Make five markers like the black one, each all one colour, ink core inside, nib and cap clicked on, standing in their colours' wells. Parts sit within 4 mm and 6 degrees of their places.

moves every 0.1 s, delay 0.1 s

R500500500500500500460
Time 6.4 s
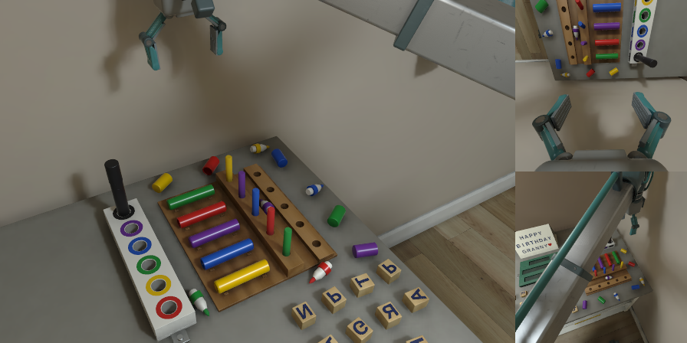C541 R471588419500600500413500450096e493538411

R500505498501504500460
R499511495503509499460
R498523490506518498460
R498534485508527498460
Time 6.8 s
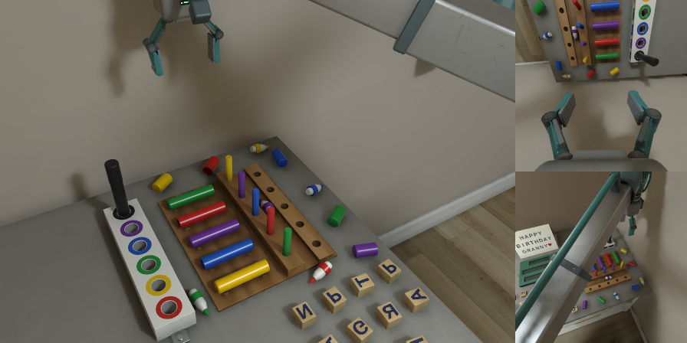C541 R470590419501600502410501455078e493539410

R498544480510535497465
R497551477512539497500
R497554476513541496500
R497556476513541497500
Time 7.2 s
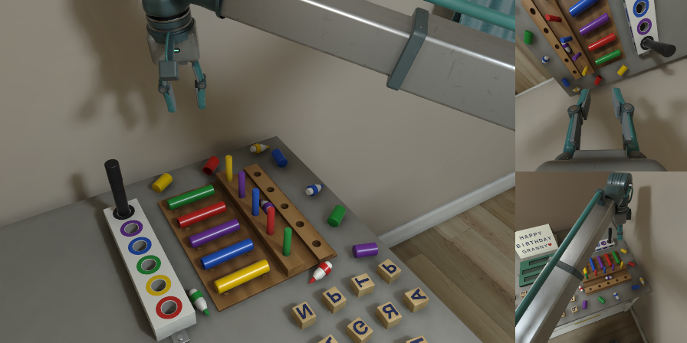C541 R470605412507599513400508495036e490551400

R497556477513542497500
R497557476513542497500
R498558478512542497500
R498559478512542497500
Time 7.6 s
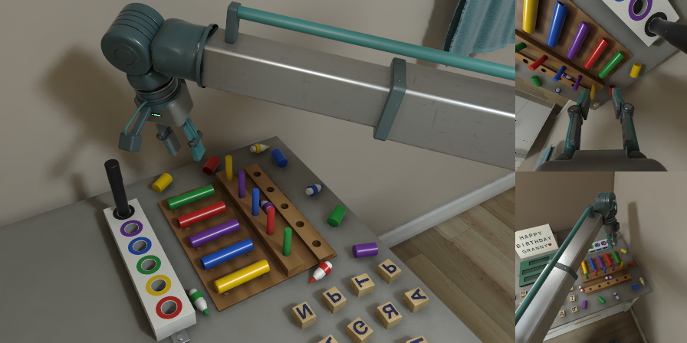C541 R469624404520596521411509544036e483570388

R499555482512539497500
R498548485511535497500
R499536490508527497500
R500524495506519498500
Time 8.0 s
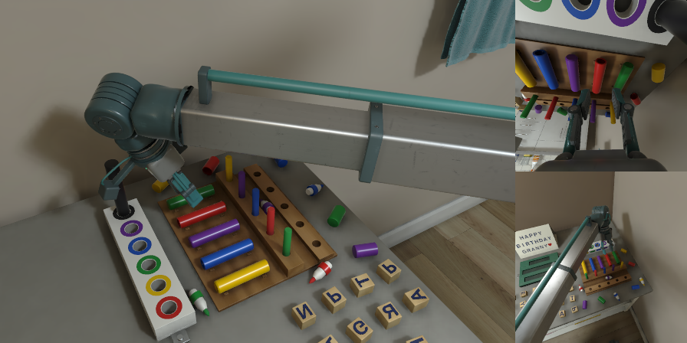C541 R468643398533592522439503579036e475589381

R500513498503511499500
hold
R500502500
hold
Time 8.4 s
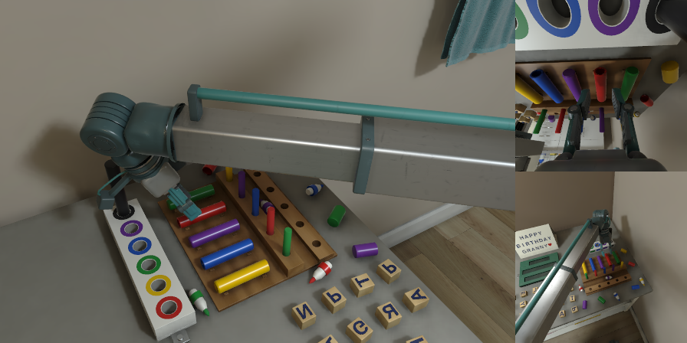C541 R468647397537590521450500587036e472596380

hold
R500501500
R500507500500501501500
R500514500
R500518500
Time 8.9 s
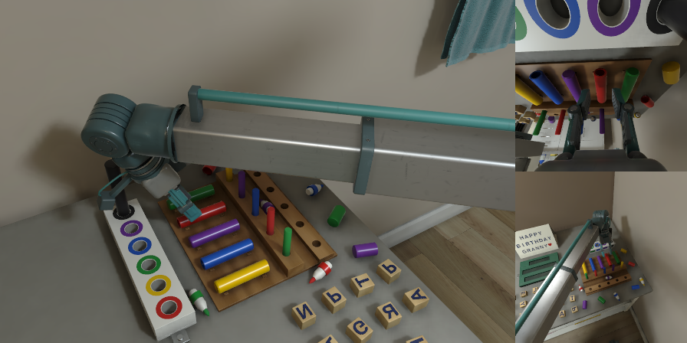C541 R468649397537591521450500587036e472596380

R500518500
R500513499
R500508500500500500480
hold
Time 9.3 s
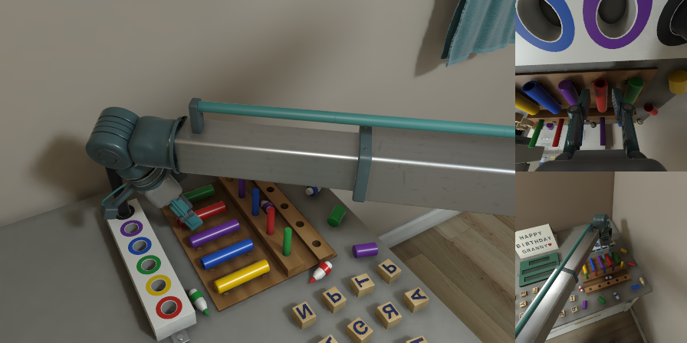C541 R468654397537591521451500587037e472601381

R500502500
hold
hold
hold
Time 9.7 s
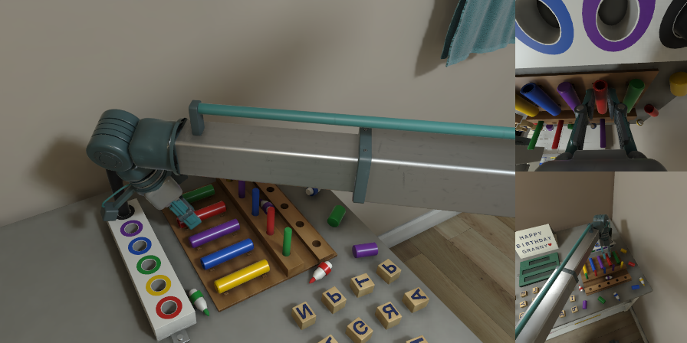C541 R468655397536591521451500587021e472602380

hold
R500500500500500500494
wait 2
R500499499
R500491496497499503500
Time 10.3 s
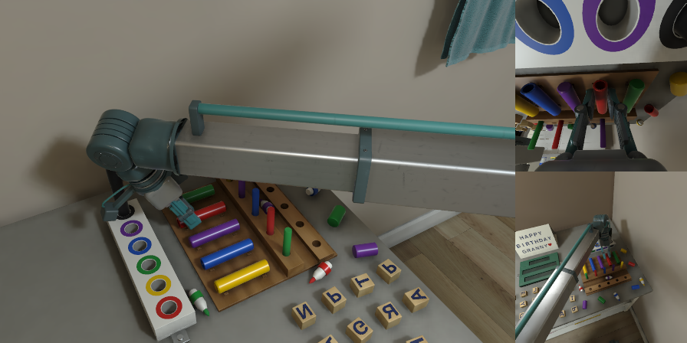C541 R468655397536591521451500587021e472602380

R500480491494497506500
R500469481487495513500
R500463470481493519500
R500462460475491525500
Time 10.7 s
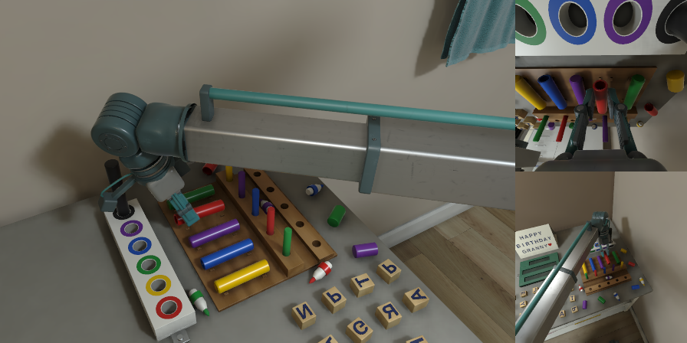C541 R468648393527595513447503585021e476596380

R500465453472490529500
R500471449470489531500
R500477447469488532500
R500483447468488532500
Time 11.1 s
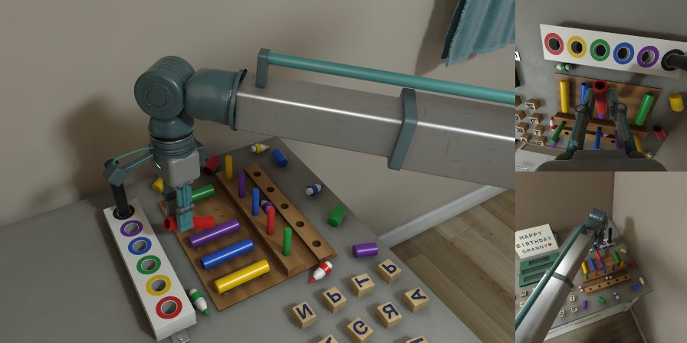C541 R468637377495598483435510576021e493583381

R500487449467488533500
R500491452467488533500
R500493455468488533500
R500496463471490530500
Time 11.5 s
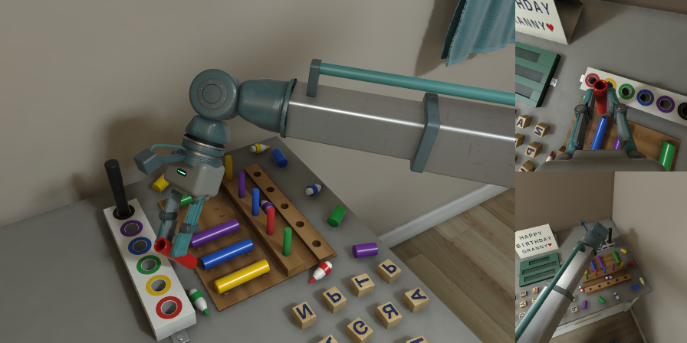C541 R469632359467577446421509561021e510587384

R500499472474491526500
R500502483481494519500
R500503491487495513500
R500502496493498507500
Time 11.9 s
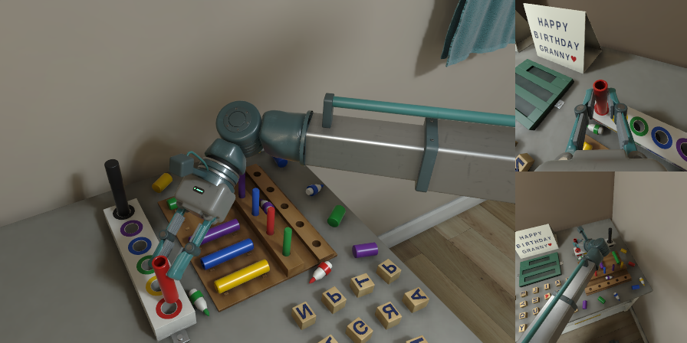C541 R469632350455547424414502551021e518602387

hold
hold
hold
R500504500
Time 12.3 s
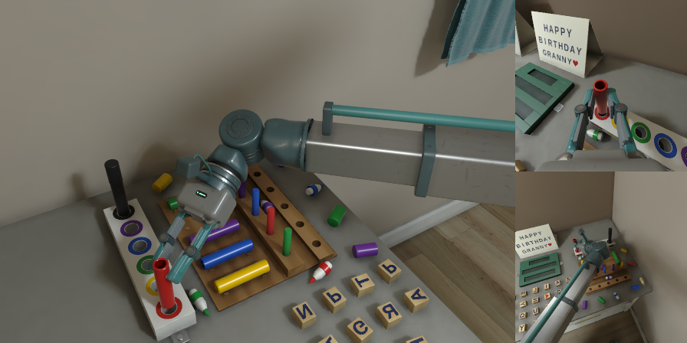C541 R469632350454542421414500550021e519606388

R500507501
R500511500
R500514500
R500518500
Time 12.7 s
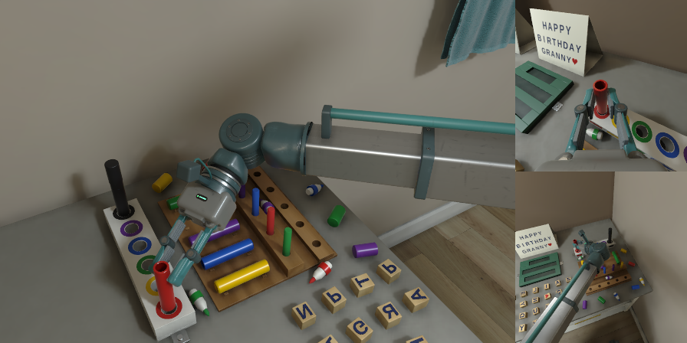C541 R469635350454542421413500550021e519608388

R500521500
R500517500
R500512500
hold
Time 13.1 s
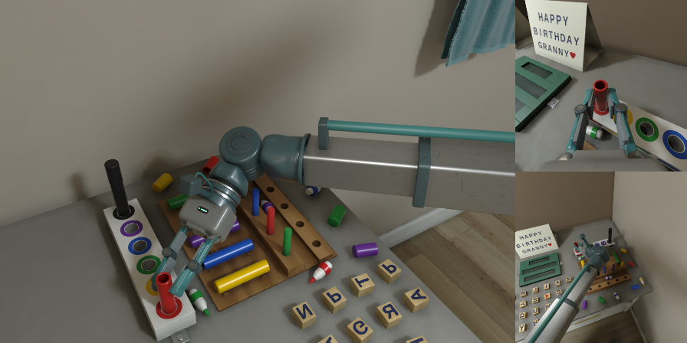C541 R469641350455542421413500550021e519613388

R500503500
hold
hold
R500500500500500500510
R500500500500500500509
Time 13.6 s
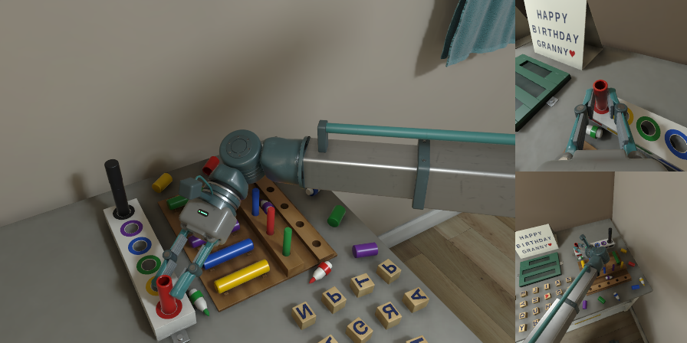C541 R469642350455542421413500550021e519615388

hold
hold
R501500502500500499500
R504497509502501497500
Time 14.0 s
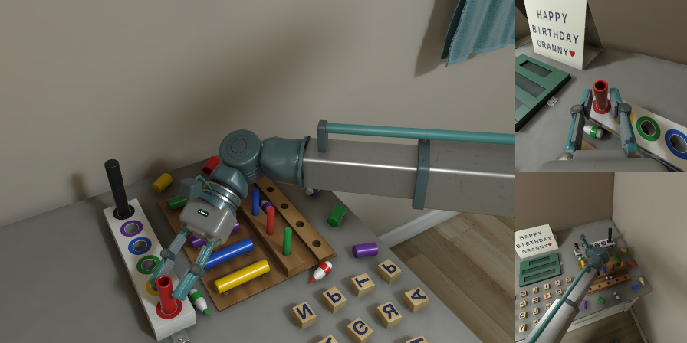C541 R469642350455542421413500550030e519615388

R509494519505504495500
R515495534510509490500
R521498546514513486506
R525503555518516481500
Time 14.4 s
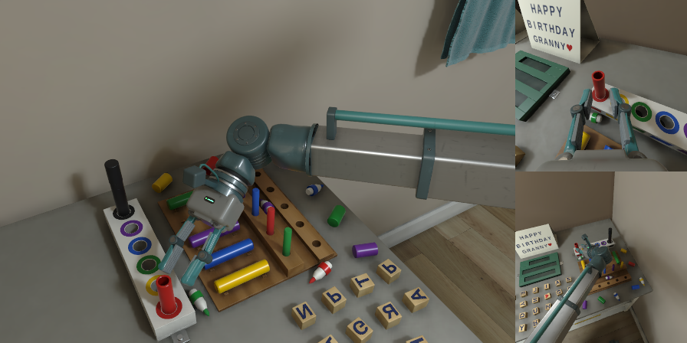C541 R472641357454551428417503555030e521610390

R527506560521518479500
R527509562523520477500
R527511561523521477500
R523511553522519478500
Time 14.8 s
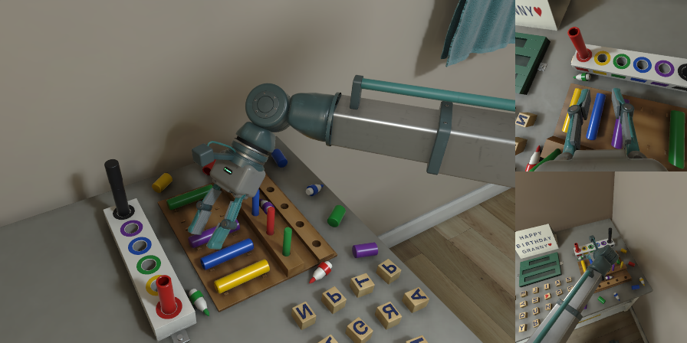C541 R481643377456577453432506573036e529599395

R519511543520517480500
R512510528515513485500
R507509516511509490500
R503507507506505494500
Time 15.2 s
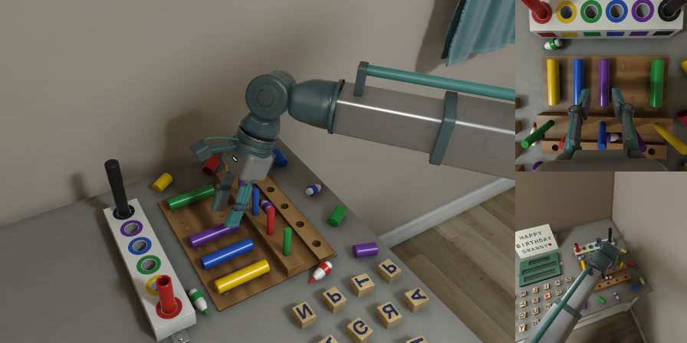C541 R487646391468592478448502585036e529594396

hold
hold
hold
hold
R500507499
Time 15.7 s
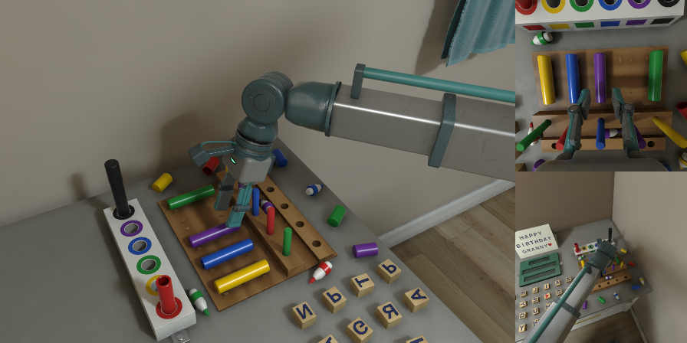C541 R487648392471594483450500587036e528594394

R499514498
R499519498
R499518499500500501500
R500513500
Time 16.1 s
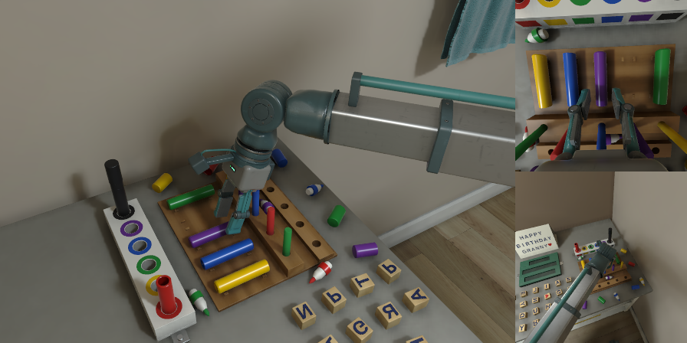C541 R487652392471594483450500587036e527597394

R500508500500500500480
hold
R500501500
R500501500
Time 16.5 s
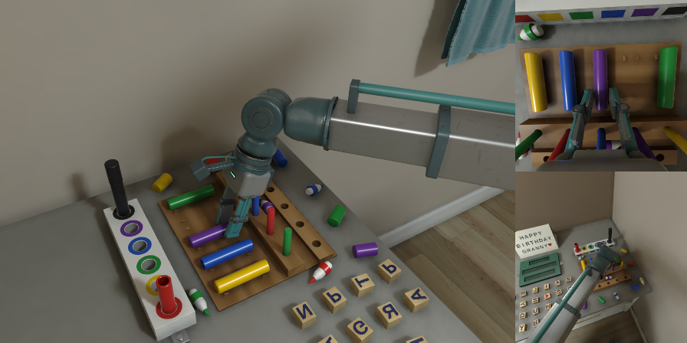C541 R487655392471594483450500587022e528600394

hold
hold
R500501500500500500494
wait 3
R497491500503498498500
R493480499506495496500
R484469497513490490500
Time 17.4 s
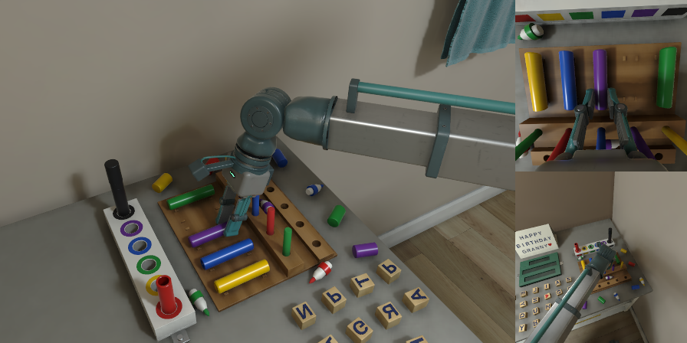C541 R487654392472595484449499586021e527600393

R475465495520485485500
R465464494526481479500
R459466492530479476500
R455469492533479474500
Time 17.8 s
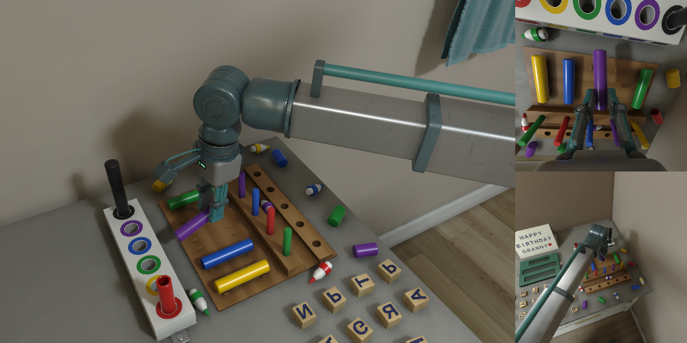C541 R478642390490599504434491574021e512588385

R452472492534480473500
R451477492536482472500
R451481491537484472500
R452487491539486472500
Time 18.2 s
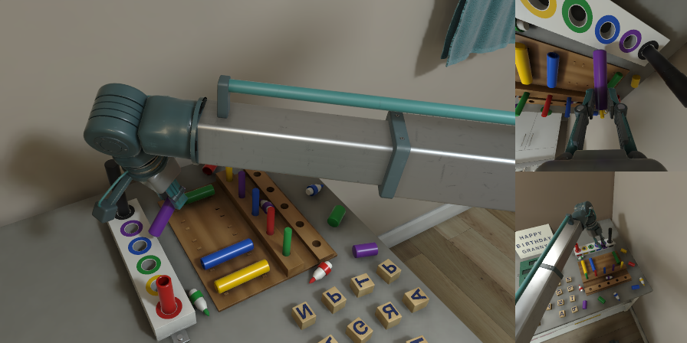C541 R462633388515589543415489552021e482583364

R454491491539488473500
R461497493537491476500
R469502494533494480500
R481505497525497486500
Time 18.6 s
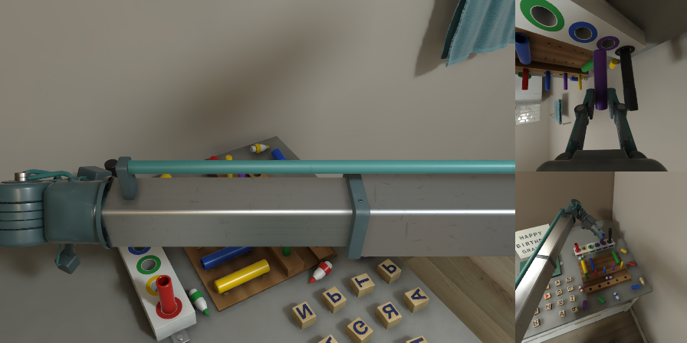C541 R447630385529554579407497537021e457596342

R490505498517498491500
R496503500
hold
hold
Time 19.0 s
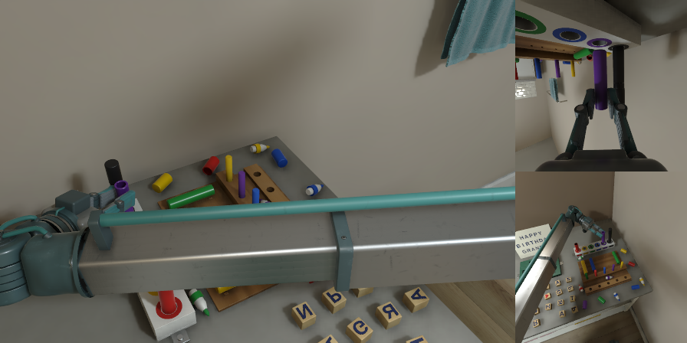C541 R443632384532534588406500534021e450610335

hold
R500503500500500500500
R500507501500500499500
R500512501
R500514501
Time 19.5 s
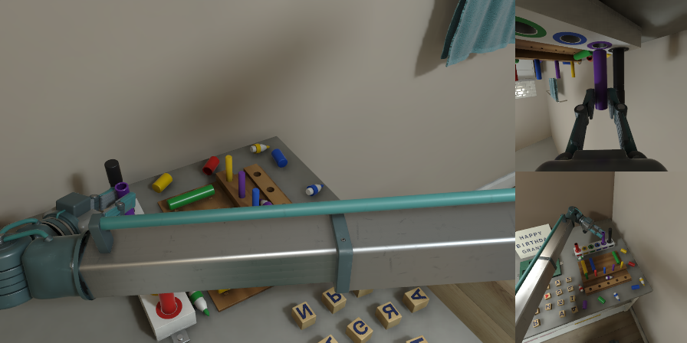C541 R443633384532534589406500534021e450611334

R500518500
R500520500
R500518500
R500512500
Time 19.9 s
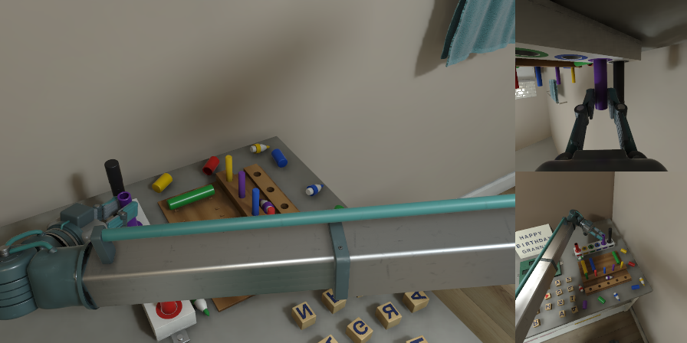C541 R443639384532534589406501534021e450617335

R500506500
hold
hold
hold
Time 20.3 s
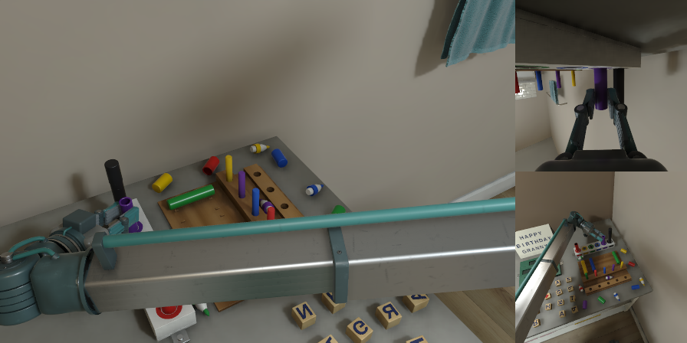C541 R443642384532534588406500534021e450619335

R500500500500500500510
R500500500500500500509
hold
hold
R499498499
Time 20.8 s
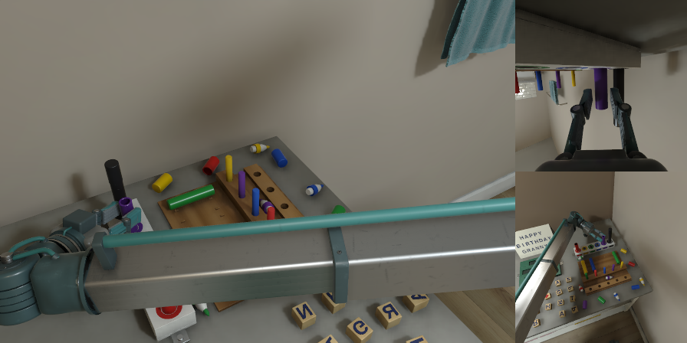C541 R443642384532534588406500534030e450619335

R498492493
R499484486499501501500
R510477480495504505500
R524475478490508510506
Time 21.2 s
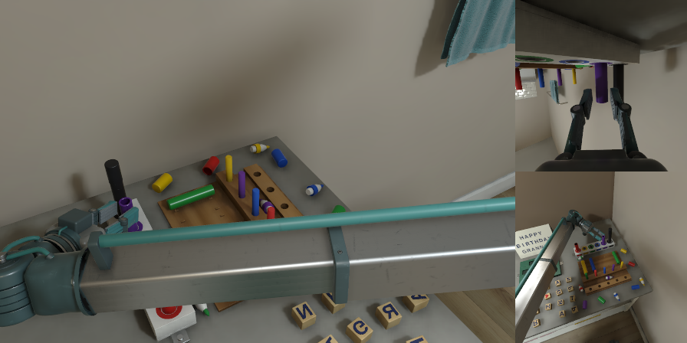C541 R443638381532535588406500535030e449617333

R541483482484514516500
R552494488480518519500
R559506493477521520500
R559514495477523520500
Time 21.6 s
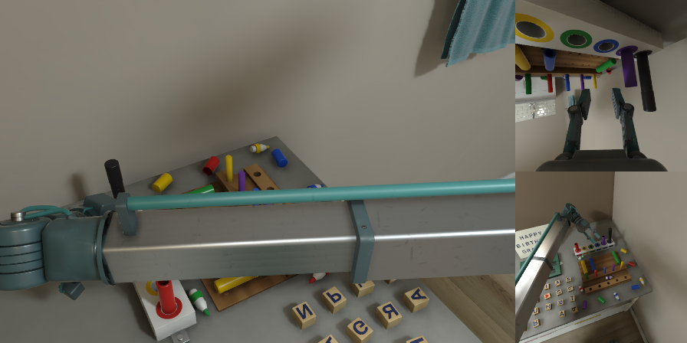C541 R457634376537556574414492550036e458602334

R558520497476525519500
R553524497476526518500
R544525498478525515500
R533525498481522512500
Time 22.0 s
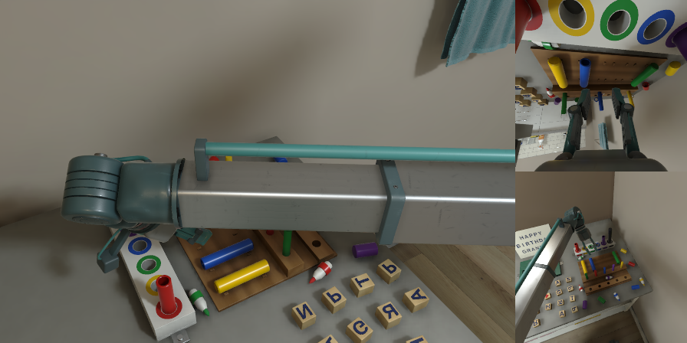C541 R476640375539581543434492575036e477594348

R521521498486517508500
R511516499491511505500
R504510499
R501505500
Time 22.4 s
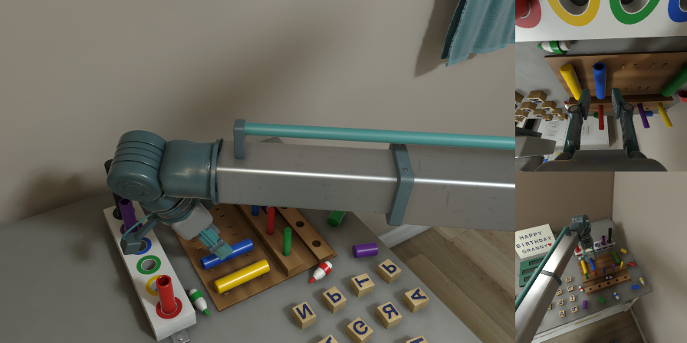C541 R484647374537590522450499587036e487595359

hold
hold
hold
R500507500499500500500
R500514500
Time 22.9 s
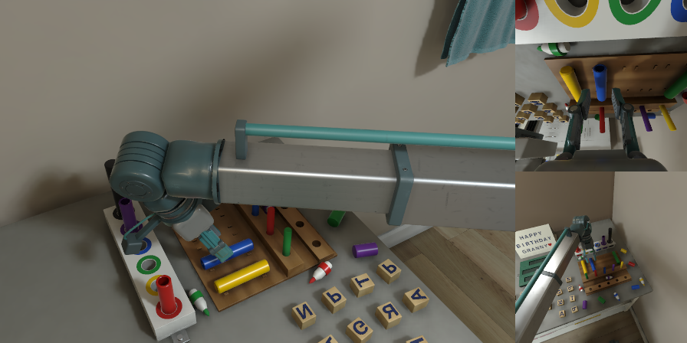C541 R484648374537591521450499587036e488596360

R500519500
R500519500
R500514500
R500508500500500500480
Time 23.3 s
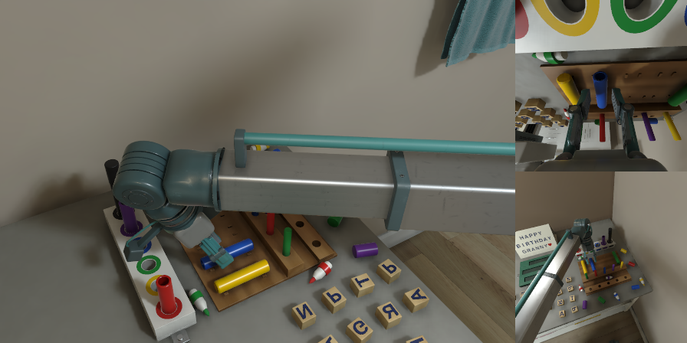C541 R484653374537591521451500587036e488600360

R500503500
hold
R500501500
hold
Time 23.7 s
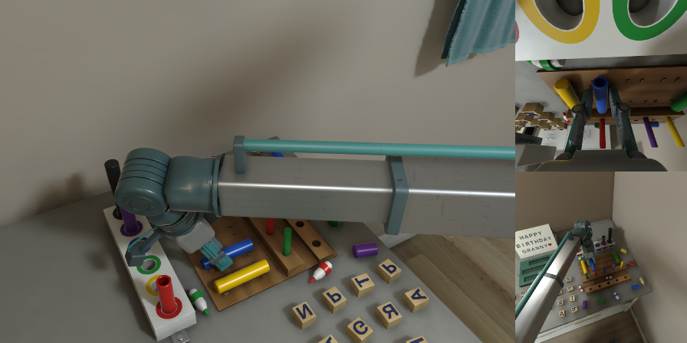C541 R484655374537591521450500587022e488602360

hold
R500501500500500500494
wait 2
R500499500
R497492501498500503500
R493484501495500508500
R485475502490500517500
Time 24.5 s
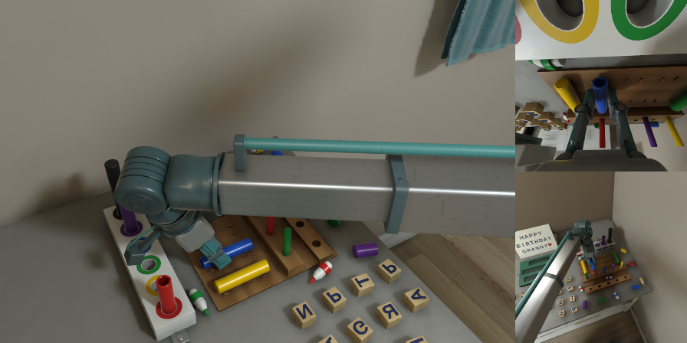C541 R483654374535591520451500587021e488602361

R478472503486500526500
R471471504482500533500
R468473505480500537500
R465476505478500539500
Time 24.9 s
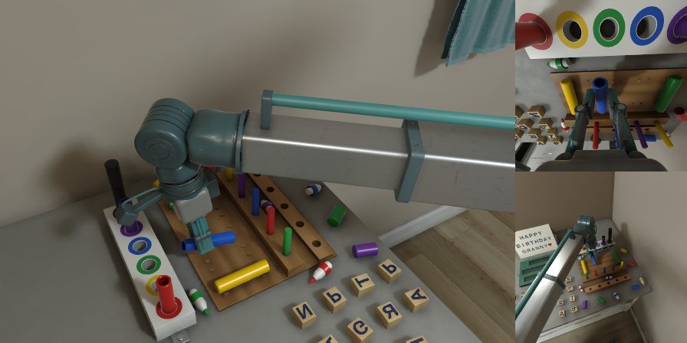C541 R476645375507600503450500587021e495590368

R465479505478500539500
R465481504478500540500
R466483504478500540500
R468486505478500540500
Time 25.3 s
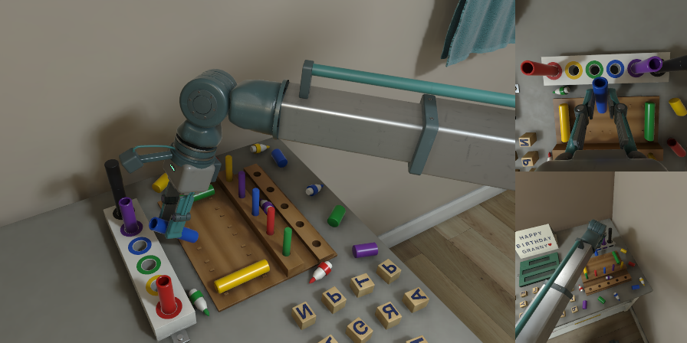C541 R464638377463590478450501586021e507587382

R471489505478500539500
R477493504480500535500
R484497504483501530500
R490500503488501521500
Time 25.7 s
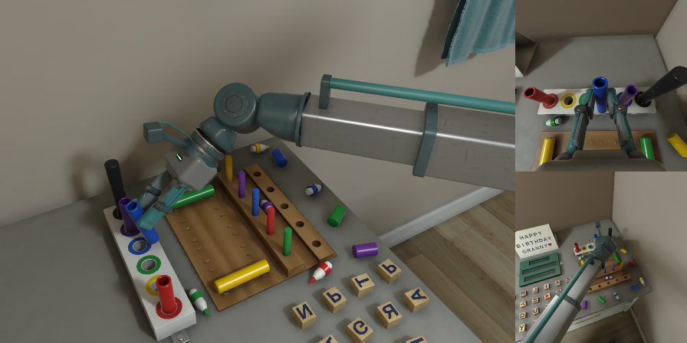C541 R454634378430558458449501586021e517598393

R495502502493501514500
hold
hold
R500500500499500501500
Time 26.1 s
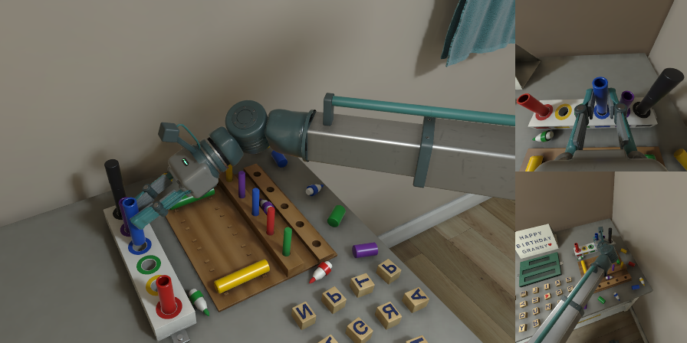C541 R452635378422543455450500586021e520608396

hold
hold
hold
R500504500
R500508499
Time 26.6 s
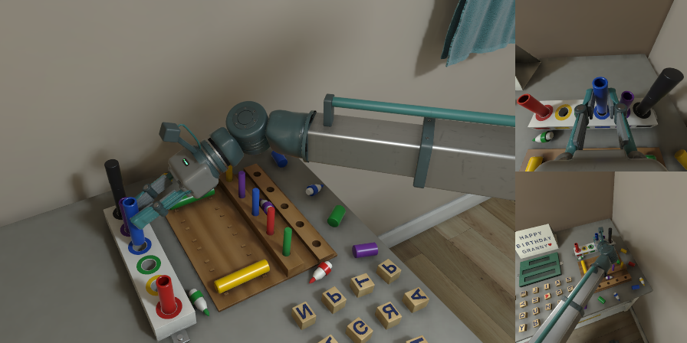C541 R452634378422542454450500586021e521608396

R500512499
R500514499500500499500
R500517500
R500519500
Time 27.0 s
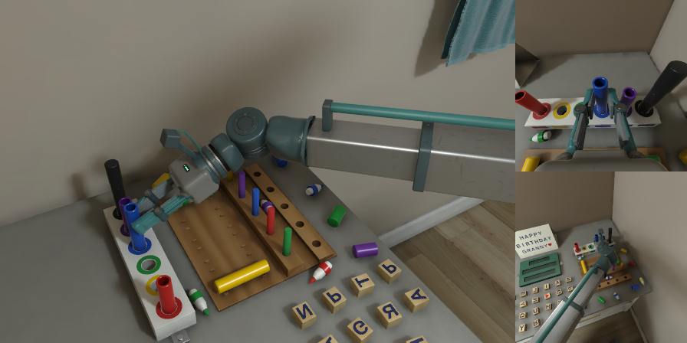C541 R452638378422542454450501586021e520611396

R500517500
R500512500
R500506500
hold
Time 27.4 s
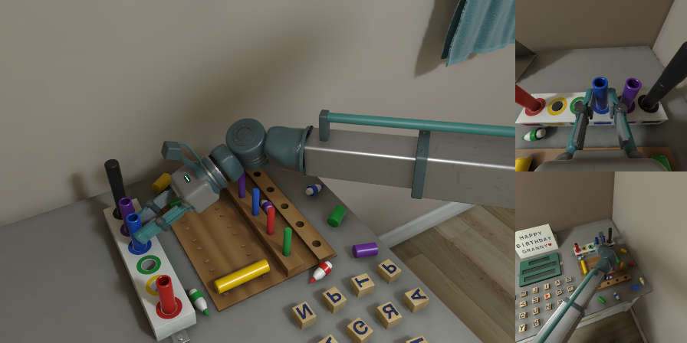C541 R452644378422542454450501586021e520616396

hold
hold
R500500500500500500510
R500500500500500500509
hold
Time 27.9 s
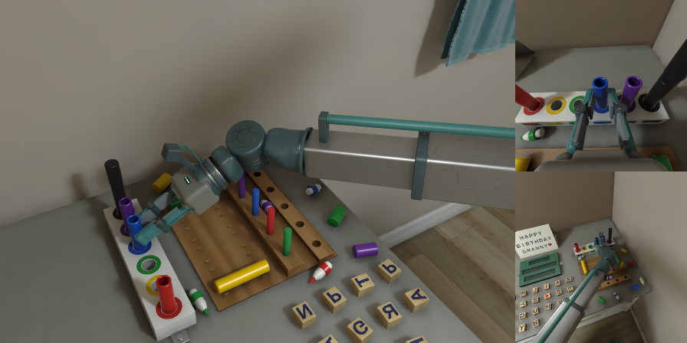C541 R452644378422543454450501586021e520616396

hold
R503497503
R509492508501499499500
R516489519502497495500
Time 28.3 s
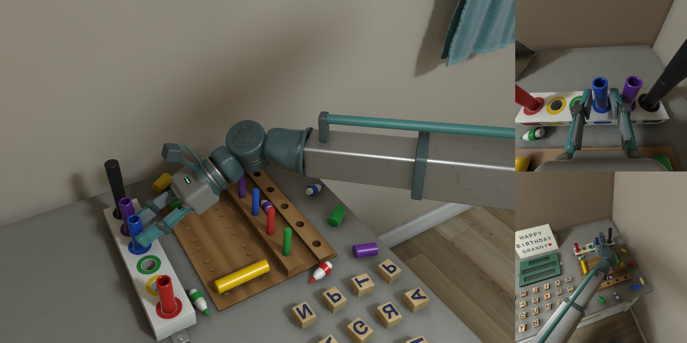C541 R453644378422543454450501586030e520616396

R523489532504495489500
R527494545505493483506
R529499553507493477500
R529505558508495473500
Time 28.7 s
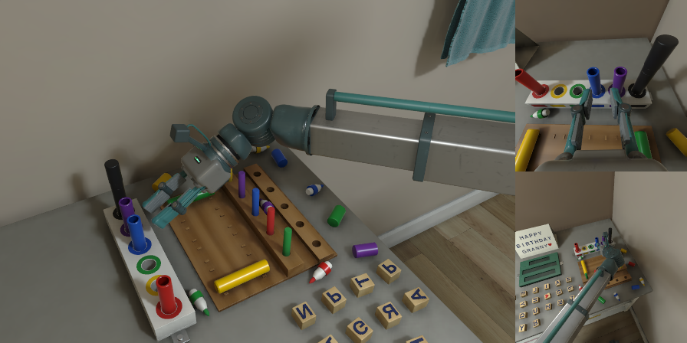C541 R459641387429552452446503584030e523609405

R527509558509497470500
R524512553509499470500
R520512544509501471500
R514512531508503476500
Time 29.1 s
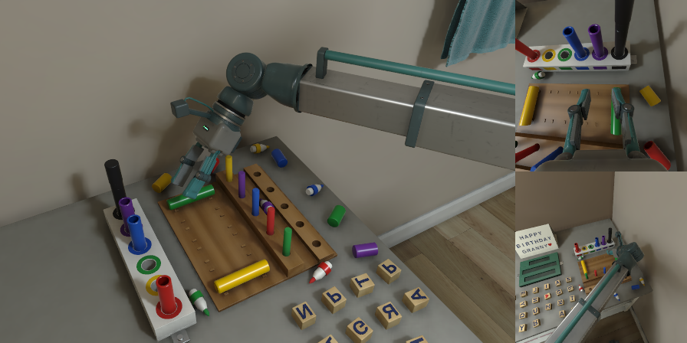C541 R468643407452576456444513582036e518599421

R508510519506503482500
R504508509504502489500
hold
hold
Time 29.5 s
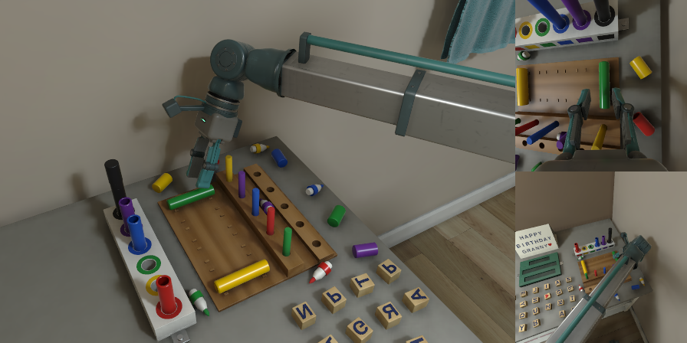C541 R472646415470588463450519585036e511596425

R500500500
hold
hold
R500507500
R499515499
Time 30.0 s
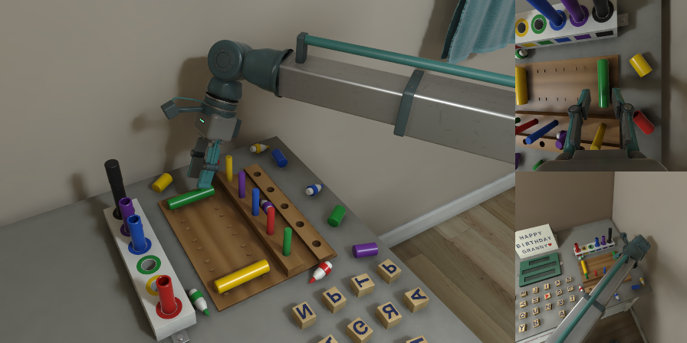C541 R472647415472589464451519585036e511596425

R499520499
R499519499
R500513500
R500507500500501499480
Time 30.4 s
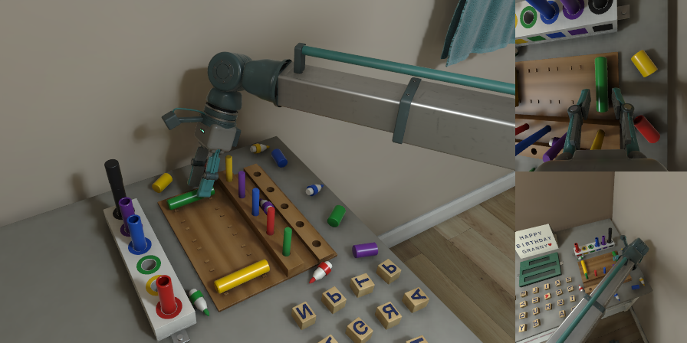C541 R472653415472589464451519585036e511601425

R500503500
R500502500
R500501500500500500500
hold
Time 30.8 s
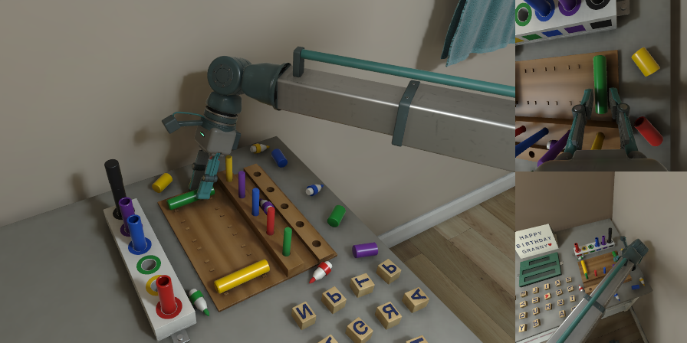C541 R472654415472589464452519585022e510602425

R500500500
hold
R500500500500500500494
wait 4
R499494496504496501500
R498488492509491502500
R496482484517483503500
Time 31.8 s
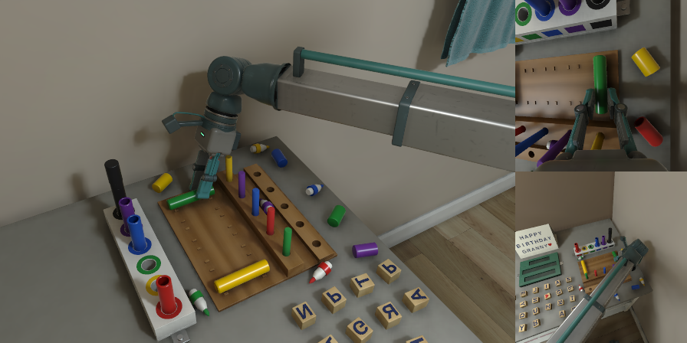C541 R472654415472589465451518585021e510602424

R495480477524477504500
R494479471530472505500
R492478467533469506500
R492479465535467506500
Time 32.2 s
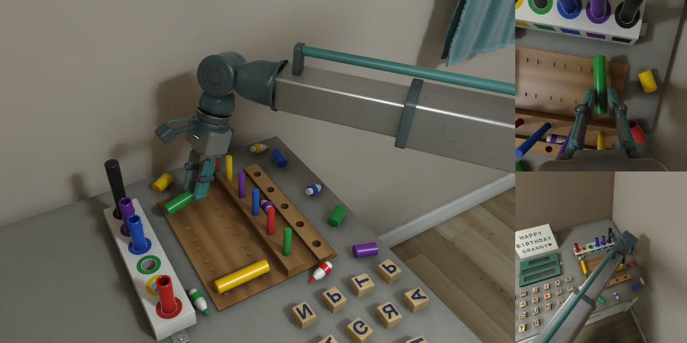C541 R470648408474595481431496572021e508594410

R491479464535466506500
R491480464535466506500
R490481464535466506500
R490482464535467507500
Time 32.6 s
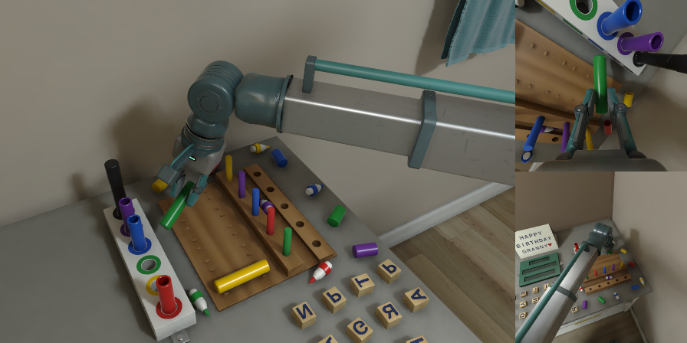C541 R468640396469595510411467532021e510587385

R490483465535467507500
R491485465535467507500
R491487466535466506500
R491489466536466506500
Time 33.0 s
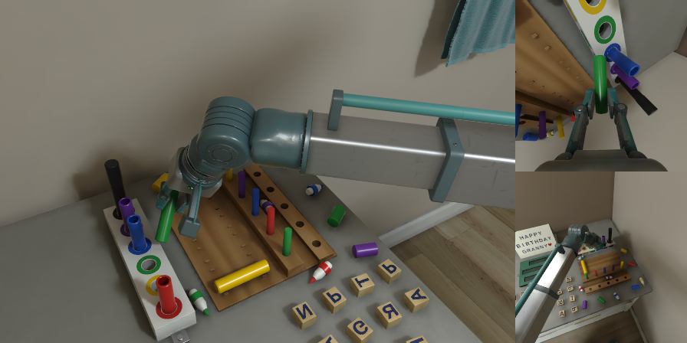C541 R464635384453582532412457480021e516588363

R491491468536466506500
R491495470535466507500
R492499472534467507500
R494502476531469506500
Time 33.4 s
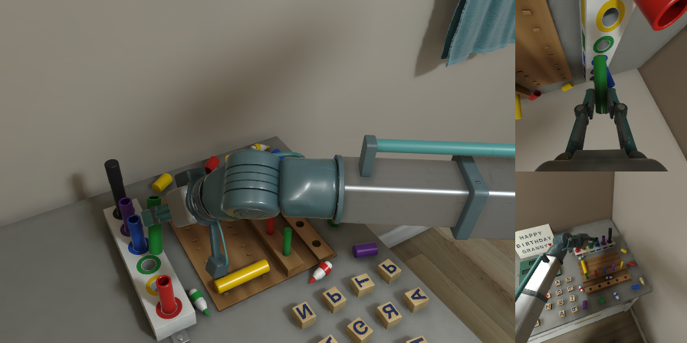C541 R461631373433562540433471432021e525596350

R496504482527474505500
R498505489520481504500
R499505494513487503500
R499503498507493501500
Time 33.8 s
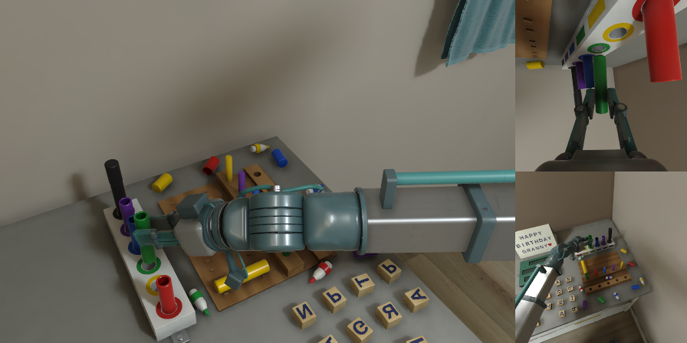C541 R460633366417545533460494408021e532605347

hold
hold
hold
R500504501
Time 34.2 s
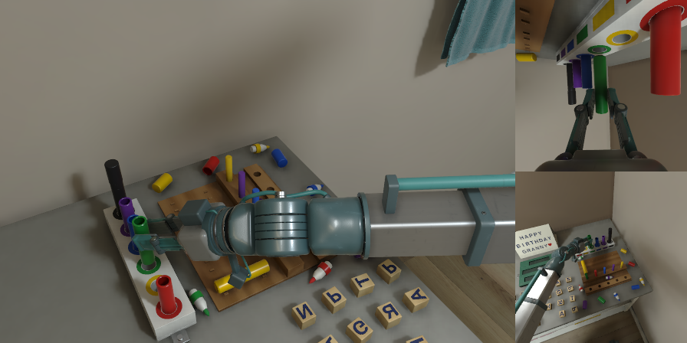C541 R459633366415542531466500406021e533607348

R499507501
R499512501499500501500
R499514500
R500517500
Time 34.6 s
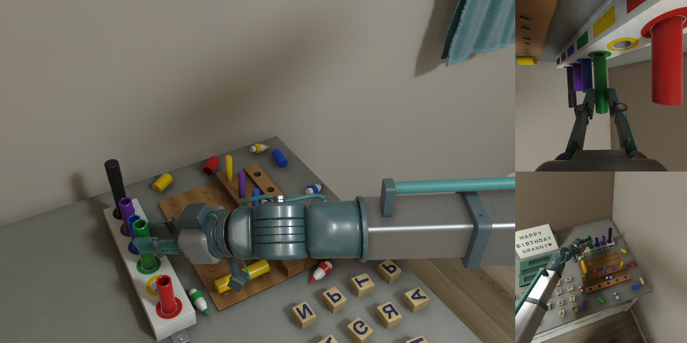C541 R459636366414542530466499406021e533609348

R500519500
R500518500
R500513500
hold
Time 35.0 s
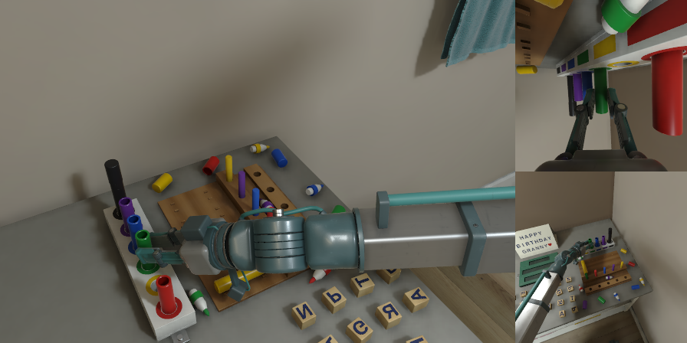C541 R459642366414542530466499406021e533614348

hold
hold
hold
R500500500500500500510
R500500500500500500509
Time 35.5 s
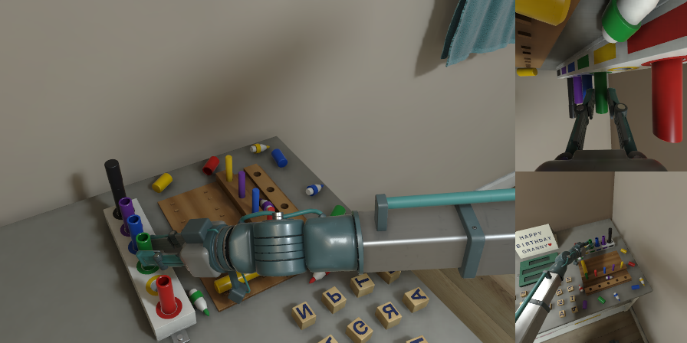C541 R459643366414542530466499406021e533615348

hold
hold
R505499499501501497500
R513495499503501493500
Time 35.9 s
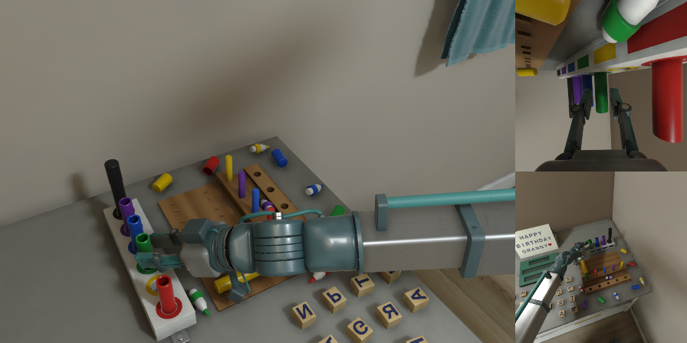C541 R459643366415542530466499406030e533615348

R525494499506502486500
R537496501508501476500
R546500502508497468506
R551504503506491462500
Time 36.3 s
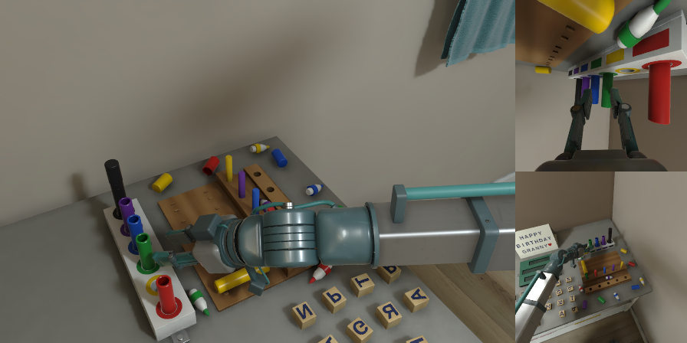C541 R468642366424555535466512407030e536609346

R552507502502484460500
R550508502498477460500
R546508501493471464500
R541508500490466469500
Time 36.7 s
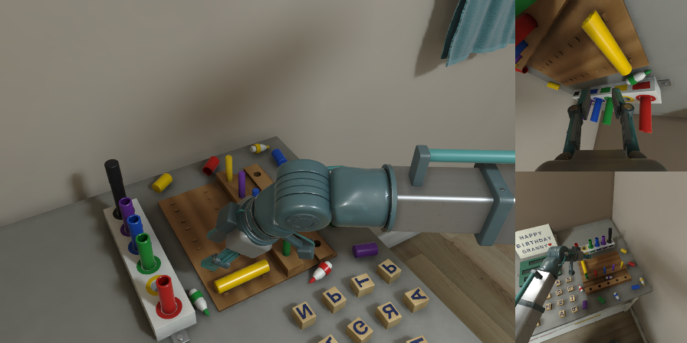C541 R486644367450583525493525403036e539597350

R534508500487465475500
R526509500487466481500
R517508500488472487500
R509507500491480492500
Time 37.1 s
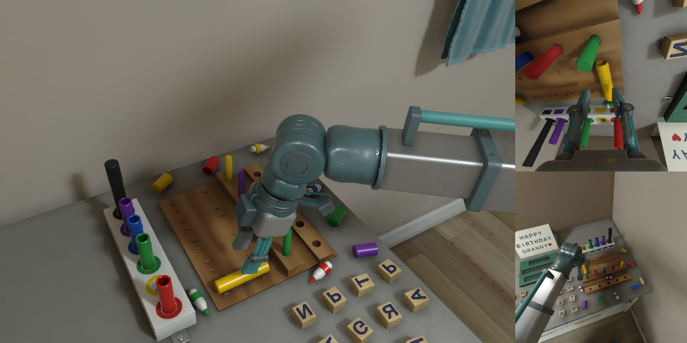C541 R497647367471596497537508407036e538592363

R504505500494488495500
hold
hold
R501500500500500500500
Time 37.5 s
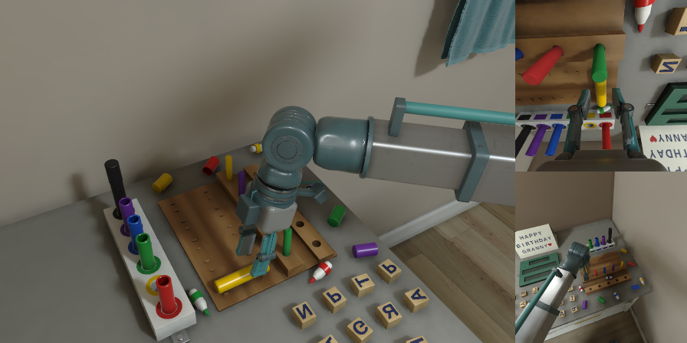C541 R498648367478597487550500413036e536593370

hold
R500500500
R500502501
R499508501
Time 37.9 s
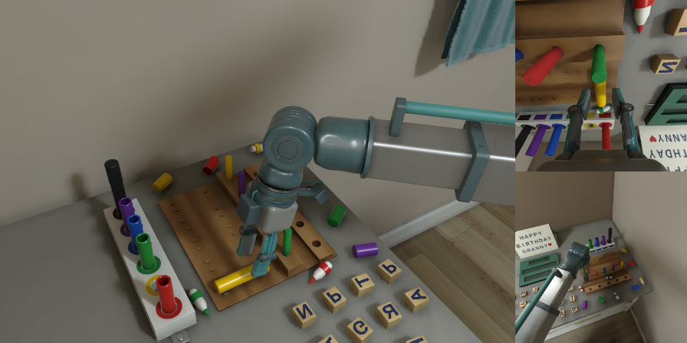C541 R499648367478597487550500413036e536593370

R499515501
R499519501
R500518501
R500513500
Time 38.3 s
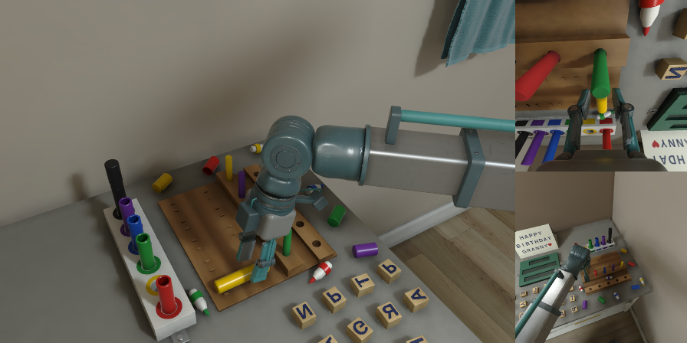C541 R498654368478597487550500413036e535598370

R500508500500500501480
hold
R500502500
hold
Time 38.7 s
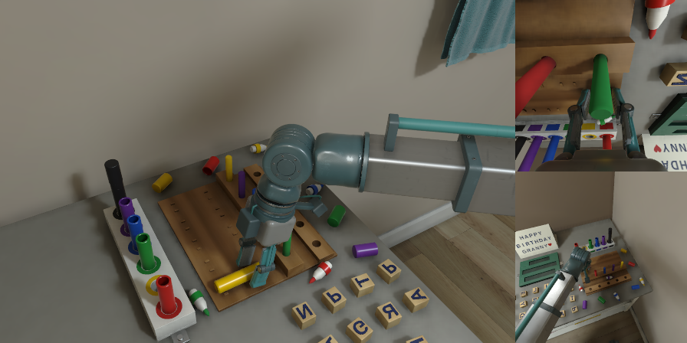C541 R498656367477597487550500413034e536600370

hold
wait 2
R500500500500500500494
hold
hold
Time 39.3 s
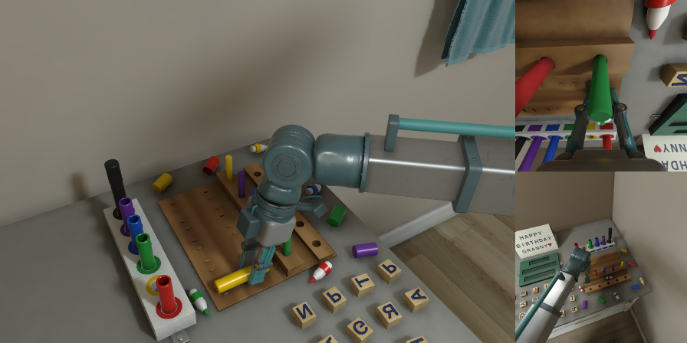C541 R498656367477596487550500413021e536600370

R498489499
R495478498502499499500
R489468496509494497500
R484468495518487495500
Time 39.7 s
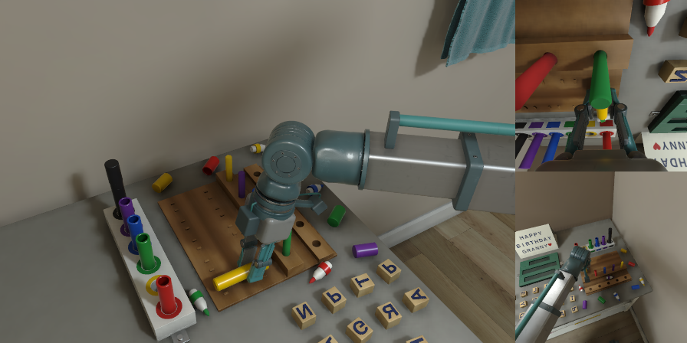C541 R497651367478597488550501414021e534595368

R480471493527480492500
R479477493533475490500
R478481493537473489500
R478485494538472489500
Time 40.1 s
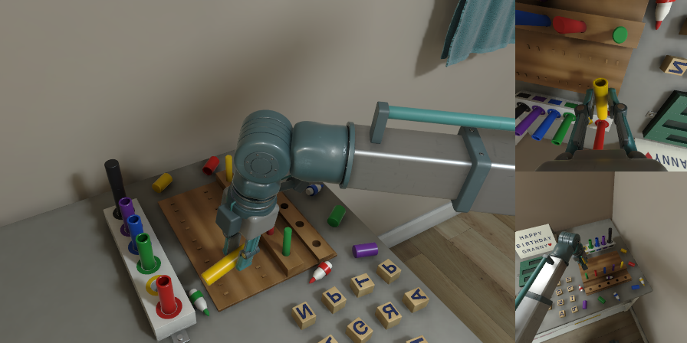C541 R492643365485598510567518428021e525588357

R478486494538472490500
R477488494538472490500
R477489493539472490500
R476490493539472489500
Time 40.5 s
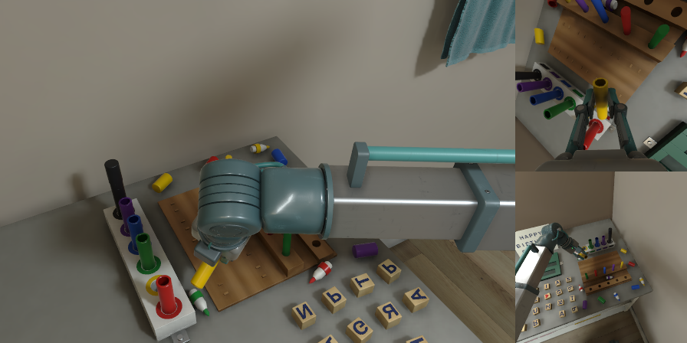C541 R484638363487587548588533466021e517589337

R476490492539472489500
R475491492538472489500
R474492491538472490500
R473493491537472490500
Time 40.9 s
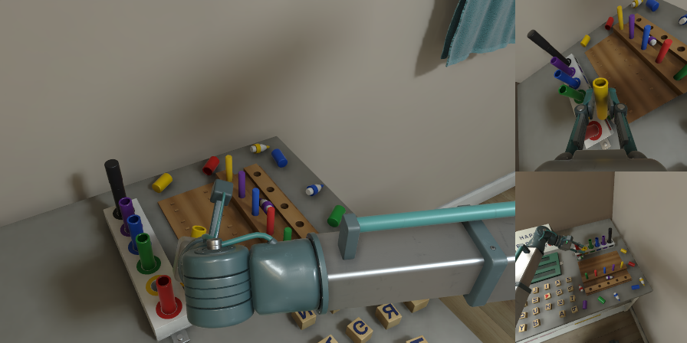C541 R476635361475560576596526511021e515599321

R472494489533476491500
R473497489527480493500
R477502490517488496500
R484506494508494498500
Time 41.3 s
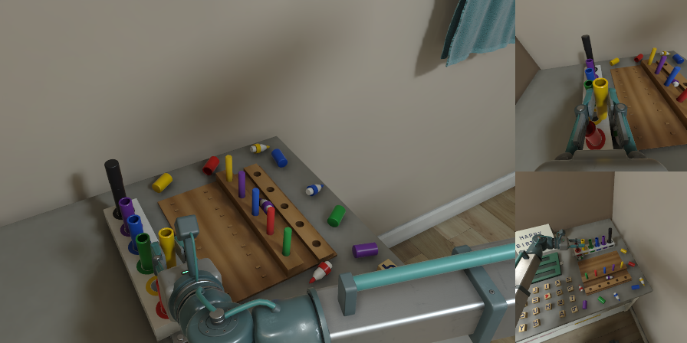C541 R467633357456531584589504545021e516612314

R491506497
hold
hold
R500500500
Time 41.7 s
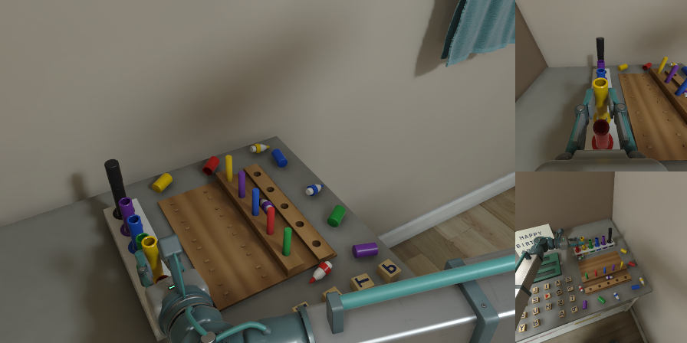C541 R462634355452526584587499550021e514616312

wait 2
R500503500
R500507500
R500512500499500500500
R500515500
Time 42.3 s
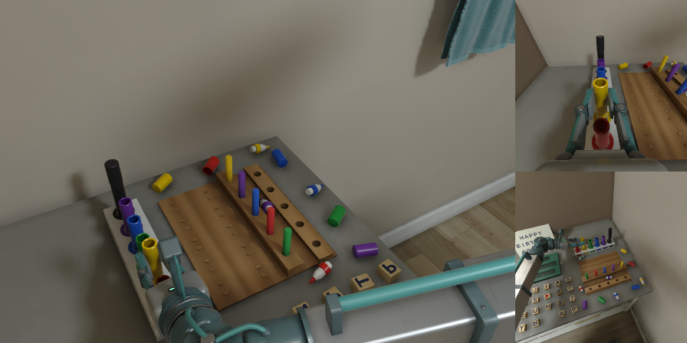C541 R462636355452526584587500550021e514617312

R500518500
R500520500
R500517500
R500511500
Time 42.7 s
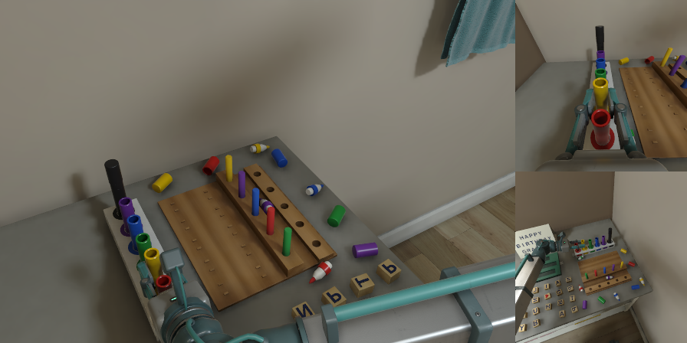C541 R462642355452527584587500550021e514622312

R500505500
hold
hold
hold
R500500500500500500510
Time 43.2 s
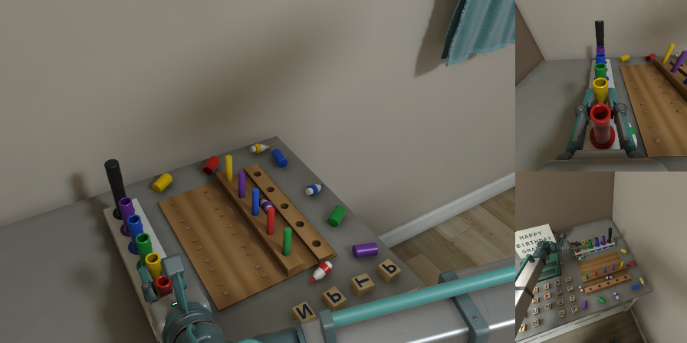C541 R462644355452527583587500550021e514624312

R500500500500500500509
hold
hold
R500498500
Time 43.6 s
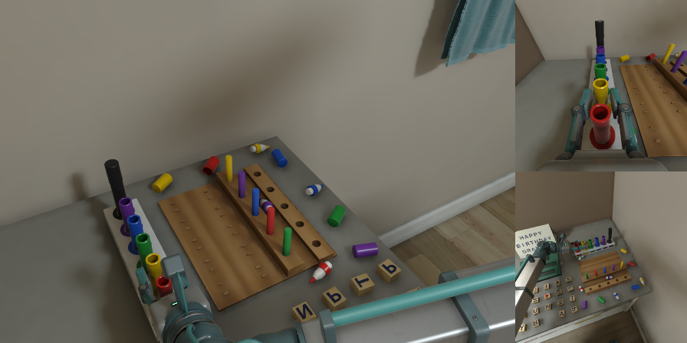C541 R462644355452527583587500550030e514624312

R500489500
R501477500
R503460501
R507446503500500501497
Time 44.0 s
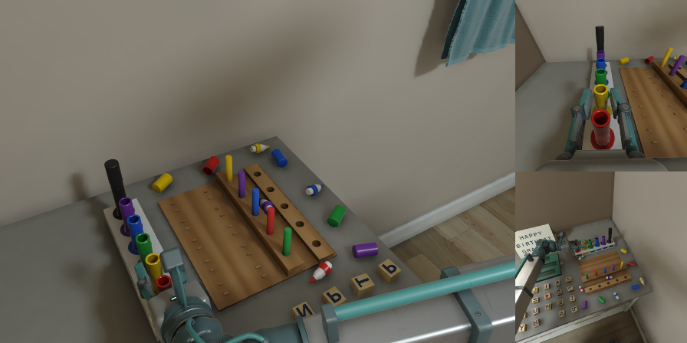C541 R463639355452527583587500550030e514621312

R518439508
R530440514500500500500
R545453520498500498500
R556470525493500496500
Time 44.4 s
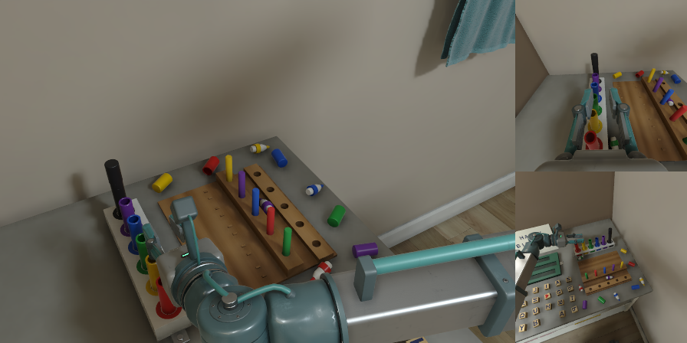C541 R471618359452528583587500550027e523601316

R560490526484500491500
R558504525474500486500
R552514521467500481500
R546519517464500479500
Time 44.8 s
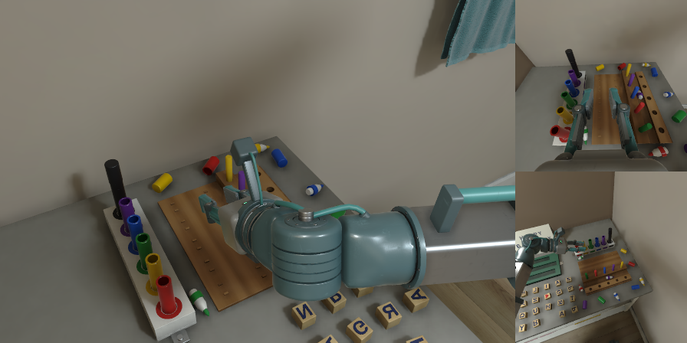C541 R489616367456549575587500550027e537591325

R541521514462500478500
R537522512461500478500
R534522510460500478500
R530522508461500478500
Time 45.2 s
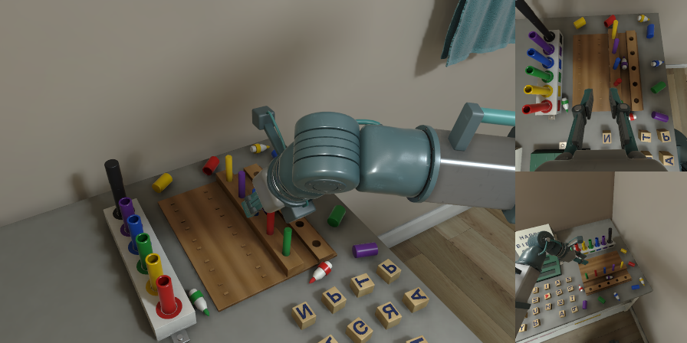C541 R503623373474585545587500550027e543578344

R525520506464500480500
R519518504469500483500
R513516503479500489500
R508514502488500494500
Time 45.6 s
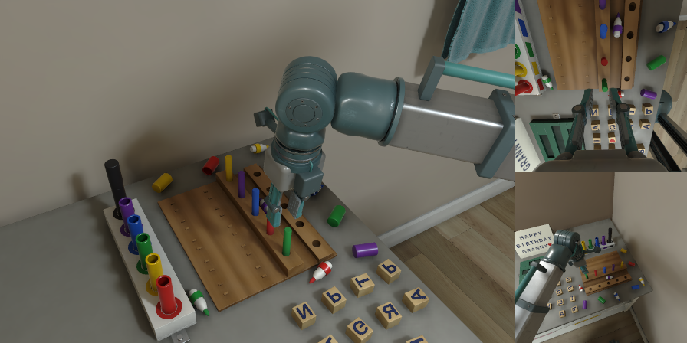C541 R512630375496600507587500550027e539576365

R504510501
hold
hold
hold
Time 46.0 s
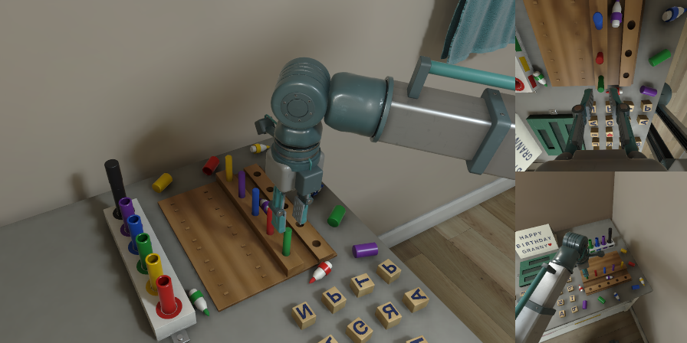C541 R513633375499600500587501550027e538579370

R500505500500500499500
R499511500
R499515500
R499515499
R500510499
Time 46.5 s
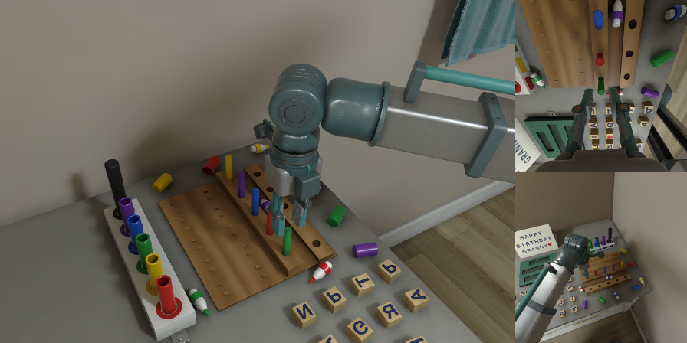C541 R513636375500600500587500550027e537581371

R500505500500500500482
R500502500
hold
R500501500
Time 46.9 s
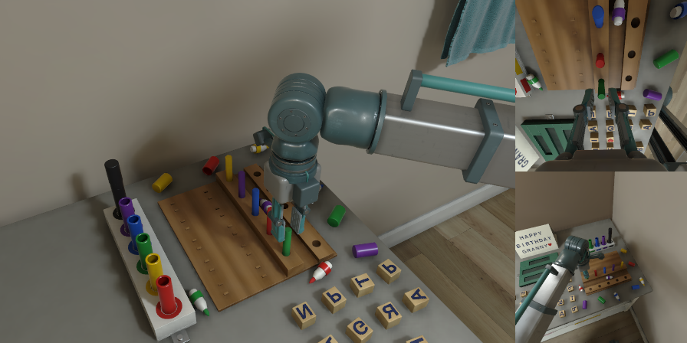C541 R513638375500600500587500550020e537583370

hold
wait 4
R500497500
R500491500
R500483500
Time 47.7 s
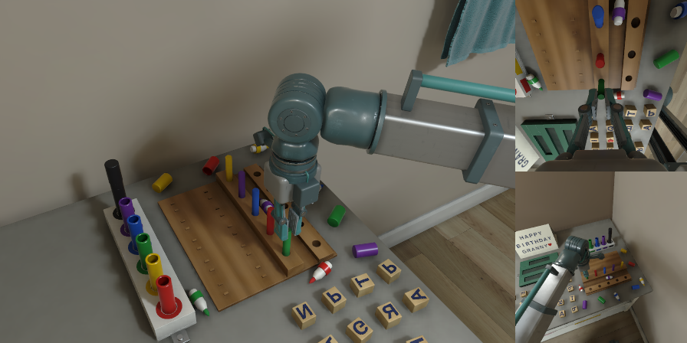C541 R513638375500600500587500550012e537583370

R499476500
R490473499
R478472497
R458472494
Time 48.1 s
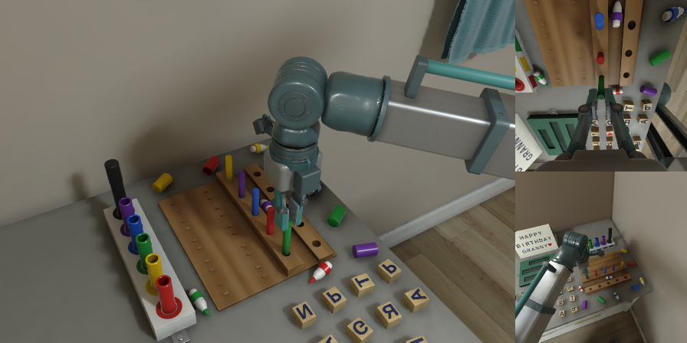C541 R512631375500600500587500550012e536577370

R442472492
R429472490
R423473489
R421475489
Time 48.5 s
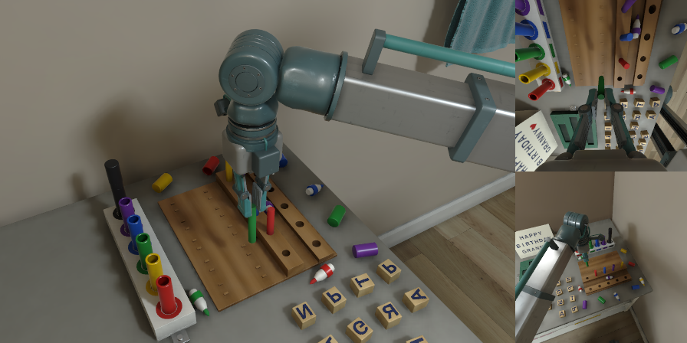C541 R495622373500600500587500550012e519569369

R421478490500500500500
R428481490
R439486491
R456493494
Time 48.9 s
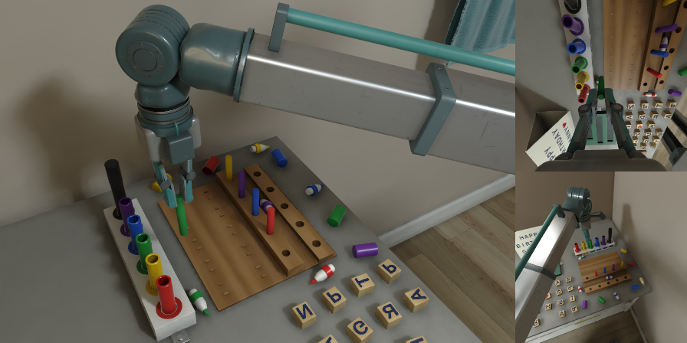C541 R466613368501600500587499550012e487560365

R472499496
R486502498
hold
hold
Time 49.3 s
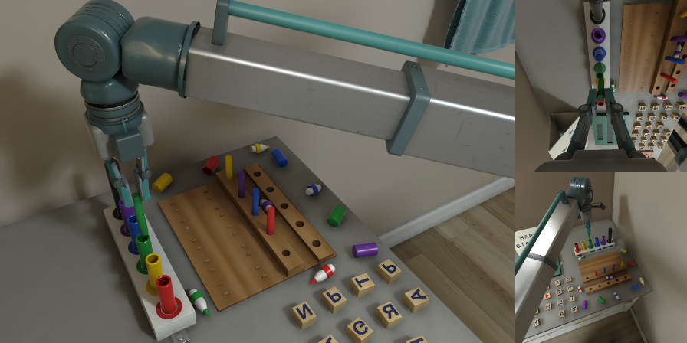C541 R456612367501600500587499550012e480560364

hold
R499503500500500501500
R499507500
R499512500500500501500
R500516500500500501500
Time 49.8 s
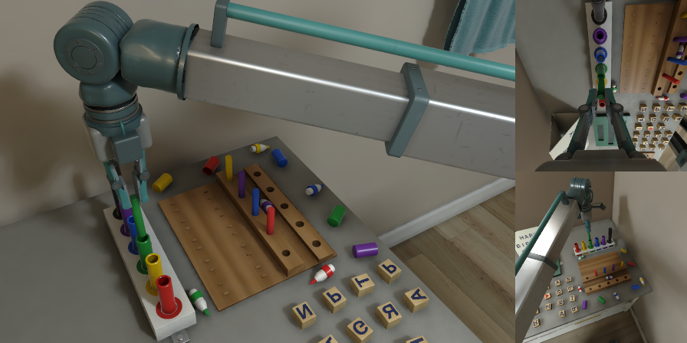C541 R456613367500600500587500550012e480560364

R500524500
R500531500
R500536500
R500537500
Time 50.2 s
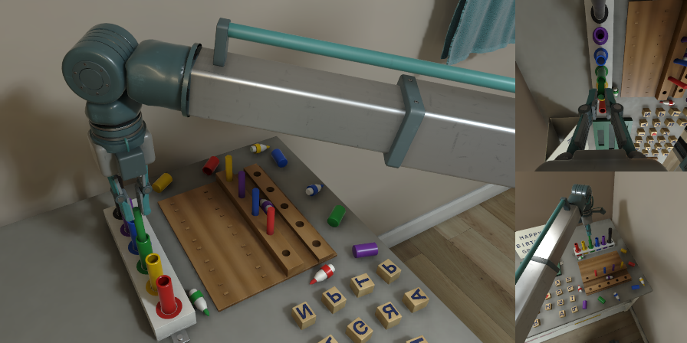C541 R456621367499600500587501550012e481567364

R500530500
R500520500
R500510500
hold
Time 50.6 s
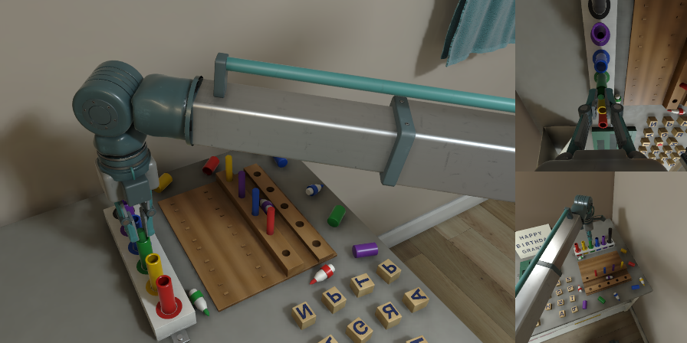C541 R456631367499600500587501550012e481577364

R500501500
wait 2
R500500500500500500510
R500500500500500500509
hold
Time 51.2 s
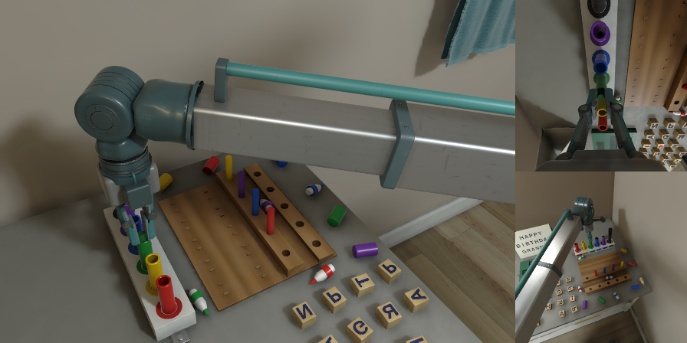C541 R456633367499600500587501550012e481578364

hold
hold
hold
R504497503
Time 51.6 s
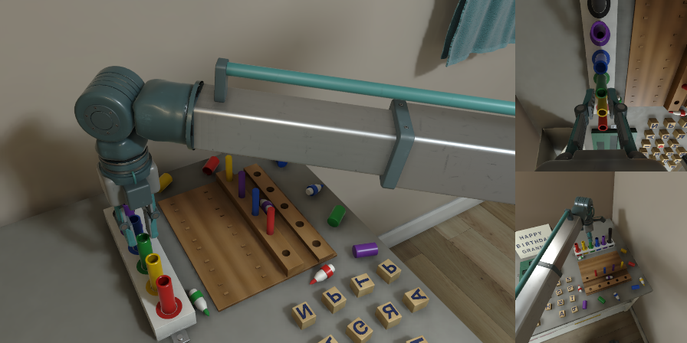C541 R456633367499600500587501550021e481578364

R510492508
R523489517
R538490527
R551494535500500500506
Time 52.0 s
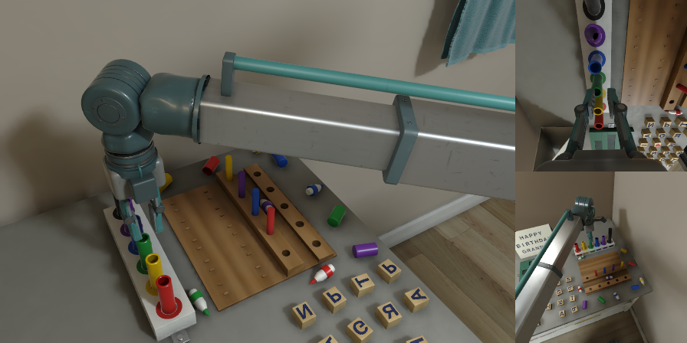C541 R459630369499600500587501550021e484576366

R559498541
R562500544500500499500
R564502545
R560504543
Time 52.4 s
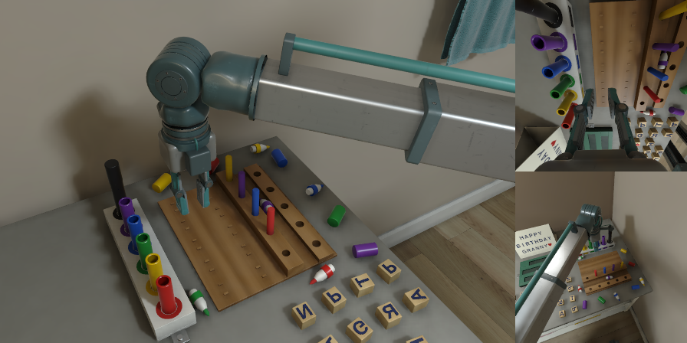C541 R477629382499600500587501550027e502575378

R553506538
R541508529
R527509519
R515508511
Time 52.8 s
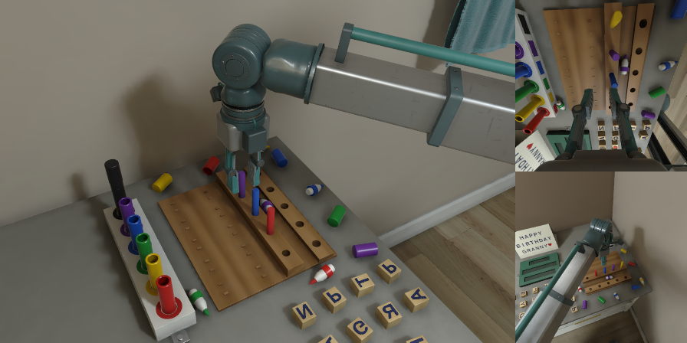C541 R496631396499600500587501550027e520576389

hold
R502502502
hold
hold
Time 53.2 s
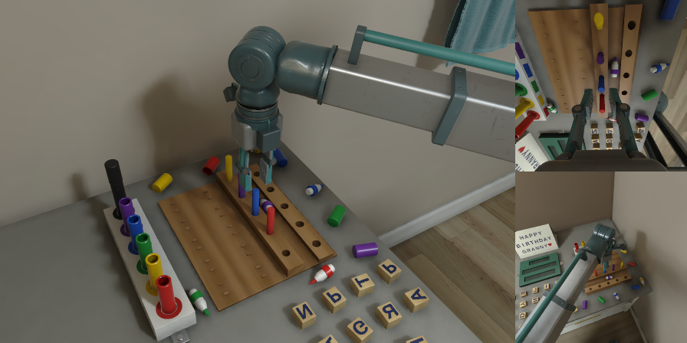C541 R499633399500600500587500550027e523578391

R501506500
R501512500500500499500
R501516500
R500515500
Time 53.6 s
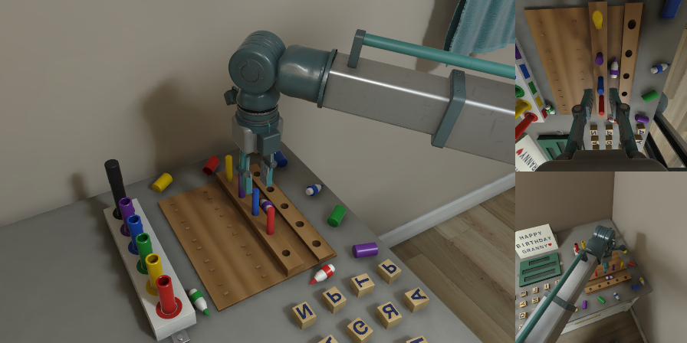C541 R500635399500600500587500550027e523580391

R500510499
R500505499500500500482
R500503500
hold
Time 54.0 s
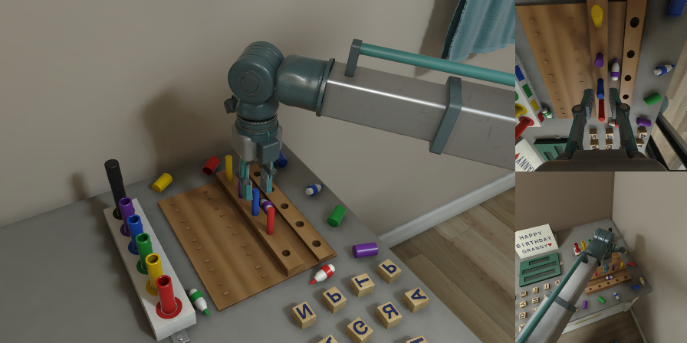C541 R500638399501600500587499550027e523583391

hold
hold
hold
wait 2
R500496500
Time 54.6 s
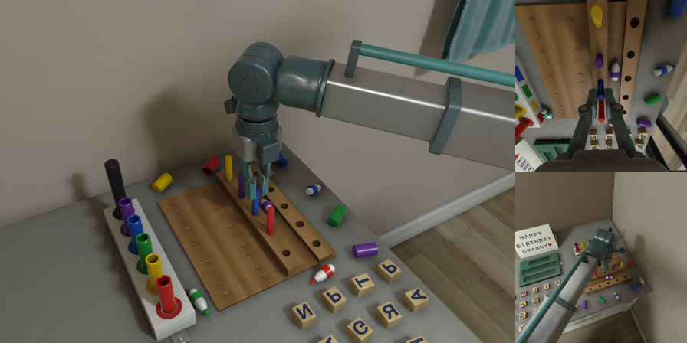C541 R500639399501600500587499550012e523583391

R500491500
R500482500
R498476499
R491473496
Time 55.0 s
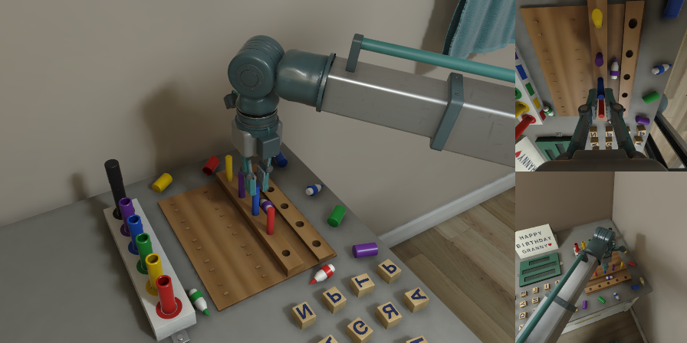C541 R500635399500600500587500550012e523581391

R481472492
R465472485
R450471478
R438472473
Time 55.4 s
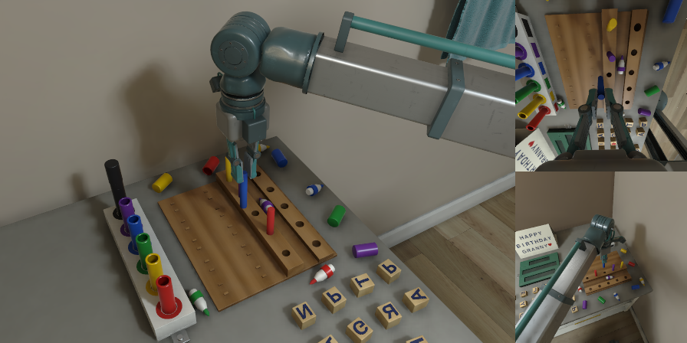C541 R492625395501600500587499550012e518573389

R433473471
R431474470
R431477470
R437481473
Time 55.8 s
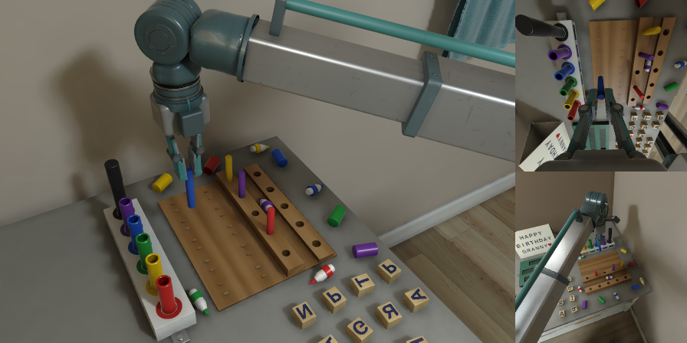C541 R470616385501600500587499550012e496564381

R446486476499500501500
R462493483
R475499488
hold
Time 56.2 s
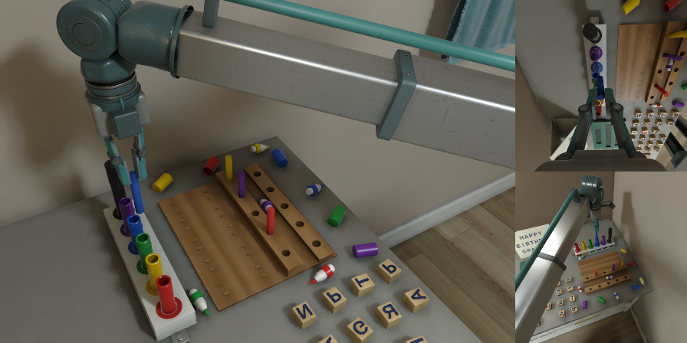C541 R452612378500600500587500550012e477559374

R495501498
hold
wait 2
R500503500501500499500
R500507501502500498500
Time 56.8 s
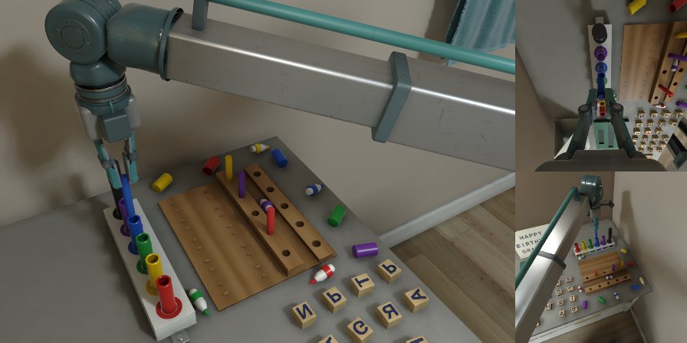C541 R450612377500600499587500550012e475559373

R499512500
R499517500
R500524500
R500531500
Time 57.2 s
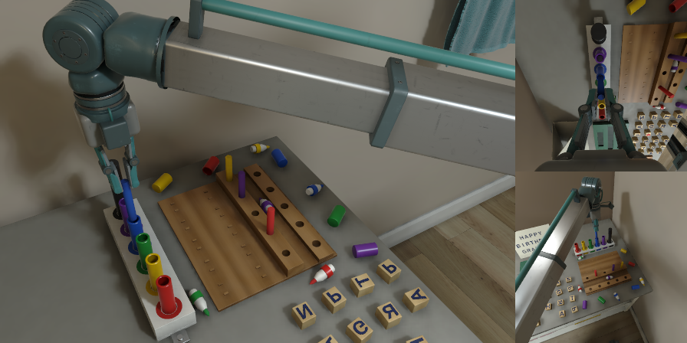C541 R450616377502600501587498550012e473562373

R500536500
R500538500
R500531500
R500521500
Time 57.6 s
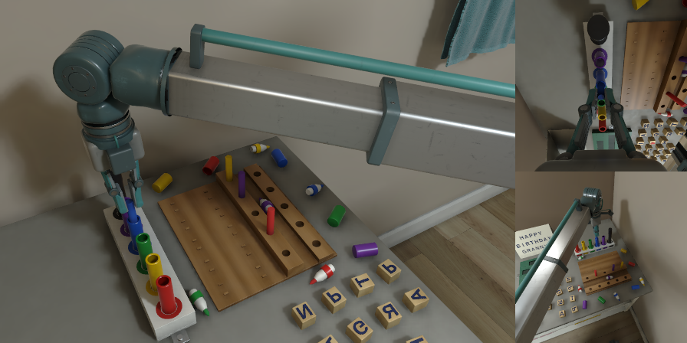C541 R450627377502600501587498550012e474573373

hold
R500504500
hold
hold
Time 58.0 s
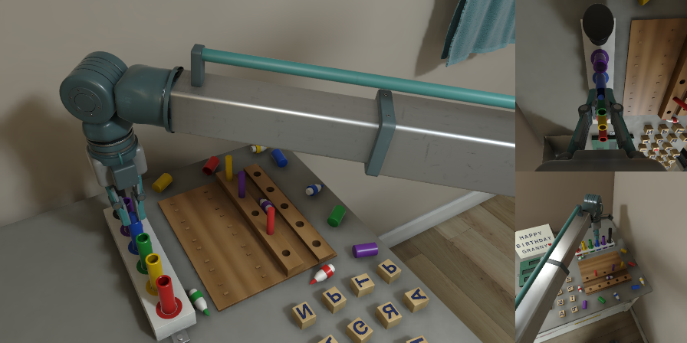C541 R450632377502600501587498550012e474577373

hold
R500500500500500500510
R500500500500500500509
hold
hold
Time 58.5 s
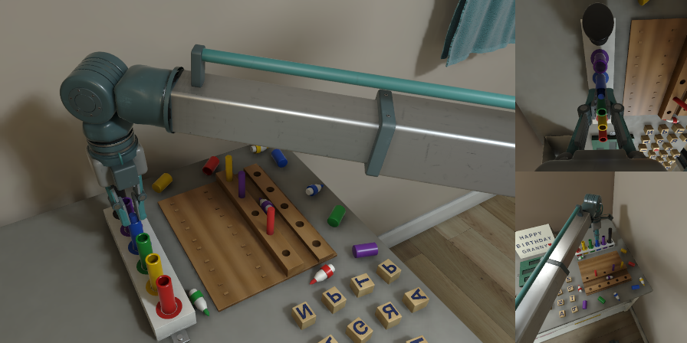C541 R450633377502600501587498550017e474577373

R504497503
R510491508
R523488518
R537489529
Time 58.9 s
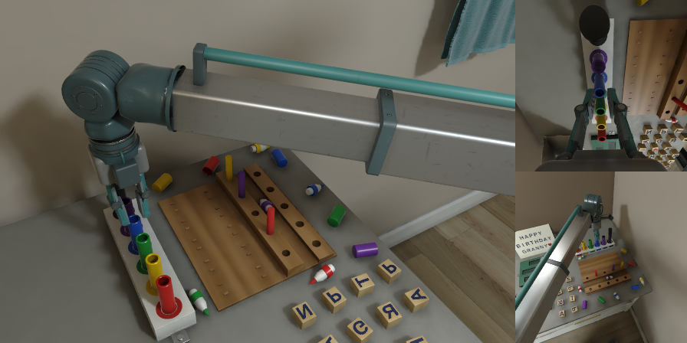C541 R451632378502600501587498550021e475577373

R549494538500500501506
R557498544
R561501547
R562503548
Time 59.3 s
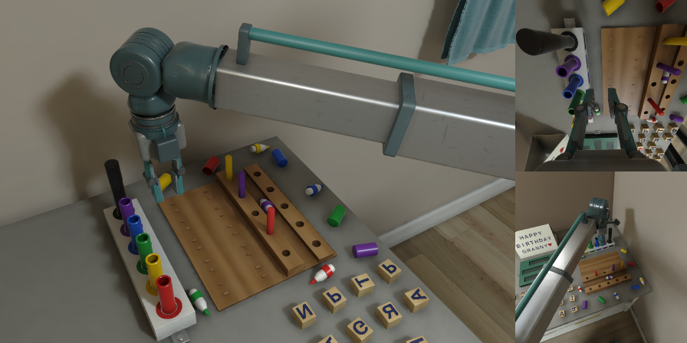C541 R466629389501600501587499550026e489574383

R559504545500500500500
R552506540
R540507531
R527509521500500500500
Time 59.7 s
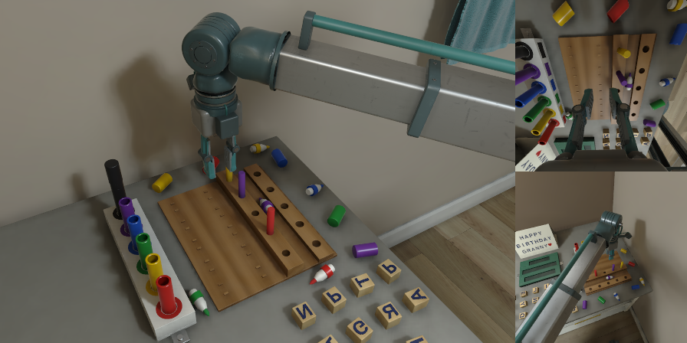C541 R488630406500600501587499550027e512576399

R515508511
hold
hold
R500500500500500500500
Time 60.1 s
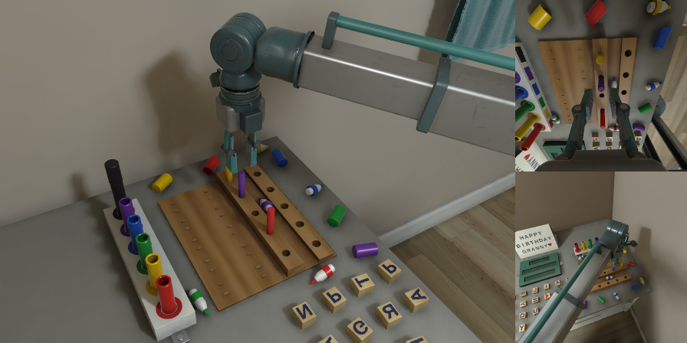C541 R493633410500600501587500550027e516578402

R500500500
hold
R500501500
R500506500
R500512500499500500500
R499515500
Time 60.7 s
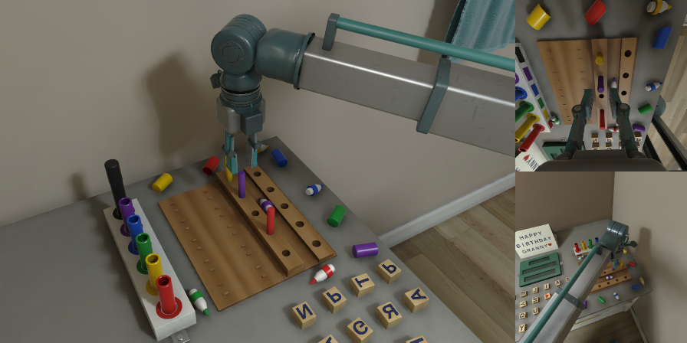C541 R493634411500600501587500550027e516578402

R499515500
R499510500
R500506500500500500482
R500503500
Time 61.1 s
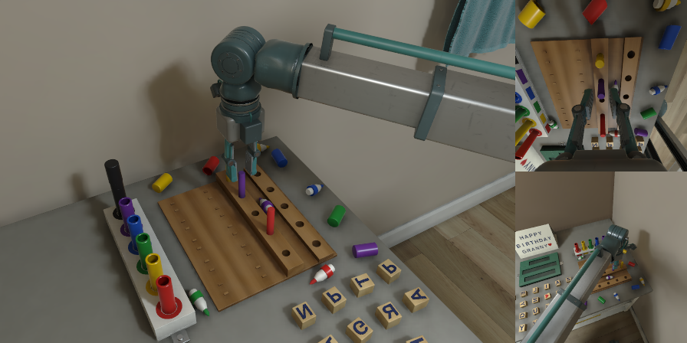C541 R493638411500600500587500550027e516583402

hold
hold
hold
hold
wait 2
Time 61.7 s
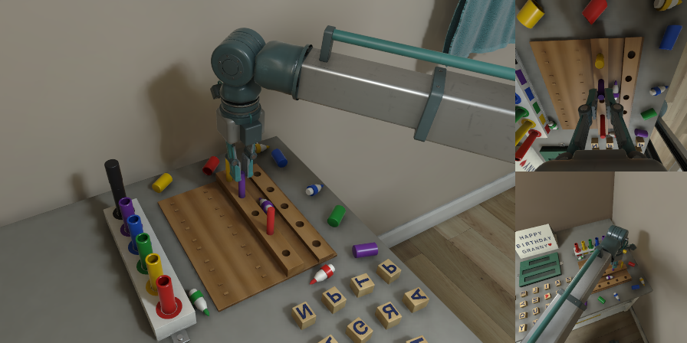C541 R493639411500600500587500550012e516583402

R500496500
R500491500
R500483500
R499477499
R492473496
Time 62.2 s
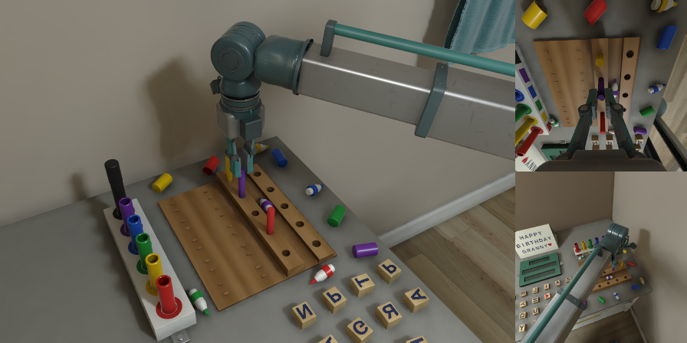C541 R493635411500600500587500550012e516581402

R482472491
R465472484
R451471477
R440471472
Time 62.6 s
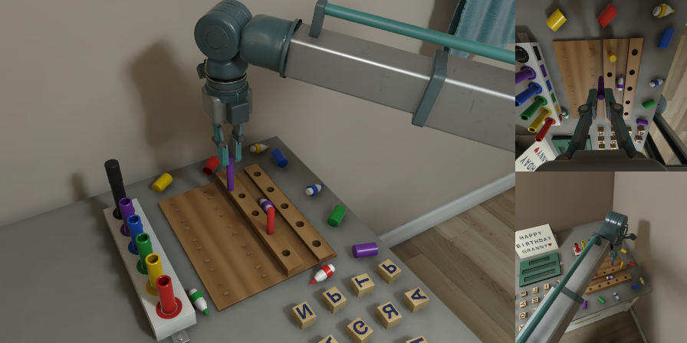C541 R485626407500600500587500550012e511573400

R435473469
R432475468
R433477468
R438481470
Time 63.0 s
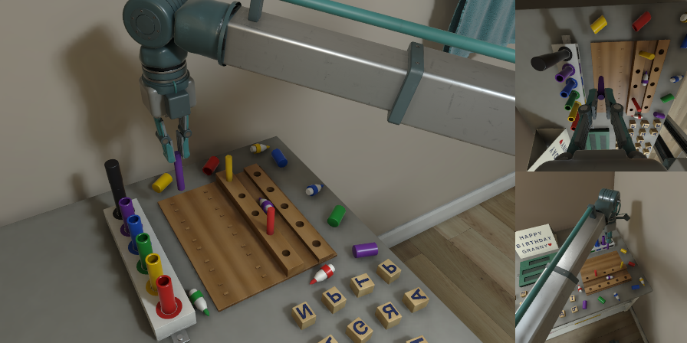C541 R463616396500600500587500550012e490564392

R448486475
R462493482
R476499488
R488501494
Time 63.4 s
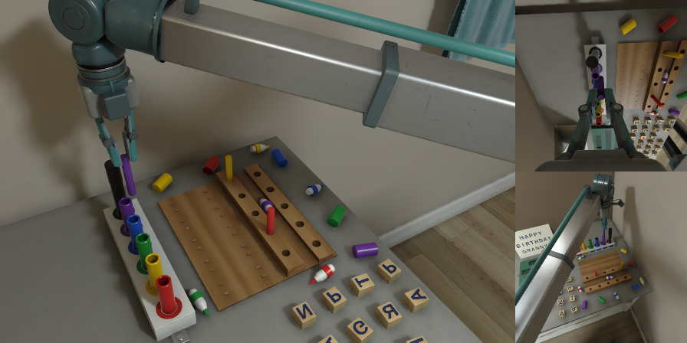C541 R446612388501600500587500550012e471559384

R495501498
hold
hold
hold
R500504500
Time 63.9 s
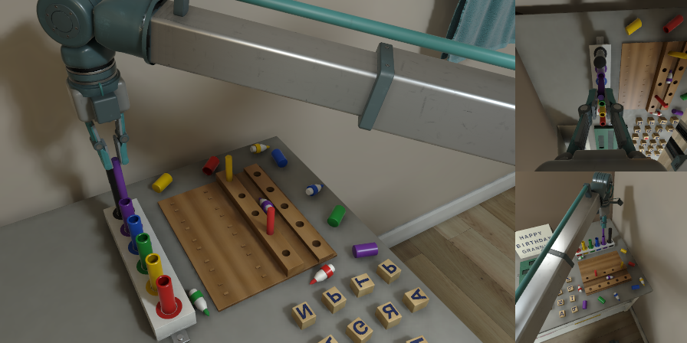C541 R444612387500600500587500550012e468559383

R500507501500500501500
R500512501
R500516501
R500524500
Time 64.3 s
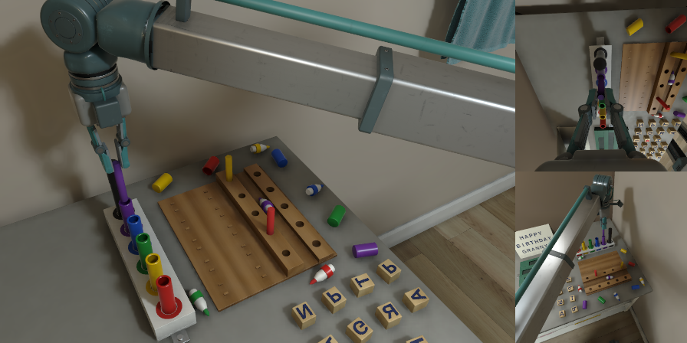C541 R444615387499600500587501550012e469561383

R500531500
R500537500
R500538500
R500531500
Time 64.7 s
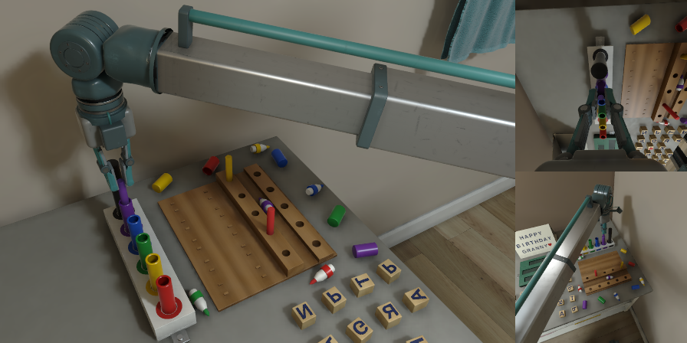C541 R444625387499600500587501550012e469570383

R500521500
R500511500
hold
hold
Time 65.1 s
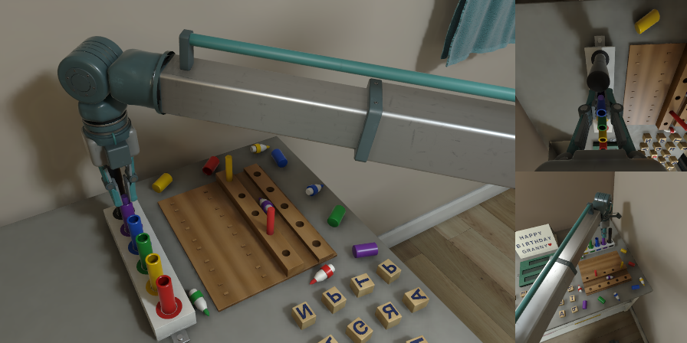C541 R444633387499600500587501550012e469577383

hold
R500500500500500500509
hold
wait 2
R501499501
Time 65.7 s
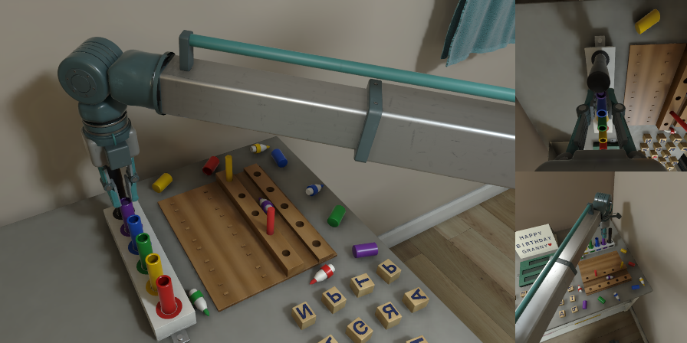C541 R444633387499600500587501550021e469578383

R507494505
R515489512
R529488524
R542491534500500500506
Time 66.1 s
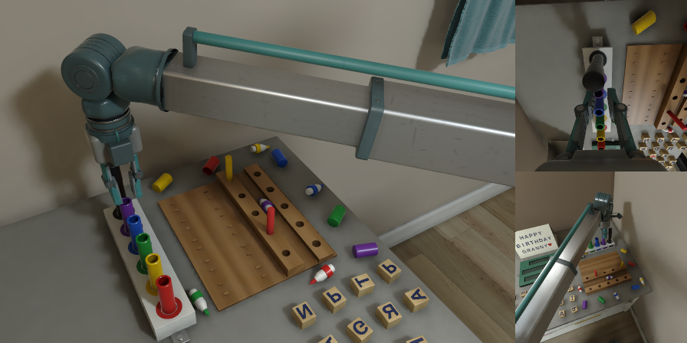C541 R446631389499600500587501550021e471576384

R553496542
R558499547501500499500
R560501549
R560503549
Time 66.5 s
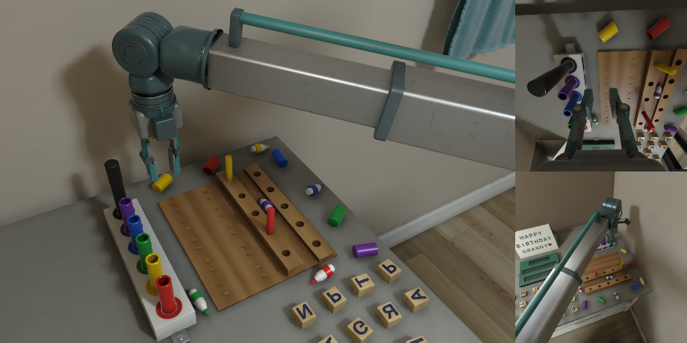C541 R462629402499600500587501550027e486574396

R555505544
R546506537
R532508526
R520508517
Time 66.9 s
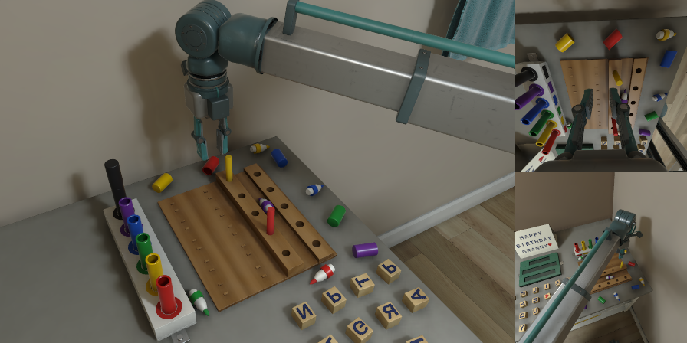C541 R481630418500600500587500550027e504576409

R510507509
hold
hold
hold
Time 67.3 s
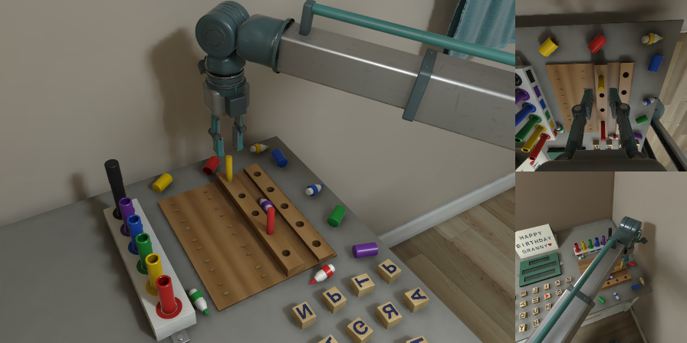C541 R486633422500600501587500550027e509578412

hold
R500506499
R500511500499500500500
R500516500
R500515500
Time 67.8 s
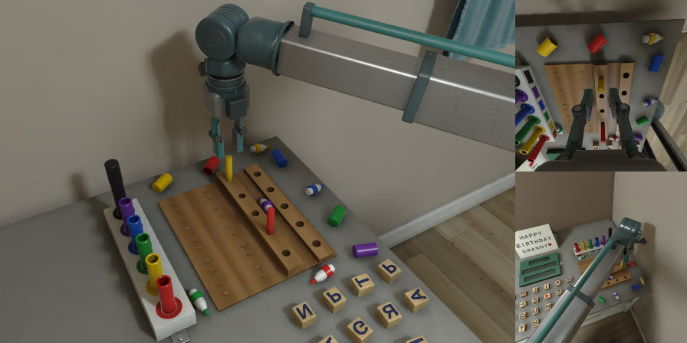C541 R486634422500600500587500550027e509579412

R500511500
R500506500500500500482
R500503500
hold
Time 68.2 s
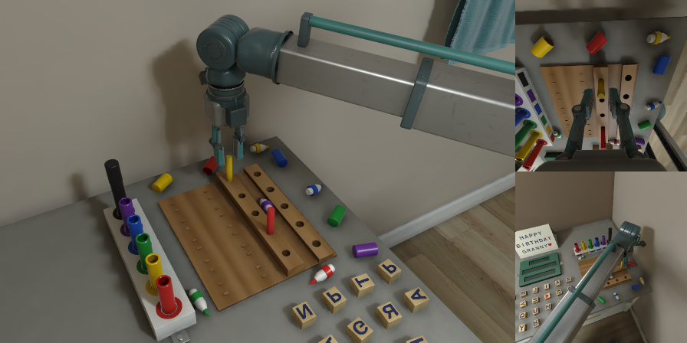C541 R486638422500600500587500550027e509583413

hold
hold
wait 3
R500496500
R500491500
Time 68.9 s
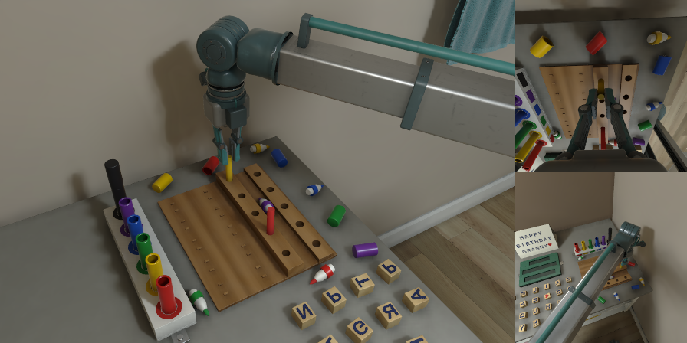C541 R486639422500600500587500550012e509583413

R500483500
R499477498
R496474491500499500500
R492473479
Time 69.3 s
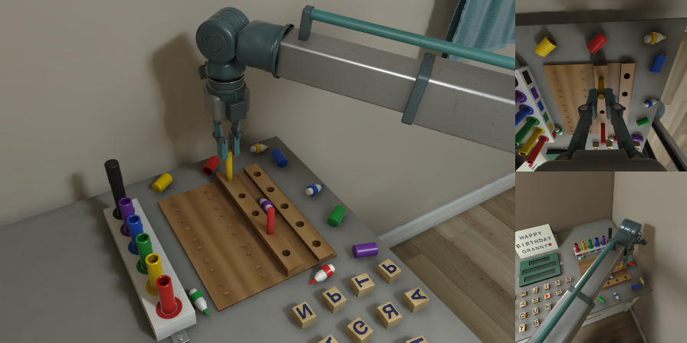C541 R486634422500600500587500550012e509579413

R485474462500497500500
R479475446500496500500
R475476435500495500500
R473478430500496500500
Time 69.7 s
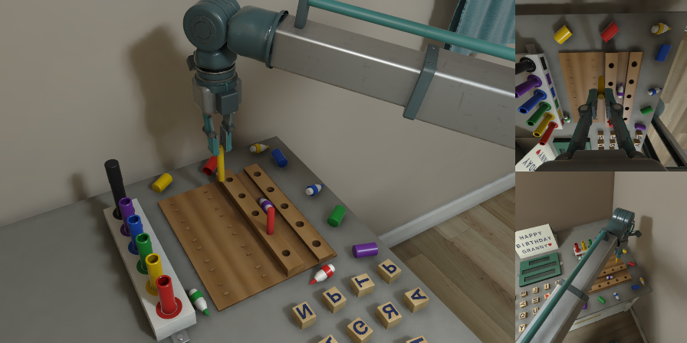C541 R482625411500600500585500552012e505571403

R472479428500495500500
R472479427499495500500
R472480427499495500500
R472482428499495500500
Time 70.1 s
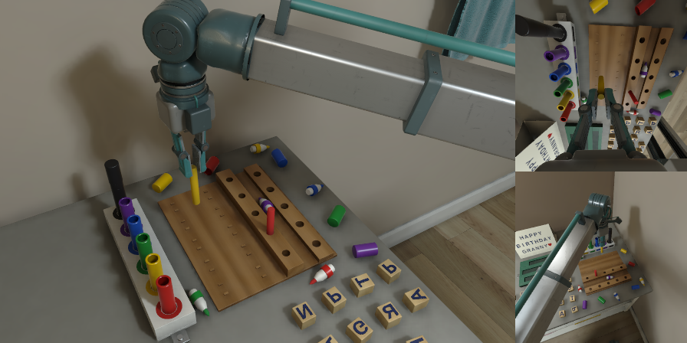C541 R473617387500600500582500557012e497564381

R474486434500495500500
R478490443500495500500
R484496459500496500500
R490500474499497500500
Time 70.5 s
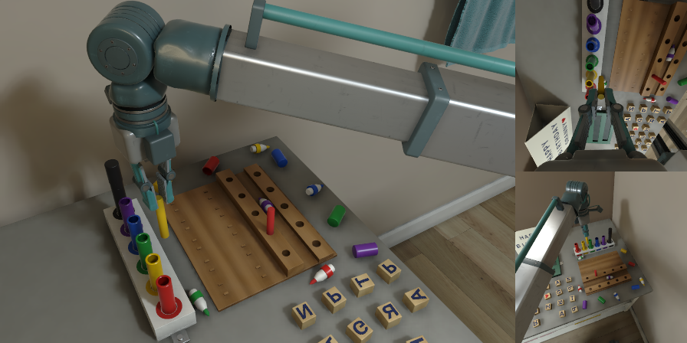C541 R464612364500600500578499562012e488559361

R495502487
hold
hold
hold
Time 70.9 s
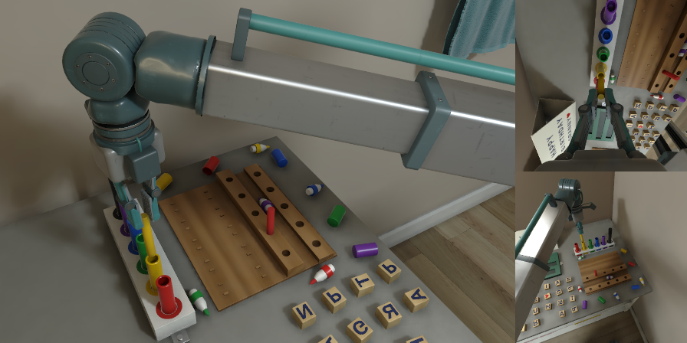C541 R462612357500600500577500564012e486559355

R500503501
R500507501501500501500
R500512501
R500516500
R500524500
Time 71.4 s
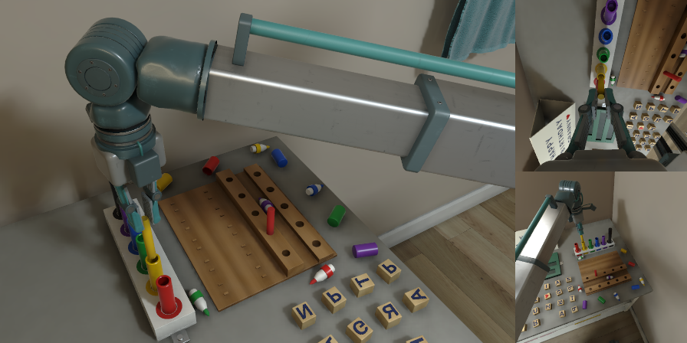C541 R462614357500600500577500564012e486561355

R500531500
R500537501
R500538501
R500531500
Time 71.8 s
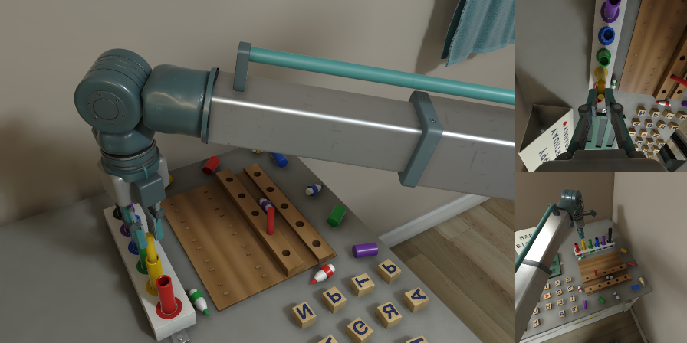C541 R461624357500600500577500564012e486570355

R500521500
R500511500
hold
hold
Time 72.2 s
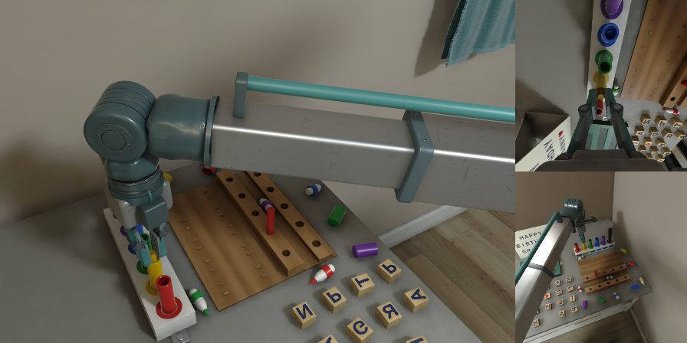C541 R462632357500600500577500564012e487578355

hold
R500499500500500500510
R500500500500500500509
hold
hold
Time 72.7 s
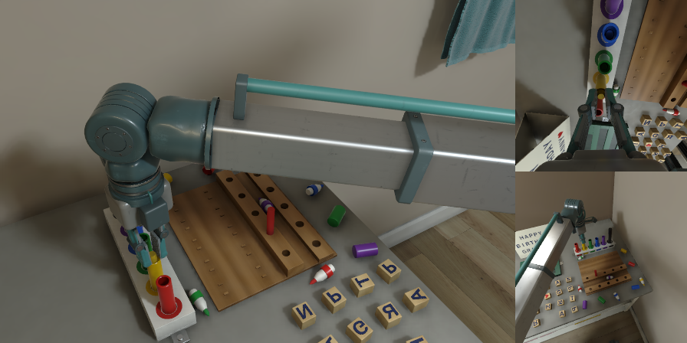C541 R462633357500600500577500564017e487578355

R501499500
R507494504
R516489510
R531488521
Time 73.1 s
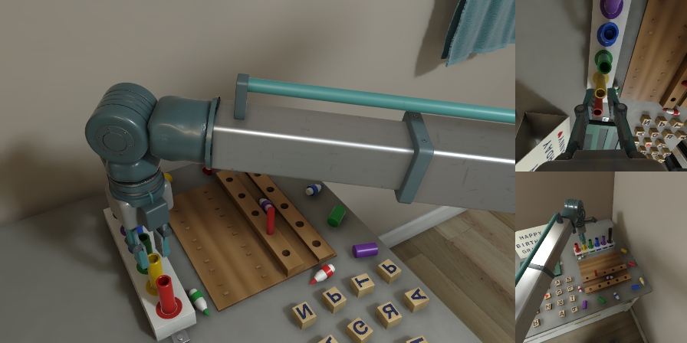C541 R463632358499600500577500564021e489576356

R545491529500500500506
R557496536
R562499540
R565502542
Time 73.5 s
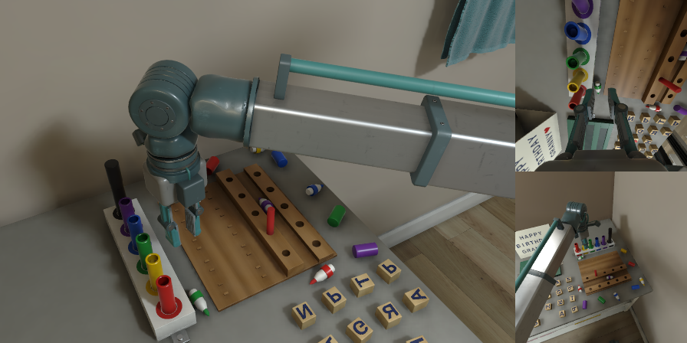C541 R475629366499600500577500564026e500575363

R564503542500500499500
R558505538
R549506532
R535508523
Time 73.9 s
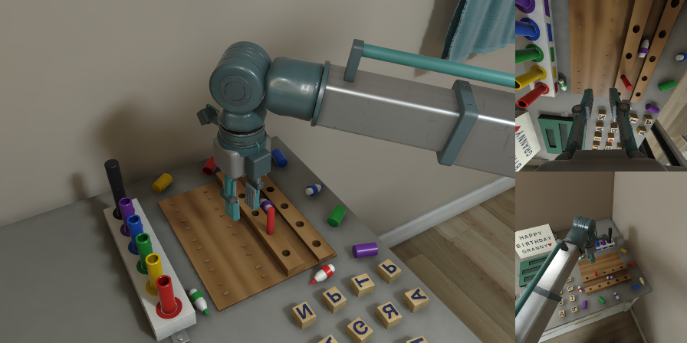C541 R497630381500600500577500564027e521576375

R522508515
R510506507
hold
hold
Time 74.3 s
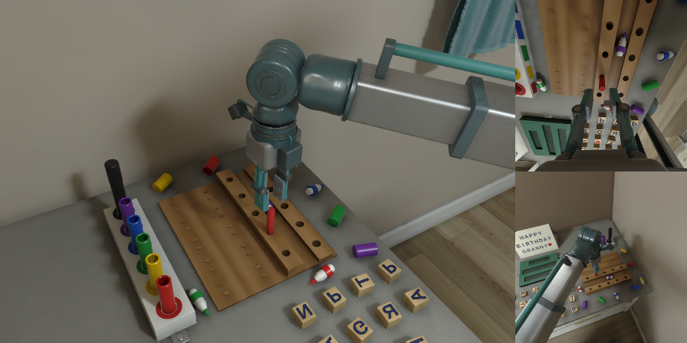C541 R506632387500600500577500564027e530578381

hold
R500507500
R500513500
R500517500500499500500
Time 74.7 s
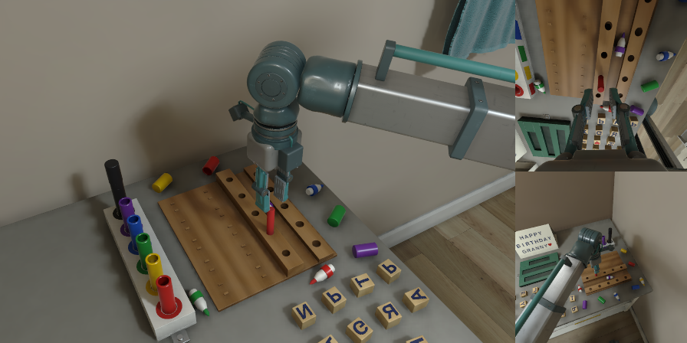C541 R506633387500600500577500564027e530578381

R500516500
R500511500
R500506500500500500482
hold
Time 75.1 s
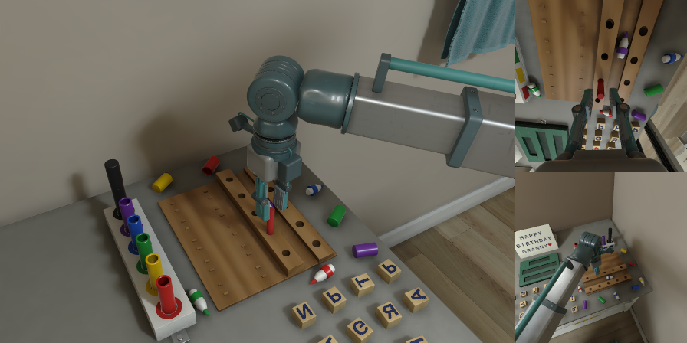C541 R506638387500600500576500565027e530583381

R500501500
hold
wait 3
R500496500
R500491500
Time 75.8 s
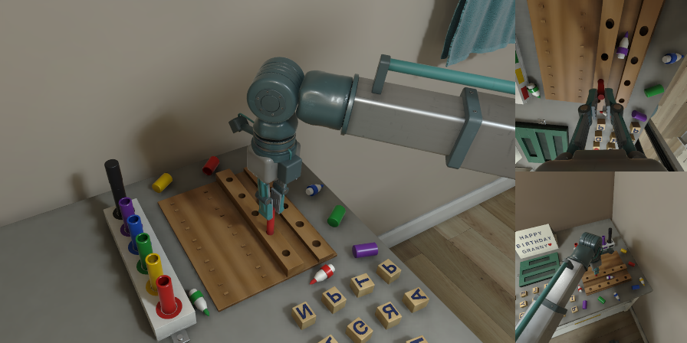C541 R506639387500600500576500565012e530583381

R500483500
R499476499
R493473493
R485472485500498500500
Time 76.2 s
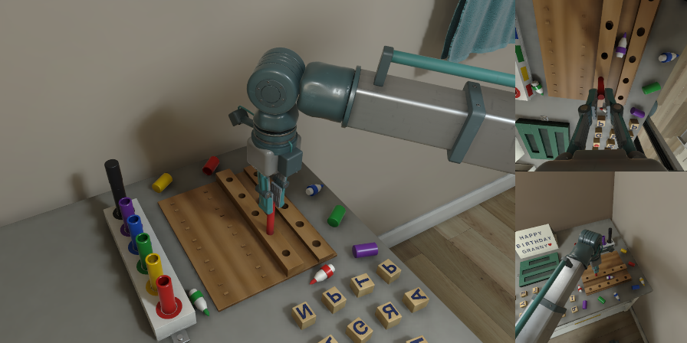C541 R506634387500600500576500565012e530579381

R471472471500497500500
R460471460499495500500
R451472451499495500500
R446473447499494500500
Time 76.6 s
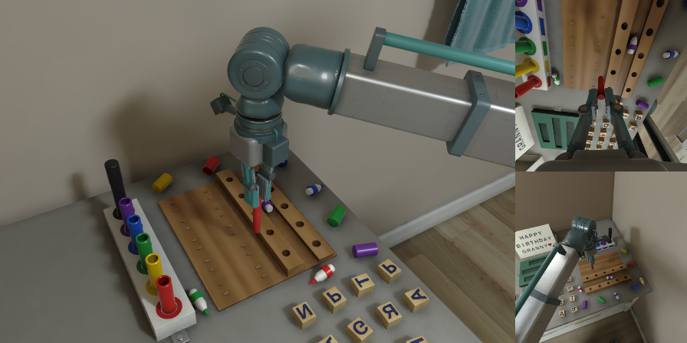C541 R498624379500600500574500567012e522571374

R445475445500494500500
R445477445500494500500
R450480450500494500500
R458485457499495501500
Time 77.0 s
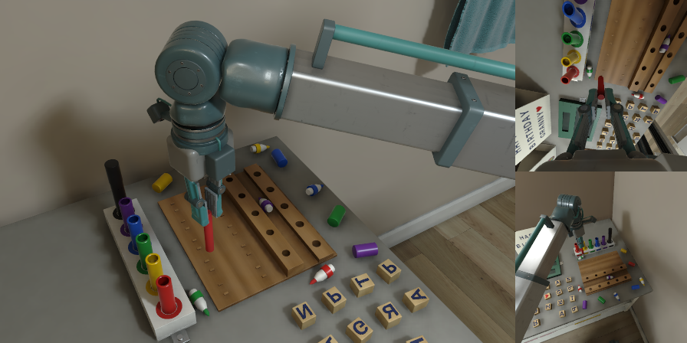C541 R480615360500600500569500572012e504563358

R470493469499495501500
R481499480
R490502490500498500500
R496502496500499500500
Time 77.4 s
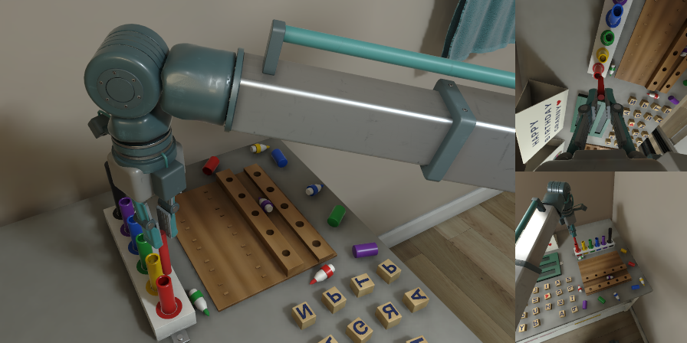C541 R468612348500600500565500576012e493559348

hold
R500500500
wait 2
R500503500501500500500
R500507500
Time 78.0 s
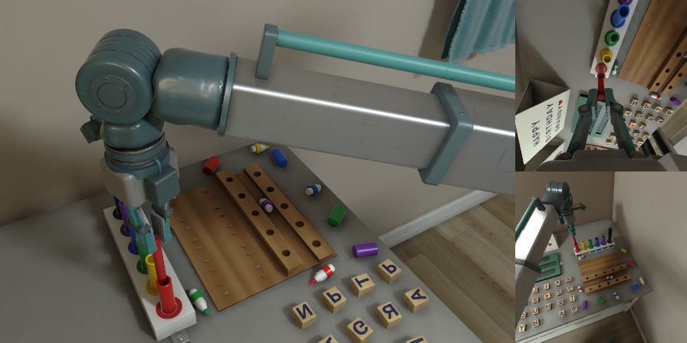C541 R467612347500600500564500577012e492560347

R500512500
R500516500501500500500
R500523500
R500531500
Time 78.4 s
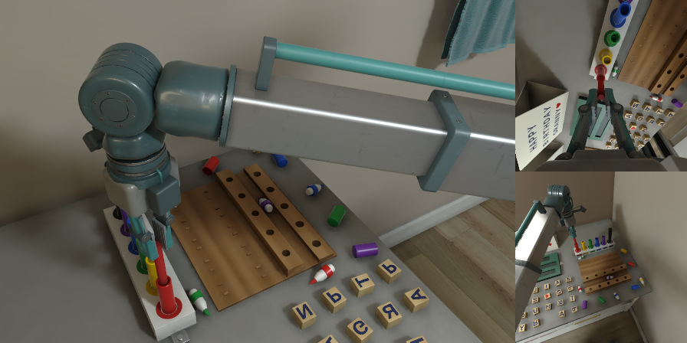C541 R467616347500600501564499577012e492563346

R500537500
R500537500
R500530500
R500521500
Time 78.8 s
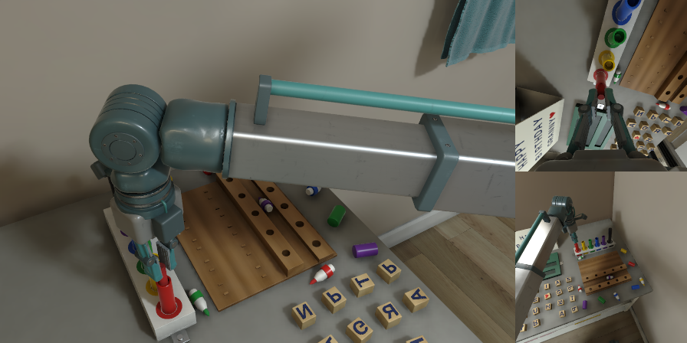C541 R467629347500600501564499577012e492573346

hold
hold
R500501500
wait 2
R500500500500500500510
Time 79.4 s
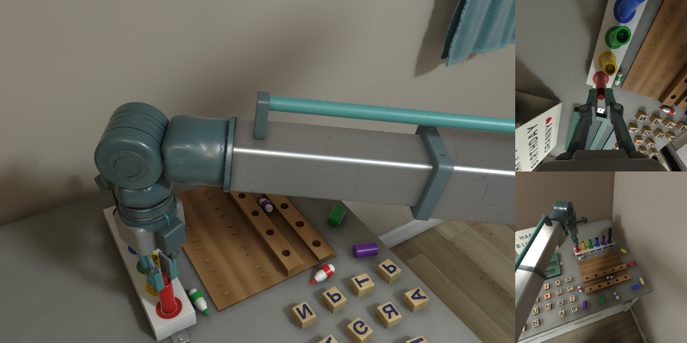C541 R467632347500600501564499577012e492578346

R500500500500500500509
hold
hold
hold
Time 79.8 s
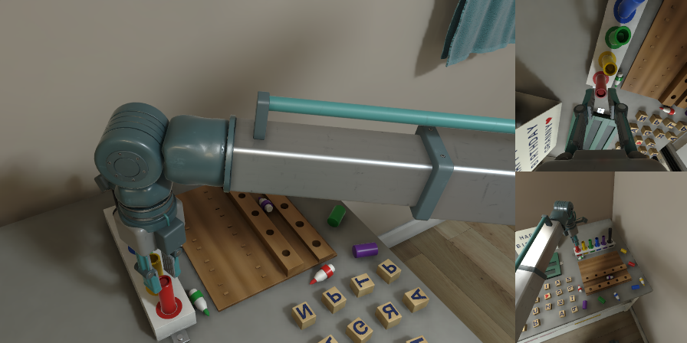C541 R467632347500600501564499577021e492578346

hold
R501496500500503500500
R502489501500507500500
R504483502499516500500
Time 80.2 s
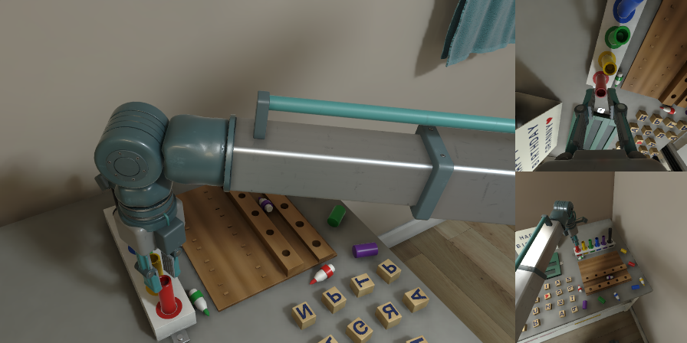C541 R467632347500600501566499575021e492577346

R506481503498525500500
R508484504498534500500
R510488505498540500500
R511494506497544500500
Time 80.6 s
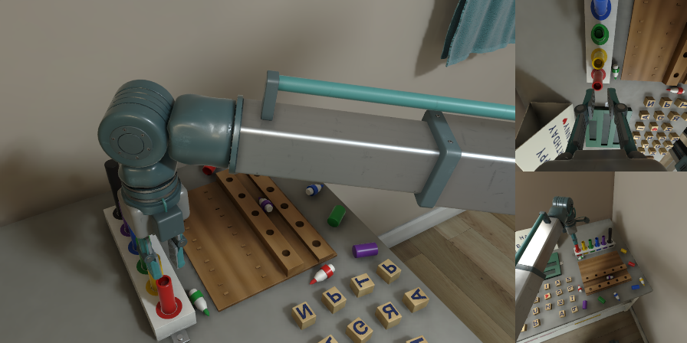C541 R469626348500600499585500552021e494572348

R512501506497545500500
R511508506497545500500
R511515506498545500500
R511521506498545500500
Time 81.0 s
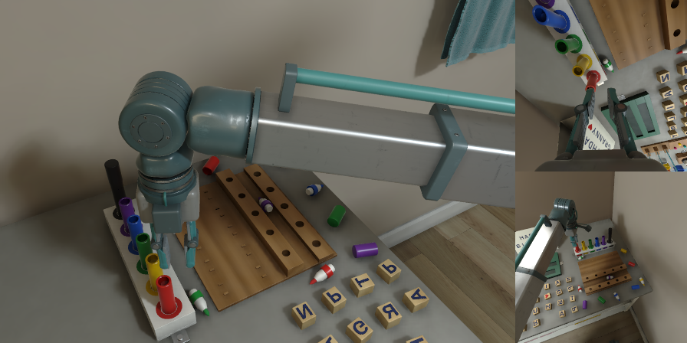C541 R473626350499600496600501502021e498572351

R510527506498545501500
R510533505498544501540
R509540505498544501540
R508542504497541500540
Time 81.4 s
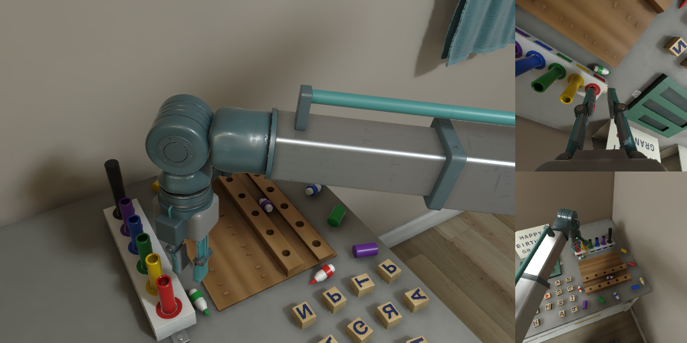C541 R477636352496600495587501451024e503579353

R506540503498536500536
R504531502498528500500
R502522501499520500500
R501512501499512500500
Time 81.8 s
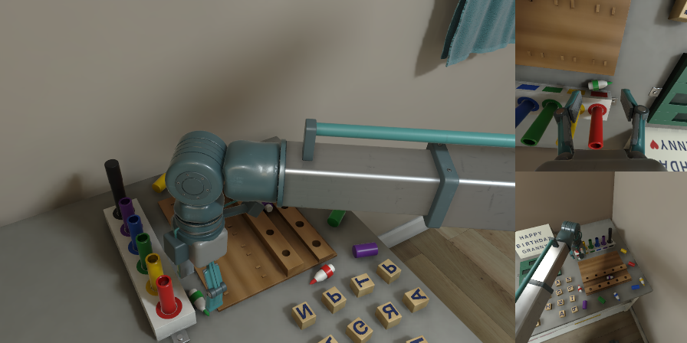C541 R479649353494600495561500421064e507591354

hold
R500502500500502500500
hold
hold
R500507500500500501500
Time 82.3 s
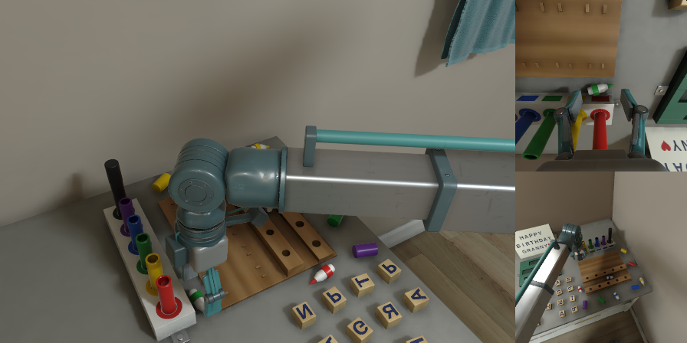C541 R479651353493600495555499416065e507594355

R500514500
R500519500
R500518500
R500513500
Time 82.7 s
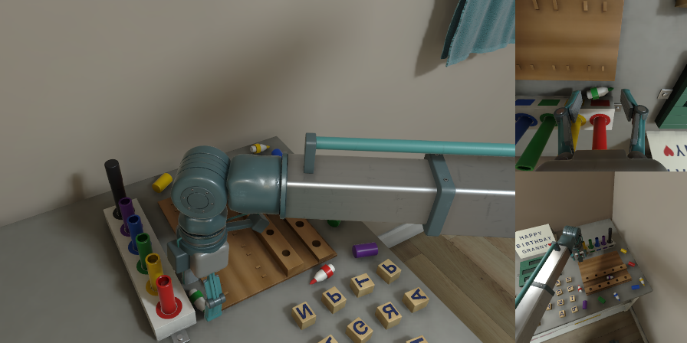C541 R479655353493600495555500416064e508597354

R500508500500500500482
hold
R500502500
hold
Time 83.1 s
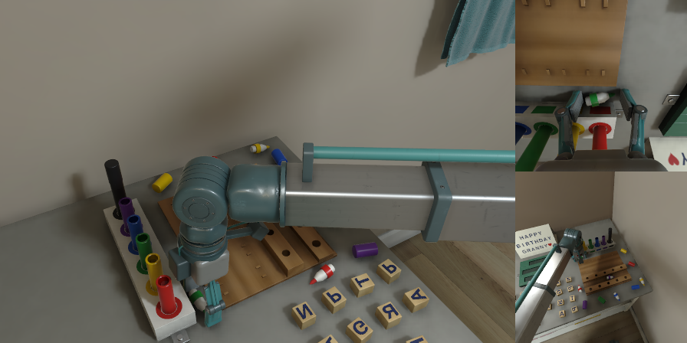C541 R479658353493600495555500416058e508600355

hold
hold
hold
R503492503501501500500
R507484507501503499500
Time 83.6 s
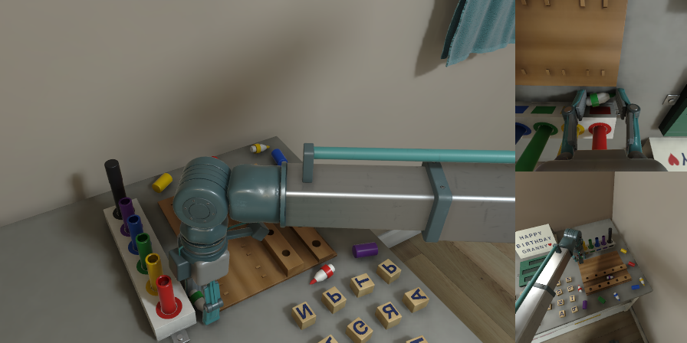C541 R479658353492600495555500416049e508600354

R519479516501506498500
R530483525502508497500
R536494530502510497500
R535504529502510497500
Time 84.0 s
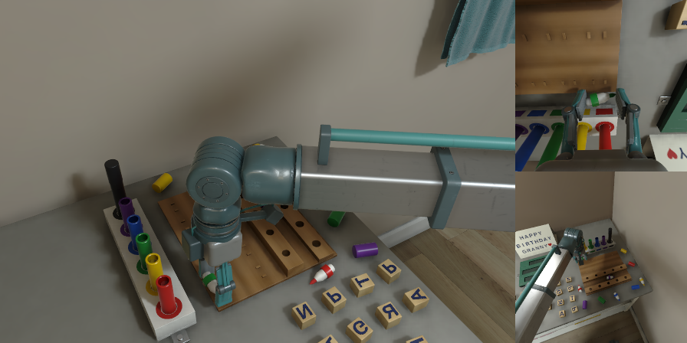C541 R485652359494600497549500413049e512596358

R526510522502509497500
R516511513502506498500
R507510507
R503508503
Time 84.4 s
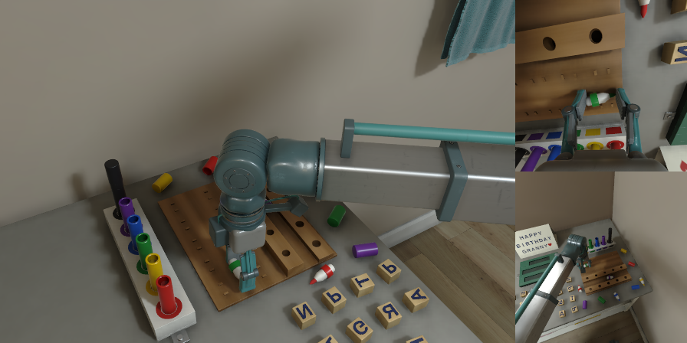C541 R494655366497600500540501408049e520597363

hold
R500502500
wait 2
R500500499500500500511
hold
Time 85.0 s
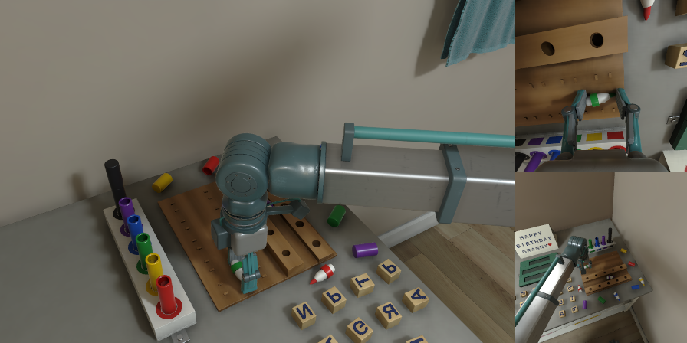C541 R494657367497600500540501408049e521599363

hold
R500500500
hold
hold
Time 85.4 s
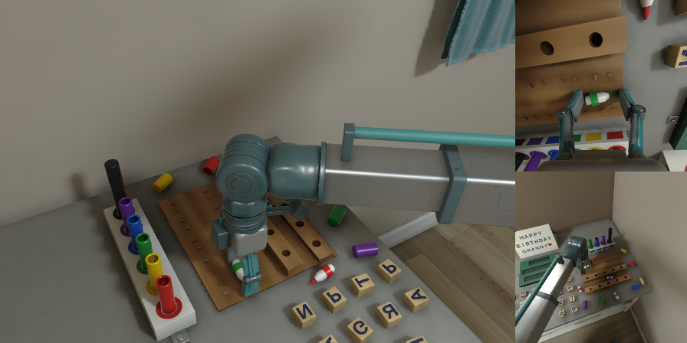C541 R494657367497600500540501408060e521599363

R500497500500503501500
R499491500501508503500
R499486500502517508500
R499484500504527513500
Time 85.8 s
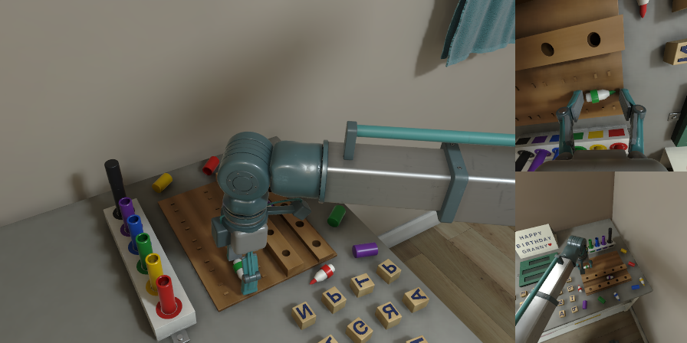C541 R494655367495600501535503406060e521598363

R499485500506536517500
R498487501507542520500
R498489500507545521500
R498491500507546522500
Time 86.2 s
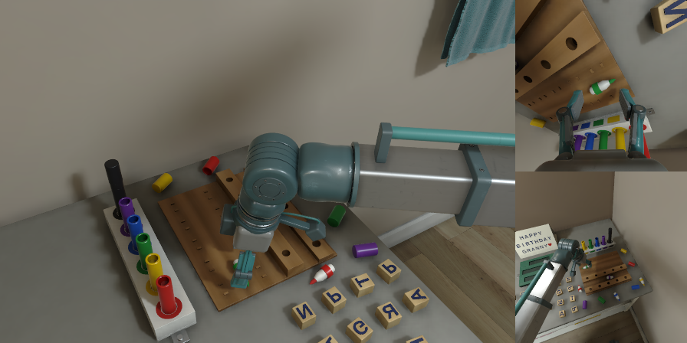C541 R493650367476596516485513402060e532595356

R498492501507546522500
R499493500507546522500
R499495501507543521500
R500497500506539519500
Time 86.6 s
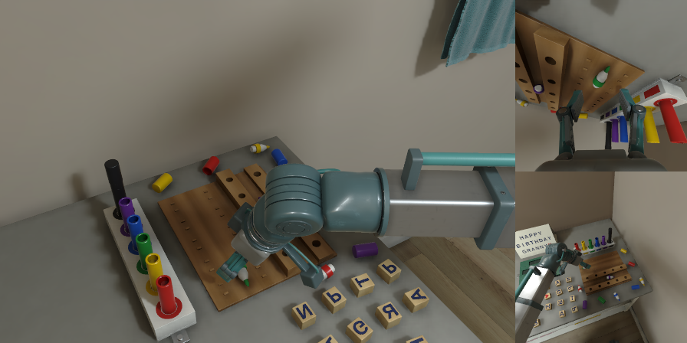C541 R493648367468588536439510421060e536597347

R500500501505531515472
R500501501503522511500
R500502500502513507500
hold
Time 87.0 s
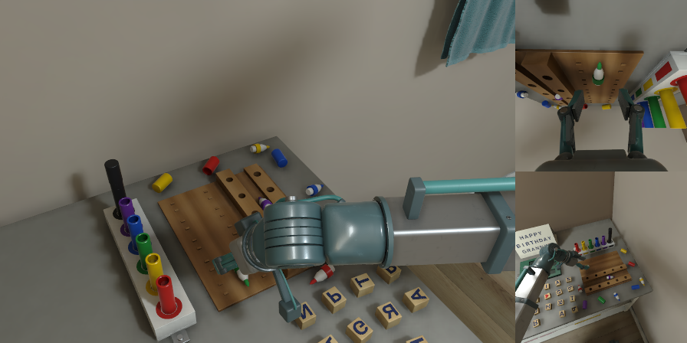C541 R493647367469580552415501447053e536600339

R500501500
hold
hold
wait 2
R501501502503506494504
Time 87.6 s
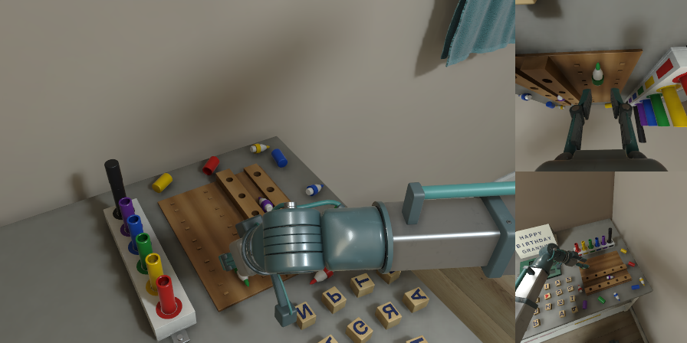C541 R493648367469579553413500450032e535601338

R501504504505510490500
R501508503505510491500
R501512502
R501514500
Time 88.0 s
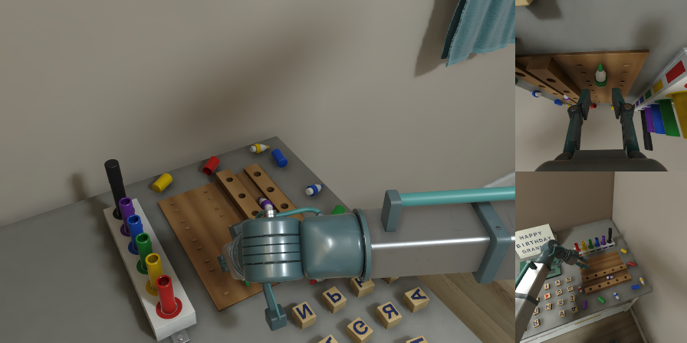C541 R493649368481578559410509458036e529602336

R500514500
R499511500
R500507500500500500470
hold
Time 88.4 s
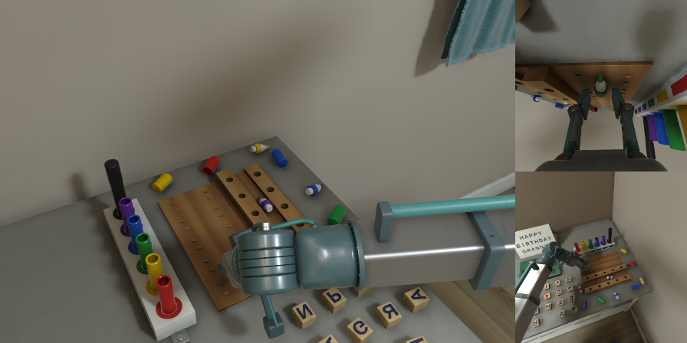C541 R493654368482578560409510459036e528607336

R500502500
R500501500
hold
hold
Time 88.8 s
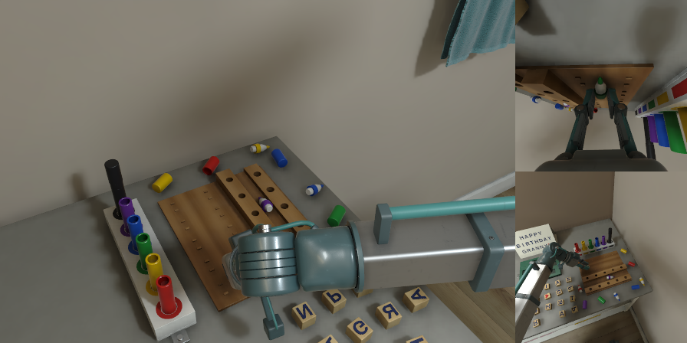C541 R493654368482578560409510459021e528607336

hold
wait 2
R497492500495503501500
R493484500489506502500
R486476501479511505500
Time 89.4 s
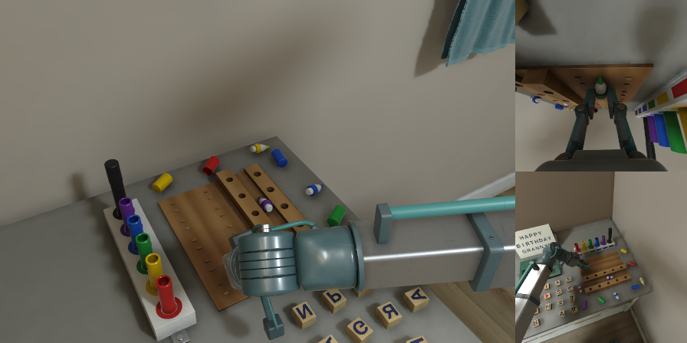C541 R493654368482579559409510460020e528607336

R479473501471516508500
R474472502463520511500
R470473501459522512500
R468475501457523513500
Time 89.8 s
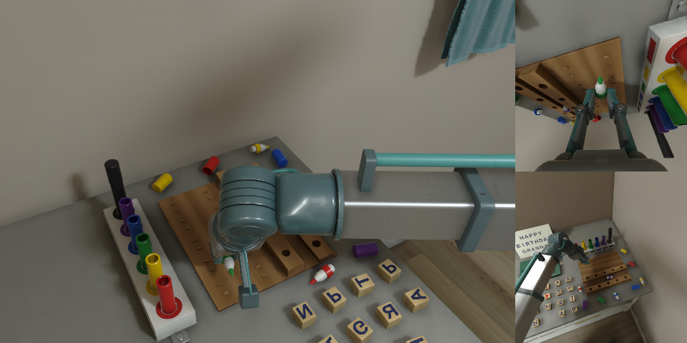C541 R487646368484592536403492475020e521593347

R466478501456524513500
R467480501456524513500
R467482501456524513500
R468484501456524513500
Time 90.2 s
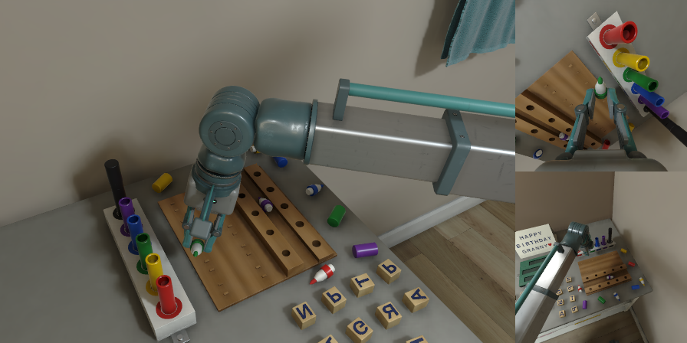C541 R476638369474596492404475512020e516584369

R469486502456524513500
R471487502455524513500
R473489502456523513500
R478493502460521512500
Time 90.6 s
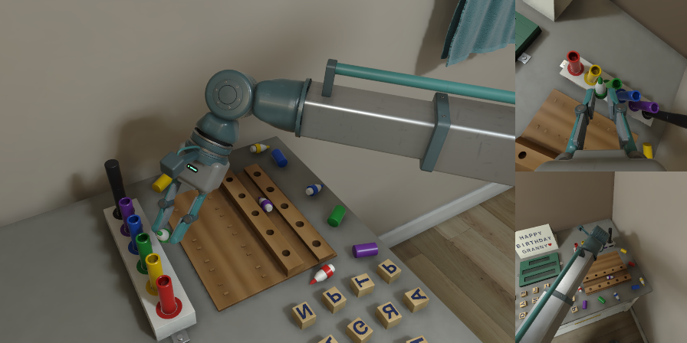C541 R465632369454577457417479551020e516589387

R484497502466519510500
R490500501475514507500
R495502501484509505500
R498501500491505503500
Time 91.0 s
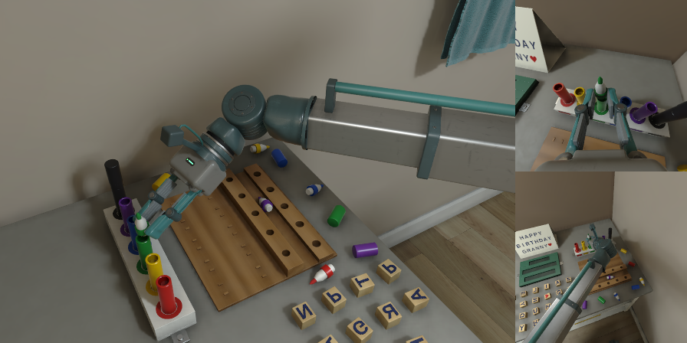C541 R459631369434549442433497574020e520602394

hold
hold
hold
R500504500501500501500
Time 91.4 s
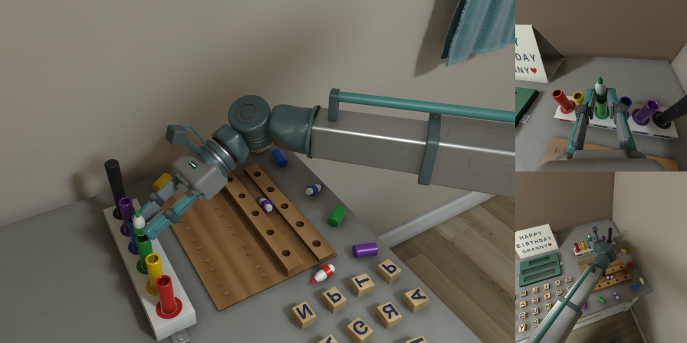C541 R459631369431542442436501577020e522605395

R500507500
R500510500
R500510500
R500508500
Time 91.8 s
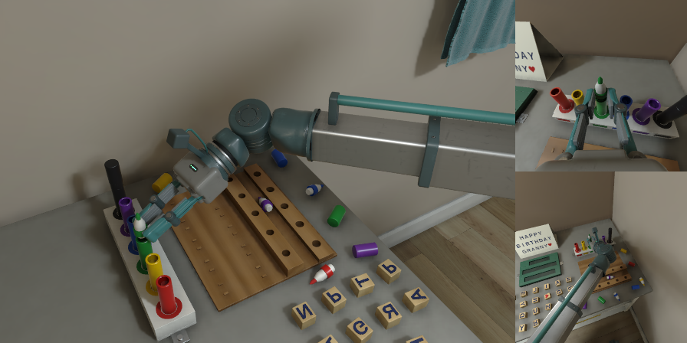C541 R458633369430542442436500577020e522607395

R500507500
R500507500
R500509500
R500509500
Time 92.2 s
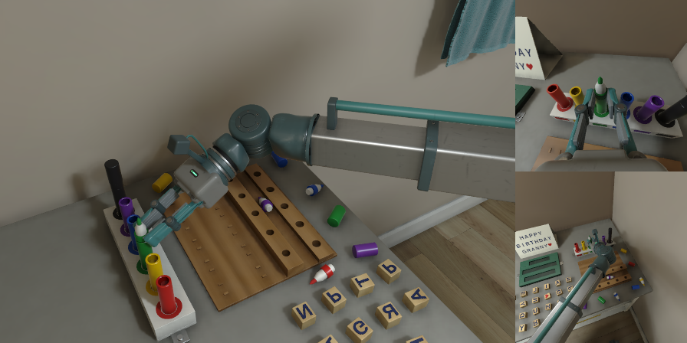C541 R458635369430542442436500577020e522609395

R499509500
R499506500
R499502500
R499501500
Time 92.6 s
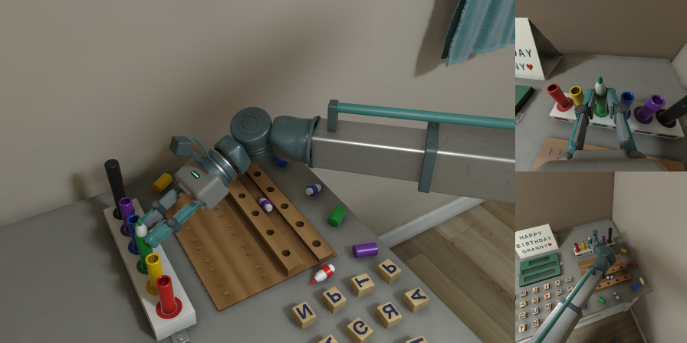C541 R459636369430540442436500577020e522610395

hold
R500501500
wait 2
R500501500501500500510
hold
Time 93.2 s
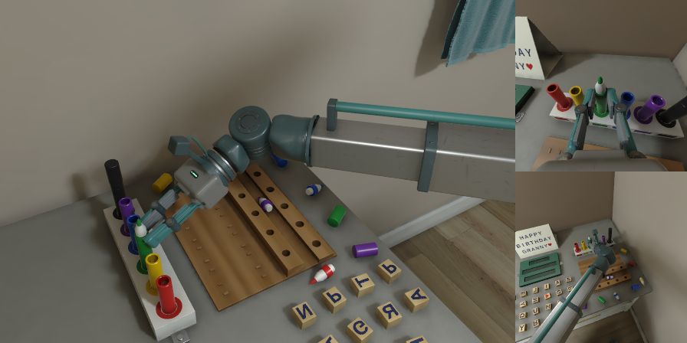C541 R458635369430542442436500577020e522609395

hold
hold
hold
hold
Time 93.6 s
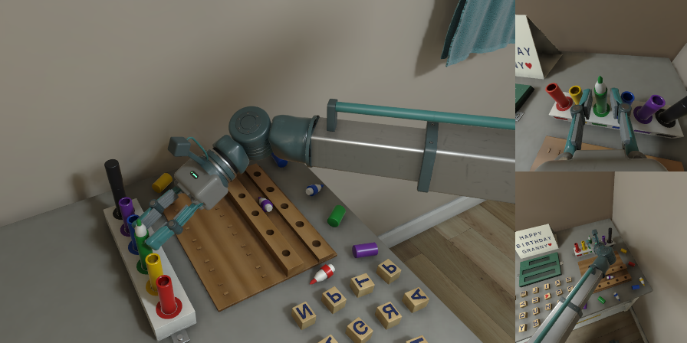C541 R458636369430542442436499577030e522609394

R504499503501500498500
R511497510503501495500
R523497519507502490500
R535501529511503483500
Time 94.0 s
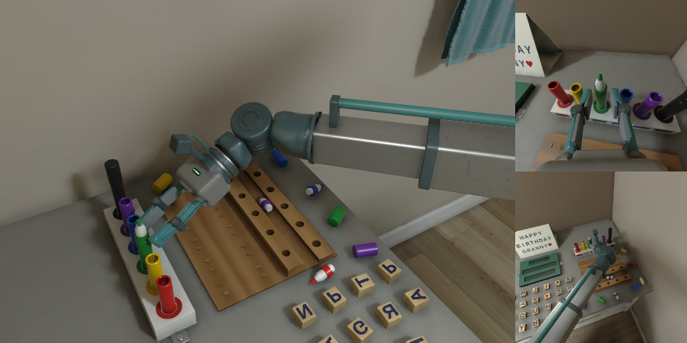C541 R460635371431546443436500577030e523608395

R545507537515504477534
R551512543518505473500
R554515546519506471500
R555517546520506470500
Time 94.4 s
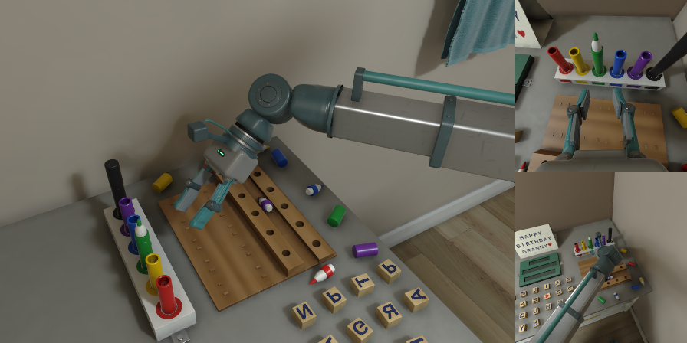C541 R475638384444571457440502580045e530598399

R554518547521506469500
R553519545522506468500
R548519541521506468500
R541517534519506470500
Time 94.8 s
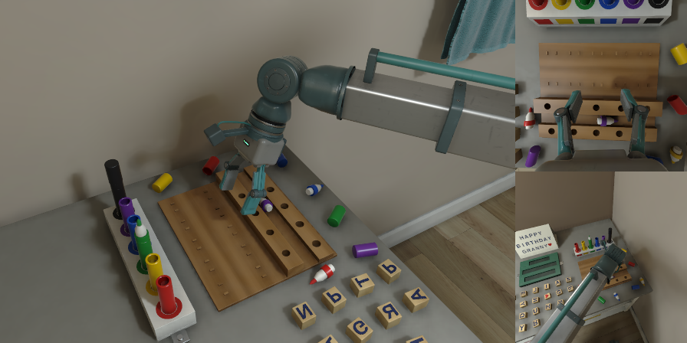C541 R494644399472594480447502585064e533591401

R529515525516505476500
R518512515512503482500
R509508508508502489500
hold
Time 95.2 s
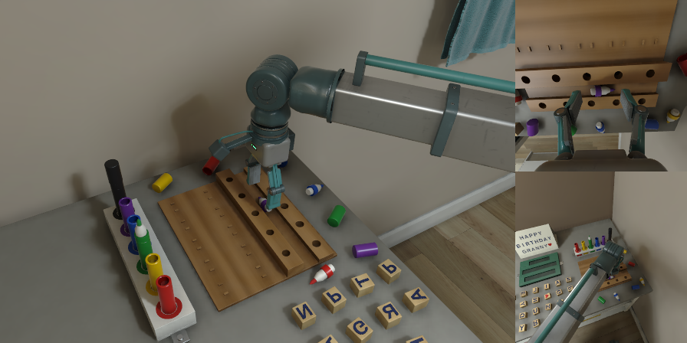C541 R503649408497600498452500588064e529592400

hold
hold
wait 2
R499502501
R498505502499500500500
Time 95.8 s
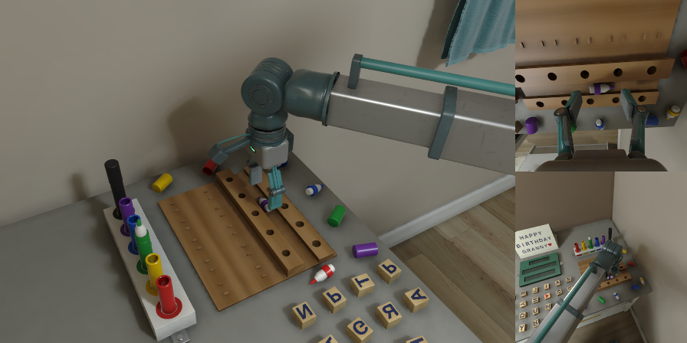C541 R504649408500600501452499588064e527592399

R498510502
R499515501
R500517500
R500517500
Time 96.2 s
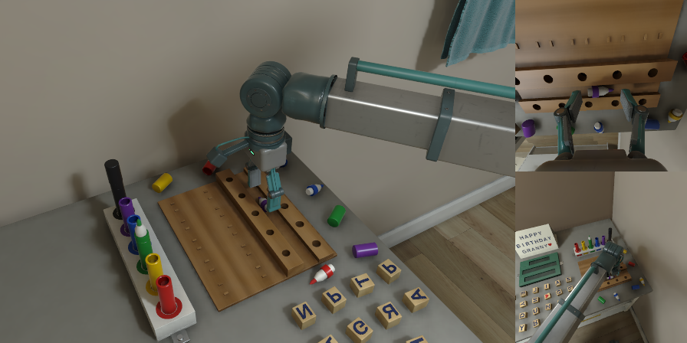C541 R503652409500600500452500588064e527595400

R500512500
R500508500500500500482
R500504500
hold
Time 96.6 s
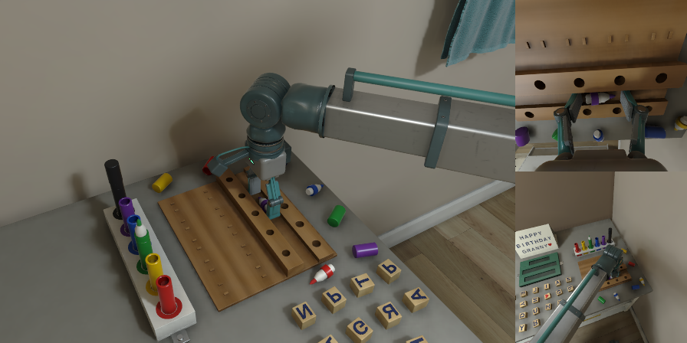C541 R503657409500600500452500588064e527599400

R500501500
hold
hold
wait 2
R499488498
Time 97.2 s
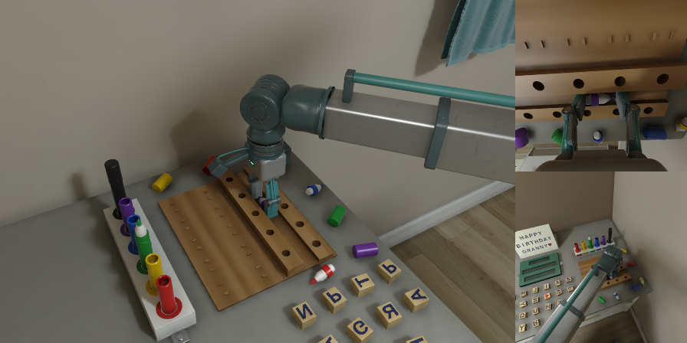C541 R503657409500600500452500588049e527599400

R497477495
R490467481500503500500
R481468464500505500500
R471484446500508500500
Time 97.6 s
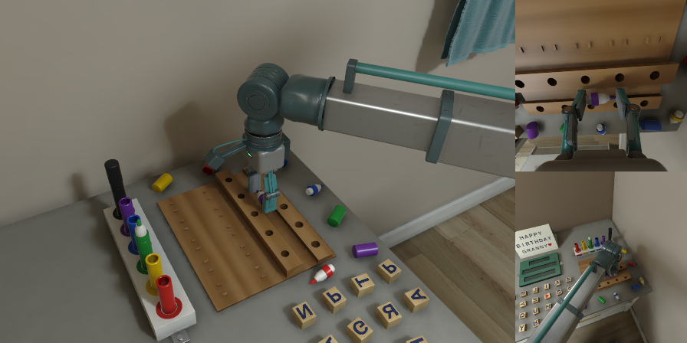C541 R502650405500600500454500589049e526594398

R466503436500509501500
R467518438500510501500
R472523447499509501500
R481522464499507501500
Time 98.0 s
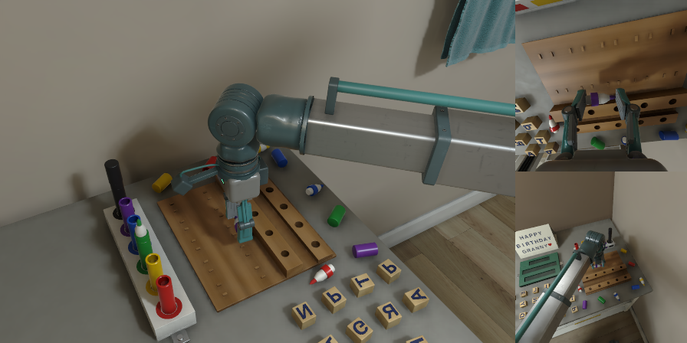C541 R491650385499600500463499593049e517592381

R489519478499505500500
R495513490
R498509496
hold
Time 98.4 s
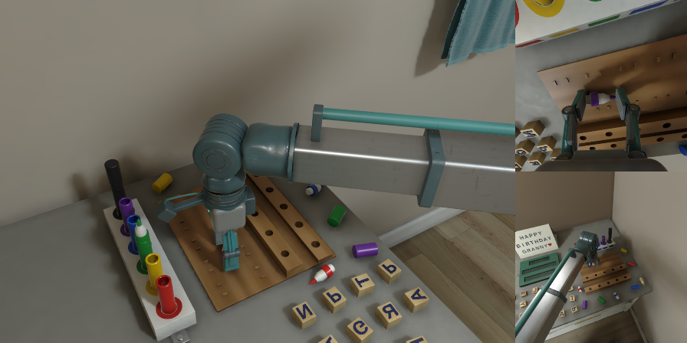C541 R487656377499600500469500595049e512598373

hold
hold
hold
R500500501500500500511
hold
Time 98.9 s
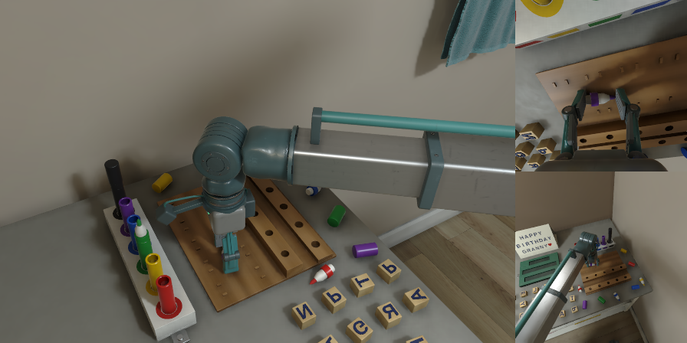C541 R487657377499600499469500595049e512599373

hold
hold
R500497500499498501500
R500492499497494502500
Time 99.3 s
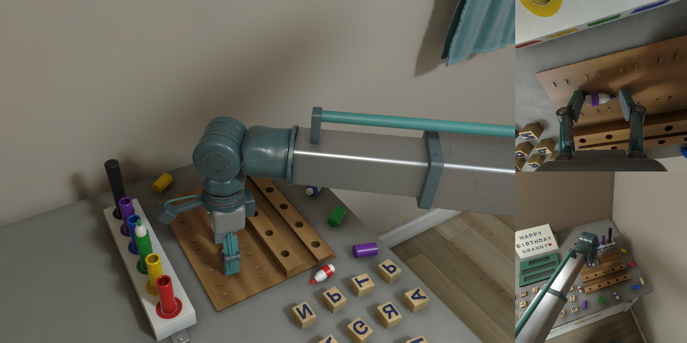C541 R487657377499600499469500595060e512599373

R500487499493486504500
R500485500489477507500
R500486500485469509500
R500488500482464510500
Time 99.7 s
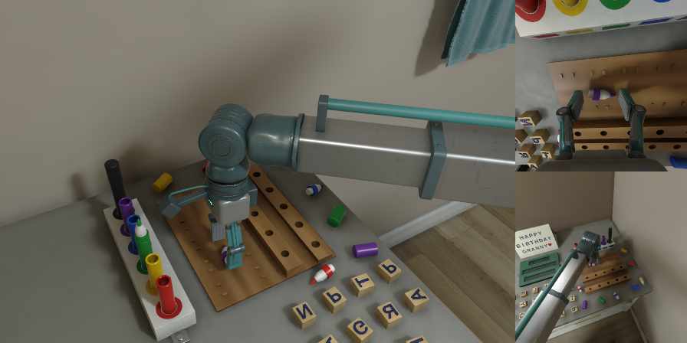C541 R487653377495599490452506587060e514597376

R500490499481461511500
R500491499480460511500
R500492500480460511500
R500493500480460511500
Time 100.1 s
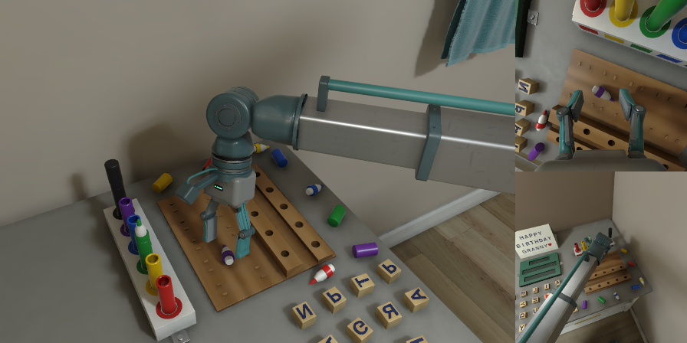C541 R487650377493594465417515555060e515596388

R500494500481460511500
R501495499481460511500
R501497500481463511500
R501499500483467509500
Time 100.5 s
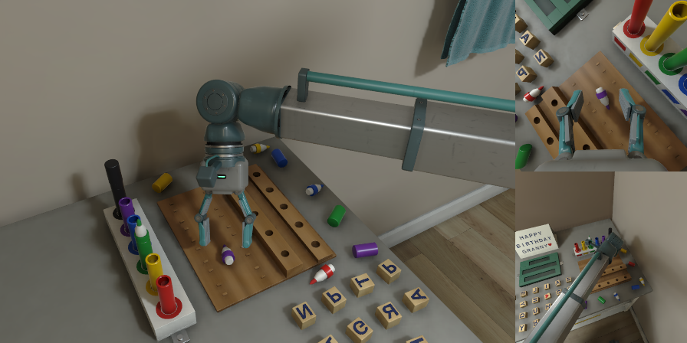C541 R487648377504583444401510508060e510599399

R501500500487474507472
R501501500491481505500
R501501500494489503500
hold
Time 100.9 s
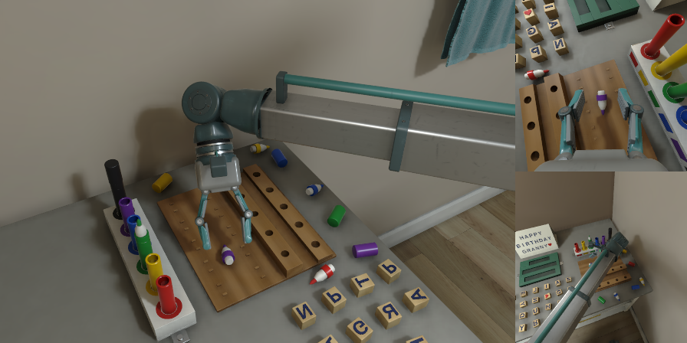C541 R488648377516574435403501477051e503603405

hold
hold
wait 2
R500505500501500500497
R499510500
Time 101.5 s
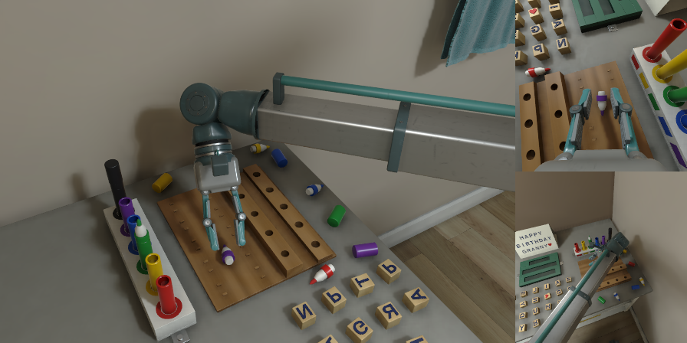C541 R488648377517573434403500475032e501605406

R499514500501499500500
R499516500
R500514500
R500512500
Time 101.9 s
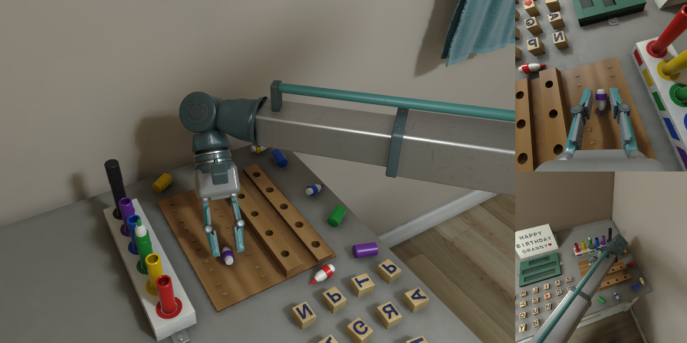C541 R487652377518574435403500474029e501608405

R500508500
R500505500500500500477
hold
R500502500
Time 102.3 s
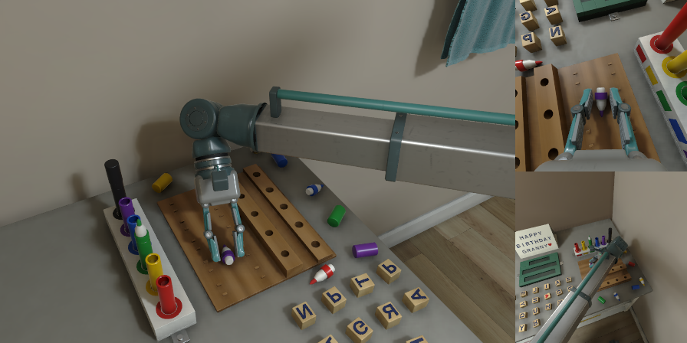C541 R487655376518574435403500474029e501611405

hold
hold
hold
hold
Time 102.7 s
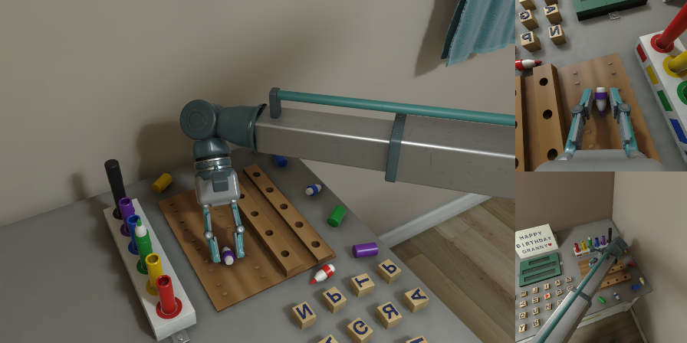C541 R487656376518574435403500474027e501611405

hold
hold
hold
hold
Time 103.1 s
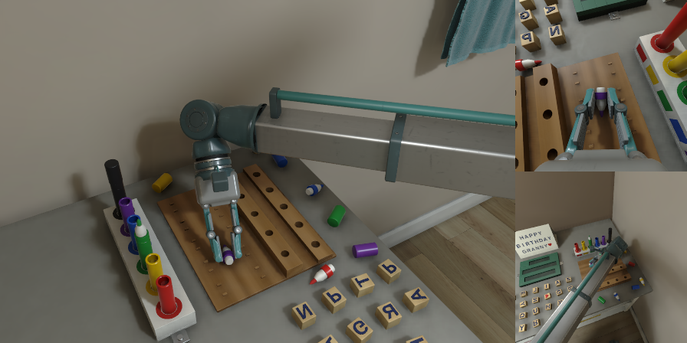C541 R487656376518574435403500474020e501611405

R497491501503501500500
R493481501508502500500
R485469503517503501500
R477462504525504501500
R469459505533505501500
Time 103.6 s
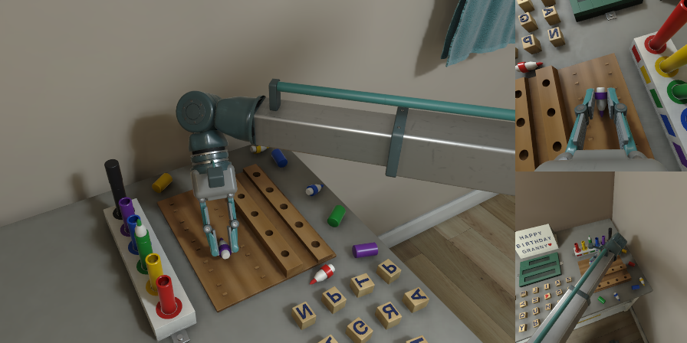C541 R485650377516579441403502476020e500604403

R463459506538507501500
R459463507542507501500
R458468508543508502500
R457473508544508502500
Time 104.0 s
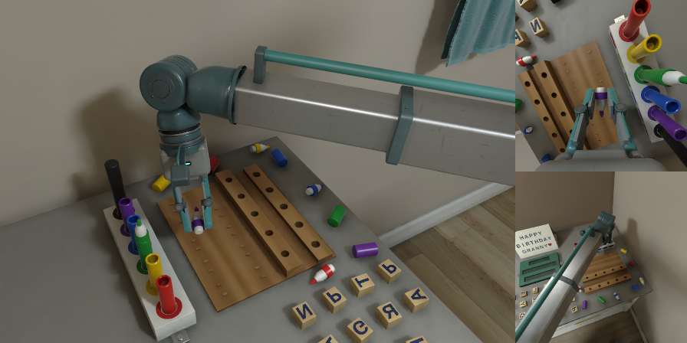C541 R474637379512597477402509485020e491583386

R458478508545508502500
R459483508545507502500
R460488508546507501500
R462494508546508501500
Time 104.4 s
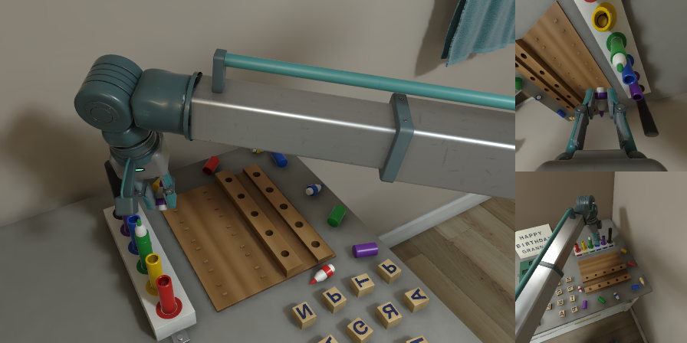C541 R459629382510596527401510500020e479576364

R465498506546508501500
R472503505541507502500
R479506503536505501500
R487508502526504501500
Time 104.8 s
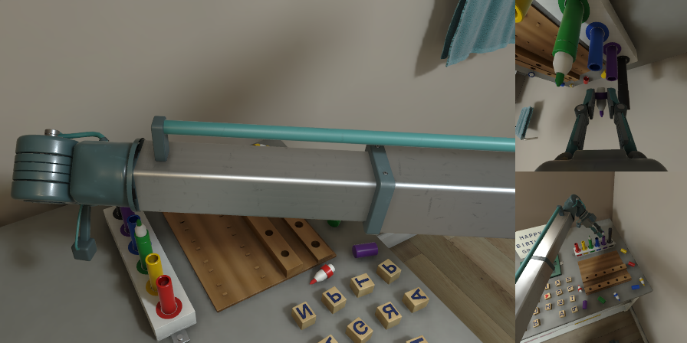C541 R447627384513570570401505513020e465588344

R493506501518503500500
R497504500
hold
R500501501501500500500
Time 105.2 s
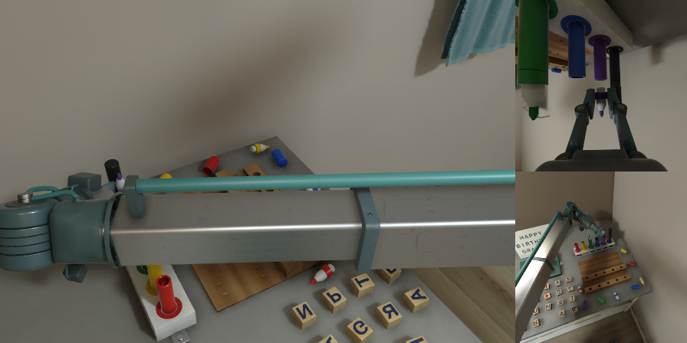C541 R444629384515550585402500518020e460599337

hold
hold
hold
hold
R500504500
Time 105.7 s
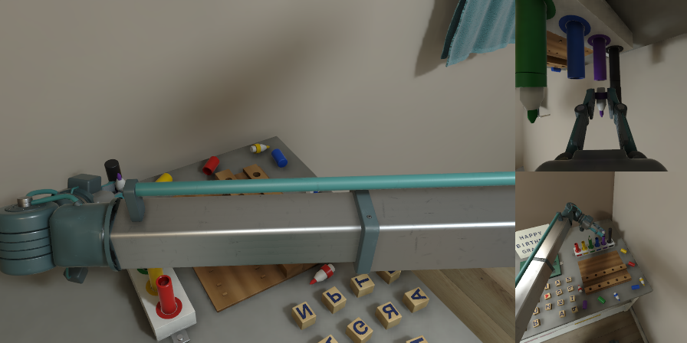C541 R444629385515549586402500518020e460600337

R500507499
R500510499
R500510499
R500509500
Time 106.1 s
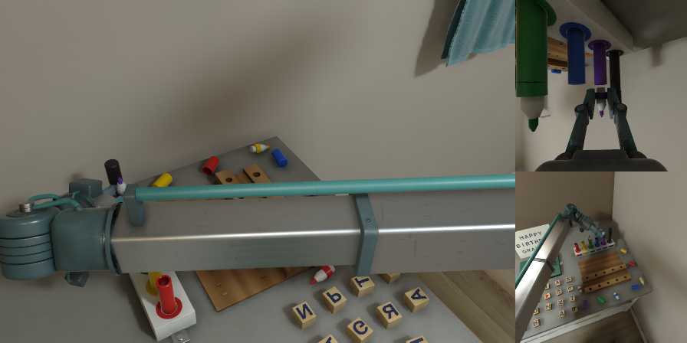C541 R444632384516549586402500518020e460603337

R500508500
R500509500
R500510500
R500511500499500500500
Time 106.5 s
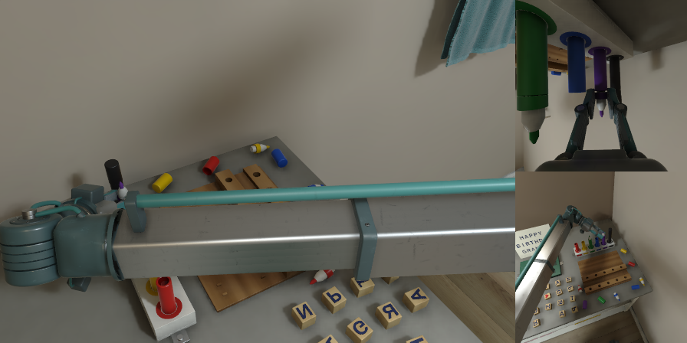C541 R444634384515549586402500518020e460604336

hold
R500507501
R500503501
R500502501
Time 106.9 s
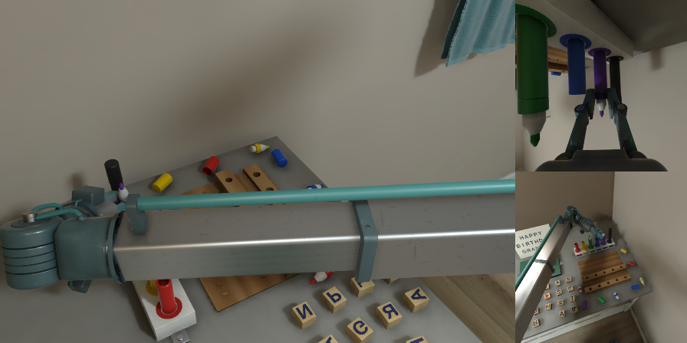C541 R444634384515549586402500518021e460605336

hold
hold
R500500500500500500500
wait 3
R500500500500500500510
R500500500500500500509
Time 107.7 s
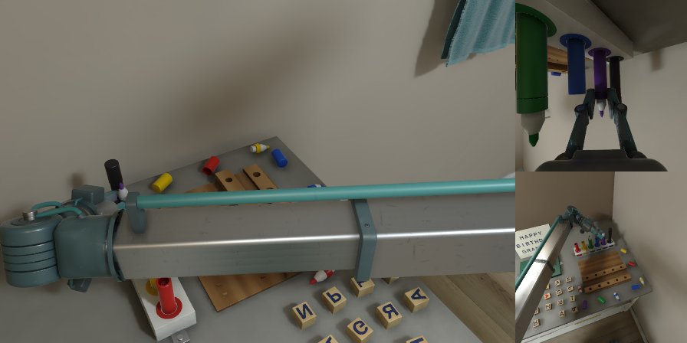C541 R444634384515549586402500518021e460605337

hold
hold
R499498497
R499492489499500500500
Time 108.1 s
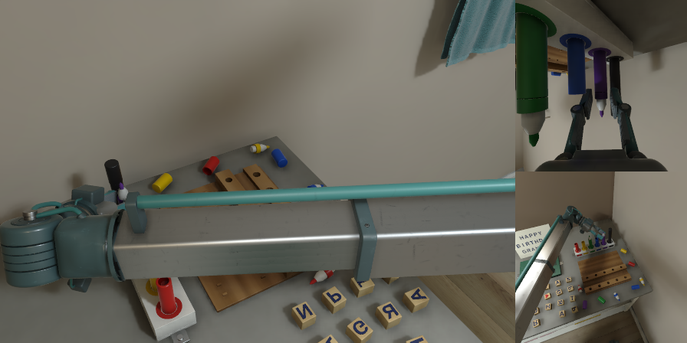C541 R444634384515549586402500518030e460605336

R502481480
R510468472
R525460469499501501500
R545464472498503502500
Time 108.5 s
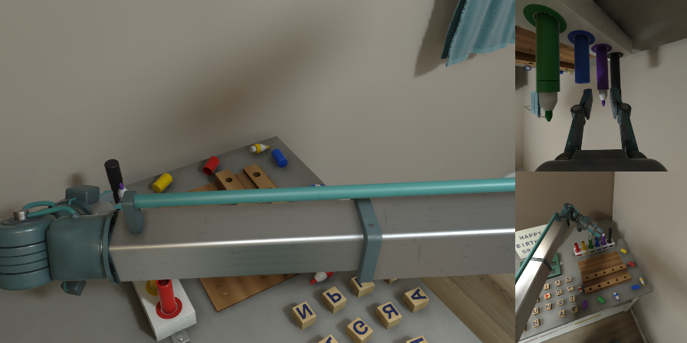C541 R445629379515550585402500518030e461599332

R563473479495506505497
R574487486492509508500
R578498490489511511500
R578509492487513512500
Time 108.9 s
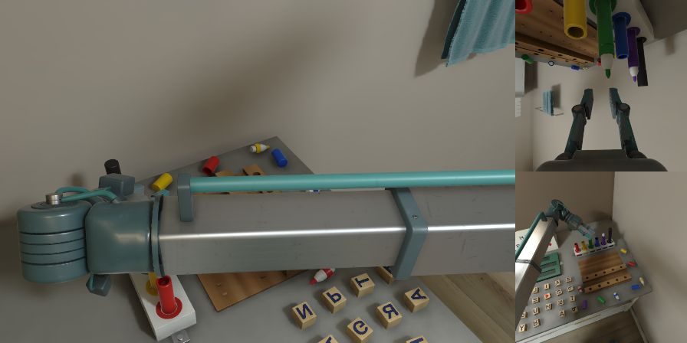C541 R463619371517555582403496523027e478588327

R577516494486515513500
R576521494485516514500
R574525495484516514500
R573529495484517515500
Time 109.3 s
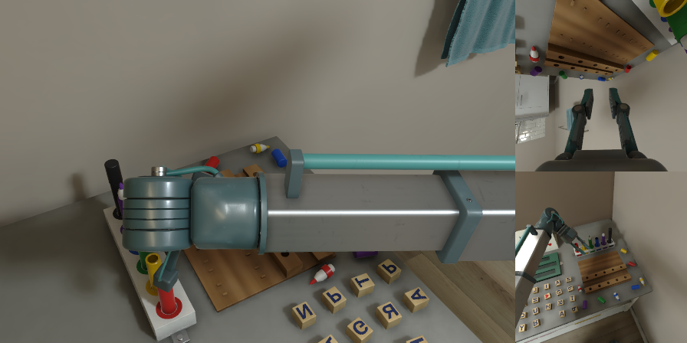C541 R490623369520570569409486540027e503584332

R570533496483518516500
R566538496482518517500
R559540496482518517500
R548540497483518516500
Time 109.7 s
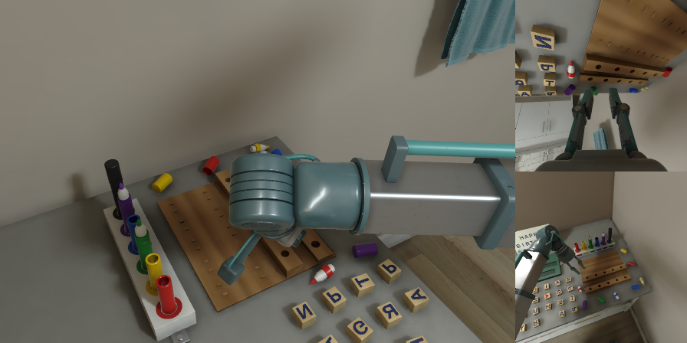C541 R514634368517585549422481560027e529586340

R534535497485515514500
R520528498489511510500
R510519499493506506500
hold
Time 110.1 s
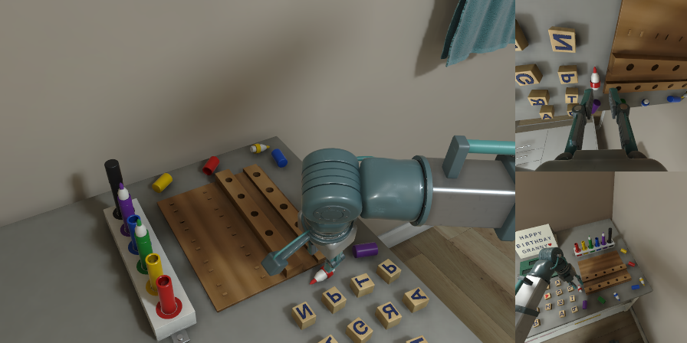C541 R528646367509595531438481576027e548592348

hold
hold
hold
R500505500
R500509500501500499500
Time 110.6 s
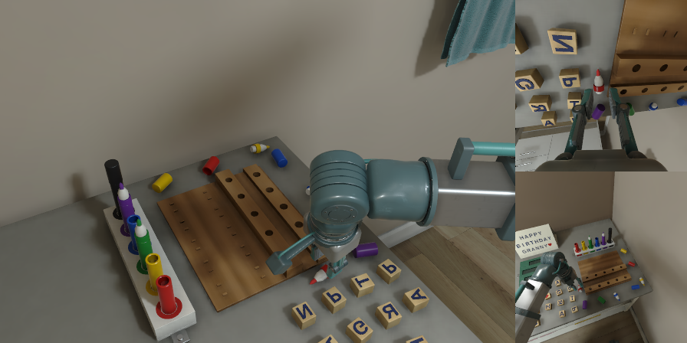C541 R529649367507596528441482578027e549594350

R500514500
R499515501
R500514501
R500512501
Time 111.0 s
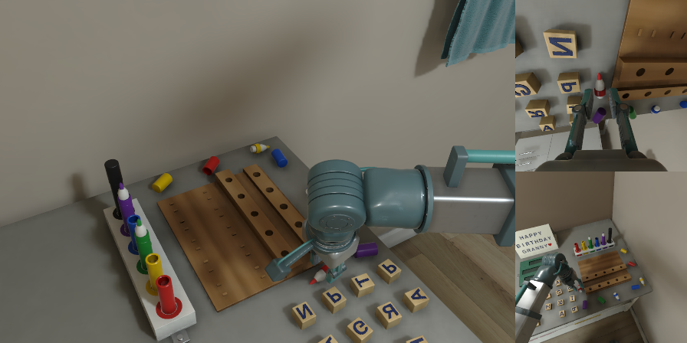C541 R529653367508596528440482578027e549597349

R500508500
R500504500500500500479
R500502500
R500502500
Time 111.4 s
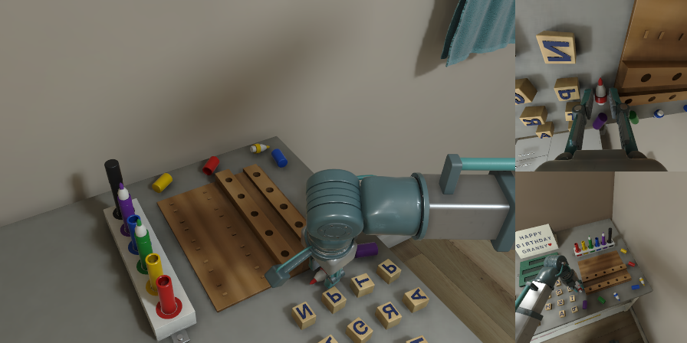C541 R529656367508596528440482578027e549600350

hold
hold
hold
hold
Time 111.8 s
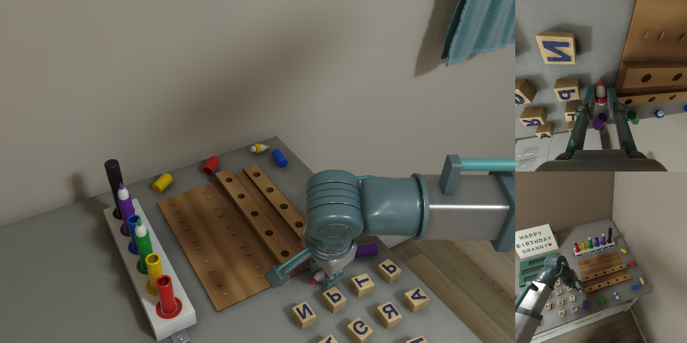C541 R529656367508595529440482578020e549600350

R497490499499500502500
R492479497496499505500
R480468494489498512500
R467464490482497520500
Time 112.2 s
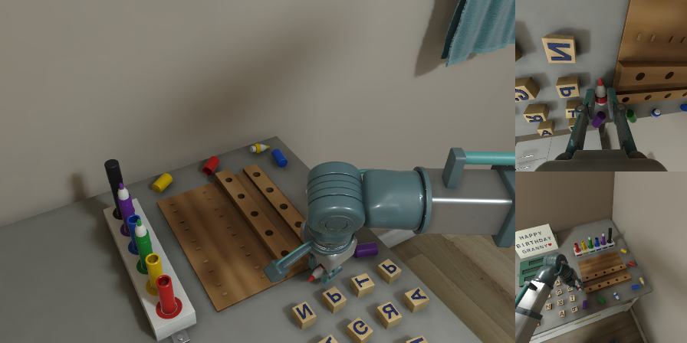C541 R527652366505596526441482578020e549598350

R454466487476496527500
R446470484472495531500
R441474483470495533500
R439477483469495534500
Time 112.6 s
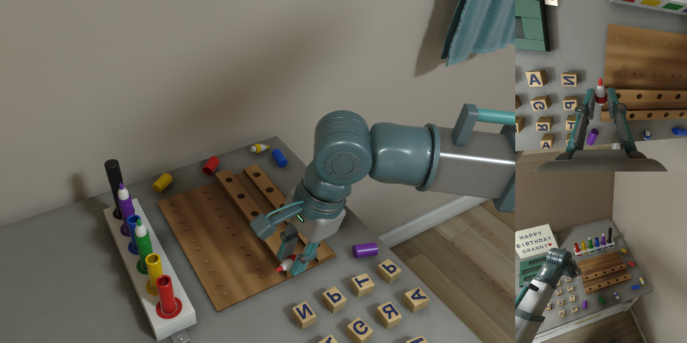C541 R512641361475597498441487580020e551588358

R439479483468495535500
R441481483468495536500
R443482484468495536500
R447484486469496535500
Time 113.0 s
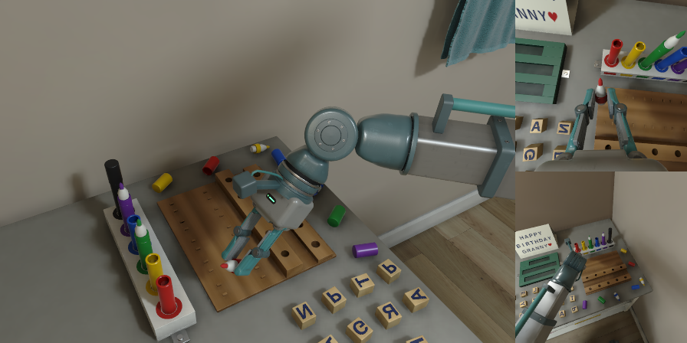C541 R491634355442572463440493580020e549591370

R452486488470496533500
R457490490472496532500
R466494493475496528500
R475497495478497524500
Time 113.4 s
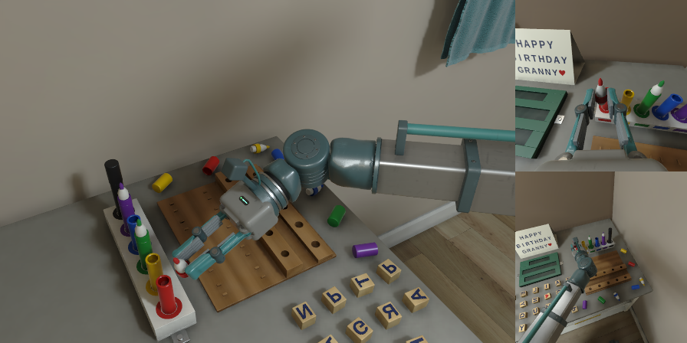C541 R475629350425530441437498578020e543607377

R485500497484498518500
R492501498489499512500
R497502499494500507500
R499501500
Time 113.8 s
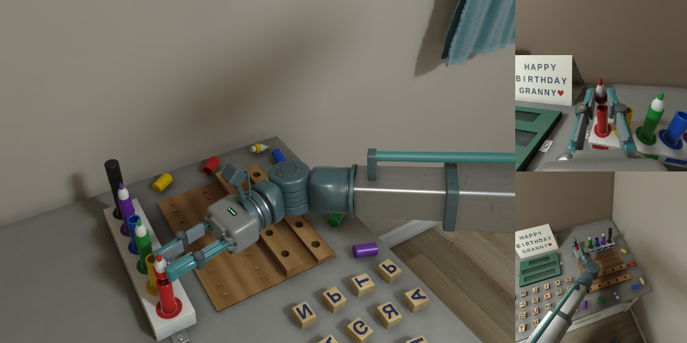C541 R470629349423503436436500577020e537622380

hold
R500500500
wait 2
R500504500500500499500
R501507500
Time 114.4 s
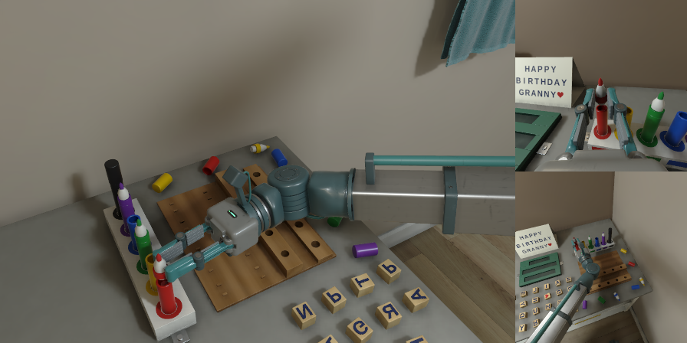C541 R470629349423500436436500577020e537624380

R500510500
R500510500
R500509500
R500507500
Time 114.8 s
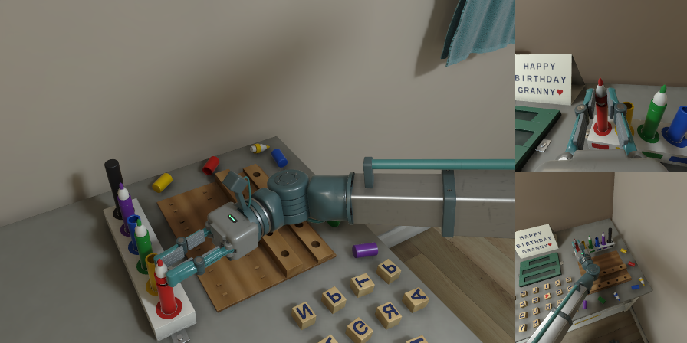C541 R470632349423501436436500577020e537626380

R500507500
R500509500
R500510500
hold
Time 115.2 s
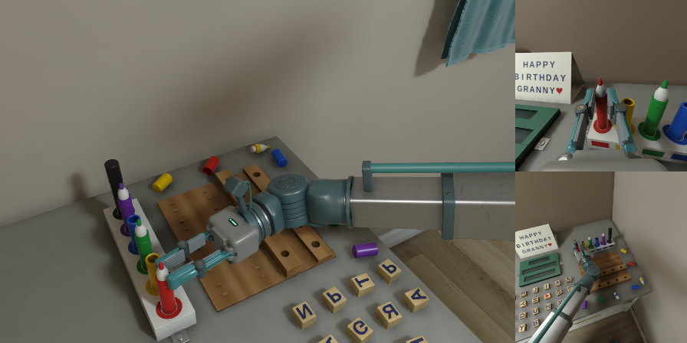C541 R470634349423500436436500577020e537628380

R499506500
R499502500
R499501500
hold
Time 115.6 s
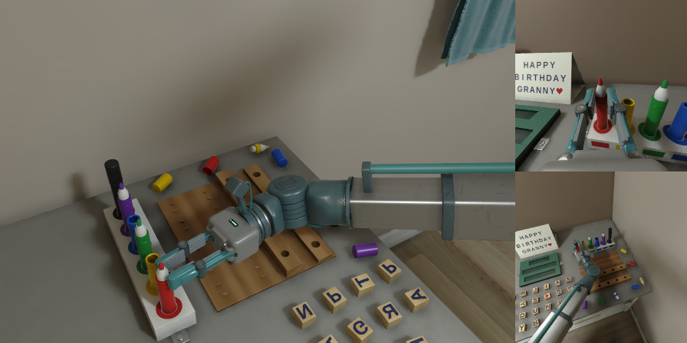C541 R470634349423499436436500577020e537629380

hold
R500500500500500500500
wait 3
R500500500500500500510
hold
hold
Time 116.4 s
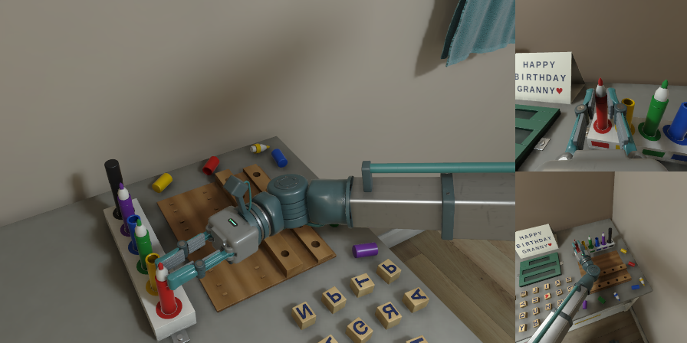C541 R470634349423500436436500577020e537628380

hold
hold
R506500506501500498500
R514499515503499496500
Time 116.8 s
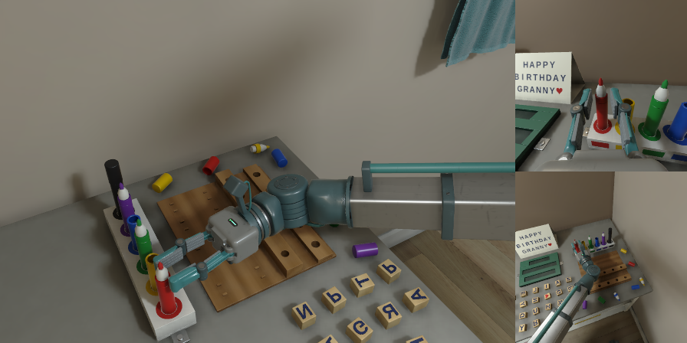C541 R470634349423500436436500577030e537628380

R525499528505499494500
R535502539507499492506
R542505549509499489500
R547508555511499488500
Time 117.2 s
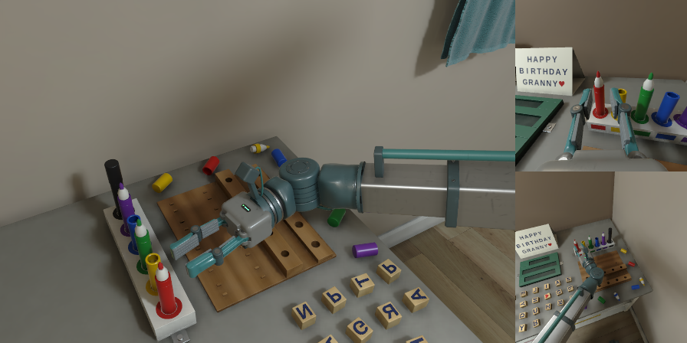C541 R477634357424508436435500576031e543624386

R548509558511498487500
R549511559511498487500
R549512559512498487500
R550512559512499487500
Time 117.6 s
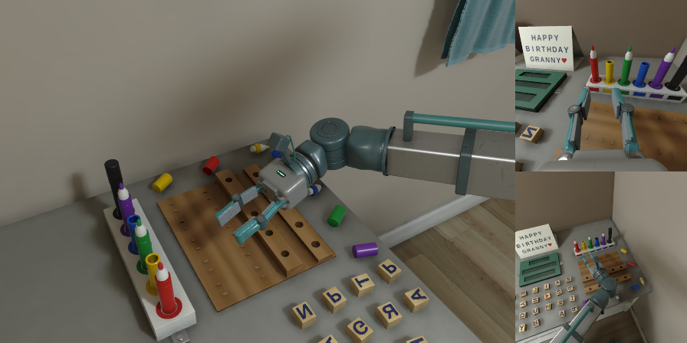C541 R493637377427526436434500575036e556617402

R549512558512499486500
R549513558512498485500
R549514559513498485500
R549514559514498484500
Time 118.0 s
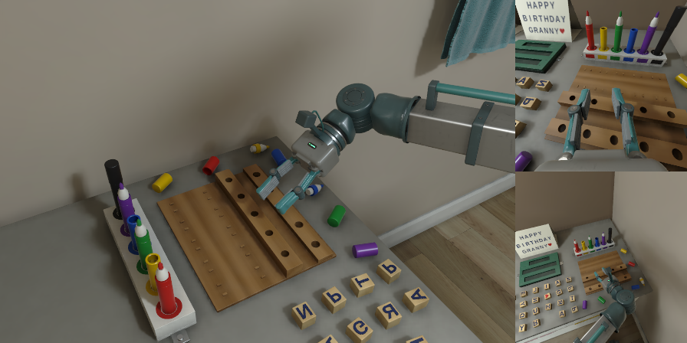C541 R510641397434546440433500574036e568611417

R545514554514498485500
R538514546513498485500
R527513533511498488500
R517511521508499490500
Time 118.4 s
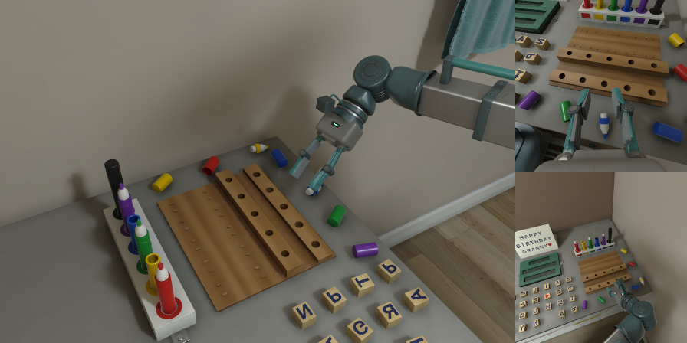C541 R525645416445565448431500573036e576606429

R508508511505499494500
R503504505503500497500
hold
hold
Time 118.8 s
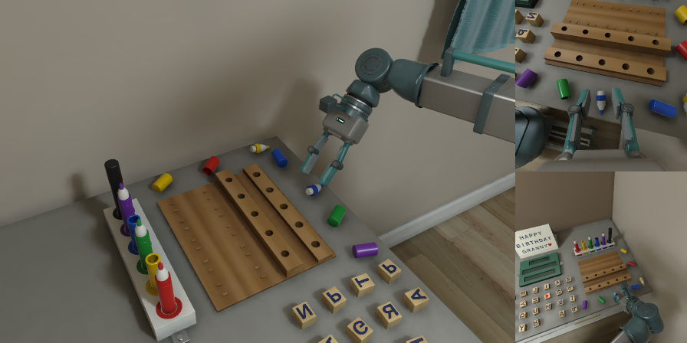C541 R530649421451574453431501572036e576605432

R500508498
R500515498500500501500
R500521498
R499520499
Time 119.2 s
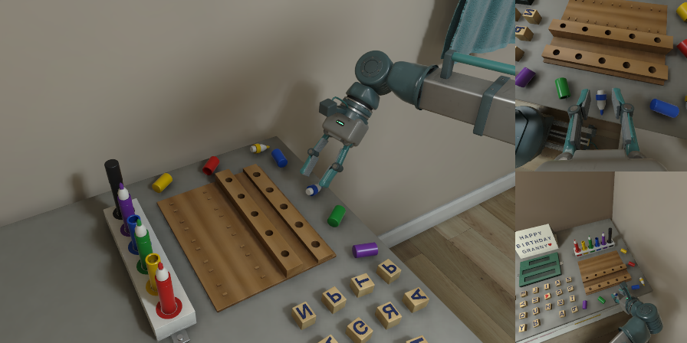C541 R530651421451574453431500572036e576606431

R499514500
R500508500500500500470
R500504500
hold
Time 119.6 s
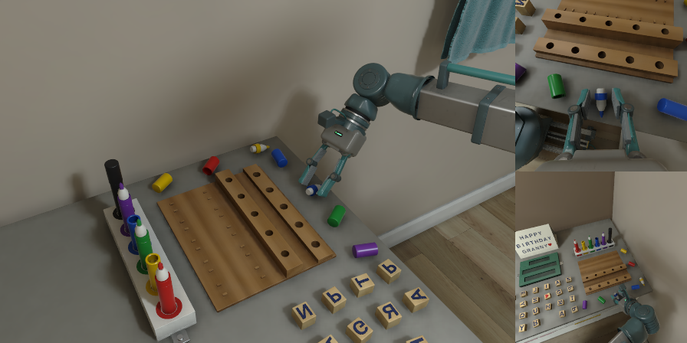C541 R530656421451573453431500572036e576611431

R500501500
hold
hold
hold
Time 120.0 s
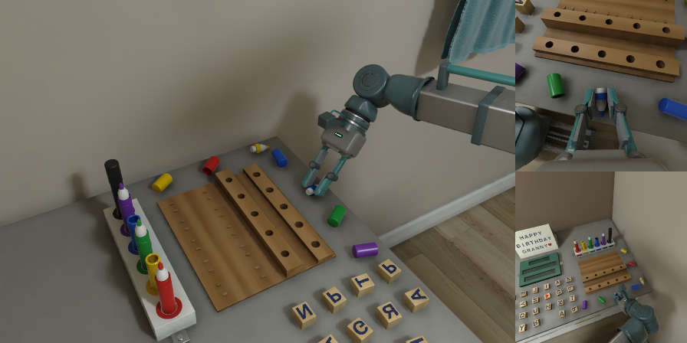C541 R530657421451573453431500572021e576611431

hold
R495495497504497502500
R488488493508493505500
R477483487515486509500
R468481483522480513500
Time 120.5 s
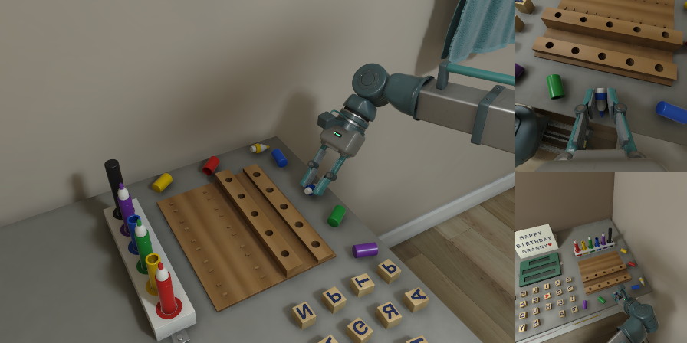C541 R528655420451574454429496570020e575610430

R459481479527475517500
R454480475530473519500
R451481473531472519500
R449481473531472519500
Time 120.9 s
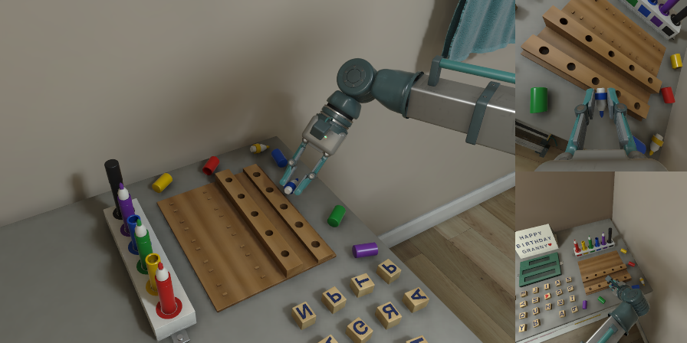C541 R516649413448577463417465543020e566603420

R449482473531471519500
R449482473531471520500
R449482473532471520500
R450483473532471520500
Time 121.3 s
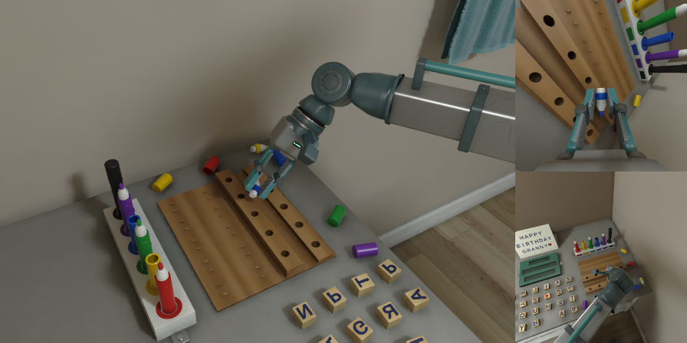C541 R498642404442576472421439497020e554598408

R450484473532471520500
R451484474532471520500
R452485474532471520500
R454485474532470520500
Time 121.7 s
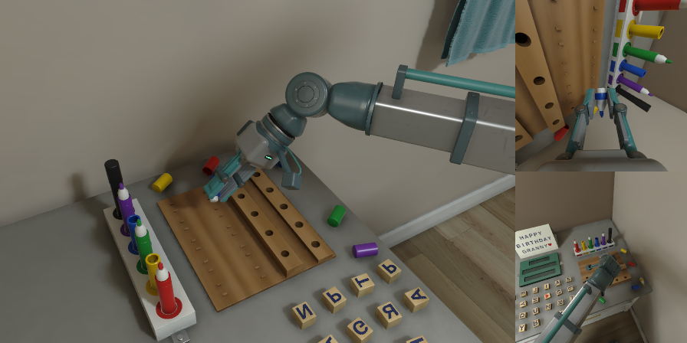C541 R479636393431570479451434443020e540596395

R455486475532470520500
R457487476533470520500
R459489477533470521500
R463491479533470521500
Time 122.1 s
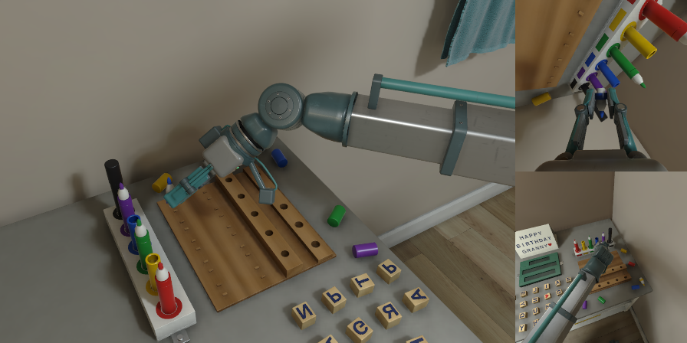C541 R464631384423560478491456411020e530597389

R470494483530473519500
R478497487526477516500
R487500492519483512500
R493502496513488508500
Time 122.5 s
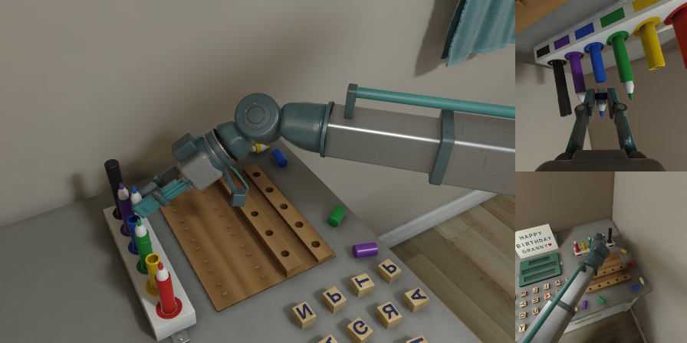C541 R455629379419552473523486404020e525599387

hold
hold
R500500500501499500500
hold
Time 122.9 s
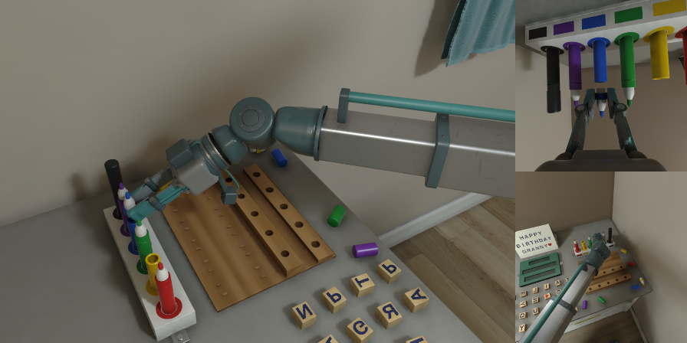C541 R453630378418550470534499406020e523601388

hold
R500503500501500499500
R501507500
R501509500501500499500
R500509500
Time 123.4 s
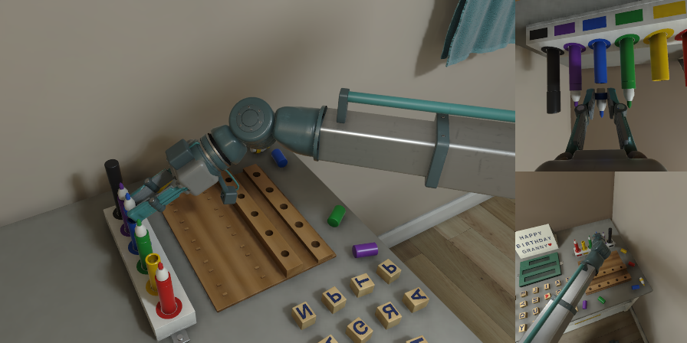C541 R453631378419550471534500406020e523601388

R500508500
R500507500
R500508500
R500509501
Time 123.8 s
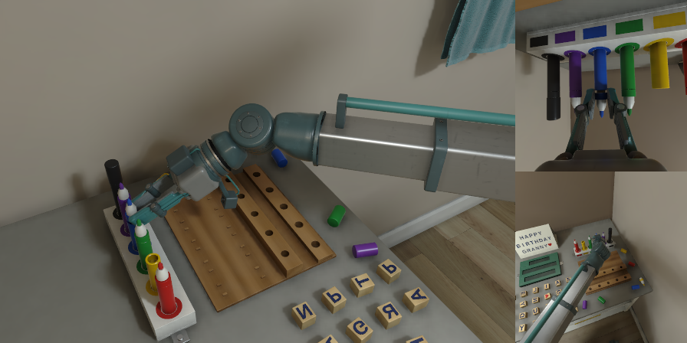C541 R453634378419551471534500406020e523603388

R500509501
R500509500
R500505500
R499501500
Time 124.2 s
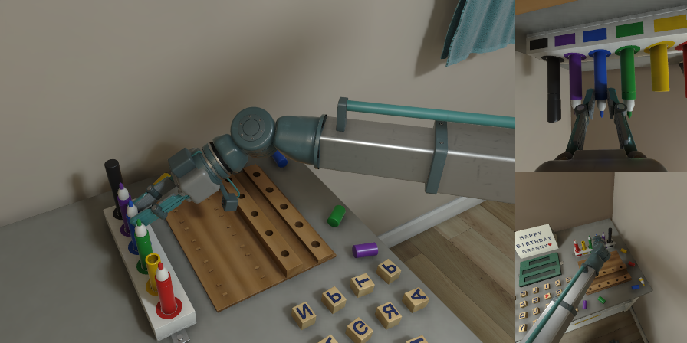C541 R453634378418549471534500406020e523605388

hold
hold
hold
R500501500501500499510
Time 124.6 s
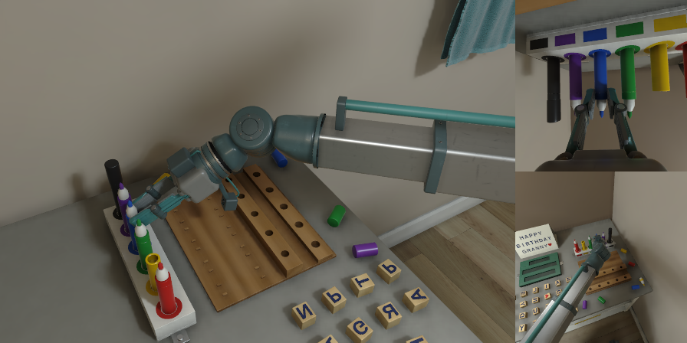C541 R453634378419550471534500406020e523604388

hold
hold
R500500500500500500500
R501498501
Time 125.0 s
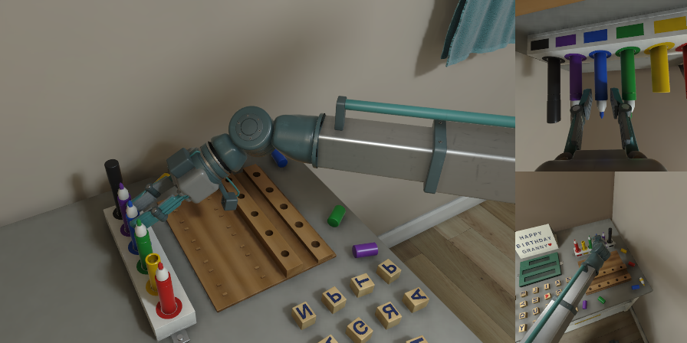C541 R453635378419551471534501406031e523604388

R507494505
R515490512
R525490527502500499500
R532494540504499497505
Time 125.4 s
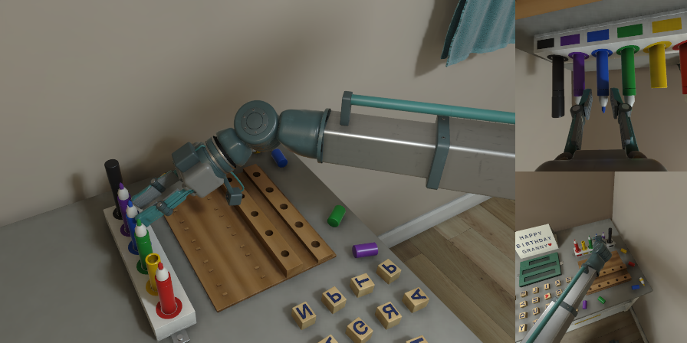C541 R456632380419551471534501406031e525602389

R537501553506498496500
R539506559506497495500
R540510563507497494500
R539512563507497493500
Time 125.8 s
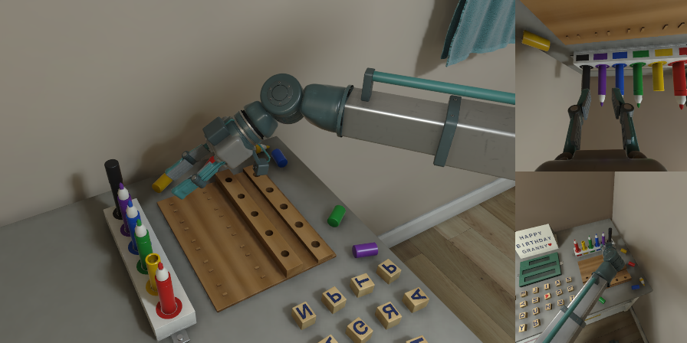C541 R468633398422557473537505407036e534600402

R539514564507497493500
R538514564506497493500
R538515564506497492500
R538515563506497492500
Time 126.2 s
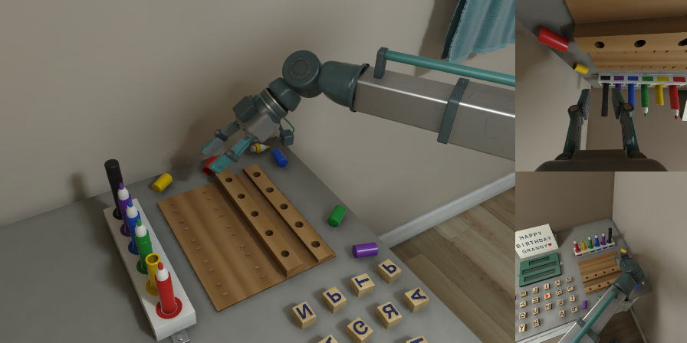C541 R481637420428564475541509409036e543599420

R538516563506496491500
R538517562506496491500
R534517557505496491500
R529516548504497491500
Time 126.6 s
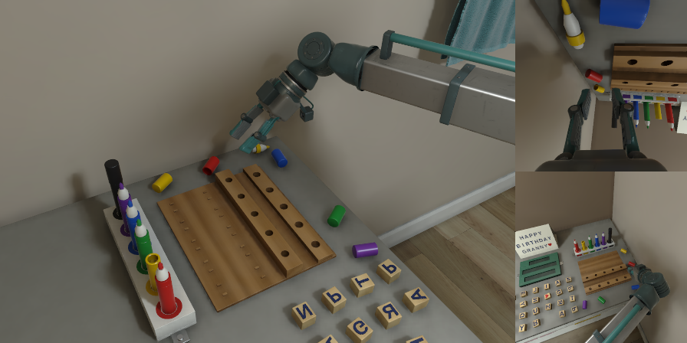C541 R494643442436573476546511412036e550600438

R520514533503498493500
R512511520502498495500
R506507509
R502504504
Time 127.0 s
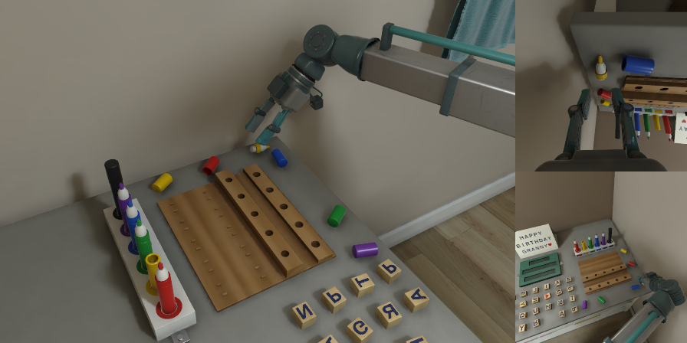C541 R501647453442578477549511414036e552601450

hold
hold
hold
R499507500500500500496
R499515499
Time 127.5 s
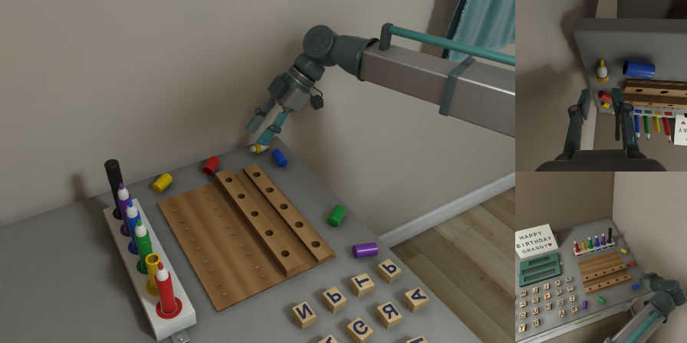C541 R501648454443579477550511414036e552602451

R499520499
R499520499
R500514500
R500508500499500500474
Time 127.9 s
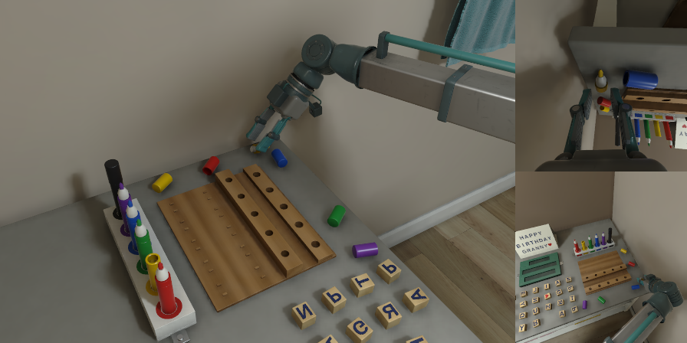C541 R501654453443579477550510414032e552607450

hold
R500502500
hold
hold
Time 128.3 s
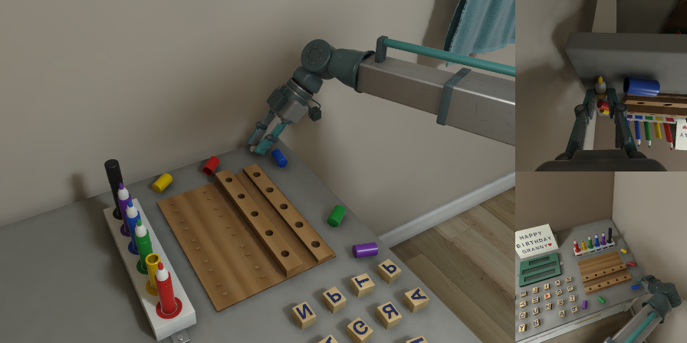C541 R501655454443578476550510414021e552609451

R498494494503498499500
R495485487507496497500
R490475474513493496500
R486468462519490494500
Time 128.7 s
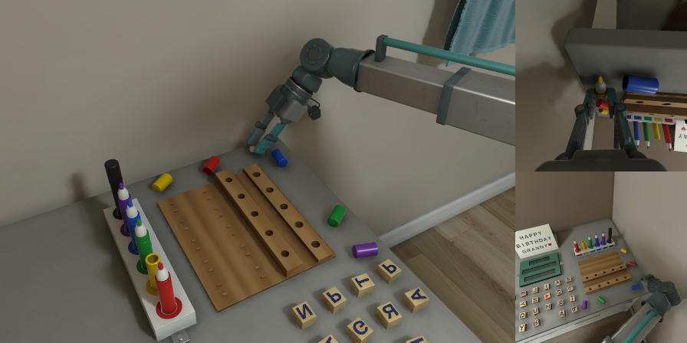C541 R500654452444580477551512415020e551606449

R482466452523488493500
R480466446526486492500
R478468442527485491500
R478470440527485491500
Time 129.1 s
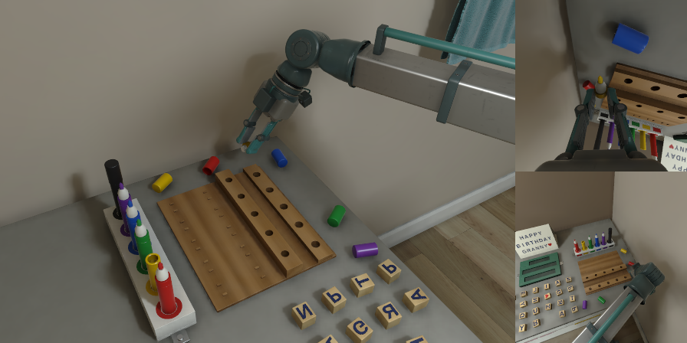C541 R495643437453588491563527427020e543593429

R477472439527485491500
R477474439527485491500
R476476438528484491500
R476479437528484491500
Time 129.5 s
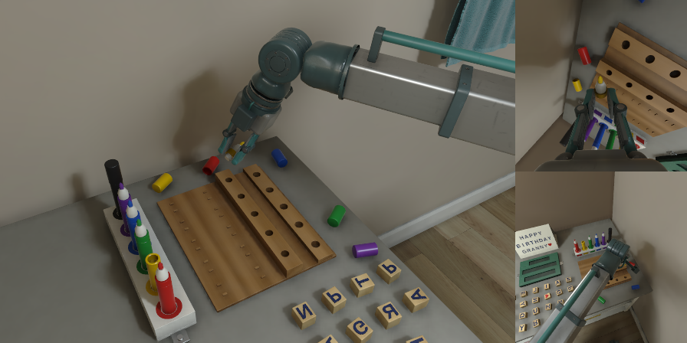C541 R486632414463591516580540455020e530581393

R475482437529483491500
R475485437530483491500
R475488437530483490500
R476492437531483490500
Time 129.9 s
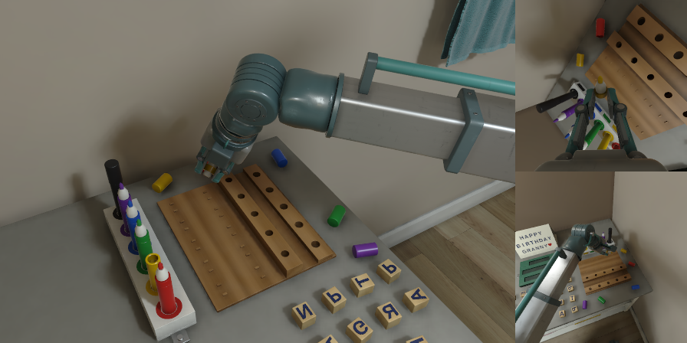C541 R479626395466587537589542482020e523579370

R476496437532483490500
R476500439533482490500
R476506441533481489500
R478511445533481489500
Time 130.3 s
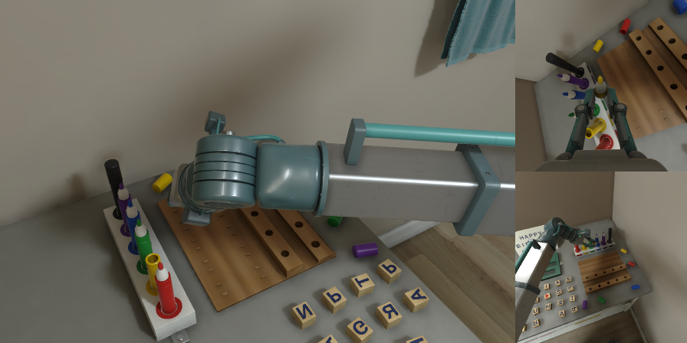C541 R471624373466572560594532516020e515585340

R482515454531482490500
R486516464528484491500
R491514478521488493500
R495510488514492496500
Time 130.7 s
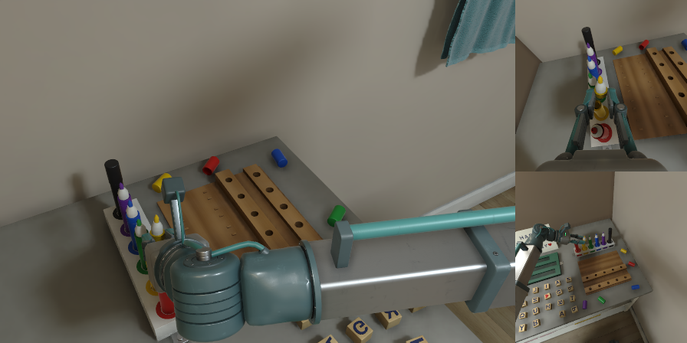C541 R465629357459551576590509543020e513599318

R498506495507496498500
hold
hold
hold
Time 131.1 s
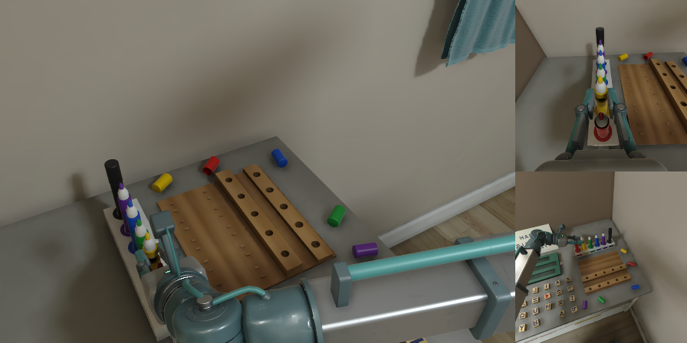C541 R463632353455542579587500550020e514606313

hold
R500503501
R501506501501500501500
R501509501
R500511500
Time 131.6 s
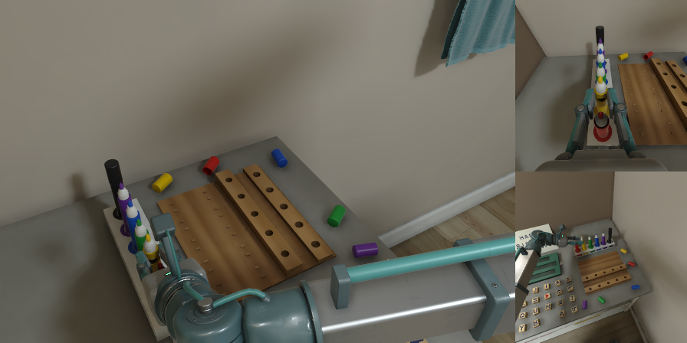C541 R464633354455542579587500550020e514606313

R500511500500500500500
R500511500
R500509500
R500509500
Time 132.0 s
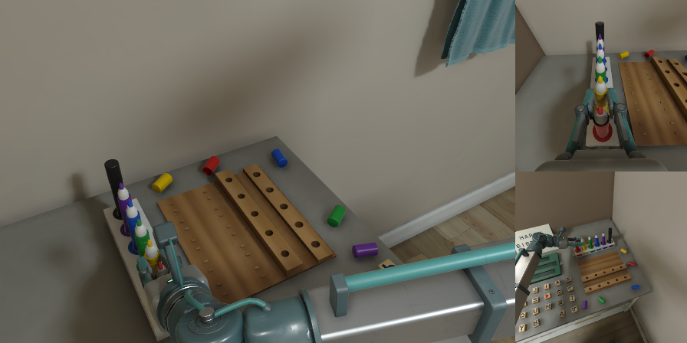C541 R464636354454541579587500550020e514610313

R500505501
R499501501
R499500501
hold
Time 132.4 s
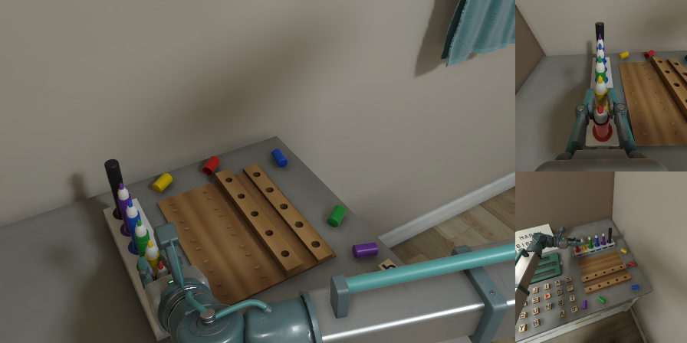C541 R464636354454541579586500550020e514610313

hold
hold
R500500500500500500510
hold
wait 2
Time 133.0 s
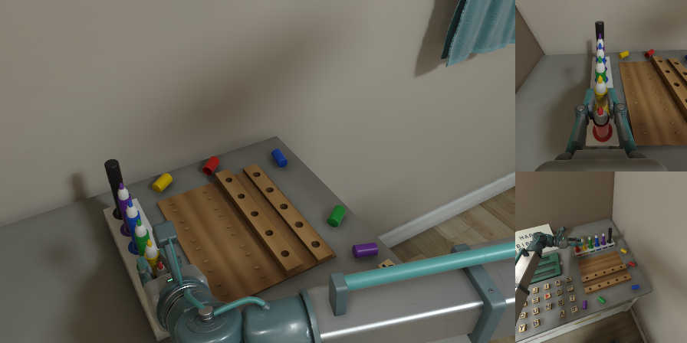C541 R463636354454541579587500550021e514609313

hold
hold
R501494499
R501484496
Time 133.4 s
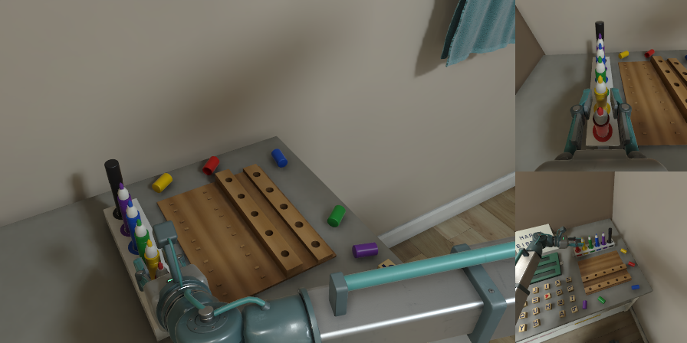C541 R463635354454541579587500550030e514609313

R504469494498502499500
R509455494494506497500
R521458504491512496500
R537477519488519494500
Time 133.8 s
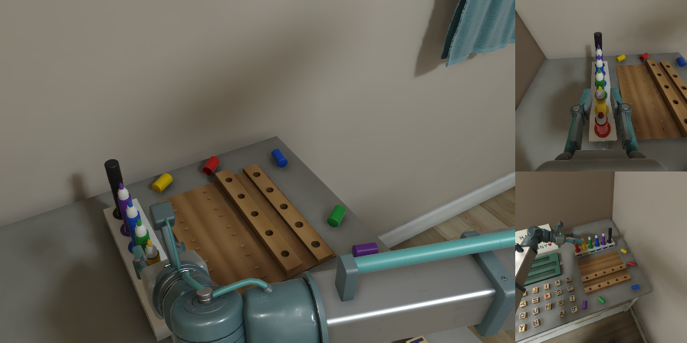C541 R465625352458545579588500547030e514601312

R550501533488523493507
R556519540490524494500
R558529542493523495500
R558534542495522496500
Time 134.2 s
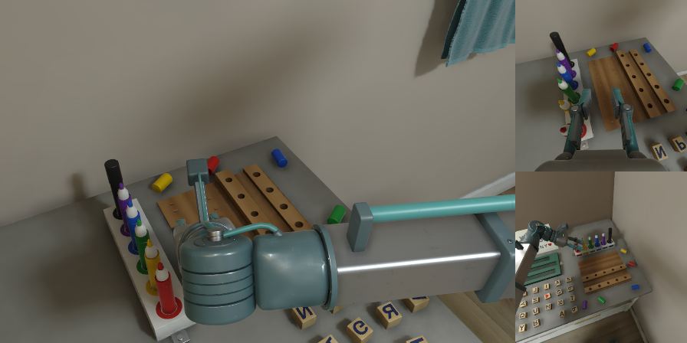C541 R482625363482558580597498523037e516591319

R558535541497521497500
R559535540498521498500
R560533540500521498500
R561531540501522499500
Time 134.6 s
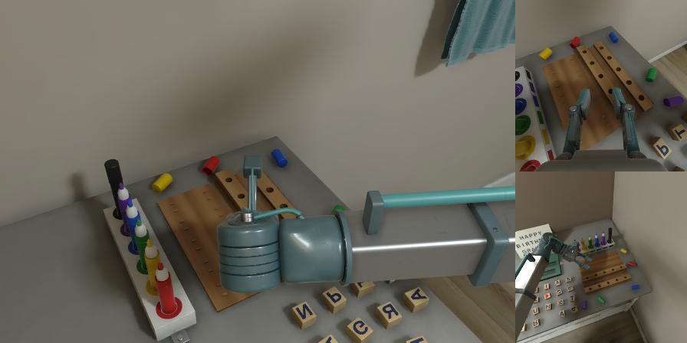C541 R502637377504561579600495498037e523599332

R562527540502522500500
R564523539502523501500
R562517535503523502500
R556511530503522502500
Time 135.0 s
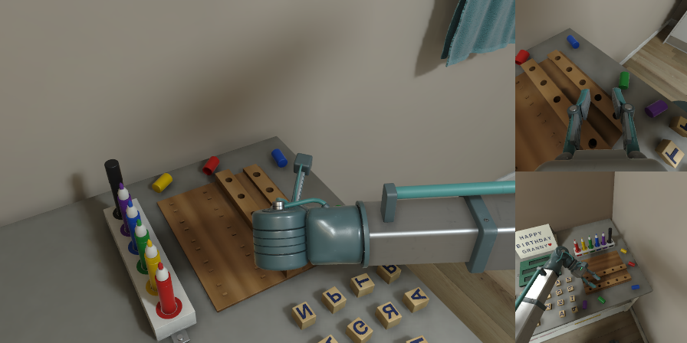C541 R523646391525559577596496472037e532608345

R543507524503517502500
R528507517502511501500
R515506510
R506504505501502500500
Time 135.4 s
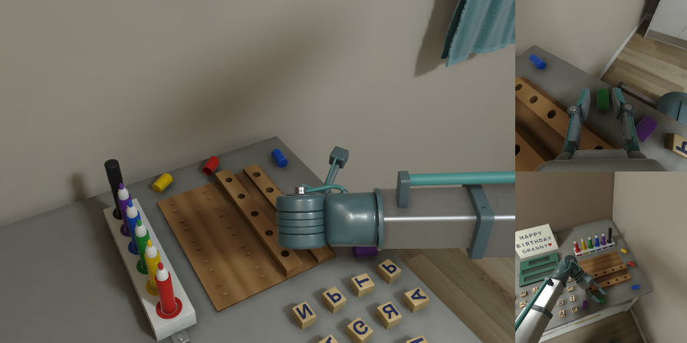C541 R537649399537558573589499455037e540612355

R502501502
hold
hold
R500507500
R499514500500499501500
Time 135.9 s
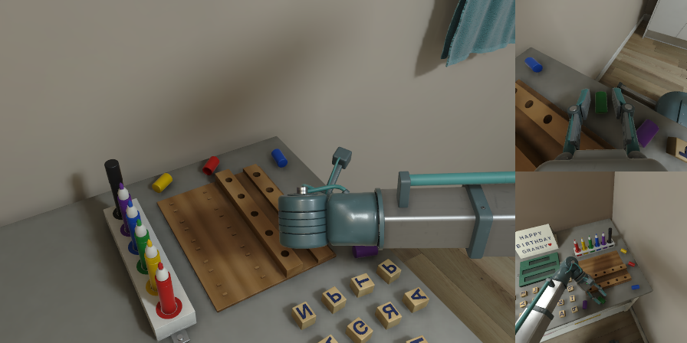C541 R538649400538557573589500454037e541613356

R499519500
R499519500
R500514500
R500508500499500500480
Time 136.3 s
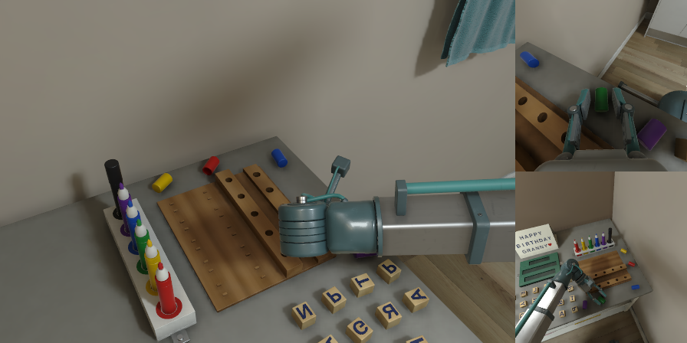C541 R538655400537557573589500454037e541617356

R500504500
hold
R500501500500500500500
hold
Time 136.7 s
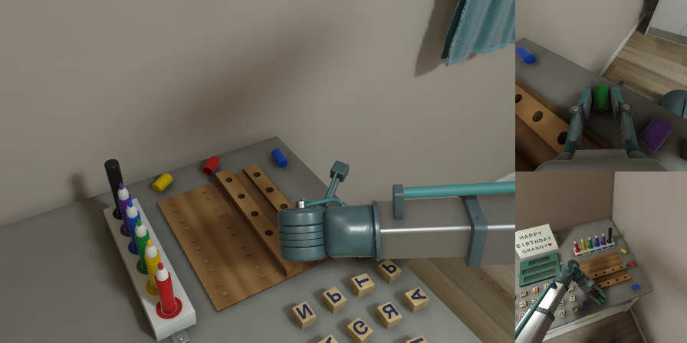C541 R538657400537558572589500454028e541619356

hold
hold
R500500500500500500494
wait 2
R494493498497499501500
R485485495493498501500
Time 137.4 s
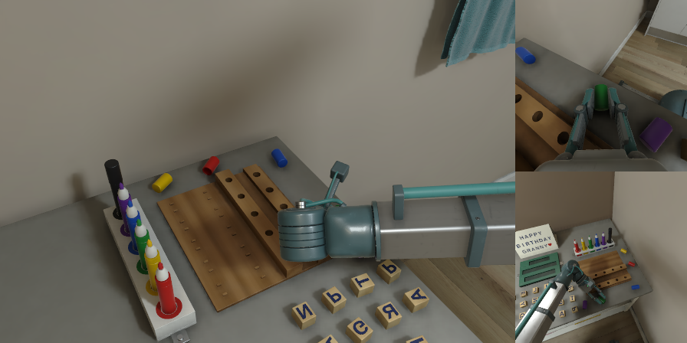C541 R538657400537558573589500455023e541619356

R471477490485495503500
R458472486479493503500
R448470482474492504500
R441469480472491505500
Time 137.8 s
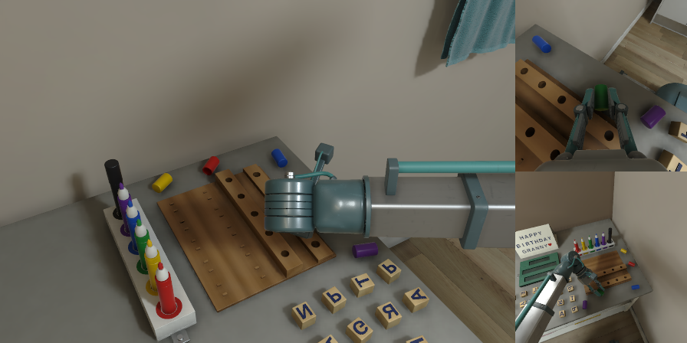C541 R527649396531571563592495460023e536609358

R438468479471490505500
R436468478471490505500
R436469478470490505500
R436470478470490505500
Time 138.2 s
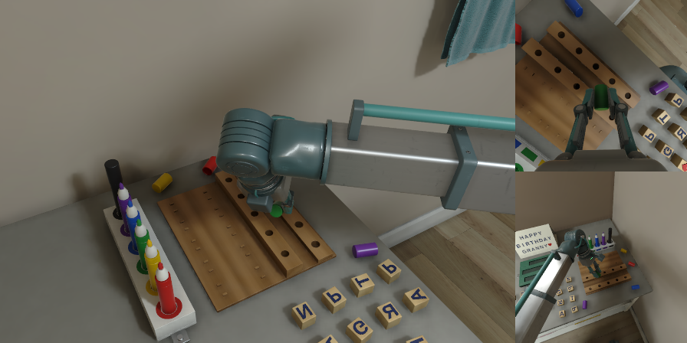C541 R506638389522590538596488474023e521590363

R436470478469490505500
R437471477469490505500
R437471478468490506500
R438472478467490506500
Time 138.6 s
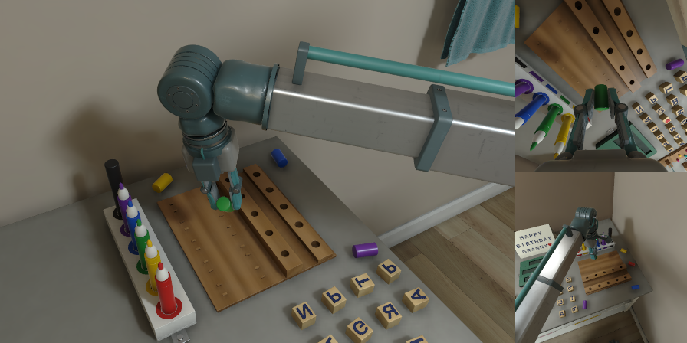C541 R485628381514599506599487490023e503576372

R439472478465489506500
R442475479465489506500
R450480482466490505500
R460486485470491505500
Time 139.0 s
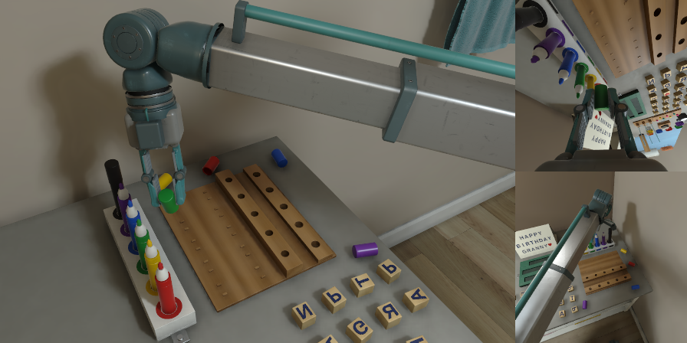C541 R464619373509594468599493507023e485568384

R474494491476493504500
R486499494484495503500
R495501498491497501500
hold
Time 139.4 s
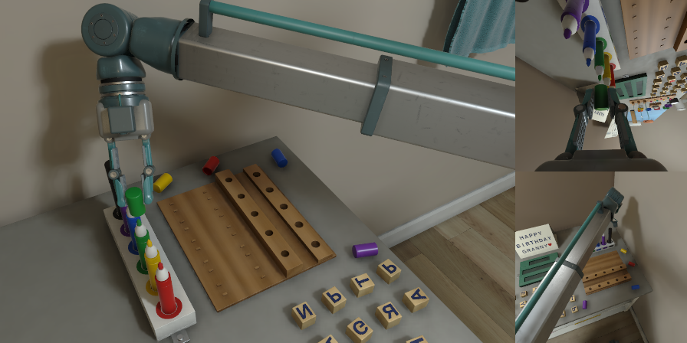C541 R455616370510583445599500517023e474571394

R500501500499500500500
hold
hold
hold
R500504500
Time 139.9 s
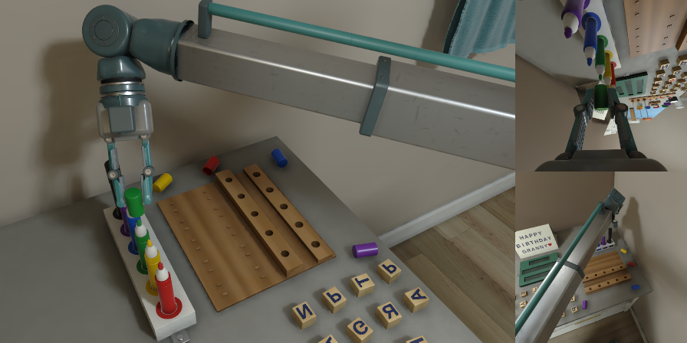C541 R455616370510582443599500517023e474572396

R500508500
R500514499
R499518500
R500519500
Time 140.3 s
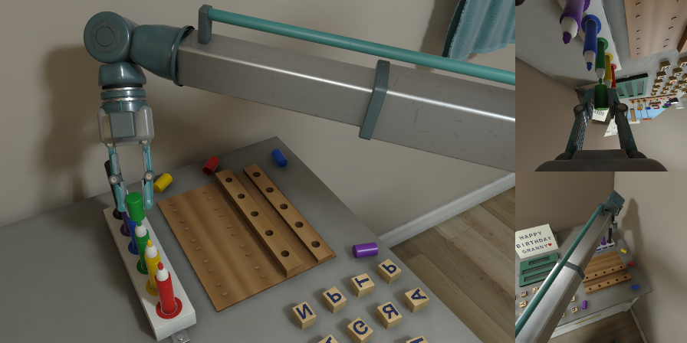C541 R455619369510582443599500517023e474574396

R500519500
R500515500
R500511500
R500508500
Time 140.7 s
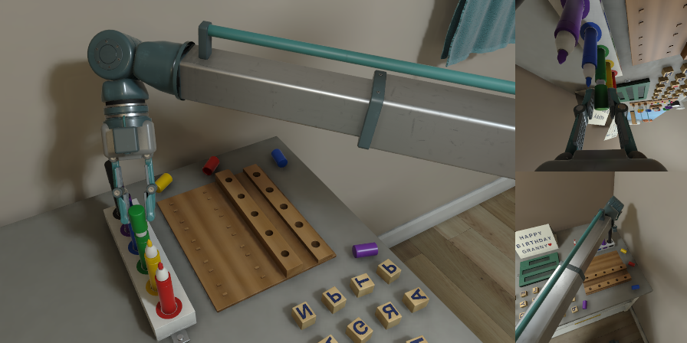C541 R455625369510582443599500517023e474580396

R500506500
R500504500
hold
hold
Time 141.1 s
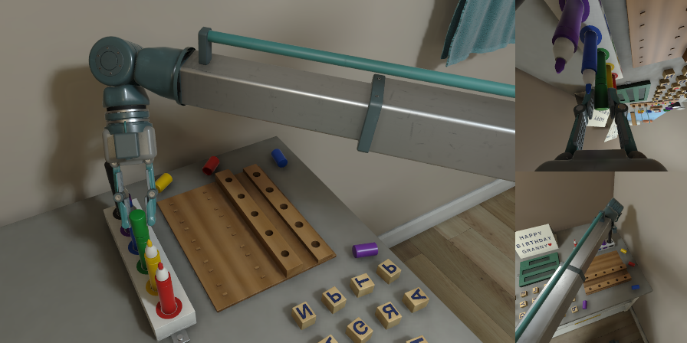C541 R455627369510582443599500517023e474582395

R500500500500500500510
R500500500500500500509
hold
hold
R500499501
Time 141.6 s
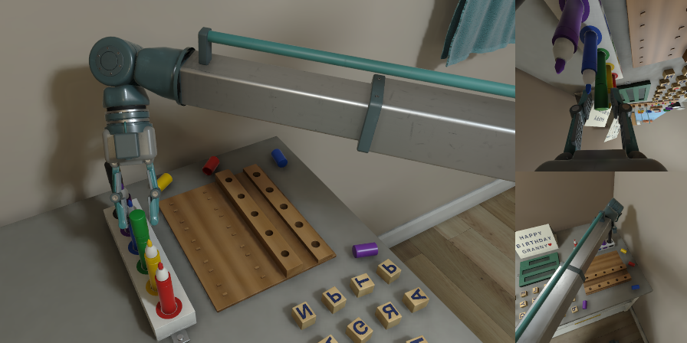C541 R455627369510582443599500517032e474582395

R499491505501501499500
R499482512503502498500
R497472524508506496500
R496469536514510495506
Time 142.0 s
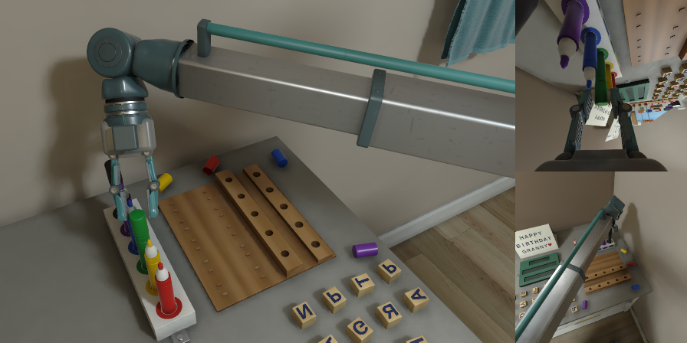C541 R455624372510583445599499516032e473579396

R495476549520514493500
R495489557525517492500
R495506561527518493500
R495521560528518494500
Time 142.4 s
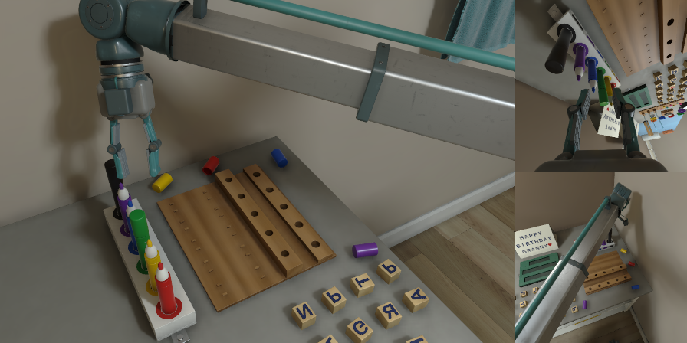C541 R453617388509593464599489498038e472567401

R496535557527518495500
R496545553526517496500
R496552549525516497500
R496555544525514498500
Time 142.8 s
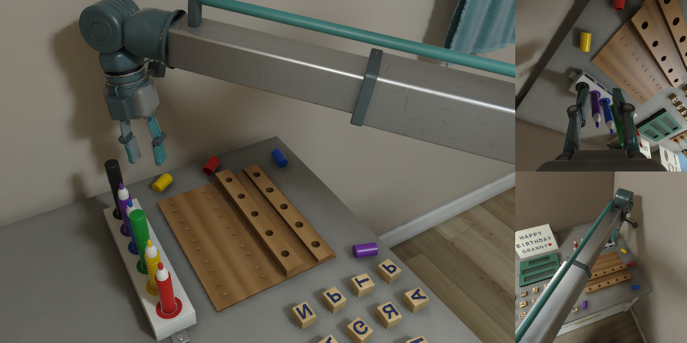C541 R451628408510599492596488473038e470572405

R497553536523512499500
R498548527520510500500
R499536517515508501500
R500524509510505501500
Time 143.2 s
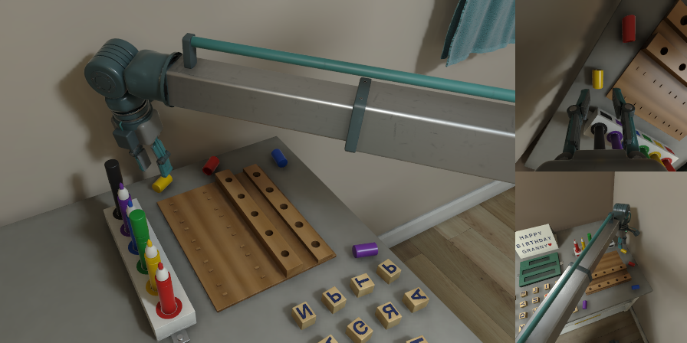C541 R450645420512598516591496458038e468588404

R500512504506503500500
R500505501503501500500
hold
hold
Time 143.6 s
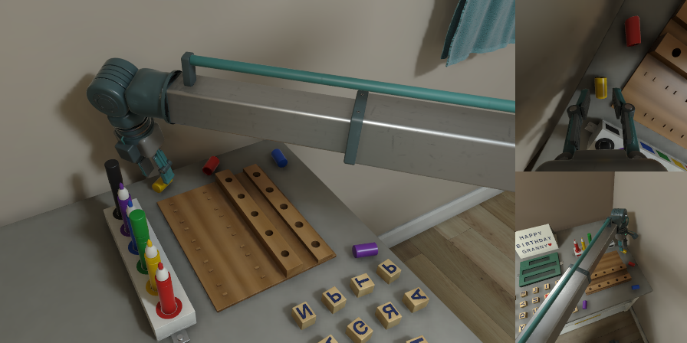C541 R450650421512597523589500454038e467594402

R500500500
hold
R500504500
R500511500
R500517500
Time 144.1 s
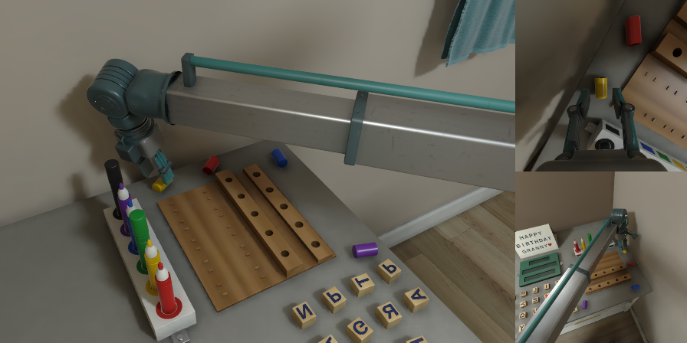C541 R450650421512597523589500454038e467595401

R500519500
R500516500
R500510500
R500505500500500500480
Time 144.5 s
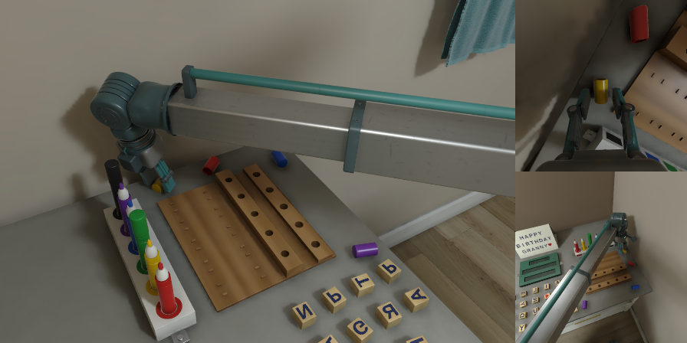C541 R450656421512597523589500454038e467600402

R500502500
R500502500
hold
hold
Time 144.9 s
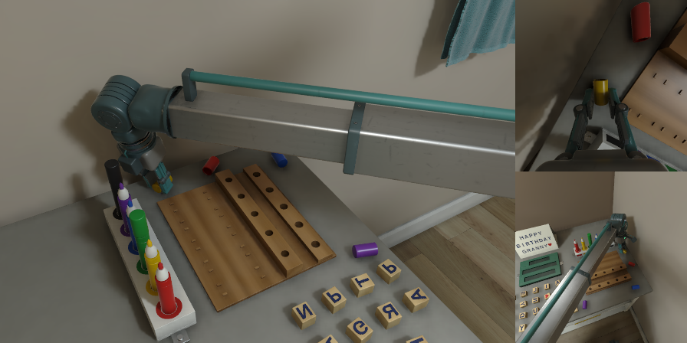C541 R450657421512597523589500454023e467601402

hold
R500501500500500500494
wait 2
R501491495498500502500
R502479489495500505500
R504463478489499511500
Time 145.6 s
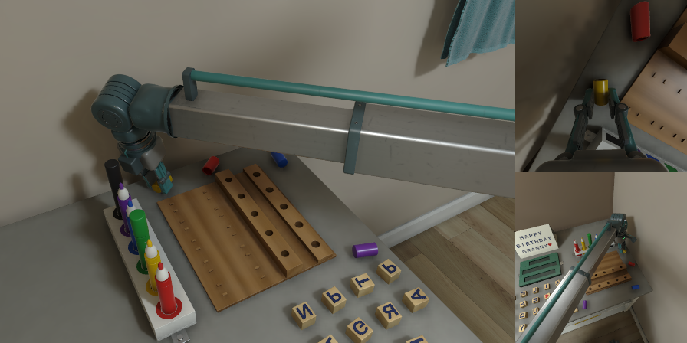C541 R450656420511597522589500454023e468601401

R506453469484499516500
R508446459479499520500
R510444452476500522500
R511445447474502524500
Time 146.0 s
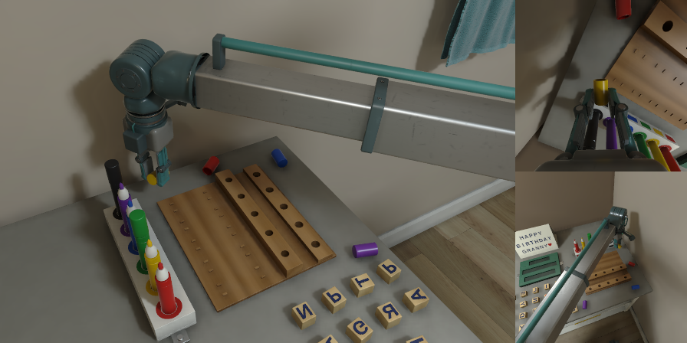C541 R452640409493600503589508455023e478587401

R511447444473504525500
R511451442472506526500
R511455440471508526500
R512462439469510527500
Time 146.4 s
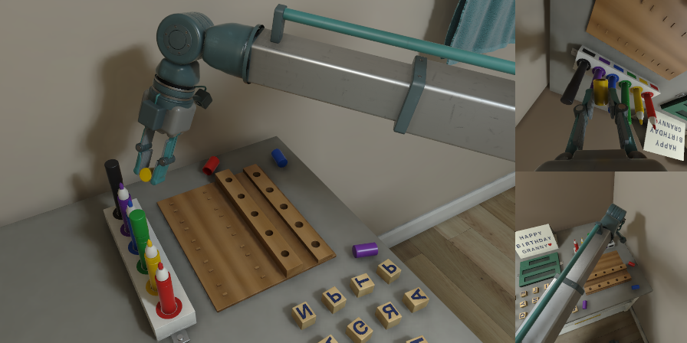C541 R456622390464590474583517446023e498574398

R512469439467512527500
R512479441466515526500
R511489445465516525500
R510501454467517521500
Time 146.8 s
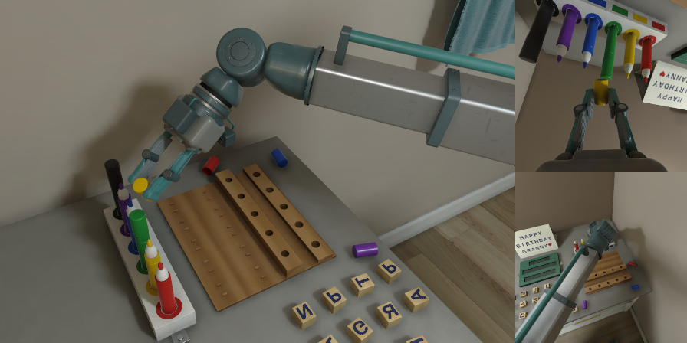C541 R461612370435560453568517428023e519578391

R508509466471516518500
R505512480478512512500
R502511489486508508500
R501507496493505504500
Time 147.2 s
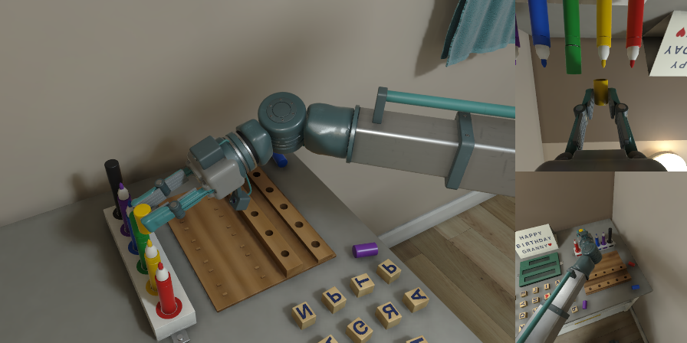C541 R463615359418529451552503415023e533596381

R500504499497502501500
R500501500
hold
hold
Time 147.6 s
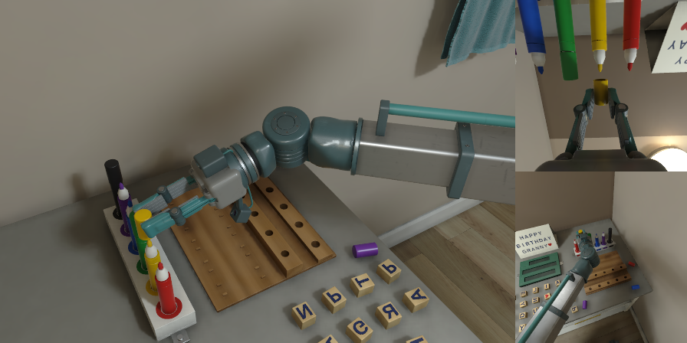C541 R463616358416526452550500413023e535600379

R501504500
R501508500
R501514500500500501500
R500517500
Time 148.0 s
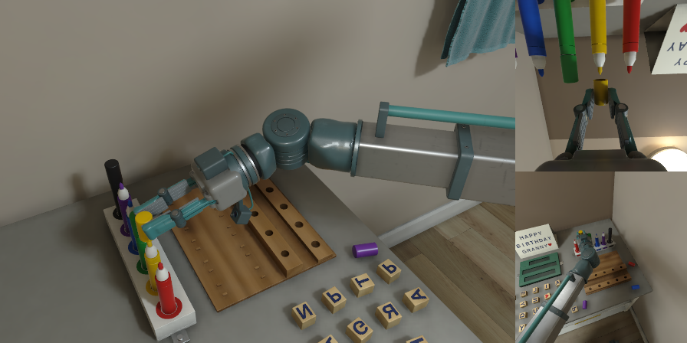C541 R463617358416526452550500414023e535601379

R500519500
R500519500
R500516500
R500513500
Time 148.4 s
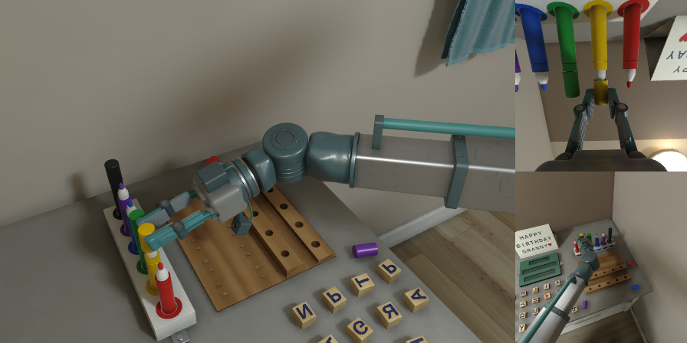C541 R463624358416525452550501413023e535606379

R500509500
hold
hold
hold
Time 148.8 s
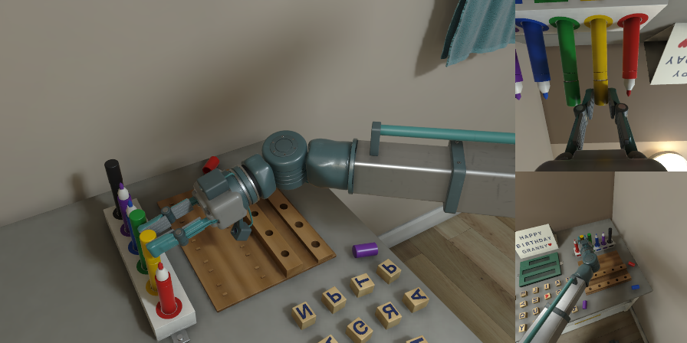C541 R463626358416525452550500413023e535609379

R500500500500500500510
R500500500500500500509
hold
hold
hold
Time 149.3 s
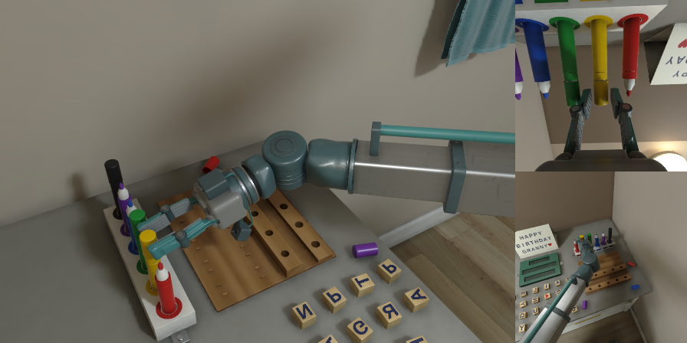C541 R463626358416525452550501413032e535609379

hold
R505499502501501498500
R514498505502501494500
R529500509504502488500
R544505512507503480500
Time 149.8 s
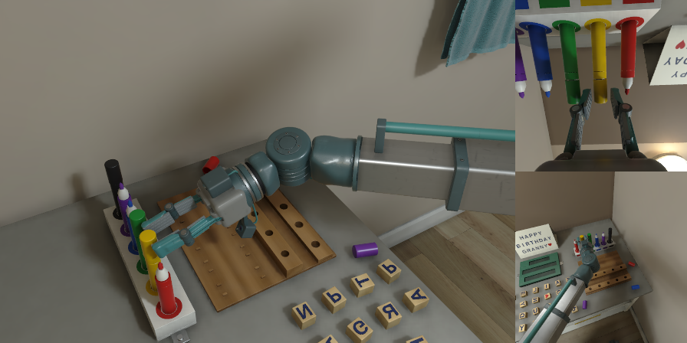C541 R466626359417529453549500413032e537608380

R557511515510504473506
R566515517512505468500
R570519519513506466500
R572520520513506465500
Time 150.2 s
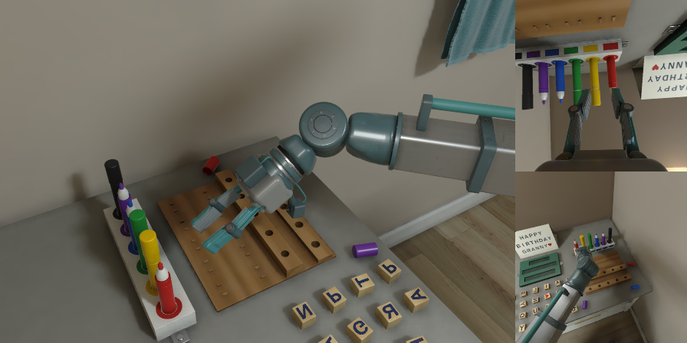C541 R488630365431562463544495410038e552595379

R573521520513506464500
R573521519513506463500
R572521518514506463500
R571521518514506462500
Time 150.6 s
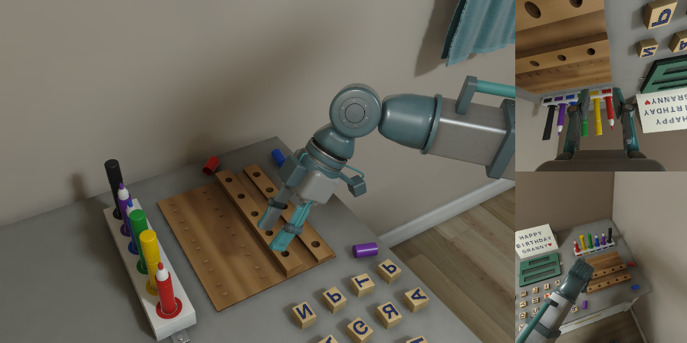C541 R510637371457587477536493407038e558589378

R570521517514506461500
R568520517514506460500
R561519514514506461500
R550517512513505464500
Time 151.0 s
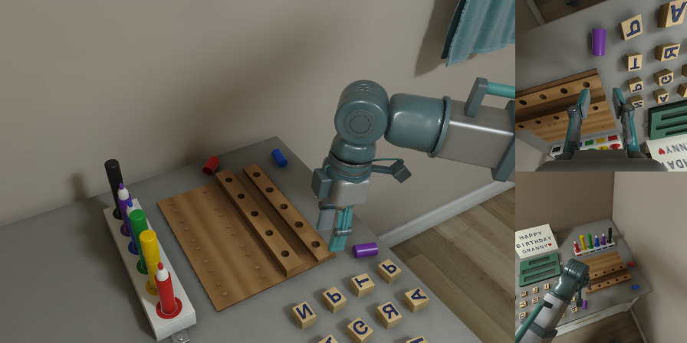C541 R534644377498600494526495404038e559588374

R535514508511504470500
R521511505507503478500
R510507501504502486500
R504504500502501493500
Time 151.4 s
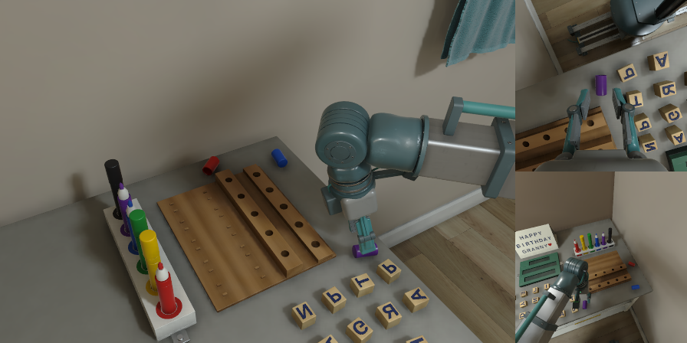C541 R545648380530595506520500402038e554593371

hold
hold
hold
R499508500
R498516500
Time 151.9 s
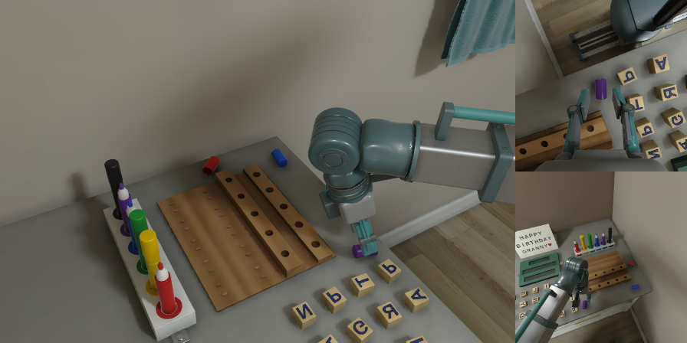C541 R546649380534594507520500402038e551595371

R498521501
R499520501
R500514500
R500508500500500500480
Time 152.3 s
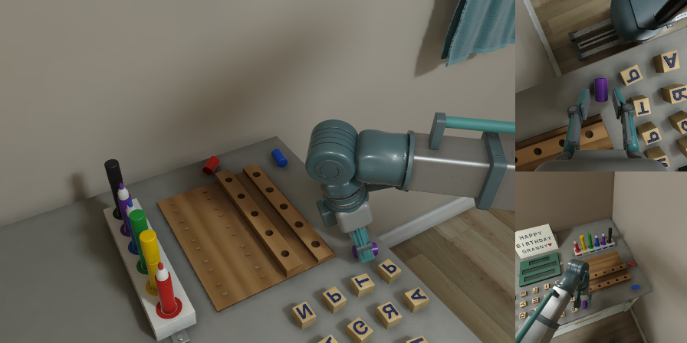C541 R546655380534594507520500402038e551600371

hold
R500502500
hold
hold
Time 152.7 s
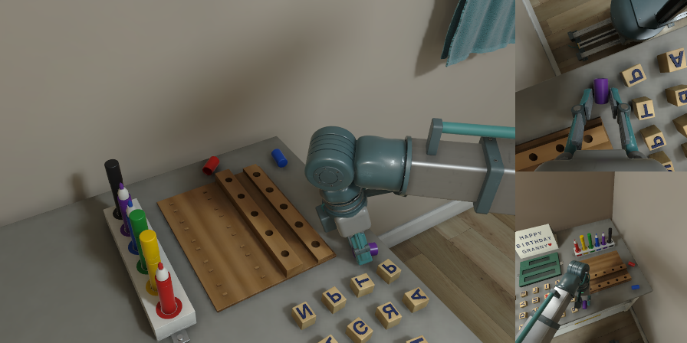C541 R546657380534594507520500402023e551602371

hold
R500501500500500500494
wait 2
R493492500499500503500
R484483501499501507500
R467473503499501514500
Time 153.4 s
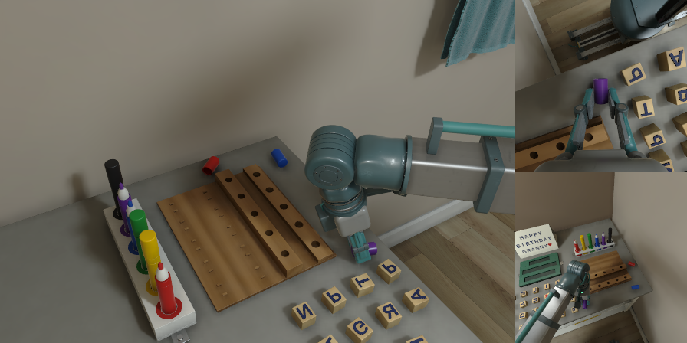C541 R544656380532594506520500402023e551601371

R453467504498502520500
R439465505498502525500
R432464505497503528500
R427465505497503529500
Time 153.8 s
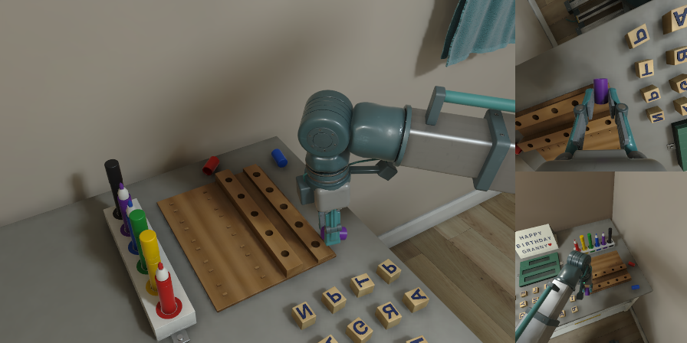C541 R528645382510599504517502402023e548591373

R425467506497503530500
R424468506498503530500
R424470506498503531500
R423471506497503532500
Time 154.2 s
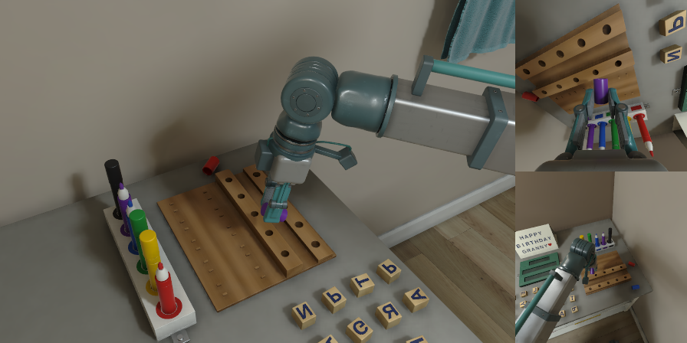C541 R503633383476597500513504401023e541581377

R423472506497503532500
R423473506497504533500
R424473506497504534500
R425475506497504536500
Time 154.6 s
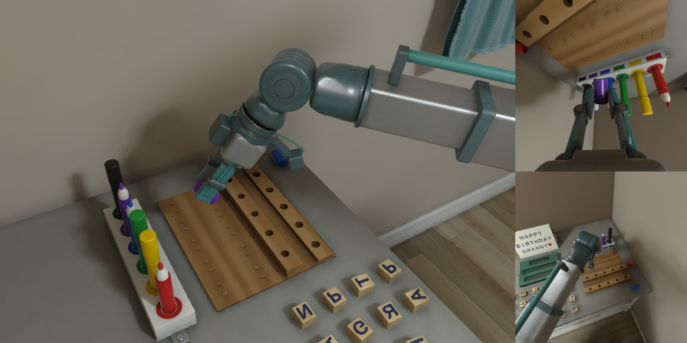C541 R476624385442582499507504400023e534579379

R428477506497503537500
R438481505497503536500
R451487505497503532500
R469493504498503525500
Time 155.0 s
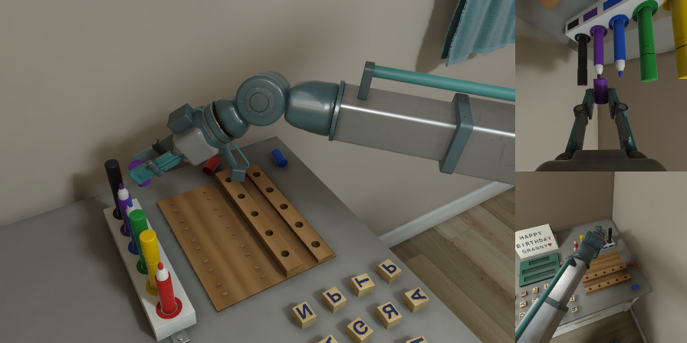C541 R453616386414552498503501400023e526586381

R484499503499502516500
R494501501
R499502500500501503500
hold
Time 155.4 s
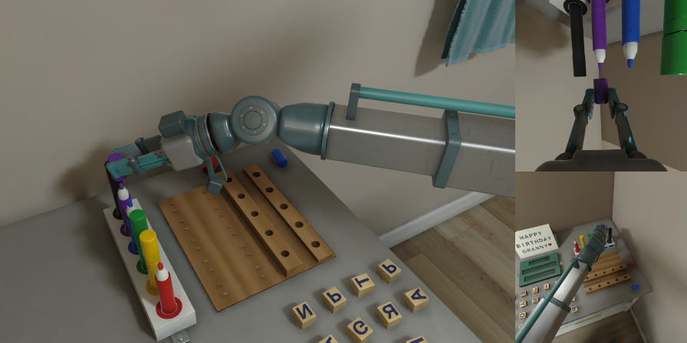C541 R447615387406535500500500400023e524595381

hold
hold
R500504500500500501500
R500508500500500502500
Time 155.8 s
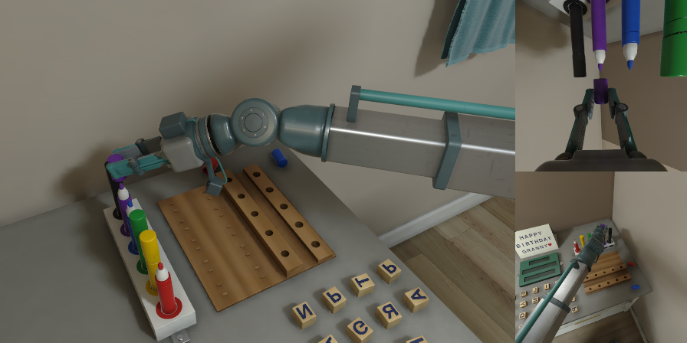C541 R447615387406535500500500400023e524595381

R499513500
R499517500
R500519500
R500520499
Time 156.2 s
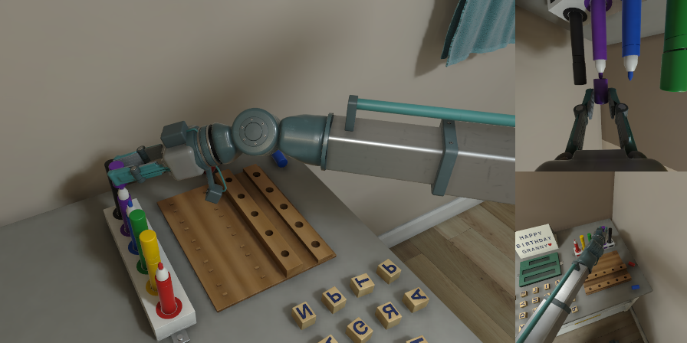C541 R447620387406533500500500400023e525599381

R500517500
R500513500
R500508500
hold
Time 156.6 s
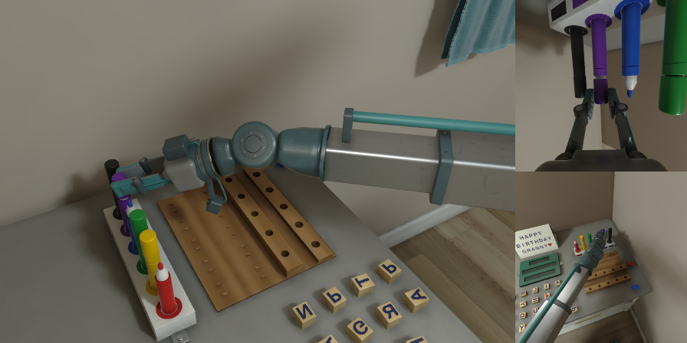C541 R447625387406533500500500400023e525604381

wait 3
R500500500500500500510
R500500500500500500509
hold
hold
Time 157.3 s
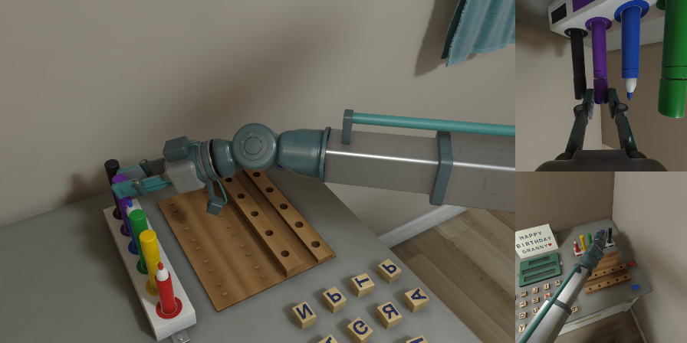C541 R447626387406533500500500400024e525605381

hold
R506496501
R515490503
R529487510499503499500
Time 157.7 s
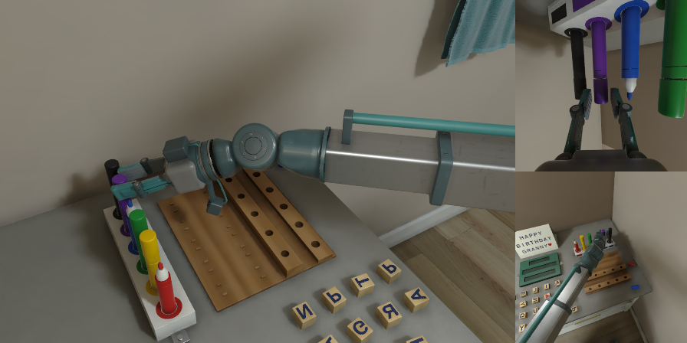C541 R447626387406533500500500400032e525605381

R542491521497508497506
R551500533496514494500
R554509541494519492500
R555516547493524490500
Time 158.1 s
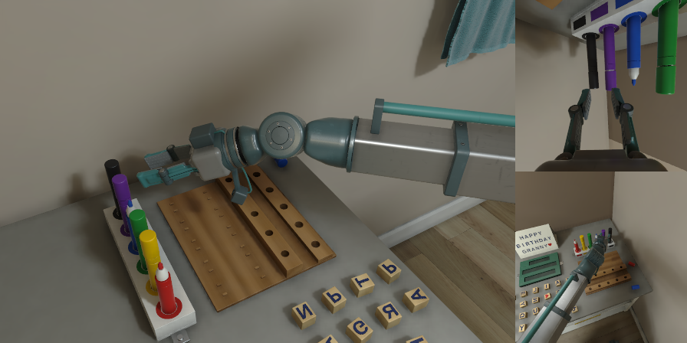C541 R459623393407536506492498400038e536601383

R555521551493527489500
R555524553492529489500
R555526554492529489500
R555527554492530488500
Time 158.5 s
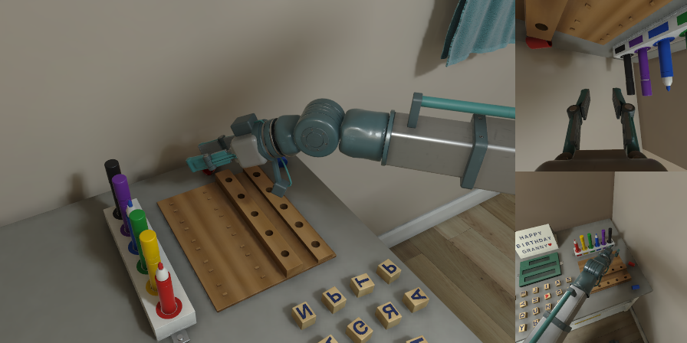C541 R478629410417548528464492407038e549600386

R555528554492531487500
R554528553492532486500
R552529551491533486500
R547528546491533486500
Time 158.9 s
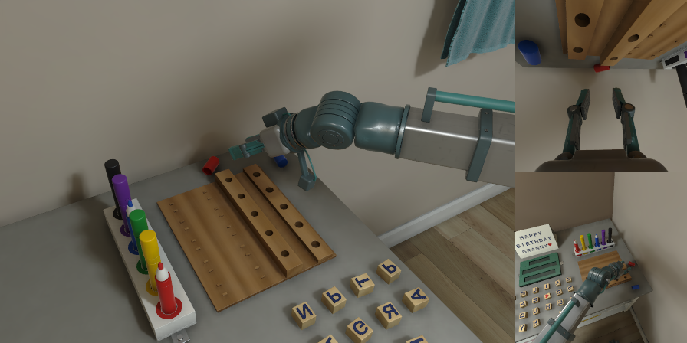C541 R496638428439562549433491426038e554601391

R539525538492531487500
R528520527494525489500
R518516516495518492500
R509511508497511495500
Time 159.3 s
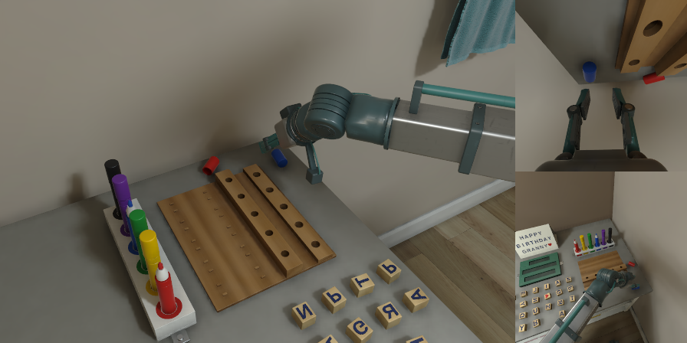C541 R510647442468574559411497455038e551603398

hold
hold
hold
R499501499
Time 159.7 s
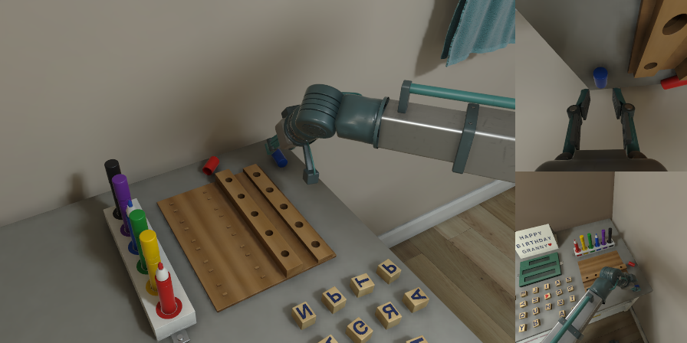C541 R513649444477577560407500464038e549604400

R499507499
R500514499
R500518499
R500518499
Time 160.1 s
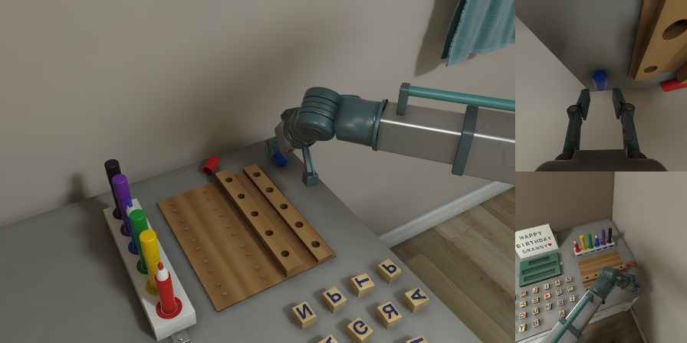C541 R513651444477577560407500464038e548605400

R500513500
R500507500500500501480
R500503500
hold
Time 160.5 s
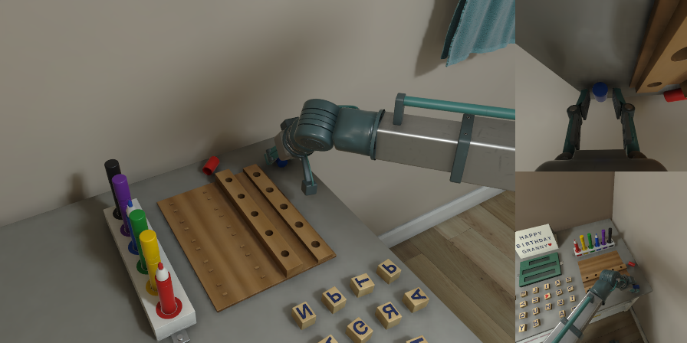C541 R513656444477577560407500464038e548610400

R500501500
hold
hold
hold
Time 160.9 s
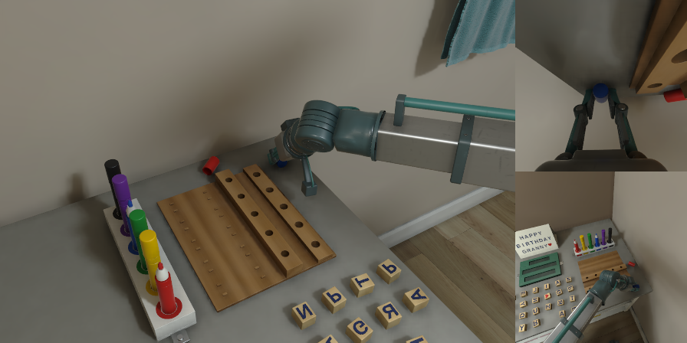C541 R513657444476577560407499464023e549610400

R500500500500500499494
hold
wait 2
R496492495497502502500
R490483489493505503500
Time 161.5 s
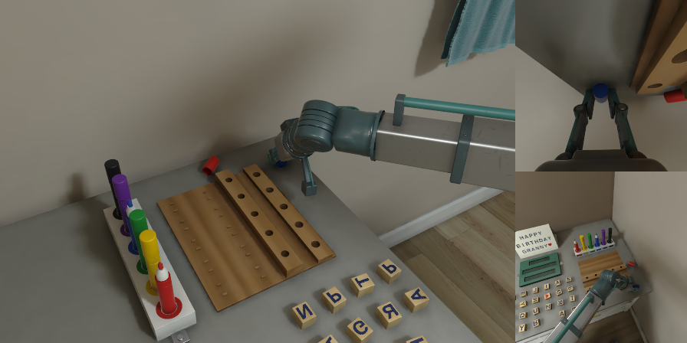C541 R513656444477577560407500464023e548610400

R480473478486510505500
R471467469479514507500
R462464460474518509500
R457464454471519511500
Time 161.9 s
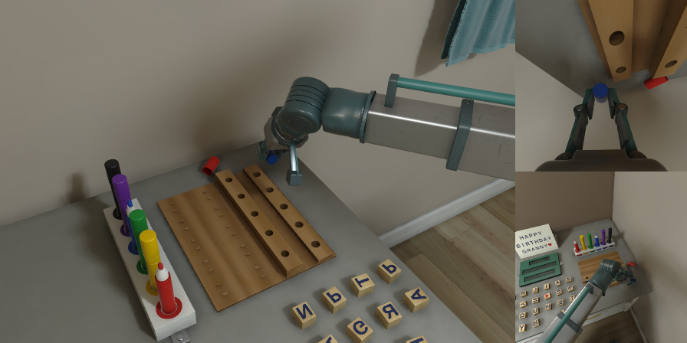C541 R506648436479585548403489477023e543600399

R454465450470520511500
R453467449469521511500
R452469448468521511500
R452470448468522512500
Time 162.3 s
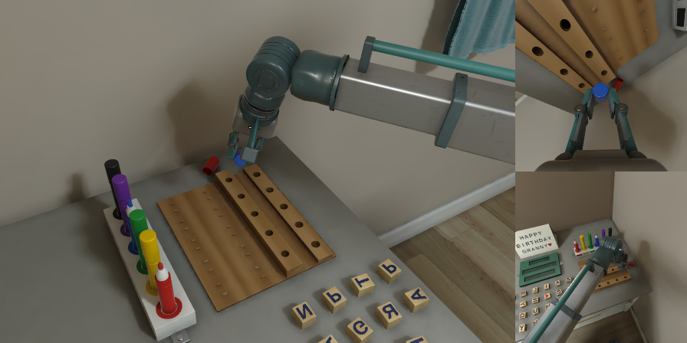C541 R490636419476595522404474507023e529585398

R452472448467522512500
R452472449467522512500
R452474449466523512500
R453475450466523513500
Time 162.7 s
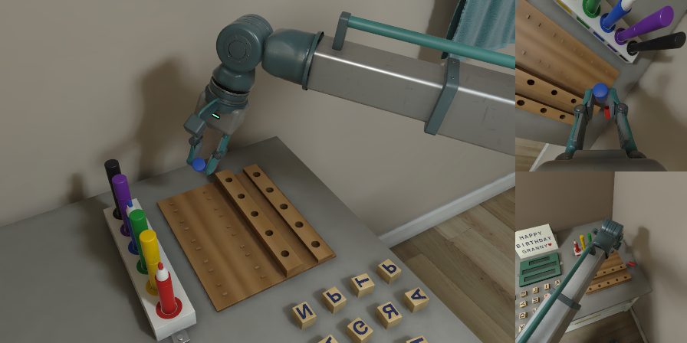C541 R474626401465593493414471542023e519576397

R454477452465524513500
R457479455465524513500
R463484463466523512500
R472489471470520511500
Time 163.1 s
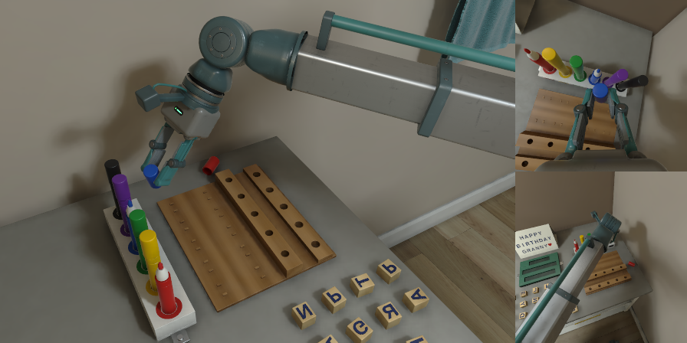C541 R459618385448580470434484573023e513575395

R482495482478516509500
R490500490485511506500
R496501496492506504500
hold
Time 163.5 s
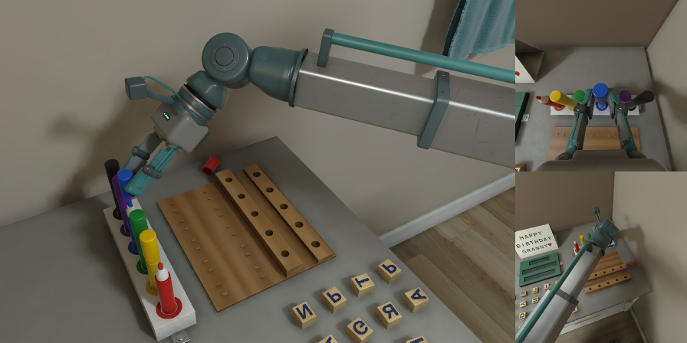C541 R453616378435565462449499586023e514580393

hold
hold
R499505501499500499500
R498509501
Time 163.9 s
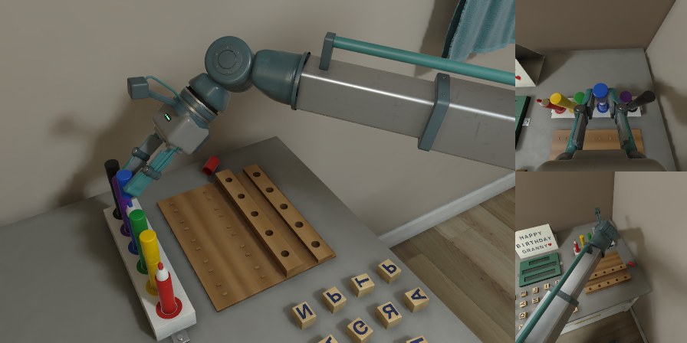C541 R453616378434564461450500586023e515581393

R498514501
R499518500
R500519500
R500519500
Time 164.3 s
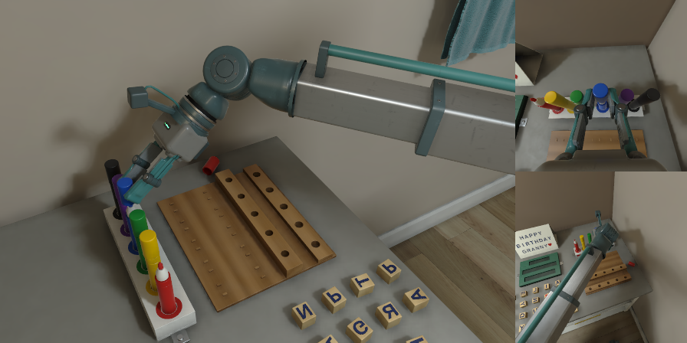C541 R452621378434564461450501586023e514585393

R500515500
R500512500
R500509500
R500507500
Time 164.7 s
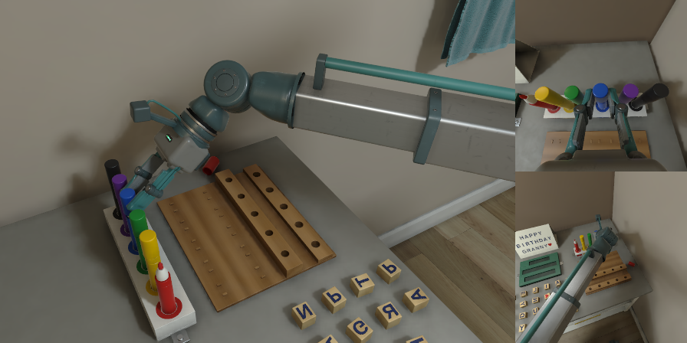C541 R452626378434564461450501586023e514590393

hold
hold
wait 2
R500501500500500499510
R500501500500500499509
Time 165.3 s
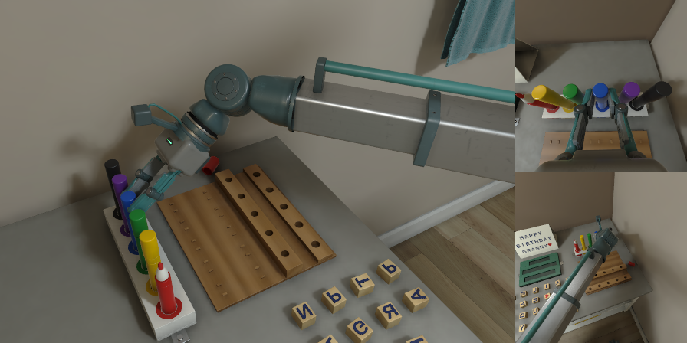C541 R452627378434564461450501586023e514591393

hold
R500500500500500500500
R503495502
R508486506
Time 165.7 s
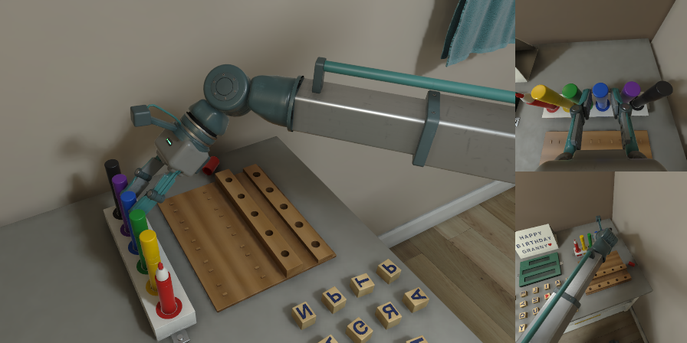C541 R452628378434565461450501586032e514591393

R515483517502498498500
R522487533507494495500
R525499547513489489506
R524510555520483484500
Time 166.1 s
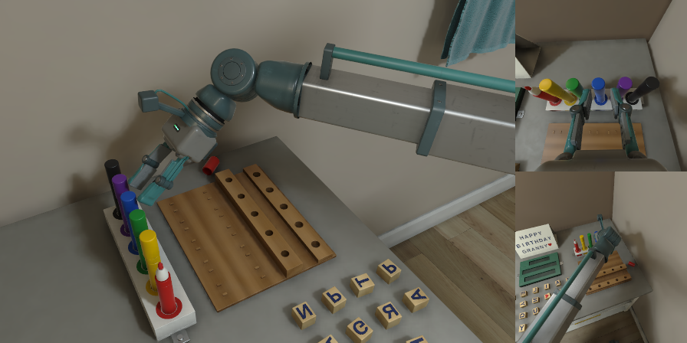C541 R458623385438568461446499584032e516585401

R522519557524479479500
R521525558527477477500
R520529559527476476500
R520530559527476477500
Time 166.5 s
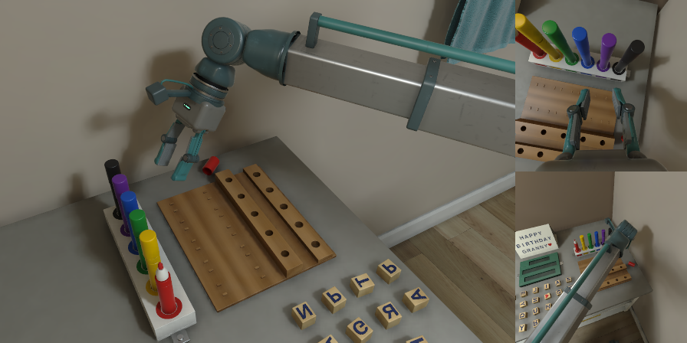C541 R464628402460587470430493571038e510581410

R520531559527477477500
R519532560527477477500
R518532558523481480500
R516531553517486486500
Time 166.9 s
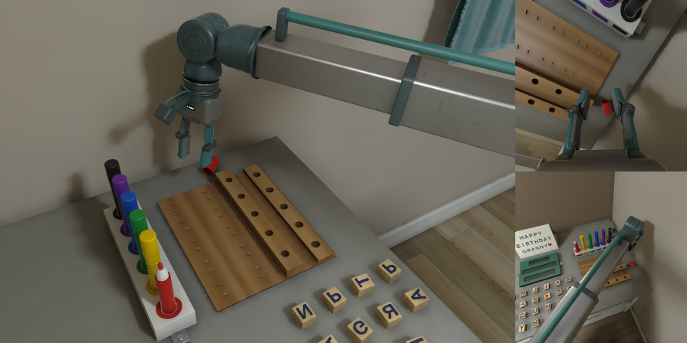C541 R471638422490599493412495546038e500583417

R513527542510492492500
R509523528505496496500
R504515515
R501508506
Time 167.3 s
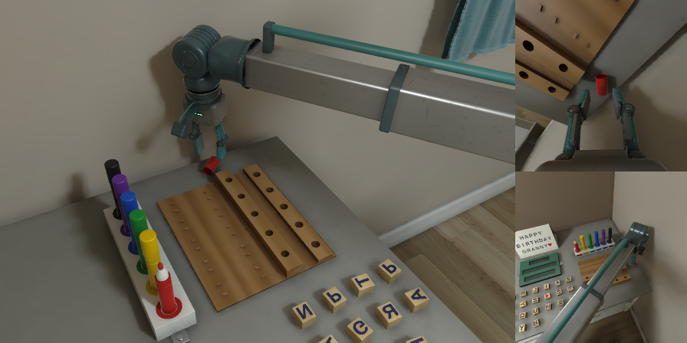C541 R476648438503600507406500534038e497591424

hold
hold
hold
R500508500
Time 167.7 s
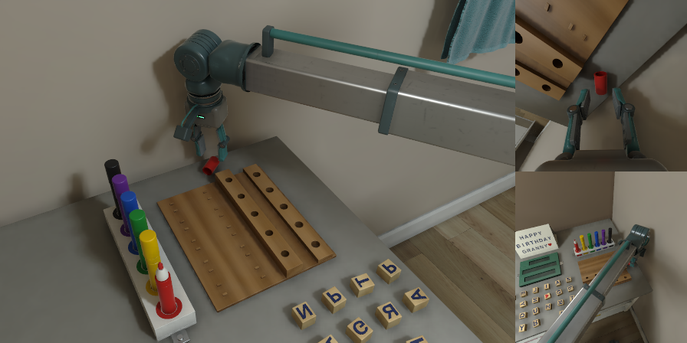C541 R476650440503600508406500534038e497593425

R500515500
R500519500
R499518500500500501500
R499512500
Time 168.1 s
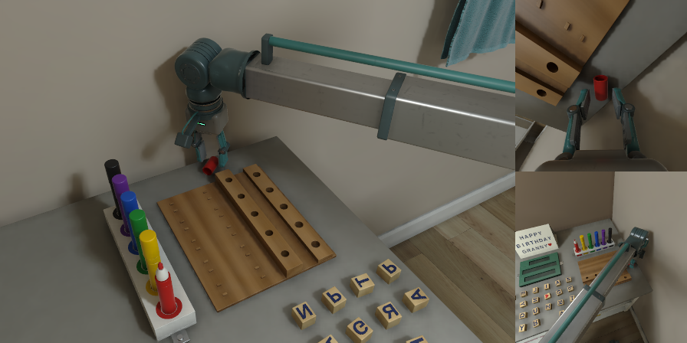C541 R476655440503600508406501534038e497597425

R500508500500500501480
hold
hold
R500501500
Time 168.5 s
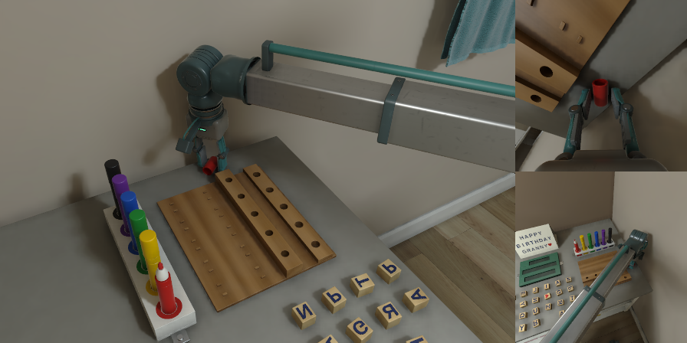C541 R476657440502600508406499534030e497600425

hold
hold
R500501500500500499494
hold
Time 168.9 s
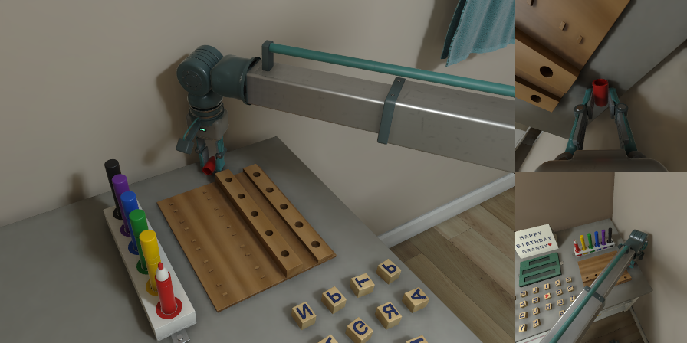C541 R476657440502600508406499534023e497600425

hold
R500501500500500500500
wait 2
R500490497501499500500
R499478492503498501500
R499462481509494503500
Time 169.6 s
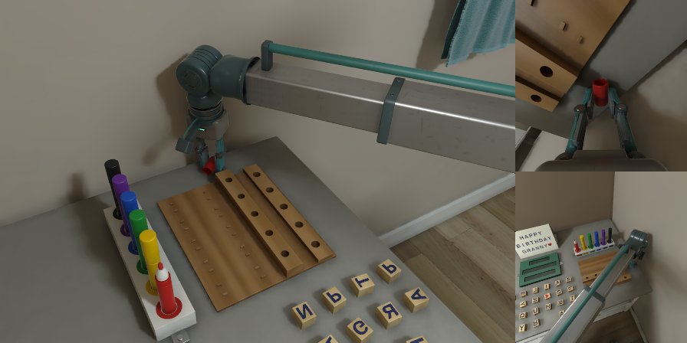C541 R476657439503600508406500534022e497599425

R498453469515490506500
R497449456521486508500
R496450447524484509500
R495454440527482509500
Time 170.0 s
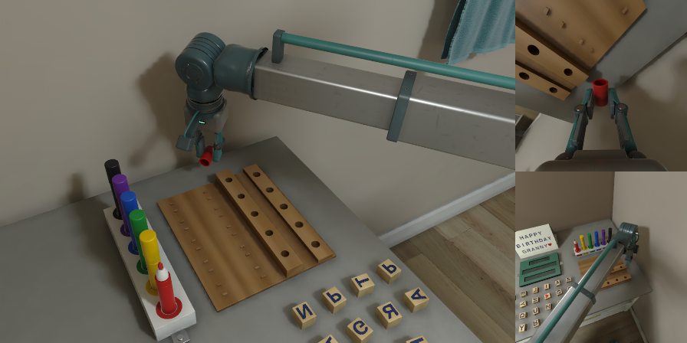C541 R475643430496597522403490524022e501588409

R495459437528481510500
R495464434528481510500
R495468433529481510500
R494472432529480511500
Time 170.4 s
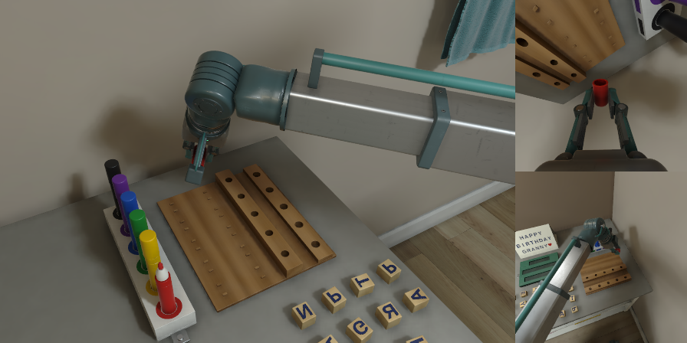C541 R474628409477584549403476497022e511582377

R494475430530479511500
R494479430530479511500
R494482430531479511500
R494485431532479512500
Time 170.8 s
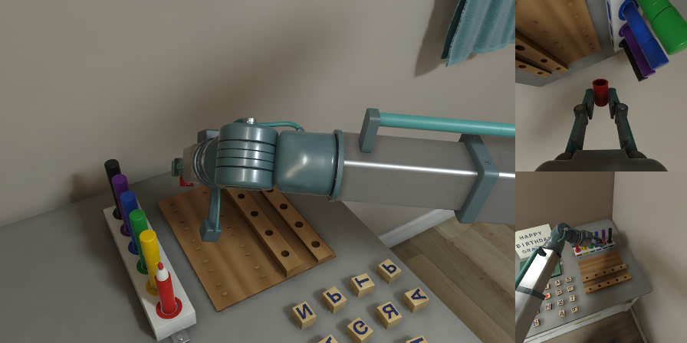C541 R472619386454559566411471465022e523586348

R494489432533478512500
R494493433534477513500
R495497437534476512500
R496501448531478511500
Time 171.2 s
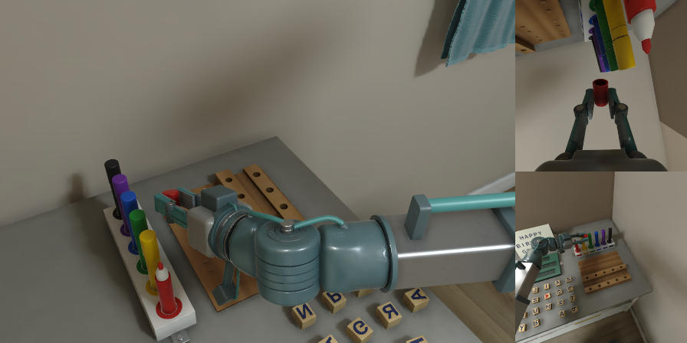C541 R470615362431525568428479434022e534599327

R497504461527481509500
R498506476519487507500
R499505487513491504500
R499503495
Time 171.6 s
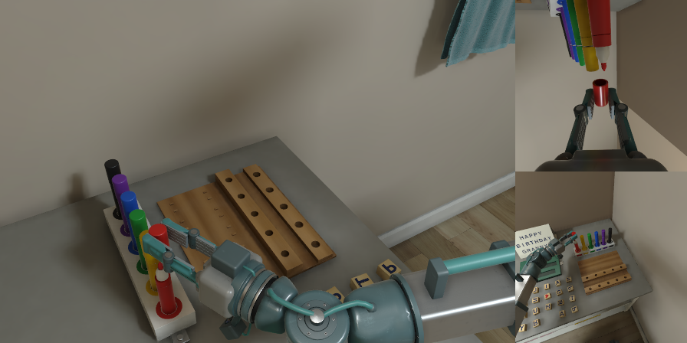C541 R469616347416495553447496415022e542614321

hold
hold
hold
R499503501
R499508501
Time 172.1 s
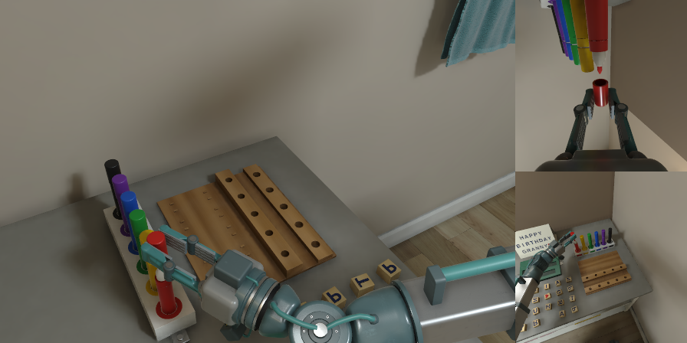C541 R469616346414491549450500413022e542617322

R499514501
R499517501
R499519500
R500519500
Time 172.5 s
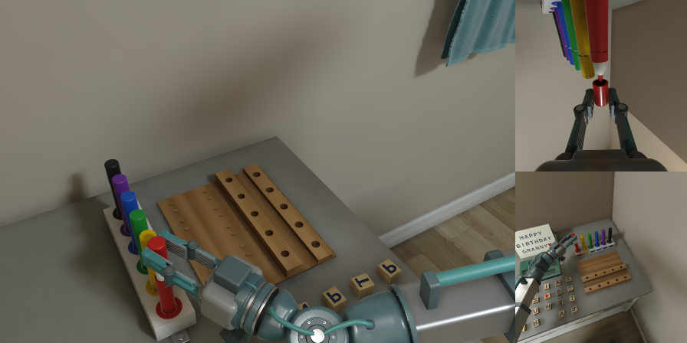C541 R469620346414491549450500413022e542620322

R500517500
R500514500
hold
hold
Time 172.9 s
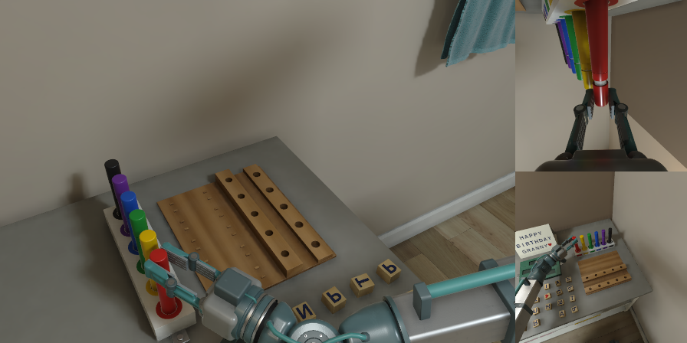C541 R469626346414491549450500413022e542625322

hold
hold
R500500500500500500510
R500500500500500500509
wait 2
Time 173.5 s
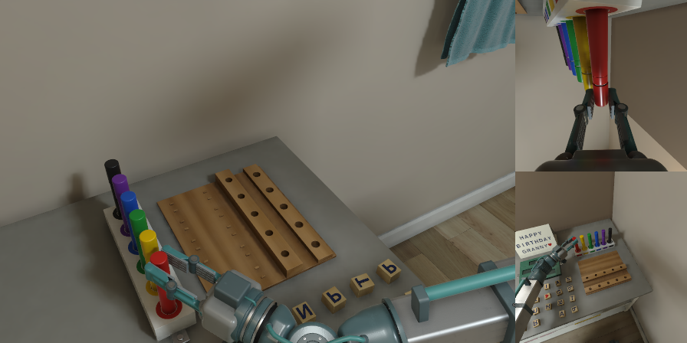C541 R469627346414491550450500413024e542626322

hold
hold
R502499500498501499500
R505496498496501497500
R506493497492503493500
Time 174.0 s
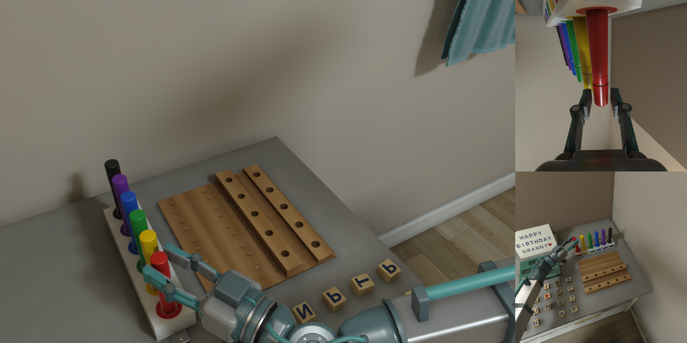C541 R469627346414492550450500413032e542626322

R505491498488504488500
R502490499484505484500
R500488500481506481500
R499488501478507478500
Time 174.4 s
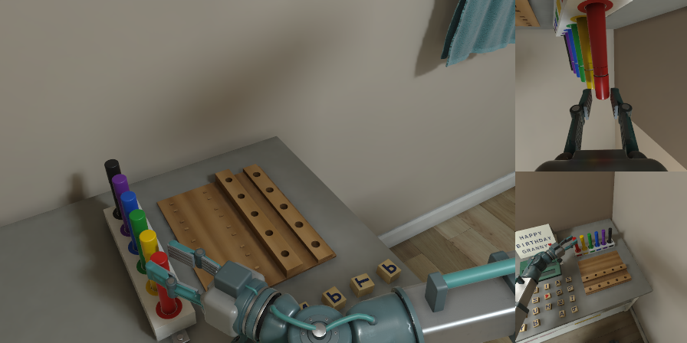C541 R470624346416508554446495416032e542616320

R497488501475508476500
R496488502472509473500
R495488501470509471500
R495489501468509469468
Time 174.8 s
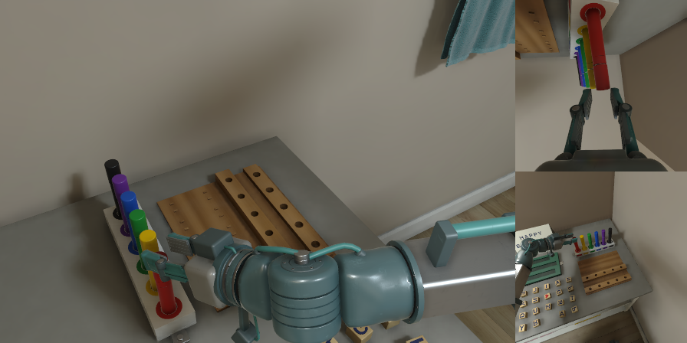C541 R470620347428544554436489424032e535594320

R496491501467510468500
R496494500466510468500
R496497500466510467500
R497501500468510469500
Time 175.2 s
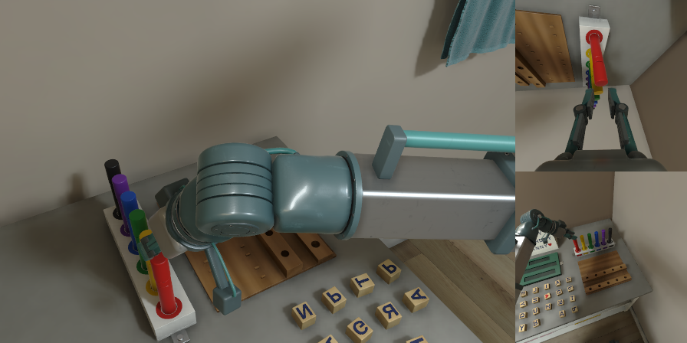C541 R468616347458583536424489437018e517572329

R497505500472509472500
R499508500478507478500
R499507500485505485500
R500505500491503491500
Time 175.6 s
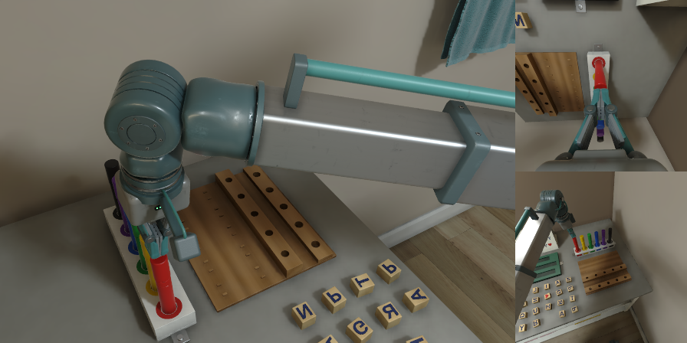C541 R467617347491599508415497447000e497565343

R500503500
hold
hold
hold
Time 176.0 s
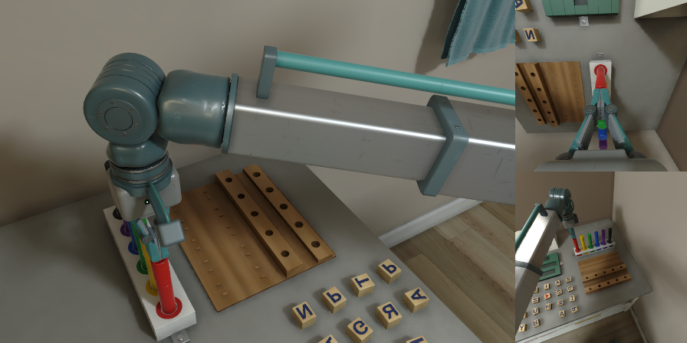C541 R467619347499600500414499450000e492565347

R500507500500501499500
R500513500
R500518500
R500518500
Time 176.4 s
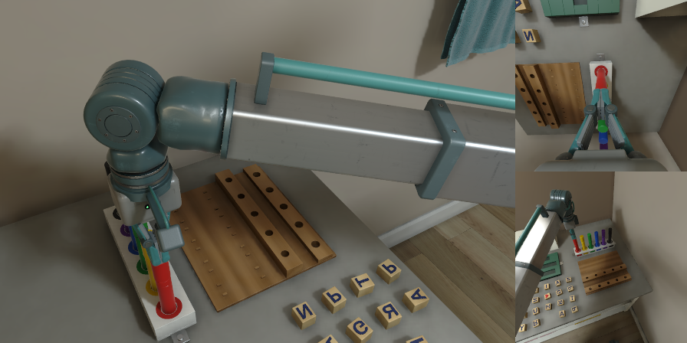C541 R467621347500600500413500450000e492567347

R500518500
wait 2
R499508500
R499498501
R496494506
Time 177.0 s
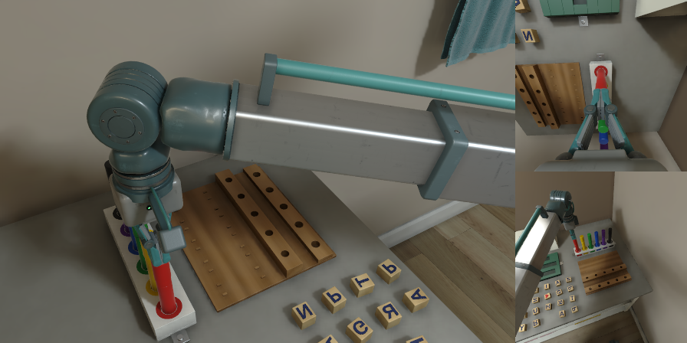C541 R467621347499600500413499450000e492568347

R493492514
R488493523
R484497529
R486506524
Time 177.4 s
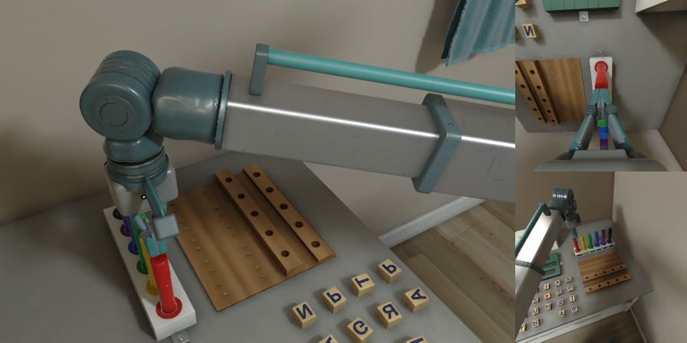C541 R465619351500600500413500450000e490566350

R492512514
R497517505
R499518501
R500518501
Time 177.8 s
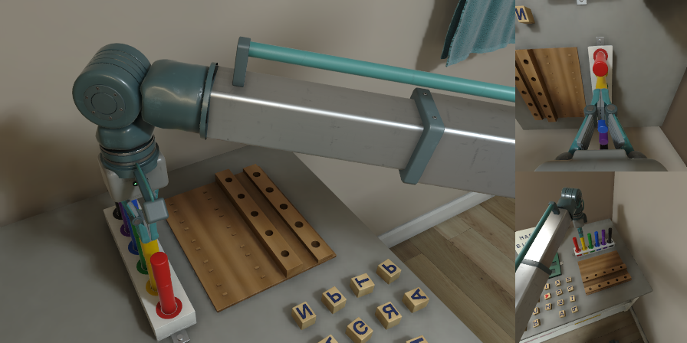C541 R462621357500600500413500450000e486567356

R499518501
hold
hold
hold
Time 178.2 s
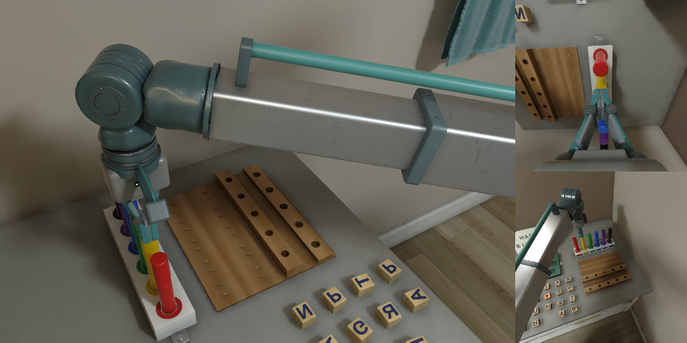C541 R462621357499600500413499450000e486568356

R499508501
R498499502
R495495507
R492492514
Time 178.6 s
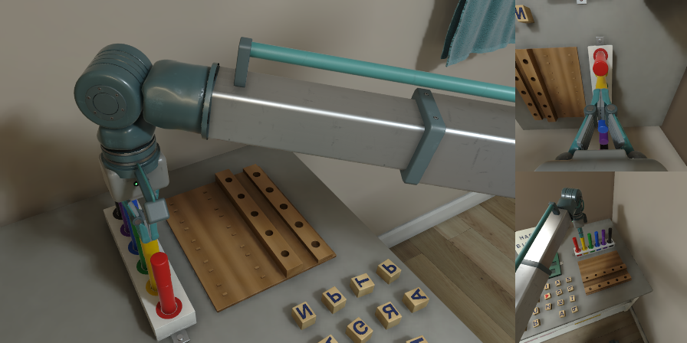C541 R462621357500600500413500450000e486567356

R488493523
R484497529
R486506524
R492512515
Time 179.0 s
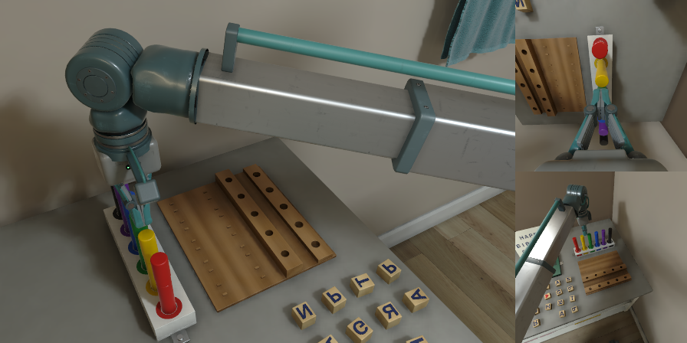C541 R457619365500600500413500450000e481566364

R498517505
R500518501
R499520500
hold
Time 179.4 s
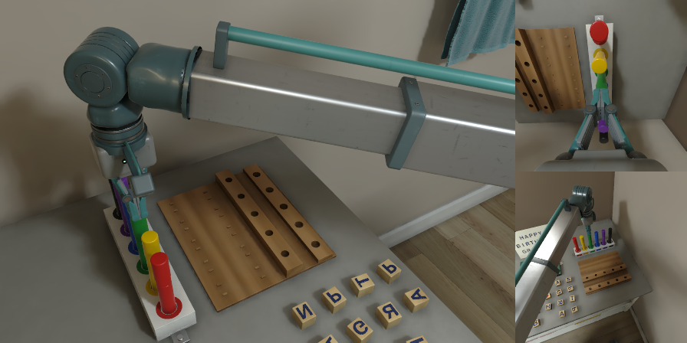C541 R456621367500600500413500450000e480567365

hold
hold
R499508500
R498499501
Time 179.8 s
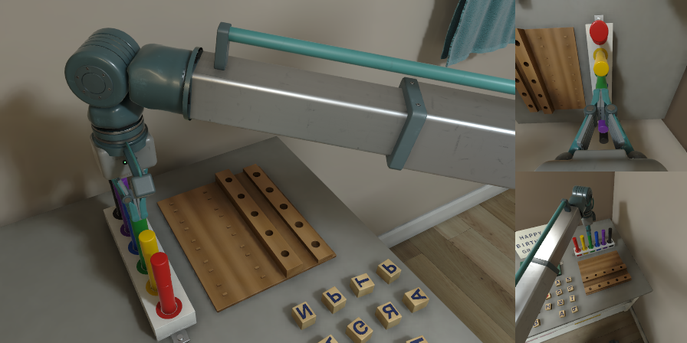C541 R456621367499600500413499450000e480568365

R496495507
R493493514
R488493523
R485497528
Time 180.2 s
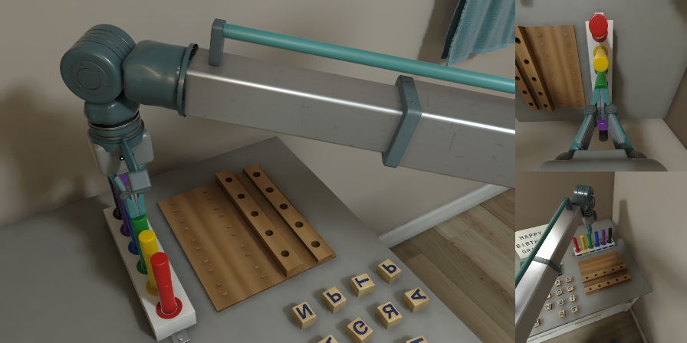C541 R455620369500600500413500450000e479566366

R487505523
R493513514
R497518504
R499520501
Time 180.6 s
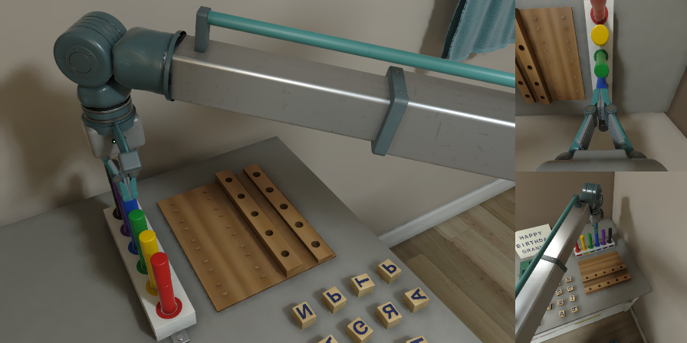C541 R451620377500600500413500450000e475567373

R499521501
hold
hold
hold
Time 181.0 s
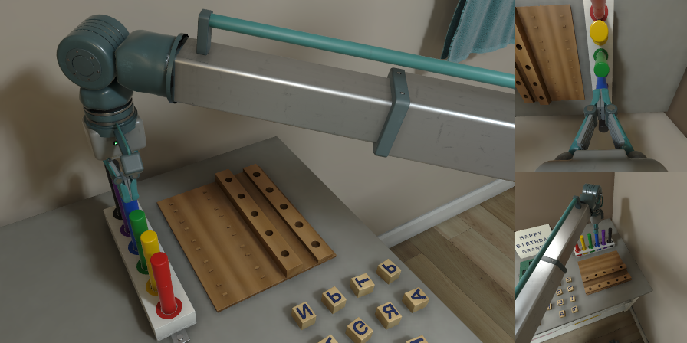C541 R451621377499600500413499450000e475568373

R498509501
R498499502
R495495507
R492493514
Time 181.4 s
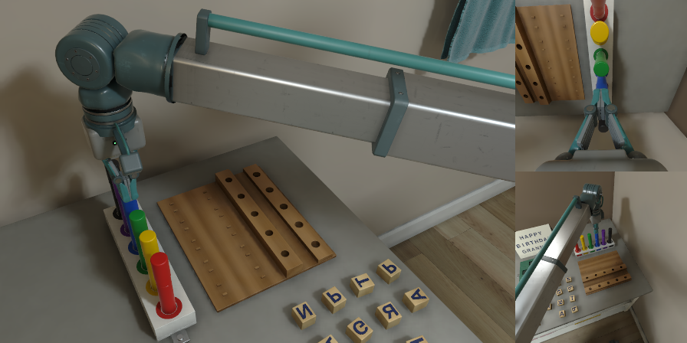C541 R450621377500600500413500450000e475567374

R488493523
R484497529
R486506524
R492513514
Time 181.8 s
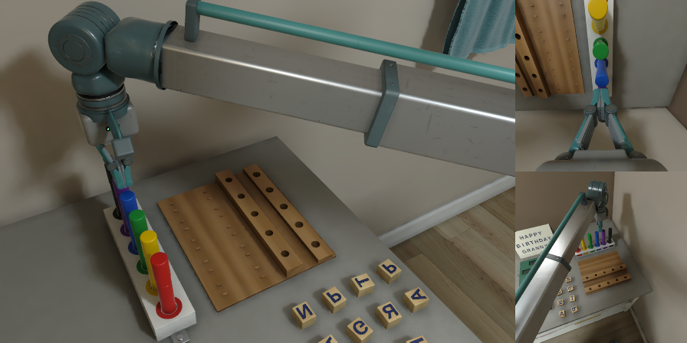C541 R447619384500600500413500451000e471565380

R497518505
R500520501
R499521501
R499521501
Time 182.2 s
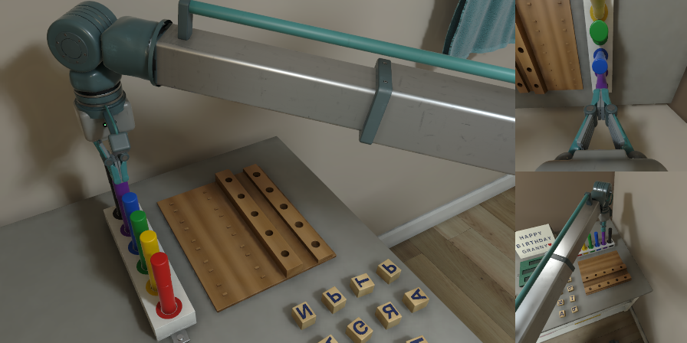C541 R445621387500600500413500450000e469567383

hold
hold
hold
R500508500
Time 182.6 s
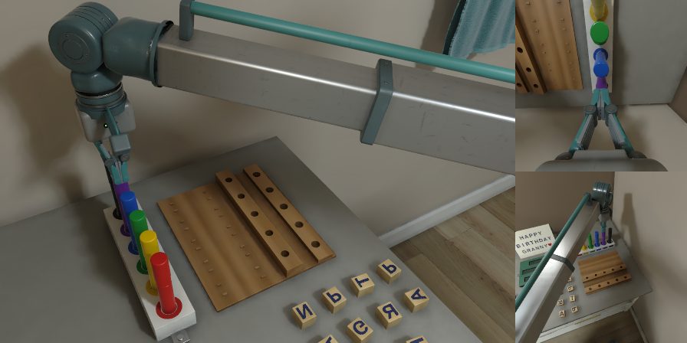C541 R445621387499600500413499450000e469568383

R501496500
R505482499
R511467498500500500540
R523456495500500501540
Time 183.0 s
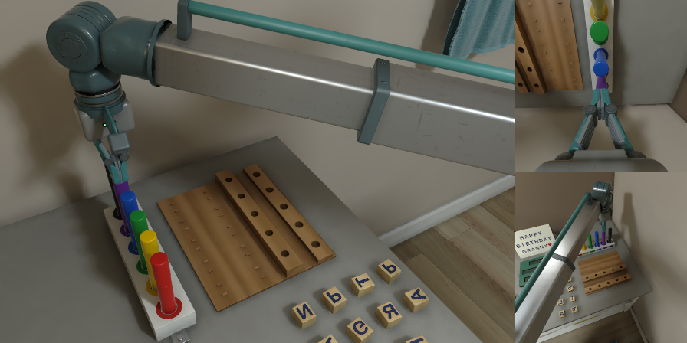C541 R445620387500600500413500450000e469566383

R535456493500500501540
R548464490500500500540
R556471489500500500540
R553481489500500500540
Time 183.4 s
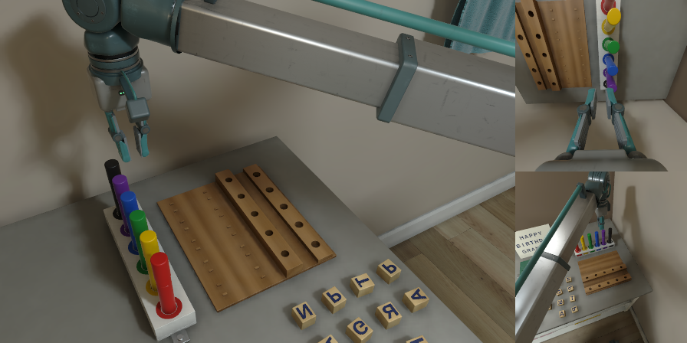C541 R455605385499600500413499450021e480553381

R543488491500500500540
R527494495500500499540
R512498498500500499533
R503500499
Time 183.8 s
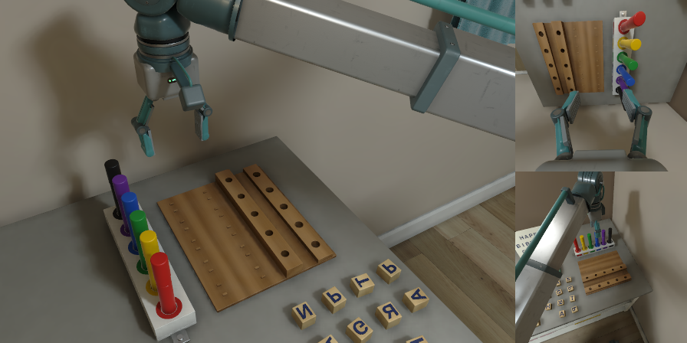C541 R471600382499600500413499450077e495549378

hold
hold
R500500500
hold
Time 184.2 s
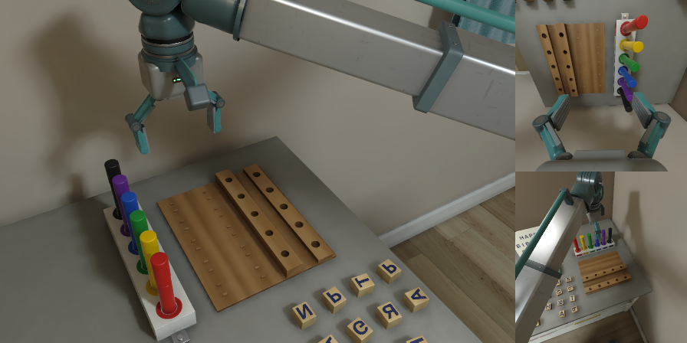C541 R472600382500600500413500450096e496549377

hold
hold
hold
hold
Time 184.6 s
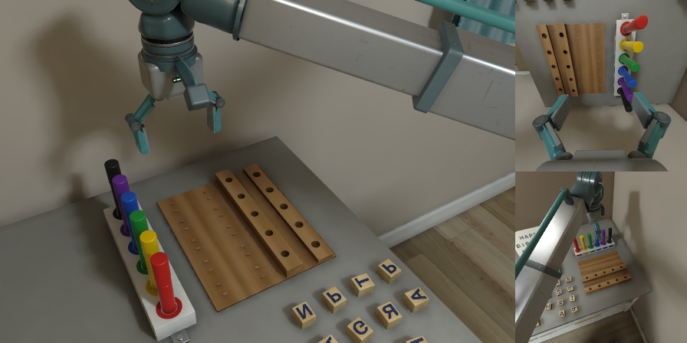C541 R472600382500600500413500450096e496549377

hold
hold
hold
hold
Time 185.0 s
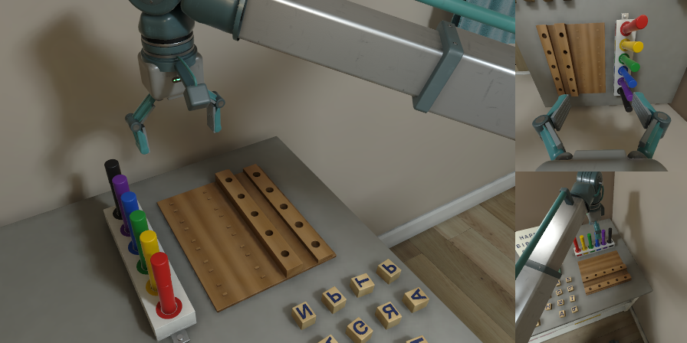C541 R472600382500600500413500450096e496549377

hold
hold
hold
hold
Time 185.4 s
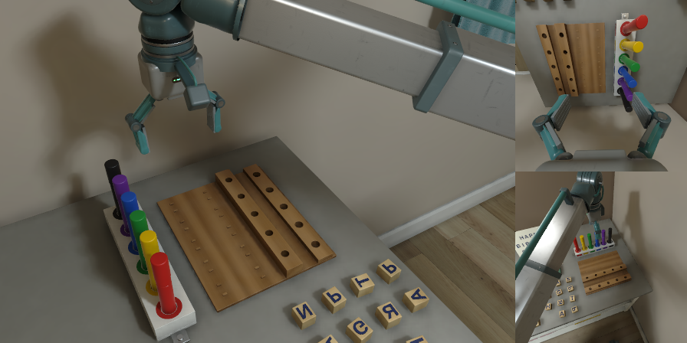C541 R472600382500600500413500450096e496549377

done
